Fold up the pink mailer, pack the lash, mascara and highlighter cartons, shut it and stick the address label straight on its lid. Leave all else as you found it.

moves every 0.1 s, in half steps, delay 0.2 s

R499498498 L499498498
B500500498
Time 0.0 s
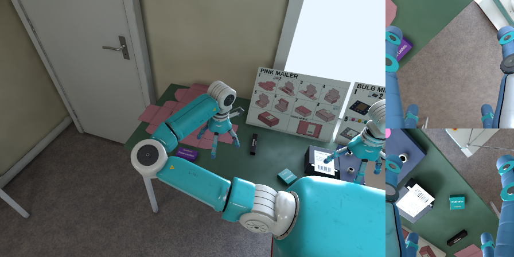C545 R628659365500600500405500530126t500427623i572500623m500572623r428500623e699618358 L525667399500600501596500471126t500573623i573500623m500427623r427500623e473632351

B500500493
B500500485
B499500477
L501496497 B499499471
B499498465
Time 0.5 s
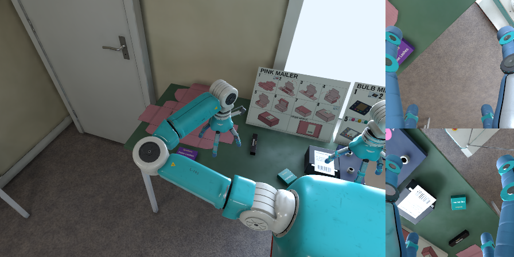C545 R630660365500600500405500533126t500427623i572500623m500572623r428500623e700618357 L527667401500600500595500468126t500573623i573500623m500427623r427500623e473633354

R503498501 L501498502 B499497459
B499496453
L500498500 B499495447
B498494442
L503498501 B498492437
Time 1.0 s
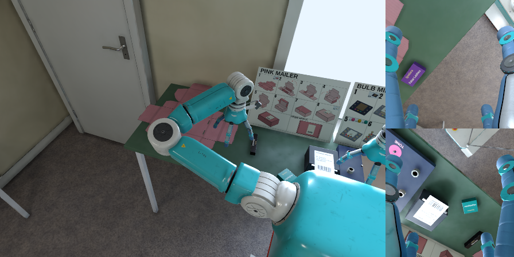C545 R639659361500600500411500546126t500427623i572500623m500572623r428500623e707618344 L542667412500600501589500455126t500573623i573500623m500427623r427500623e481632372

R499498498 B498491430
R502498499 B499489427
B499487423
B499485421
B499483418
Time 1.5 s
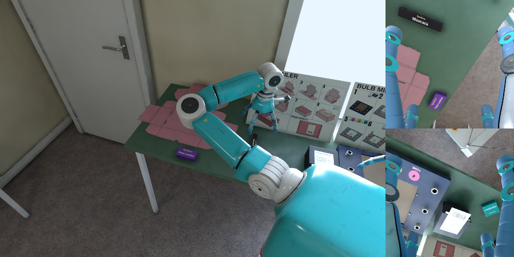C545 R652659352500600500425500566126t500427623i572500623m500572623r428500623e713618320 L571667425500600501575500434126t500573623i573500623m500427623r427500623e501631400

R499498498 B500481414
L502498499 B501479411
L504498499 B502478412
R502498499 B502476417
B501473424
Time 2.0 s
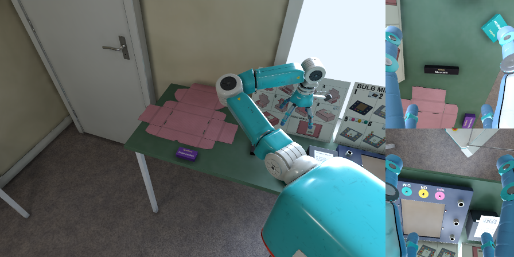C545 R665659337500600500449500586126t500427623i572500623m500572623r428500623e714618288 L611667431500600501552500414126t500573623i573500623m500427623r427500623e535631428

B501471428
B500468428
B500466429
B500464430
B500462436
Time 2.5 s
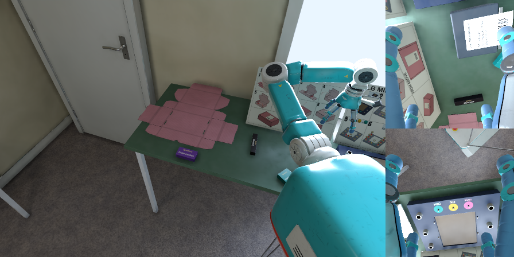C545 R675660320500600500477500597126t500427623i572500623m500572623r428500623e706618258 L651667426500600501524501403126t500573623i573500623m500427623r427500623e580631446

B499460445
L496498501 B498458448
B498456452
B498454454
B498453459
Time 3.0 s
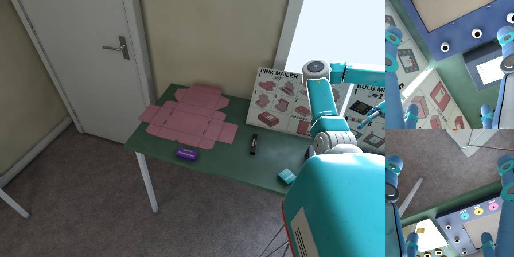C545 R679659304500600500502500600126t500427623i572500623m500572623r428500623e693618235 L683667413500600500498500400126t500573623i573500623m500427623r427500623e620631450

B498451469
L498498501 B497449478
B497448485
L494496502 B496448482
B496447490
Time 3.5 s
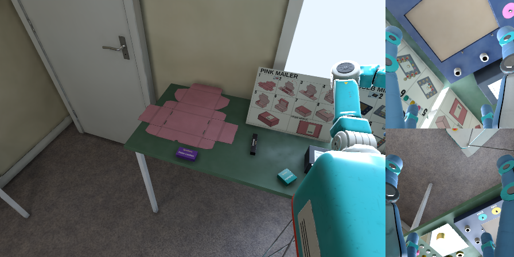C545 R681660294500600500517500598126t500427623i572500623m500572623r428500623e684618223 L701667401500600500483501401126t500573623i573500623m500427623r427500623e646631448

B496446494
B494446496
B488446500
B480447486
B474449475
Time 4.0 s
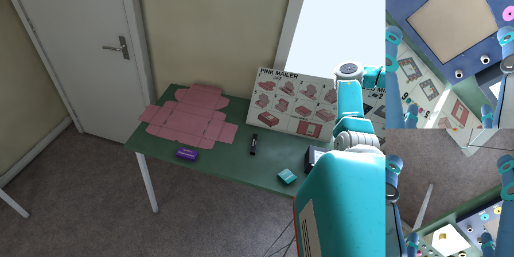C545 R681660294500600500517500599126t500427623i572500623m500572623r428500623e683618222 L700667402500600501484501401126t500573623i573500623m500427623r427500623e649632447

B469450475
B462451475
B456451475
B451452475
B446453475
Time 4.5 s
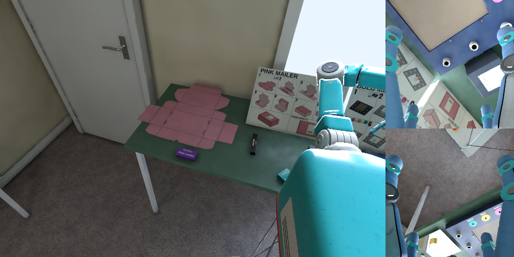C545 R666660297500600500517500599126t500427623i572500623m500572623r428500623e671618226 L685667405500600500484500401126t500573623i573500623m500427623r427500623e633632450

B440455475
B436456475
B432457475
B429458474
B426460474
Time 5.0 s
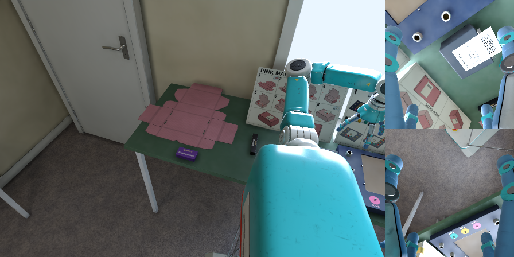C545 R637659302500600500517500599126t500427623i572500623m500572623r428500623e643618230 L656667409500600500484500401126t500573623i573500623m500427623r427500623e605632454

B424461474
B423463474
B423464474
R501498502 B422465474
B423467474
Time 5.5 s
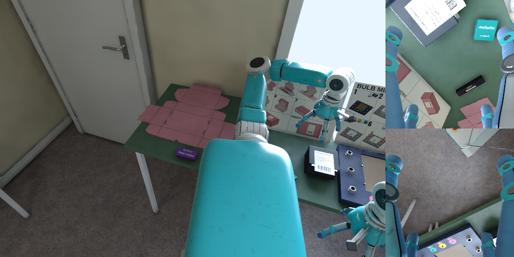C545 R599660308500600500517500599126t500427623i572500623m500572623r428500623e606618236 L618667415500600500484500401126t500573623i573500623m500427623r427500623e568632460

B424468473
B428470473
L503498501 B431471473
B434472473
B438473473
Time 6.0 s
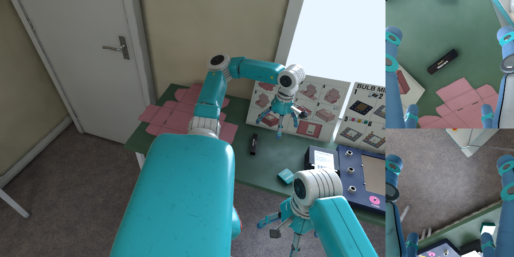C545 R562659314500600500517500599126t500427623i572500623m500572623r428500623e568618242 L581667421500600500484500401126t500573623i573500623m500427623r427500623e530632466

B443474473
B448475473
B454476473
B460477473
B467477473
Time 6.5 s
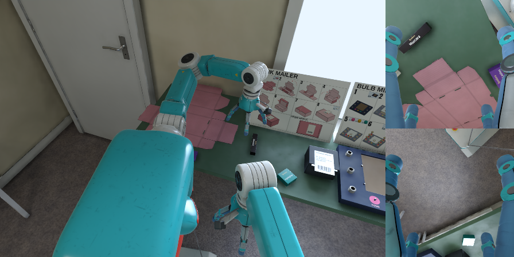C545 R533659319500600500517500599126t500427623i572500623m500572623r428500623e539618247 L552667426501600500484500401126t500573623i573500623m500427623r427500623e501632471

B473477473
B480478473
B487478473
B493478474
B496477488
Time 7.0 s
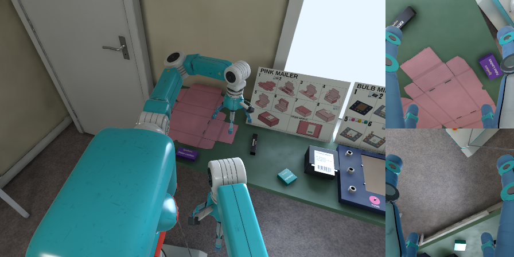C545 R520659321501600500517500599126t500427623i572500623m500572623r428500623e524618250 L540667428501600500483500401126t500573623i573500623m500427623r427500623e486632473

B496477507
L495498504 B495477520
L492496502 B494477529
R499498503 B494478533
B494479537
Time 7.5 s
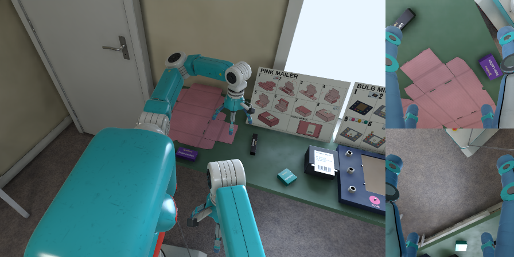C545 R520659321500600500517500599126t500427623i572500623m500572623r428500623e522618249 L539667428500600500484500401126t500573623i573500623m500427623r427500623e487632473

L501500502 B494480545
L496498501 B493482551
B493484554
B493486558
R500498500 L500498500 B492487567
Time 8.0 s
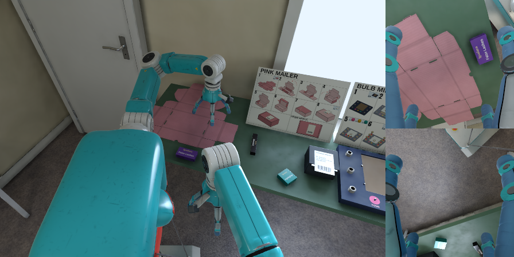C545 R518659332500600500499500600126t500427623i572500623m500572623r428500623e532618261 L518667441501600500501500400126t500573623i573500623m500427623r427500623e460633476

B492489571
B492492570
B493494573
L500498500 B494496579
B494498582
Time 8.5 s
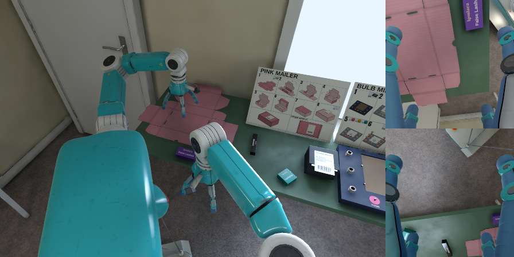C545 R512659348500600500474500597126t500427623i572500623m500572623r428500623e543618282 L484667453500600500527500404126t500573623i573500623m500427623r427500623e420633473

B494500583
R498498501 B495503582
L500498500 B496506582
R501498502 B497507584
B497509583
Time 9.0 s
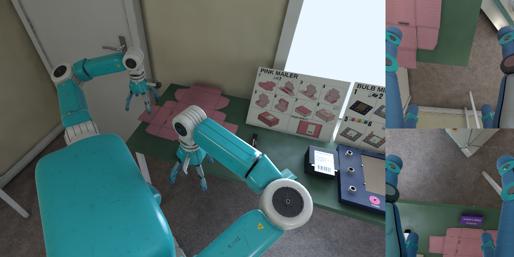C545 R500659363500600500446500584126t500427623i572500623m500572623r428500623e550618310 L442667456500600501554500416126t500573623i573500623m500427623r427500623e376633456

B497512580
B497514577
B497516574
B496518566
B495521559
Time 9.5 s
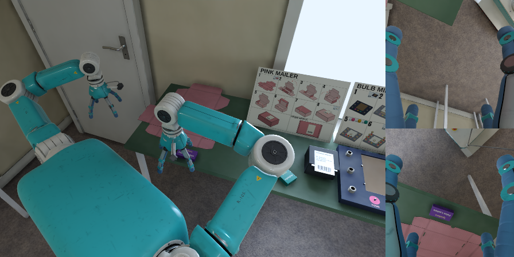C545 R486659377500600500424500565126t500427623i572500623m500572623r428500623e549618340 L403667448500600501577500436126t500573623i573500623m500427623r427500623e340634428

B494523556
B494524553
B494526548
L501498502 B495528540
B495530532
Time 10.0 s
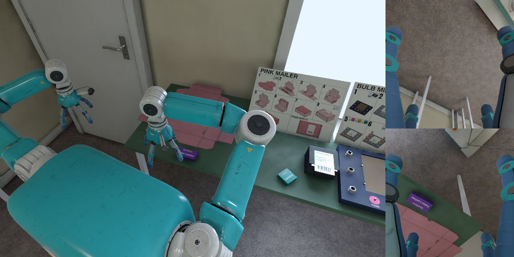C545 R474659384500600500412500547126t500427623i572500623m500572623r428500623e544618363 L378667435500600501589500454126t500573623i573500623m500427623r427500623e320633401

B495531524
B495532518
B495533515
hold
hold
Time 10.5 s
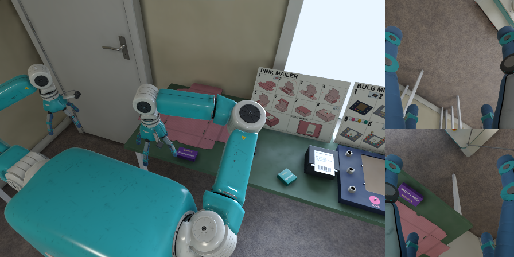C545 R469660386500600500408500538126t500427623i572500623m500572623r428500623e539618373 L369667429500600500593500462126t500573623i573500623m500427623r427500623e313633386

L500498500
hold
L499496498
hold
hold
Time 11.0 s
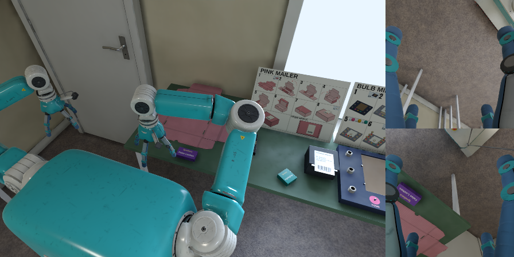C545 R468659385500600500407500537126t500427623i572500623m500572623r428500623e538618373 L367667427500600501593500463126t500573623i573500623m500427623r427500623e312633384

hold
hold
hold
B501500500
B508500500
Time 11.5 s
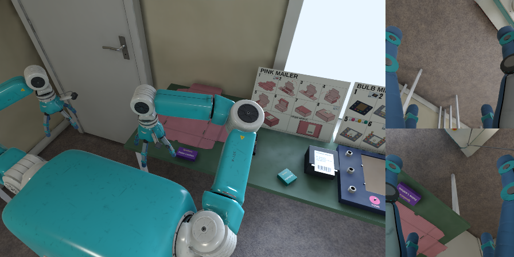C545 R468659385500600500407500537126t500427623i572500623m500572623r428500623e538618374 L367667427500600501593500464126t500573623i573500623m500427623r427500623e312633383

B522500500
B533500496
B534499487
B526498487
hold
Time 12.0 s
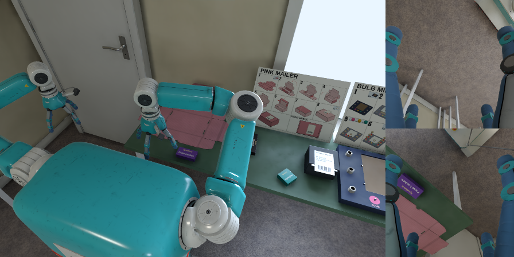C545 R470660397500600500406500535126t500427623i572500623m500572623r428500623e540618384 L368667436500600500594500466126t500573623i573500623m500427623r427500623e313633389

hold
hold
hold
hold
hold
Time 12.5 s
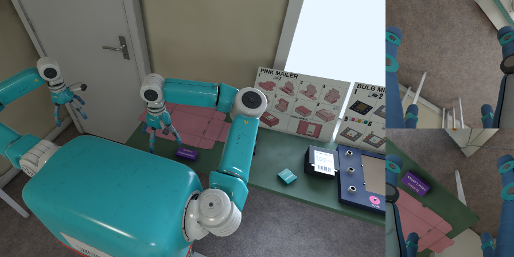C545 R473659400500600501407500537126t500427623i572500623m500572623r428500623e543617388 L372667441500600501593500464126t500573623i573500623m500427623r427500623e317633398

hold
hold
hold
hold
R512522517500514500500t500505500i495500500m500495500r505500500 B500500500
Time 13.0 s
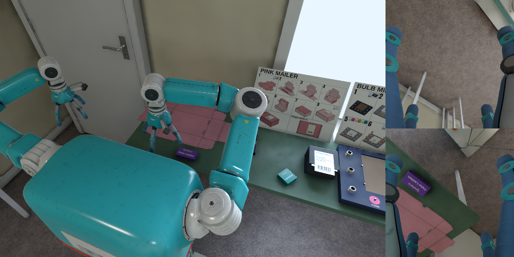C545 R473660400500600500407500537126t500427623i572500623m500572623r428500623e543618388 L372667442500600500593500464126t500573623i573500623m500427623r427500623e317633398

R524548537500528500500t500511500i490500500m500490500r510500500
R531556545500532500500t500504501i494500502m500494502r506500502
R530556543500532500500t500500499i499500499m500499499r501500499
R528554542500532500500t500501499i497500499m500497499r503500499
R528554544500532500500i498500499m500498499r502500499
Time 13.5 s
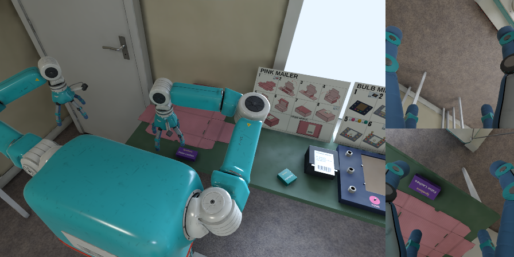C545 R478670408500600500416500555117t500434624i565500624m500565624r435500624e547623388 L372667442500600500593500464126t500573623i573500623m500427623r427500623e317633398

R531556545500534500500t500504500i497500499m500497499r503500499
R530556543502534499500t500502501i496500501m500496501r504500501
R528554542502532499500t500506501i490500501m500490501r510500501
R528554544500532500500t500500501i498500500m500498500r502500500
R528554544500532500500t500504500i494500500m500494500r506500500
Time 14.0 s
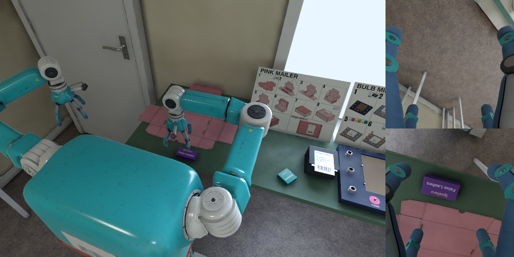C545 R487686421500600500438500578110t500438623i561500624m500561624r440500624e551632388 L372667441500600501593500464126t500573623i573500623m500427623r427500623e317633398

R527552540500530500500t500499499i505500499m500505499r495500499
R516530524500518500500
R504508507
hold
R499496496502500499500
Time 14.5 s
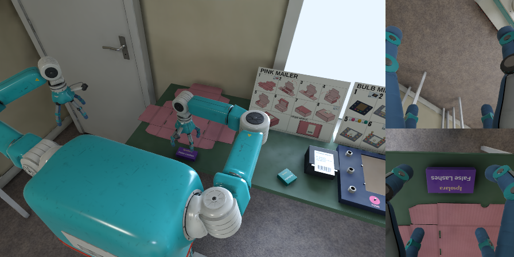C545 R493698430500600499458501591107t500439623i560500623m500560623r440500623e551640388 L372667442500600500593500464126t500573623i573500623m500427623r427500623e317633398

hold
hold
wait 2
R499496498
R499494498
hold
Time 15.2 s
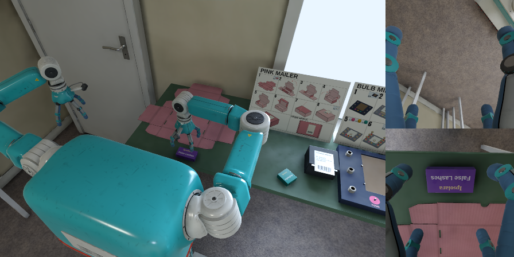C545 R493698430500600500458500591109t500439623i561500623m500561623r439500623e552640388 L372667441500600500593500464126t500573623i573500623m500427623r427500623e317633398

hold
hold
R498528501t500508500i495500500m500495500r505500500e498512501
R497560503e496528501
R497570505t500506500i495500500m500495500r505500500
R499566504t500501500i495500500m500495500r505500500
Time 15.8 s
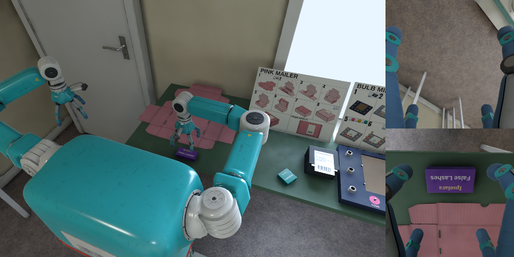C545 R493700430500600500458500591106t500441623i560500623m500560623r440500623e551641388 L372667441500600501593500464126t500573623i573500623m500427623r427500623e317633398

R501556502501502502500i495500500m500495500r505500500
R500546500i495500500m500495500r505500500
R499540498500500500500t500502500i494500500m500495500r505500500
R497536499t500503500i495500500m500495500r505500500
R499520498t500504500i495500500m500495500r505500500
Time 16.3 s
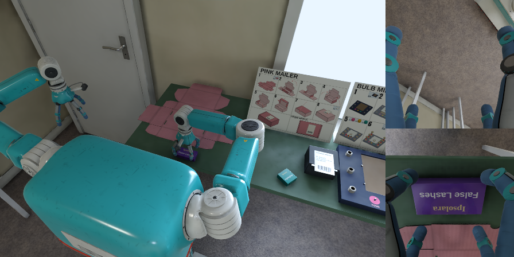C545 R493718431500600500459500591093t500446623i552500623m500552623r448500623e550651389 L372667441500600501593500464126t500573623i573500623m500427623r427500623e317633398

Rt500504500i495500500m500495500r505500500
Rt500504500i495500500m500495500r505500500
Rt500503500i495500500m500495500r505500500
Rt500504500i495500500m500495500r505500500
Rt500504500i495500500m500495500r505500500
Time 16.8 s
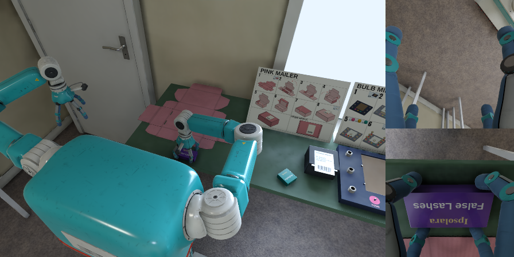C545 R493723431500600500459500591081t500451623i545500623m500546623r454500623e549654389 L372667441500600501593500464126t500573623i573500623m500427623r427500623e317633398

Rt500505500i501500500m500501500r505500500
Rt500505500i501500500m500501500r500500501
Rt500502500i495500500m500495500r504500500
Rt500505500i489500499m500487499r510500499
Rt500506499i488500498m500486498r512500497
Rt500507499m500488498r511500498
R499492498m500490498r509500498
R504462499
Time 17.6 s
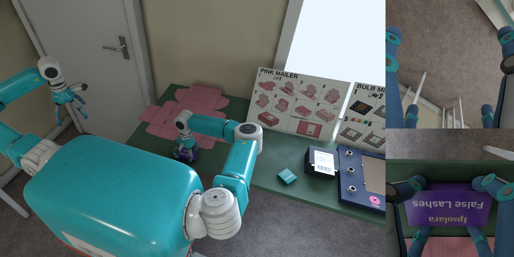C545 R493723431500600500459500591072t500456623i542500623m500541623r460500623e549654389 L372667441500600500593500464126t500573623i573500623m500427623r427500623e317633398

R513432496
R546442486e545460482
R578470474
R595488468
R599496467
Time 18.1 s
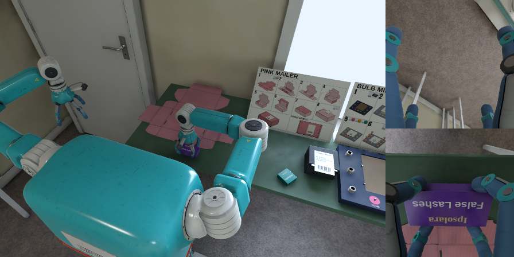C545 R497713430500600500459500591071t500457623i542500623m500541623r460500623e554648387 L372667441500600500593500464126t500573623i573500623m500427623r427500623e317633398

R599498469
R599498469
R599498467
R597498468e555484435
R597498470
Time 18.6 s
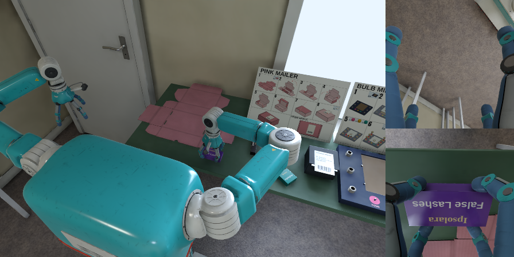C545 R525712422500600500459500591071t500457623i542500623m500541623r460500623e575646371 L372667441500600500593500464126t500573623i573500623m500427623r427500623e317633398

R597498470
R599498469
R599496467
R597498468499502498500
R592504472
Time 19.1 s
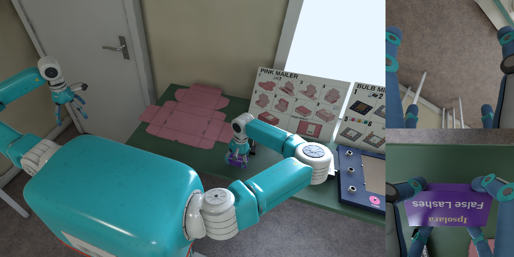C545 R552712413500600500458500591071t500457623i542500623m500541623r460500623e588642352 L372667441500600500593500464126t500573623i573500623m500427623r427500623e317633398

R563528480500500500500e510502472
R532550488
R510548497
R501536497
R497514499
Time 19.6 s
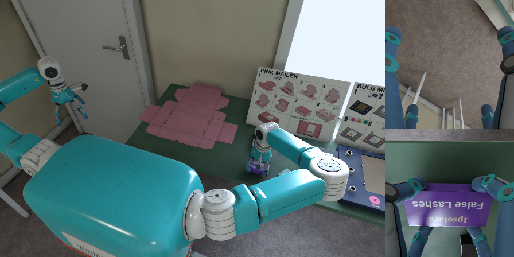C545 R572718407500600500459500591071t500457623i542500623m500541623r460500623e593642341 L372667441500600501593500464126t500573623i573500623m500427623r427500623e317633398

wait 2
R500500500
Rt500505499i493500499m500492499r507501499
Rt500502500i497500500m500497500r502500500
Rt500499500i501500500m500501500r499500500
Rt500498500i502500500m500502500r498500500
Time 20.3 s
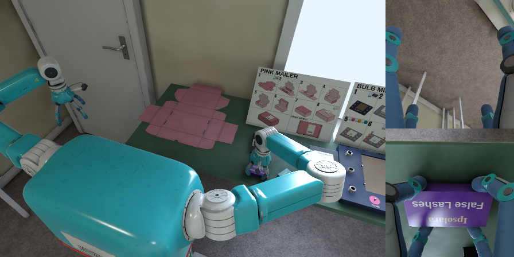C545 R572723407500600500459500591073t500456623i543500623m500542623r459500623e593645342 L372667441500600501593500464126t500573623i573500623m500427623r427500623e317633398

Rt500497500i503500500m500503500r497500500
Rt500496500i504500500m500504500r496500500
Rt500489500i512500500m500513500r486500500
Rt500492500i510500500m500510500r489500500
Rt500496500i507500500
Ri502500500
hold
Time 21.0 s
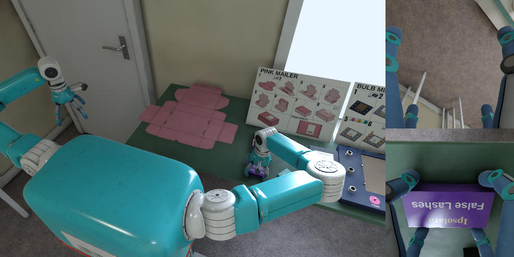C545 R572723407500600500459500591093t500446623i552500623m500552623r449500623e593645342 L372667441500600501593500464126t500573623i573500623m500427623r427500623e317633398

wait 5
R499492498
R499468498
R500442500
R500432500
R500434500
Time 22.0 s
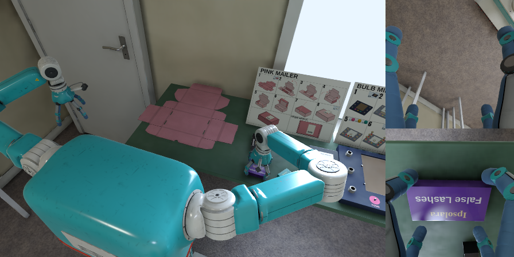C545 R572719407500600500459500591095t500446623i554500623m500554623r446500623e593644341 L372667441500600500593500464126t500573623i573500623m500427623r427500623e317633398

R499458498
R499486498
hold
hold
hold
hold
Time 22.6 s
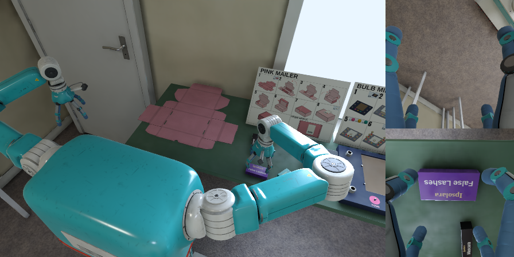C545 R572708407500600500459500591095t500446623i554500623m500554623r446500623e593638339 L372667441500600500593500464126t500573623i573500623m500427623r427500623e317633398

hold
L506500500499498496500
L517502501498496488500
L528502502495494478500
L541502504492492469500
L554500506490488461500
L566494509488484455500e502530512
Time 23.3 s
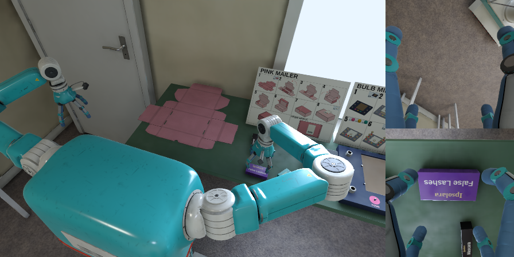C545 R572708407500600500459500591095t500446623i554500623m500554623r446500623e593638340 L376667442509600498594491466126t500573623i573500623m500427623r427500623e317634398

L577486512483480447500e505536517
L585474518477476440500e506540519
L589462523474474435500e510540524
L589448531469470432500e512540524
Re501498502 L586436542461466428500e517540528
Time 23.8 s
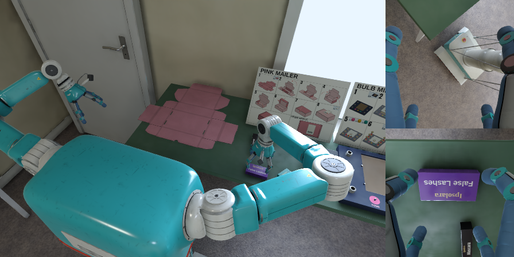C545 R572708406500600500459500591095t500446623i554500623m500554623r446500623e593638339 L396665445553584490583446487126t500573623i573500623m500427623r427500623e318641402

L583424558452464427500e520540531
L573416572446462427500e525540534
L562420585438460429500e530542537
L552428601431462432500e535538539
L546442614424462436500e543532545
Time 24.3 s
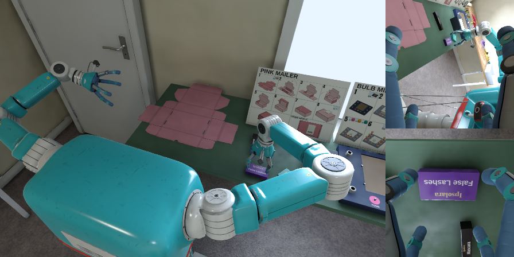C545 R572708407500600500459500591095t500446623i554500623m500554623r446500623e593638340 L420645459596527493528412538126t500573623i573500623m500427623r427500623e323652411

L540462622419462441500e548526546
L537486625417464448500e552520547
L539510626412466454500e557516547
L542536617410468461500e558510545
L547558603413470468500
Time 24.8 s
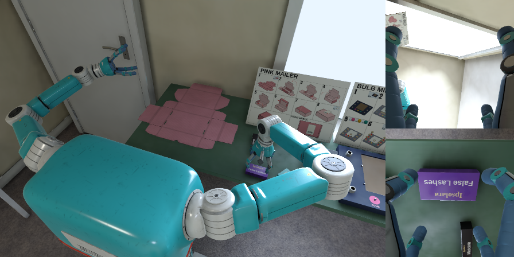C545 R572708407500600500459500591095t500446623i554500623m500554623r446500623e593638340 L432631492592476530463465586126t500573623i573500623m500427623r427500623e336659424

L552576586415472476500
L554588567418472486500
L553594549422474493500e561486534
L549592529430474497500e559488530
L543590512435476501500
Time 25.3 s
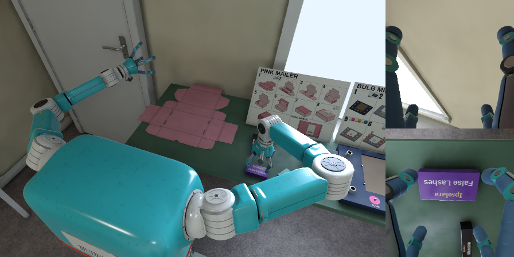C545 R572708407500600500459500591095t500446623i554500623m500554623r446500623e593638340 L445649520573495569441547566126t500573623i573500623m500427623r427500623e353660436

L535580499441478506500
L529570491449478510500e547480517
L522562485457480509500e545480515
L517550482465482509500e537482512
L509538482471486509500e530484509
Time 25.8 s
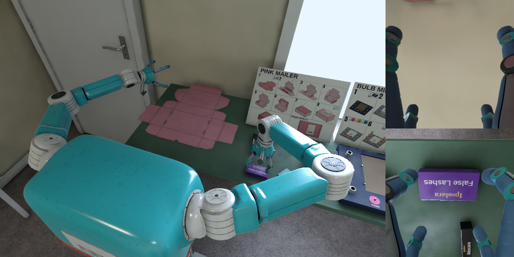C545 R572708407500600500459500591095t500446623i554500623m500554623r446500623e593638340 L456675524555540573431571514126t500573623i573500623m500427623r427500623e368656443

L507528483478490509500e525488507
L505518488485492507500e518494503
L501508491490494503500e511494503
L499502496496498501500
L499498498
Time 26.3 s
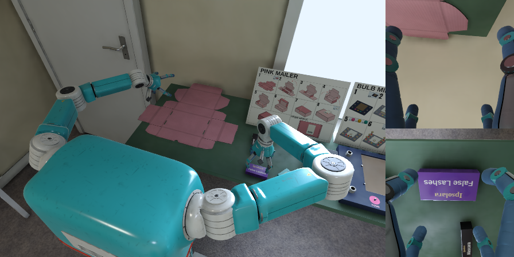C545 R572708407500600500459500591095t500446623i554500623m500554623r446500623e593638340 L459687520543561566426566487126t500573623i573500623m500427623r427500623e376652445

hold
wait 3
L499494496
L499492496
hold
hold
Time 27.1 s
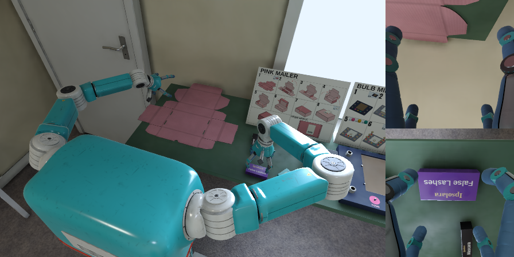C545 R572708407500600500459500591095t500446623i554500623m500554623r446500623e593638340 L459687519542563566425565486126t500573623i573500623m500427623r427500623e377651445

R497492503t500502500i499500500m500499500r501500500 Lt500499500i499500500m500501500r501500500
R482472529503506501500t500510500i490500500m500490500r510500500 L500502500t500491500i491500500m500509500r509500500
R465454557506512505500t500513500i488500500m500487500r513500500 L501506504t500488500i488500500m500512500r512500500
R468466564511520509500t500510500i488500500m500488500r512500500 L499510504t500489500i489500500m500511500r511500500
R479488559514526512500t500505500i494500500m500495500r505500500 L501510504t500493500i498500500m500502500r502500500
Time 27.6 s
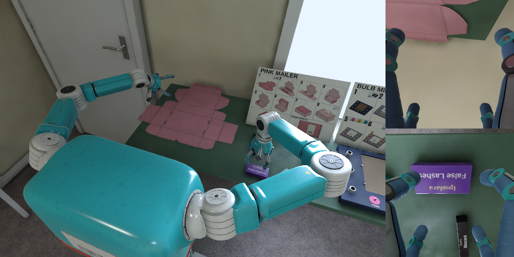C545 R569704411499600501462498592084t500452623i550500623m500549623r451500623e593637342 L459687519542563566425565486121t500567624i567500624m500433624r433500624e377651445

R483498553517530514500t500503500i495500500m500495500r505500500 L503508501t500495502i489500502m500511502r511500502
R483500553517530514500t500504500i495500500m500496500 L503508501t500504500i497500500m500502500r503500500
R484502555516530512500t500507499i489500499m500489499r511500499 L499508504t500501499m500502499
R486502555516532512500t500502500i498500500m500498500r502500500 L501508504t500499499i501500499m500499499r499500499
R483500553517530514500 L501508504i497500500m500503500r503500500
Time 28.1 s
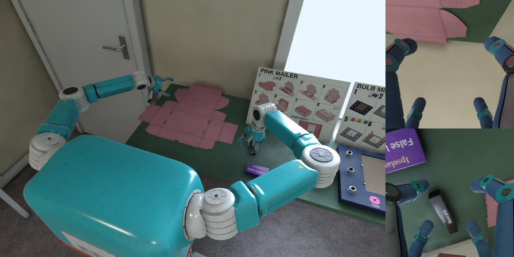C545 R563702428489598516488482598065t500461623i539500623m500539623r461500623e589640350 L460691521542563566425565486103t500560624i556500624m500444624r444500624e378653445

R483500553517530514500e489510520 L501508504t500484500i477500499m500523499r523500499
R484502555517530514500 L501508502t500499500i500500499m500500499r500500499
R484502555517530514500 L501508502m500495499
R483502553517532514500 L501508504
R483500553517532514500 L501508504
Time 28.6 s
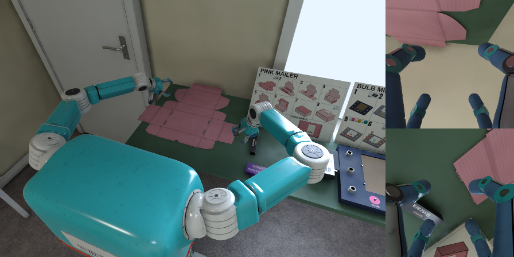C545 R559703444485592535519468593061t500463623i538500623m500537623r463500623e586644356 L460694522542563566425565485087t500552624i548500624m500452624r452500624e380655445

R483500553516530512500 L501508504
R483500553516530512500 L501508504
R483502553517530514500 L501508504m500499500
R483502553517530514500 L501506502
R483500553517530514500 L501506502
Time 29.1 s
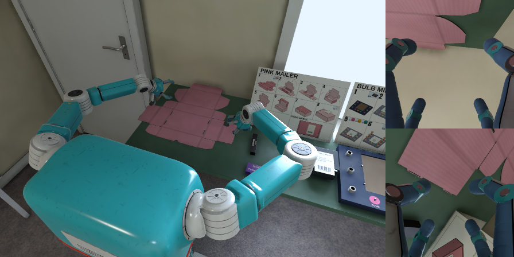C545 R555704460487584553550459577062t500463623i538500623m500537623r463500623e582649362 L460697524542563566425565486100t500557624i556500623m500444623r444500623e382656445

R481500554517530514500e473514529 L501508504
R481502554516530512500 L501508504499500503500
R481500554516530512500 L503508503
R483500553517530514500 L501506504
R483502553517532514500 L501508502
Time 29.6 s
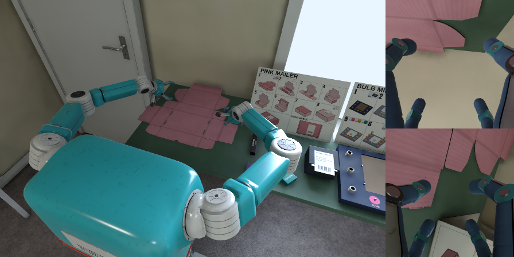C545 R550705476494573568574457552062t500463623i538500623m500537623r463500623e575654371 L461700525541564565425564485100t500557624i556500623m500444623r444500623e384658445

R481502554517532514500 L501508504
R482502552516530512500 L501508504
R491498530511518507500 L500504500
hold
hold
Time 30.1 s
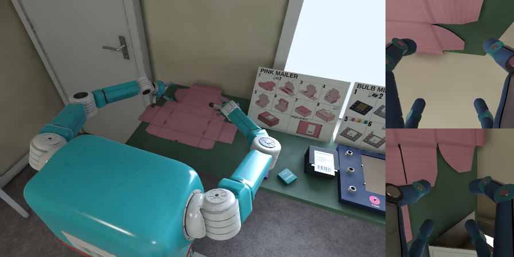C545 R546706491507562578589462523062t500463623i538500623m500537623r463500623e562662380 L462703527541564565425564485100t500557624i556500623m500444623r444500623e386659445

hold
R502522506 L491524505
R506546513 L482548510502500499500
R503548510 L484554509
R501534504 L493540504
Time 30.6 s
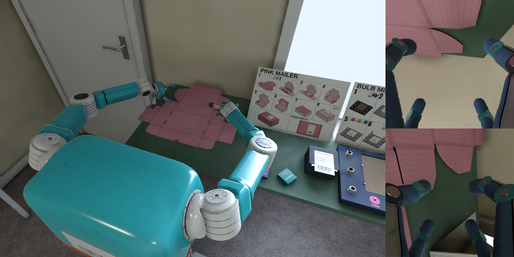C545 R547710493507562578590462522062t500463623i538500623m500537623r463500623e559663381 L460707527541564565425564485100t500557624i556500623m500444623r444500623e386660444

R502528499 L497530499
R499522498e487506504 L497522499
R497512499 L499514498
hold
Rr497500501
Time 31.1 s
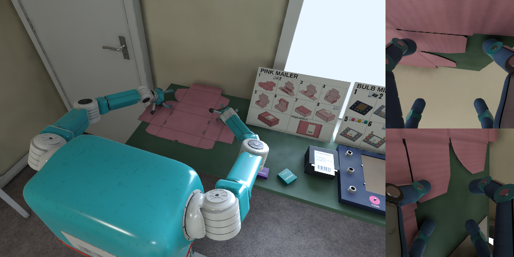C545 R547718494508562578590461522062t500463623i538500623m500537623r464500623e554668382 L458716529541563566425564486099t500556624i556500623m500444623r444500623e388666443

Rr496500501 L501504497t500502499
Lt500503499
R497504497498500501500r495500501 L501504496497500499500
R493502479493498504500 L495500478492500500500
R488498460487498506500r494500500 L491498457486500502500t500505500
R487498439485500507500r493500500 L485498440483500505500
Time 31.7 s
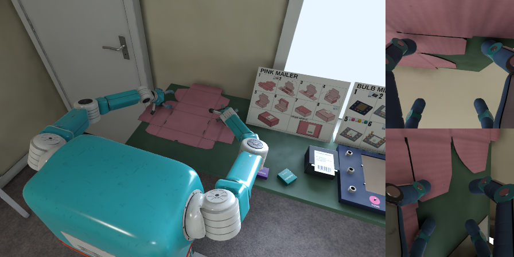C545 R547719493507563577589462523062t500462623i538500623m500537623r466500623e553667383 L458717528541564565424564485097t500554623i556500623m500444623r444500623e388666443

R486498427485498507500r493500500 L484500429483502505500t500506500e452486500
R486500423485498507500 L485502425483502505500e453486498
R486500423483498505500r494500501 L485504425483500505500e459490496
R486500423483498505500r494500501e544484465 L485504425485500505500
R485500423485498507500 L485506423485500505500
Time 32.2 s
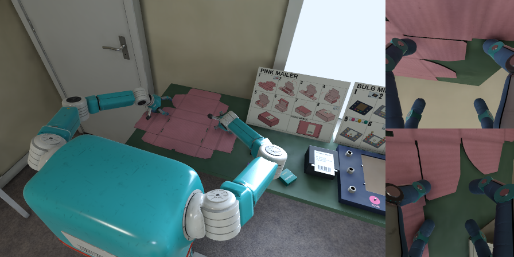C545 R543719476502573568591470529062t500462623i538500623m500537623r463500623e567666374 L455717510538575555421557477100t500557623i556500623m500444623r444500623e377663443

R485500423485498507500 L485506423483502505500
R485500425483498505500 L485506423483502505500t500505499
R485500425483498505500 L485506423483500507500
R486500427485498507500 L485506425483500507500
R490500434487498506500e523488474 L487504433485500505500
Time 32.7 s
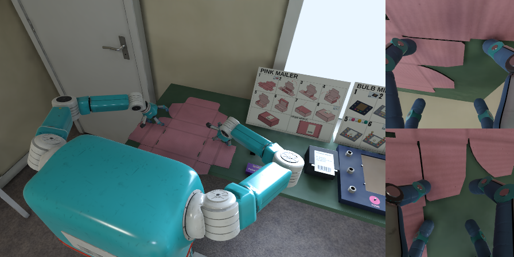C545 R539720455497583556592480535062t500462623i538500623m500537623r461500623e577664365 L451718490534584543418549471099t500556623i556500623m500444623r444500623e368661441

R490500442489498504500r497500500 L490504442489500504500
R492500454490498503500 L491504452490500501500
R495498464492500502500r498500500 L494504462492500500500t500504500
R498498480496500501500r498500500 L497502476494500502500
Rr499500500
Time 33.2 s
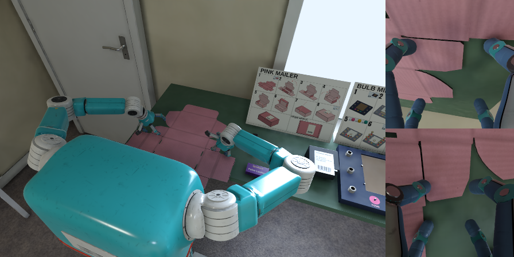C545 R536720439493588547592487538062t500462623i538500623m500537623r460500623e583661358 L448719474530589533415541466100t500557623i556500623m500444623r444500623e364661440

hold
Rr500500501
Lt500503500
Rr501500500
R497498497 L499502496
R496498493r501500500 L498502492
R500482500501500504500r501500500 L505486488498500501500
R510456520503502510500 L520460483495500504500e523476512
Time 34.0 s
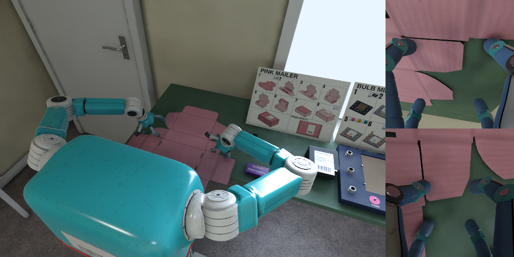C545 R536720437492589546592488538062t500462623i538500623m500537623r461500623e584661357 L448719472529590532415540466101t500557623i556500623m500444623r444500623e363661440

R518452538505504517500 L541452470492500507500t500499500e543474518
R522474545508506525500 L554474445486500510500t500497500e562490518
R524492549509506529500 L562494430484500515500e581502517
R524496551511506530500 L565498427484500515500e588504513
R524496549511506530500 L563498428484500515500
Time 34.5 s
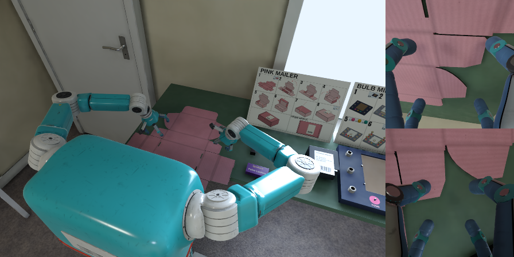C545 R539713444483585549594498535062t500462623i538500623m500537623r462500623e585659356 L456713465525594525413533463102t500559623i556500623m500444623r444500623e372657443

R525498547511508530500 L563500426484500515500
R523498547511508528500 L563500428484500515500
R524498549511506528500 L562498429484500515500
R524496549511506530500 L556506432486500515500
R525496547511508530500 L549522441487500512500
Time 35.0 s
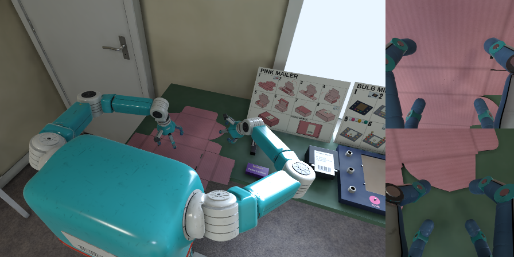C545 R545713458463572559593522531062t500462623i538500623m500537623r462500623e582666357 L473714445510599510409513460101t500557623i556500623m500444623r444500623e397658444

R523496547509508529500 L534524460492500509500
R522496550509506529500 L515512481497500503500
R516498537508504520500
R507498515505502509500
R503496501
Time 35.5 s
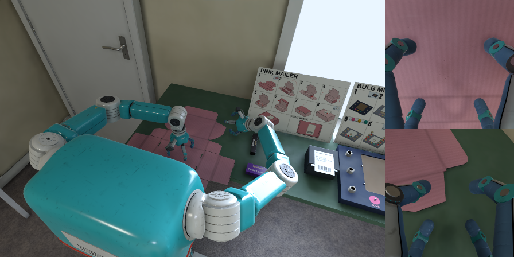C545 R551712472449553568584546528062t500462623i538500623m500537623r462500623e572676364 L484718432500600500409500459101t500557623i556500623m500444623r444500623e413661440

hold
hold
hold
B499500500
B491500500
L499496498 B478500500
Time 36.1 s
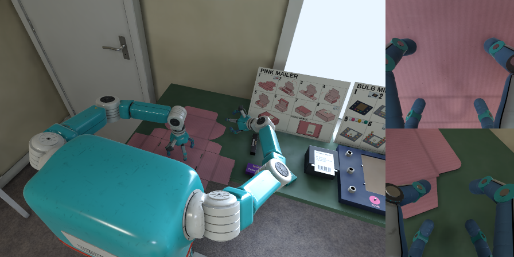C545 R552712474447549569583548529062t500462623i538500623m500537623r462500623e569677366 L484718432500600500409500459101t500557623i556500623m500444623r444500623e413661440

B471500500
B475500500
B486500500
hold
hold
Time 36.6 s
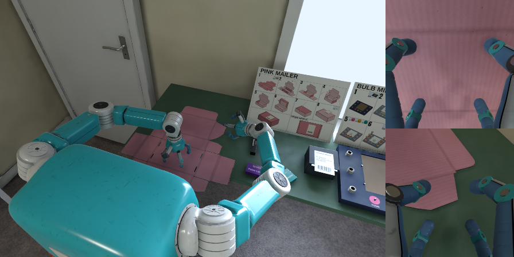C545 R548711464447549569583548529062t500462623i538500623m500537623r462500623e566677356 L480717421500600501409500459101t500557623i556500623m500444623r444500623e409661430

hold
hold
hold
hold
hold
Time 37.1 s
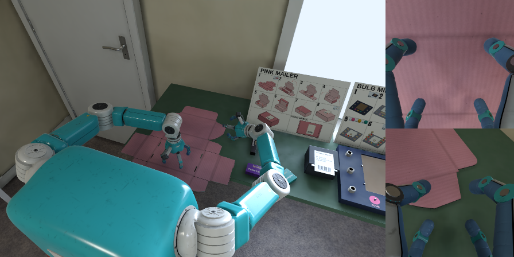C545 R548712463447549569583548529062t500462623i538500623m500537623r462500623e565677355 L480718421500600500409500459101t500557623i556500623m500444623r444500623e409661429

hold
L504514501
L511530501
L508532500
L502526499
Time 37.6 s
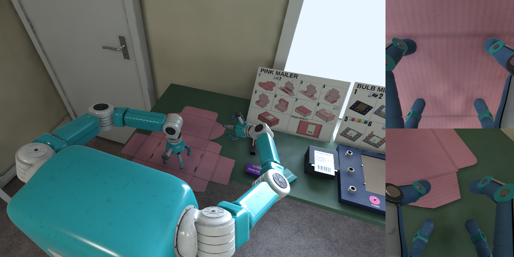C545 R548712464447549569583548529062t500462623i538500623m500537623r462500623e565677355 L481721421500600500409500459101t500557623i556500623m500444623r444500623e409662429

L499514498
hold
Li501500501r499500501
Lt500499500
hold
R498500501 L497506499506500498500
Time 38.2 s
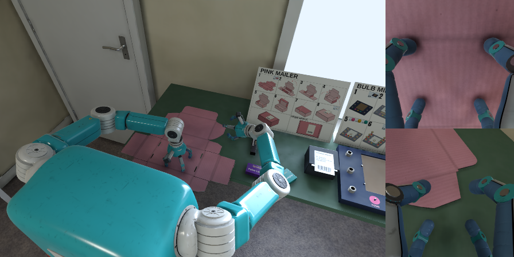C545 R548712463447549569583548529062t500462623i538500623m500537623r462500623e565677355 L482725421500600500409500459101t500557623i556500623m500443623r444500623e411665428

R497502503 L497506499511500495500i502500500
R497502503 L497506499513500494500
R497502503 L499506498515500495500i502500500
R499504503 L500506500515500495500
R498502501 L500506500515500493500i502500500r498500500
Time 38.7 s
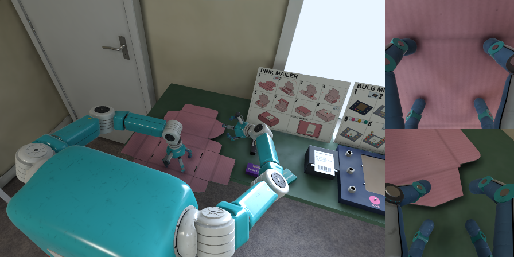C545 R548713464447549569583548529062t500462623i538500623m500537623r462500623e564677356 L481725421504600508409506459100t500557623i556500623m500443623r444500623e409665428

R496502501500502500500 L498506501515500493500
R495504504 L498506501513500496500i502500501
R483504512 L499506503508500498500
R472500517
R464500520 Li502500500
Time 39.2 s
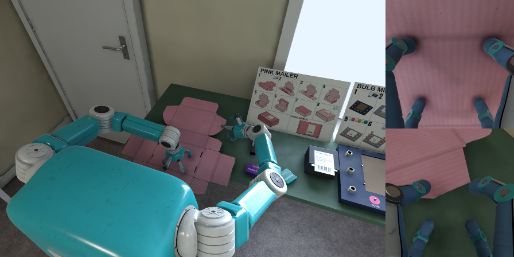C545 R546714465448549570583548528062t500462623i538500623m500537623r462500623e563678357 L481725421508598520409515461100t500557623i557500623m500443623r444500623e409665428

R464502520
R464502520 L501506502
R468500518
R480500510 L501508504491500505500
R494498502 L500508506480500508500
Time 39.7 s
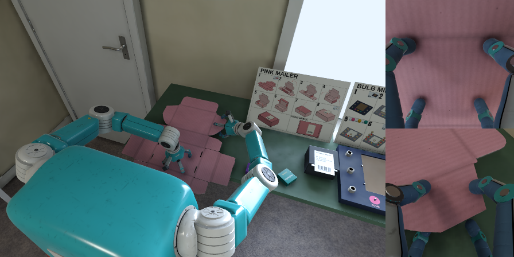C545 R537715471448549570583548528062t500462623i538500623m500537623r462500623e557678362 L481725421508598520409516461100t500556623i557500623m500443623r444500623e409665428

R500498500 L500510508476500510500r498500500
R500496500504498499500 L500512506476498510500
R496480495515494500500 L500514506476498510500
R492466488527488498500 L500516506476500510500i501500500
R491460484532484496500r502500499 L499516503483500507500
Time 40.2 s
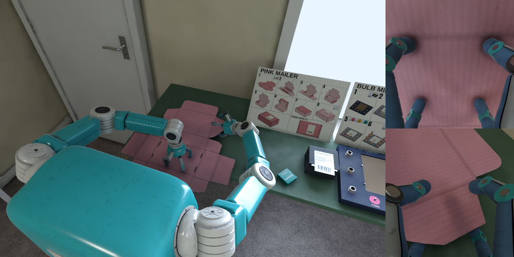C545 R535715471447548570583547530062t500462623i538500623m500538623r461500624e556678363 L482725422501600502409501459100t500556623i557500623m500443623r443500623e410665428

R491460484532484496500r503500499 L498518501490500503500i499500500
R488462483532484494500
R488462481532484494500
R487462479530482495500r505500500 L496518501i499500500m500499501
R485464478529482493500
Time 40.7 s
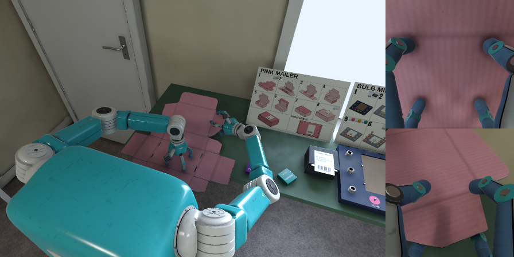C545 R532704466439529574579530554062t500462623i538500623m500538623r460500623e559684356 L482724422498600495409496459100t500556623i558500623m500444622r443500622e412665427

R482468474531482491500r506500500 Lr498500502
R482468474531480491500r507500499e504510486 Lm500499502
R481470472529480491500
R480472469528482489500
R481474466527484487500r506500499 Lr498500501
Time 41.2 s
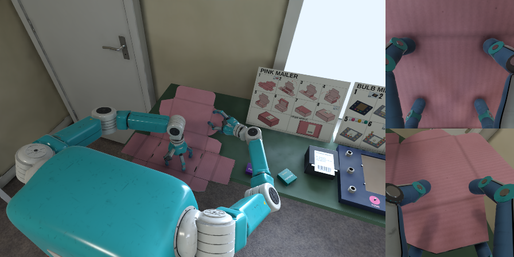C545 R527695459428514568569504573062t500462623i538500623m500538623r461500623e560689351 L482724422498600495409496459099t500556623i557500623m500444623r443500623e412665427

R482476464529484485500
R480480462528484483500 Lm500498500
R481482460528484481500r505500500
R483484457526486482500r505500500
R483488457526486483500
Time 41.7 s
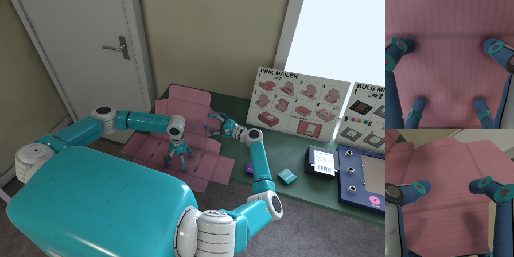C545 R522689449419508559555474579062t500462623i538500623m500538623r462500623e561692346 L482724422498600495409496459099t500556623i557500623m500444624r443500623e412665427

R483492457528486481500
R483494457527488479500
R482498455527488479500r504500500 Lm500497500
R482500455525488480500 Lr498500500
R483504457525488480500e510504472
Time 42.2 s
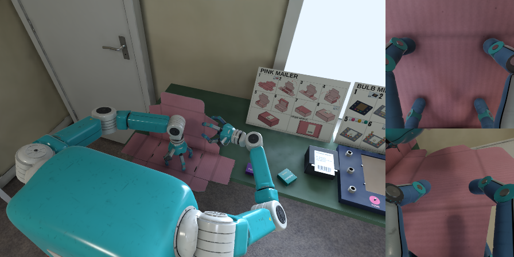C545 R517686436414510551537444574062t500462623i538500623m500538623r463500623e564695339 L482724422498600495409496459099t500556623i557500623m500444623r443500623e412665427

R484508457528486481500e508508470
R484512455528486483500r503500499 Lm500497500
R484514457526488483500
R492506475516492491500r502500499
R498502494502496499500 Lr498500501
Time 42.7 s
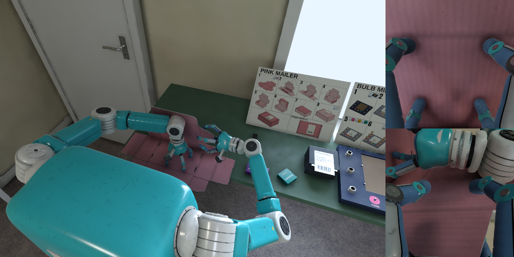C545 R512689423411514543516421559062t500462623i538500623m500538623r463500623e565698331 L482724422498600495409496459100t500556623i557500623m500444623r443500623e412665427

R507496517486504509500
R514490533476508516500r506500499
R513492527481506512500
Lm500496500
hold
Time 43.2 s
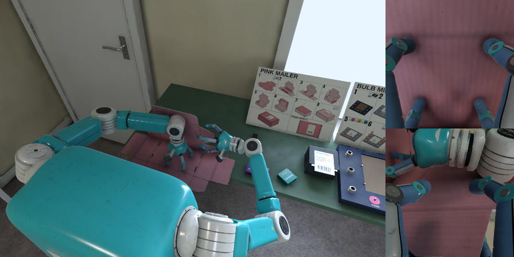C545 R513688425411513544520425563062t500462623i538500623m500538623r463500623e565698331 L482724422498600495409496459100t500556623i557500623m500444623r443500623e412665427

Rr502500500
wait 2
R503500503r501500500
Lr498500502
R501500504
Rr500500499
Rr499500500 Lr498500501
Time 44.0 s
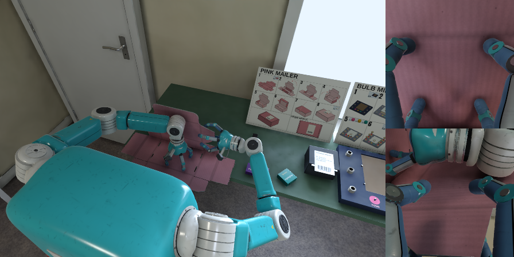C545 R514688426411513544521426564062t500462623i538500623m500538623r464500623e565698332 L482724422498600495409496459100t500556623i557500623m500444623r443500623e412665427

hold
R506496513493504504500
R514490531481508512500 Lm500496500
R520488544472512519500
R523490547470514520500
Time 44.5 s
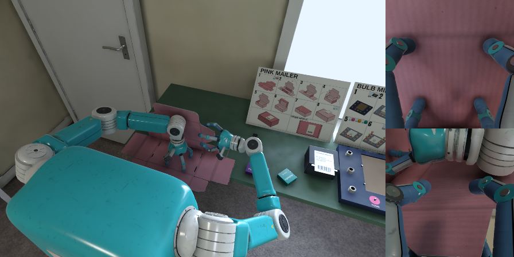C545 R514688427411513545523428565062t500462623i538500623m500538623r463500623e565698333 L482724422498600495409496459100t500556623i557500623m500443623r443500623e412665427

R523496547472514519500
R524502545472512519500
R524506545471512522500
R524508545473514521500 Lr498500500
R526510544472516519500
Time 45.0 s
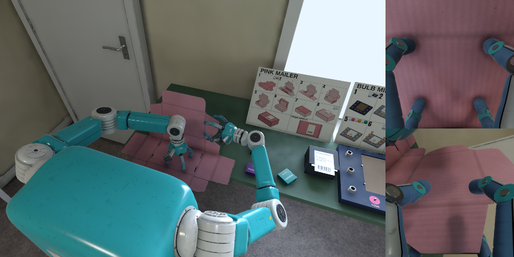C545 R520686440415509552542453577062t500462623i538500623m500538623r462500623e564694340 L482724422498600495409496459100t500556623i557500623m500443623r443500623e412665427

R528514542472516517500
R529518539472514517500e500484519
R532522536472516517500e501484516
R538524534471518515500 L496512501494500502500
R542524529471518515500r500500499 L496498501500500500500r498500501
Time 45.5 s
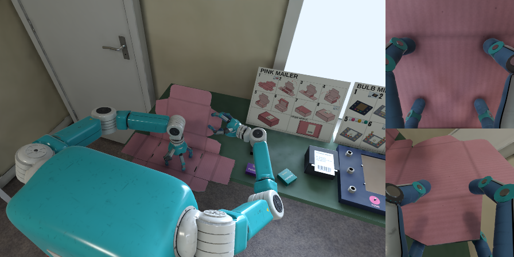C545 R527689451421509561559483579062t500462623i538500623m500538623r462500623e562691347 L482724422498600495409496459100t500556623i557500623m500443623r443500623e412665427

R557524520471518513500r499500500 L496484499504500499500
R580526507470518511500r499500500 L497470499506500498500m500501500
R572518496480514508500 L499470496505500496500m500503500r501500500e496480508
R537506497490506503500 Lr502500500
hold
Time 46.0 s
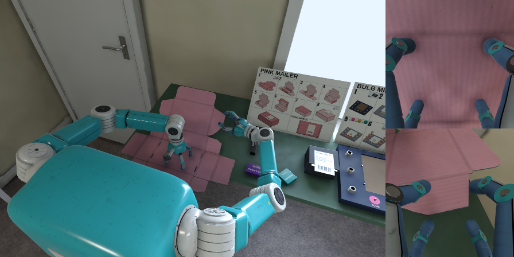C545 R543697458431517570572514568062t500462623i538500623m500538623r462500623e564686350 L482721422499600499409499459103t500556623i557500623m500440623r441500624e411663428

hold
R499498496
hold
hold
hold
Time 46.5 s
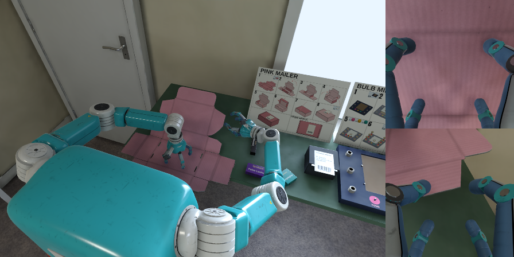C545 R548698458432519571573517566062t500462623i538500623m500538623r462500623e565685350 L482720422500600500409500459101t500556623i557500623m500443623r443500624e410662429

hold
R491500484503492489500t500496500i504500500m500504500r496500500 L484498528501502497500t500493500i492500500m500508500r507500500
R482504470507482475500 L466496559499502496500t500489500i488500500m500512500r511500500
R479504467508478470500m500503500 L457494572498500494500i488500500m500512500r511500500
R479504467508478470500 L459496569498500494500t500494500i488500500m500512500r511500500
R480502464508480470500 L461496569498500494500t500496500i488500500m500512500r511500500
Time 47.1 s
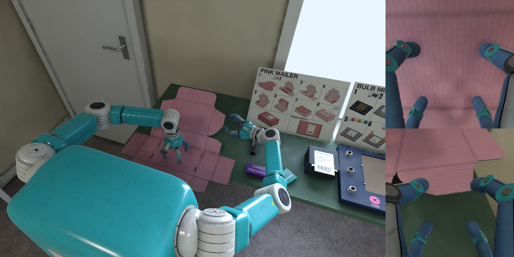C545 R545699454429525566569507572068t500459623i541500623m500541623r459500623e566685348 L477719430502600499409502460085t500549623i549500623m500451623r450500624e406662430

R479502465508480470500 L465494563t500496500i494500500m500510500r511500500
R479502467508478470500e519484488 L476496539499500498500t500494500i495500500m500505500r505500500
R479504467508478470500 Li496500500m500503500r505500500
R481502466508478470500 Lt500495500
R480504464506480471500 Lt500495500
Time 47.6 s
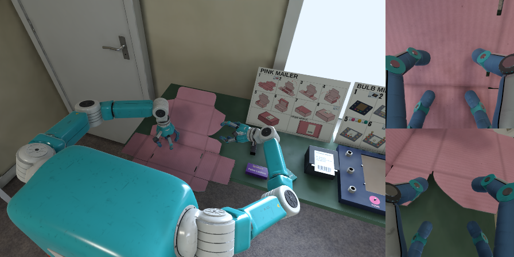C545 R540701444427542554552484584069t500459623i541500623m500541623r458500623e571682344 L469719445506600497409505460064t500541623i538500623m500464623r463500624e395661433

R479502465506480471500 Li495500499m500506499r506500499
R479504465508478472500 L500500500t500492498i488500497m500513497r512500496
R479502467508478470500 L500516500t500499500i501500500m500499500r499500500
R477504465508480470500 L499534498i504500501m500496501
R477502465508480470500 L499536498
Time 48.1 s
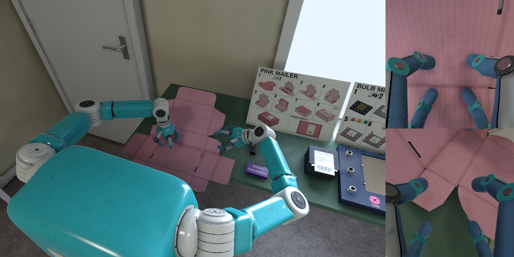C545 R534704435431559543527466590069t500459623i541500623m500541623r458500623e576679340 L469720445506600498409505460048t500533622i529500622m500472622r472500622e395661433

R474506464508480470500 L499530498
R472504465508482470500 L499524498
R470508465506482471500 Lr497500501
R468508464505482469500
R463508463507484469500
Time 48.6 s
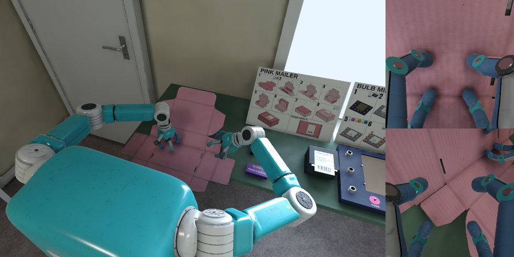C545 R527706425444575536499456590069t500459623i541500623m500541623r458500623e579674337 L469724445505600498409504459055t500534622i535500623m500466623r467500622e396664432

R458508461509486468500 Lt500501502r496500502
R453510458508488466500
R445512456508492466500 Lr495500502
R436514455508494466500
R426516452508500466500
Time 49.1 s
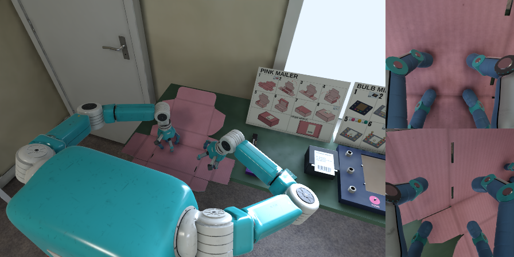C545 R516709413466587536473454585069t500459623i541500623m500541623r458500623e580671338 L469724445504600498409503459055t500534623i535500623m500466623r467500623e397664432

R418518450510504465500 Lt500501502r494500502
R413518449513508467500
R414520451513508469500e410534576 Lr493500502
R423530453510508472500e403536566
R433540460507506477500e407540546
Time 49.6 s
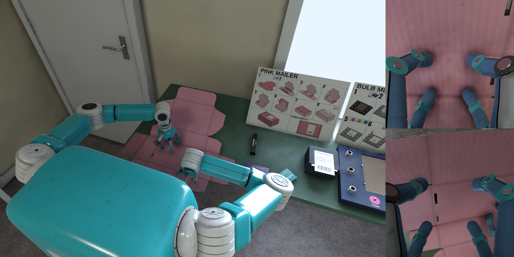C545 R495715400496589545460457581069t500459623i541500623m500541623r458500623e568677352 L469724445504600498409503460055t500534623i535500623m500466623r467500623e397663432

R458548480504504486500e441534518 Lr492500502
R486550502e480522498 Lt500502502
R506534527500500500500 Lr491500502
R515512541 Lr491500501
R511500530 Lt500502501
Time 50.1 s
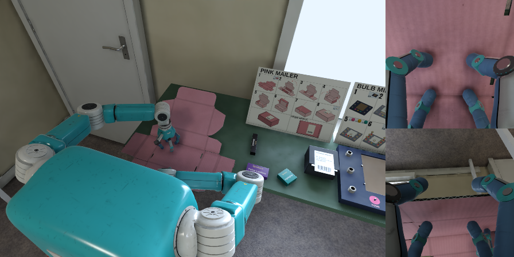C545 R484727394510586550457459580069t500459623i541500623m500541623r458500623e550686362 L469724445504600498409503460055t500534623i535500623m500466623r467500623e397663432

hold
L497524497r493500501
hold
R502494506498500501500
R504472507492500502500t500502500
R507446510483498505500 Lt500503501
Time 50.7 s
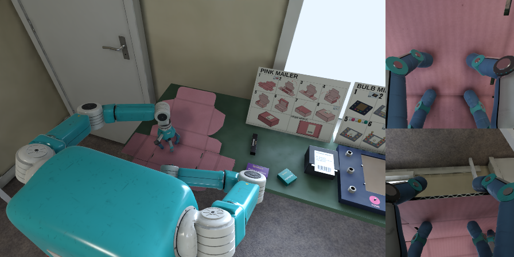C545 R485728399510586550457459580071t500457623i542500623m500541623r458500623e551685361 L469724445504600498408503460055t500534623i535500623m500466623r464500623e397663432

R509438522476498510500i499500500 Lr494500501
R510442532472498511500
R514448544470498511500t500503500
R519458553468498512500 Lt500504502r496500502
R521472561474500510500i498500500 Lt500505502
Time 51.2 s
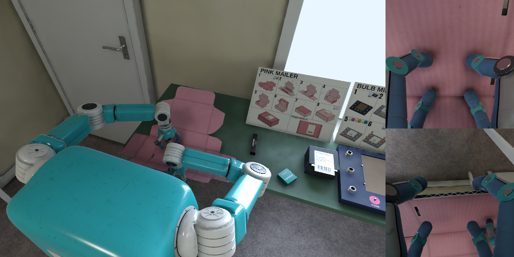C545 R488716403504595532458472587070t500458623i542500623m500541623r458500623e553678364 L469724445505600499409504460054t500533623i535500623m500466623r463500623e397664432

R520484565481500508500
R522498564489500505500t500499500i496500500 Lt500506502r497500502
R521514562495500504500
R519528555497500503500i496500500 Lt500507502r498500502
R518538545i496500500 Lr498500501
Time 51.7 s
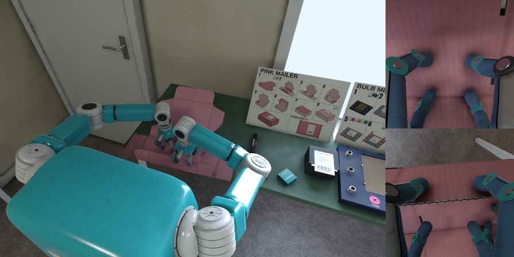C545 R493712418496599514459486590069t500459623i543500623m500541623r458500623e552671368 L469724445505600499409505460054t500533623i535500623m500466623r463500623e397663432

R514544533498500501500 Lr499500501
R512544524i500500499 Lt500508502
R512544517 Lr500500501
Ri500500501 Lt500509502
Rt500502501i498500501m500499500r502500500 Lt500510502r501500501
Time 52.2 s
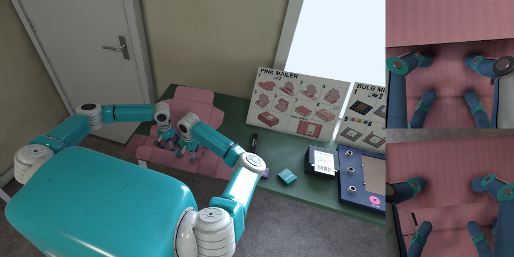C545 R495717426495599509459489590072t500456622i542500622m500541623r458500623e549672370 L469724445506600500409505460053t500532623i535500623m500466623r463500624e397664432

R511532509t500505501i493500500m500493499r507500499
R505506494t500509500i487500499m500488498r512500498 Lt500511502r502500501
R498478473510502499500
R485462450510500499500i492500500m500496500r504500500 Lt500511502r503500501
R479458438508500500500t500501500i498500500m500502501r498500501e520490492 Lt500511502
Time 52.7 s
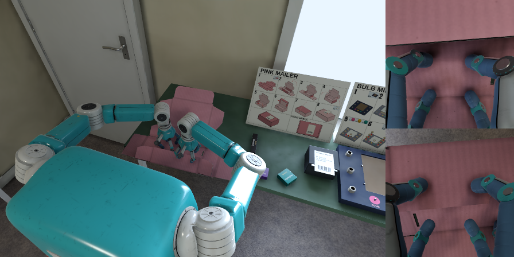C545 R495716424495599509459490591060t500461622i539500622m500534622r466500622e549672370 L469724445505600499409505460054t500533623i535500623m500466623r463500623e397664432

R481454447506500498500t500494502i509500502m500511502r490500502 Lt500512502
R486450469504500499500t500494501i511500501m500510501 L492516496
R493464517497500499500 L484480495r504500500
R498484561494500500500t500498500i503500500 L472438492496500495500t500511501e462466514
R498510576490500501500i499500500 L465412501496500487500t500498500r501500500e440458515
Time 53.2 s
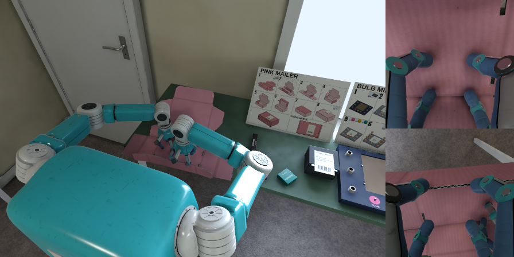C545 R491705413497599515459485590067t500459623i541500623m500540623r461500623e553669369 L469724445505600499409504459059t500538624i535500623m500466623r464500624e397663432

R500534573490498501500 L454416508492500480500t500492499r499500500
R496554556492498502500 L449442518487500473500t500491499
R497566537 L449464526486500469500
R499564517 L448476527487500466500
R499556503500500500500 L449480526487500466500
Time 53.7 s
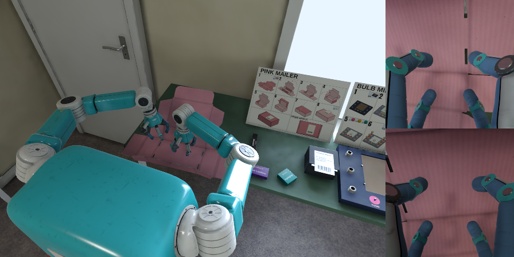C545 R490713431495600506459493591070t500458623i542500623m500542623r459500623e543667375 L458706447523597492411517459057t500536624i535500623m500466623r466500624e379657434

R499544498 L450480528486498467500
R499534498 L452482527486498467500
R502520499 L456486528486496469500
L463492530482494470500
L475496533480492470500
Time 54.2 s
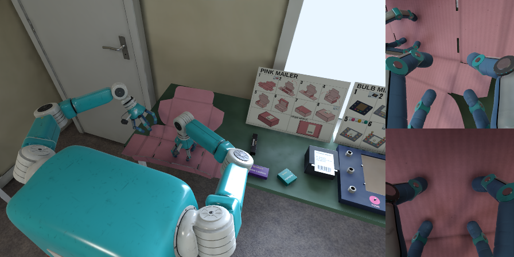C545 R490724433495600505459493591070t500458622i542500623m500542623r459500623e539672374 L445700454552583481420539454056t500535623i535500623m500466623r466500624e358661428

Rr499500500 L479498534479488473500
L485500532478486475500
Rt500500502 L489502531476486478500
L494506529475484479500
L499508530473484481500
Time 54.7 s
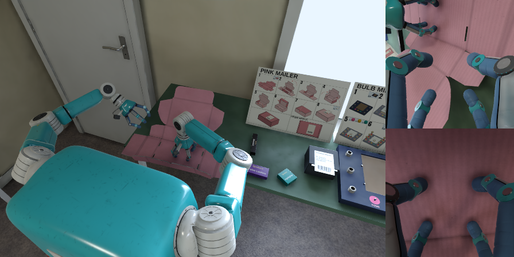C545 R490724433496600504459495591070t500458622i542500623m500542623r459500623e538672375 L439699463574562473438548438056t500535623i535500623m500466623r465500624e352668424

L503510529474484483500
L506510527474482483500
L506512527474482483500
L509512529472482486500
L511512528472482486500
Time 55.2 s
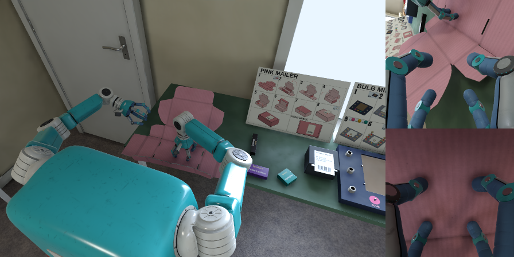C545 R490724433496600504459495591069t500459623i542500623m500542623r458500623e538672375 L439701471588540473457539418056t500535623i535500623m500466623r465500624e357676423

L510510526475482487500
Rt500499502 L505506515485488492500e509506501
hold
hold
hold
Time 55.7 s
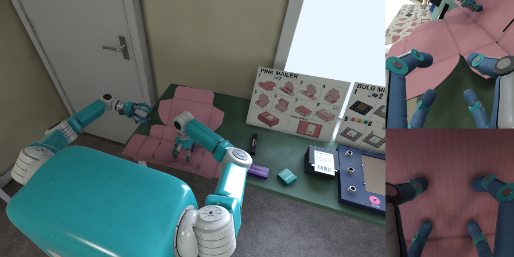C545 R490724433496600504459495591070t500459623i542500623m500542623r458500623e538672375 L441703477595525479473525407056t500535623i535500623m500466623r465500624e363680423

hold
Rt500499501
R501520497 L503500501
L503500503
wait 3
Rt500498501 L504504511487492493500
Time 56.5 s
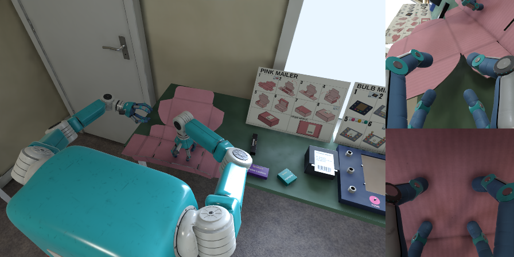C545 R490724433496600504459495591069t500459623i542500623m500542623r458500623e538672375 L441703477595525479473526407056t500535623i535500623m500466623r465500624e363680423

L509510522475484487500
L511514528472482486500
L511512528472482486500
L512510526472482486500
L512512526472482486500
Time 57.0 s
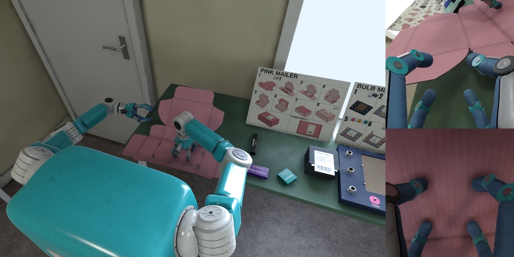C545 R490724433496600504459495591070t500459623i542500623m500542623r458500623e538672375 L443705482598513487485511402056t500535623i535500623m500466623r465500624e368683423

L510512526472482486500
Rt500498501 L510512524475482487500e532518494
L507506515485488492500e519516494
hold
L501498502
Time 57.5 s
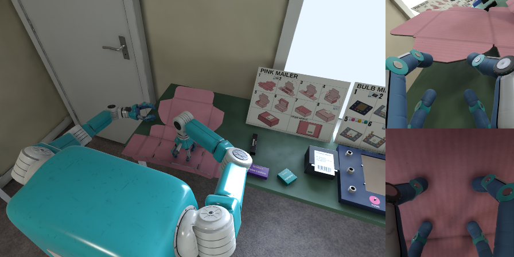C545 R490724433496600504459495591070t500459623i542500623m500542623r458500623e538672375 L446708489600498501501488401056t500535623i535500623m500466623r465500624e376687422

hold
hold
L514498490502500506500t500495500i496500500m500505500r505500500
Rt500497502 L527496479503502510500t500494500i495500500r506500500
L531496478502502508500t500494500i495500500m500505500r506500500
L533498484502504506500t500494500i495500500m500505500r506500500
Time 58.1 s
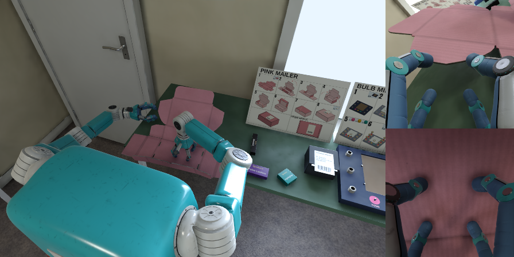C545 R490724433496600504459495591070t500459623i542500623m500542623r458500623e538672375 L448708488600501502502488401052t500533623i533500623m500468623r467500624e376688421

L532498488502504506500t500494500i495500500m500505500r506500500
L532498490501504504500t500494500i495500500m500505500r506500500
L531498491501504504500t500494500i495500500m500506500r507500500
L531498491501504504500t500494500i495500500m500506500r507500500
L531498491501504504500t500494500i495500500m500506500r507500500
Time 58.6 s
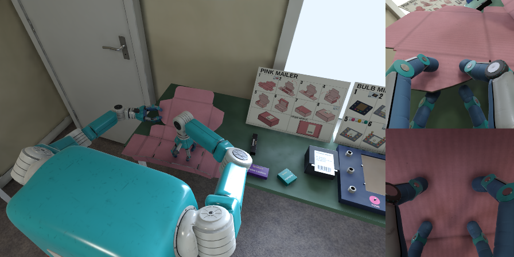C545 R490724433496600504459495591070t500458623i542500623m500542623r458500623e538672375 L457708484600506498499489401035t500523623i526500623m500475623r476500624e376690420

L531500491501504502500t500494500i495500500m500506500r507500499
L532500490501506502500t500494500i495500500m500506500r507500499
L529498491501504504500t500494500i494500500m500506500r506500500
L517498495t500494500i494500500m500506500r505500500
Rt500497501 Lt500494500i494500500m500506500r506500500
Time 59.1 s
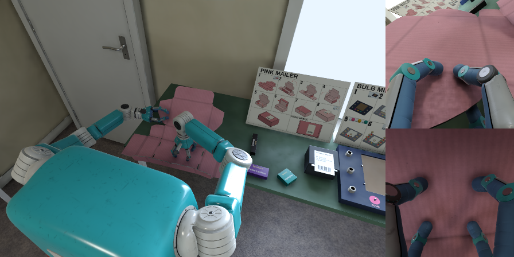C545 R490724433496600504459495591070t500458623i542500623m500542623r458500623e538672375 L465708481599509494495490401018t500514624i519500623m500483624r486500623e381689421

Lt500494499i494500499m500506499r506500499
Lt500499499i494500499m500506499r501500499
L501498502i494500500m500502499
L500496500502502499500
L497486490512508498500t500498499i499500500m500503499r503500499
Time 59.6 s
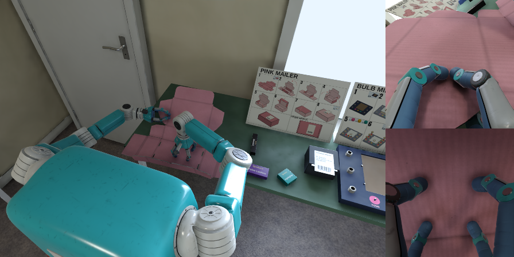C545 R490724433496600504459495591070t500458623i542500623m500542623r458500623e538672375 L467708481599510494495490401007t500510624i511500623m500489624r489500624e382689421

L494476481522512497500t500488494i486500491m500518490r517500491
L492474473529514497500t500479486i474500479m500530478r530500478
L491476471530514497500t500474480i466500468m500536467r536500467
L489478472531514499500t500476481m500535468r535500468e473498500
L489480470529514499500t500477482m500534469r534500469e468496499
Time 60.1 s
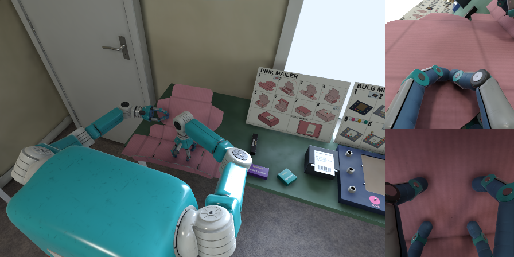C545 R490724433496600504459495591070t500458623i542500623m500542623r458500623e538672375 L465703476599509487486508401001t500507622i508500623m500492623r492500623e379689421

L488482468530514501500i467500469
L489482466530512501500
L489486464530512503500
L489488464530510503500
L488492462530506503500
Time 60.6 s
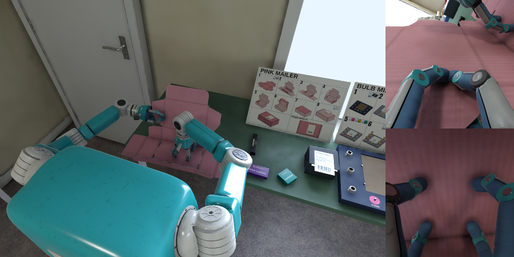C545 R490724433496600504459495591070t500458623i542500623m500542623r458500623e538672375 L463698467597514478475536410000t500506622i508500622m500493622r492500623e371689420

L486496462530504503500
Rt500498502 L489506472524502503500
L492512481514502504500
L495514491506500505500
R504512499 Lt500478483m500533471
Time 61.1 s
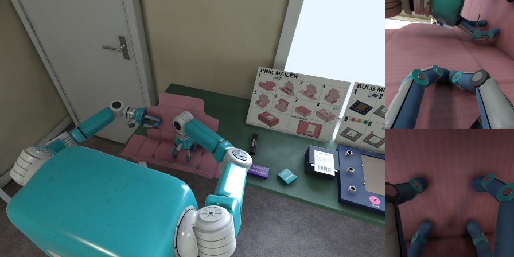C545 R490724433496600504459495591070t500458623i542500623m500542623r458500623e538672375 L460697458595520478470559425000t500506622i508500622m500493622r492500623e362691416

R507476489507498502500
R510432478509496501500 L498514501497500505500
R509400470511494501500t500500499
R509402462509494501500t500502499
R511422440505496503500t500502499
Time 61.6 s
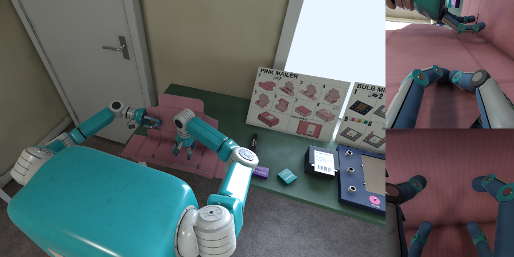C545 R492714430496600508457491590072t500456625i542500623m500542623r458500623e543670374 L460697457595520478470560426000t500506622i508500622m500493622r492500623e361691415

R508450418506498505500t500501499e554494471
R507474401504498507500
R505488402502498508500
R502496439502500506500
R500498481501500502500
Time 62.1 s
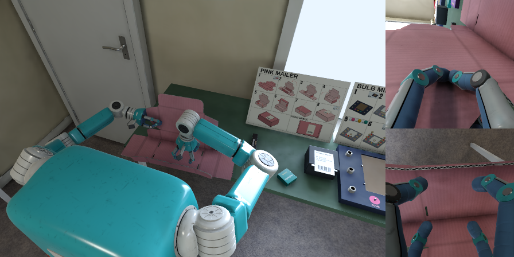C545 R494699409492599514454484587070t500458623i542500623m500542623r458500623e557667368 L460697457595520478470561426000t500506622i508500622m500493622r492500623e361691415

Li466499468m500532471r534499468
hold
R498498501
hold
R497498499
R496498499
Lt500479484i466499468m500532472r534499468
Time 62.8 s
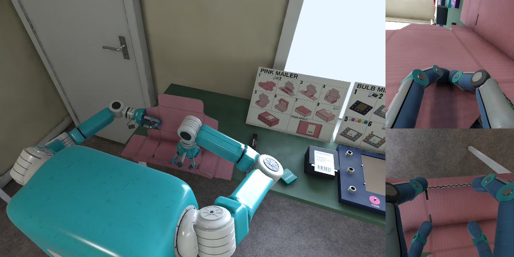C545 R494699404490598514454483587070t500458623i542500623m500542623r458500623e560668364 L460697457595520478470561426000t500506622i508500622m500493622r492500623e361691415

hold
hold
R503524501500498500500t500508500i492500500m500492500r508500500
R505550503500496500500t500503500i496500500m500496500r504500500
R503560503t500512497i482500496m500482496r518500496
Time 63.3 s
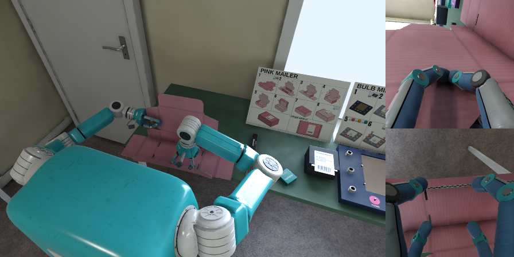C545 R494700404490598514454483587070t500458623i542500623m500541623r458500623e560668364 L460697457595520478470561426000t500506622i508500622m500493622r492500623e361691415

R502558506t500505500i495500500m500495500r505500500
R500560506i496500501m500496501r504500501
R499556504t500502502i500500502m500500502r500500502
R501532502t500509498i485500496m500486496r515500496 Li466499467r534499467
Rt500502500i499500500m500499500r501500500
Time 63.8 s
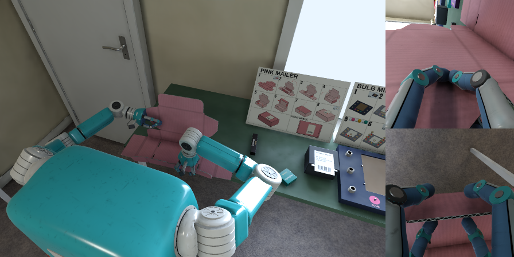C545 R494717405490599514453483587050t500468623i531500623m500531623r469500623e560676360 L460697457595520478470561426000t500506622i508500622m500493622r492500623e361691415

R500498500
hold
Rt500503501i496500501m500497501r503500501
Rt500505500i495500500 L497510499
Rt500505500i494500500m500495500r505500500 L497508499
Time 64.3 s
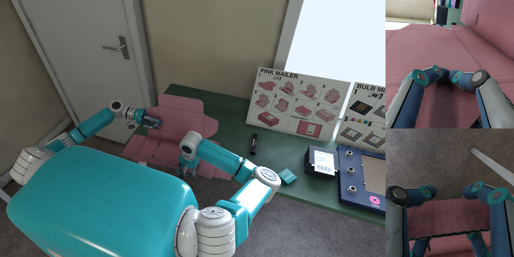C545 R495720406490599514453483587045t500471623i529500623m500529623r471500623e560678359 L460697457595520478470561426000t500506622i508500622m500493622r492500623e361691415

Rt500506500i494500500m500494500r506500500 L497504499
Rt500505500i494500500m500494500r506500500 L497502499
Rt500505500i494500500m500494500r506500500 Lt500479485i466499467m501532473r535499467
Rt500505500i494500500m500494500r506500500 L500502500
Rt500505500i494500500m500494500r506500500 Li466499466m501532473r535499466
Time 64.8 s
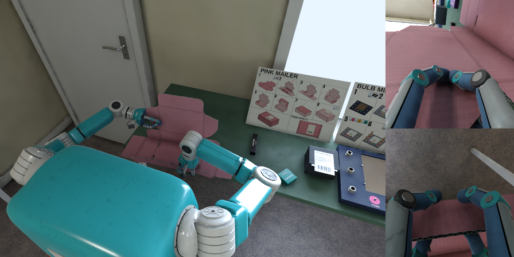C545 R495720406490599514453483587028t500479623i520500624m500521624r479500624e560678359 L459697457595521478469560426000t500506622i508500622m500493622r492500623e361691415

Rt500505500i494500500m500494500r506500500
Rt500505500i494500500m500494500r506500500
Rt500505499i494500499m500494499r506500499
Rt500505499i493500499m500494499r507500499
Rt500505500i495500499m500494499r502500499
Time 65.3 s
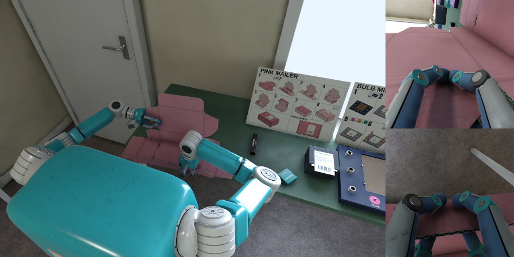C545 R495720406490599514453483587013t500487623i512500624m500513624r487500624e560678359 L459697457595521478469560426000t500506622i508500622m500493622r492500623e361691415

Ri499500499m500498500
Rt500503498i491500495m500493496r509500495 Li466499466m501531474r535499466
R499498498t500513491i477500484m500478485r524500485
Rt500521483i466500472m500468473r534500473
Rt500523481i464500467m500466468r536500468
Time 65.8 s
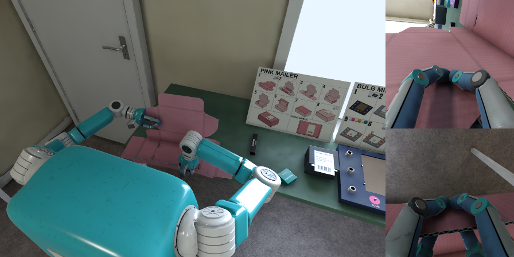C545 R495720406490599514453483587004t500491623i510500623m500509623r490500623e560678359 L459697457595521478469560426000t500506622i508500622m500493622r492500623e361691415

Rt500522483i465500469m500467469r534500469
Rt500521484m500467469r534500470 Li466499466m501531474r534499466
R499498496500502500500 L500500500499502503500i466499465m501531474r534499466
R489498485500510500500 L506500498501510502500i466499465m501531474r534499466
R480498477500516500500 L510500497501514502500i466499465m501531474r534499466
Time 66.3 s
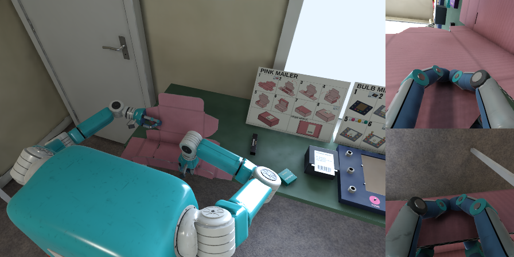C545 R495720406490598514453483586001t500493621i508500622m500507622r492500622e560678359 L459697457595521478469559426000t500506622i508500622m500493622r492500623e361691415

R485498484 L507500496499510503500i466499466m501531474r534499467
R494498494498504501500 Li466499465m501531474r534499466
Li466499465m501531474r534499466
L500500500500500500500i466499465m501531474r534499466
Li466499465m501531474r534499466
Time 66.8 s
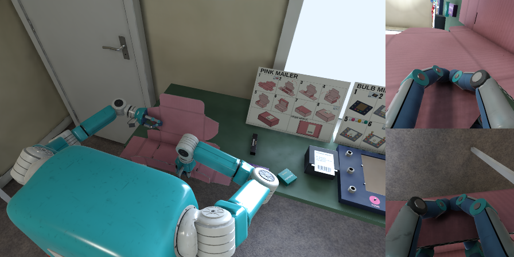C545 R492720402491598515460483590001t500493621i508500622m500507622r492500622e558680359 L461697457593522470463559428000t500506622i508500622m500493622r492500622e365689417

Li466499465m501531474r534499466
Rt500515490i474500481m500474480r526500481 Li466499465m501531474r534499466
Rt500505498i491500496m500491496r508500496 L499508498i466499465m501531474r534499466
Rt500499500i501500500m500501500r499500500 L501512497t501479484i466499465m501531474r534499466
R500498500t500498500i502500500m500502500r498500500 L501514497t501479484i466499465m501531474r534499466
Rt500497499i503500499m500503499r497500499 Lt501479484i466499465m501531474r534499466
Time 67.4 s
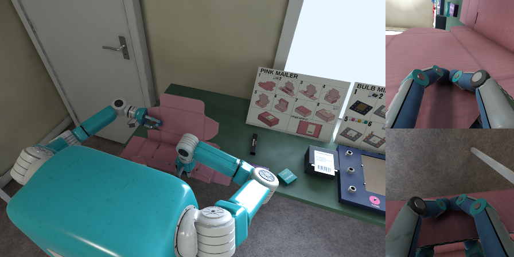C545 R492720402491598515460483590002t500492622i508500623m500508623r491500623e558680359 L461697457593521470464560428000t500506622i508500622m500493622r492500622e365690417

Rt500496499i505500499m500505499r495500499 Lt501479484i466499465m502531474r534499466
R500490500t500485501i516500500m500516500r485500500 Lt501479484i466499465m502531474r534499466
R499464496t500475501i527500499m500523500r477500500 Li466499465m502531474r534499466
R498436494t500472502i530500500m500527501r473500501 Li466499465m502531475r534499467
R498426494t500482501i520500501m500520501 Lt501479485i466499465m502531475r534499467
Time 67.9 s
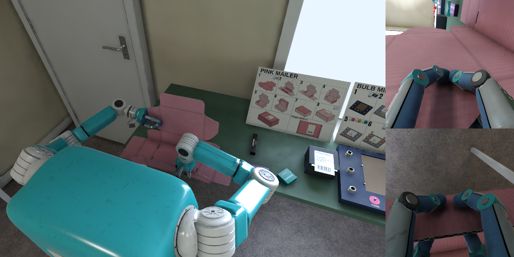C545 R492718402491599514460483590023t500481622i518500622m500518622r482500622e558680359 L461697457593520471464560428000t500506622i508500622m500493622r493500622e365690417

R505428490i509500500e514446519 Lt501479485i466499465m502531475r534499467
R531446478499500504500i502500500e545446490 Lt501479485i465499465m502531475r534499467
R558466465497500511500 Li465499465m502531475r534499467
R579484457497498518500 Li465499465m502531475r534499467
R591496455498498520500 Li465499465m502531475r534499467
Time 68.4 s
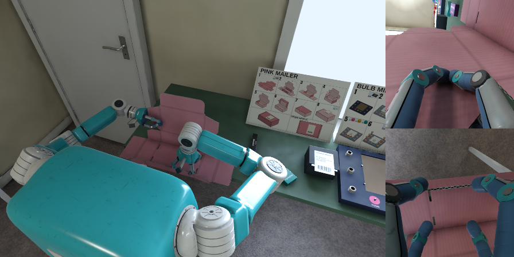C545 R496701398488598515460482590069t500459623i541500623m500541623r459500623e563669362 L461697457593520471464560428000t500506622i508500622m500493622r493500622e365690417

R594502452495498518500 Lt501479485i465499465m502531475r534499467
R585504457495498516500 Lt501479485i465499465m502531475r534498467
R549502474499500511500 Lt501479485i465499465m502531475r534498467
Lt501479485i465499465m502531475r534498467
R501498502 Lt501479485i465499465m502531475r534498467
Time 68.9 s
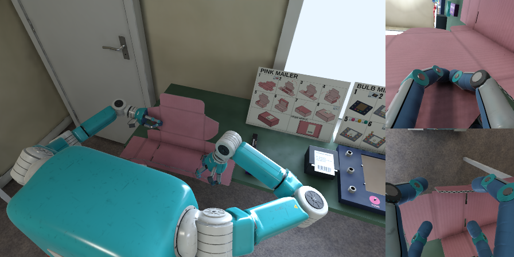C545 R519701386472595511462478590069t500459623i541500623m500541623r458500623e583668334 L461697457593520471464560428000t500506622i508500622m500493622r493500622e365690417

R501498502 Lt501479485i465499465m502531475r534498467
R503506501497498499500 Lt501479485i465499465m502531475r534498467
R508534506498494501500 L496514489499496504500t501479484i465499464m502531475r534498466
R514560512500492500500 L494514481499494504500t501479484i465499464m502531475r534498466
R513568515 L492514475499492504500t501479484i465499464m502531475r534498466
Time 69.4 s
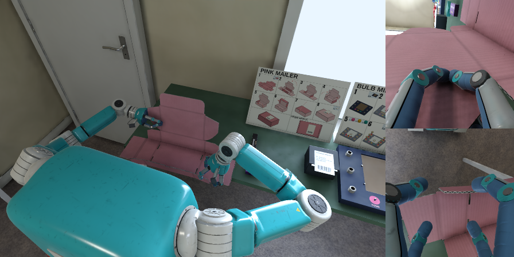C545 R519703386471595511461478590069t500459623i541500623m500541623r458500623e585667331 L461697457594520471465560428000t500506622i508500622m500493622r493500622e365690417

R509560522 L493516477497492505500t500477481i468500470m500533469r533500469
R511542543 L495516485
R515522560
R514508573
R507502577498498501500
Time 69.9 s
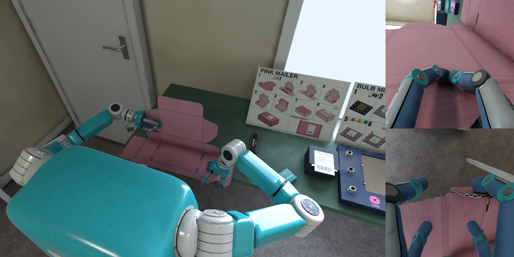C545 R523718394471595510459478589069t500459623i542500623m500541623r458500623e582675330 L459697452595520476468561427000t500506622i508500622m500493622r492500622e360692414

R490504574496498501500
R469506568492500502500
R446508548489500504500i499500501
R430508524489498504500
R425508500490498503500
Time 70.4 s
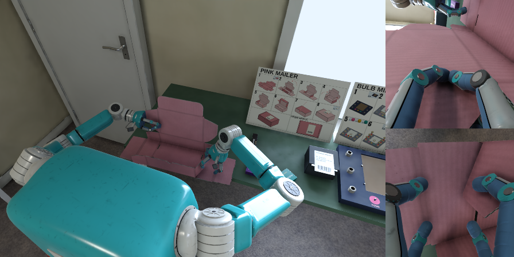C545 R520720414469595504458482589069t500459623i542500623m500541623r458500623e573676346 L459697453595520476468560427000t500506622i508500622m500493622r492500622e359692413

R432504483492500502500
R446502473494500502500i501500500
R458502473i502500500
R478502482498500501500
R500500494
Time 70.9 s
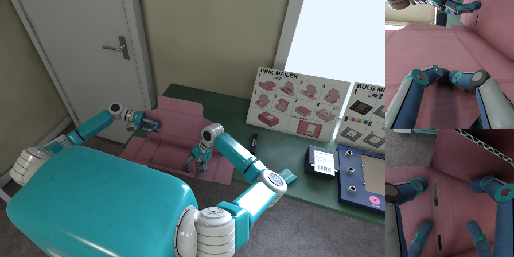C545 R503721412467594497457488590069t500459623i540500623m500541623r458500623e564679356 L459697453595520476468560427000t500506622i508500622m500493622r492500622e359692414

R539486511504500499500i503500500
R575470521510502497500r500500501
R591466503517504495500
R595474483521504493500i500500499
R598490491515502495500i499500500
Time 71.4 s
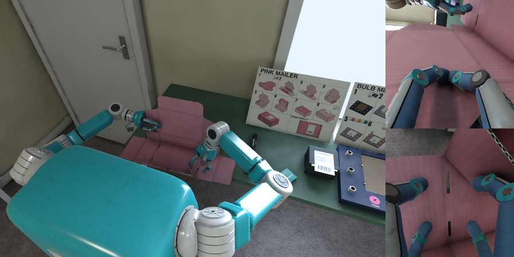C545 R512717413469595502458484589069t500459623i542500623m500541623r458500623e567677354 L459697453595520476468560427000t500506622i508500622m500493622r492500622e359692414

R598502512
R588510533 Lt500478483m500533470
R573514546496500501500
R539512559
R506508561
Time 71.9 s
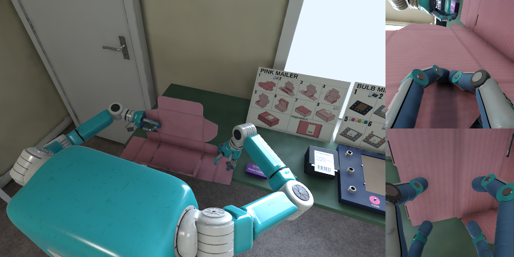C545 R538717416471595511459477588069t500459623i542500623m500541623r459500624e578672342 L459697453595521476468560427000t500506622i508500622m500493622r492500622e359692414

R472504532
R450502495
R449498457
R453498435502500499500
R446502435508500498500
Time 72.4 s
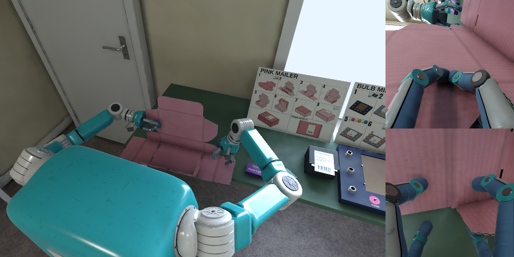C545 R533719423471595510459478588069t500459623i542500623m500541623r459500624e572673350 L459697453595520476468560427000t500506622i508500622m500493622r492500622e359692414

R434502449513502496500
R423502482521504493500 Lt500478482i467500471
R421500514525504492500
R429496541525502494500m500502500
R444492555522502495500m500503500
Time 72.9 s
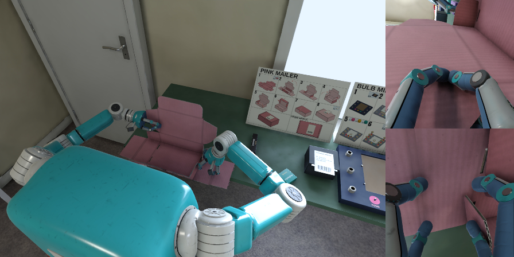C545 R517720412476594523460469586068t500459623i542500623m500540623r459500624e574678343 L460697452595520475468560427000t500505622i508500622m500493622r492500622e360692414

R462494554513502496500
R479496546m500503500
R491498526m500503500
R499490504e502488508
R505454482m500503500
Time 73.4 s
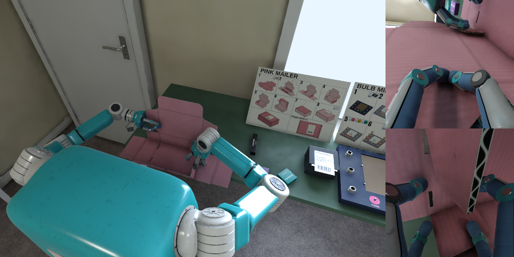C545 R506719425480591535460459582069t500459623i541500623m500541623r459500624e565681353 L459697453595520476468560427000t500506622i508500622m500493622r492500622e360692414

R510418465498500501500
R519412454495498506500
R533428452492496513500m500499500
R547456448484494522500
R550482451482494524500
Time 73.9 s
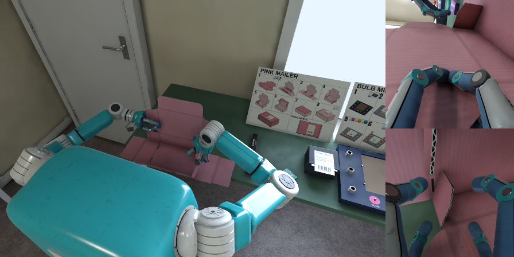C545 R509703417476591533460460582072t500459623i541500623m500544623r459500624e570674352 L459697452595520476468560427000t500506622i508500622m500493622r492500622e359692414

R529494472490496516500
R508498491495498506500m500499500
R500500500
hold
hold
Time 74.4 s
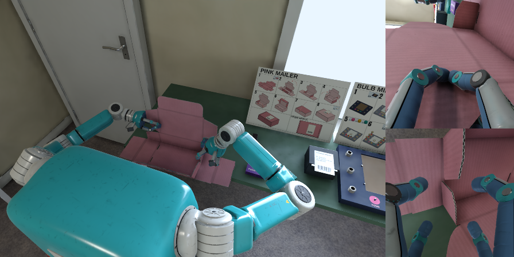C545 R516699409463590524463462585070t500459623i541500623m500542623r459500624e578672341 L459697453595520476468560427000t500506622i508500622m500493622r492500622e359692414

hold
hold
R501498502
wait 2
R503500495499500503500
R525504471494498514500
R547510443492496528500
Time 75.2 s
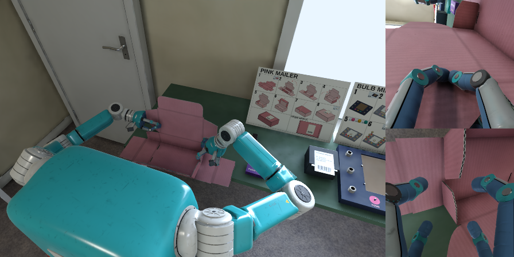C545 R516699409463590523463462585070t500459623i541500623m500542623r459500624e578672341 L459697453595520476468560427000t500506622i508500622m500493622r492500622e359692414

R554524425497496532500
R550538418504496532500
R545548417506498534500
R544552419508500533500
R543556417510500532500
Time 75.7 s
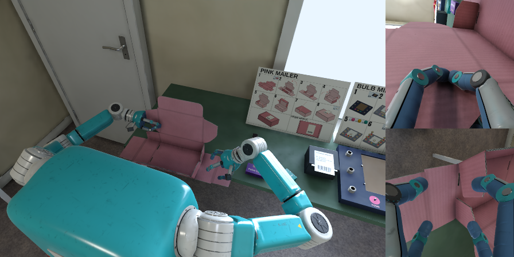C545 R527705393442579520469456585070t500459623i541500623m500542623r459500624e585676317 L459697453595520476468560427000t500506622i508500622m500493622r492500622e359692414

R539552423511500530500
R523530453507500517500
R508510485502500506500
hold
hold
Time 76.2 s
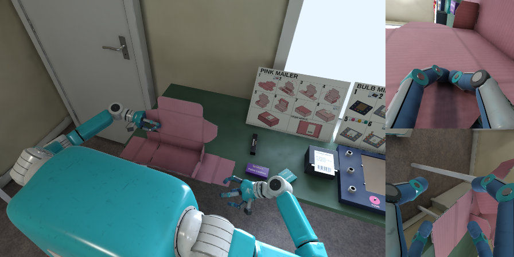C545 R537717374424559526483443580070t500459623i541500623m500542623r459500624e582681288 L459697452595521476468560427000t500506622i508500622m500493622r492500623e359692414

R495536491502500508500t500496500i504500500m500504500r496500500
R491572484505500515500t500488500i513500500m500512500r488500500
R490584480506502519500t500485500i515500500m500514500r485500500
R490580482505502517500
R490578488505500515500r494500499
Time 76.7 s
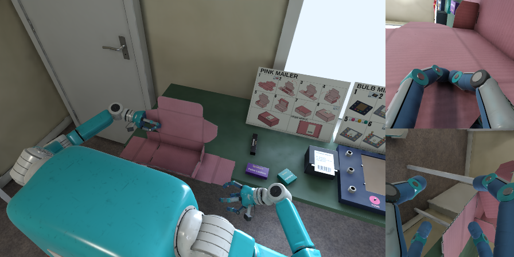C545 R536726372420554527487440579078t500454624i545500624m500546623r455500624e578687286 L459697452595521476468560427000t500506622i508500622m500493622r492500622e359692414

R494570500504500513500
R502540520502500508500
R511512536m500501500
R516500543
R516498543
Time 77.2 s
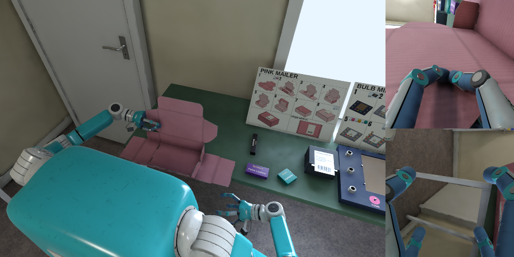C545 R534744372414540530496435576100t500443624i557500623m500556623r444500623e569700288 L459697452595521476468560427000t500506622i508500622m500493622r492500622e359692414

R516498543
R513494542
R508470525499500498500
R502442508498500494500
R497428503500500492500
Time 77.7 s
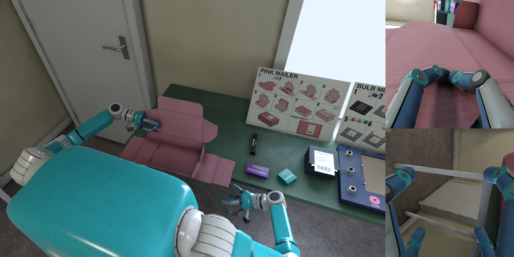C545 R538744383414541529496435576100t500443624i557500623m500556623r443500623e569701300 L459697452595520476468560427000t500506622i508500622m500493622r492500622e359692414

R493426504501500491500
R485428507507500487500e526466488
R478426511512502484500
R466430513516502483500
R457438516519500481500
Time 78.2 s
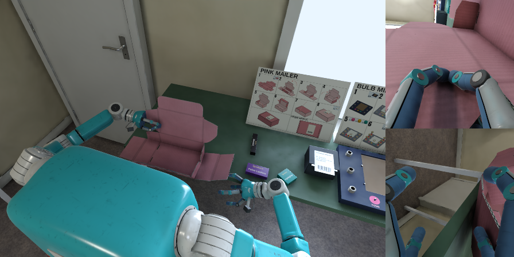C545 R537727385417548530490435575100t500443624i557500623m500556623r443500623e576693297 L459697453595520476468560427000t500506622i508500622m500493622r492500622e359692414

R447448519524500482500
R441462520526502483500m500502499
R438480517527506485500
R436492516529510485500
R437500513529512487500
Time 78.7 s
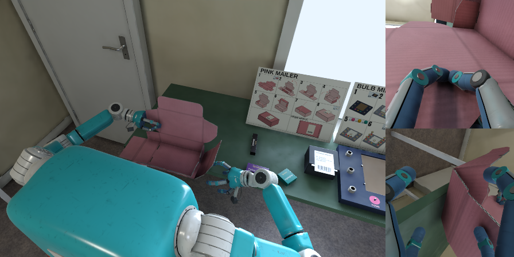C545 R525712390427555541479425562100t500443624i557500623m500556623r443500623e579689297 L459697453595520476468561427000t500505621i508500622m500493622r492500623e360692414

R443506513529512487500m500501500
R457508517526510490500
R474506525519508494500m500500501
R492504530
R506500534496500499500m500499501
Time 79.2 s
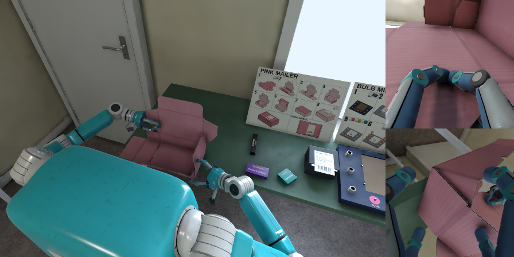C545 R510713395439549562474413543102t500443624i557500623m500558622r443500623e572698297 L459697452595520476468561427000t500505622i508500622m500493622r492500623e360692414

R511498536492500500500
R511496534492500500500i499500500
R507498521494498500500
Ri498500500m500499500
hold
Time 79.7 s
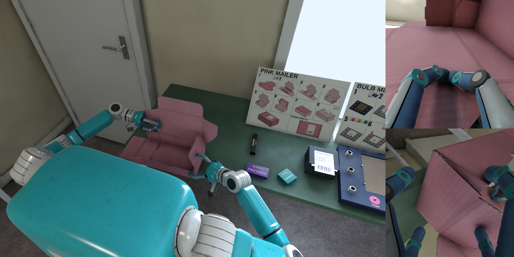C545 R510713404440549563475413543101t500443624i558500623m500557623r443500623e571700304 L459697452595521476468561427000t500505622i508500622m500493622r492500622e359692414

R499500503i497500500
R499500503497502499500t500504500i499500500m500496500r504500500
R495496506496502493500t500512500m500488500r512500500
R490494509492502488500m500488500r512500500
R483496507490504486500m500487500r512500500
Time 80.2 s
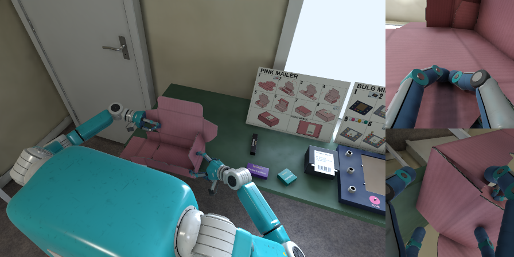C545 R511712404440549563475414544100t500444623i558500623m500557623r444500623e571699306 L459697452595521476468560427000t500506622i508500622m500493622r492500622e359692414

R482498503486504488500t500504499i499500500m500487500r506500500
R482500502480504489500t500503499m500487500r505500500
R481504500479502492500t500504500r505500500
R481504500475500493500t500504500m500495500
R483504499473500494500t500504500m500495500 L499514496501500504500
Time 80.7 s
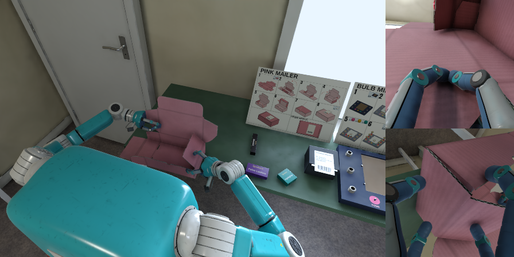C545 R507711406447561559468421553077t500456623i558500623m500547623r458500623e570699314 L459697452595521476468560427000t500506622i508500622m500493622r492500622e359692414

R487504498475500493500t500504500m500495500 L498512492513500500500
R489504497477500493500t500501500i497500501m500499500 L496510487525498494500e485510484
R491502497481498491500t500505499i488500501m500490499r509500498 L495510485533498492500
R492500496487498492500 L495508485535500491500
R494500495491500490500 L493506485535500491500
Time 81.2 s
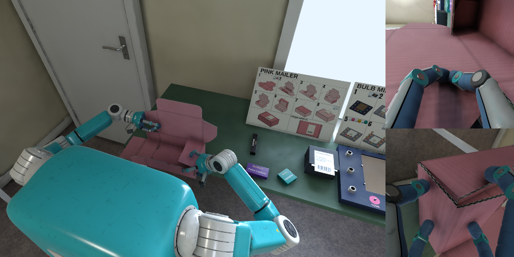C545 R503713405451575545465436569068t500461623i557500623m500543623r462500623e569697326 L459697451596520478471569434000t500506622i508500622m500493622r492500622e358693412

R494500495493502492500 L493506485533498492500
R494500495493502492500 L495506485534498489500
R495500497491502490500 L496506487534498489500
R496502499483502486500 L497506490522498495500
R496506499476504484500
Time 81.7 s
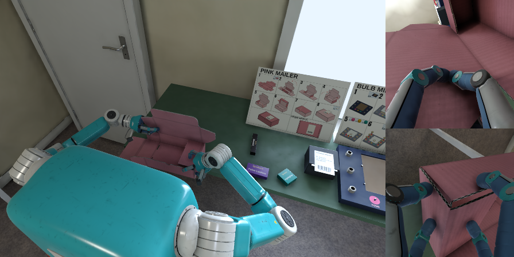C545 R502713404458582539462445574061t500466622i548500624m500539623r466500622e568694332 L458697448597516484479589460000t500506622i508500622m500493622r493500622e355699406

R496508499476504484500
R496508499479502486500t500497501i489500499m500500501r494500501
R496508499479502486500i487500499r492500502
R496510501481502485500t500497501i487500499m500500502r492500502
R496514501481502479500i490500499r497500501
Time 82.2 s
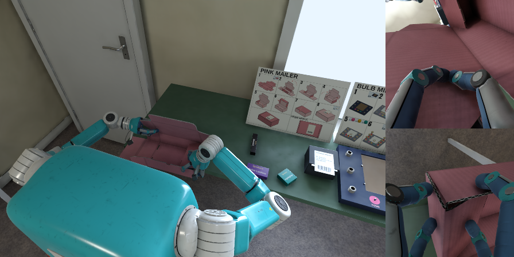C545 R502714404470592525458464584059t500465622i545500623m500538622r467500622e565690343 L457698446598515486482593469000t500506622i508500622m500493622r493500622e355700403

R498516501478502471500r501500500e477470553
R499518503477502474500m500496500e483460553
R503518503479502479500e488460543 L501500502
R504516501485502484500i498500500m500495499e491468530
R504514499491500486500e493478519 L501500502502500499500
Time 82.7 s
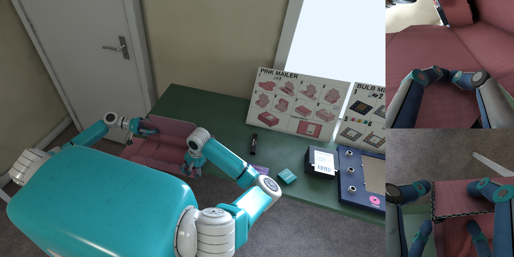C545 R501717404490599507455489589065t500462623i535500623m500541624r462500623e560683356 L457698446598515486482593469000t500506622i508500622m500493622r493500622e355700403

R504508499497500490500i500500501m500496499
Rm500496500
Ri501500500
Ri503500500
hold
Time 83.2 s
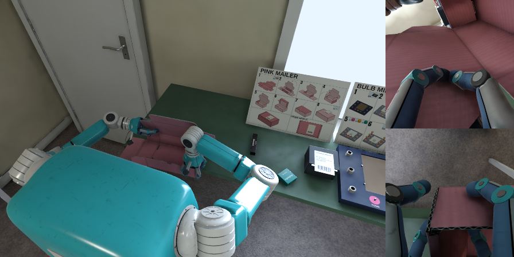C545 R502720404500600500455500589062t500462623i534500623m500538623r462500623e558678361 L457698446598514485482593469000t500506622i508500622m500493622r493500622e355700403

Ri503500500m500497499 L500498500500500500500
hold
L500498500
Li468501471r533501470
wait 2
R499496498
R501496496e507488502 L499500503501496502500
hold
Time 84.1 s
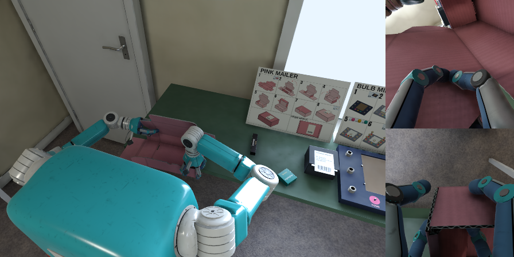C545 R502720404500600500455500589062t500462623i538500623m500538623r462500623e558678361 L457698446598514485482593469000t500506622i508500622m500493622r493500622e355700403

R501498497500500500500
hold
Rm500497500 Li468501471r532501470
R499498498t500504500i496500500m500499500r505500500 Li468501471r532501470
R503498495500496500500t500505500i495500500m500499500 Li468501471r532501470
R504500492500492500500t500505500i495500500m500500501r505500500 Li468501471r532501470
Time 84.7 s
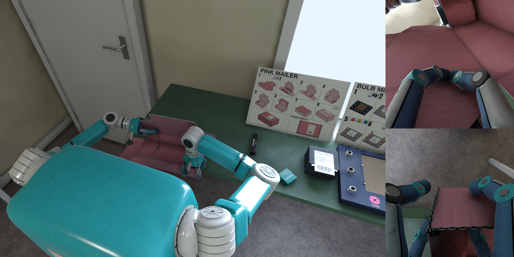C545 R502720404500600500455500589062t500462623i538500623m500538623r462500623e559677361 L458698446598514486482593468000t500506622i508500622m500493622r493500622e355700403

R501500491t500505500i495500500m500499500r506500500 Li468501471r532501470
R500500492t500505500i495500500m500499500r506500500 Li468501471r532501470
R500502494t500505500i495500500m500499499r506500500 Li468501471r532501470
R502502493t500505500i495500500r506500500 Lt500477481i468501471r532501470
R502504493t500505500i495500500m500499500r506500500 Li468501471r532501470
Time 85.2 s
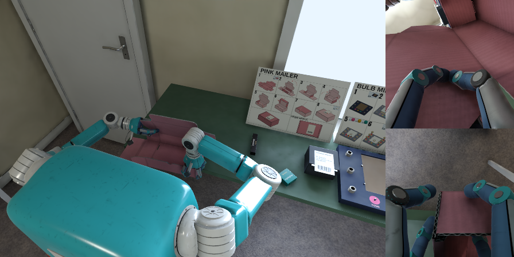C545 R502720402500600500452500588057t500471623i530500623m500541624r471500623e560677360 L458698446598514486482593468000t500506622i508500622m500493622r493500622e355700403

R502504493t500505500i495500500m500499500r506500500 Li468501471r532501470
R504502492t500505500i495500500m500499500r506500500 Li468501472r532501471
R504502492t500505500i495500500m500499500r500500499 Li468501472r532501471
R502502493t500505500i495500500m500499500 Li468501472r532501471
R502500493t500505500i495500500m500499500 Li468501472r532502471
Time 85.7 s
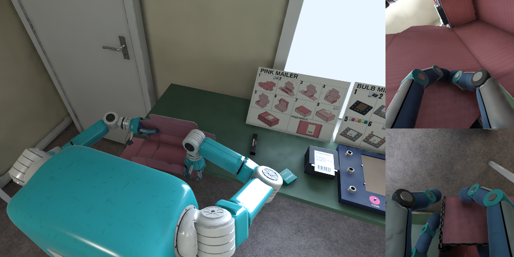C545 R503721401500600500452500588053t500478623i523500623m500544623r478500624e561677359 L458698446598514486482593468000t500506622i508500622m500493622r493500622e355700403

R503500495t500505500i495500500m500499500r499500500 Li468502472r532502471
R503500495t500505500i495500500m500499500 Li468502472r532502471
Rt500505500i495500500m500499500r499500500 Li468502472r532502471
Rt500505500i495500500m500499500 Li468502471r532502471
Rt500505500i494500500m500499500 Li468502471r532502471
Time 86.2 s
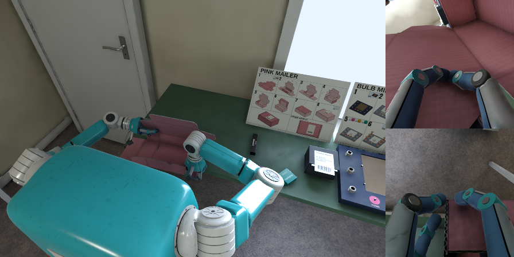C545 R504722400500600500452500588048t500486623i516500623m500547623r476500623e562678358 L458698446598514486482593468000t500506622i508500622m500493622r493500622e355700403

Rt500505500i494500500m500499500 Li468502471r532502471
Rt500505500i494500499 Li468502471r532502471
Rt500505500i494500499m500499500 Li468502471r532502471
Rt500505500i494500500m500498501r508500501 Li468502471r532502471
Rm500496500r507500501 Li468502471r532502471
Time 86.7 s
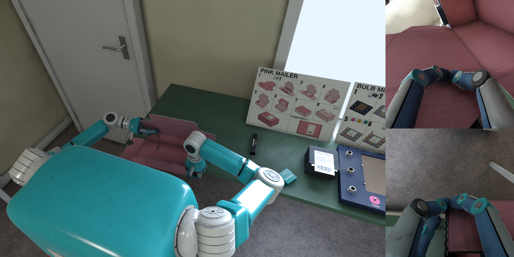C545 R504722399500600500452500588042t500493624i509500624m500548623r475500623e562678358 L457698446598514486482593468000t500506622i508500622m500493622r493500622e355700403

Rt500503499m500487501r508500501 Li468502471r532502471
Ri496500498m500487500r510500498 Li468502471r532502471
Rr511500497 Li468502471m500534469r532502471
Rr511500497 Li468502471r532502471
Rr511500496 Li468502471r532502471
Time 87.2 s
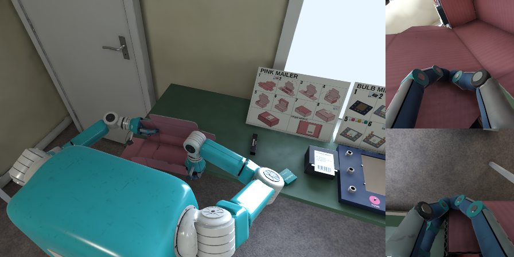C545 R504722399500600500452500588035t500494625i508500625m500543624r485500624e562678358 L457698446598514486482593468000t500506622i508500622m500493622r493500622e355700403

Rr512500496 Li468502471r532502471
Li468502471r532502471
Li468502471r532502471
Li468502471r532502471
Li468502471r532502471
Li468502471r532502471
L501500502503500501500i468502471r532502471
R498498501500502500500 L502500506503502501500i468502471r532502471
R497498503500506500500 L506500513500506500500i468502471r532502471
R495498504500508500500 L509500516500506500500i468502471r532502471
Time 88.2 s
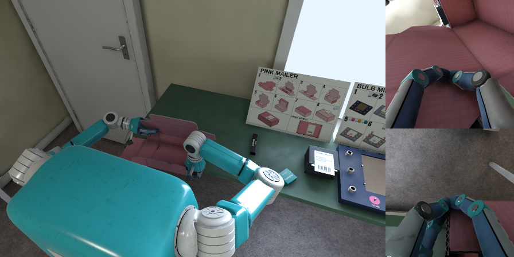C545 R504722399500600500452500588034t500494625i509500625m500541624r488500624e562678358 L457698447598515486481593469000t500506622i508500622m500493622r493500622e355700403

R495498504500508500500 L509500516503506501500i468502471r532502471
R497498503500508500500 L509500514503506501500i468502471r532502471
R497498503500506500500 L509500514499506503500i468502472r532502472
R498500501500504500500 L509496514485504507500i468502472r532502472
R498498501 L507494517474500510500i468502472r532502472
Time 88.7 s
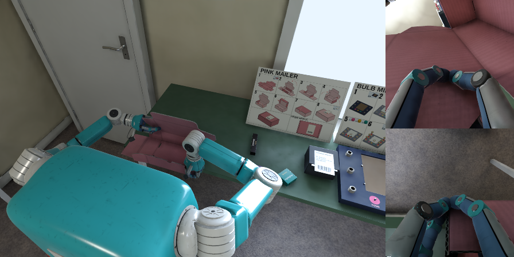C545 R503722400500600500458500591034t500494625i509500625m500541624r488500624e561678358 L459698450597515480480593470000t500506622i508500622m500493622r493500622e360699407

R500498500 L507494515468500512500i468502471r532502471
L507494515467500514500i468502471r532502471
L507494515467500514500i468502471r532502471
L506494513467498514500i468502472r532502472
L505496511466498513500i468502471r532502471
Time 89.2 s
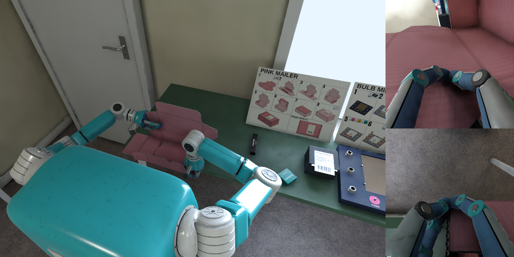C545 R502722401500600500459500591034t500494625i509500625m500541624r488500624e560678359 L461697455595518474470579447000t500506621i508500622m500493622r493500622e364694413

L505498511466500513500i468502471r532502471
L508498512464502513500i468502471r532502471
L508498512464500513500i468502471r533502471e519476521
L507500510465500515500i468502471r533502471
L507502510465500515500i468502471r533503471
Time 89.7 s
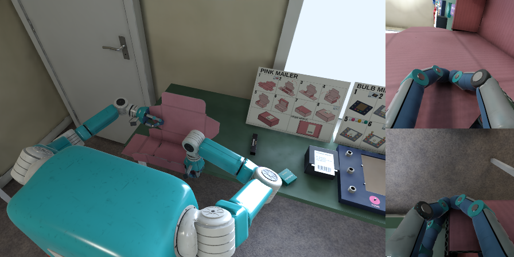C545 R503722401500600500459500591034t500494625i509500625m500541624r488500624e560678359 L462697459593520468462554425000t500506621i508500622m500493622r492500622e368690418

L507502510464500513500i468502472r533503471
L507504508468500512500i468503472r533503471
L506502505480500508500i468503472r533503471
L504498499i468503472r533503471
Li468503471r533503470
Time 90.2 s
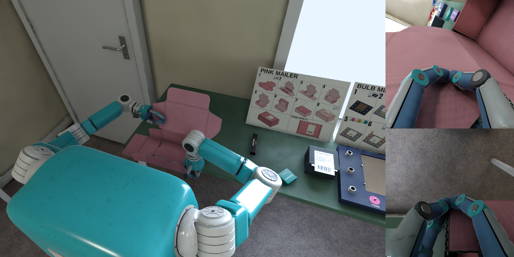C545 R503722401500600500459500591034t500494625i509500625m500541624r488500624e560678359 L464698462590520462458526413000t500506621i508500622m500493622r492500623e374684423

Li468503471r533503470
L503498495500500500500t500482487i474502480m499527478r527502479
L501496491510500497500t500493496i490501494m500511494r510501494
L498494486519500494500t500501500i501500500m500499500r499500500
L497494484525500492500t500502500i502500500m500498500r498500500
L498496486526500490500t500503500i503500500m500497500r497500500
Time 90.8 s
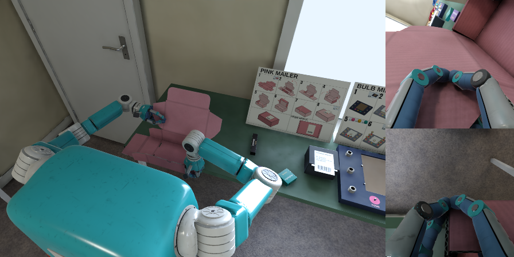C545 R503722401500600500459500591034t500494625i509500625m500541624r488500624e560678359 L464698462590520462458527414000t500506622i508500622m500492622r492500623e374685423

L498494488526500490500t500504500i504500500m500496500r496500500
L496494489524500490500t500514500i514500500m500486500r487500499
L497494490515500495500t500519500i523500500m500481500r479500499
L493494498t500515501i516500501m500484501r478500499
L469490509i508500501m500491501r490500500
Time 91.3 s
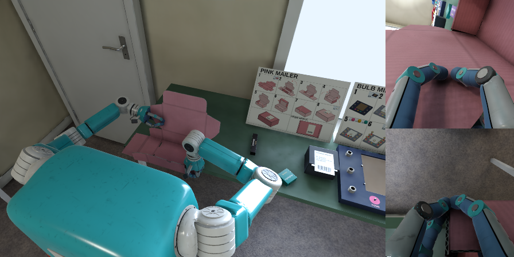C545 R503722401500600500459500591034t500494625i509500625m500541624r488500624e560678359 L463697459592521467461550423014t500513622i514500622m500487622r486500623e369688420

L443484520r499500501e467486502
L430482524e463482503
L430482524e466482500
L432482523e470484499
L431482519e468482497
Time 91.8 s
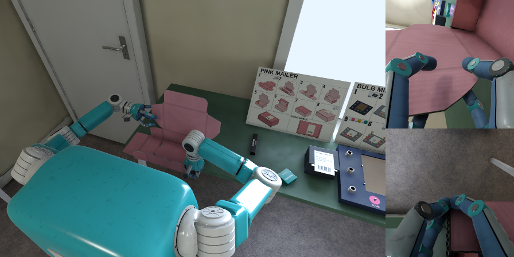C545 R502722401500600500459500591034t500494625i509500625m500541624r488500624e560679359 L452694462592521468461552424043t500528623i529500623m500472623r470500623e363686420

L437484494501498510500e448482487
L448484466505494522500
L459486448506492527500
L468488439507492529500
L474490437506492532500
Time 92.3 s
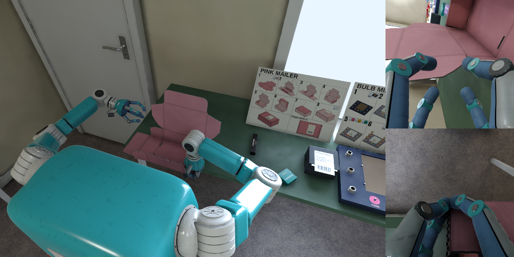C545 R503722401500600500459500591034t500494625i509500625m500541624r489500624e560678359 L435691463591529470459550424044t500528623i529500623m500471623r471500623e350681417

L475492441505494530500
L484494463503498516500
hold
L501496497500500500500
hold
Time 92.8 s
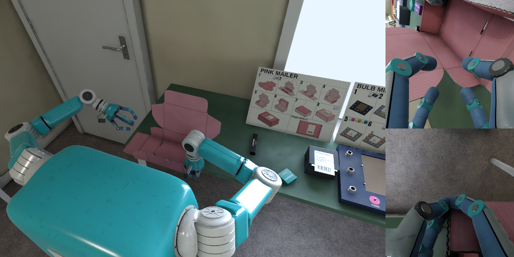C545 R503722401500600500459500591034t500494625i509500625m500541624r489500624e560678359 L428690448582553478452542423044t500528623i529500623m500471623r471500623e333671410

hold
hold
hold
L498496501
hold
hold
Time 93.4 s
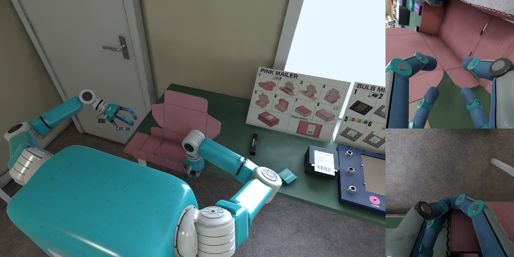C545 R503722401500600500459500591034t500494625i509500625m500541624r489500624e560678359 L428690448582553478452542423044t500528623i529500623m500471623r471500623e333671410

hold
L541498485499498504500t500495500i496500500m500505500r505500500
L582500473496498508500
L597502468496498508500t500495500i496500500m500506500r505500500e550500539
L595502468496496508500t500495500i495500500m500506500r505500500e556500539
L592500467497496509500t500495500m500506500r505500500e562502539
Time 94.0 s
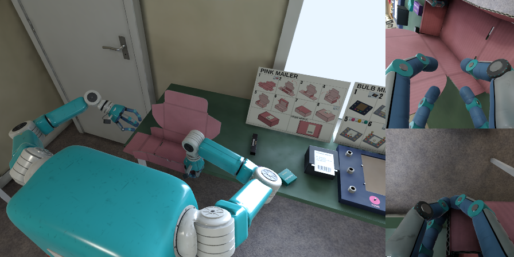C545 R503722401500600500459500591034t500494625i509500625m500541624r489500624e560678359 L437690445581555478451540422037t500525623i527500623m500474623r474500623e338671414

L594502467497496509500t500495500i495500500m500506500r505500500e568502537
L595502468496496508500t500495500i495500500m500506500r505500500
L593502469496496508500t500495500i495500500m500506500r505500500
L589508468496496508500t500495500i495500500m500506500r506500500
L585518469496496508500t500495500i495500500m500506500r506500500
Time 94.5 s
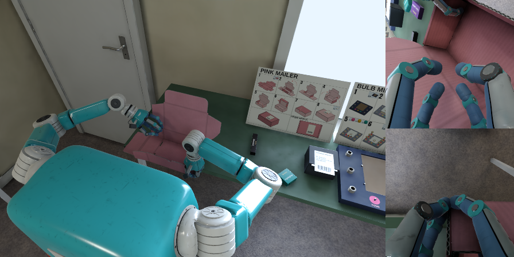C545 R503722401500600500459500591034t500494625i509500625m500541624r489500624e560678359 L463692437577560478451533419022t500518623i520500623m500482624r481500623e356671424

L571536474497498505500t500495500i495500500m500506500r506500500
L557550476499500503500t500495500i495500500m500506500r506500500
L546562479t500495500i495500500m500507499r506500499
L536566482t500495500i495500500m500507499r506500499
L531564484t500495500i495500500r506500500
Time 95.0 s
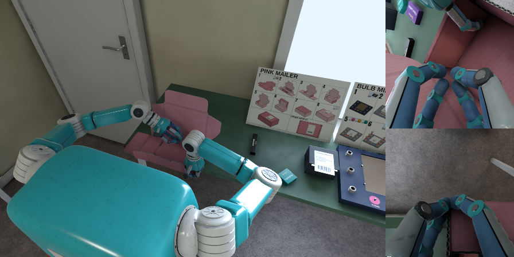C545 R503722401500600500459500591034t500494625i509500625m500541624r489500624e560678359 L485700430574564478452527417006t500510623i514500623m500490624r488500624e376675428

L527558487i494500499r506500499
L524550488t500496499i494500499r506500499
L520542490i493500499
L520530490t500494496i493500496m500509495r510500495
L518522490t500493497i493500496e518504497
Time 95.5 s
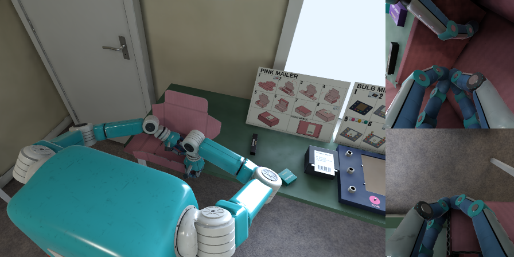C545 R503722401500600500459500591034t500494625i509500625m500542624r489500624e560678359 L494718426574564478452527417000t500506625i509500624m500494625r492500625e384685424

L510518493e512502498
L503516497i493500496r510500495e505506496
Le503508495
Lt500494496m500508496r507500496
Lt500495496i494500497
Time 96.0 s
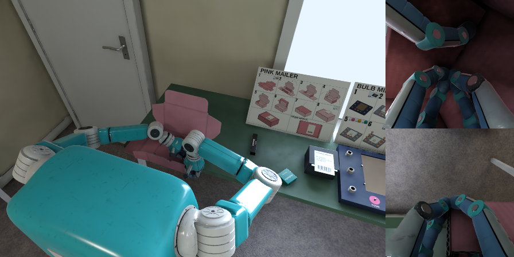C545 R503722401500600500459500591034t500494625i509500625m500541624r489500624e560678359 L497724425574564478452528417000t500506625i509500624m500494624r493500625e388687422

Li493500497
Rt500502499i497500499m500496500r507500497
R499498498t500501500i499500500m500498500r502500499
R499498496t500499500i501500500m500501500r499500500 Li493500496m500507496r506500496
Rt500498500i502500500m500502500r498500500
R499498496t500496500i503500500m500503500r497500500 Lt500495497
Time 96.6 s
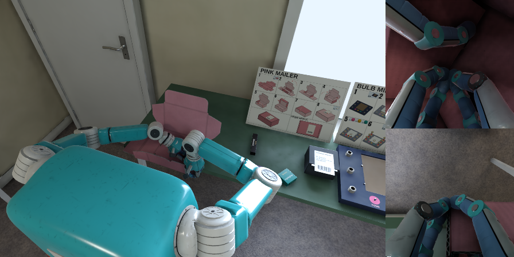C545 R503722401500600500459500591035t500494625i509500625m500542624r488500624e560678359 L497724425574564479452528417000t500506624i508500624m500494624r494500624e388687422

R499498496t500495500i505500500m500504500r496500500
R499500496t500482499i516500499m500511500r488500499 Lr505500497
R499500496t500481498i518500498m500517498r486500498 Lm500506496r505500496
R499494498m500516498r488500499 Lt500496497
R499468498i508500499m500508499r493500500e510466512 L499510498
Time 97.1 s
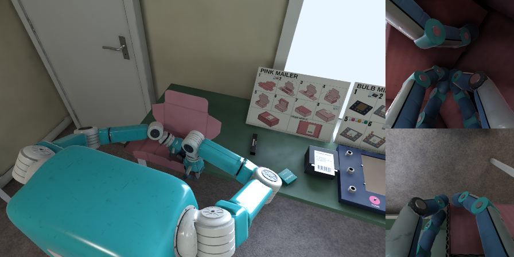C545 R502722400500600500459500591050t500486625i515500625m500549624r483500624e560679358 L497724425574564479452528417000t500506624i508500624m500494624r494500624e388687422

R502442499m500498500e517442520 Lr504500497
R503432501m500492501r499500500e517432522
R504434501501500504500m500490500e516444512 Lm500505497
R513444502508502512500m500491500e529466487 Lt500496498i494500497
R522458504515504521500m500492500 Lt500497498
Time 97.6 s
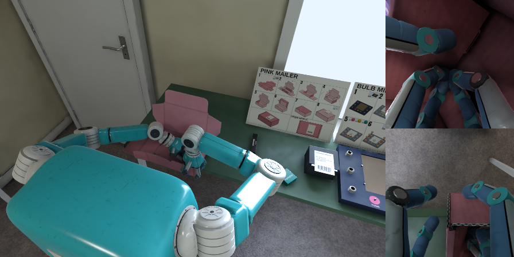C545 R502712399500600500459500591075t500471623i529500623m500559623r471500623e563668362 L498724425574564479452528417000t500507623i508500623m500493624r494500623e388687422

R528470504517504526500m500493500 Lr503500498
R528480504517502526500m500493500
R518488503509502516500m500493500 Lr502500498
Rm500493500 Lm500505497
Rm500492500 Lt500497498
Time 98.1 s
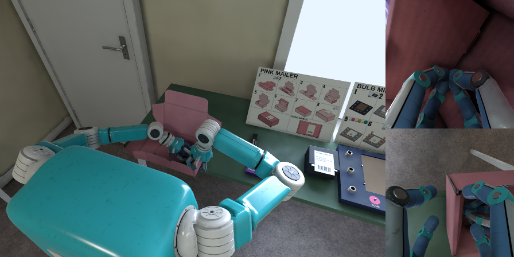C545 R507702401482598513463481591063t500471623i529500623m500547623r471500623e574665352 L498724425574564479452528417001t500507623i508500623m500493624r494500623e388687422

Rm500492500
R503500501503500501500t500504500i495500500m500497500r504500500 Lm500505497
R512504511506500513500i494500500m500495500r505500500 Lt500497498r501500498
R524508522512500526500t500504500m500495500r505500500
R531510526516500531500t500504500i494500500r505500500 Lm500505497
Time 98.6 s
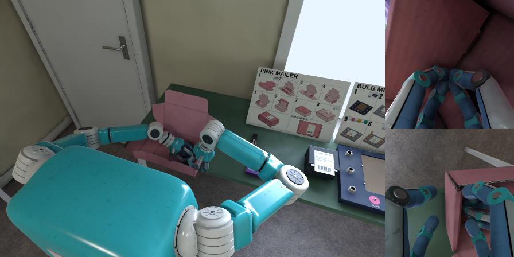C545 R508701401479597514464479591052t500472623i528500623m500537623r472500623e575665350 L498724425574564479452528417001t500507623i508500623m500492623r494500622e388687422

R531510526516500531500t500504500i494500500m500495500r505500500 Lr500500499
R529510527513500529500t500504500i494500500m500495500r505500500
R527510527513498529500t500504500i494500500m500495500r505500500
R527512525516498531500t500504500i494500500m500495500r505500500
R529514525516500531500t500504500i494500500m500495500r505500500
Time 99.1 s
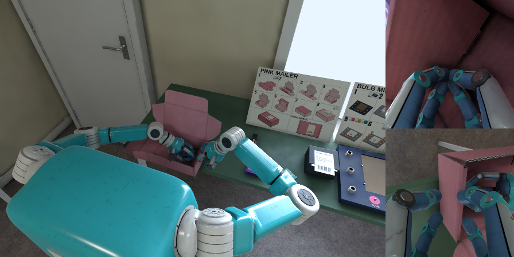C545 R515704408455585526472459587039t500479623i520500624m500531623r479500623e580672336 L498724425574564479452528417002t500507622i507500623m500492623r494500622e388687422

R525524526515500527500t500504500i494500499m500495500r506500500
R516538524512500524500t500504500i494500499m500495500r506500500
R503548516507500515500t500504500i494500500m500495500r506500500
R490554509t500504500i495500500m500495500r506500499
R483548507t500505500i495500500m500495500r506500499
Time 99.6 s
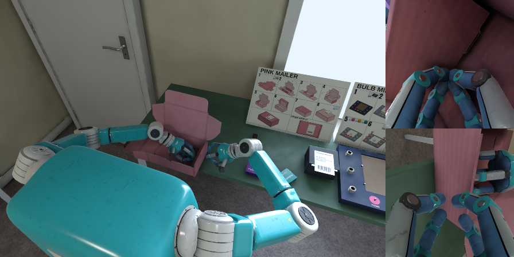C545 R521710415434566535485442580026t500485623i511500623m500524623r487500624e579683328 L498724425574564479452528417002t500507622i507500623m500492623r494500621e388687422

R481536508t500505500i494500500m500495500r506500500 L499508498
R480522508t500505500m500495500r505500500 L500500500
R480510508t500505500m500495500r504500500 L504492499
R485502505t500506500m500495500r504500499 L510492497r501500499
R490498503t500507499i497500498m500495500 L515494493500502500500
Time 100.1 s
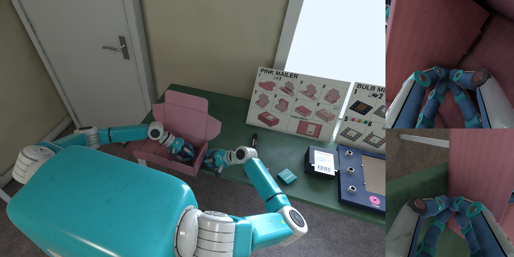C545 R517722418432564536486441579013t500490624i506500625m500517623r493500624e574689329 L498724425574564478452528417002t500507622i507500623m500492623r494500622e388687422

R492498500t500506498m500496500 L518496490
R492498500m500496500 L518496490
R490498501m500496501 L519498488t500498498i496500498m500504498
R486498502501500502500 L525498486
R482498503m500496501 L528498483
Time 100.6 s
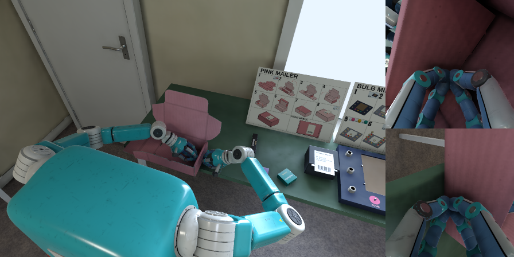C545 R515722419433565536486441579004t500492625i505500624m500509622r494500625e573690330 L501723424573564478451527417001t500507622i506500622m500493622r492500622e391686422

R480498504t500505498i498500499m500495500 L528498483i497500499
Rt500507496i494500497m500496498r509500496 Lr504500499
Rt500508496i493500496m500496497r510500495 L513498488t500498499
Li499500499m500503498
Ri494500496r509500495
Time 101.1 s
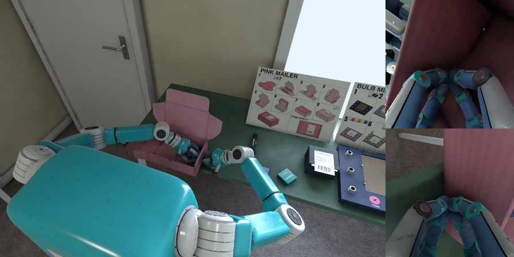C545 R515722419433564537487441579001t500492625i505500624m500507624r493500625e573690331 L504723423573564478451527417002t500508622i505500621m500493622r492500622e395686422

Rt500507496m500497498
hold
Ri495500497
hold
Rt500506496m500497498 Li500500499m500503499
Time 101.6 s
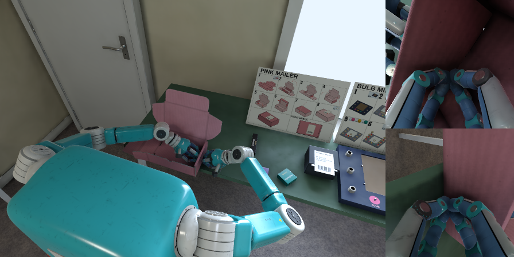C545 R515723419433564537487441580002t500492625i505500623m500507622r494500625e573690331 L504723423574564478451527417002t500508622i505500621m500492622r492500623e395686422

Rm500498498
Rm500498499r508500496 Lt500498499
R484496503t500506497i496500498m500498499 Lm500502499r504500498
hold
Lt500499498
Rt500506497i497500498m500499499 Li501500500
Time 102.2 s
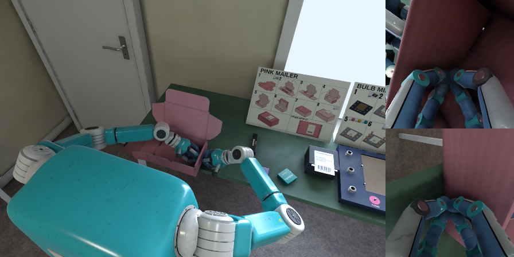C545 R515723419433564537487441580002t500492624i504500622m500508621r494500625e573690331 L504723423574564478451527417002t500508622i505500620m500493622r492500623e395686422

hold
hold
Rt500505497
hold
Rm500499500
Ri498500499m500500499
Rm500501500 Li502500500
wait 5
Rt500504497
hold
hold
Rr507500496
hold
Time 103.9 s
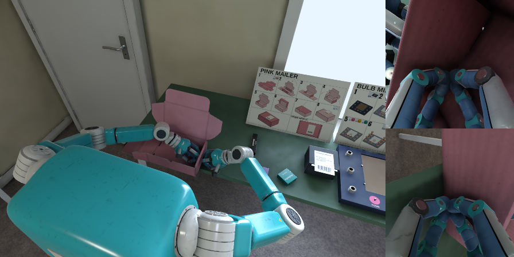C545 R515723419433564537487441580004t500491623i504500621m500508620r494500624e573690331 L504723423574564478451527417003t500508621i505500620m500492621r493500622e395686422

hold
hold
hold
Rt500504498
hold
hold
hold
hold
hold
hold
hold
Rt500503498
hold
hold
hold
hold
hold
hold
hold
hold
hold
hold
hold
Lm500503499
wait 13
Rr508500496
hold
hold
hold
hold
hold
R492496500503498501500 L506498492500498500500
R498496501503496501500 L503498495
R504496499500494500500 L499496496500496500500
R508496498 L497496499t500499500
R506496498500498500500r507500496 L498502501m500504499
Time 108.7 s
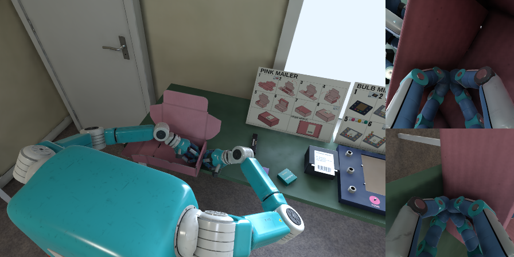C545 R515723419432564536486440579005t500491623i504500622m500509620r494500624e573690331 L504723423574564479452527417003t500508621i506500620m500492622r493500622e394687422

R506490498m500498499 L498508501
R513464494t500497500i503500501m500507502r501500499 L497510499t500498499i498500499
R522436491t500499500i502500501m500505502 L497514499
R519416492t500499500
R501412496499500498500t500499500i499500501m500501501r502500500
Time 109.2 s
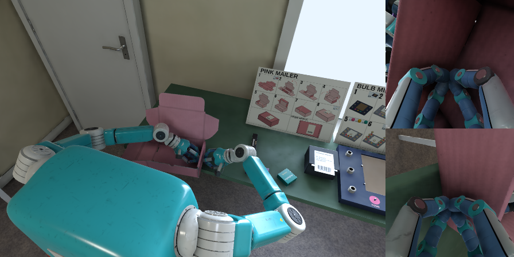C545 R517719419431564535484440579008t500490623i506500623m500511621r495500624e574688331 L504724423574564480454528416004t500509621i508500621m500492623r495500622e394687421

R466436498499500496500i498500500m500499500
R441468499500500494500i497500500m500498500r502500499
R444496501500500494500t500502497i493500495m500494496r510500494
R460514500t500514490i478500482m500479486r525500481
R479524498499500498500t500522482i468500467m500469473r535500466e493506504
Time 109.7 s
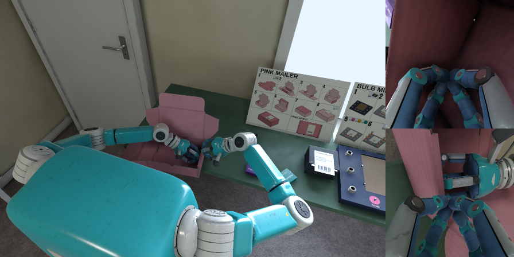C545 R512702418434566535482441579013t500488623i507500624m500514623r495500624e577681334 L504724423574564480454528416004t500509621i508500621m500491623r496500621e394687421

R493528498i469500469m500473477 Lt500498499
R502528499t500512492i477500480m500482487r527500477 Lm500504498
R502530499t500512493i476500480m500481487
R502532499t500519486i467500467m500472476r535500463
hold
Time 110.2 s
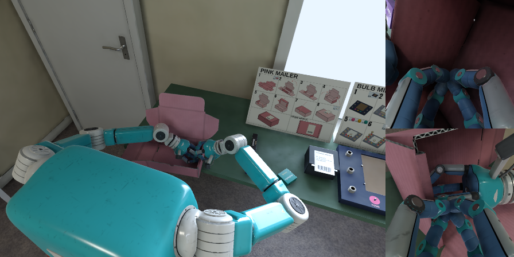C545 R507707418435567535481441579000t500494618i505500621m500507619r498500622e575682336 L504724423574564480454528416004t500509621i508500621m500491623r496500621e394687421

R502532499t500519486i466500467
Rt500519486m500472475
hold
Rt500520486
Ri465500467
hold
hold
Ri465500466
Rt500520485
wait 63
Lr501500500
hold
hold
hold
hold
hold
hold
hold
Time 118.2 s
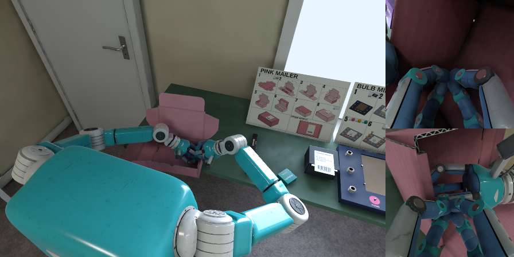C545 R507707418435567536481440578000t500495619i505500622m500507619r498500622e575683336 L504724423574564480454528416004t500509622i508500621m500491623r496500622e394687421

Lt500497499
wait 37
R501518497496496501500t500518487i467500469m500474478r532500467 L484486497498486501500t500499499i499500500m500502498r499500500
R503502497496490501500t500499499i488500489m500493494r512500488 L465460496498474501500t500513502i513500503m500488502r485500503
R503488497498488501500t500476505i520500502m500525505r480500501 L453434504497478499500t500529502i530500503m500469502r468500503
R503474497500488500500t500459505i541500502m500539505r454500501 L446422508t500533501i535500502m500463501r463500501
R503466495500488500500t500462504m500539504 L441420512500498500500t500525499i526500500m500473499
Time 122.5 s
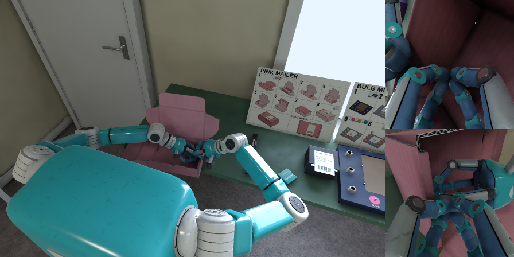C545 R507706417434568531477442578002t500492619i506500621m500508619r497500622e575682337 L499719423576564489464528411016t500515623i514500622m500486624r488500624e389687422

R499468496497488499500t500467499i531500500r467500500 L433422514503500501500t500512499i513500499m500486498r485500498e440452523
R489480505494492487500t500478497 L424436517506504506500t500503500m500496499r495500499
R476492512492496475500t500490498 L414454520509508510500m500500499r499500499
R471498513491498469500t500501500 L406472521512512513500t500499500i500500499
R471498513488500468500t500507501i501500500 L402484522515514514500t500499500i499500500r501500500
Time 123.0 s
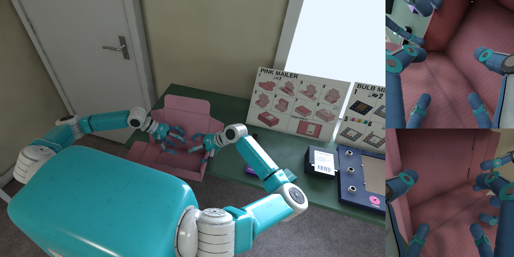C545 R506700418436573523467446577091t500444622i548500623m500548623r452500623e575677342 L480699427574567492463529412076t500544623i543500623m500455624r456500624e372676427

R473500515487500466500m500501500 L400490523517514516500t500499500m500501500r501500500
R471500515489500466500t500504501 L400494523517514516500t500499500
R471498515490500468500 L403496526515514516500t500499500m500501500
R473500515489500470500 L405500532516516518500m500501500
R471500515488500468500 L411510542515518521500t500499500
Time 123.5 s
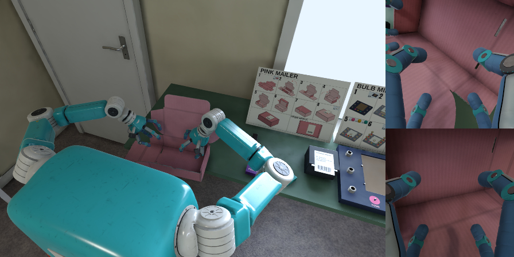C545 R499700422462591514453468582086t500450623i550500623m500549623r450500623e567667359 L453696433563577494448536422073t500543623i543500623m500457623r457500624e351664425

R471500513490500468500 L420522552511518522500t500499500i499500500m500501500
R473504513490500468500 L431532561510518524500m500501500
R473512513489500470500 L439540567508518527500
R480536510493500479500 L448544569508518525500
R489562505496500489500 L457546564507516523500
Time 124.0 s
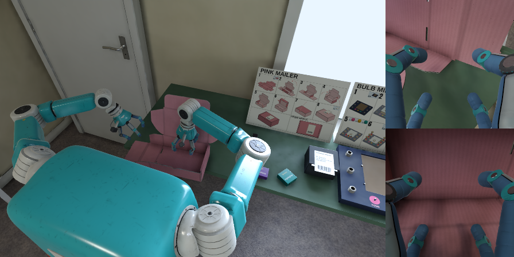C545 R492702426491600503447492584086t500450623i550500623m500549623r450500623e551658374 L430702448545589494429531437071t500542623i542500623m500458623r457500624e341657421

R496578499498500494500 L496544533505510517500
R497576499 L536542501503506510500
R499562498 L556540485
R499544498e496518495 L557532480e540520513
R499536498 L535518485
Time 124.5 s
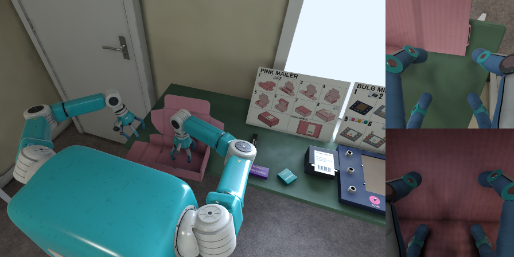C545 R490720427500600500447500585086t500450623i550500623m500549623r450500623e541664377 L428715457530595493419522446071t500542623i542500623m500458623r457500624e349660425

R499530498 L510504493
R499528498
Rr500500501
hold
hold
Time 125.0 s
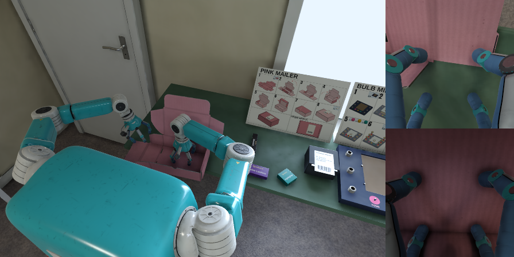C545 R490724428500600501447499585086t500450623i550500622m500550623r450500622e540666376 L434719455530595494419522446071t500542623i542500623m500458623r457500624e355663427

hold
hold
Ri499500502 L501500504
Rr500500502 L500502506
Rm500501501
L501500502
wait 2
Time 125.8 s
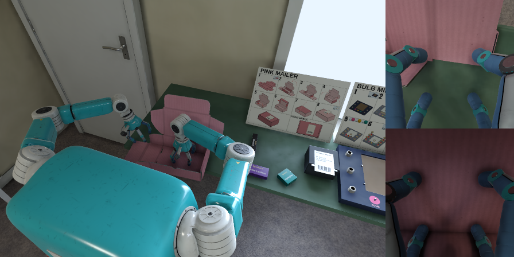C545 R490724427500600501447499585086t500450623i550500623m500550623r450500623e540666376 L434719455530595494419522446071t500542623i542500623m500458623r457500624e355663427

R499510498
R502494499 L501500504
R504492505498504501500r501500501 L507498515500502500500
R505492511501506502500m500499499 L512496524500506500500
R506494513501508502500i500500499r500500499 L514496525500508500500
R507496515500508500500 L515498527500510500500
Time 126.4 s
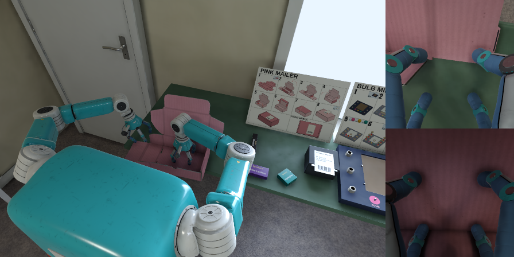C545 R490724428500600500448500585087t500450623i549500624m500550624r450500624e541666376 L435719457530595493418522446071t500542623i542500623m500458623r457500624e356664427

R505496515500508500500 L513498527500510500500
R507496510500508500500 L514498525500508500500
R512494492500508500500 L513498515500506500500
R519494473500508500500 L513498507502504499500
R516502472500506500500 L513498500502504499500
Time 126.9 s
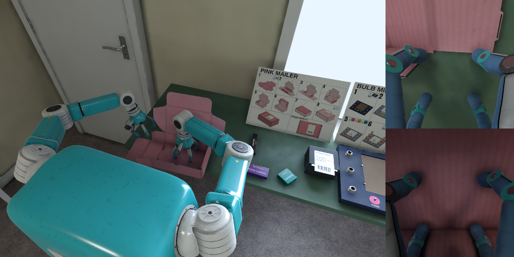C545 R492723432499600500454500589085t500450623i549500623m500549623r451500623e539665377 L439719464530595490414522453071t500542623i542500623m500458623r457500624e364664430

R511512480500504500500 L512498498500504500500
R505520488 L511498501500504500500
R503524495500502500500 L511498501
R501524496 L508500500500502500500
hold
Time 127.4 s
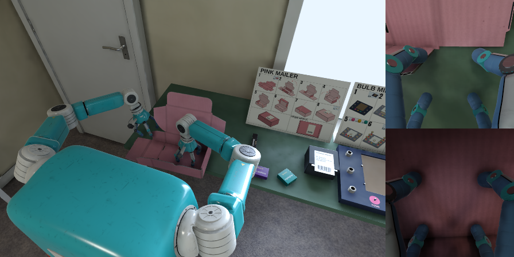C545 R495724427500600501459499591086t500450623i549500623m500549623r451500623e545667374 L443719466529595489412522457071t500542623i542500623m500458623r457500624e368664431

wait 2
Ri501500501
hold
Rm500501501r499500502 L500496500
hold
L500498500
Ri501500501
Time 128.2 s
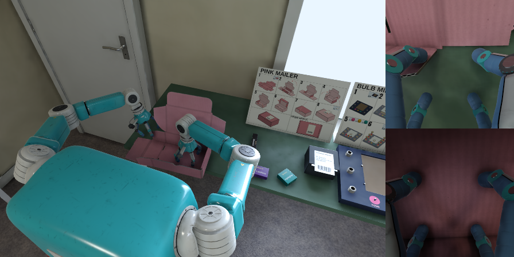C545 R495724427500600501459499591086t500450623i550500623m500549623r450500622e544667374 L443719465529595489412522458071t500542623i542500623m500458623r457500624e369664431

hold
hold
L495498464500496500500
Rm500502500 L490500428500494500500
L488500414500494500500
L492500414500492500500
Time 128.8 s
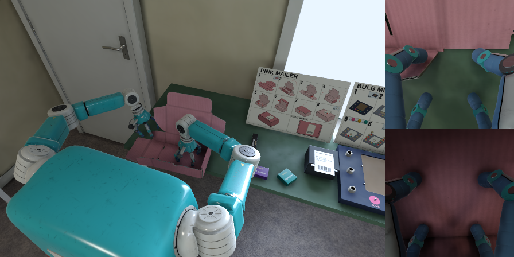C545 R495724427500600501459499591086t500450623i549500623m500549623r451500623e545667374 L443719462529595490413522457071t500542623i542500623m500458623r457500624e367664430

Ri501500502 L506502417504494499500e472500490
L521504420508498498500
R503524495i502500502m500499500 L548504439513498496500
Ri502500501 L570506464517498495500m500502500
L581502492517498493500
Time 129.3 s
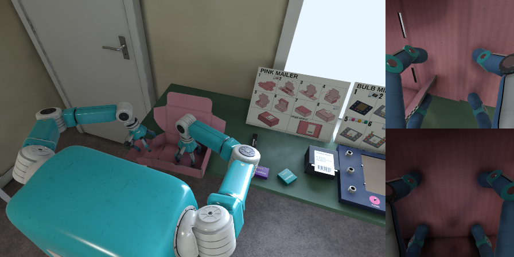C545 R495724427500600501459499591087t500450623i549500623m500551623r450500623e545667374 L443720439530595495415525453072t500542623i542500623m500457623r457500624e357666427

L579496511515498495500
L564496524510498497500
Ri503500501 L546498528
L524498518m500498500
L501496504
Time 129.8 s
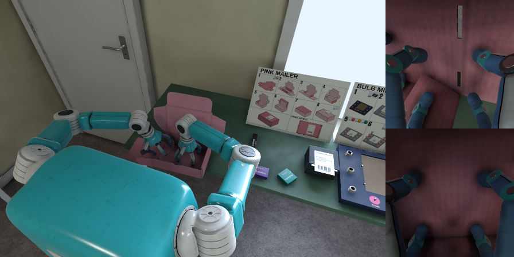C545 R495724427499600501459498591086t500450623i549500623m500550623r450500623e545667374 L463721437535593509418535455069t500542623i542500623m500460623r457500624e373670430

L462490487494502502500
Ri503500500 L426482477489502504500m500498500
L413478496479502507500
Rr498500501 L411478517471504509500
L408488514477504507500
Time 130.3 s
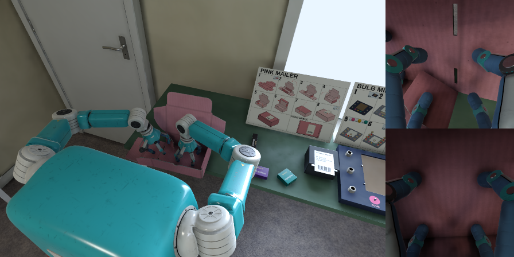C545 R495724427500600501459499591086t500450623i549500623m500550623r450500623e545667374 L457718437534594505417532454070t500542623i542500623m500459623r457500624e368669429

L402500495489502504500
Ri504500501 L408508474
L424514457502500499500
L457514442
L492510440e482498489
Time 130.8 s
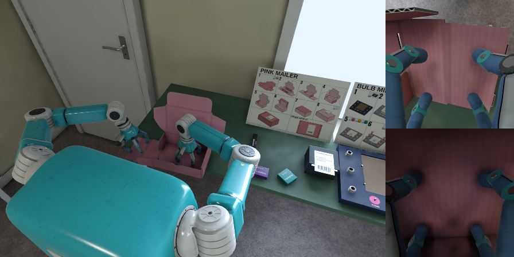C545 R495724427500600501459499591086t500450623i549500623m500550623r450500623e545667374 L432717435529595490415521452071t500542623i542500623m500458623r457500624e347663423

L527506466
Rr498500502 L551500503
L554500540
L545500565
L552502568494500502500
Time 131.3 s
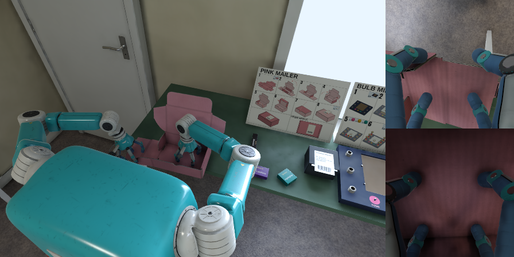C545 R495724427500600501459499591086t500450623i549500623m500550623r450500623e545667374 L432719425530595491415522452071t500542623i542500623m500458623r457500624e345664422

Rr498500501 L563506554489502505500
Ri505500501 L574506523483504507500
L576504489479504507500
L570500462479502507500i499500500
L557496447483502505500
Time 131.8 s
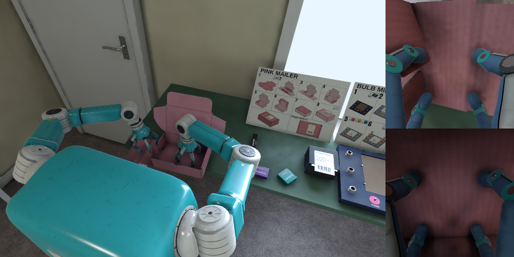C545 R495724427500600502459499591086t500450623i549500623m500550623r450500623e545667374 L447720438526595482413515452071t500542623i542500623m500458623r457500624e365667429

Ri505500500r497500501 L540494446r501500500
L523496453496500501500
L511498474
L505494494i502500500
L498458513
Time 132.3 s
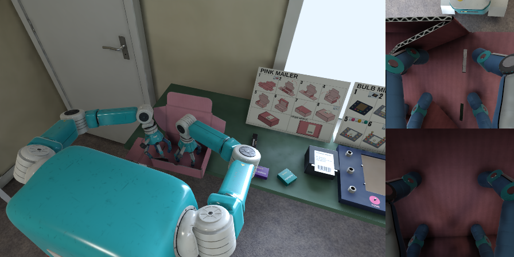C545 R495724427500600502459499591086t500450623i550500623m500550623r451500623e545667374 L461720426522593470412506453071t500542623i540500623m500458623r458500624e378670430

L492420528
L477412528503498495500i502500500
L458420521507498487500e440458504
L438450511511496480500i501500500
Ri505500501 L425480500513494473500i499500500
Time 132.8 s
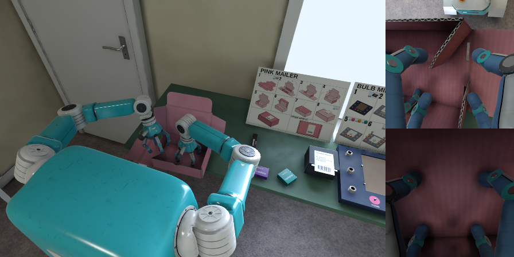C545 R495724427500600501459499591086t500450623i550500623m500550623r451500623e545667374 L459706429524593471413508452071t500542623i542500623m500458623r458500624e376664432

Rr496500501 L416500493513494467500i499500500
L412512486508494466500
L413528475501496468500
L422538470497498470500
L452526481497498482500
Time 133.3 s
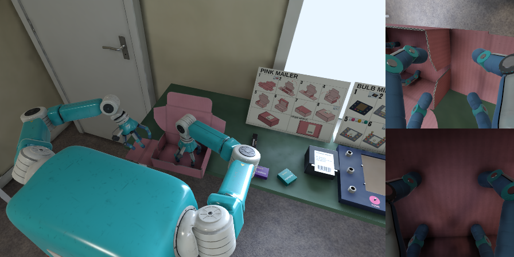C545 R495724427500600501459499591086t500450623i550500623m500550623r451500623e545667374 L438701428549586482421535450071t500542623i542500623m500458623r458500624e343662421

L484508495498500494500
Ri506500501
hold
hold
hold
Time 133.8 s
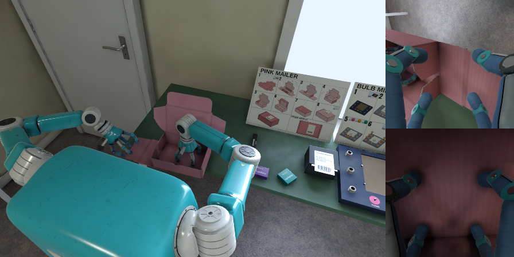C545 R495724427500600501459499591086t500450623i549500623m500550623r450500623e545667374 L428706424561577482427545449071t500542623i542500623m500458623r458500624e328662409

L503500501
L503502501
hold
Ri507500500
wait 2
Rr496500501 L466522483496500487500
L429546468492500473500
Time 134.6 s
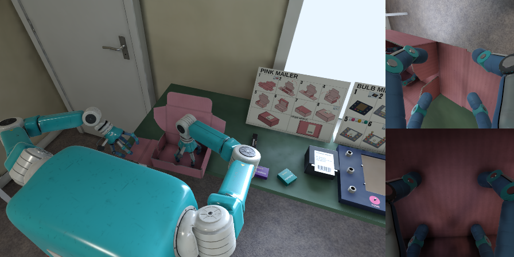C545 R495724427500600501459499591086t500450623i549500623m500550623r450500623e545667374 L428707424560577481427545449071t500542623i542500623m500458623r458500624e328662409

Rr495500501 L414554460491498469500
L424552463491498471500
L454532479495500483500
hold
hold
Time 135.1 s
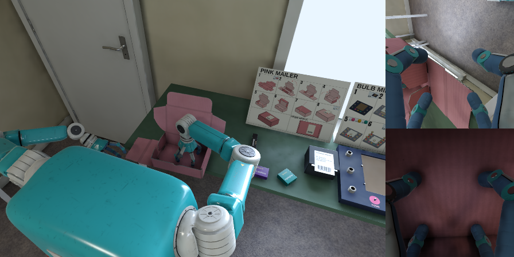C545 R495724427500600501459499591086t500450623i550500623m500550623r451500623e545667374 L412717416576561477438556445071t500542623i542500623m500458623r458500624e315662390

L502500499500500500500
L500500500
hold
Rr495500501 L503504501499502498500t500496500i496500500m500504500r504500500
L506530498498502492500t500493499i490500498m500510498r511500498
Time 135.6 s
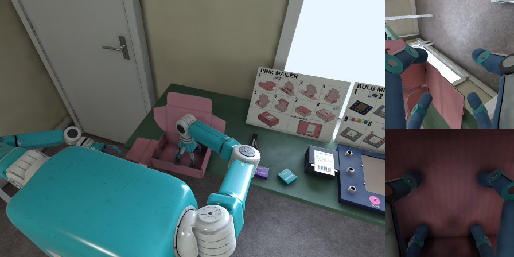C545 R495724427500600501459499591086t500450623i550500623m500550623r451500623e545667374 L411718415577559477440557445071t500542623i542500623m500458623r458500624e314663388

L506560494495500485500t500497500i497500500m500503500r503500500e514566483
L506572492492500481500t500492499i488500498m500512498r512500498e518576478
L506572494492500481500t500501501i502500501m500498501r498500501
Rr494500501 L507568496495500485500r497500500
L508560500496500489500
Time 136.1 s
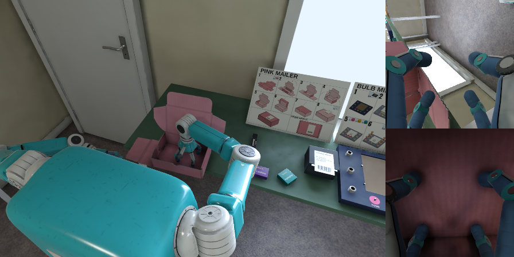C545 R495724427500600501459499591086t500450623i550500623m500550623r451500623e545667374 L412729414583550474445561443058t500536623i535500622m500465623r465500623e317675385

L510536518498500494500t500501500
L514510538499500498500
L514500546
L514498546
L514498544
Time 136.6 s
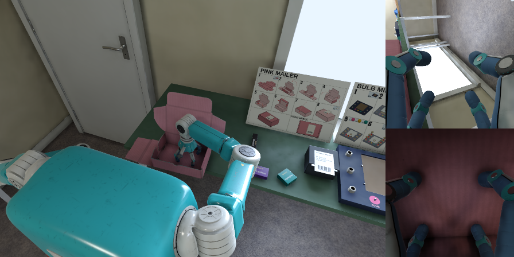C545 R495724427500600501459499591086t500450623i550500623m500550623r451500623e545667374 L414741417587541473451565441062t500538623i537500623m500463623r463500623e324689384

Ri507500501 L515494541
L510474526501500502500e503484524
L505450509501500504500
L503438501502500506500
L504434501502500506500
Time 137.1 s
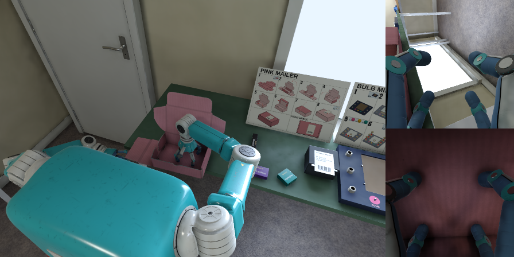C545 R495724427500600501459499591086t500450623i550500623m500550623r451500623e545667374 L418739428587541473451564441062t500537623i537500623m500462623r462500623e329690391

L511432501502500508500
Rr493500501 L516434497504500511500
L524434495504500511500
L531436492504500511500
Rt500500499 L537442493503500510500e506458534
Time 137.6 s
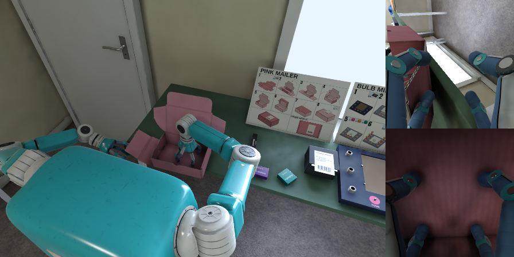C545 R495724427500600501459499591086t500450623i550500623m500550623r450500623e545667374 L420722427583549474446562443061t500537623i537500623m500463623r462500623e324678395

L542446493503500510500
Ri508500500 L547452496503500510500
Rt500500501 L549460497502500508500m500498499
Rt500500501 L551470501502500508500
L551474503502502508500m500497500
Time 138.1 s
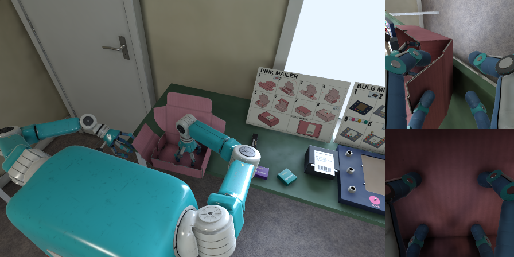C545 R495724427500600502459498591086t500450622i549500623m500550623r450500623e545667374 L430707425578558476440558445061t500537623i537500623m500463623r462500623e326667404

L549482508502502506500
L547490510502500506500
L545496515m500497501
L540498521501500504500m500499500
L523500514m500501500
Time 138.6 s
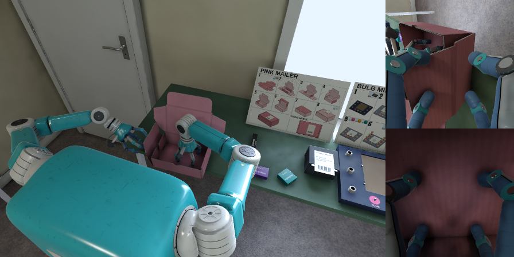C545 R495724427500600502459499591086t500450623i549500623m500550623r450500623e545667374 L443702426574563476436555446062t500537623i540500624m500462623r462500623e336667414

Ri508500500
L501500502
Rr493500500
hold
L504500499
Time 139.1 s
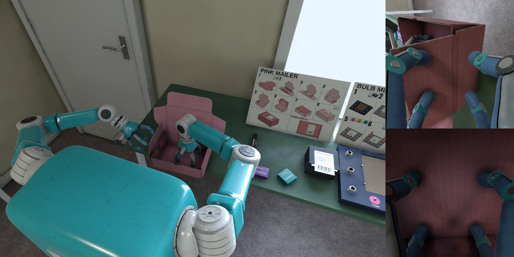C545 R495724427500600502459499591086t500450623i550500623m500550623r450500623e545667374 L448702429573564477435554446062t500537623i538500623m500462623r462500623e342668418

L518504498501500504500
L535508499503500510500
L541510498506500519500
Rr493500501 L539510496509500529500
L530510497510500532500
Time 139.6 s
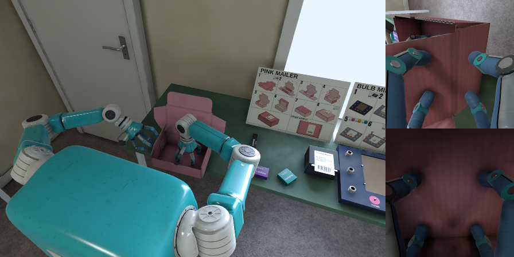C545 R495724427500600501459499591086t500450623i550500623m500550623r450500623e545667374 L453703429570568478432552447062t500537623i538500623m500463623r462500623e346669420

L524510497511500534500m500499501
L518510497511500534500
L515512495511500534500
L511514496511500536500m500498501
L510514497511500536500i501500500
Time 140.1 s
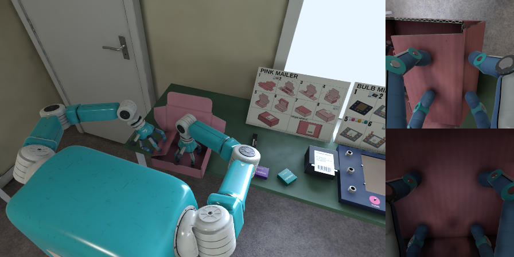C545 R495724427500600501459499591086t500450623i550500623m500550623r450500623e545667374 L459706428546588485419534452061t500537623i537500623m500463623r462500623e362663429

L507520496511500534500m500498500
L505526494509500531500m500498500e557486509
L501536491508500525500e547496504
L499542490507500521500m500501500
L495544491507500523500
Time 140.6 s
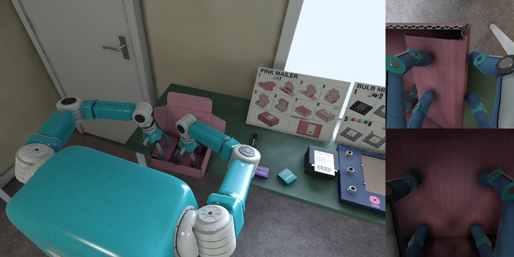C545 R495724427500600501459499591086t500450623i550500623m500550623r450500623e545667374 L460711427517598494412513454063t500537623i537500622m500461623r462500623e379658434

L494538494510500524500
L495522497507500515500
L497508499502500506500
Ri507500500
hold
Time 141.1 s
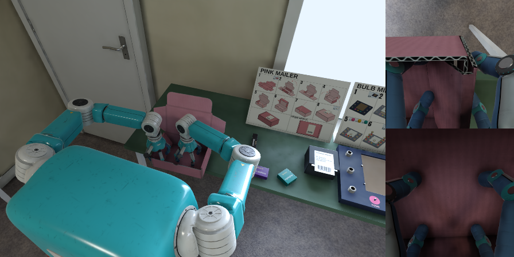C545 R495724427500600501459499591086t500450623i550500623m500550623r450500623e545667374 L459720425500600500411500454062t500537623i539500623m500462624r462500623e388659433

Lt500495499i500500501r504500500
L499502498t500495500i500500501r505500500
L501504497t500495500i501500500
L501504497t500495500i500500499r505500500
L501504496t500495500r505500500
L499504496t500495500
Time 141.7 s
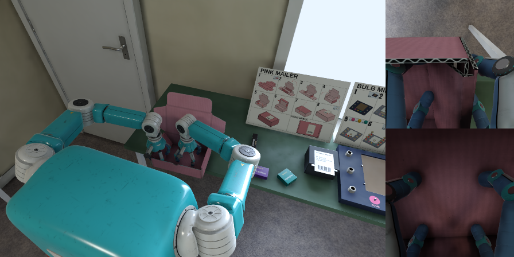C545 R495724427500600501459499591086t500450623i550500623m500550623r450500623e545667374 L459721425500600500411500454057t500532623i539500624m500462624r467500623e388660433

L497506497t500499500i498500500m500503500r501500500
L497506497t500488495i481500495m500520494r517500494
L494508495t500478489i466500486m500535485r531500484
L495506497t500472484i460500479m500541477r538500476
L499502498t500478487i475500487m500526486r531500480
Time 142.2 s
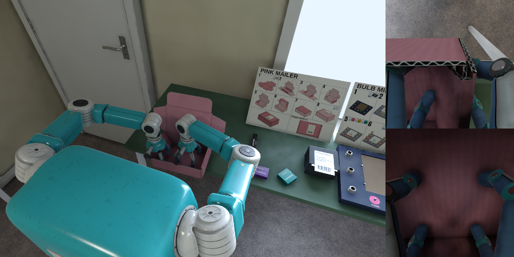C545 R495724427500600501459499591086t500450623i550500623m500550623r450500623e545667374 L458722425500600500412499453042t500525622i530500621m500470622r474500622e388660433

L501500497t500483490i486501494m499515493r527501482
Ri506500500 L503500497t500483491i483500492m500518491r528500482
L501500496m500518490
L499502496
L497506497t500482489i483500489m500518488r528500480
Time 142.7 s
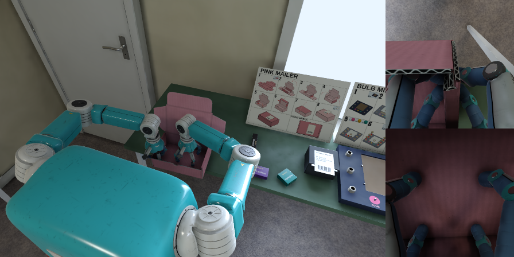C545 R495724427500600501459499591086t500450623i550500623m500550623r450500623e545667374 L457722425500600501411500453012t500514618i512500615m500489615r484500619e387660433

L495506497
Ri506500501
hold
L493506498
Ri505500501
Rr494500502
hold
Rr494500501
Ri505500500
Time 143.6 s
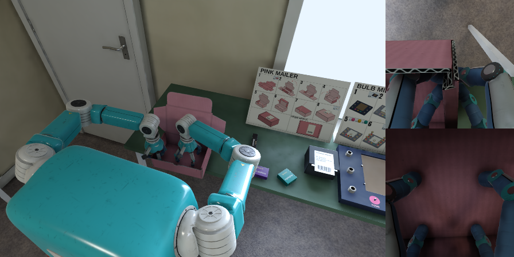C545 R495724427500600501459499591086t500450623i550500623m500550623r450500623e545667374 L457722425501600501411501454012t500514619i512500616m500489616r485500619e386660433

hold
hold
R503488495497496505500t500504500i497500500m500496500r503500500
R503452495499496511500i495500500r504500500
R500438506504504520500t500504500i496500500m500496500r504500500 L496506501
R495448512504512528500t500504500i495500500m500495500r504500500 L498506507498502501500
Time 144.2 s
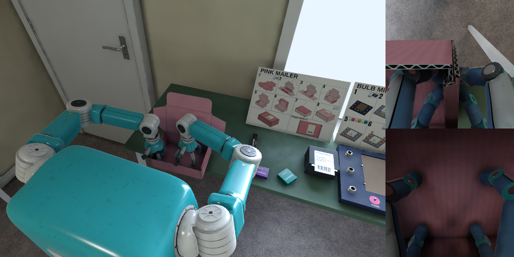C545 R496722427498600501457498590083t500452623i550500623m500548623r450500624e545666374 L456722425500600500411500454012t500514619i512500616m500489616r485500619e386660433

R496464514506518532500t500504500i495500500m500495500r505500500 L499506511
R498472515506520532500t500504500m500495500e530510480 L500506513501502502500
R498476513506518532500t500505500i495500500m500495500r505500500e527512479 L500506513501504502500
R496476514506520532500t500505500i495500500m500495500r505500500 L500506513
R496476514506520532500t500505500i495500500m500495500r505500500 L500506513
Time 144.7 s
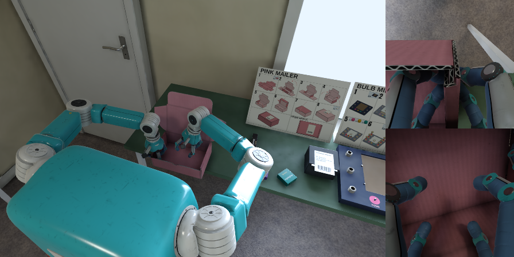C545 R494710430472596508473484595070t500458623i543500623m500542623r457500623e553666370 L457722427500600500410500456012t500514619i512500616m500489616r485500619e386660433

R496476514505520530500t500505500i495500500m500495500r505500500 L501506510500502500500
R497476516506520532500t500505500i495500500m500494500r505500500 L501506510
R497476516506518532500t500505500i495500500m500494500r506500500 L502506512500502500500
R498478513505518530500t500506500i495500500m500494500r506500500 L502506512500502500500
R496478514505520530500t500505500i495500500m500494500r506500500 L502506512500502500500
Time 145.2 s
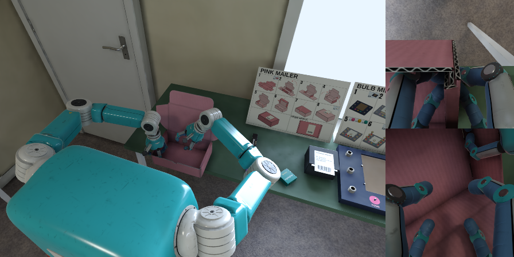C545 R493704434448583521497474596055t500466623i536500623m500534624r463500624e559671364 L457722429500600500409500458012t500514619i511500616m500489616r485500619e386660433

R496476514508520531500t500505500i495500500m500494500r506500500 L500506513500502500500
R495478512507518529500t500505500i495500500m500494500r506500500 L501506510500502500500
R498486507503512518500t500505500i495500500m500494500r506500500 L500506508
Rt500505500i495500500m500494500r506500500
Rt500505500i495500500m500494500r506500500
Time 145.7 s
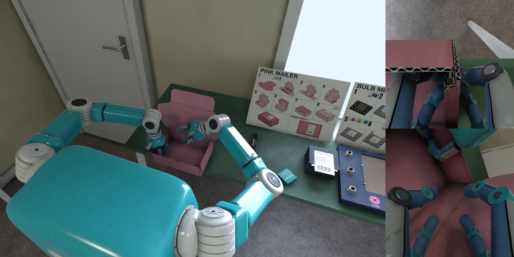C545 R492698438432565536521471593039t500474623i529500623m500526624r472500624e561679358 L458722432500600500408500460012t500514619i512500616m500489616r485500619e387659434

Rt500505500i495500500m500494500r506500500
Rt500505500i494500500m500494500r506500500
Rt500505500i494500500m500494500r506500500
Rt500505500i494500500m500494500r506500500 B507500500
Rt500505500i494500500m500494500r507500500 B521500500
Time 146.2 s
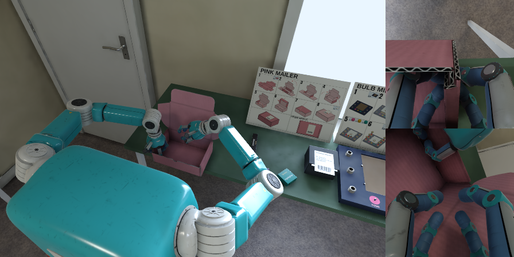C545 R492697438432564536522471593023t500482623i522500623m500518624r480500624e561680357 L458722432500600500408500460012t500514619i512500616m500489616r485500619e387659433

Rt500505499i494500499m500493499r507500499 B536500500
Rt500505500i494500500m500493499r507500499 B545500501
Rt500505500i494500500m500494499r506500499 B546500501
Rt500504500i495500500m500494500r505500500 B542500501
Rt500505500i494500500m500495500r505500500 B531500501
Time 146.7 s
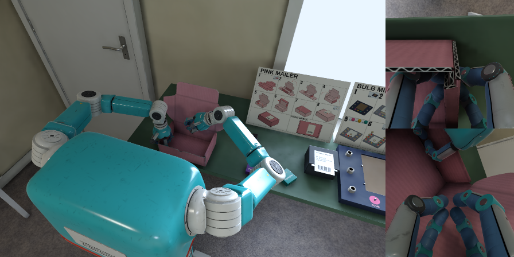C545 R498698454432564536522471593006t500489623i514500623m500509623r489500623e566680370 L464722448500600500408500460012t500514619i512500616m500489616r485500619e392659447

Rt500505500i494500500r506500500 B515500501
Rt500505500i494500500r506500499
Rt500502499i495500498m500496498r505500498
Rt500506497i491500495m500491495r510500495
hold
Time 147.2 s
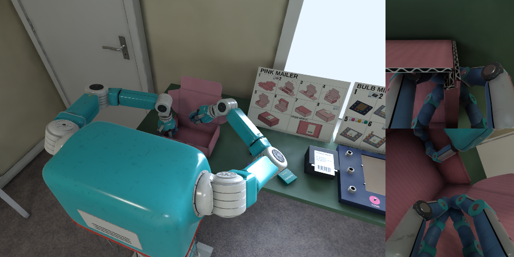C545 R501697464432564536522471593000t500493625i509500625m500507625r492500625e571680383 L468722458500600500409500460012t500514619i511500616m500489616r485500619e397659459

R498498501r510500495
Rt500506497i492500496
Rm500491496
hold
hold
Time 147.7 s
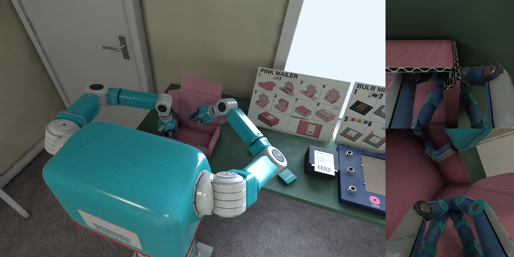C545 R501698464432564536522471593000t500494624i508500624m500506624r492500625e571680383 L468722458500600500409500460012t500514619i512500616m500489616r485500619e397659459

R475522506m500492495r509500495 L500498500
R452546513500502500500t500505497
R444554515 Lt500484490i485500491m500516490r526500482
R446552515500502500500 Lt500488493i491500495m500511494r520500487
R452550513 Lt500489494i492500496m500509495r519500488
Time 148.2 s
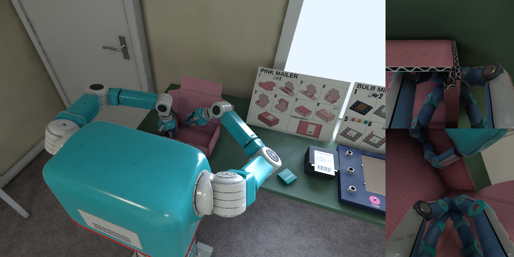C545 R495705467432564536523471593000t500494624i508500624m500506624r492500625e567682384 L468722458500600500409500460012t500514619i511500616m500489616r485500619e397659459

R459548511 Lt500487492i489500493m500512492r522500485
R471544509i493500496 Lt500484490i486500491m500516490r525500482
R477542507m500493496r508500495 Lt500482488i483500488m500519487r528500479
R481530506
R481520506
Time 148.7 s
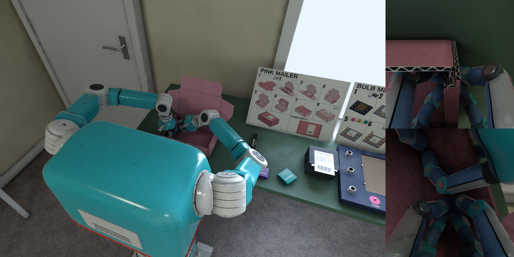C545 R484719470432564537523472593000t500494624i508500624m500506624r493500625e556688387 L468722458500600500409500460012t500514619i511500616m500489616r485500620e397659459

R489518504r508500496
R494516500t500504497 Lt500485490i486500491m500516490r525500482
Lt500486491i487500492m500514491r524500483
Rm500493496 Lt500490494i493500496m500509495r519500488
Rr506500496
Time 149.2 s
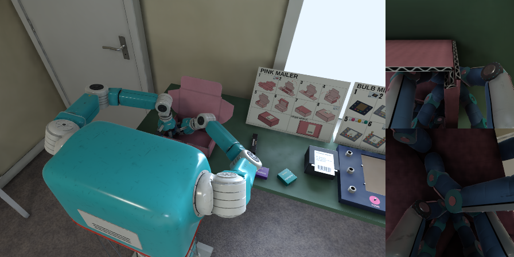C545 R481724471433564537524471593000t500494624i508500624m500506624r494500624e551690388 L468722458500600500409500460012t500514619i511500616m500489616r485500620e397659459

Lt500487492i489500494m500512493r522500486
Rm500494496 Lt500489494i490500495m500511494r519500489
Lt500496498i497500498m500504498r507500497
Rt500504497 Lt500501500i501500500m500499500r499500500
Rr505500497 Lt500502500i502500500m500498500r498500500
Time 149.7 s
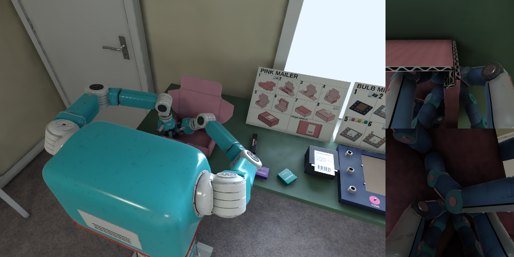C545 R481724471433564537524471593000t500493623i508500624m500506624r494500623e551690388 L468722458500600500409500460012t500514619i511500616m500489616r485500620e397659459

Lt500503500i503500500m500497500r497500500
Rt500503498m500494497 Lt500504500i504500500m500496500r496500500
Rr504500497 Li504500501m500496501r496500500
Rm500495497 Lt500503500
Lt500504501i504500502m500495502r496500501
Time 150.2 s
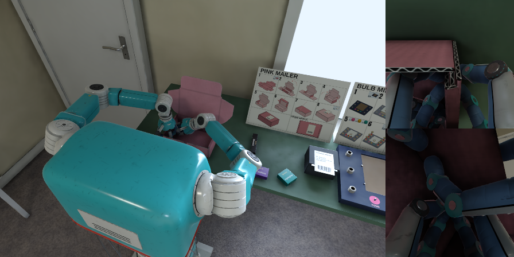C545 R481724471433564537524471593000t500493623i508500624m500507623r494500623e551690388 L468722458500600500409500460020t500519620i515500616m500485617r481500620e397659459

Ri494500497 Lt500506502i507500504m500492504r494500502
Lt500506503i509500505m500491505r494500503
Rt500503498 Lt500505502i508500504m500492504r495500502
Rm500495497r503500498
Lt500502501i503500502m500497501
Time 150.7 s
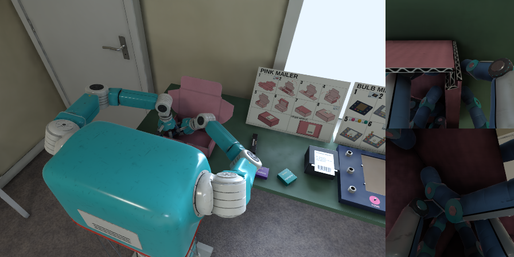C545 R481724471433564537523471593001t500493623i508500624m500507623r494500623e551690388 L468722458500600500409500460037t500526622i524500621m500476621r474500622e397659459

Li502500501
Rt500502498m500495497
Rr502500498 L499492498i501500500m500499500r499500500
L499468498
Ri494500497m500495497 L498442501
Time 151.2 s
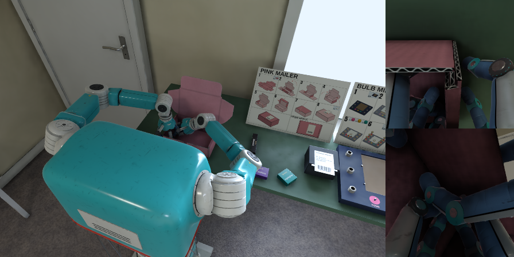C545 R481724471433564537523471593002t500492622i508500623m500508623r494500623e551690388 L468722458500600500409500460043t500528623i528500623m500472623r472500623e397659459

R499508496 L498430501
L499432503499500496500
L497444505495500485500
Ri494500497 L494458508494500475500
L494470508492502469500
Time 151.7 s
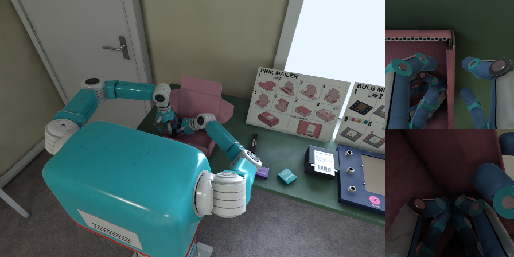C545 R481724471433564537524471593003t500492622i507500623m500508623r495500622e551690388 L468707458503600499408502460043t500528623i529500623m500472623r472500623e395653460

Rr501500499 L495478510490502468500
L495480510490502468500
L494482508493502471500
L495488506497500482500
Rr500500499
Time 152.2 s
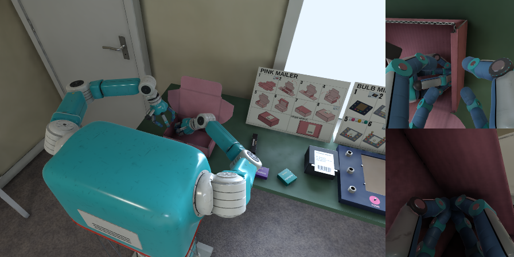C545 R481724471433564537523471593003t500492622i507500623m500508623r495500622e551690388 L467700460532595492412526460044t500528623i529500623m500472623r472500623e380654459

L502498499499500498500
Ri493500497
L500498500499500498500t500496500i496500500m500503500r503500500
L503500501497500490500t500495500i495500500m500504500r504500500
L504502501495500483500t500495500i495500500m500504500
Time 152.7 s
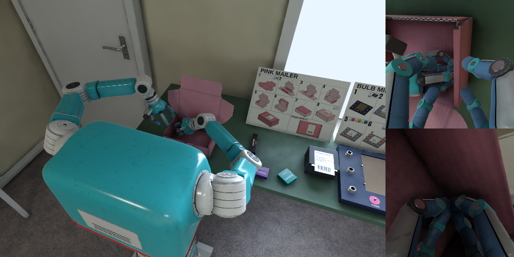C545 R480724471433564537523471593002t500492622i507500623m500508623r494500621e551690388 L467699461537592491414530460043t500528623i529500623m500472623r472500623e376655458

L506502500493500479500t500495500i495500500m500504500r504500500
L509502501495500478500t500495500i495500500m500504500r504500500
L509504503495498478500t500495500i495500500m500504500r504500500
L507504502493500477500t500495500i495500500m500504500r504500500e479520488
L507502502493500477500t500495500i495500500m500504500r504500500
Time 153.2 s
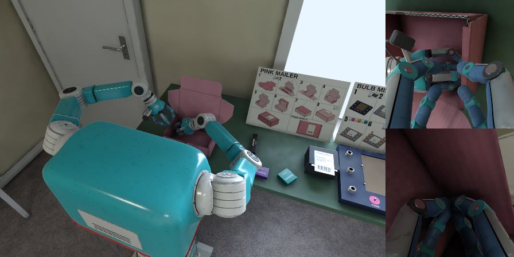C545 R480724471433564537523471593003t500492622i507500623m500508623r495500621e551690388 L469700461552584487420543458030t500520623i521500623m500477623r477500623e372660455

L509502501495500478500t500495500i495500500m500504500r504500500
L508504500495500478500t500495500i495500500m500504500r504500500
L508506500495500478500t500495500i495500500m500505500r504500500
L504518501496500487500t500495500i494500500m500505500r504500500
L502528499t500495500i494500500m500505500r505500500
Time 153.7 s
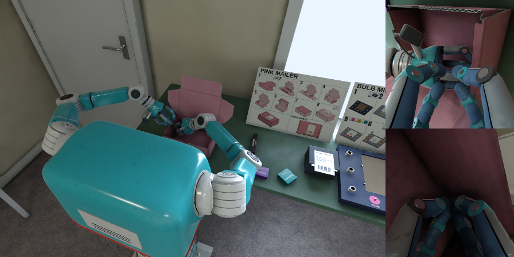C545 R480724471433564537523471593003t500492622i507500623m500508623r495500621e551690388 L472701462568571482430556455017t500513623i515500623m500483623r483500623e367667452

Rt500502499 L499528498t500495500i494500500m500505500r505500500
L497526499t500495500i494500500m500505500r505500500
L497530499t500495500i493500499m500505500r503500501
L498536494t500496499m500505500r502500502
R499508498 L496534493m500506500r501500502
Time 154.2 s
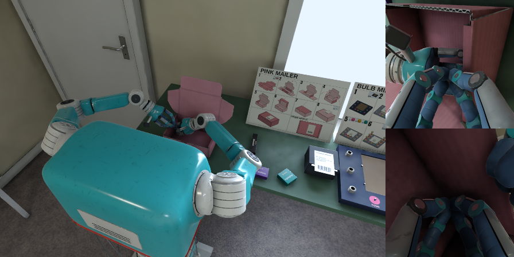C545 R480724471433564537523471593003t500492622i507500623m500508623r494500621e551690388 L473706462572567482434560455004t500506624i508500625m500490623r493500621e366672449

R499508498 L498534492m500507499r502500502
Lr503500501
Lt500492495i486500492m500512493r506500496
Lt500482488i472500481m500526481r520500485
L496532493t500472477i461500463m500538464r533500468
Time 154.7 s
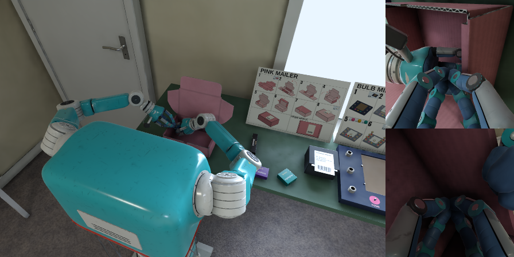C545 R480724471433564537523470593003t500492622i507500623m500508623r494500621e551690388 L473707462572567483434560455000t500505624i508500625m500492625r495500623e366673449

Lt500470474i459500458m500539460r534500465
Li460500459m500538461r534500466
R501504497t500501499i494500497m500496498r499500500 L496526493t500471476i461500461m500537463r533500468
R514484491t500487503i508500502m500510503r485500505 L496506493t500483486i473500476m500525477r521500481
R529460487t500461505i535500504m500538505r457500507 L496480493t500509498i501500494m500497495r493500498
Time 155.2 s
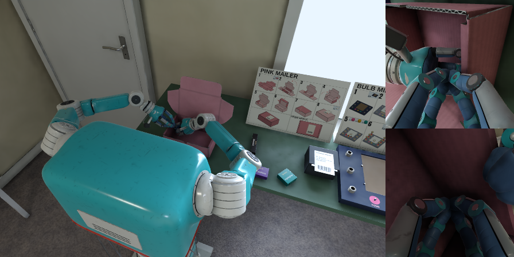C545 R480724471433564537523471593003t500492622i507500623m500508623r494500621e551690388 L473707462572567483434560456000t500505624i505500624m500494624r496500621e366673449

R540436486t500449501i547500501m500550502r443500501 L500456494t500526500i527500499m500472500r471500502
R540426481t500462498i546500497m500547497r454500497 L496436499500500500500t500528501i530500500m500470501r469500503
R542426481t500477496m500529495r474500495 L471438503509496510500t500523501i527500502
R545426482t500491498m500514496r491500497e549468489 L447438506518494517500
R544428480t500497499r498500498 L437440507522494523500
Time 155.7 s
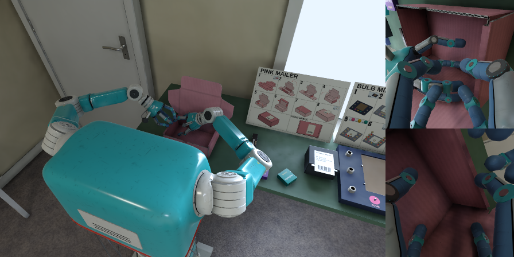C545 R489710468433564537523471593100t500442624i552500625m500556626r441500626e560687386 L471698462570569483432558455044t500529624i527500623m500472623r472500623e366669451

R547432477m500501499 L437442507522494525500
R562458462496494489500i501500500r501500499 L437442507522494523500
R575486443495486476500m500499500 L437442507522492523500
R578500434494484473500t500501500m500499500 L437442507522492525500e473432487
R580502433494484473500m500499500 L441444506522494523500
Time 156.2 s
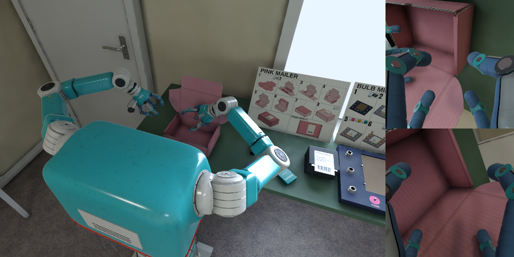C545 R504695460435568534519471594113t500437623i561500623m500563623r437500623e573678382 L454682465554584503423551461060t500536623i537500623m500464623r464500623e356651450

R582502435493484471500r501500500 L463466503512496513500
R580502435491484471500m500499500
R580502435491482471500m500499500r501500500 L500498500501500502500
R580502435494482473500m500499500
R580502435494484473500
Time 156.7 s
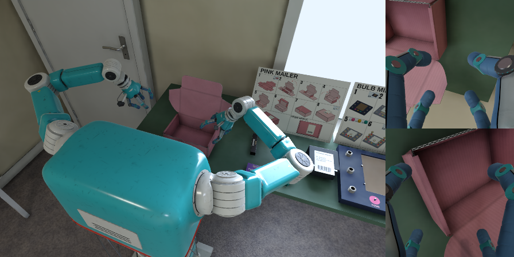C545 R527696441452586520497476597111t500438623i562500623m500562623r438500623e587669371 L444674466543589515419545464060t500536623i537500623m500463623r463500623e351639447

R580502433493484471500
R579502436493484471500
R579502436494484473500
R579502436494484473500
R579500436493484471500
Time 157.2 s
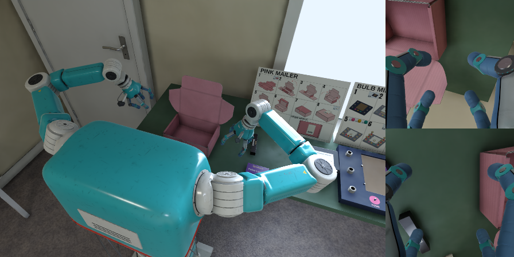C545 R550698423475596509476485596110t500438623i562500623m500562623r438500623e596660357 L444674466542589516418545464060t500536623i537500623m500463623r463500623e351639448

R578502434491484471500
R575502437492486475500
R546500460495492485500
hold
hold
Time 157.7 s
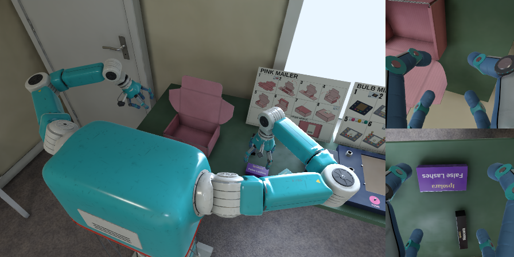C545 R571699406499600500461499592110t500438623i562500623m500562623r438500623e602651341 L444674466542589516418545464060t500536623i537500623m500463623r463500623e351639448

hold
hold
hold
L497496499
hold
L499496496
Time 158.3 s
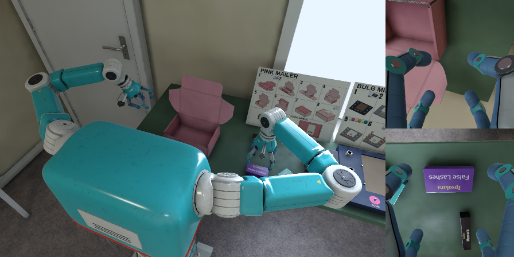C545 R572699405500600500461500592110t500438623i562500623m500562623r438500623e602650340 L444674466542589516418545464060t500536623i537500623m500463623r463500623e351639448

hold
hold
hold
R500528500t500505500i494500500m500495500r505500500
R500560500
R500570500m500495500r505500500
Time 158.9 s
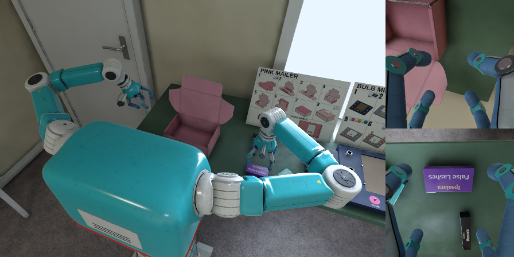C545 R572699405499600500461500592110t500438623i562500623m500562623r438500623e602650340 L444674466542589516418545464060t500536623i537500623m500463623r463500623e351639448

R500566500502500499500t500502500i494500500m500495500r505500500
R500556500t500502500i494500500m500495500r505500500
R499546498t500502500i494500500m500495500r505500500
R499540498t500503500i494500500m500495500r505500500
R500534500t500504500i494500500m500495500r505500500
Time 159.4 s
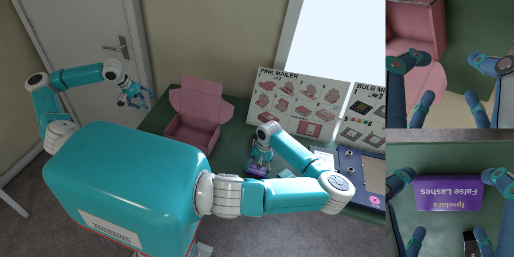C545 R572716406500600500461500592097t500444623i553500623m500554623r446500623e601658339 L444673466542589516418545464060t500536623i537500623m500463623r463500623e351639448

R499520498t500504500i494500500m500495500r505500500
Rt500504500i495500500m500495500r505500500
Rt500504500i495500500m500495500r505500500
Rt500504500i495500500m500495500r505500500
Rt500504500i495500500m500495500r505500500
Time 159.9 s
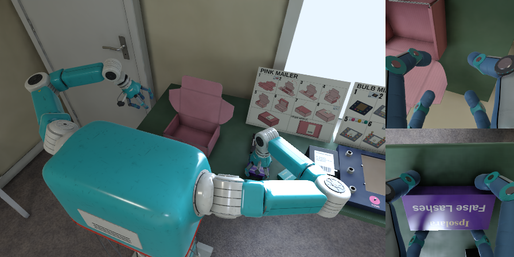C545 R572724406500600500461500592085t500449623i545500623m500547623r453500623e600662339 L444674466542589516418545464060t500536623i537500623m500463623r463500623e351639448

Rt500504500i500500501m500499500r505500500
Rt500505500i501500500m500501500r505500500
Rt500505500m500501500r505500500
Rt500501500i497500500m500496500r502500500
Rt500505500i491500499m500491499r508500499
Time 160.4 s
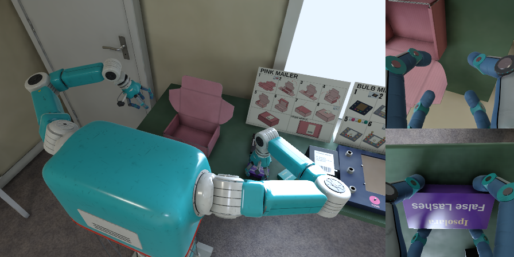C545 R572724406500600500461500592076t500455623i543500623m500545623r459500623e600662339 L444674466542589516418545464060t500536623i537500623m500463623r463500623e351639448

Rt500507499i488500498m500488498r511500498
hold
Rm500491499
Ri491500499
hold
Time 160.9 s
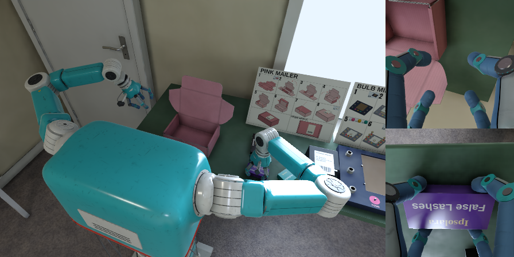C545 R572724406500600500461500592072t500457623i541500623m500542623r460500623e600662339 L444674466542589516418545464060t500536623i537500623m500463623r463500623e351639448

hold
hold
R500460500
R500422500e510456499
R500408500
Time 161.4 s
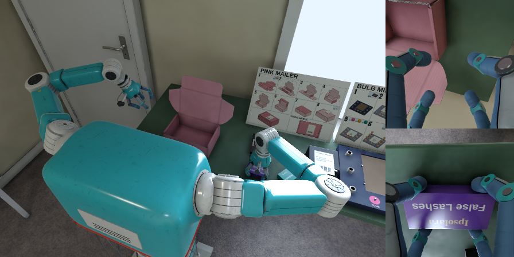C545 R572723406500600500461500592072t500457623i541500623m500542623r460500623e600662339 L444674466542589516418545464060t500536623i537500623m500463623r463500623e351639448

R494412502
R475420514
R452434527
R431460540
R419484548
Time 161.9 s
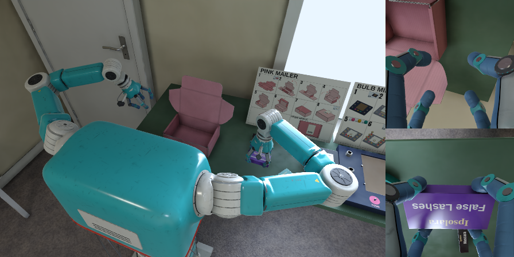C545 R568700408500600501461499592072t500457623i541500623m500542623r460500623e601652342 L444673466542589516418545464060t500536623i537500623m500463623r463500623e351639448

R413496550500502500500
R410498553i491499498m499491499r510499498
R410498553i491499498m499491499r510499498e453502592
R409498551i491499499m499491499r510499498e448488589
R411498551500502500500i491498499m498491499r510499498e444492582
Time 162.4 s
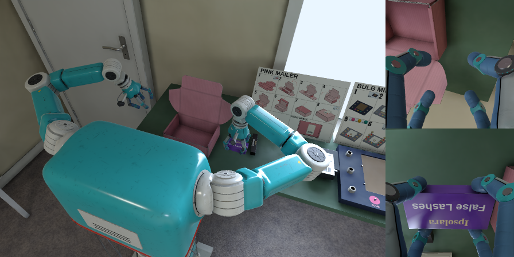C545 R545697422500600500462500592072t500457623i541500623m500542623r460500623e593657366 L444674466542589516418545464060t500536623i537500623m500463623r463500623e351639448

R411498551i491498499m498491499r510499498
R409498551i491498499m498491499r510498499
R411498551i491498499m498491499r510498499
R412498553i491498499m498491499r510498498
R412498553502502499500i491498499m498492499r510498498
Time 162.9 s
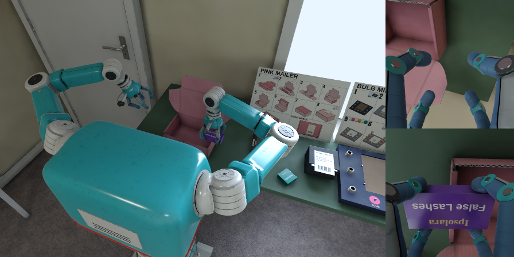C545 R520697437500600499463500593072t500457623i541500623m500542623r460500623e577656389 L444674466542589516418545464060t500536623i537500623m500463623r463500623e351639448

R409498551i491498499m498492499r510498498
R409498551i491498499m498492499r510498498
R411498551i491498499m498492499r510498498
R419498548t500507499i491498499m498492499r510498498
R448498529i491498499m498492499r510498498
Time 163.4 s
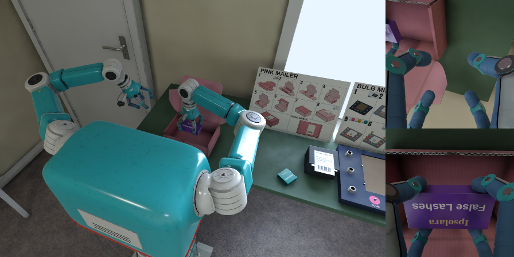C545 R496698452500600500464500593072t500457623i541500623m500542623r460500623e552654404 L444674466542589516418545464060t500536623i537500623m500463623r463500623e351639448

Ri491498499m498492499r510498498
Ri491498499m498492499r510498498
R501496497501502502500i491498499m498492499r510498498
Ri491498499m498492499r510498498
Ri491498499m498492499r510498498
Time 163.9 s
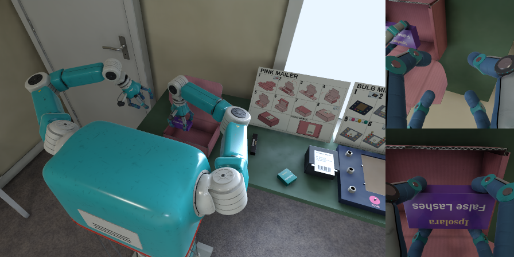C545 R487698457500600500464500593072t500457623i541500623m500542623r460500623e539653408 L444674466542589516418545464060t500536623i537500623m500463623r463500623e351639448

R502502499i491498499m498492499r510498498
R500526500i491498499m498492499r510498498
R497552499i491498499m498492499r510498498
R497566499i491498499m498492499r510498498
R499570498i491498499m498492499r510498498
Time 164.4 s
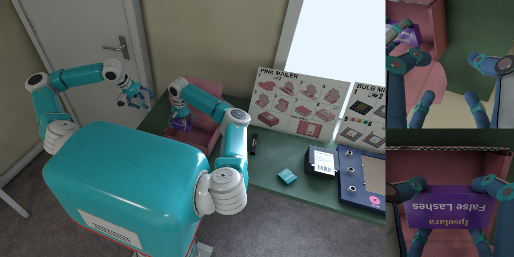C545 R487702457500600500464500593072t500457623i541500623m500542623r460500623e540654408 L444674466542589516418545464060t500536623i537500623m500463623r463500623e351639448

R499562498i491497499m498492499r510498498e496528495
R499554498i491497499m498493499r510498498
R499540498i491497499m498493499r510497498
R499528498i491497499m498493499r510497498
R499512498i491497499m498493499r510497498
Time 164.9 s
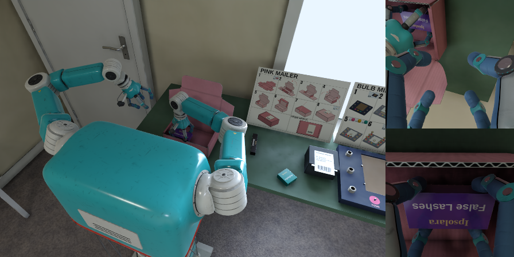C545 R487720457500600500464500593072t500457623i541500623m500542623r460500623e538663406 L444674466542589516418545464060t500536623i537500623m500463623r463500623e351639448

R499502498i491497499m498493499r510497498
Ri491497499m498493499r510497498
Ri491497499m498493499r510497498
Rt500505499i494498499m498495499r507498499
Rt500502500i498499500m499498500r503499500
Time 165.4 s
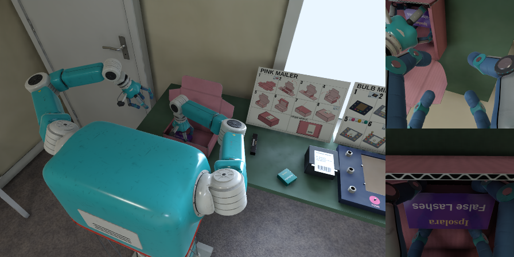C545 R487723457500600500464500593072t500457623i541500623m500542623r460500623e538665406 L444674466542589516418545464060t500536623i537500623m500463623r463500623e351639448

Rt500499500i501500500m500501500r499500500
Rt500498500i502500500m500502500r498500500
Rt500497500i503500500m500503500r497500500
Rt500496500i504500500m500504500r496500500
Rt500489500i512500500m500511500r486500500
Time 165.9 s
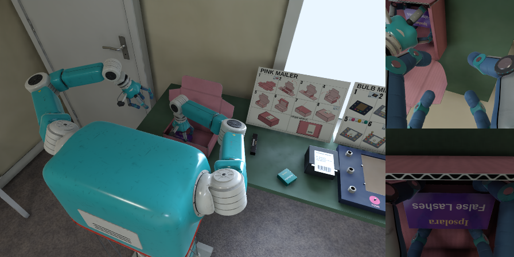C545 R487723457500600500464500593076t500455623i543500623m500544623r458500623e538665406 L444674466542589516418545464060t500536623i537500623m500463623r463500623e351639448

Rt500492500i510500500m500509500r489500500
Ri507500500
hold
hold
hold
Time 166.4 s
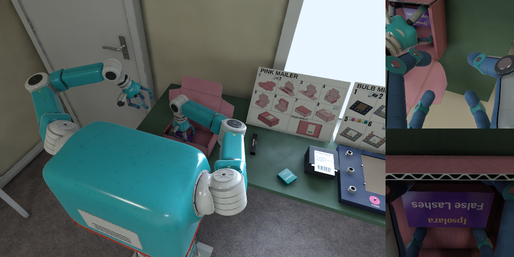C545 R487723457500600500464500593095t500445623i554500623m500554623r446500623e538665406 L444674466542589516418545464060t500536623i537500623m500463623r463500623e351639448

hold
hold
hold
hold
R499492498
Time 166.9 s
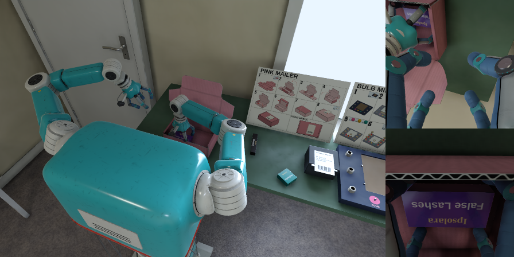C545 R487723457500600500464500593095t500445623i554500623m500554623r446500623e538665406 L444674466542589516418545464060t500536623i537500623m500463623r463500623e351639448

R499462498
R500430500
R500418500
R499416498
R499416498
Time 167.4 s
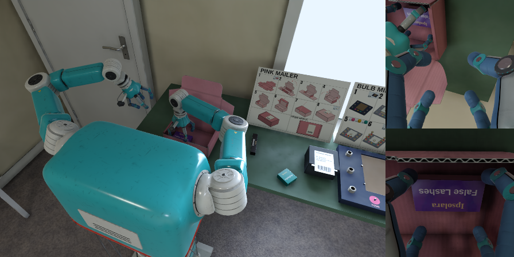C545 R487713458500600500464500593095t500445623i554500623m500554623r446500623e539662407 L444674466542589516418545464060t500536623i537500623m500463623r463500623e351639448

R502422499
R499452498
hold
R499498498499500498500
hold
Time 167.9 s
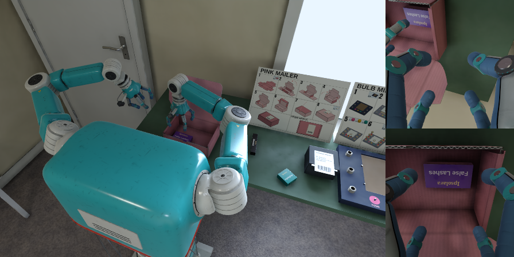C545 R487696457499600500464500593095t500445623i554500623m500554623r446500623e540652408 L444674466542589516418545464060t500536623i537500623m500463623r463500623e351639448

R503498497500498500500t500506500i496500500m500495500r505500500
R526498490503486501500t500512500i488500500m500488500r512500500e535498491
R551500482505472503500t500505500i495500500m500495500r505500500
R562500479505466503500t500499500m500498500r502500500
R561500479505466503500t500504500i495500500m500496500r504500500
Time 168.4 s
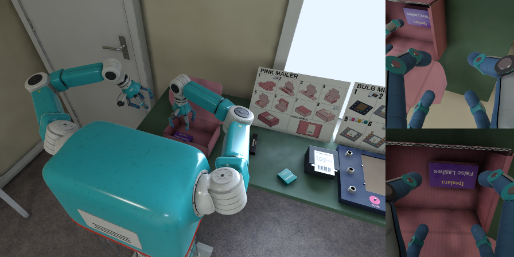C545 R491696456500600501457499590081t500453623i548500623m500548623r453500623e542652408 L443673466542589516418545464060t500536623i537500623m500463623r463500623e351639448

R561498479505466503500t500499500i494500500m500494500r506500500
R561498479505466503500t500499500i497500500m500497500r503500500
R562500479505466503500t500501500i499500500m500499500r501500500
R561500479504466501500t500507499i494500499m500494499r505500499
R561500479504466501500t500503500i499500500m500499500r501500500
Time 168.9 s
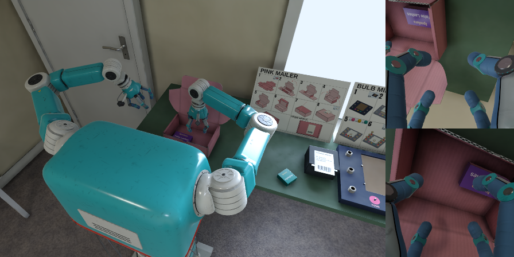C545 R508696451496600506430493571077t500452623i543500623m500543623r457500623e561654400 L444674466542589516418545464060t500536623i537500623m500463623r463500623e351639448

R561500479505468503500t500502500i497500500m500497500r503500500
R561498479505468503500t500501500i502500500m500502500r498500500
R562500479505466503500t500501500m500502500r499500500
R561500479505466503500
R561500479504466501500
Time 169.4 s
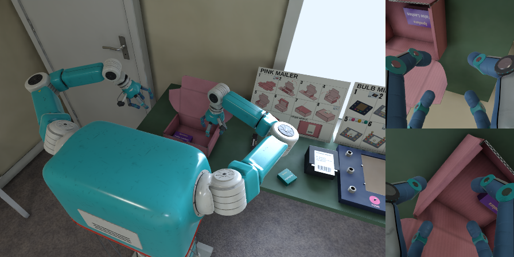C545 R525697445492599509412489545070t500457623i541500623m500541623r459500623e576655389 L444674466542589516418545464060t500536623i537500623m500463623r463500623e351639448

R561500481504466501500
R560498485505466503500
R562498489505466503500
R563500493505466503500
R561500500505466503500
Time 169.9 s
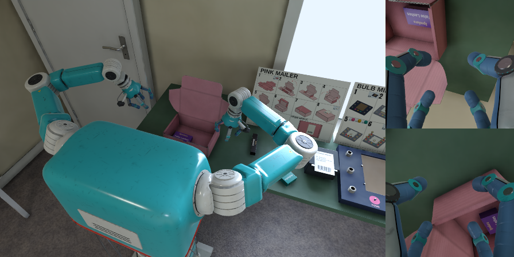C545 R542698441486599510402485514071t500458623i542500623m500542623r458500623e588655376 L444674466542589516418545464060t500536623i537500623m500463623r463500623e351639448

R561500502504466501500
R563500506504466501500
R561500508505464503500
R562500512507464502500
R563500514506466500500
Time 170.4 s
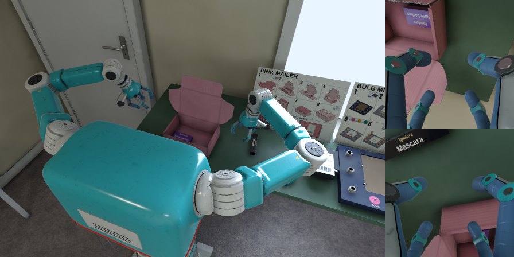C545 R559698441481598508403483481071t500458623i542500623m500542623r458500623e592654369 L444674466542589516418545464060t500536623i537500623m500463623r463500623e351639448

R563500514504466501500
R557500514505468503500
R536498508504480501500
R513496500502492499500
R499496498
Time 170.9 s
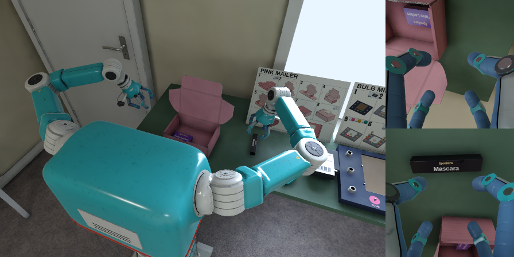C545 R576699445476597507414482452071t500458623i542500623m500542623r458500623e592654369 L444674466542589516418545464060t500536623i537500623m500463623r463500623e351639448

hold
hold
hold
R500528500t500505500i495500500m500495500r505500500
R500558500e496522501
R500568500t500505500i495500500
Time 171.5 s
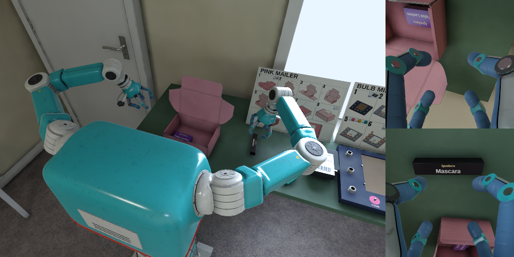C545 R576699445477597507415483450071t500458623i542500623m500542623r458500623e592654369 L444674466542589516418545464060t500536623i537500623m500463623r463500623e351639448

R498562501t500505500i495500500m500495500r505500500
R497554499t500505500i495500500m500495500r505500500
R499546498t500505500i495500500
R500540500t500505500i495500500m500496500r504500500
R500532500t500505500i495500500m500496500r504500500
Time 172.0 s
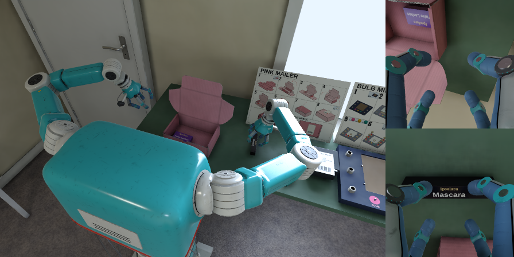C545 R576716446477597507415483450057t500465623i536500623m500536623r465500623e590661370 L444674466542589516418545464060t500536623i537500623m500463623r463500623e351639448

R499518498t500505500i495500500m500496500r504500500
R499504498t500505500i495500500m500496500r504500500
Rt500504500i495500500m500496500r504500500
Rt500504500i495500500m500496500r504500500
Rt500504500i495500500m500496500r504500500
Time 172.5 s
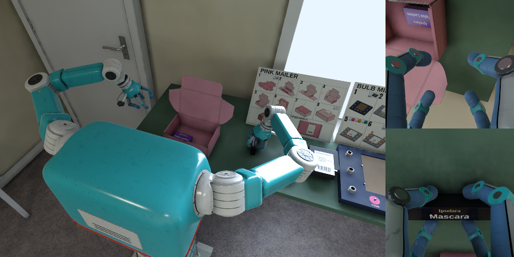C545 R576723446477597507415483450044t500473623i529500623m500530623r471500623e589665370 L444674466542589516418545464060t500536623i537500623m500463623r463500623e351639448

Rt500499500i495500500m500496500r499500500
Rt500501500i499500500m500499500r501500500
R499498498t500505498i494500498m500494498r507500498
Rt500508497i491500496m500491496r512500496
hold
Ri491500496r509500497
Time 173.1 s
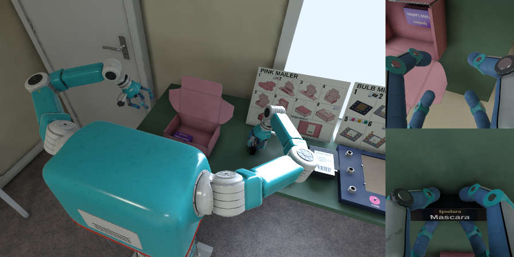C545 R576723446477597507415483450038t500476623i524500623m500527623r473500623e589665370 L444674466542589516418545464060t500536623i537500623m500463623r463500623e351639448

Rm500493498
R499490498
R499458498
R500422500
R497408499500502500500
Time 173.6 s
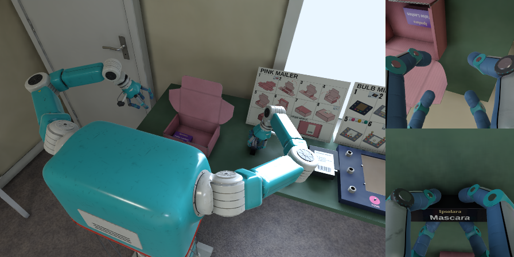C545 R576723446477597507415483450035t500477622i523500623m500525622r475500622e589665370 L444674466542589516418545464060t500536623i537500623m500463623r463500623e351639448

R493410498500506500500
R476422497500516500500e510462497
R458440494500528500500
R447462491500534500500
R445482492500536500500
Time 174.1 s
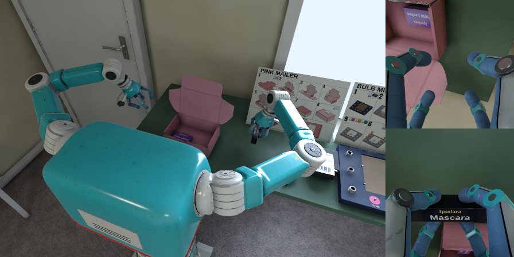C545 R574701445477597508412483456035t500477622i523500622m500525622r475500622e592655369 L444674466542589516418545464060t500536623i537500623m500463623r463500623e351639448

R445492492501538502500
R443496492499538503500
R445498492499538503500
R446498494500536500500
R444498496500538500500
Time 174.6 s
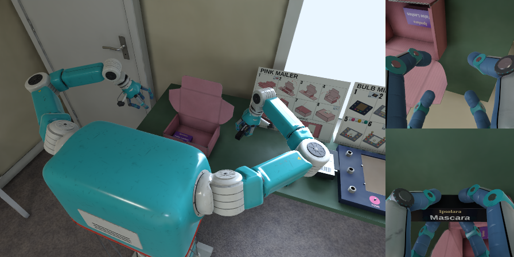C545 R559696444481597515402483488035t500477622i523500622m500525622r475500622e593653368 L444674466542589516418545464060t500536623i537500623m500463623r463500623e351639448

R446496500500538500500
R449496503500536500500
R450496507500536500500
R449498510500538500500
R449498512500538500500
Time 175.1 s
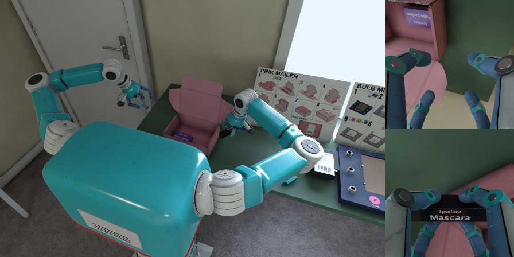C545 R545697444488597521404483523035t500477622i523500622m500525622r475500622e590655373 L444674466542589516418545464060t500536623i537500623m500463623r463500623e351639448

R450496515500538500500e472496538
R452496519501538502500e465498542
R453498525501538502500
R455500524500536500500
R454496527500536500500
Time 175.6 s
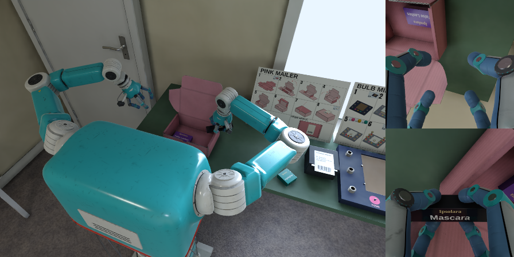C545 R531697448496597524418483555035t500477622i523500622m500525622r475500622e582655383 L444673466542589516418545464060t500536623i537500623m500463623r463500623e351639448

R454496529500538500500
R455496531500538500500
R455498531500538500500
R455498531500536500500
R456498528500534500500
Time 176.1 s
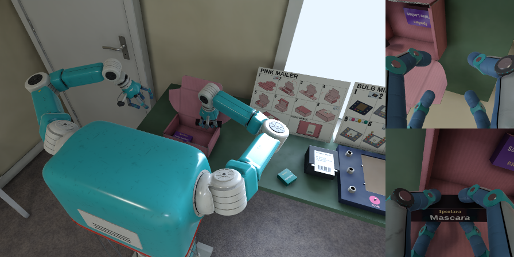C545 R519697457504597524443483580035t500477622i523500622m500525622r475500622e569656395 L444674466542589516418545464060t500536623i537500623m500463623r463500623e351639448

R474496517502522499500
hold
hold
hold
R498526501
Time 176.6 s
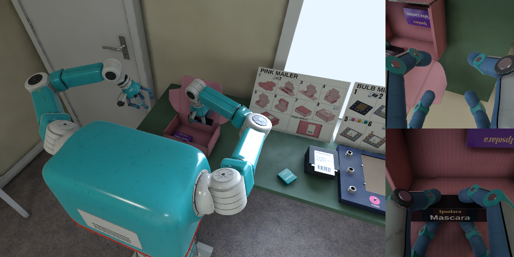C545 R511697463510597522464483592035t500477622i523500622m500525622r475500622e557656402 L444674466542589516418545464060t500536623i537500623m500463623r463500623e351639448

R499554498i492499497r508499498
R499568496i492499497r508499498
R499568498i492499497r508499497
R499562498i492499497r508499497
R499554498i492499497r508499497
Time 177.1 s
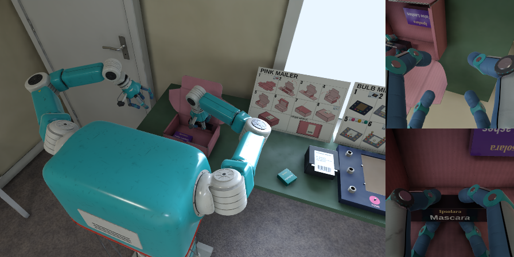C545 R511707463510597522464483591035t500477622i523500622m500525622r475500623e557661400 L444674466542589516418545464060t500536623i537500623m500463623r463500623e351639448

R499540498i492499497r508499497
R497528499i492499497r508499497
R499512498i492499497r508499498e500500500
Ri492499497r508498498
Ri492498497r508498498
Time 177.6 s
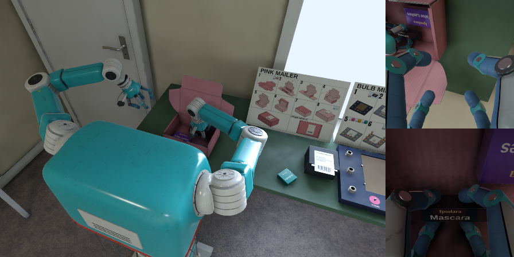C545 R511721463510597522464483591035t500477622i523500622m500525622r475500622e556669399 L444674466542589516418545464060t500536623i537500623m500463623r463500623e351639448

Ri492498497r508498497
Rt500504499i494499498m500494499r506499498
Rt500501499i498500499m500498499r502500499
Rt500499500i501500500m500501500r499500500
Rt500498500i502500500m500502500r498500500
Rt500497500i503500500m500503500r497500500
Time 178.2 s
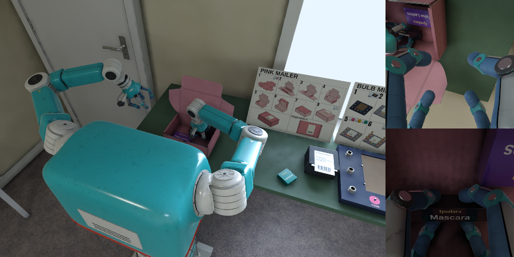C545 R511722463510597523464483591036t500476623i523500623m500526622r475500623e556668399 L444674466542589516418545464060t500536623i537500623m500463623r463500623e351639448

Rt500496500i504500500m500504500r496500500
Rt500487500i514500500m500513500r488500500
Rt500480500i521500500m500520500r481500500
Rt500477500i525500500m500523500r477500500
Ri518500500m500516500
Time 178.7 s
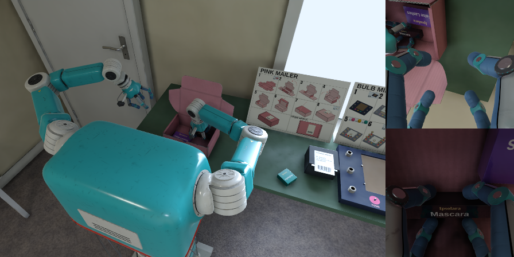C545 R511722463510597523464482591055t500467623i532500623m500534623r466500623e556668399 L444674466542589516418545464060t500536623i537500623m500463623r463500623e351639448

Rt500491500m500510500
Rm500506500
Ri503500500
Ri503500500m500504500
Ri503500500
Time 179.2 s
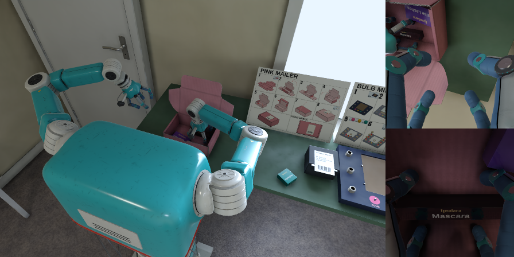C545 R511722463510597523464482591093t500447623i552500623m500553623r447500623e556668399 L444674466542589516418545464060t500536623i537500623m500463623r463500623e351639448

hold
Ri503500500
hold
R500494500500500500500
R500464500m500503499
R500430500i501500500
R499416498i499500500
R499416498i498500500m500499500
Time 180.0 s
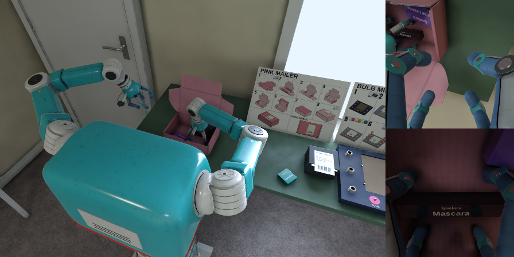C545 R511719463510597522464483592096t500446623i555500623m500555623r447500623e556667399 L444674466542589516418545464060t500536623i537500623m500463623r463500623e351639448

R500418500m500497500
R505422496
R535454472496498501500
R568486450494496502500
R584500440494494502500
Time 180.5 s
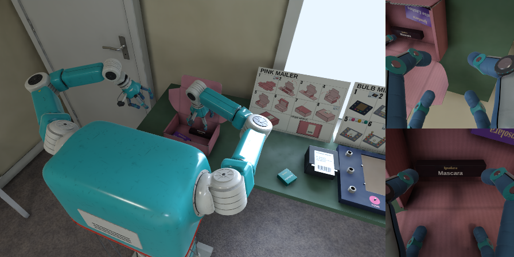C545 R511697462510597522463482591095t500446623i554500623m500555623r447500623e558656401 L444674466542589516418545464060t500536623i537500623m500463623r463500623e351639448

R582500441494494502500
R582500441494494502500e573498438
R582502441492496502500e569494432
R584502440492496502500
R582500441494494500500
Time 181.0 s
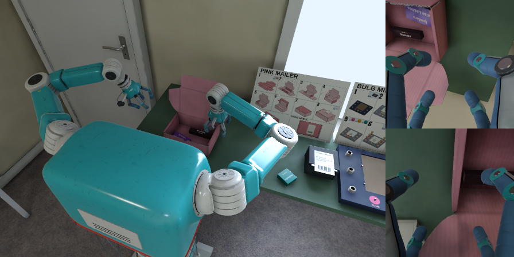C545 R532696447507598518459486590094t500446623i554500623m500554623r447500623e578656387 L443674466542589516418545464060t500536623i537500623m500463623r463500623e351639448

R582500441494494500500
R582502441492496502500
R582500441492494502500
R582500441494494502500
R582500441494496502500
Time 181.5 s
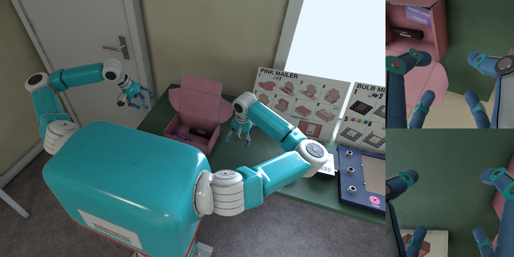C545 R556697431504599512455491589094t500446623i554500623m500554623r447500623e594654366 L444674466542589516418545464060t500536623i537500623m500463623r463500623e351639448

R582502441494496502500
R582502441494494502500
R584500440492494502500
R582500441492494502500
R582502441494496502500
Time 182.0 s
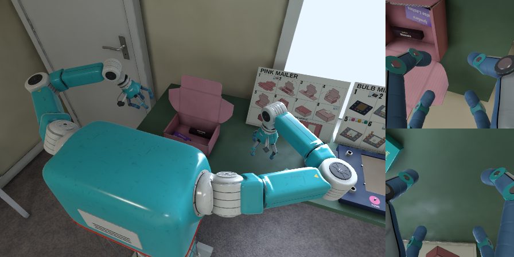C545 R578698415502600507450495587094t500446623i554500623m500554623r447500623e602648343 L444674466542589516418545464060t500536623i537500623m500463623r463500623e351639448

R582502441494496502500
R577500445494494500500
R548498464
R515498487
hold
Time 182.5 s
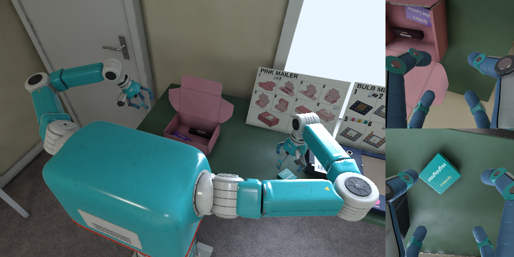C545 R601698398500600501446499584094t500446623i554500623m500554623r447500623e602640326 L444673466542589516418545464060t500536623i537500623m500463623r463500623e351639448

hold
R498528501500502500500t500503500i496500500m500495500r505500500 L539520490495502512500t500495500i496500500m500504500r505500500
R498558501t500504500i495500500m500494500 L579542480491502526500t500487500i488500500m500512500r512500500
R503572501t500504500i495500500m500494500r505500500 L599550475489502533500t500487500i488500500m500512500r512500500
R500566500500502500500t500503500i495500500m500494500r505500500e500528508 L595548477489502533500t500487500i488500500m500512500r513500500
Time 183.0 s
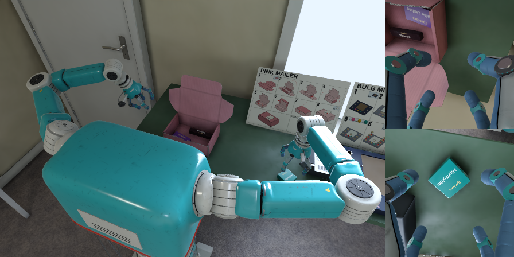C545 R603701397500600500446500584093t500447623i553500623m500553623r447500623e602641325 L446675465539591514417542464058t500535623i536500623m500464623r464500623e356640450

R495554497t500502500i495500500m500494500r505500500e500524506 L588548475491502530500t500494500i489500500m500508500r506500500
R497546499t500502500i495500500m500494500r505500500e500520506 L588550475491502530500t500495500i495500500m500506500r506500500
R502542499t500503500i495500500m500495500r505500500 L581554479491502526500t500498499m500502499r502500499
R500534500t500504500i495500500m500495500r505500500 L566558482494502521500t500494498i494500497m500507497r508500497
R497518499t500505500i495500500m500495500r505500500 L541562485497502511500t500499500i498500500m500503500r503500500
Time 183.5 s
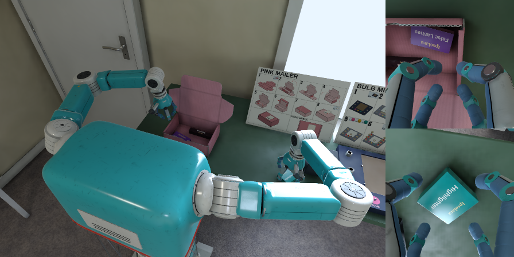C545 R603718397500600500447500585079t500452623i546500623m500544623r455500623e602648327 L472690459510599503408511463028t500519624i520500623m500479623r478500624e395645461

Rt500505500i495500500m500495500r505500500 L522562491499500504500t500497499i495500498m500504499r504500499
Rt500505500i495500500m500496500r505500500 L509562495t500495498i492500497m500508497r507500497
Rt500505500i495500500m500495500r505500500 L505560494t500502501i501500501m500499501r499500501
Rt500505500i495500500r505500500 L503534497i503500502
Rt500505500i495500500m500496500r505500500 L501508497r496500502
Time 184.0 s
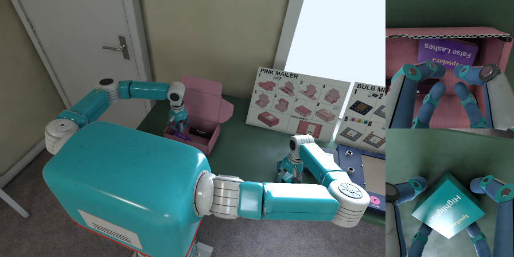C545 R603724397500600500447500585066t500458623i539500623m500537623r462500623e602651328 L482708456499600500407499463016t500514622i515500621m500485621r485500622e411653458

Rt500505500i495500500m500496500r505500500
Rt500505500i499500500m500496500r499500500
Rt500501500i498500500m500499500r502500500
Rt500504499i492500498m500494499r508500498
Rt500507498i488500497m500489497r513500497
hold
R499492498r511500497 L499498498
R499462498 L499508498e500498500
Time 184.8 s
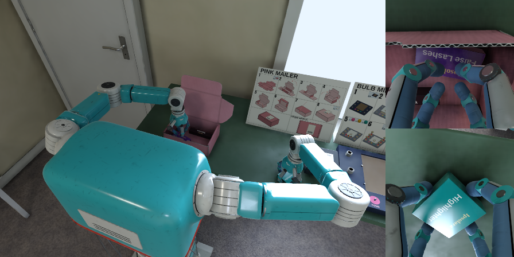C545 R603724397500600500447500585054t500465623i534500623m500533623r466500623e602651328 L483713456500600500407500463022t500518624i517500623m500482623r483500623e411656458

R500430500 L499518498
R500416500 L500520500
R499416498 L500522500
R499418498 L499516498
R499422498 L499508498
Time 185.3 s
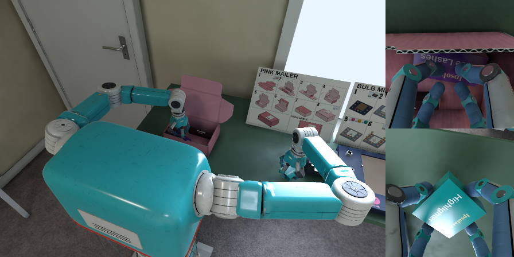C545 R603711397500600500447500585054t500465623i534500623m500533623r467500623e603645326 L483716456500600500407500463022t500518624i517500623m500482623r483500623e412657458

R499450498 L499504498
R500482500 L499504498
hold
hold
hold
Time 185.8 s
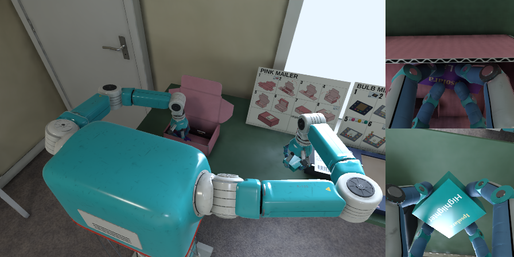C545 R603696397500600500447500585054t500465623i534500623m500533623r467500623e602639325 L483719456500600500407500463022t500518623i517500623m500482623r483500623e412659457

L501500504500492500500
L504500511500484500500
L504500513502480499500t500500499
L504500513502480499500
L504500513500480500500
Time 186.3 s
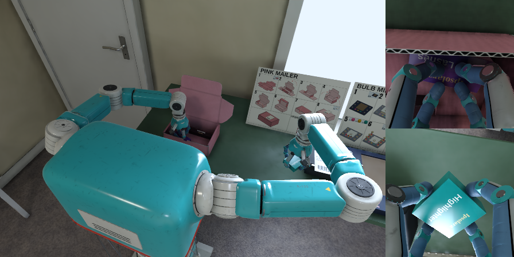C545 R603697397500600500447500585054t500465623i534500623m500533623r467500623e602639325 L484719458500600500410500456022t500518623i517500623m500482623r483500623e412659457

L502500514500480500500
L500498508t500500501
hold
hold
R499496498 Li501500500
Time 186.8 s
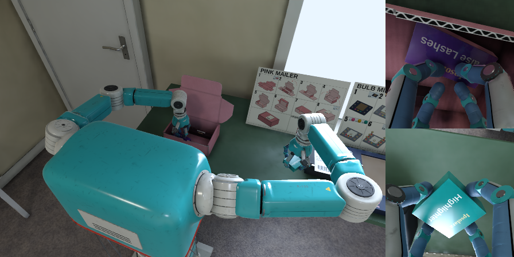C545 R603697397500600500447500585054t500465623i534500623m500533623r467500623e602639325 L484719460500600500417500444022t500518623i517500623m500482623r483500623e413659457

L500500500
L499502498506498498500
L499502498510500497500
L499502498508500498500
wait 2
L499504504500494500500
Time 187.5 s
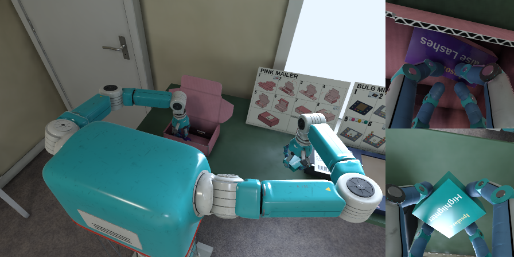C545 R603696397500600500447500585054t500465623i534500623m500533623r467500623e602639325 L484719460501600504418503443022t500517623i518500623m500482623r483500623e413659457

L500504508502488499500
L499504511502484499500
L500504513500484500500
L500504513500484500500t500501500
L499502511502484499500
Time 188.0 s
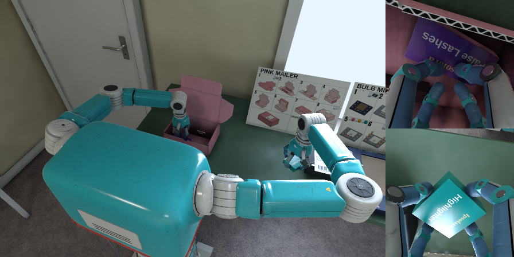C545 R603696397500600500447500585054t500465623i534500623m500533623r467500623e602639325 L485719462501600505422504437022t500517623i518500623m500482623r483500623e413659457

hold
L499502503i500500501
hold
hold
L498494501500498500500
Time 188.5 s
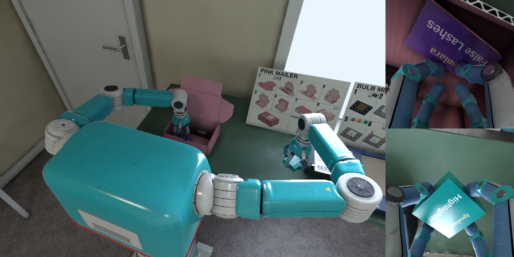C545 R603696397500600500447500585054t500465623i534500623m500533623r467500623e602639325 L485719463500600505429504430022t500518623i518500623m500482623r483500623e414660457

L499488503498496501500t500500501
L502486506494490500500
L502486508491484499500
L500492506
L499496503498496501500t500500499i500500499
hold
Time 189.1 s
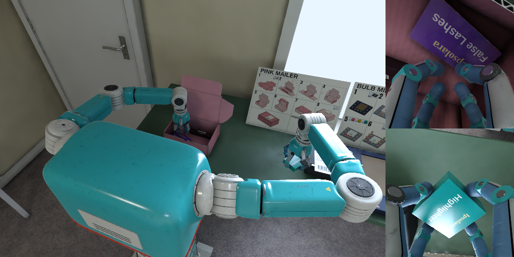C545 R603697397500600500447500585054t500465623i534500623m500533623r467500623e602639325 L485717465500600501434501425023t500518624i518500624m500482623r483500623e414659457

hold
Lt500503499i498500500r502500500
Lt500505501
Lt500507502
Lt500507502i498500500r502500500
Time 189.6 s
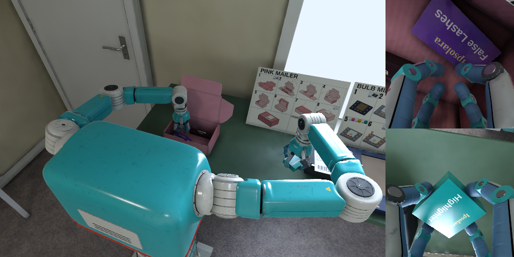C545 R603697397500600500447500585054t500465623i534500623m500533623r467500623e602639325 L485717465500600500435500424024t500519622i517500623m500482623r483500623e414659457

Lt500507502i498500500r502500500
Lt500507501i498500500r502500500
Lt500507501i498500500
Lt500507501
Lt500507501
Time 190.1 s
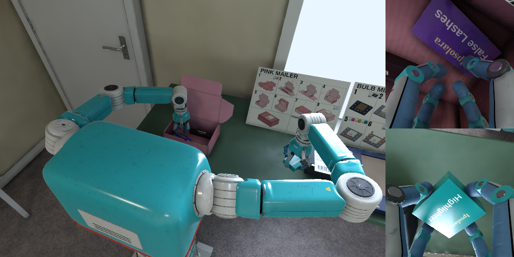C545 R603697397500600500447500585054t500465623i534500623m500533623r467500623e602639325 L485717465500600500435500424035t500530625i514500623m500482623r486500623e414659457

Lt500507501
Lt500507500
Lt500507500
Lt500502499
Lt500507500
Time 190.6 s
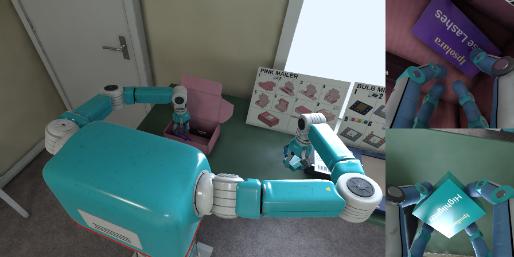C545 R603697397500600500447500585054t500465623i534500623m500533623r467500623e602639325 L485717465500600500435500424045t500541626i513500623m500482623r486500623e414659457

Lt500507500
Lt500507500
Lt500507499
Ri489501497r510501497 Lt500507499
hold
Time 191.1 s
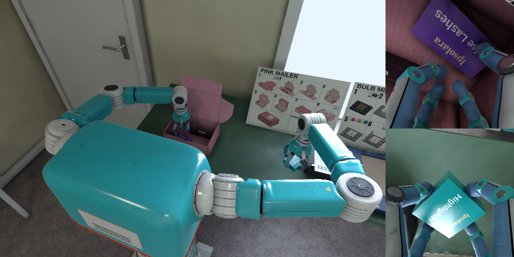C545 R603697397500600500447500585054t500465623i534500623m500533623r467500623e602639325 L485717465500600500435500424054t500550626i513500623m500482623r486500623e414659457

hold
Lt500502500
hold
Lt500502500
hold
Lt500502500
Lt500501498
Ri489501497r510501497 Lt500507498
Ri489501497r510501497 Lt500505499
Ri489501497r510501497 Lt500502500
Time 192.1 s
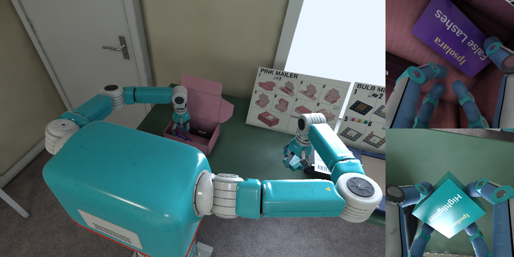C545 R603697397500600500447500585054t500465623i533500623m500532623r467500623e602639325 L485717465500600500435500424063t500558625i513500623m500482623r486500623e414659457

Ri489501497r510501498 Lt500501500
Ri490501497r510501498 Lt500502500
Ri490501497r510501498 Lt500502500
Ri490501497r510501497 Lt500502500
Ri490501497r510501497 Lt500502500
Ri490501497r510501497 Lt500502500
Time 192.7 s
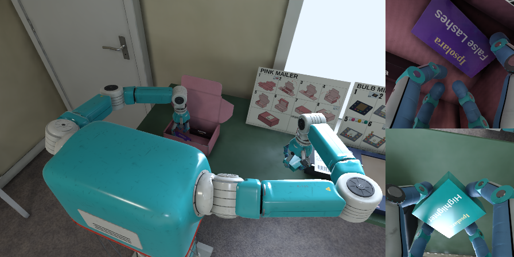C545 R603697397500600500447500585054t500465623i533500623m500532623r467500623e602639325 L485717465500600500435500424070t500566624i513500623m500482623r486500623e414659457

Ri490501498r510501498 Lt500502500
Ri490501498r510501498 Lt500503499
Ri490501498r510501498 Lt500503499
Ri489501497r510501497 Lt500498501
Ri489501497r510501497
Ri489501497r510501497 Lt500498501
Ri490501497r510501497
Ri490501497r510501498
Ri490501497r510501498
Ri490501498r510501498 Lt500501500
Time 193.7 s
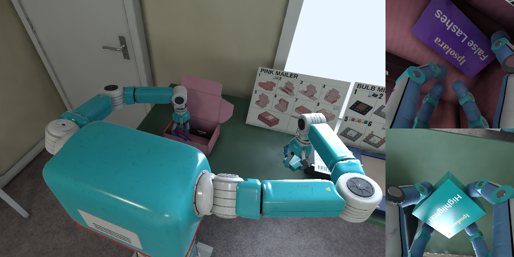C545 R603697397500600500447500585054t500465623i533500623m500532623r467500623e602639325 L485717465500600500435500424071t500567624i513500623m500482623r486500623e414659457

Ri490501497r510501497
Ri490501497r510501497
Ri490501497r510501497 Lt500501500
Ri490501498r510501498 Lt500501500
Ri490501498r510501498 Lt500501500
Ri490502498r510502498 Lt500502500
Ri490502497r510502497 L499498498
Ri490502497r510502497 L499502496t500502499
Ri490502497r510502497 L499506496t500503499
Ri490502498r510502498 L499510498t500503499
Ri490502498r510502498 L499512498t500502500
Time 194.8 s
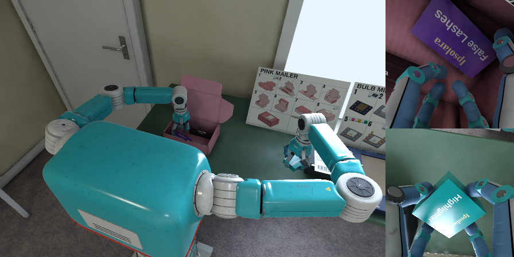C545 R603697397500600500447500585054t500465623i533500623m500532623r467500623e602639325 L485718465500600500435500424075t500570624i513500623m500482623r486500623e414659457

Ri490502498r510502498 L499512498t500502499
Ri490502498r510502498 L499512498t500503499
Ri490502497r510502497 L499512498t500503499
Ri490502497r510502497 L497510499
Ri490502497r510502497 L497506499t500504498
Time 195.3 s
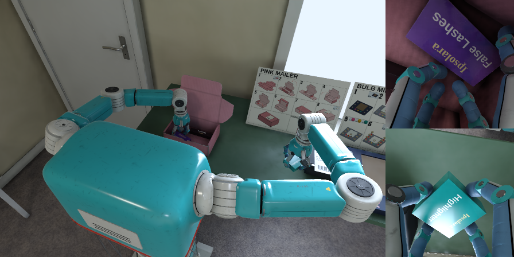C545 R603697397500600500447500585054t500465623i534500623m500532623r467500623e602639325 L485721465500600500435500424079t500574623i513500623m500482623r486500623e414661456

Ri490502498r510502498 Lt500507496
Ri490502498r510502498
Ri490502498r510502498 Lt500505497
Ri490502498r510502498 Lt500502499
Ri490502498r510502498 L500496500t500498501
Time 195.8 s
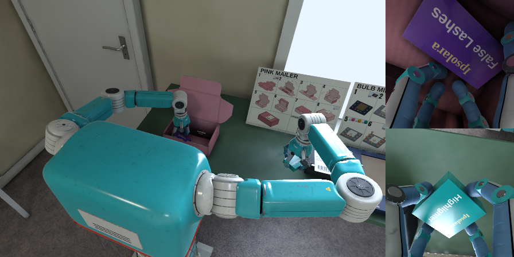C545 R603697397500600500447500585054t500465623i534500623m500532623r467500623e602639325 L485723465500600500435500424085t500581620i513500623m500482623r486500623e414662456

Ri490502497r510502497 Lt500500499
Ri490502497r510502497 Lt500500499
Ri490502497r510502497 Lt500498501
Ri490502498r510502498 Lt500494503
Ri490502498r510502498
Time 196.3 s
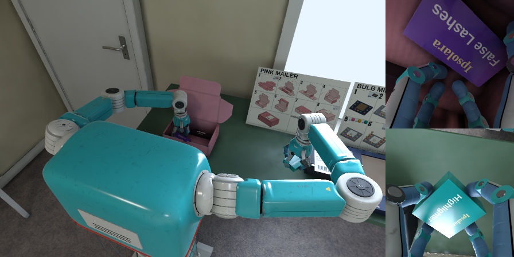C545 R603697397500600500447500585054t500465623i533500623m500532623r467500623e602639325 L485723465500600500435500424086t500581619i513500623m500482623r486500623e414662456

Ri490502498r510502498
Ri490502498r510502498 Lt500497501
Ri490502498r510502498
Ri490502497r510502497 Lt500498500
Ri490502497r510502497 Lt500498500
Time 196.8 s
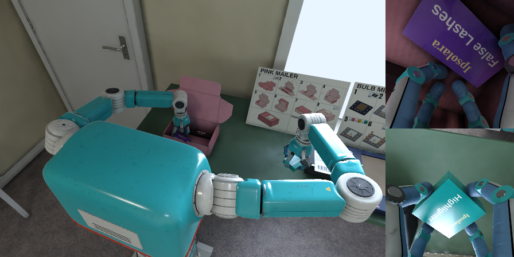C545 R603697397500600500447500585054t500465623i533500623m500532623r467500623e602639325 L485723465500600500435500424080t500575622i513500623m500482623r486500623e414662456

Ri490502497r510502497 Lt500497500
Ri490502498r510502498 Lt500496501
Ri490502498r510502498 Lt500495501
Ri490502498r510502498
Ri490502498r510502498
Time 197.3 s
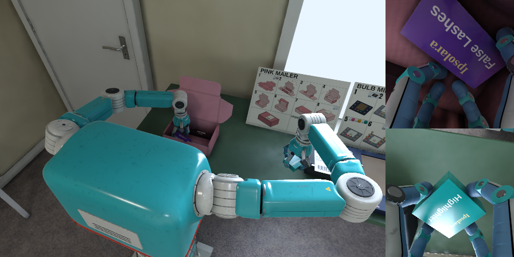C545 R603697397500600500447500585054t500465623i533500623m500532623r467500623e602639325 L485723465500600500435500424075t500571622i513500623m500482623r486500623e414662456

Ri490502498r510502498
Ri490502498r510502497
Ri490502498r510502497 Lt500495501
Ri490502497r510502497
Ri490502498r510502498 Lt500495501
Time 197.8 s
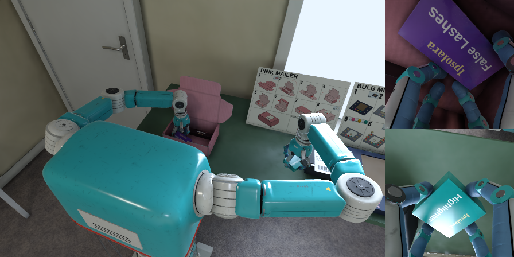C545 R603697397500600500447500585054t500465623i534500623m500532623r467500623e602639325 L485723465500600500435500424072t500567623i513500623m500482623r486500623e414662456

Ri490502498r510502498 Lt500496500
Ri490502498r510502498
Ri490502497r510502497 Lt500497500
Ri490502497r510502497 Lt500495500r501500500
Ri490502497r510502497 Lt500494500r502500500
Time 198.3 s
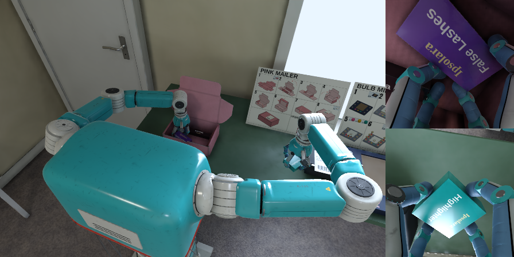C545 R603697397500600500447500585054t500465623i534500623m500532623r467500623e602639325 L485723465500600500435500424067t500562623i513500623m500482623r486500623e414662456

Ri490502498r510502498 Lt500493501
Ri490502498r510502498 Lt500491501i499500500
Ri490502498m500489497r510502498
Ri490502498r510502498
Ri490502498r510502498
Ri490502498r510502498
Ri490502497r510502497 L498498501500494500500
Ri490502498r510502497 L497498503500484500500
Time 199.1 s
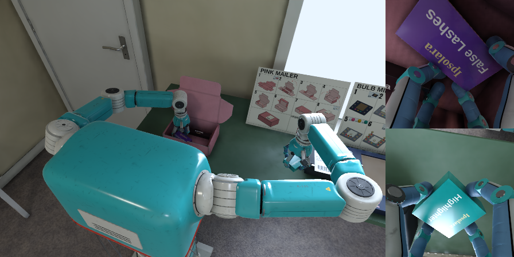C545 R603697397500600500447500585054t500465623i533500623m500532623r467500623e602639325 L485723465500600500435500424064t500560623i513500623m500482623r487500623e414662456

Ri490502498r510502497 L497498505500480500500e498496501
Ri490502498r510502498 L497498505500480500500
Ri490502498r510502498 L497498503500486500500r499500500
Ri490502498r510502498 Lr498500500
Ri490502497r510502497
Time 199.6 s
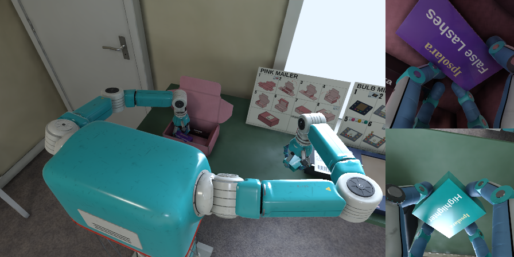C545 R603697397500600500447500585054t500465623i534500623m500532623r467500623e602638325 L484723466500600500447500415064t500560623i514500623m500482623r487500623e414662456

Ri490502497r510502497
Ri490502497r510502497 Lt500502500
Ri490502498r510502498
Ri490502498r510502498 Lt500502500
Ri490502498r510502498 Lt500501500
Ri490502498r510502498 Lr501500500
Ri490502498r510502498
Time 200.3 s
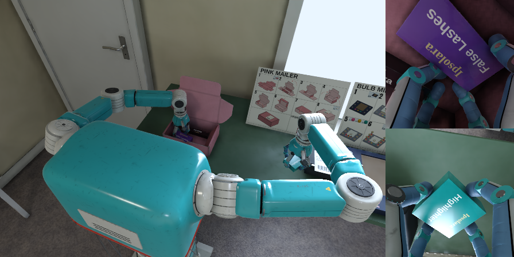C545 R603697397500600500447500585054t500465623i533500623m500532623r467500623e602639325 L484723466500600500448500415067t500563623i513500623m500482623r486500623e414662456

Ri490502498r510502498 Lt500500501
Ri490502497r510502497
Ri490502497r510502497
Ri490502497r510502497 Lt500503500
Ri490502498r510502498 Lt500505499
Ri490502498r510502498 Lt500505499
Ri490502498r510502498 Lt500504499
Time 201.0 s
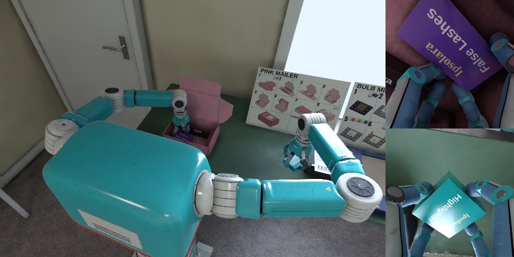C545 R603697397500600500447500585054t500465623i533500623m500532623r467500623e602639325 L484723466500600500448499415070t500565623i513500623m500482623r487500623e414662456

R499500498i490502498r510502498 L502494499t500495500i497500500m500503500r502500500
R499524498i490502498r510502498 L506476498501500497500t500484501i496500500m500505500r504500500
R497556499i490502498r510502497 L511452495501502496500m500505500r504500500
R497572499i490502498r510502497 L530458482500506485500t500490500m500506500
R499576498i490502497r510502497 L552482465500510473500i498500499m500502499
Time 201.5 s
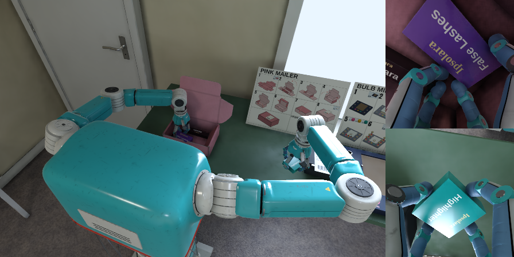C545 R603701397500600500447500585054t500465623i533500623m500532623r467500623e602639325 L485720466501600500448500415062t500560623i511500624m500485623r489500623e414661456

R497568499i490502498r510502498 L562498456500510466500t500489500i493500496m500505497r507500496
R497556499i490502498r510502498 L562500458498510465500t500485501i488500494m500509495r511500494
R499544498i490502498r510502498 L554508464494508466500i489500494
R499532498i490502497r510502497 L544514472492504467500m500505497
R499516498i490502497r510502497 L537516478491502471500e493532490
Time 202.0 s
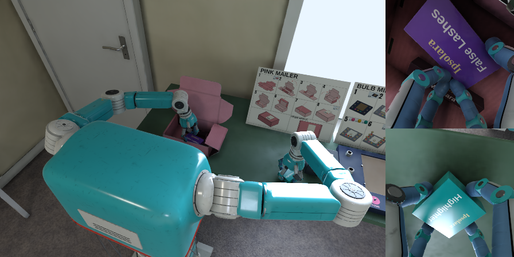C545 R603720397500600500447500585054t500465623i534500623m500532623r467500623e602649327 L501717457527596498443514419053t500558623i506500622m500492621r492500622e414664455

Ri490502497r510502497 L536512480492500480500
Ri490502498r510502498 L535508483494500487500
Ri490502498r510502498 L531508484498500492500
Ri490502498r510502498 L520506490
Ri490502498r510502498 L509506495
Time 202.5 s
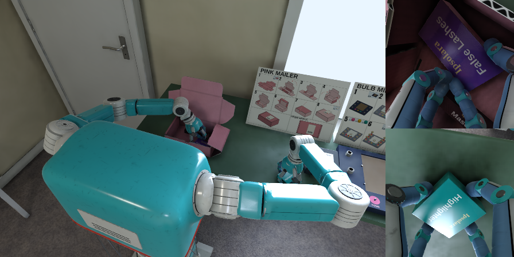C545 R603723397500600500447500585054t500465623i533500623m500532623r467500623e602651327 L511720452546588490445520419052t500557623i505500621m500492621r494500622e415672452

Ri490502498r510502498
Ri490502498r510502498
Rt500505499i491502498m500491498r509502498
Rt500502499i496501499m500496499r504501499 L499502498
Rt500499500i501500500m500501500r499500500 L499498498
Rt500498500i502500500m500502500r498500500 L490498503504496505500
Rt500497500i503500500m500503500r497500500 L480498508507492510500
Rt500496500i504500500m500504500r496500500 L472498511509492514500
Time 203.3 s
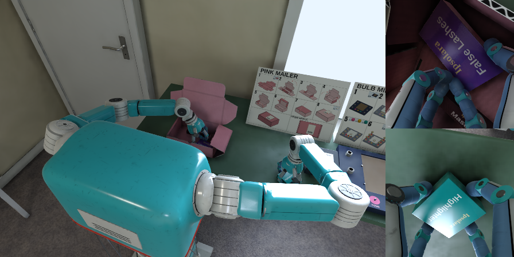C545 R603724397500600500447500585055t500464623i534500623m500533623r466500623e602651327 L513720451547588490445520419052t500557623i505500621m500492621r494500622e417672451

Rt500490500i511500500m500511500r489500500 L470498511507490515500
Rm500511500 L471500513507490517500
R499496498 L473500513509490516500
R499468498t500498500 L472498511509492514500
R500432500 L470498511507492515500
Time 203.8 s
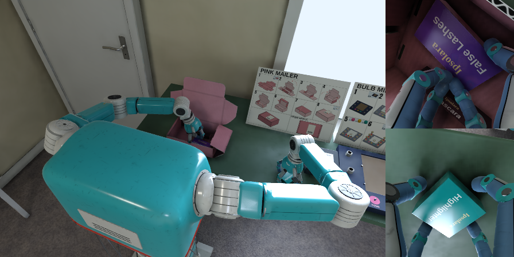C545 R603723397500600500447500585074t500455623i543500624m500542623r457500623e602651327 L506720454535594499450518415052t500557623i505500621m500492621r494500621e416669453

R498412501 L470500511507490517500
R494414502501500502500 L474500510507490517500
R474432517504502511500 L474500510507492515500
R449452532507504523500 L473500513506492513500
R433478542508506531500 L471500513504492511500
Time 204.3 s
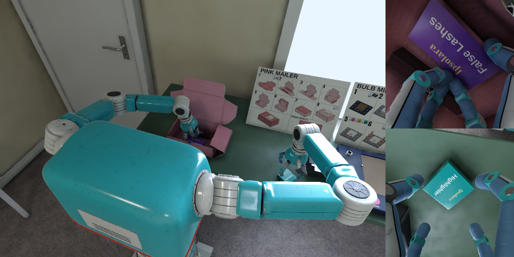C545 R602707397500600501447499585080t500453623i546500623m500546623r454500623e602643326 L498720457521597508455517412052t500557623i505500621m500492621r493500622e416665454

R428496543510506532500e500522527 L470500511502492508500e488490508
R426506546511506534500 L472500511502492506500
R424508547511506534500 L470500511501494504500
R424508547511506534500 L479500507501496502500
R424506545511506534500
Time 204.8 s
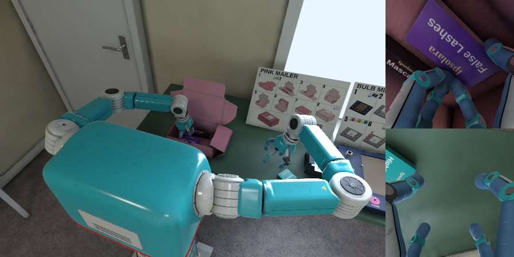C545 R584702409473596509454479586080t500453623i546500623m500546623r454500623e603647332 L491720461511599512460516410052t500557623i504500620m500491621r493500622e413663456

R424508545511506534500
R426508546511506534500
R426506546510508532500
R428508543509506531500
R450504528507504521500
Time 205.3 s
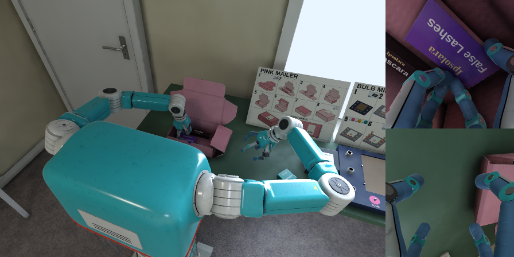C545 R563704422444580520470457585080t500453623i546500623m500546623r454500623e600660340 L488720462510599513462516409052t500557623i504500620m500491621r493500622e411663456

R482500510505502509500
R497498499
R499498498500500500500
hold
Lt500502500i495500498
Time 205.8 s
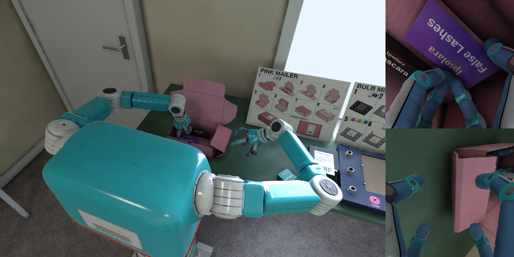C545 R552706429433569526480449584080t500453623i546500623m500546623r454500623e598668343 L488720462510599513462516409052t500557623i504500620m500491621r493500622e411663456

Lt500505500i497500499r504500498
Lt500506499
Lt500506499
Lt500503500
hold
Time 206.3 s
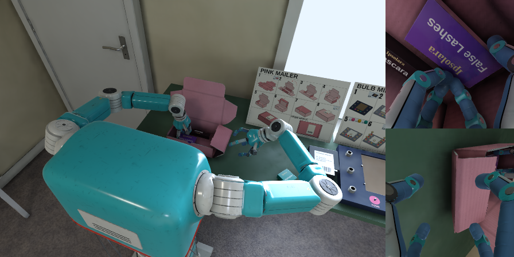C545 R552706429433569526480449584080t500453623i546500623m500546623r454500623e598668343 L488720462510599513462516409057t500562623i504500620m500491621r493500622e411663456

Lt500501500i498500499
Lt500502500
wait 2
Lt500502500
Li499500500
L499492498t500502500
L499478498t500502500
L502464499i498500499
L501456497t500501500
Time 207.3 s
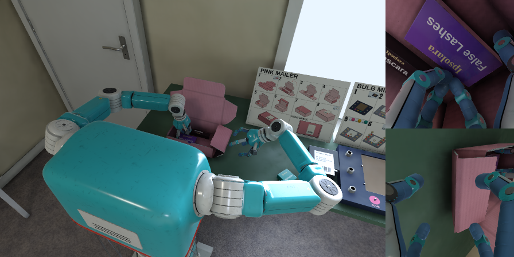C545 R552706429433569526480449584080t500453623i546500623m500546623r454500623e598668343 L488719462510599513462516409064t500568622i505500621m500491621r494500622e411663457

L501466497
L499482498
hold
L500498500
hold
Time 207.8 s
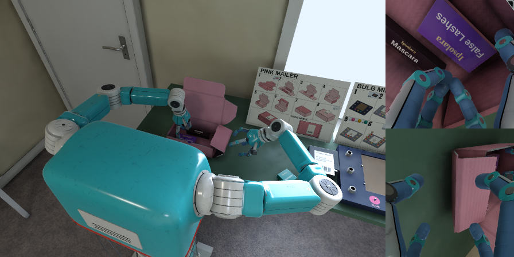C545 R552706429433569526480449584080t500453623i546500623m500546623r454500623e598668343 L488712462510599513462516409065t500570622i505500621m500491621r494500622e411659457

hold
L506496498501510502500t500480501i525500502m500477503r476500502
L511496496503520503500t500476501i526500502m500477502r475500501
L513496496503524503500t500480500
L513496496501526504500t500487499
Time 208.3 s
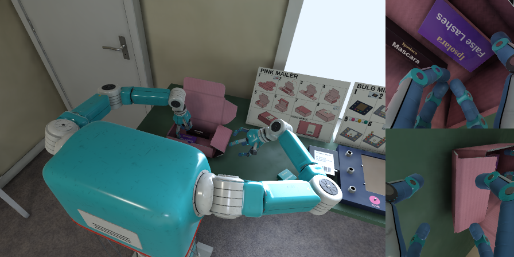C545 R552706429433569526480449584080t500453623i546500623m500546623r454500623e598668343 L489712462510599513457516411063t500559624i514500622m500483622r485500623e412659457

L514496498501524504500t500490499i505500500r495500500
L513498496503524503500t500488500
L513498496503526503500t500499500i499500500m500501500r501500500
L514496498503526503500t500498499i493500498m500507498r507500498
L514496498503524503500t500495500i501500500m500499500r499500500
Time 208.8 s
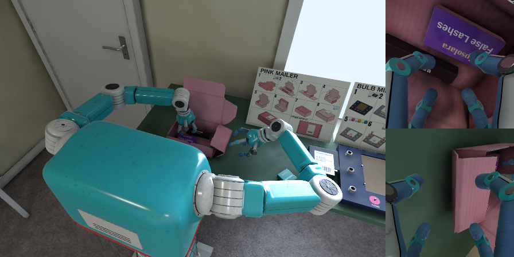C545 R552706429433569526480449584080t500453623i546500623m500546623r454500623e598668343 L493712461510599512437516424055t500537623i531500623m500469623r469500623e416657457

L513496496501524504500t500495499i497500499m500503499r503500499
L515496495501524504500t500499501i504500501m500496501r496500501
L516496497503524503500t500499500i501500500m500500501r500500501
L518498497503524503500t500496500i495500499m500505499r505500499
L522498497501524504500t500499500i499500500m500501500r501500500
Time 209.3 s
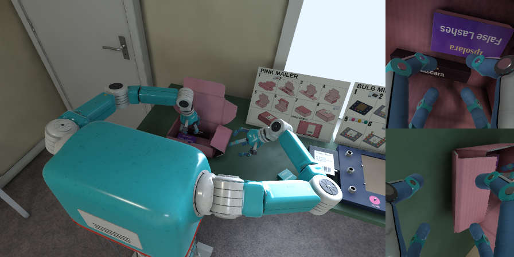C545 R552706429433569526480449584080t500453623i546500623m500546623r454500623e598668343 L497712461509599512420514442051t500534623i529500623m500470622r471500622e420656455

L530500497501524504500t500499500i503500500m500497500r497500500
L541502496503522503500i505500501r495500501
L554506498503512501500
L561508500
L539504498
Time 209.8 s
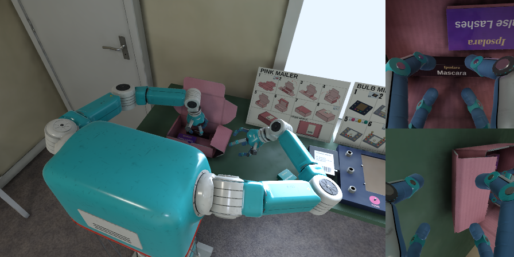C545 R552706429433569526480449584080t500453623i546500623m500546623r454500623e598668343 L506713460508599512409512460050t500532623i531500623m500469623r469500623e429655452

hold
hold
hold
L502508499i499500500
L502520499t500497499i494500498m500505499r506500498
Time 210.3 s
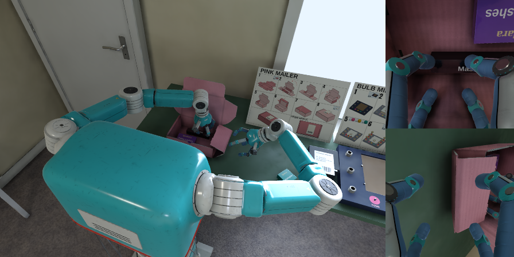C545 R552706429433569526480449584080t500453623i546500623m500546623r454500623e598668343 L513714460509599512409513461050t500532623i532500623m500468623r469500623e437655447

L504524499t500498500i499500500m500501500r501500500e506506494
Re502492499 L504522499t500497499i496500499m500504499r505500499
L504520499t500500501i502500501m500499501r499500501
L501520497t500498500i496500500m500504500r504500500
L499512498t500501501i502500501m500499501r498500501
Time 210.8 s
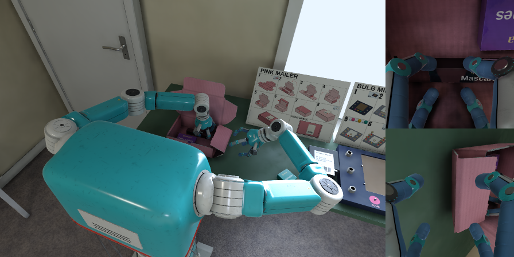C545 R552706429433569526480449584080t500453623i546500623m500546623r454500623e598667343 L514720461509599512409513460045t500529622i528500622m500471622r472500622e439657446

L499502498
hold
hold
Lt500495500i495500500m500505500r505500500
hold
Lt500495500i494500500m500505500r505500500
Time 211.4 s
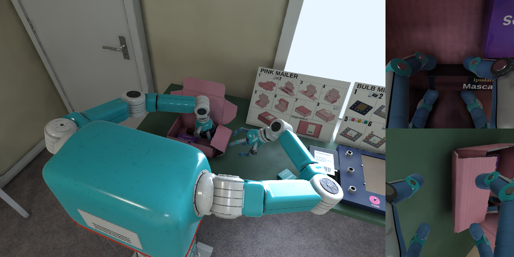C545 R552706429433569526480449584080t500453623i546500623m500546623r454500623e598667343 L514722460509599512409513460046t500530623i530500623m500471623r471500623e439659445

Lt500495500i494500500m500505500r505500500
Lt500499499i498500499m500501499r502500499
Lt500496498i494500497m500507497r507500497
Lt500493497i489500495m500511495r511500495
Lm500510496r510500496
Lm500509497
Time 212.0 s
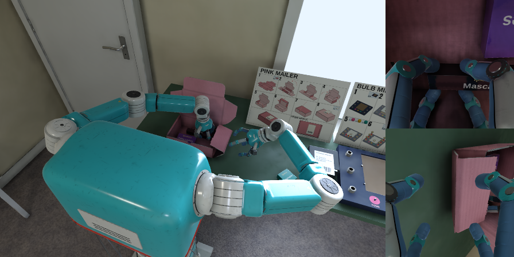C545 R552706429433569526480449584080t500453623i546500623m500546623r454500623e598667343 L514722460509599512409513460037t500525623i525500623m500475623r475500623e439659445

Li491500497
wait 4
L489496504
L478494509
L474496510
L477498507
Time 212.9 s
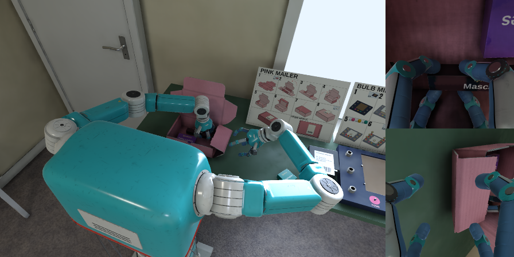C545 R552706429433569526480449584080t500453623i546500623m500546623r454500623e598667343 L513722461509599512409513461034t500524623i524500623m500477622r477500622e438659446

L486498502
L494498500
hold
hold
R497500511t500504500i496500500m500496500r504500500 Lt500495498i493500498m500506498r506500498
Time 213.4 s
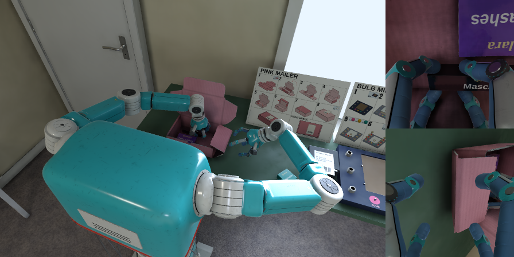C545 R552706429433569526480449584080t500453623i546500623m500546623r454500623e598667343 L509722463509599512409513460034t500524623i524500623m500477622r477500622e433659449

R495504525501500502500t500505500i495500500m500495500r505500500 Lt500498499i498500499m500502499r502500499
R494504529t500505500m500495500 Lt500501500i501500500m500499500r499500500
R496504526t500505500i495500500m500495500r505500500 L500494500t500502500i502500500m500498500r498500500
R494506527503500501500t500501500i499500500m500499500r501500500 L497472499t500503500i503500500m500497500r497500500
R494506529t500504500i493500499m500493500r507500499 L492454496499500503500t500503500i503500500r497500500
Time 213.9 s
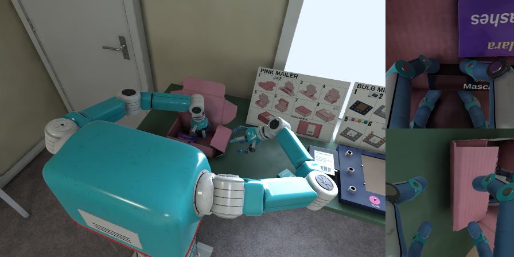C545 R551707434432569526481449584070t500458623i542500623m500542623r458500623e597669348 L509722463509599512409513460037t500525623i525500623m500475622r475500623e433659449

R494504529501500502500i497500500m500497500r503500500 L468466485495500506500m500498500
R494504529t500504499i495500499m500495499r505500499 L444486475490500507500
R491504526t500501500i500500501m500500501r499500500 L432498469488500508500t500501500i501500500m500498500r498500500
R491504519i501500500m500501500r499500500 L434502470488500508500i501500500
R490504514503500501500i501500500 L448510474490500507500t500501500i501500500
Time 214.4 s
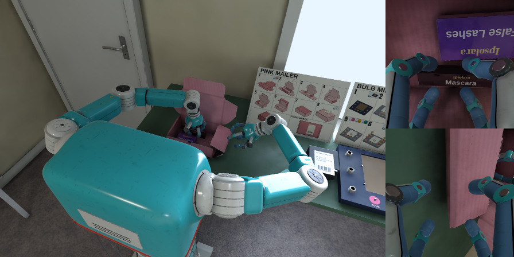C545 R550709443431567527481448583060t500463623i537500623m500537623r464500623e593672355 L500716459505600507409507460043t500528623i528500623m500472622r472500623e428657452

R486504509 L466516483493500504500i501500500
R485504505 L482514491497500503500
R487502504 L494510495
hold
Lm500499501
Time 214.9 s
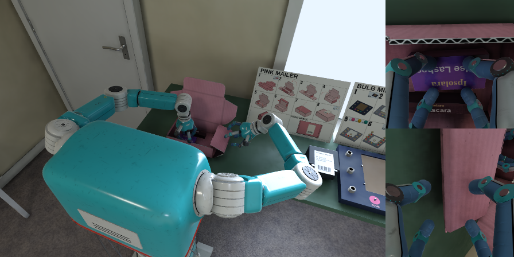C545 R547711446431567527482447583062t500463623i537500623m500538623r462500623e591674359 L490720454500600500408500460045t500529623i529500623m500471622r471500623e418660455

hold
hold
R485496505 Li501500501
R469496509497500499500 Lt500501501
R464494511497500497500
R466490513498500494500
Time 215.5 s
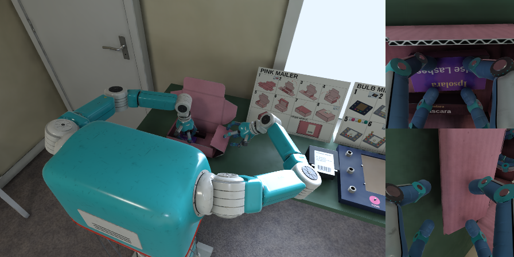C545 R545711447431567527482447583062t500463623i537500623m500538623r462500623e590674360 L490720454500600500408500460046t500529623i529500623m500471623r471500623e419660455

R464490513498500492500
R464492513496500489500
R469494509495500483500 Li502500500
R473496508490500476500t500499500 Lt500501500
R481500506489500472500e490464541 Li502500501
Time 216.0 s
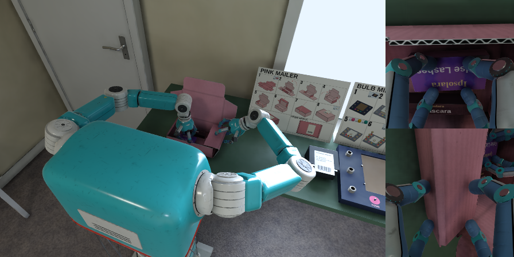C545 R536710450435572525478451585062t500463623i537500623m500538623r462500623e588672367 L490720454500600500408500460046t500529623i529500623m500471623r471500623e419660455

R489502504489500470500
R494506500488500468500 Lm500499500
R494508500488500468500
R492510502488500468500r501500500
R492514502488500468500t500501500
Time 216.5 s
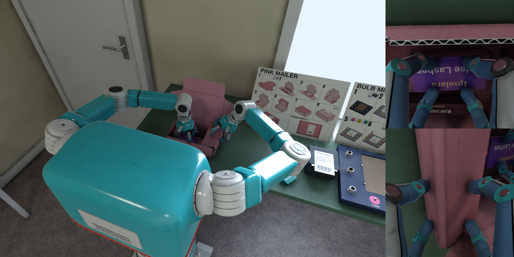C545 R532711452457589517468468589063t500462623i537500623m500538623r462500623e585664377 L490720454500600500408500460046t500530623i529500623m500471623r471500623e419660455

R494516500488498468500r501500501 Li502500501
R496518499488498468500
R498522501488500468500
R502522499489500470500
R501514497494500481500r500500499
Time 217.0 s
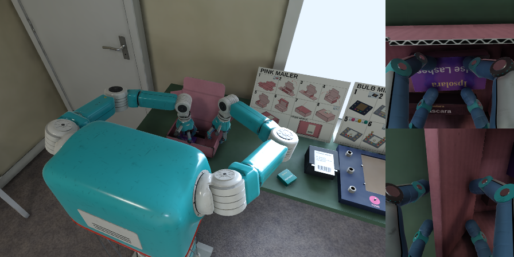C545 R531716452486599505460490591063t500462623i538500623m500538623r462500624e576659388 L490720454500600500408500460047t500530623i529500623m500470623r471500623e419660455

hold
R501498497500500500500
hold
Rt500504500m500496500r504500500 L500498500t500496500i497500500m500504500r503500500
R500500500t500505500 L499478498500500500500t500495500i495500500m500505500r504500500
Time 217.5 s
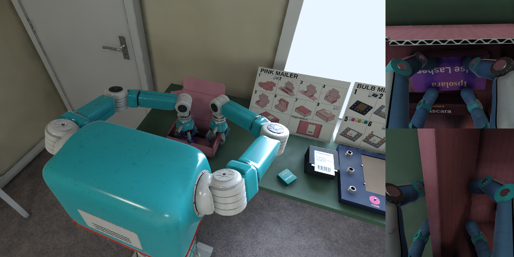C545 R531719452500600500460500592062t500462623i538500623m500538623r463500623e571658392 L490720454500600500408500460047t500530623i529500623m500470623r471500623e419660455

R498504501t500505500m500499500r505500500 L501458497499498498500t500495500m500505500e498474507
Rt500505500m500502500r504500500 L509460495493490492500t500495500i495500500m500505500r504500501
R497500499t500505500m500502500r504500500 L515474493487484485500t500495500i495500500m500505500r504500501
R500500500t500505500r504500500 L516488491485480484500t500495500i495500500m500505500r504500500
R502502499t500505500r504500500 L516496491485480484500t500495500i495500500m500505500r506500500
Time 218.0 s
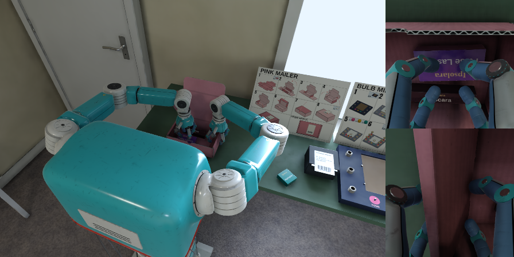C545 R531720452500600500460500592055t500468623i538500623m500537623r467500623e571659393 L491713454503600498410501457036t500524623i525500623m500475623r474500623e418656456

R504502499t500499500r504500500 L518500490484480482500t500495500i495500500m500505500r506500500
R504502499r504500500 L518502490484480482500t500495500i495500500m500505500r505500500
R506502498t500498500r504500500 L515502489485482484500t500495500i494500500m500505500r506500500
R506502498r504500500 L515500489485482484500t500495500i494500500m500505500r506500500
R506502498r504500500 L518500490484480482500t500495500i494500500m500506500r506500500
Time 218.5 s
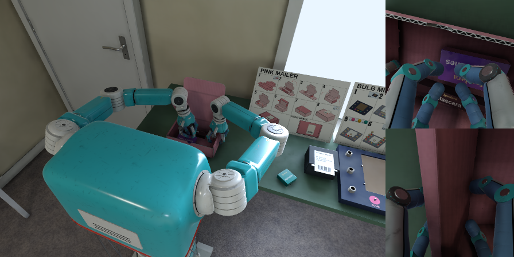C545 R532721452500600500460500592054t500471623i538500623m500538623r473500623e571659392 L496713451521597485420507440021t500516623i518500623m500482623r482500624e414662456

Rr504500500 L518502490484480482500t500495500i494500500m500506500r506500500
R503500497r504500500 L515500489485482484500t500495500i494500500m500506500r506500500
R506500498r504500500 L515500489485482484500t500495500i494500500m500506500r506500500
R506498498r504500500 L517502488484480482500t500495499i493500499m500506499r507500499
R504498499r504500500 L517504488482480483500t500495499m500506499r507500499
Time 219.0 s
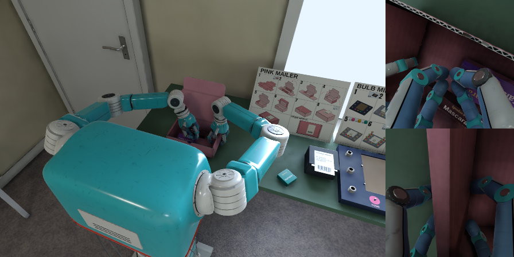C545 R533722452500600500460500592054t500470623i538500623m500538623r478500623e572660392 L501714449539589476434509425006t500509623i510500624m500489624r489500624e409669455

R501498497r505500500 L517504488483482484500t500495498i492500496m500507497r508500496
R501498497r505500500 L519504488483484484500t500494497i491500495m500508496r509500495
Rr505500500 L521506487481484485500m500508496
Rr505500500 L521512485477484486500
Rt500501499i499500500m500499500r501500499 L521514485477486488500
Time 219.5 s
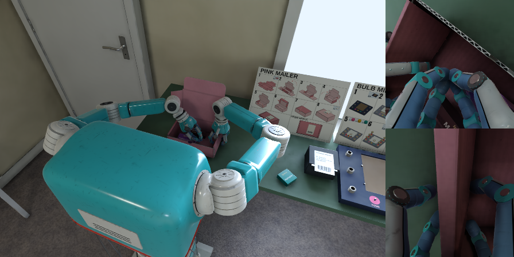C545 R534722452500600500460500592054t500470623i538500623m500538623r484500623e572660391 L507715446557577471449505414000t500506624i507500624m500493624r493500624e406678451

Rt500513496i482500496m500482496r516500491 L521512485479488488500
Rt500523490i466500487m500467487r529500478 L512506490487492492500i492500496r508500496
Rt500527484i459500478m500460478r535500468 Lt500495497
Rt500517489i467500481m500468482r531500472 L499498498
Rt500511495i472500483m500473484r531500474 Lr507500496
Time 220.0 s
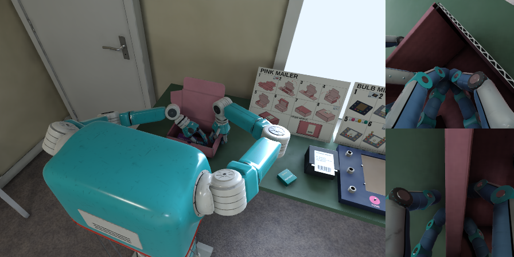C545 R534722452500600500460500592032t500482619i528500621m500528621r491500621e572660391 L512718442568564465460493409000t500506624i507500624m500493624r493500624e406687446

Rt500508497 L501500497m500507496
Rr532500473 L515508489500502500500
Rt500508495m500473482r532500471 L528518483i493500496
Rm500473482 L531516484500502500500t500496497
Rr532500469 L524510488
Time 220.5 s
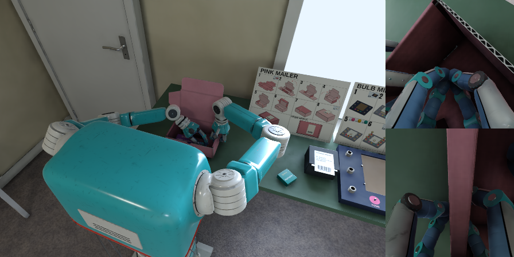C545 R534722452500600500460500592013t500494615i519500619m500520619r495500621e572660391 L514719442568564465460492409000t500506624i507500624m500493624r493500624e407688446

Ri474500483 L518504490
L512500492
L506506494
L501512497
Ri474500482 L497510499r506500497
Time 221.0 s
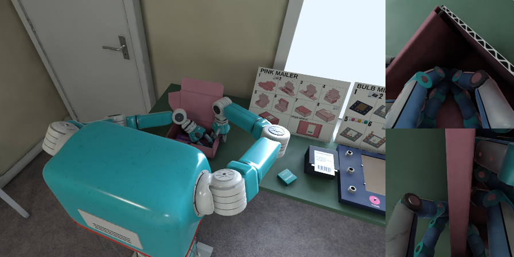C545 R534722452500600500460500592012t500494615i519500619m500520619r494500621e572660391 L520722439568564464459492409000t500507623i507500624m500493624r493500624e414689443

L497508499r505500497
Lm500506497
Lm500506496
Rt500507495i480500487m500479487r526500478 L499506498t500496497
Rt500502499i493500497m500492497r510500494 L499508498r504500497
R497492499t500499500i501500500m500501500r499500500 L501510497i494500497
R496492499t500498500i502500500m500502500r498500500 L501512497t500496498m500506497
Rt500497500i503500500m500503500r497500500 L501510497r503500498
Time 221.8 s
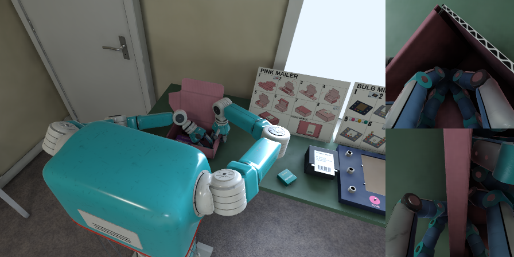C545 R534723452500600500460500592013t500494615i519500620m500520620r494500621e573660391 L521724439568564464459492409002t500507623i507500624m500492623r495500623e414689443

R494496502 Lt500497498m500506497r502500498e502498499
R496492501
R496466501i502500500m500502500
R498438501r501500499 Lm500505497
R498424501501500502500i499500500r502500498e511456501 Lt500497498
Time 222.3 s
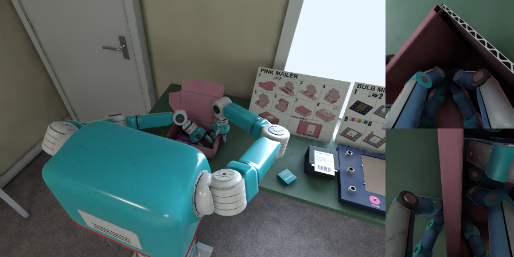C545 R534722452500600500460500592020t500489616i521500620m500522620r489500622e572660391 L521724439568564464459492409003t500508623i507500624m500492624r495500623e414688443

R499426496501500504500t500502499i497500500m500499500 Lr501500499
R501440489507500515500i495500500m500497500r503500498
R503460482515498527500m500495499 Lt500497498
R506472479516498531500t500495503i500500501m500497501r494500501
R504476480516498531500t500491505i504500502m500501502r486500502 Lt500498498m500505497
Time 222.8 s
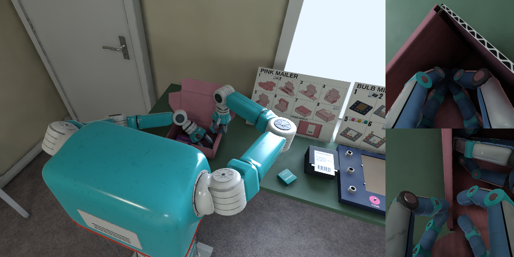C545 R533705451495600503460495591020t500490616i520500620m500523620r490500621e576651390 L521724439568564464459492409003t500508622i507500624m500492623r495500622e414688443

R502480480518496532500t500489506i505500503m500503503
R505482482518498530500t500491504i505500502m500503502r490500502 Lr500500499
R505488488510498518500t500494502m500503501 Li493500497
R501494496
Rt500498501
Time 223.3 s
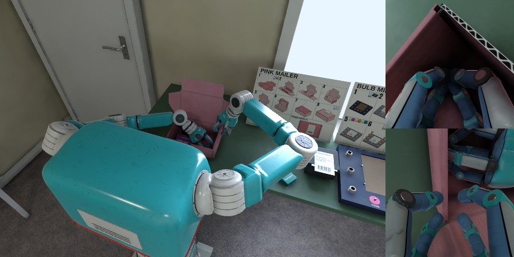C545 R534698447466592519463468587030t500479622i523500622m500523623r478500622e589655375 L521724439568564464459492409004t500509622i507500624m500491623r496500622e414688443

Rr499500500 Lt500498499
hold
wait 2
R503500501 Lm500505497
hold
Lt500499499
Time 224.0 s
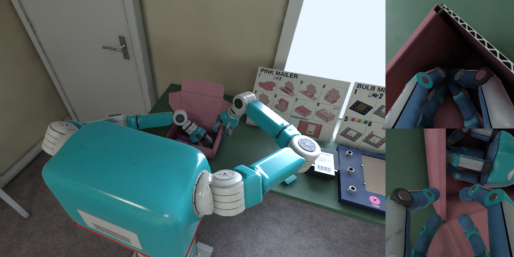C545 R534698446464591520463467587036t500476623i524500623m500525623r475500623e589656374 L521724439568564464459492409004t500509622i506500624m500491623r496500622e414688443

Lm500504498
hold
R497498499502500506500t500505500i496500500m500496500r505500500
R494500495506500513500
R494502494508500519500t500505500m500496500r505500500
R492502494508500519500t500505500i496500500m500495500r505500500 Lr499500500
R490502495510500518500t500505500i496500500r505500500
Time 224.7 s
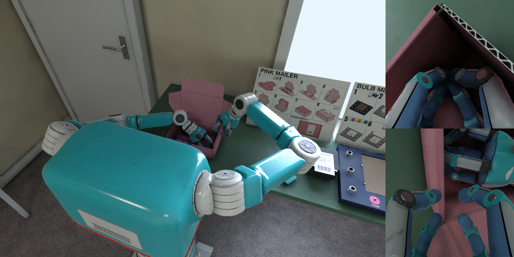C545 R533698446460589521464463586030t500479623i522500623m500522623r478500623e590657372 L521724439568564464459492409005t500509622i506500624m500491623r496500621e414688443

R490502495510500520500t500505500i496500500m500495500r505500500
R492502496508500520500t500505500i496500500m500495500r506500500
R492504496508500520500t500505500i496500500m500495500r506500500
R492504494508500519500t500505500i496500500m500495500r506500500
R490502495508500519500t500505500i496500500m500495500r506500499
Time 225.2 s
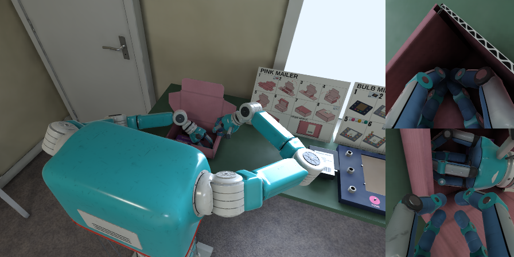C545 R530699445444578528472450582017t500486623i517500623m500516623r485500624e592664365 L521724439568564464459492409005t500509622i506500624m500491623r496500621e414688443

R492510496507500515500t500505500i496500500m500495500r506500499
R497522497504500507500t500505500i495500500m500495500r506500500
R499528498t500505500i495500500m500495500r505500500
R500526500i495500500m500494500r505500499
R500524500i495500500m500494500
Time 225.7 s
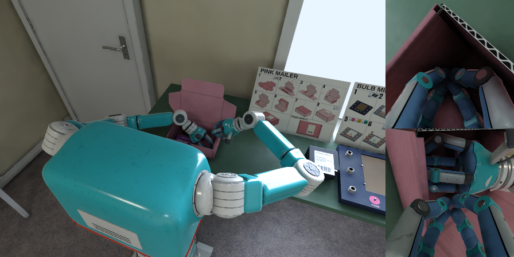C545 R528702444434568533479442579003t500493624i511500623m500510624r492500624e592671360 L521724439568564464459492409005t500509622i506500624m500491623r496500621e414688443

R500522500i494500499
R501524497t500509495i491500495m500489494r510500494
Rt500516490i480500487m500478485r521500487 Lm500504498
Rt500524482i470500475m500467472r532500474
Rt500531474i463500463m500460459r539500461 Li493500497
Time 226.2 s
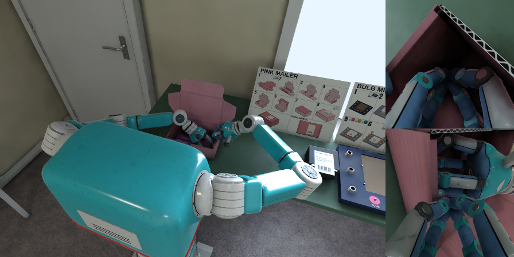C545 R528706444434567534480440578000t500494625i508500624m500507625r494500624e591673360 L521724439568564464459493409005t500509622i506500624m500491623r496500621e414688443

Rt500530474
Ri465500465 Li493500496
Rm500462460
Li493500496
hold
hold
hold
hold
Lm500504498
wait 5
R501500496t500528476i466500467m500463462r537500463e503492501 L501500497
R501480496t500511490i483500486m500480482r520500483e506482505 L499490498
R499456498t500485500i515500501m500511499r489500499 L489486499500496500500
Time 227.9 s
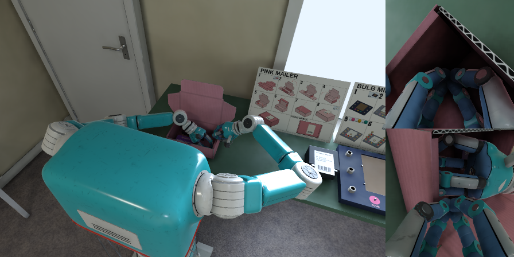C545 R528707444434567534480441578000t500495624i505500622m500505624r495500623e591673360 L521724439568564464459493409006t500509622i506500624m500491623r496500621e414688443

R503444495t500457501i543500502m500546500r455500501 L478482503500492500500
R524460482498498492500t500454501i542500503r456500502 L470480505500492500500
R551486468493498485500i536500500m500537500r462500500 L471478507
R560496463493498483500m500518498 L471476507
R559498461492496481500 L471476509
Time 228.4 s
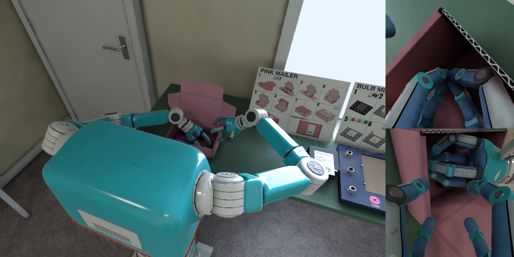C545 R532698442437571532477444579074t500454625i540500625m500542625r459500625e594667359 L516720440569564467463492407005t500509622i506500624m500491623r493500622e409688445

R559498461492496481500 L483484505
R560498463492498481500 Lt500498499
R562498462492498481500 L499498498t500506501i498500500m500497501r495500502
R562498462492498481500 Lt500504501m500499501r497500502
R559498461492498481500e511466469 Lt500504501
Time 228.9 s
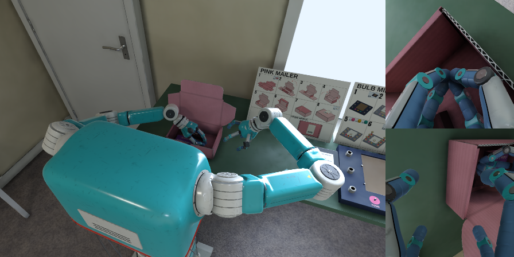C545 R549698431450583524466455583093t500447624i553500623m500553623r447500623e599659350 L512716441569564467463492407005t500509622i506500624m500491623r493500622e404686447

R559498461490498482500 Lr500500501
R559498461493496483500 Lt500500501m500502499r503500499
R560498463492496481500 Lt500499500r504500499
R560498463492498481500 Lt500498498i491500495m500505496r507500496
R560498463492498481500 Lt500487491i476500482m500520484r522500484
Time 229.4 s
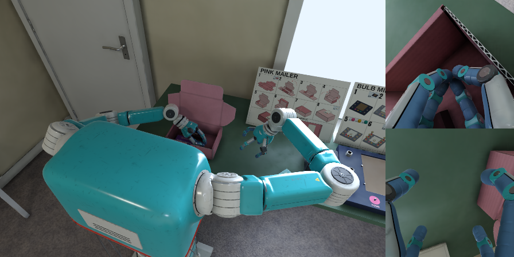C545 R566698420464592517457468584093t500447624i553500623m500554623r447500623e602650342 L511716441569564467463492407011t500514623i504500624m500489624r491500624e404686447

R559498461492498481500 Lt500478484i465500467m500531470r532500470
R561498460492498481500 L499498498t500478483i464500462m500532467r534500465
R559498461492498481500 Lt500486490i470500472m500524478r527500475
R557498461492498481500 Lt500493495i478500482m500517487r519500485
R560498463492498481500 Lt500500499i487500490m500508494r510500492
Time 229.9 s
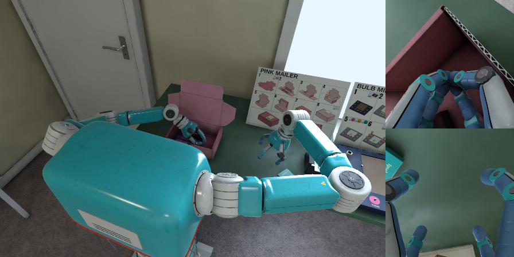C545 R583698410480598509451482585093t500447624i554500623m500554623r447500623e603644334 L511716441569564467463492407000t500506618i502500623m500493620r495500621e404686447

R560498463493498483500 Lt500506502i497500497m500498500r500500499
R559500461493496483500 Lt500506502i498500498m500498501r499500500
R553498463493496483500
R533496477495498489500 Lt500498499i491500494m500506496r507500495
R510498493 Lt500485492i477500481m500521484r522500483
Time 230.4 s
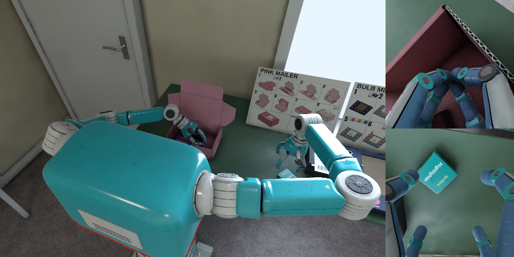C545 R600699399497600502447497585093t500447624i554500623m500554623r447500623e602639327 L511717441569564467463492407010t500512620i504500622m500490621r492500621e404686447

Lt500477484i467500466m500531470r531500469
Lt500482487i470500469m500527475r528500473
Lt500490492i477500479m500519485r520500483
Lt500496498i485500489m500511493r511500492
R497496499 Lt500503501i495500496m500502499r502500498
Lt500506503i501500500m500497503r497500502
Lt500505502m500497502
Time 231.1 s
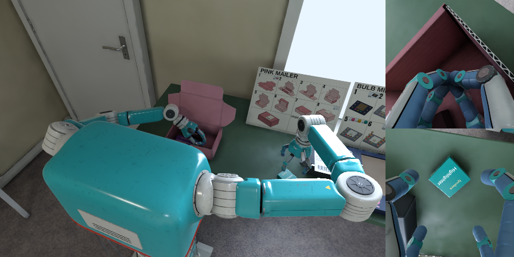C545 R603698397499600500447500585093t500447624i554500623m500554623r447500623e602638325 L511716441569564467463492407002t500508618i502500621m500492618r494500619e404686447

hold
Lt500491495i485500489m500514490r514500490
Lt500480487i474500475m500527477r528500477
Lt500477483i470500467m500530470r531500469
Lt500483487i473500472m500525476r528500474
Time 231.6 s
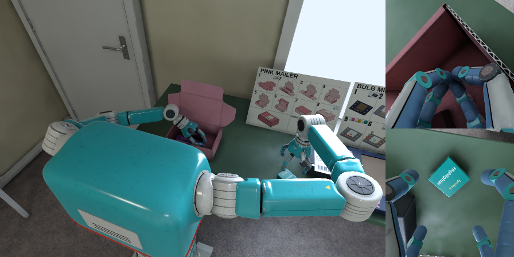C545 R603698397499600500447500585093t500447624i554500623m500554623r447500623e602638325 L511717441569564467463492407008t500512620i503500620m500490620r493500620e404686447

Lt500490493i480500482m500518486r520500484
Lt500496497i488500490m500511493r512500492
Lt500502500i497500497m500502499r503500498
Lt500507503i503500502m500496503r496500502
hold
hold
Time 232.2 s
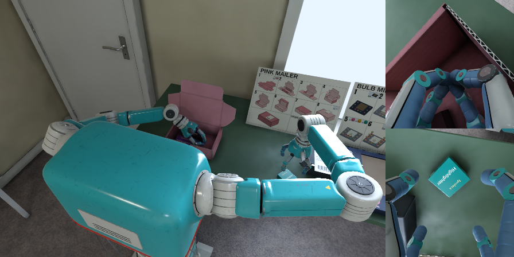C545 R603698397499600500447500585093t500447624i554500623m500554623r447500623e602638325 L511717441569564467463492407006t500510618i504500619m500491618r493500619e404686447

Lt500490494i485500489m500515490r515500490
Lt500479486i472500474m500529476r529500476
Lt500477483i470500468m500531471r531500471
Lt500486490i476500477m500523480r524500480
Lt500493496i483500486m500515489r516500489
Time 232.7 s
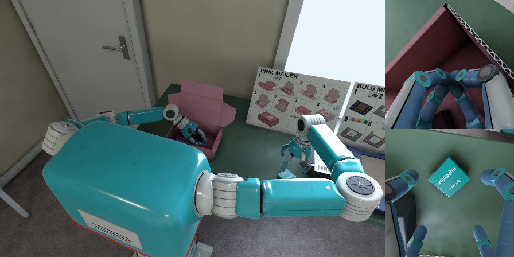C545 R603698397499600500447500585093t500447624i554500623m500554623r447500623e602638325 L511717441569564467463492407002t500508617i503500619m500493618r495500618e404686447

Lt500499500i492500494m500507496r507500496
Lt500505503i501500501m500498502r498500502
Lt500506502i502500501m500497502r496500502
Lm500498502
Lt500498499i496500497m500504498r503500498
Lt500486492i481500485m500519486r519500486
Lt500477485i471500471m500529472r531500473
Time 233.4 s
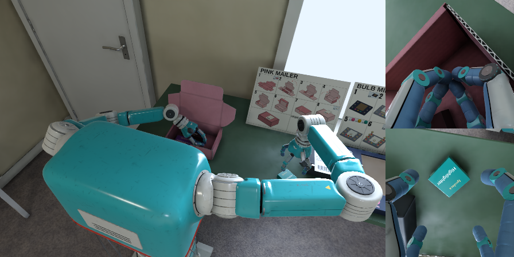C545 R603698397499600500447500585093t500447624i554500623m500554623r447500623e602638325 L511717441569564467463492407011t500513620i506500620m500489620r492500620e404686447

Lt500481487i473500473m500527475r528500475
Lt500489493i480500483m500519485r520500485
Lt500495497i488500491m500511493r512500492
Lt500501501i496500499m500502500r503500499
Lt500506503i502500503m500496503r496500503
Lt500505502r497500502
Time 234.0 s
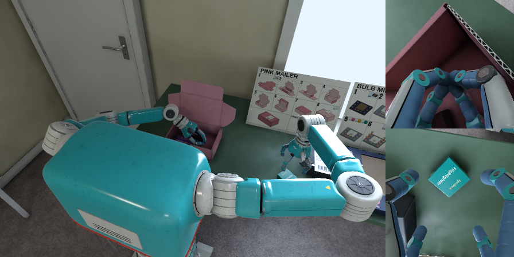C545 R603698397499600500447500585093t500447624i554500623m500554623r447500623e602638325 L511717441569564467463492407003t500508619i504500618m500492618r495500618e404686447

Lm500499501
Lt500491495i486500490m500514491r514500491
Lt500480487i472500475m500528477r527500477
Lt500477483i469500467m500531470r531500470
Lt500484489i474500475m500525479r525500478
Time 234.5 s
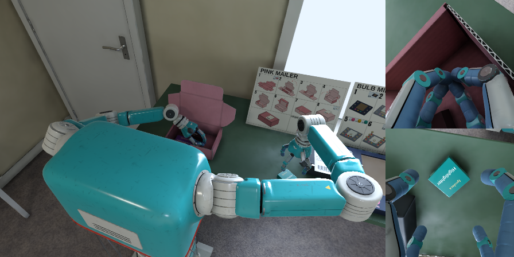C545 R603698397499600500447500585093t500447624i554500623m500554623r447500623e602638325 L511717441569564467463492407005t500510619i504500620m500492619r495500619e404686447

Lt500491494i481500485m500517488r518500487
Lt500497498i489500493m500509495r510500494
Lt500504501i498500499m500500501r501500500
Lt500506502i502500501m500497502r497500502
hold
Lt500501501i499500500m500501500r500500499
Lt500488494i483500487m500516488r517500488
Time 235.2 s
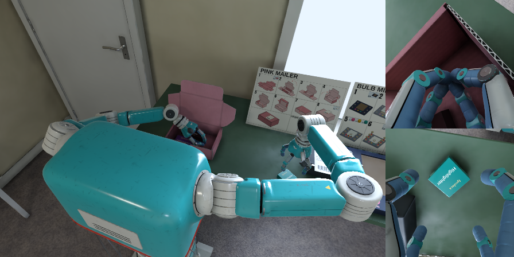C545 R603698397499600500447500585093t500447624i554500623m500554623r447500623e602638325 L511717441569564467463492407008t500512620i505500620m500490620r494500620e404686447

Lt500478486i472500473m500528475r529500475
Lt500478484i471500469m500529472r530500472
Lt500487491i478500480m500520483r522500482
Lt500494496i486500490m500513492r514500491
Lt500500499i494500496m500505498r505500497
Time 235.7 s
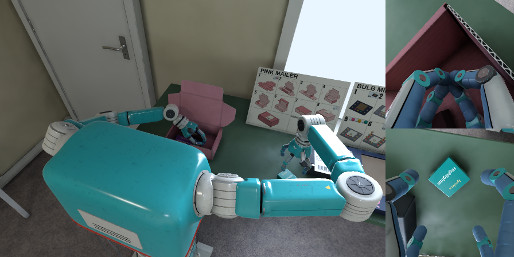C545 R603698397499600500447500585093t500447624i554500623m500554623r447500623e602638325 L511717441569564467463492407002t500508618i504500619m500493617r496500618e404686447

Lt500506502i502500502m500497503r496500502
hold
hold
Lt500494498i490500494m500509494r509500495
Lt500483490i477500480m500523481r524500482
Lt500476483i470500467m500530470r532500470
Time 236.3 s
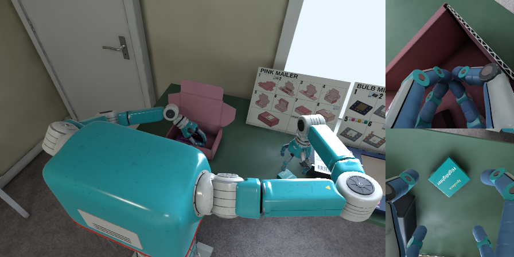C545 R603698397499600500447500585093t500447624i554500623m500554623r447500623e602638325 L511717441569564467463492407011t500513620i506500621m500489620r492500620e404686447

Lt500483488i475500475m500525478r526500477
Lt500490494i482500485m500517488r518500487
Lt500497498i490500493m500509495r510500494
Rt500502500i499500500m500499500r501500500 Lt500502501i496500499m500502500r502500499
R497520499t500505500i495500500m500496500r504500500 L492490502508504504500t500506502i502500501m500497502r497500501
R497550497 L483478507519512509500t500517503i520500505m500482504r481500504
R497566497500502500500i495500500m500496500r504500500e500520506 L478472509526518511500t500526503i536500504m500469504r467500504
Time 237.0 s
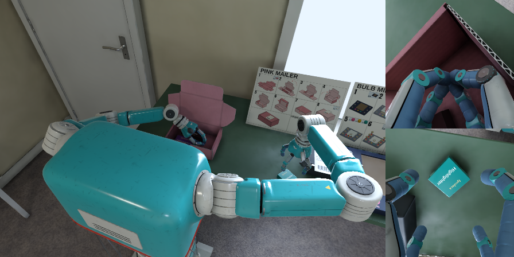C545 R603698397499600500447500585093t500447624i553500623m500553623r447500623e602638325 L511717441569564467463492407004t500509619i505500619m500492619r495500619e404686447

R497566497i495500500m500496500r504500500 L476472510527520513500t500524502i535500503m500470503r468500503
R497558497i495500500m500496500r505500500 L476474512526520515500t500514500i522500500m500481501r479500501
R499550496t500502500i495500500m500495500r505500500 L476476512526520515500i509500499m500493500r491500500
R499542498i495500500m500495500r505500500 L476480512524520516500t500501500i501500499r498500500
R499538498t500503500i495500500m500495500r505500500 L474482512522520518500m500501499
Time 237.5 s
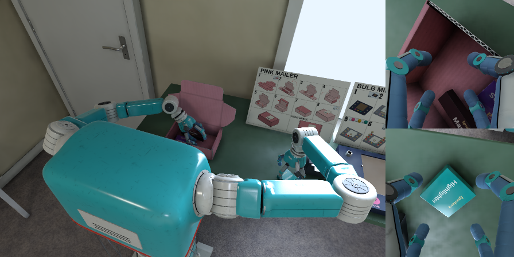C545 R602715397500600499448500585083t500452624i546500623m500548623r453500623e603644327 L505711444557578473449508414063t500537623i539500624m500461623r463500624e404676453

R500524500t500504500i495500500m500495500r505500500 L474484512520520519500t500499501i498500500m500501500r501500500
Rt500504500i495500500m500495500r505500500 L475484514519520519500t500499500m500501500
R497498499t500505500i495500500m500495500r505500500 L475486514519520521500i498500500m500501500r502500500
Rt500505500i495500500m500495500r505500500 L475488514521520521500
Rt500505500i495500500m500495500r505500500 L475486514521520521500m500501500
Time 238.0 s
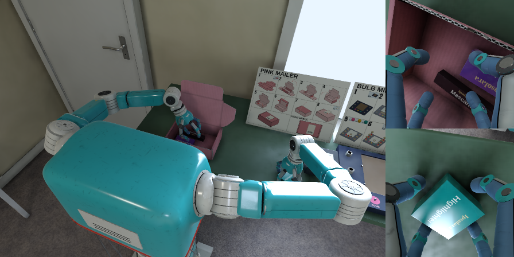C545 R603723397500600500448500585072t500456624i540500623m500541623r459500623e603648328 L498707448538591481432514428064t500538623i539500623m500461623r461500624e407665457

Rt500506500i495500500m500495500r505500500 L475486514521520521500m500501500
Rt500506500i495500500m500494500r506500500 L475488514519520521500i499500500m500501500
Rt500506500i499500500m500494500r501500500 L474488512519520521500t500499500m500502500r501500500
Rt500502499i499500499m500499499r502500499 L474486512519520519500i499500500m500501500
Rt500505498i493500498m500494498r508500498 L475486514520520519500m500501500
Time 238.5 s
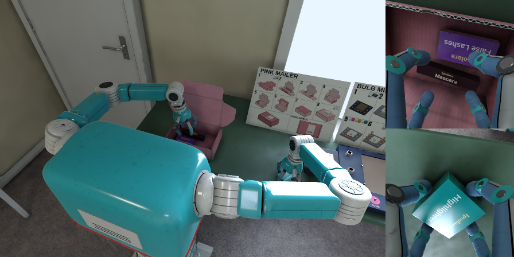C545 R602723397500600500448500585057t500464624i534500623m500534624r465500624e603648328 L491704453516598494417511446062t500537623i538500623m500462623r462500624e410655458

Rt500508497i487500496m500488496r513500496 L482490510515514514500
Ri488500497 L492496502
Rr512500497 L497498499
hold
L499496498
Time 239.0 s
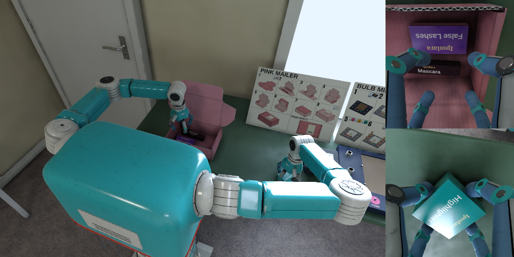C545 R602723397500600500448500585054t500466623i533500623m500533623r466500623e603648328 L485702456503600507409505459060t500537623i537500623m500463623r463500624e412650459

R500470500 L487474498
R500434500 L465442496e463468509
R499412498 L444430501501500491500e433464513
R497408499 L433438508505500482500e405474511
R480416508 L424448513506500477500
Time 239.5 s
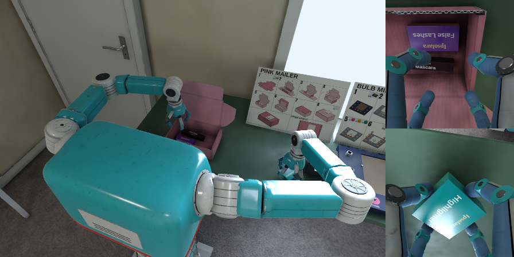C545 R602714397500600500448500585054t500466623i533500623m500533623r466500623e603645327 L480694456504600507409506459060t500536623i537500623m500463623r463500624e409646460

R458426521499502498500 L421454516505502475500
R435452533 L421454516506502473500
R417478543500504500500 L420454519506500473500
R407492546 L420454519506500473500
R405496546500504500500 L422456518506502473500
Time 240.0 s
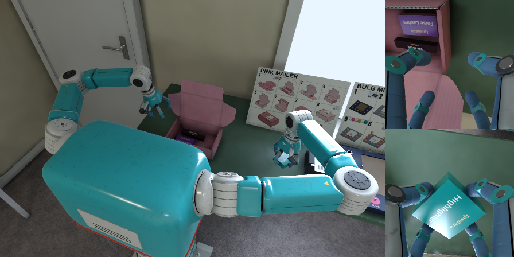C545 R591697403500600500449501586054t500466623i533500623m500533623r466500623e602639330 L460681460527595513413530461060t500536623i537500623m500463623r463500624e378642459

R405498546502504499500 L445468511504502480500
R407498546503504501500 L478486503502500493500
R409500545501504502500
R407500546500504500500 L502498499500500500500
R407498546500504500500
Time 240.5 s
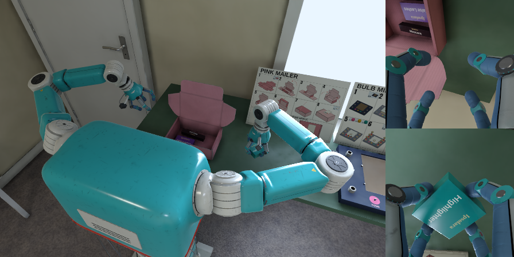C545 R566697416500600500452500588054t500466623i533500623m500533623r466500623e600647350 L446673463542589516419545463060t500536623i537500623m500463623r463500624e353639449

R407496546501504502500e458514586
R407498546500504500500e451508586
R407498546500504500500
R407498546503504501500
R409498543503504501500
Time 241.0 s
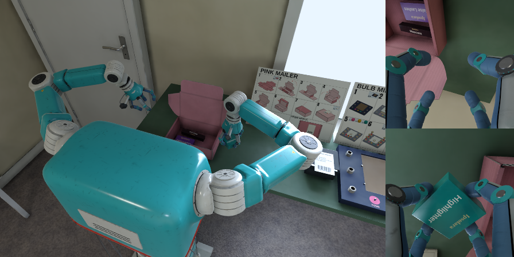C545 R540697429500600499456501590054t500466623i533500623m500533623r466500623e590653374 L447674463542589516419545463060t500536623i537500623m500463623r463500624e354639449

R407498546500504500500
R409498545500504500500
R436498530
R474496510
R497496499
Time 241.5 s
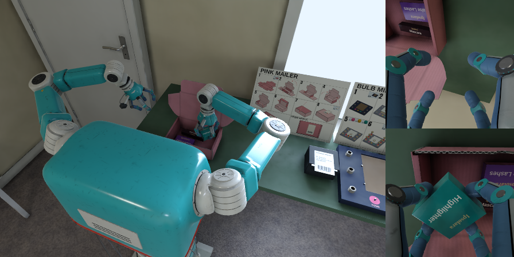C545 R515698442500600500459500591054t500466623i533500623m500533623r466500623e571654394 L446674463542589516419545463060t500536623i537500623m500463623r463500624e354639449

hold
R499498498
R499516496
R500544492
R498564492
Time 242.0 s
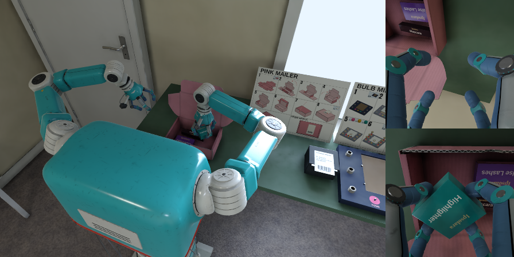C545 R513698442500600500459500591054t500466623i533500623m500533623r466500623e568654396 L446674463542589516419545463060t500536623i537500623m500463623r463500624e354639449

R499570496500502500500
R499566498
R499558498
R499544498
R499532498
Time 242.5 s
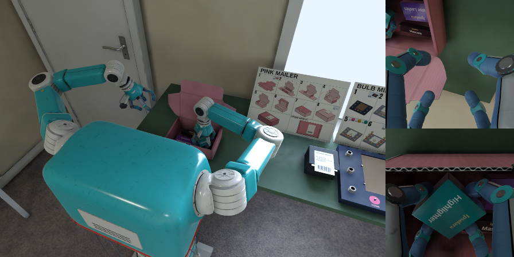C545 R514716442500600500460500592054t500466623i533500623m500533623r466500623e568664394 L447674463542589516419545463060t500536623i537500623m500463623r463500624e354639449

R499516498
R499504498
hold
hold
Rt500506499i490501498m501490498r510501498
Rt500503499i495500499m500496499r505500499
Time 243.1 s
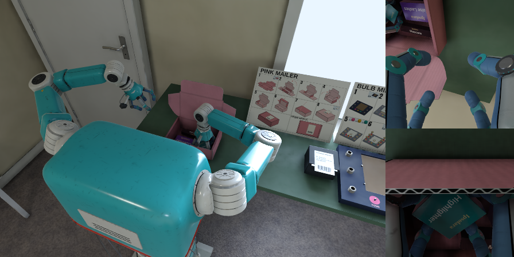C545 R513723442500600500460500592055t500465623i533500623m500533623r466500623e567668393 L447674463542589516419545463060t500536623i537500623m500463623r463500624e354639449

Rt500499500i501500500m500501500r499500500
Rt500498500i502500500m500502500r498500500
Rt500497500i503500500m500503500r497500500
Rt500496500i504500500m500504500r496500500
Ri505500500m500505500r496500500
hold
Rt500499500
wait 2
R499474498
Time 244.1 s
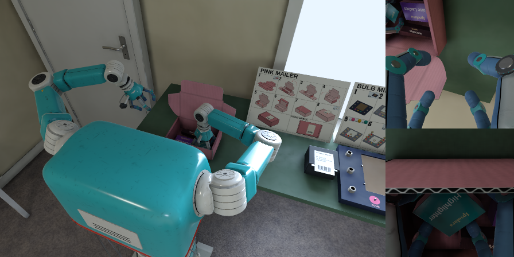C545 R514722442500600500460500592066t500460623i540500623m500539623r460500623e567668393 L447674463542589516419545463060t500536623i537500623m500463623r463500624e354639449

R499440498
R500420500e507454510
R500418500
R507418496502500499500
R515418489505500503500
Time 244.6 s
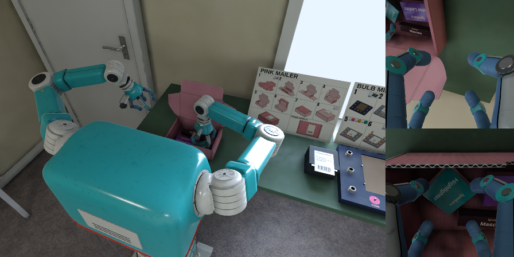C545 R513710442500600500460500592066t500460623i540500623m500540623r460500623e568662394 L446674463542589516419545463060t500536623i537500623m500463623r463500624e354639449

R534426481511500507500
R558434470518500509500
R572444461523500512500
R579446459525500513500
R579448459525500513500
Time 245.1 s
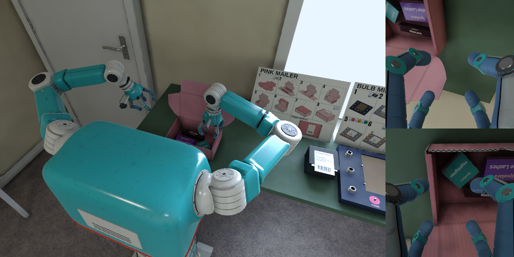C545 R523690437494599511460488591066t500460623i540500623m500540623r460500623e578653388 L446674463542589516419545463060t500536623i537500623m500463623r463500624e354639449

R575448460525500513500
R577448459527500513500
R577450459525500513500
R554464471518500509500
R521484487
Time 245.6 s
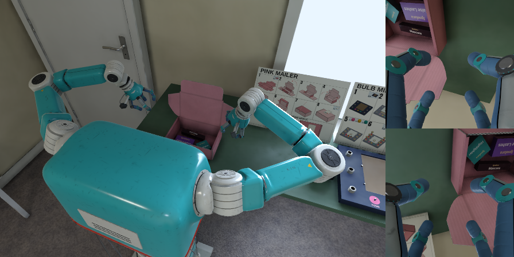C545 R545676426482592536464460584066t500460623i540500623m500540623r460500623e598648358 L447674463542589516419545463060t500536623i537500623m500463623r463500624e354639449

hold
hold
R490490536502486493500t500501500i499500500m500499500r502500500 L532488522505514503500
R483480574505472488500t500503500i495500500m500495500r505500500 L562480544512526505500
R481480594505468488500t500511498i485500497m500485497r515500497 L574480555513530507500
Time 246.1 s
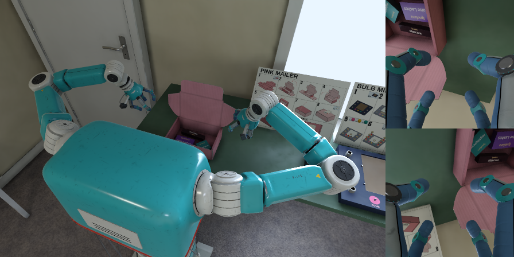C545 R549673424480589540463455581066t500460623i540500623m500540623r460500623e601646346 L447673463542589516418545465060t500536623i537500623m500463623r463500624e354639449

R480480590504470486500t500503499i495500499m500495499r505500499 L572480551513532508500
R477478582506470486500t500499501i502500501m500502501r498500501 L571478547515532508500
R479482580507468487500 L567484546514530506500e577490520
R487508565507468487500t500498501 L552508538514530506500e556498512
R492528542508472487500i502500500m500502500r498500500 L536526527514528504500
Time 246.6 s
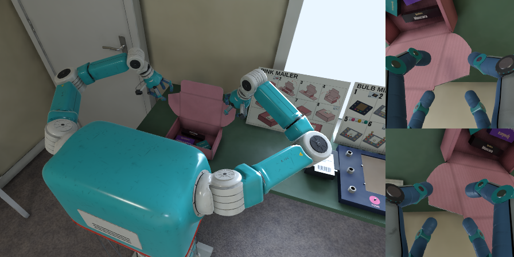C545 R544667449479590538435458564056t500464623i534500623m500534623r466500623e592646370 L467668478541590514409542496060t500536623i537500623m500463623r463500624e375640458

R496520520506482492500 L518518511509518501500
L503506501
hold
hold
L499496498
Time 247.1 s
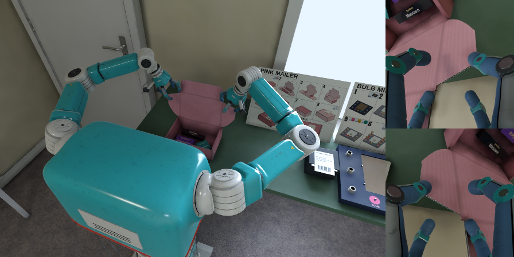C545 R542671457479590537423461550060t500463623i537500623m500537623r463500623e587648378 L474672483541590514409539514060t500536623i537500623m500463623r463500624e384641460

hold
hold
R501496497
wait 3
R498522492 L498520492
R494546487 L498544488
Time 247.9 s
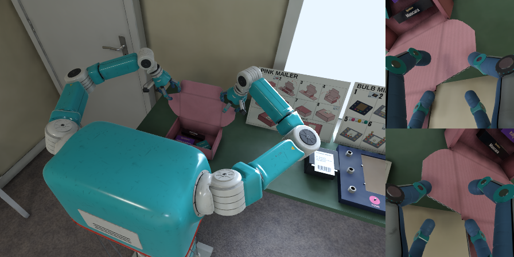C545 R543671457479590537423461550060t500463623i537500623m500537623r463500623e587648378 L474672483541590514409539514060t500536623i537500623m500463623r463500624e384641460

R491552486500504500500e506526486 L500552485499498498500
R490542488501508502500e505520488 L501544483497492499500
R486524490496518508500e502514493 L503524482493482498500
R484506490493526513500 L507504483488474495500
R483494493493530513500 L508494485486470494500
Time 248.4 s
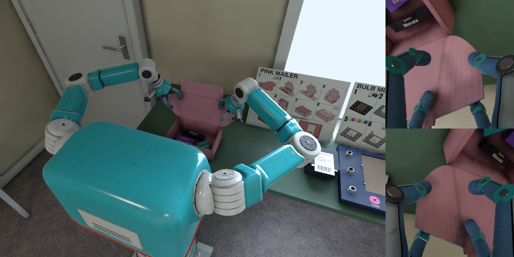C545 R541683455479590538426460554060t500463623i537500623m500537623r463500623e589653375 L474684480541590514409540509060t500536623i537500623m500463623r463500624e382646460

R484492495493530513500 L506492486486468494500
R486490494493532513500 L506490486486468496500
R487490493492532513500 L506490486486470496500
R486488494492530513500 L506488486486470494500
R486488494493530513500r502500500 L506490486486470494500r502500499
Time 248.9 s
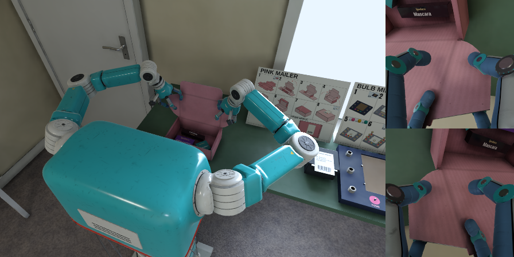C545 R537682453480590538450457575060t500463623i537500623m500537623r462500623e588654376 L476683477541590515413543477060t500536623i537500623m500464623r462500624e384647460

R484490495493532513500r504500499 L508490485486470496500r504500499
R484490497494532514500 L510490486486468496500
R483488499494532514500r507500499 L511488488486468494500m500497501r507500499
R481490500492530513500m500503501r509500499 L513490488486468494500r508500499
R479490500492530513500m500504501r510500499 L517490486486470494500m500496500r510500498
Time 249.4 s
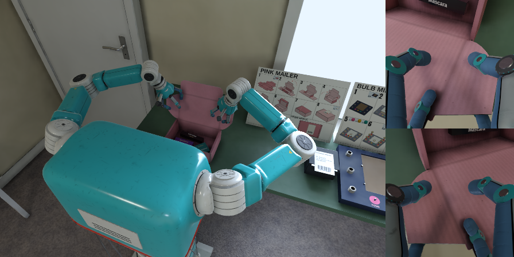C545 R533680453479590538481458589058t500463623i537500623m500534623r458500624e587655378 L478681473541590515426542447057t500536623i537500623m500466623r458500624e386647460

R478492503493532513500r511500499 L521490485486470494500m500495500r511500498
R476492503494532514500m500505500r513500498 L521490485486470494500r512500498e521494502
R472490504494530514500 L522490485486470494500m500495500r513500498
R465490509493528513500m500504500r514500498 L531490484486472496500r513500498
R462492512493522511500r513500498 L535492483488476495500r513500498
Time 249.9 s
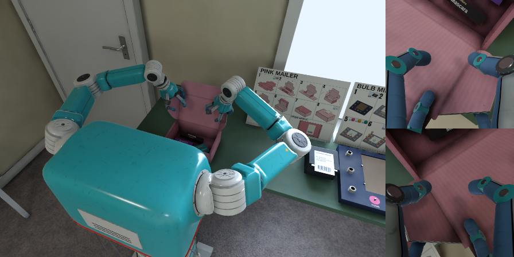C545 R528679453479590538514464592060t500463623i537500623m500537623r459500623e584655381 L483679471541590515448536423060t500536623i537500623m500463623r459500623e391647461

R475494508495512506500 L524494488
R492496500500502500500r511500498 L506496494m500499500r511500498
R514496491505486494500m500501500 L484494503507514502500
R531490484507474489500m500499500 L468488510512526505500m500500501r507500499
R534464487507472489500m500498500r505500499 L466466513512528505500m500502500
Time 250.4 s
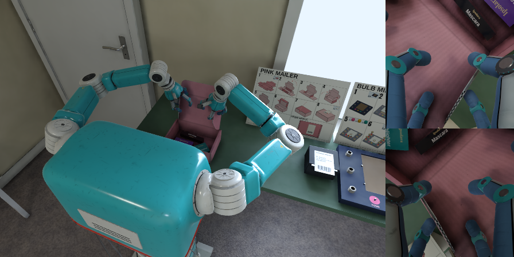C545 R523678455480590538527468591062t500463623i537500623m500539623r467500623e579655386 L487678468541590514459532415062t500536623i537500623m500461623r466500622e396647461

R525440492505474490500r502500499 L470448511509524501500r502500500
R510428497507474487500m500498500r500500499 L463450509507526496500r500500501
R494428502508470487500r496500501 L452468507505528490500r496500501
R480436504508468487500r493500502 L443492505502528485500r493500501
R474442504508468487500r493500502 L440508502499530484500
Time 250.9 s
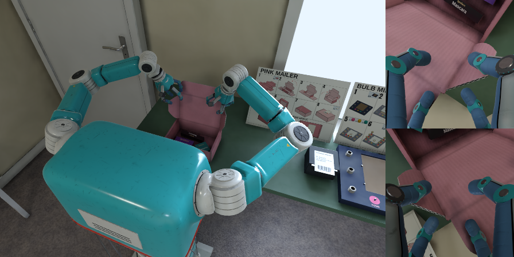C545 R529665453479590538499460592061t500463623i537500623m500537623r471500621e583649383 L478669471545589512439540431061t500536623i537500623m500462623r470500622e387643461

R473446508508470487500 L439514500498530482500
R470450518508470487500 L439516500498528482500
R467460544505474488500 L439516500497528482500
R469472570500478494500 L444514501497528482500r499500500
R473490588497488499500 L465508501499516490500
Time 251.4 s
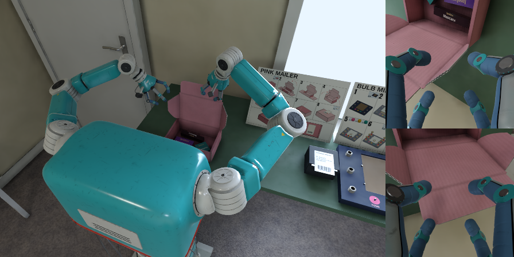C545 R522650457479590539467456584060t500463623i537500623m500537623r464500623e578639389 L462672472560580496430550449061t500536623i537500623m500463623r464500623e366651455

R481504588496498501500 L489502499501506497500
R492504555
R497502518 L501498497500500500500
R500498500502500499500 L501496496
hold
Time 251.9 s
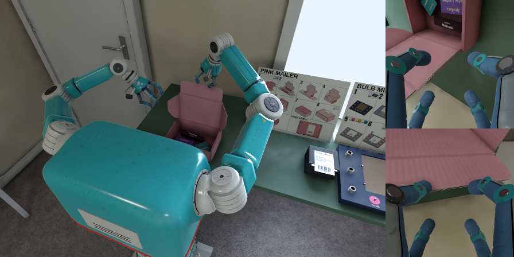C545 R516649476477591534460459582060t500463623i537500623m500537623r464500623e561633401 L456674472564576489428555457061t500536623i537500623m500463623r464500623e358655451

hold
R498504494t500505500i496500500m500495500r505500500
R498510492i495500500m500494500
R498512492500502500500t500505500i495500500r506500500
R496510493t500505500i495500500m500494500r506500500
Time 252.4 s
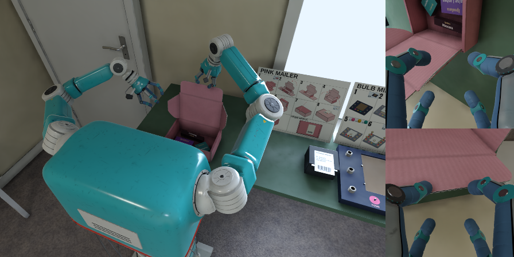C545 R516650476477591535460458582056t500466623i535500623m500535624r466500623e561634401 L456673471564576489428555456061t500536623i537500623m500463623r464500623e358655451

R495510491t500505500i495500500m500494500r506500500
R497512490t500505500i495500500m500494500r506500500
R497514490t500505500i495500500m500494500r506500500e512506492
R498512492500502500500t500505500i495500500m500494500r506500500
R498512492t500505500i495500500m500494500r506500500
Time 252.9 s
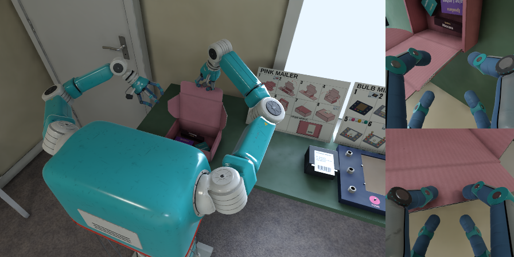C545 R515655474477591535461458582040t500473623i528500623m500526624r474500623e563637400 L456673471564576489428555456061t500536623i537500623m500463623r464500623e358655451

R498512492t500505500i495500500m500494500r506500500
Rt500505500i495500500m500494500r506500500
R499498496t500505500i495500500m500494500r506500500
Rt500505500i495500500m500494500r506500500
Rt500505500i495500500m500494500r506500500
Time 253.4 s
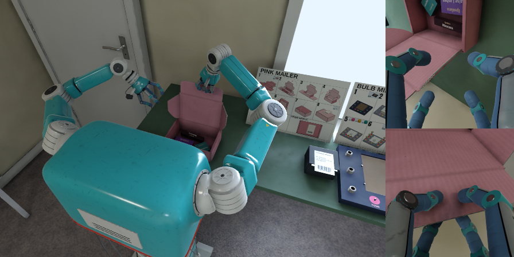C545 R515658473478591535462458582024t500481623i521500623m500518624r482500624e565638399 L456674471564576489428555456061t500536623i537500623m500463623r464500623e358655451

Rt500505500i495500500m500493499r506500499
Rt500506500i495500500m500493499r507500499
Rt500500499i495500499m500498499r506500499
R499498496502500499500i494500500r505500500
R495498491515500495500i495500500r500500499
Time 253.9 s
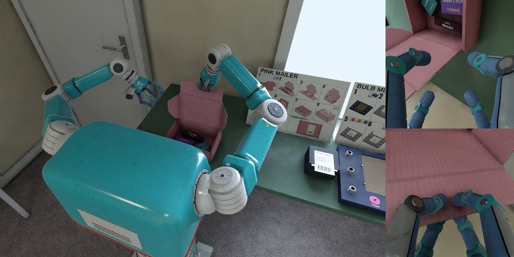C545 R515658473478591535462459582011t500487624i514500623m500512624r490500623e565638399 L456673471564576489428555456061t500536623i537500623m500463623r464500623e358655451

R493498483528500489500i495500500
R490500474534500487500t500503499i496500498m500495498r506500497
R488502468534500487500t500509496i487500492m500485492r516500492
R487506466533500486500t500515492i479500485m500477485r524500485
R488512468533500486500t500516490i477500483m500474483r526500482
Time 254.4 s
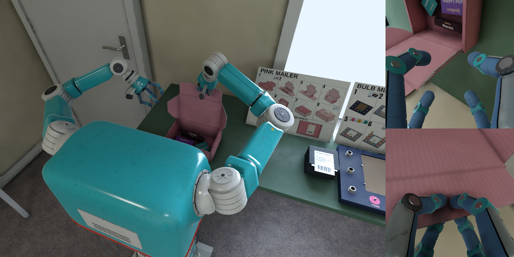C545 R514658469485583554458445572013t500486623i510500624m500512624r491500623e570640396 L456673471564576489428555456061t500536623i537500623m500463623r464500623e358655451

R489516472534500487500i477500484m500476484
R490520476533500486500t500514492
R492524480533500486500i478500485m500476484
R495528483533500486500
R495530485533500486500i477500484
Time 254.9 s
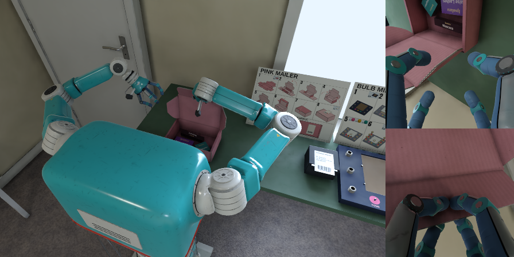C545 R511660462495562578449431552007t500490621i509500622m500510623r493500623e576645391 L456673471564576489429555456061t500536623i537500623m500463623r464500623e358655451

R495530485533500486500
R494530487533500486500
R497530490534502487500t500510494m500479486e498544492
R498532492534502487500e498544492
R498534494533502486500e495548491
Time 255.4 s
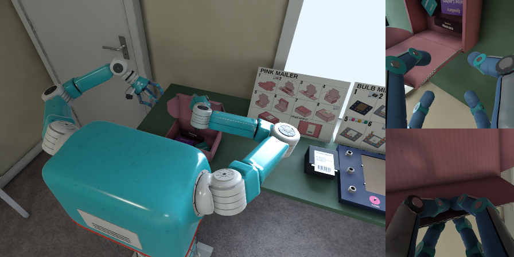C545 R509665458501534594439425528003t500491621i509500622m500508622r494500622e578655388 L456673471564576489428555456061t500536623i537500623m500463623r464500623e358655451

R499540496533500486500e493554485
R499542498532500488500e493550485
R500532500519500492500t500510494i479500485m500481487e495532491
R501518502
hold
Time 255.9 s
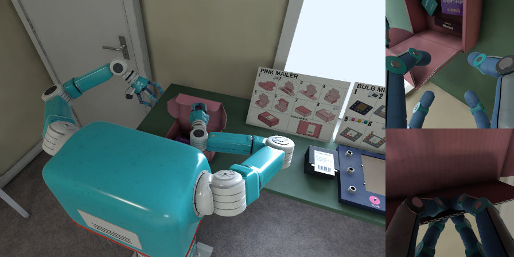C545 R509673457503503600430428504003t500491621i509500622m500507622r493500623e577667385 L456673471564576489429555456061t500536623i537500623m500463623r464500623e359655451

Rm500482488r525500482
R501508502492502502500t500508495i483500489m500486491r520500487 L503498503497500499500t500496500i495500500m500504500r504500500
R501494502481502506500t500503499i494500497m500495498r507500497 L515504516487502493500t500495500m500505500r505500500
R501478504468500512500t500499500i501500500m500501500r499500500 L528510531479504488500i495500500m500505500r504500500
R504474505462500514500t500498500i502500500m500502500r498500500 L535514537474506485500t500497499i494500498m500505499r505500499
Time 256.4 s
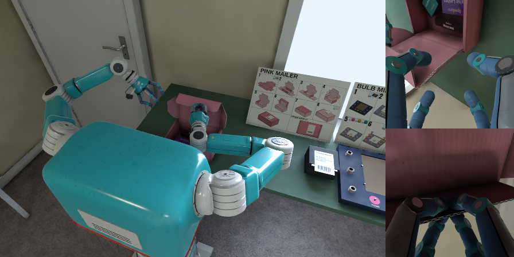C545 R509673457504504600430428505003t500490621i509500623m500507622r493500623e576668385 L457673472565575488429555455057t500535623i535500623m500464623r465500623e359655451

R502472506462500514500t500497500i503500500m500503500r497500500 L535512537474506485500t500492498i487500496m500512497r512500497
R502472508462500514500t500496500i504500500m500503500r496500500 L535512537474506485500t500500501i501500500m500501500r500500501e554520513
R505472509464500513500t500486501i515500500m500516500r482500500 L532510534477504486500t500502501i504500501m500498501r497500501
R504474507465502515500t500481501i520500500m500526499r473500498 L519506519487502492500i506500502
R504476505466502513500t500485501m500527499r480500500 L506500505
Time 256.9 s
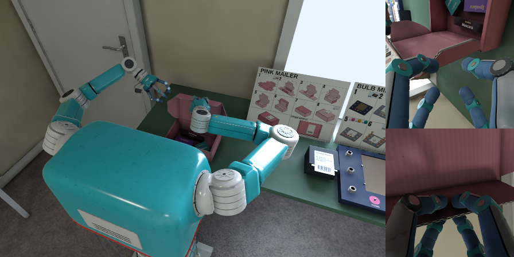C545 R509666459501537593440426530012t500486622i513500623m500511622r489500623e577657388 L466677482574559467434552446043t500529623i527500622m500472622r472500622e372663455

R500474500466500513500i510500500m500514500r490500500
R500474492466500513500m500502501e498460507 L499496498500500500500
R508466472467500514500
R520462456469498516500m500496501
R539474450473498521500
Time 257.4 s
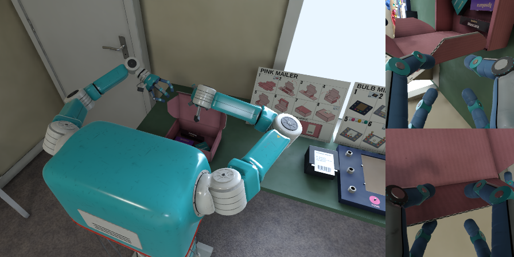C545 R510661458495564576450432554053t500469623i531500623m500535622r468500623e577646390 L468677484575556464435552445049t500532623i532500623m500469623r469500623e376664456

R555492449477498528500
R565502453480498529500
R565506455480498531500 L499498498
R560510465480496531500
R557516476480496531500
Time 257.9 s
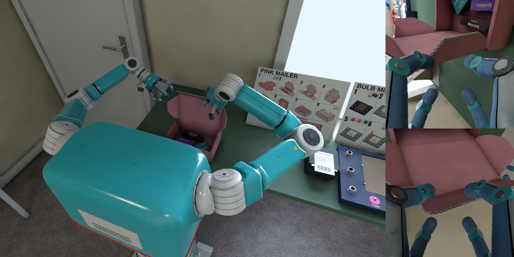C545 R523657444476576560465436568050t500469623i532500623m500532623r468500623e588645377 L468677484575556464435552445049t500532623i532500623m500469623r468500623e376664456

R552522492482494531500
R544528507483492533500
R539534519483492533500
R534538529485492532500
R533540534487492531500
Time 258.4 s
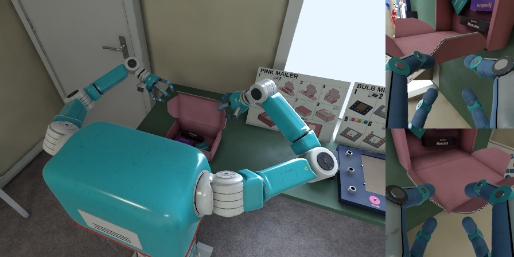C545 R537664441449574544480440577050t500469623i532500623m500531623r468500623e596654361 L468677484575556464435552445049t500532623i532500623m500469623r468500623e376664456

R532540536487490531500
R532540534487490531500
R528538531486492529500
R518522517491496518500
R506504505
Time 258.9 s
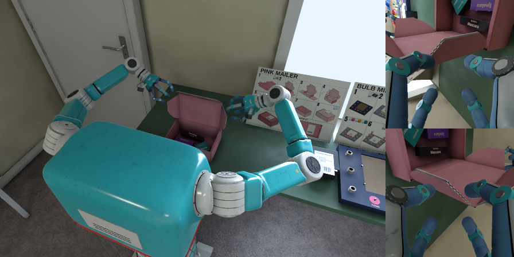C545 R546675451424559529490446584050t500469623i532500623m500531623r468500623e591666366 L468677484575556464435552445049t500532623i532500623m500469623r468500623e376664456

hold
hold
R475500508501500497500 L521498487502500499500
R453502517 L545500476
R445504517502500499500 L552502471501500497500
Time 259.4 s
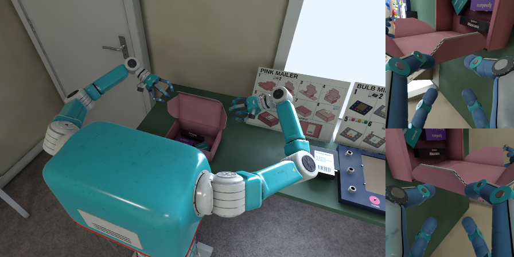C545 R547677452421556527492448585050t500469623i532500623m500531623r468500623e589668368 L469677484575556464435552445049t500532623i532500623m500469623r468500623e376664456

R446506515 L549506470
R454520506502500499500 L538518474502500499500
R464532499506500498500 L524530476506500498500
R476530484517500495500 L506532471517498493500
R483522472528500489500 L494524466528498489500
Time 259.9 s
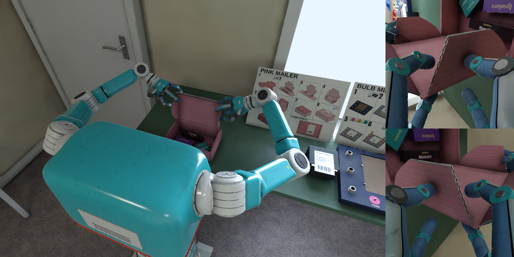C545 R533681456422556527491447584050t500469623i532500623m500531623r468500623e585671373 L481681477575556465435554446049t500532623i532500623m500469623r468500623e383667456

R485512465534500487500 L487512466533500486500
R486510467536500487500e519520446 L487510466535500485500e452516479
R487510471536500487500 L489510470535500485500e454514479
R487512471536500487500t500499501 L489512472535500485500
R489514470536500487500 L489514472535500485500
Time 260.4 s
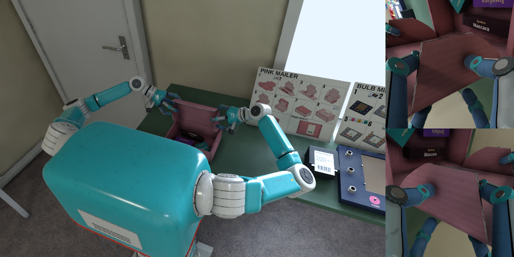C545 R529687450428555543484427566050t500468623i532500623m500532623r468500623e588678362 L479687469582554481443573463050t500532623i533500623m500469623r468500623e373673452

R490512474532500488500 L490514476531500486500i498500500
R493506485519500492500 L493508485519500492500
R496500495
hold
R498498501501500502500t500501500i499500501
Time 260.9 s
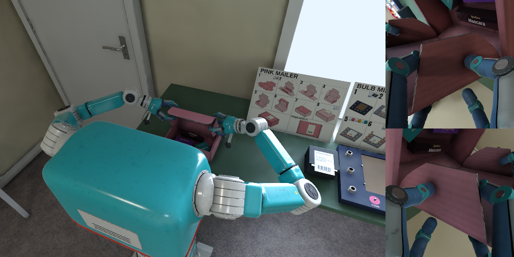C545 R527690444434549556475415546051t500467624i532500623m500532623r468500623e590683350 L477690463587549494451586484050t500532623i532500623m500469623r468500623e363678446

Li498500499
Rt500501499
R499500496502500499500 L501500497504500499500
R496504487513500494500i498500499 L496504489513500494500i498500500
R491508478526502490500 L492510480524500488500
R489510472532502488500t500502500 L490512474531502486500
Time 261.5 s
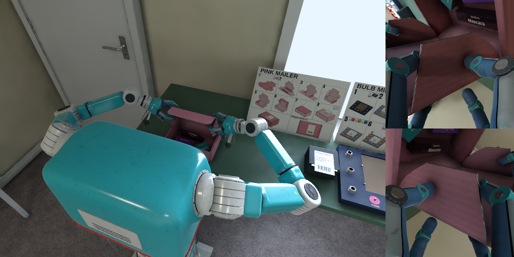C545 R527690444433549556476414545051t500468623i532500624m500532623r468500623e590683350 L477690463587549495451586484050t500532623i532500623m500469623r468500623e363678446

R490512474532500488500 L490514474531502486500
R493516477530500489500m500498500 L489518478531500486500
R493518479530500489500m500498499 L488520481531500486500
R495518478532500488500 L488520481529500487500
R495518478530500489500t500503499 L488520481528500489500
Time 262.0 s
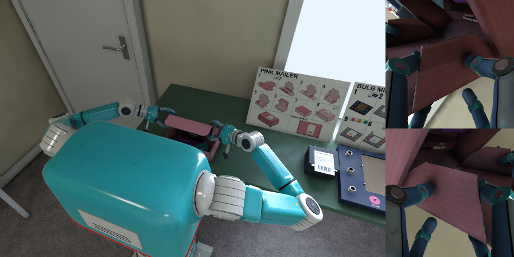C545 R525694438439539569466409522052t500467623i531500623m500532623r468500623e589689338 L474694458592539506461592509051t500532623i531500623m500468623r468500623e356684438

R498512486517500495500 L492512488517500493500t500500501
Rt500501500i500500499
Ri501500500 L500498500502500499500t500499500
Rt500499501 Lt500500499i500500501m500503499
Li500500501
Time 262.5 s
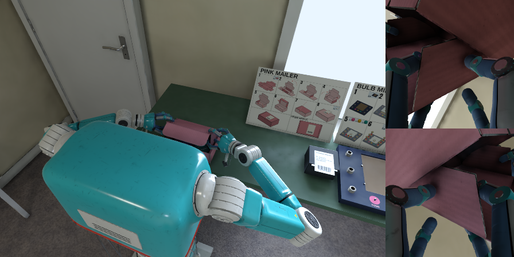C545 R524698434442530576459409504049t500470623i531500623m500532623r468500623e586693329 L472698455595529512468591526052t500532624i531500623m500467624r468500623e352689431

R499494496t500499500m500498500 Li499500500
R496478480496500501500 Li500500499m500503499
R499464465490502503500m500498500
R519466461m500499500
R540476467m500501500
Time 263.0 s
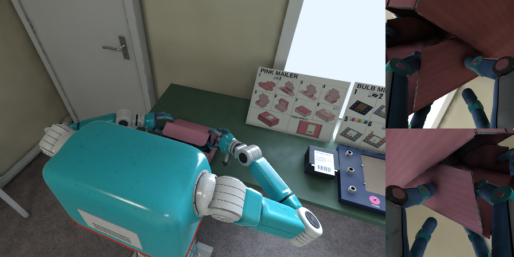C545 R524696433441530575459409505049t500468623i532500623m500531623r468500623e587692328 L472698455595529513468591526051t500532623i531500623m500468623r468500623e352690431

R547480477496500499500 Lm500503500
R541480483488502495500
R520480492479506492500 Lt500499501
R501482496472508490500 Li499500500
R493482498467510489500
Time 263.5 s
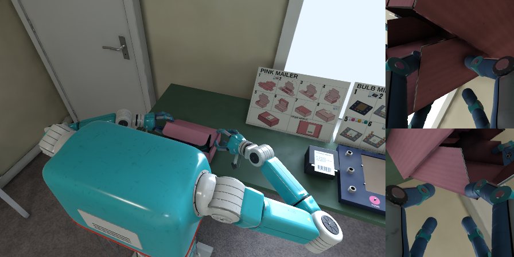C545 R533690425443536574459410513049t500468623i532500623m500531623r468500623e594679320 L472698455595529513468591526051t500532623i532500623m500468623r468500623e352689431

R494482500467510487500
R492484500469510487500 Lm500503499
R491484499469510489500 Lt500499499
R491482499469510489500
R492482500469510487500
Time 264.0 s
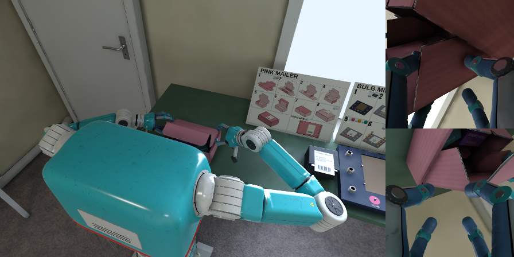C545 R533686424455562564452423542050t500468623i532500623m500531623r468500623e598671334 L472698455595530513468591526050t500532624i532500623m500468623r468500623e352689431

R490484501467510487500
R491484499467510489500
R491484499469510489500 Li499500501
R492484500469510487500
R490484501469510487500
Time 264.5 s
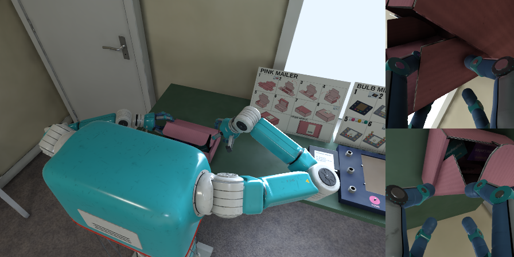C545 R531682424469583545451445567050t500468623i532500623m500531623r468500623e597663353 L472698455595529513468591526050t500532623i532500623m500468623r468500623e352690431

R490482501469510489500 Li499500500
R488484502469510489500
R486484502469510487500e470462559 Li499500499
R484484503467510487500e469450556
R482486503467510489500e469448549
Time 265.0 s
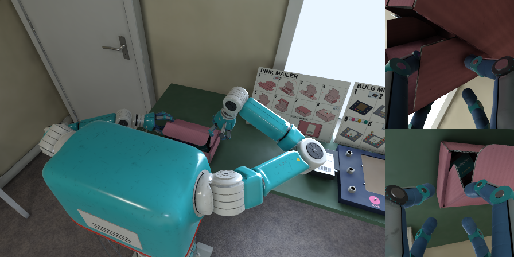C545 R528679424482596520454474585050t500468623i532500623m500531623r468500623e591654372 L472698455595529513468591526050t500532623i532500624m500468623r468500623e352690431

R473486508469510489500e462450552
R459488515471508488500e451452557
R436496524483506493500e441448558
R418504532493502498500e436456556 Le499496503
R416508532e431482553 Lt500500501
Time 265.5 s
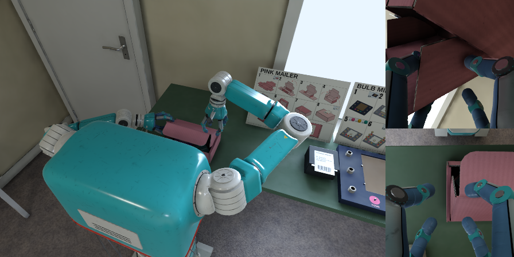C545 R522675425494599491461506592050t500468623i532500623m500531623r468500623e580640387 L472698455595530513468591526050t500532623i532500623m500468623r468500623e352690431

R422514531502500499500e436502545
R431520528e442510537
R438520523
R464510513 Li499500500
R489502504
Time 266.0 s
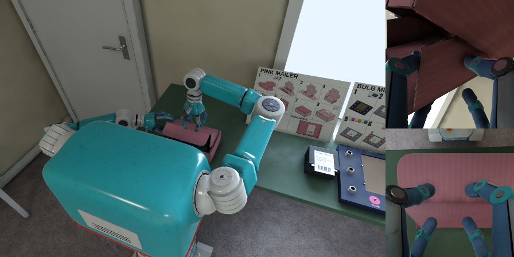C545 R500679434496599488462509592050t500468623i532500623m500531623r468500623e562635401 L472698455595530513468591526050t500531624i532500623m500468623r468500623e352689431

R499498498
hold
Rt500496500i504500500m500505500r496500500 Lt500501499
R499502498t500487500i513500500m500513500r488500500
R499506498t500480500i520500500m500521500r480500500
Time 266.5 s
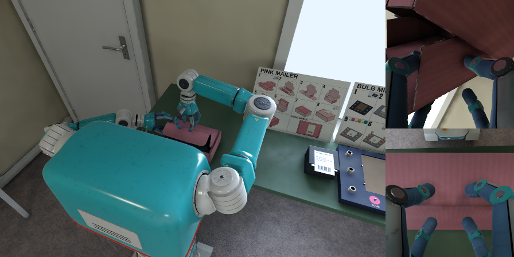C545 R495681436496599489462509592050t500468623i532500623m500531623r468500623e558636403 L472698455595530513468591526050t500531624i532500623m500468623r468500623e352689431

R499508496m500517500
R499508496 Li498500499m500502499
R499508496
R499506498502500499500
R497506499 Li499500500
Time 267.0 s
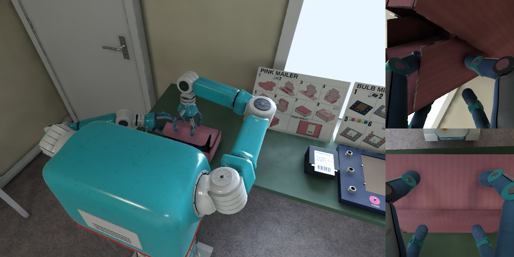C545 R495683436495599489462509592090t500448623i551500623m500552623r448500623e558637403 L472698455595529513468591526051t500532623i531500623m500468623r468500623e352689431

R499508496
R499508496
R499506498 Li500500501
R499508498
R499508496502500499500 L497494497498500501500m500502500
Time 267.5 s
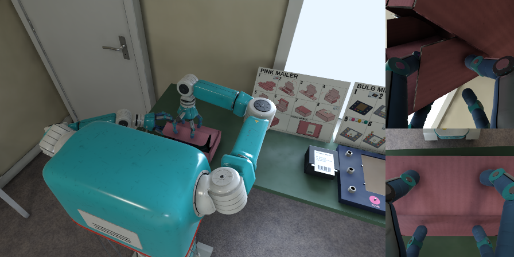C545 R495686436496599489462508592091t500448623i552500623m500552623r448500623e558639403 L472698455595529513468591526051t500532623i531500623m500468623r468500623e352689431

R499508496 L483478486494500502500i499500500
R499508496 L468460478489500505500
L455464489490500507500m500499500
L450476507490498507500i500500499
L460488514485496513500
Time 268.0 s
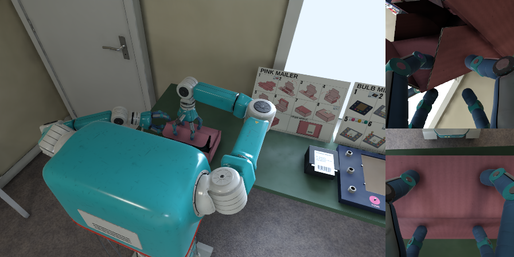C545 R495688435496599491462507592092t500448623i553500623m500553623r447500623e559640403 L468693452594533511465591521049t500532623i532500624m500470623r468500623e349686431

Rr500500501 L478494511477496522500i501500500
L488494508474494525500
L490496507475492527500
L492498509475494527500
Rr501500500 L492498509474494525500
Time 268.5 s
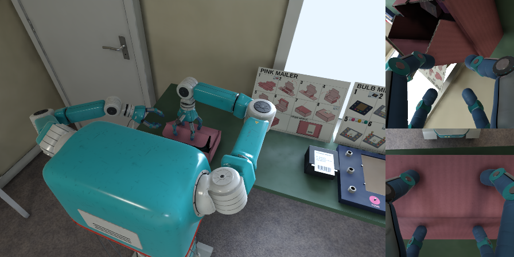C545 R495688435496599490462507592092t500448623i553500623m500553623r447500623e559640403 L460691455586550508449586502050t500532623i532500623m500469623r468500623e344673435

L492498507474494525500
L490498507475492527500
L492498507475492527500
Rm500499501 L494500506475494527500
Rr502500500 L494502506474494525500
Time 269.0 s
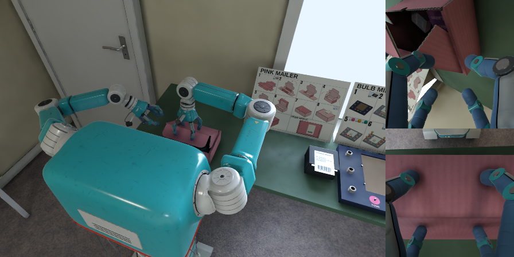C545 R495688435496599490462507592092t500448623i553500623m500553623r447500623e559640403 L457692457571571498430569479050t500532623i532500623m500469623r468500623e349666442

L495506506474494525500
L502514499474494525500
L508524493478494524500
L521538485488496514500
R497500499m500499500 L530550476
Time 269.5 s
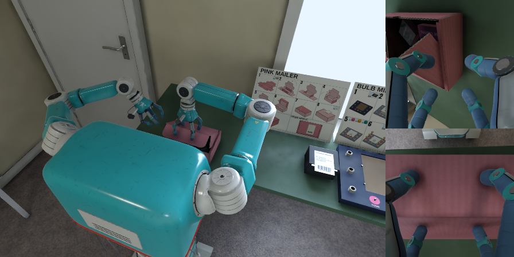C545 R495688435496599491462507592092t500448623i553500623m500553624r447500623e559640403 L456695458552583482419543460050t500532623i532500623m500469623r468500623e358663449

L529548478
R499500498502498499500 L521540485
R500504500511498495500 L510536493500500500500
R500510500520500492500 L503530497
R501514504526500490500r499500500 L499518498
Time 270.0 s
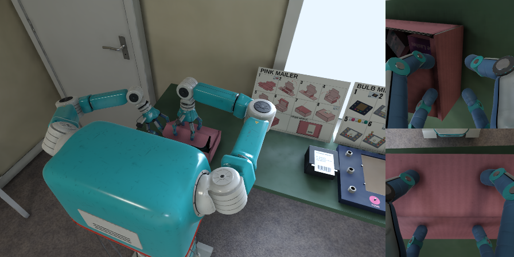C545 R495689435497600492462506592091t500448623i553500623m500552624r448500623e559640403 L462708454549585480418538458050t500532623i532500623m500469623r468500623e366669451

R502516508526500490500 Li499500500
R506518513520500492500 Li498500501m500500501
R507520517515500493500 Lm500500501
R508522520509500495500m500501500
R508520520
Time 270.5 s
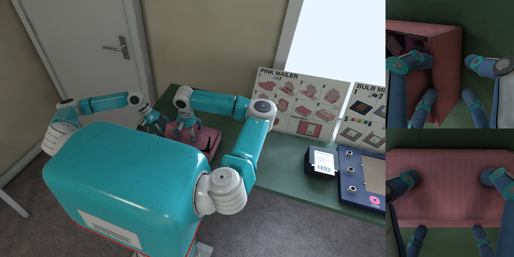C545 R496693438505599513461490592092t500447623i553500623m500552624r447500623e560640402 L462710454550584480418539457051t500532623i533500623m500468623r468500623e366671450

R507514515 Li497500501
hold
Ri498500501
Rt500502501
L499508498i496500501
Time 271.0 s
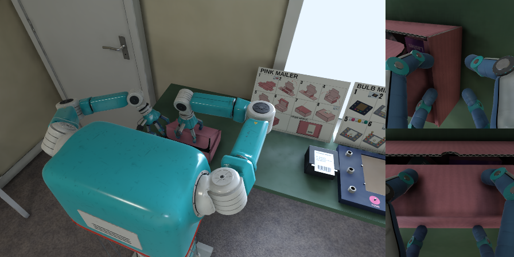C545 R497697441507599516461488591094t500446623i554500623m500553624r447500623e559642402 L462710454550584480418539457051t500532623i533500623m500468623r468500623e366671450

Rt500503500 L496500499m500499501
R501500502502500499500 L490488503
R499508496508500498500i497500500 L474468510504500501500i497500500
R496516487515500495500t500503500 L456448514508498498500i501500499m500501499
R492520481515500493500m500499500r501500500 L440436510515494495500
R492520481509500495500e496504501 L431428509527492492500
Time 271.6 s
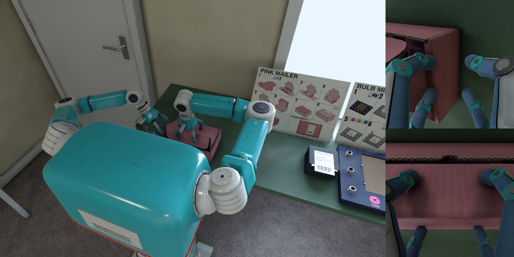C545 R497698441507598518461486591094t500447623i554500623m500554623r446500623e559642402 L460707455549585480418538458052t500532623i530500624m500467624r468500623e363669450

R490518476494500502500t500503500i496500500m500495500r507500500e498506501 L430426505532492488500
R489516470481500508500t500506500i491500500m500488501r513500501 L428428505532490488500i501500500
R491520469474500510500 L428428505532488488500
R492526473470500511500i492500500m500487501 L435432506530490489500
R494538475471500509500r515500502 L461458502519496494500
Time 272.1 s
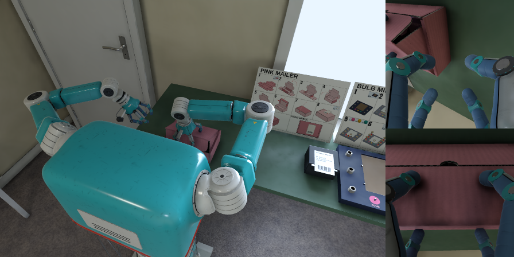C545 R495699437509597524461482590095t500449623i551500623m500557622r441500622e559642402 L441689458557582505425554463050t500532623i531500623m500469623r468500623e342654440

R495548476477498507500 L488486502
R494556475479498507500
R501498502500500500500i495500500m500487502r515500503 L502500499
hold
Rm500490501r511500501 L500496500
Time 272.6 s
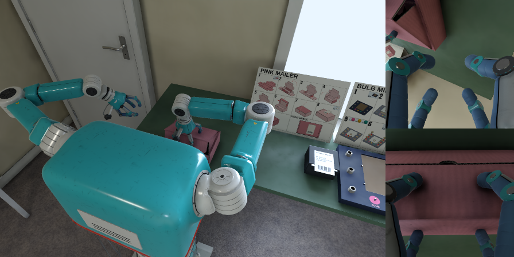C545 R495699436506599516462487592094t500451623i548500623m500559621r440500620e559643402 L433680459560577519429563469050t500532623i531500623m500469623r468500623e331642429

Rt500503500i495499500m501495501r507499501
Ri495499500m501495501r507499501
R501504497t500504500i494499500m501495501r507499501
R501502497i494499500m501494500r508499500
Rt500503500i496498500m502496500r506498500 L504502499498500501500
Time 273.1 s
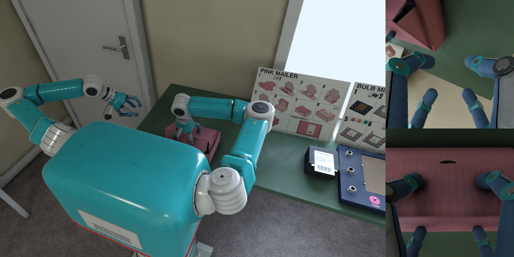C545 R495698437507598518462486591087t500452623i548500623m500553623r446500623e559642403 L433680459560578519429563468050t500532623i531500623m500469623r468500623e331642429

Rt500501500i498498500m501497500r505499500 L523516499487504504500
Ri499499500m501497500r504499500 L542532500475508508500
Rt501500500i500499500m501498500r504499500 L552542499472510511500
Ri500499500r504499501 L552542499472510511500
Ri500499500 L553542496470508511500
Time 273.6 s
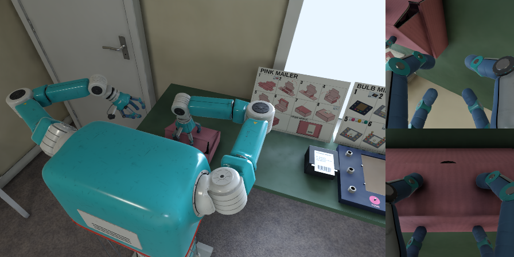C545 R495698437506598517462487591087t500452623i548500623m500553623r446500623e559642402 L437684459558581509426557465050t500532623i531500623m500469623r468500623e337649436

Ri500499500r503500501 L553544494472508511500
Rt501500500i500499500 L553546490478508509500
Rm500499500 L550546485485504505500
L546544479492502502500
L540540479
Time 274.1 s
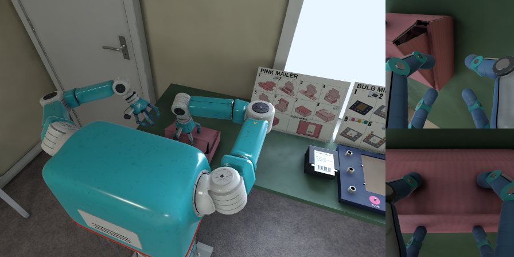C545 R495698437506598517462487591089t500451623i549500623m500553623r446500623e559642403 L452696457550585483418540458050t500532623i531500623m500469623r468500623e356662448

L529536485
L516532491
L507530496
L501528497
L500514500
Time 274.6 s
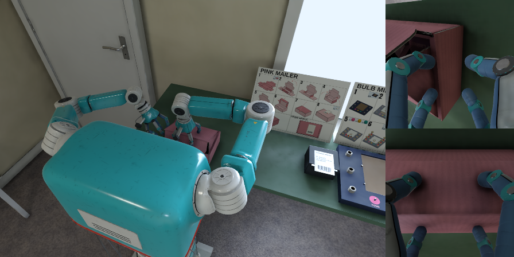C545 R495698437506598516462487591089t500450623i550500623m500553623r446500623e559642403 L461708453549585479417537458050t500532623i531500623m500469623r468500623e365670450

L498512501
R503502503 Lm500500501
R506502506496502501500 Li500500501
R507504510494500502500
R508504512
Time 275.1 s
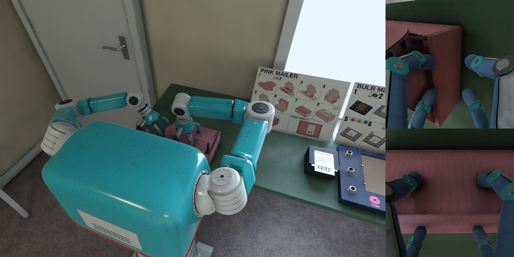C545 R495698436506598516462487591089t500450623i550500623m500553623r446500623e559642403 L462710453550584479418539458051t500532623i532500622m500468622r468500623e365672449

R505504511496500501500 Li500500501
R505504511496502501500 Lm500501501
Li500500501
hold
Lm500502501
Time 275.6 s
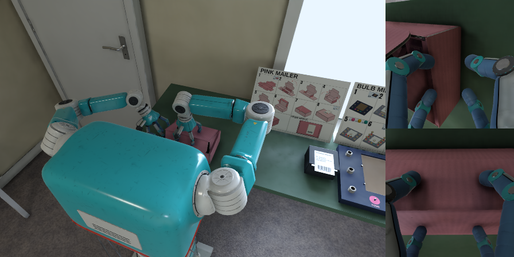C545 R496698438506599513462490592090t500449623i552500623m500552623r446500623e559642403 L461710453550584480418539458052t500532623i532500623m500467623r468500623e365672449

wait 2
R501502497502500499500 L500514500
R501500489504498499500 L500516500m500503501
R501492491502498499500 Li499500501
R504484499
R504480507496500501500
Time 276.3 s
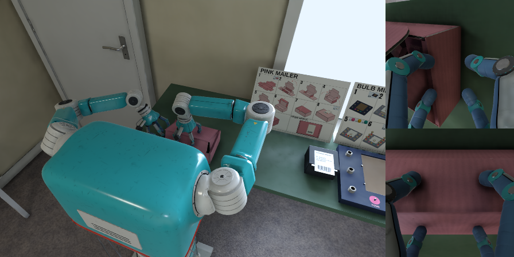C545 R495698437506599516460488591090t500450623i551500623m500553623r447500623e559642402 L461710453551584480418540458052t500532623i532500623m500467623r468500623e365672449

R505480511494500502500 L497516499
R505486509
R502494506498500501500 Lm500504501
hold
hold
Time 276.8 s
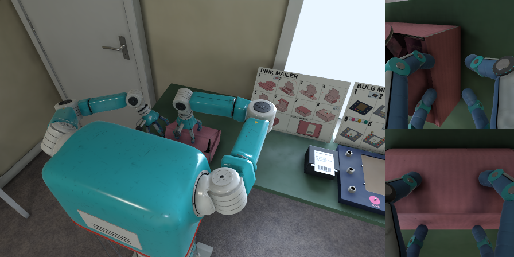C545 R496695437505599513460490591089t500450623i551500623m500552623r449500623e559640402 L462710453551584480418540458052t500532623i532500623m500467623r468500623e365672449

R504502507489500505500 Lm500504500
R508504512480500508500
R509506514481500508500 Lm500505500
R507506515487500504500 Li499500500
R509506514490500503500
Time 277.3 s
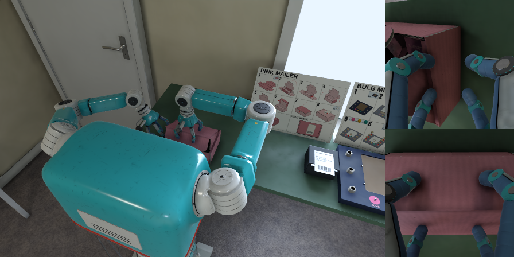C545 R496695438501600503460497592089t500449623i551500623m500552623r448500623e559642402 L461710453551584480418540458052t500532623i532500624m500467624r468500623e364672449

R509508516495500504500
hold
R502506508496500501500 Lm500506499
R502504506 Lm500507499
hold
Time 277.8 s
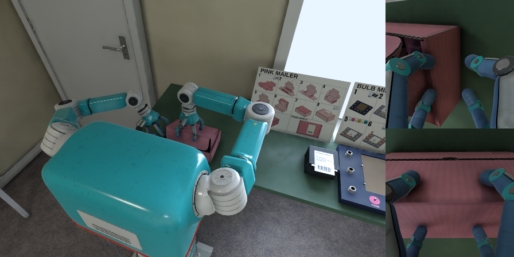C545 R497696441500600498460501592090t500448623i553500623m500552623r447500623e558643403 L462710453551584480418540458052t500532623i532500623m500467624r468500623e364672449

R501506502501500502500
R499516496511500496500 Lm500508499
R496526489520500492500
R495528485525500492500
R494532481523500493500 Lm500509499
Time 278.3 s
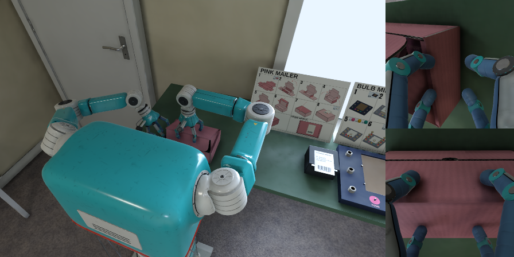C545 R497697440503600505460496592091t500448623i552500623m500552622r447500623e559643403 L462710453551584480418540458053t500532623i532500623m500467623r468500623e365672449

R497528484511502495500
hold
R503522495494500502500
Lm500510499
hold
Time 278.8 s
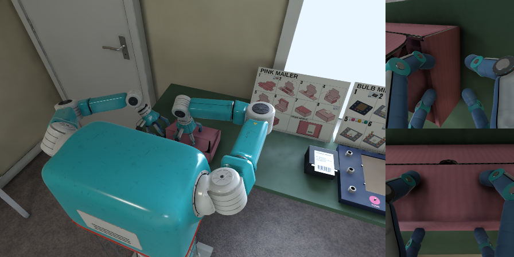C545 R496699438508597521460484590094t500449623i552500623m500556622r443500622e559643402 L461710453551584480418540458052t500532623i532500623m500467623r468500623e365672449

R501512497 Li500500499
R504504501 Lm500511499
R506500505
R507498508
R509498514 Li500500501
R507500517
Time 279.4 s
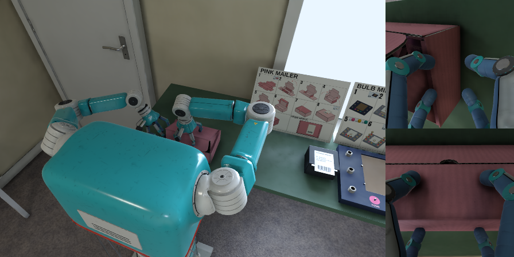C545 R496699438508598520459485590093t500449623i552500623m500555622r444500623e559643402 L462710453551584480419540458052t500532623i531500622m500467623r468500623e364672449

R505508509
R500514500 Lm500497500
R499520496 Li502500500m500493501
R499522498 Lm500492501
Re498502501 Li503500500
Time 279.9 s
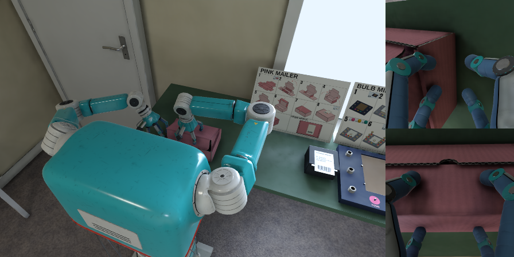C545 R497700440508598519459485590091t500449623i552500623m500554622r445500623e559643402 L461712453549585480418538458043t500532623i530500623m500476622r468500623e365672449

R499506498 Li501500500m500495500
Lm500495500
Lm500494501
L498496501
R496500489492500502500 L483480505m500494501
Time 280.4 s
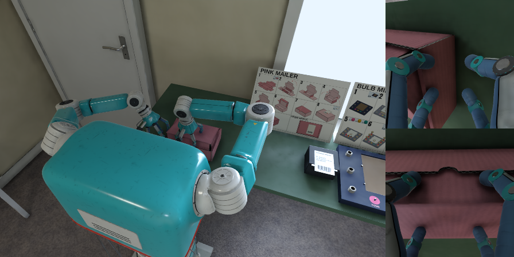C545 R497703440508598520460485590091t500450623i552500623m500553622r445500623e559644402 L461712453549585479417537458048t500532623i532500623m500471622r468500623e365672449

R495500476485498507500 L466464513502500499500m500494501
R492504473481498508500t500498500i501500500r504500500 L456452514508498498500m500499500
R493508477483498507500t500496500i503500500m500499501r502500500 L451442511513494496500m500502500
R495514483487500504500r502500500 L448436508521492493500
R496518489490500503500 L445434506527490492500
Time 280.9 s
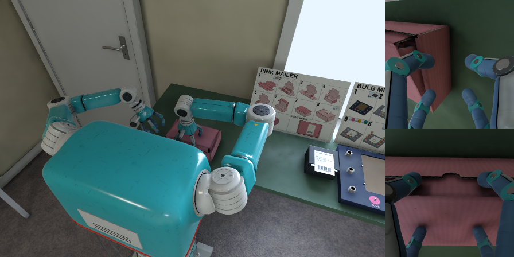C545 R496703436504599511459492591090t500450623i550500623m500553623r446500623e560645402 L454704456550585484419540458054t500532623i532500623m500465623r468500623e359667448

R497518490492500502500r502500501 L445432505528488489500
R498516492m500497501 L445432505528488489500m500501500
R498510494r503500501 L445432506529488491500
R499502496m500497500r503500500 L451438505525490492500
R499480498498500501500 L471462503515494495500
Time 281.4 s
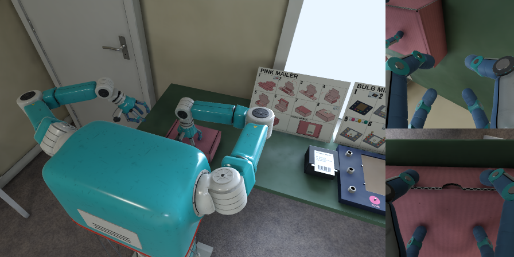C545 R496707434502600506459496591094t500447623i552500623m500554623r446500623e560648402 L439686458558581511427557463051t500532623i532500623m500468623r468500623e340653438

R500454500500500500500r504500500 L490486501
R501436504504500499500m500499500r501500500
R501440504m500501500r499500500
R501462502502500499500
hold
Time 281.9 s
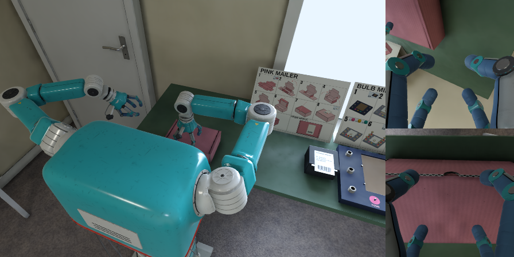C545 R496697435503600507459495591091t500447623i552500623m500552623r449500623e560643402 L434680459559578521430562466051t500532623i532500623m500468623r468500623e332643430

R499496498
hold
B500500499
B498500492
B494500478
L501496496 B489500461
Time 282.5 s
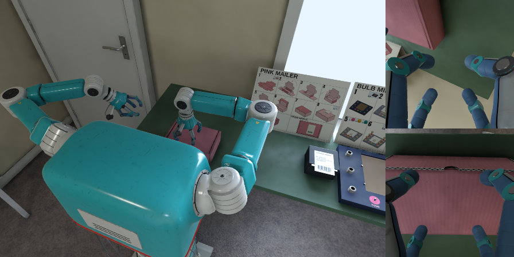C545 R496694435503600508459494591092t500447623i552500623m500552623r448500623e560641402 L434680459559578521430562466051t500532623i532500623m500468623r468500623e332643430

R501496496 L501496496 B485499448
R501498497 B483498438
B482496429
L502498499500502500500 B481495423
B481494419
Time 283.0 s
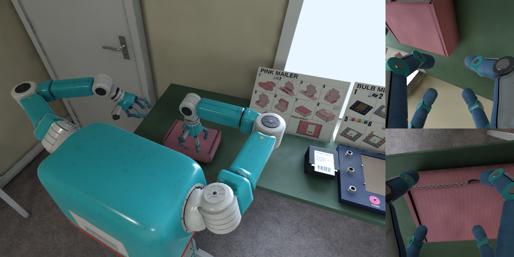C545 R503694423504600507472494596092t500447623i552500623m500552623r448500623e563641382 L445680456561578513426562476051t500532623i532500623m500468623r468500623e341643441

R499498498 L500498500 B483492420
B486490426
B490489438
R501498502 B494487456
hold
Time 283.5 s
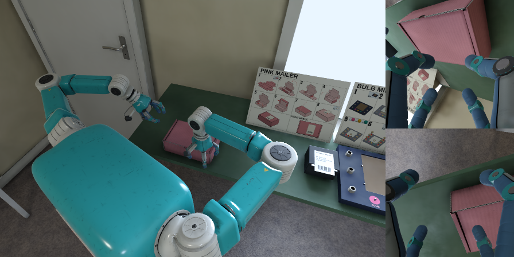C545 R512694404505600506492494600092t500447623i552500623m500552623r448500623e562641351 L462680448563578499422562492051t500532623i532500623m500468623r468500623e357644456

L498498501
R498498501 L496498499
R496496499
hold
L500498500500498500500
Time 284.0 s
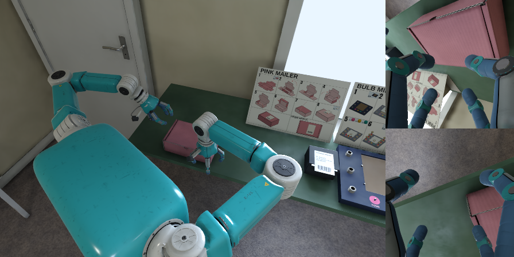C545 R516695398506600506500494600092t500447623i552500623m500552623r448500623e561641342 L469680446562578494422562498051t500532623i532500623m500468623r468500623e364643461

hold
hold
hold
R543498491507492496500t500507500i494500500m500494500r507500500 L519504513501492510500 B500500500
R587500483515486493500t500513500i488500500m500488500r512500500 L541510529501486523500
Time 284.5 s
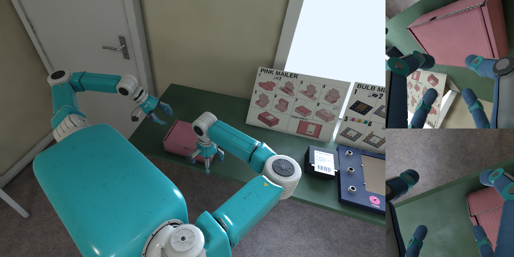C545 R516695398506600506500494600092t500447623i552500623m500552623r448500623e561641342 L469680446562578495422562497051t500532623i532500623m500468623r468500623e365643461

R604502478517484493500m500488500r512500500 L551508530502484527500
R603500481519482492500t500507500i488500500m500488500r512500500 L548510533503482529500
R600500484519482492500t500507500i488500500m500488500r512500500 L545512536502480527500
R599500482517482493500t500511500i488500500m500488500r512500500 L544510533502482527500
R602500479517482493500t500512500i492500500m500490500r507500500 L544510533502482527500
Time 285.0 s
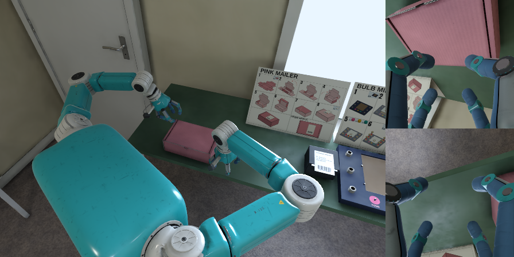C545 R537695394510598519488482598068t500459623i541500623m500541623r460500623e571641324 L478683453547588502412547488051t500532623i532500623m500468623r468500623e384650468

R603500481518484490500t500506500i494500500m500494500r505500500 L546510534502482527500
R601500481518484490500i498500500m500498500r502500500 L546512534502482527500
R601500481517484493500t500506498i490500497m500491497r510500497e507498429 L546512534501482525500
R603500481517484493500t500503500i498500500m500499500r502500500e504498432 L545510536501482525500
R603500481519482492500t500505498i493500498m500493498r506500498e501504441 L542510533503484524500
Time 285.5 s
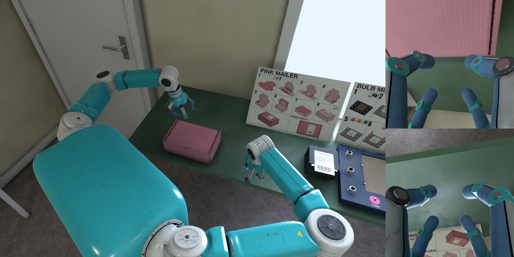C545 R566696390513592536470469590044t500471623i529500623m500528623r471500623e577643301 L490687463522597509407523472051t500532623i532500623m500468623r468500623e410650469

R602500479518482490500t500499501i502500501m500503501r498500501 L527506519502490514500
R600498479518484490500r498500501 L509498503501498504500
R600500479516484491500t500498501
R603500481517484493500
R605502480519484492500i501500500
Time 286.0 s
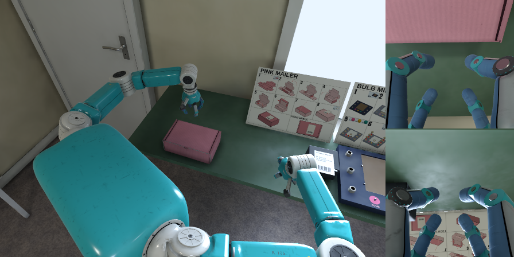C545 R594696385512584553453458578038t500474623i525500623m500525623r475500623e577644286 L499689470504599511408508462051t500532623i532500623m500468623r468500623e425648466

R602502483518482490500
R602504483518482490500
R595512487518484490500
R570546501522490491500
R539572517525496494500
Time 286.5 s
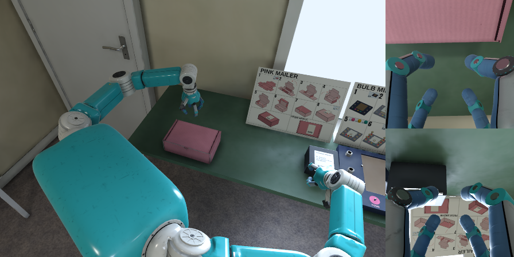C545 R623697381508573568439450561040t500473623i526500623m500527623r474500623e577652286 L498689470505599511408509462051t500532623i532500623m500468623r468500623e425648466

R515552514
R503516503503500497500
hold
hold
R505498515
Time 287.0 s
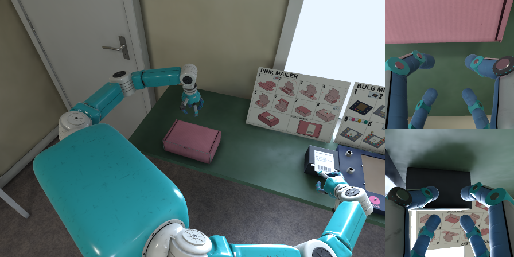C545 R634708383507562578434444550040t500473623i526500623m500527623r474500623e574665295 L499689470505599511408509462051t500532623i532500623m500468623r468500623e425648466

R509498531
R511496534
R511496530
R511496528 L499496498
R508496527
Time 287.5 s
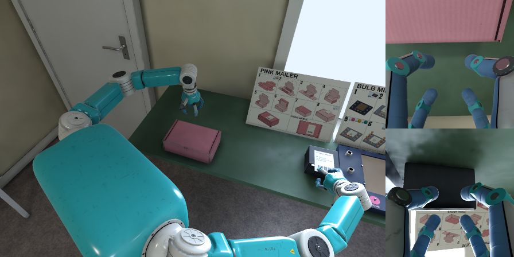C545 R635708388507562578434444550040t500473623i526500623m500527623r474500623e574665303 L499689470505599511408509462051t500532623i532500623m500468623r468500623e425648466

R503496516
hold
hold
R499498498
hold
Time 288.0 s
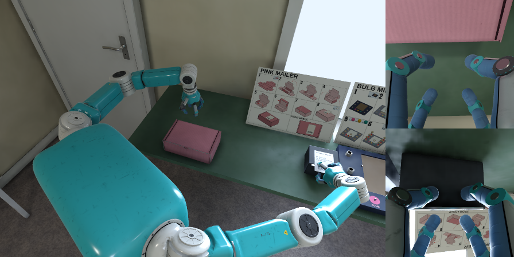C545 R637708394507561579434444550040t500473623i526500623m500527623r474500623e571663316 L499689470505599511408509462051t500532623i532500623m500468623r468500623e425648466

hold
Rt500504500i496500500m500496500r504500500
Rt500505500i495500500m500495500r505500500
Rt500505500r505500500
Rt500505500i495500500m500495500r505500500
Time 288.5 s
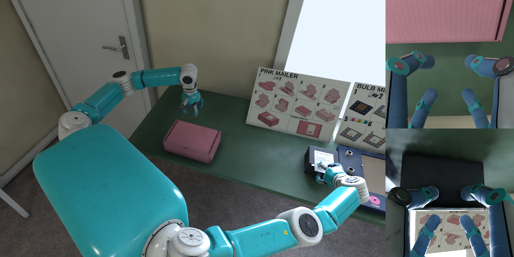C545 R637708394507562578434444550039t500474623i526500623m500526623r474500623e571663316 L499689470505599511408509462051t500532623i532500623m500468623r468500623e425648466

Rt500505500i495500500m500495500r505500500
Rt500505500i495500500m500495500r505500500
Rt500505500i495500500m500495500r505500500
Rt500505500i495500500m500495500r501500500
Rt500505500i495500500m500495500
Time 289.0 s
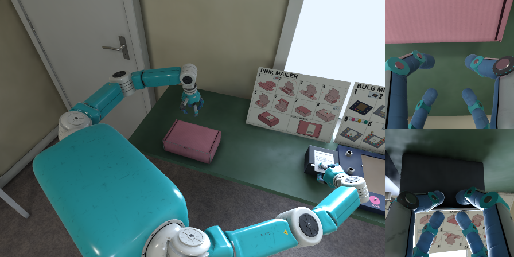C545 R637708394507562578434444550023t500482623i519500623m500519623r481500623e571663316 L499689470505599511408509462051t500532623i532500623m500468623r468500623e425648466

Rt500505500i495500500m500500499
Rt500505500i495500500
Rt500500499i494500500
Ri494500500
Ri494500500m500501501
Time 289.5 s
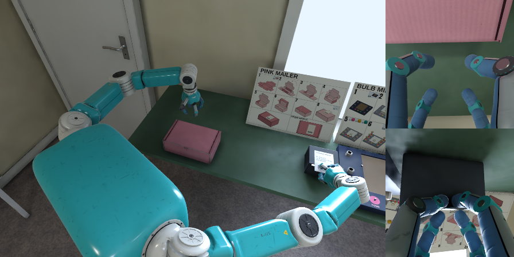C545 R637708393507561579434444550015t500489624i512500623m500517623r482500623e571663316 L499689470505599511408509462051t500532623i532500623m500468623r468500623e425648466

Ri495500499m500501500r501500499
Rt500506498i492500495m500493497r509500496
Rt500508497i490500493m500490495r512500495
Rt500507497i490500493m500489495r512500495
Rt500506497i490500493m500488495r512500495
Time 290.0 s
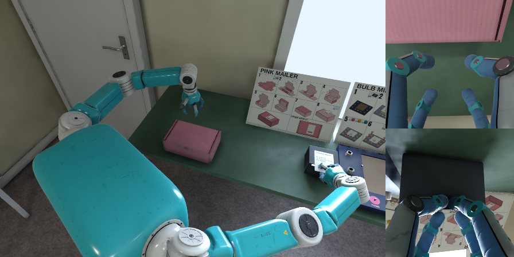C545 R637708394507561579434444550015t500489622i506500623m500517623r482500623e571663316 L499689470505599511408509462051t500532623i532500623m500468623r468500623e425648466

Rt500506496i489500492m500488494r512500494
Rt500507496i487500492m500487494r513500494
Rt500508496i486500491m500486493r514500493
Rt500508495i485500490m500485492r514500492
Rt500509495i484500489m500484492r515500491
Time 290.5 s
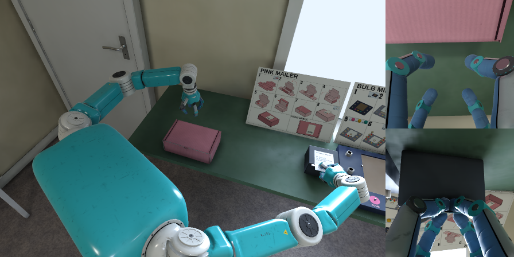C545 R637707394507561579434444549009t500492621i505500622m500515622r486500622e571663316 L499689470505599511408509462051t500532623i532500623m500468623r468500623e425648466

Rt500509494m500484491r515500491
R498504494 L503498497
R498494494 L522502489
R500480492 L543506483
R498464488i484500489m500486492 L550508478
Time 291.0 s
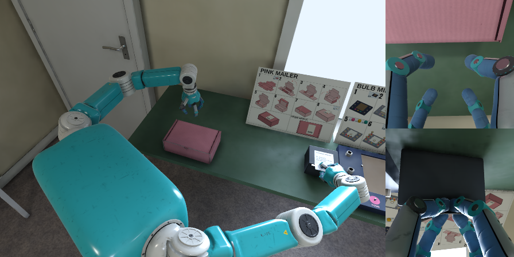C545 R637707394507561579434444549008t500492621i504500622m500514621r488500621e571663316 L499689470505599511408509462051t500532623i532500623m500468623r468500623e426648466

R498446486m500489494 L545506478
R495432491t500507496i486500491m500493496r506500497e516468464 L529502485
R494426495t500505497i489500493m500496498r503500498e515462466
R483426499e512466463
R466432504502500499500e509472453
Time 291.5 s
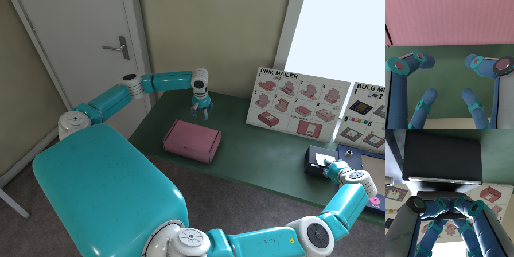C545 R637697392507562578434444550003t500493621i504500622m500509619r493500619e575658307 L510692465504599511408508462051t500532623i532500623m500468623r468500623e437649461

R440454515e507480448
R417480524502500499500m501496498e504490451
R407492531m501496498e503486463
R407494531504500501500m501496498
R407494531m501496498
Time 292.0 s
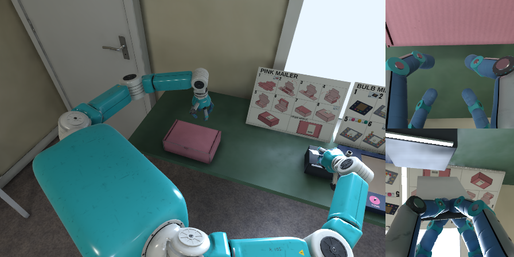C545 R625683395508561579434444550004t500492621i505500622m500510620r492500619e577652295 L510692465505599511408509462051t500532623i532500623m500468623r468500623e437649461

R406494529502500499500i488499492m501496498
R406494529502500499500i488499492m501496498
R409494530i488499492m501496498
R409494530503502501500i488499492m501496498
R407494531i488499492m501496498r503499499
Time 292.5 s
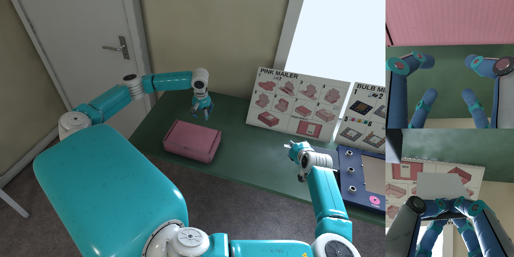C545 R600683404509559580433444549004t500492621i505500622m500510620r492500619e578647291 L510692465505599511408509462051t500532623i532500623m500468623r468500623e437649462

R409494530502500499500i488499492m502496498r503499499
R409496530502500499500i488499492m502496498r503499499 L499496498
R409496530502502499500i488499492m502496498r503499498
R411494530502502499500i488499492m502496498r503499498
R409494530502500499500i488499492m502497499r503499499
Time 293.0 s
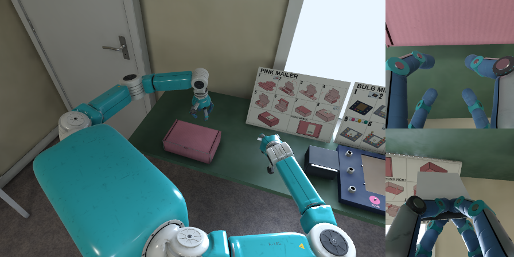C545 R574682413510558581434443549004t500492621i505500622m500510620r492500619e577649298 L510692465505599511408509462051t500532623i532500623m500468623r468500623e437649461

R411494530504500499500i488499492m502497499r503499499e486522555
R411494530i487499492m502497499r503499499e483518560
R408496528502502499500i487499491m502496498r503499498e478518565
R408496528i487499491m502496498r503499498
R411494530502500499500i487499491m502496498r503499498
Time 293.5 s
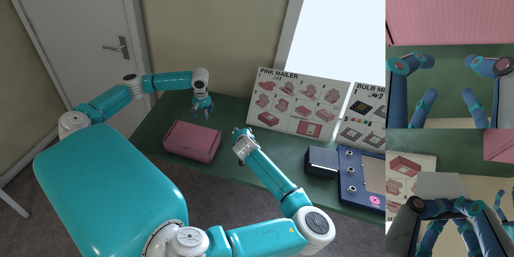C545 R550681422511556582434443548004t500492621i505500622m500510620r492500619e574655313 L510691465505599511408509462051t500532623i532500623m500468623r468500623e437649461

R409496530502500499500i487499491m503496498r503498498
R411496530502502499500i487498491m503496498r503498499
R411496530i487498491m503497498r503498499
R411496530504500499500i487498491m503497498r503498499
R410498528504500499500i487498491m503497498r503498498
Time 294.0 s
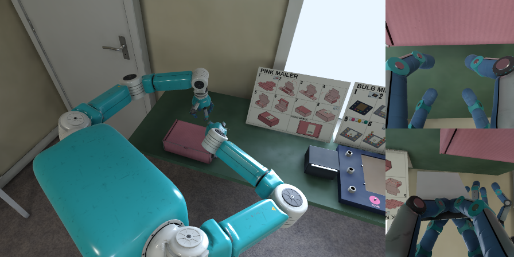C545 R525681431513555583434442548004t500492621i505500622m500510620r492500619e565660332 L510692465505599511408509462051t500532623i532500623m500468623r468500623e437649461

R417506524506500498500i487498491m503496498r503498498e446508556
R445528511513500494500i487498491m503497498r503498498
R472546496519500492500i487498492m503497499r503498499
R489534493i487498492m503497499r503498499
R494508495504500499500i487498492m503497499r503498499
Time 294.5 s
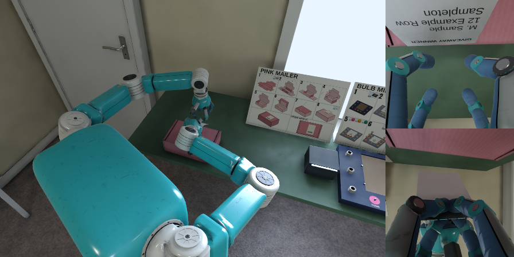C545 R503684438515549586433441545004t500492621i505500621m500510619r492500619e551664347 L510692466505599511408509462051t500532623i532500623m500468623r468500623e437649461

R497498499i486498491m503497499r503498499
Ri486498491m503497499r503498499
R502500499i486498491m504497499r503498499
R505508509i486498491m504497499r503498499
R505520517500498500500i486498490m504497498r503498498
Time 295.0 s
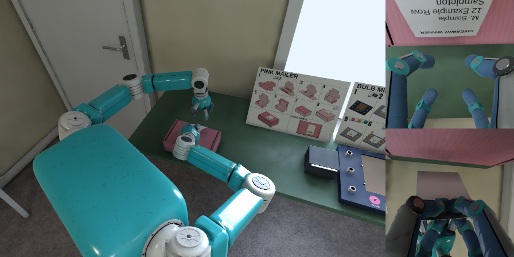C545 R502689437516544588432440542004t500492621i505500622m500510620r492500619e550669346 L510691465505599511408509462051t500532623i532500623m500468623r468500623e437649461

R502526506i486498490m504497498r503498498
R497528490i486498490m504497498r503498498
R493526485i486498491m504497499r503498499
R493526485i487498491m504497499r503498499 L497500497
R493528485i487498491m504497499r503498499 L493516483
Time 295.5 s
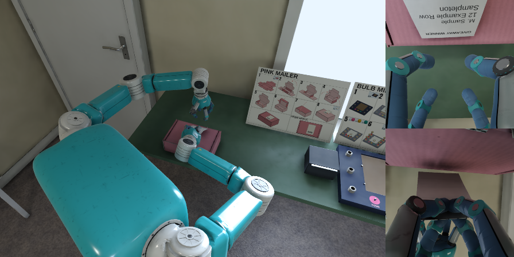C545 R503695439515544588431440542004t500492621i505500621m500510620r492500619e550672345 L510692465505599511408509462051t500532623i532500623m500468623r468500623e437649461

R494526487i486498491m504497499r503498499 L488534468
R496514493i486498491m504497499r503498499 L488540468500498500500
R497504497i486498491m504498499r503498499 L490538476
Ri486498490m504498498r503498498e503494501 L495534485
Ri486498490m504498498r503498498 L497530490
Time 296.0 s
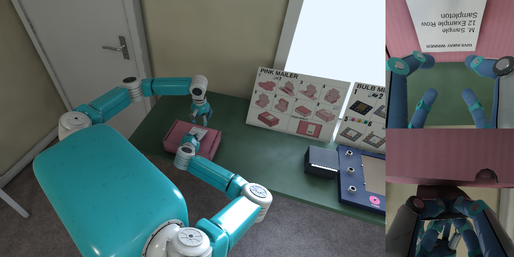C545 R502702436515544588431440542004t500492621i505500622m500510620r492500619e549677342 L509698461505599511408509461051t500532623i532500623m500468623r468500623e435653462

Ri486498491m504498499r503498499 L496526495
Ri486498491m504498499r503498499 L497522499
Ri486498491m504498499r503498498 L499512498
Rt500506497i485498490m505497499r504498498 Li500500501m500502500r501500500
Rt500507496i483498488m505495498r506498497 Lt500497499i495500499m500507498r507500498
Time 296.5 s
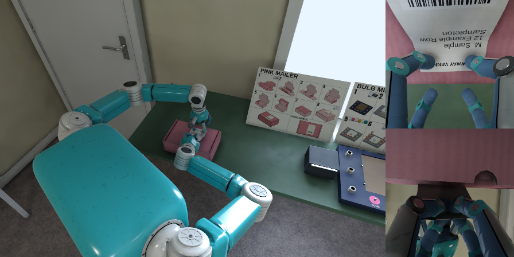C545 R502702436515544588431441542005t500492621i504500621m500510620r492500619e549677343 L508706458505599511408509461051t500532622i532500622m500468623r468500623e434658461

Rt500506497i485498489m505497499r504498498 Lt500493499i489500498m500512497r512500497
Rt500500499i499500500m500504500r496500500 L498510501t500492498i488500497m500512496r512500496
Rt500500499i499500500 Lt500494499i492500498m500506498r506500498
Rt500501500i499500500 Lt500498500i499500500m500499500r499500500
Rt500501500m500504500r496500500 Lt500507503i511500503m500488503r488500503
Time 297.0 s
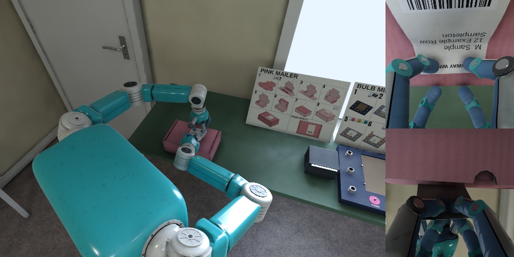C545 R502702436515544588431441542005t500492621i505500622m500510620r492500619e549677343 L508706458504599511408508461037t500528621i523500621m500478621r478500621e435658461

Rt500501500i499500500 Lt500508504
Ri499500499m500504499r496500499 Lt500509504i511500503
Lt500509504i509500503
Rm500506501r494500501 Lt500509504i509500503
Rm500508503r492500503 Lt500510503
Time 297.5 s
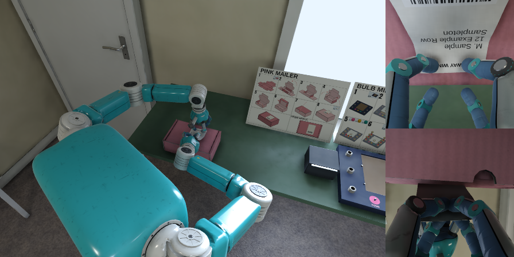C545 R501702436515544588431440541011t500491621i505500622m500516619r486500619e549677343 L508706458504599511408508461045t500528622i527500622m500470623r470500622e435658461

Rm500508503r492500503 Lt500511503i508500502
Rm500508502r492500502 Lt500511502i508500501
Rm500507502r493500502 Lt500512502i509500502
Rm500507501r493500501 Lt500512502
Rm500506501r493500501 Lt500512502
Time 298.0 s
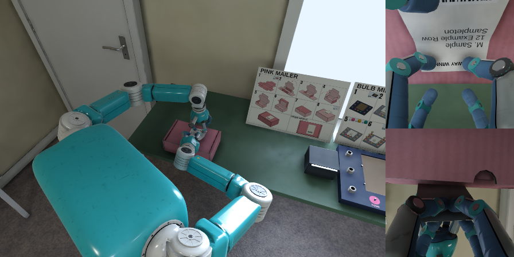C545 R502702436515544588431441542021t500491622i506500622m500525622r477500621e549677343 L508706458505599511408509461047t500529623i530500623m500468623r468500623e435658461

Rr494500501
hold
R499498503
hold
hold
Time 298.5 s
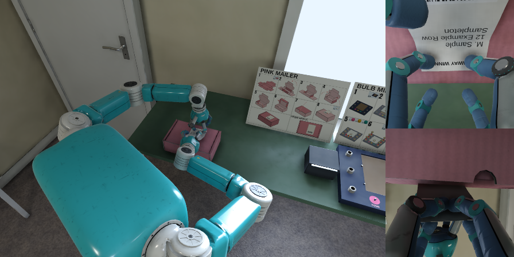C545 R502702436515544588431441542028t500491622i506500622m500533623r468500623e549677343 L508706458505599511408509461050t500532623i532500623m500468623r468500623e435658461

hold
hold
hold
hold
R499498498
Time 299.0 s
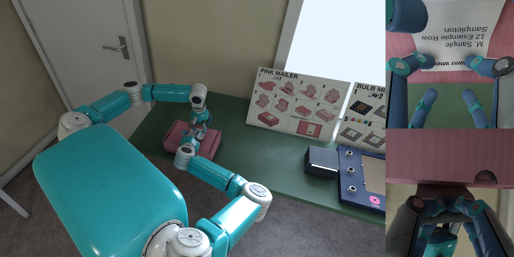C545 R502702436515544588431441542029t500491622i505500622m500533623r468500623e549677343 L508706458505599511408509461050t500532623i532500623m500468623r468500623e435658461

R495500491
R493500483
R487498473
R484496463
R486494454 Lt500504501
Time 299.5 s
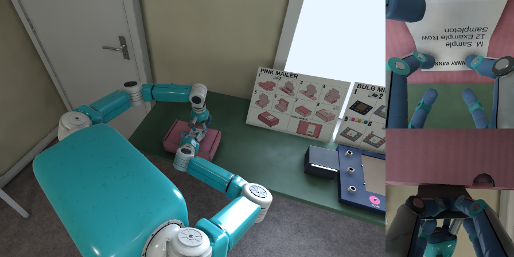C545 R501703434515544588431441542029t500491622i507500623m500533623r468500623e549677342 L508706458505599511408508461052t500533623i532500623m500468623r468500623e435658461

R494490445i497500498 Lt500500501
R532482454e539488463 Lt500499500i501500500
R568472464e559470448 L495512506t500497500i500500501
R585466465e566462436 L497494505t500496500
R585464465e562458430 L494478502t500495500i499500501
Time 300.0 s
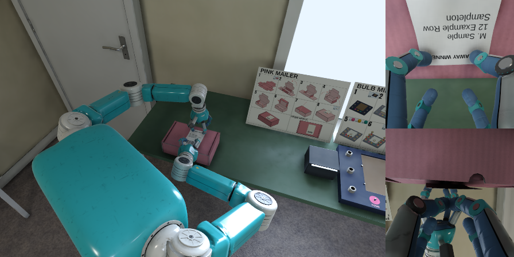C545 R502701423515544588431441541028t500491621i507500623m500533623r468500623e554678336 L508705458504599510408508461057t500539624i536500624m500468623r468500623e435658461

R584462466e557454426 L489474478t500495499i497500499
R583464464e551452421 L482484455i496500498
R583466464 L483498459i496500499
R556476476 L490502480
Li499500500
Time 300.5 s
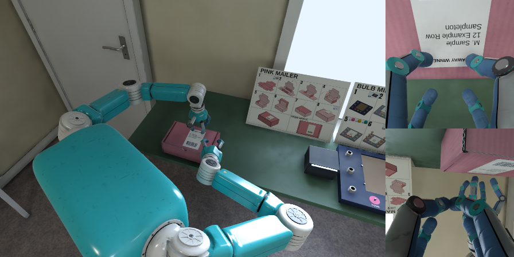C545 R525692413515544588431441541028t500491621i507500623m500533623r468500623e570666317 L506702453505599511408509461051t500533623i534500624m500468623r468500623e434657462

hold
hold
R501496497
R514490491 L498498494
R526486488 L497502490
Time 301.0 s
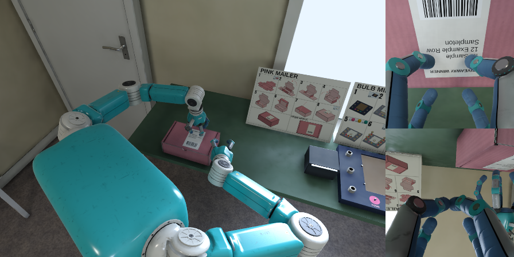C545 R532689410515544588431440541028t500491621i507500623m500533623r467500623e573662310 L505703451504599511408509461051t500532623i532500623m500468623r468500623e433657462

R520490490 L498514492
L497524497
L498518501
L499502498
L499488498
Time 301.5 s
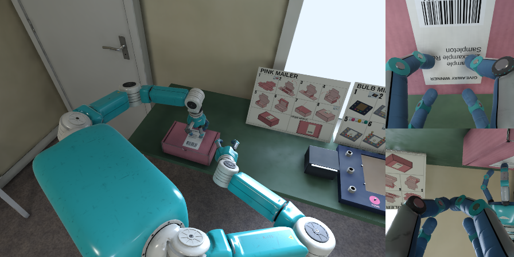C545 R536687408515544588431440541028t500491621i507500623m500533623r467500623e575660306 L505706450504599511408509461050t500532623i532500623m500468623r468500623e433659462

L496472495
R497496499 L488472476
L482486455
L483498457
L487506471
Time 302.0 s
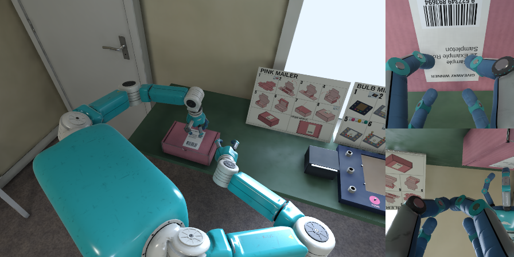C545 R536687408515544588431440541028t500491621i507500623m500533623r467500623e575660306 L504702448504599511408509461050t500532623i532500623m500468623r468500623e433658462

L493518485
L498526494
L499518498
hold
hold
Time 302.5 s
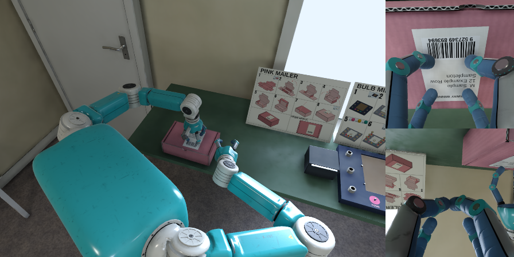C545 R536687408515544588431440541028t500491621i507500623m500533623r467500623e575660306 L501706441504599512408509461050t500532623i532500623m500468623r468500623e433661461

Rt500489501i510500500m500490500r510500500 L496470501t500505500i505500500m500495500r495500500
Rt500478502i524500500m500498500r502500500 L490438503499500498500t500512500i512500500m500490500r490500500
Rt500475502i531500501m500508500r492500500 L463430509500500494500t500510500i510500500
Rt500477501i527500501m500513500r486500500 L432438517499500490500t500505500i506500500
Rt500486500i517500500m500511500 L413448523498502488500
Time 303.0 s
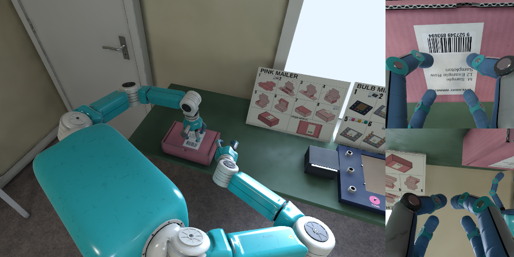C545 R536687408515544588431440541033t500482623i514500623m500528623r472500623e575660306 L500700441505599511408509461059t500537623i536500623m500465623r464500623e432658462

L407454525500502485500
L405456525500500485500
L403456526498500486500e371462509
L403458526498500486500e367458495
L404458528498500486500e359456479
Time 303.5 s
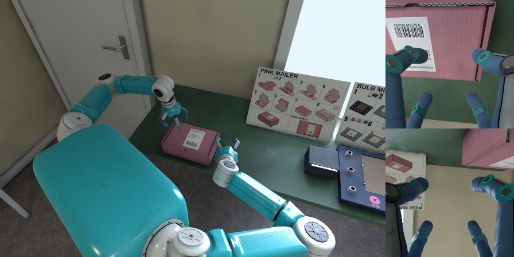C545 R536687408515544588431440541069t500459624i541500623m500541623r459500623e575660306 L478686448517598511410520462070t500542623i541500623m500459623r459500623e405652469

Re499500498 L402458528498500486500e349438459
L408460527500500485500
L444474515
hold
L501498502500500500500
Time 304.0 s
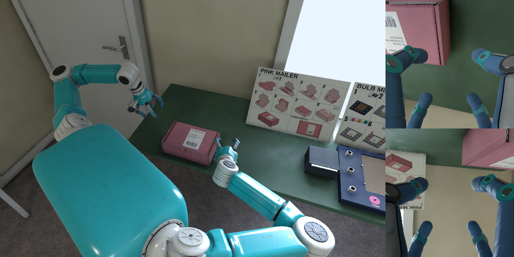C545 R536687408515544588431440541069t500459624i542500623m500541623r458500623e575660306 L452675454531595509413532462070t500542623i541500623m500459623r459500623e365636461

hold
hold
hold
hold
hold
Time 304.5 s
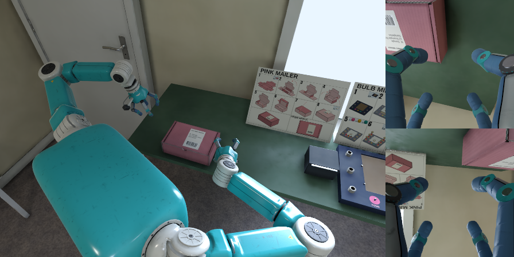C545 R536687408515544588431440541069t500459624i542500623m500541623r458500623e575660306 L450674455532594510413533462070t500542623i541500623m500459623r459500623e362633459

L500498500
hold
hold
hold
hold
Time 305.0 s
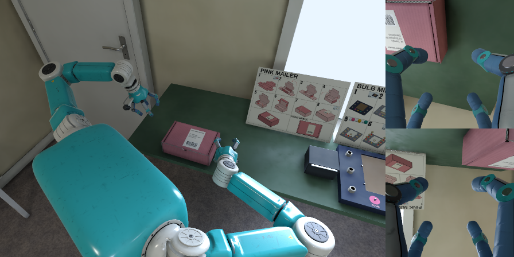C545 R536687408515544588431440541069t500459624i542500623m500541623r458500623e575660306 L450674455532594510413533462070t500542623i541500623m500459623r459500623e362633459

hold
hold
hold
hold
hold
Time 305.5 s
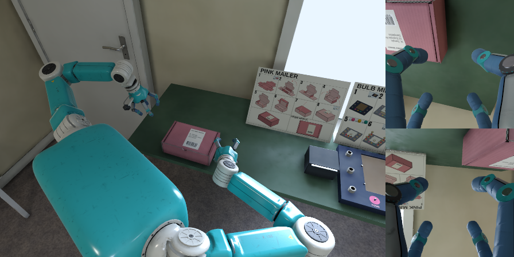C545 R536687408515544588431440541069t500459624i542500623m500541623r458500623e575660306 L450674455532594510413533462070t500542623i541500623m500459623r459500623e362633459

hold
hold
hold
hold
hold
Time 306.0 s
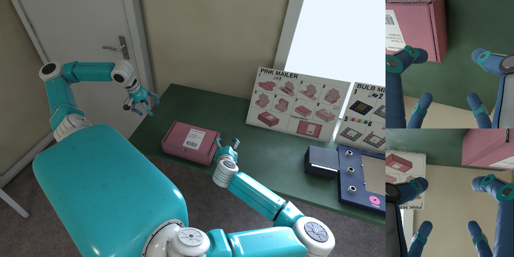C545 R536687408515544588431440541069t500459624i542500623m500541623r458500623e575660306 L450674455532594510413533462070t500542623i541500623m500459623r459500623e362633459

done
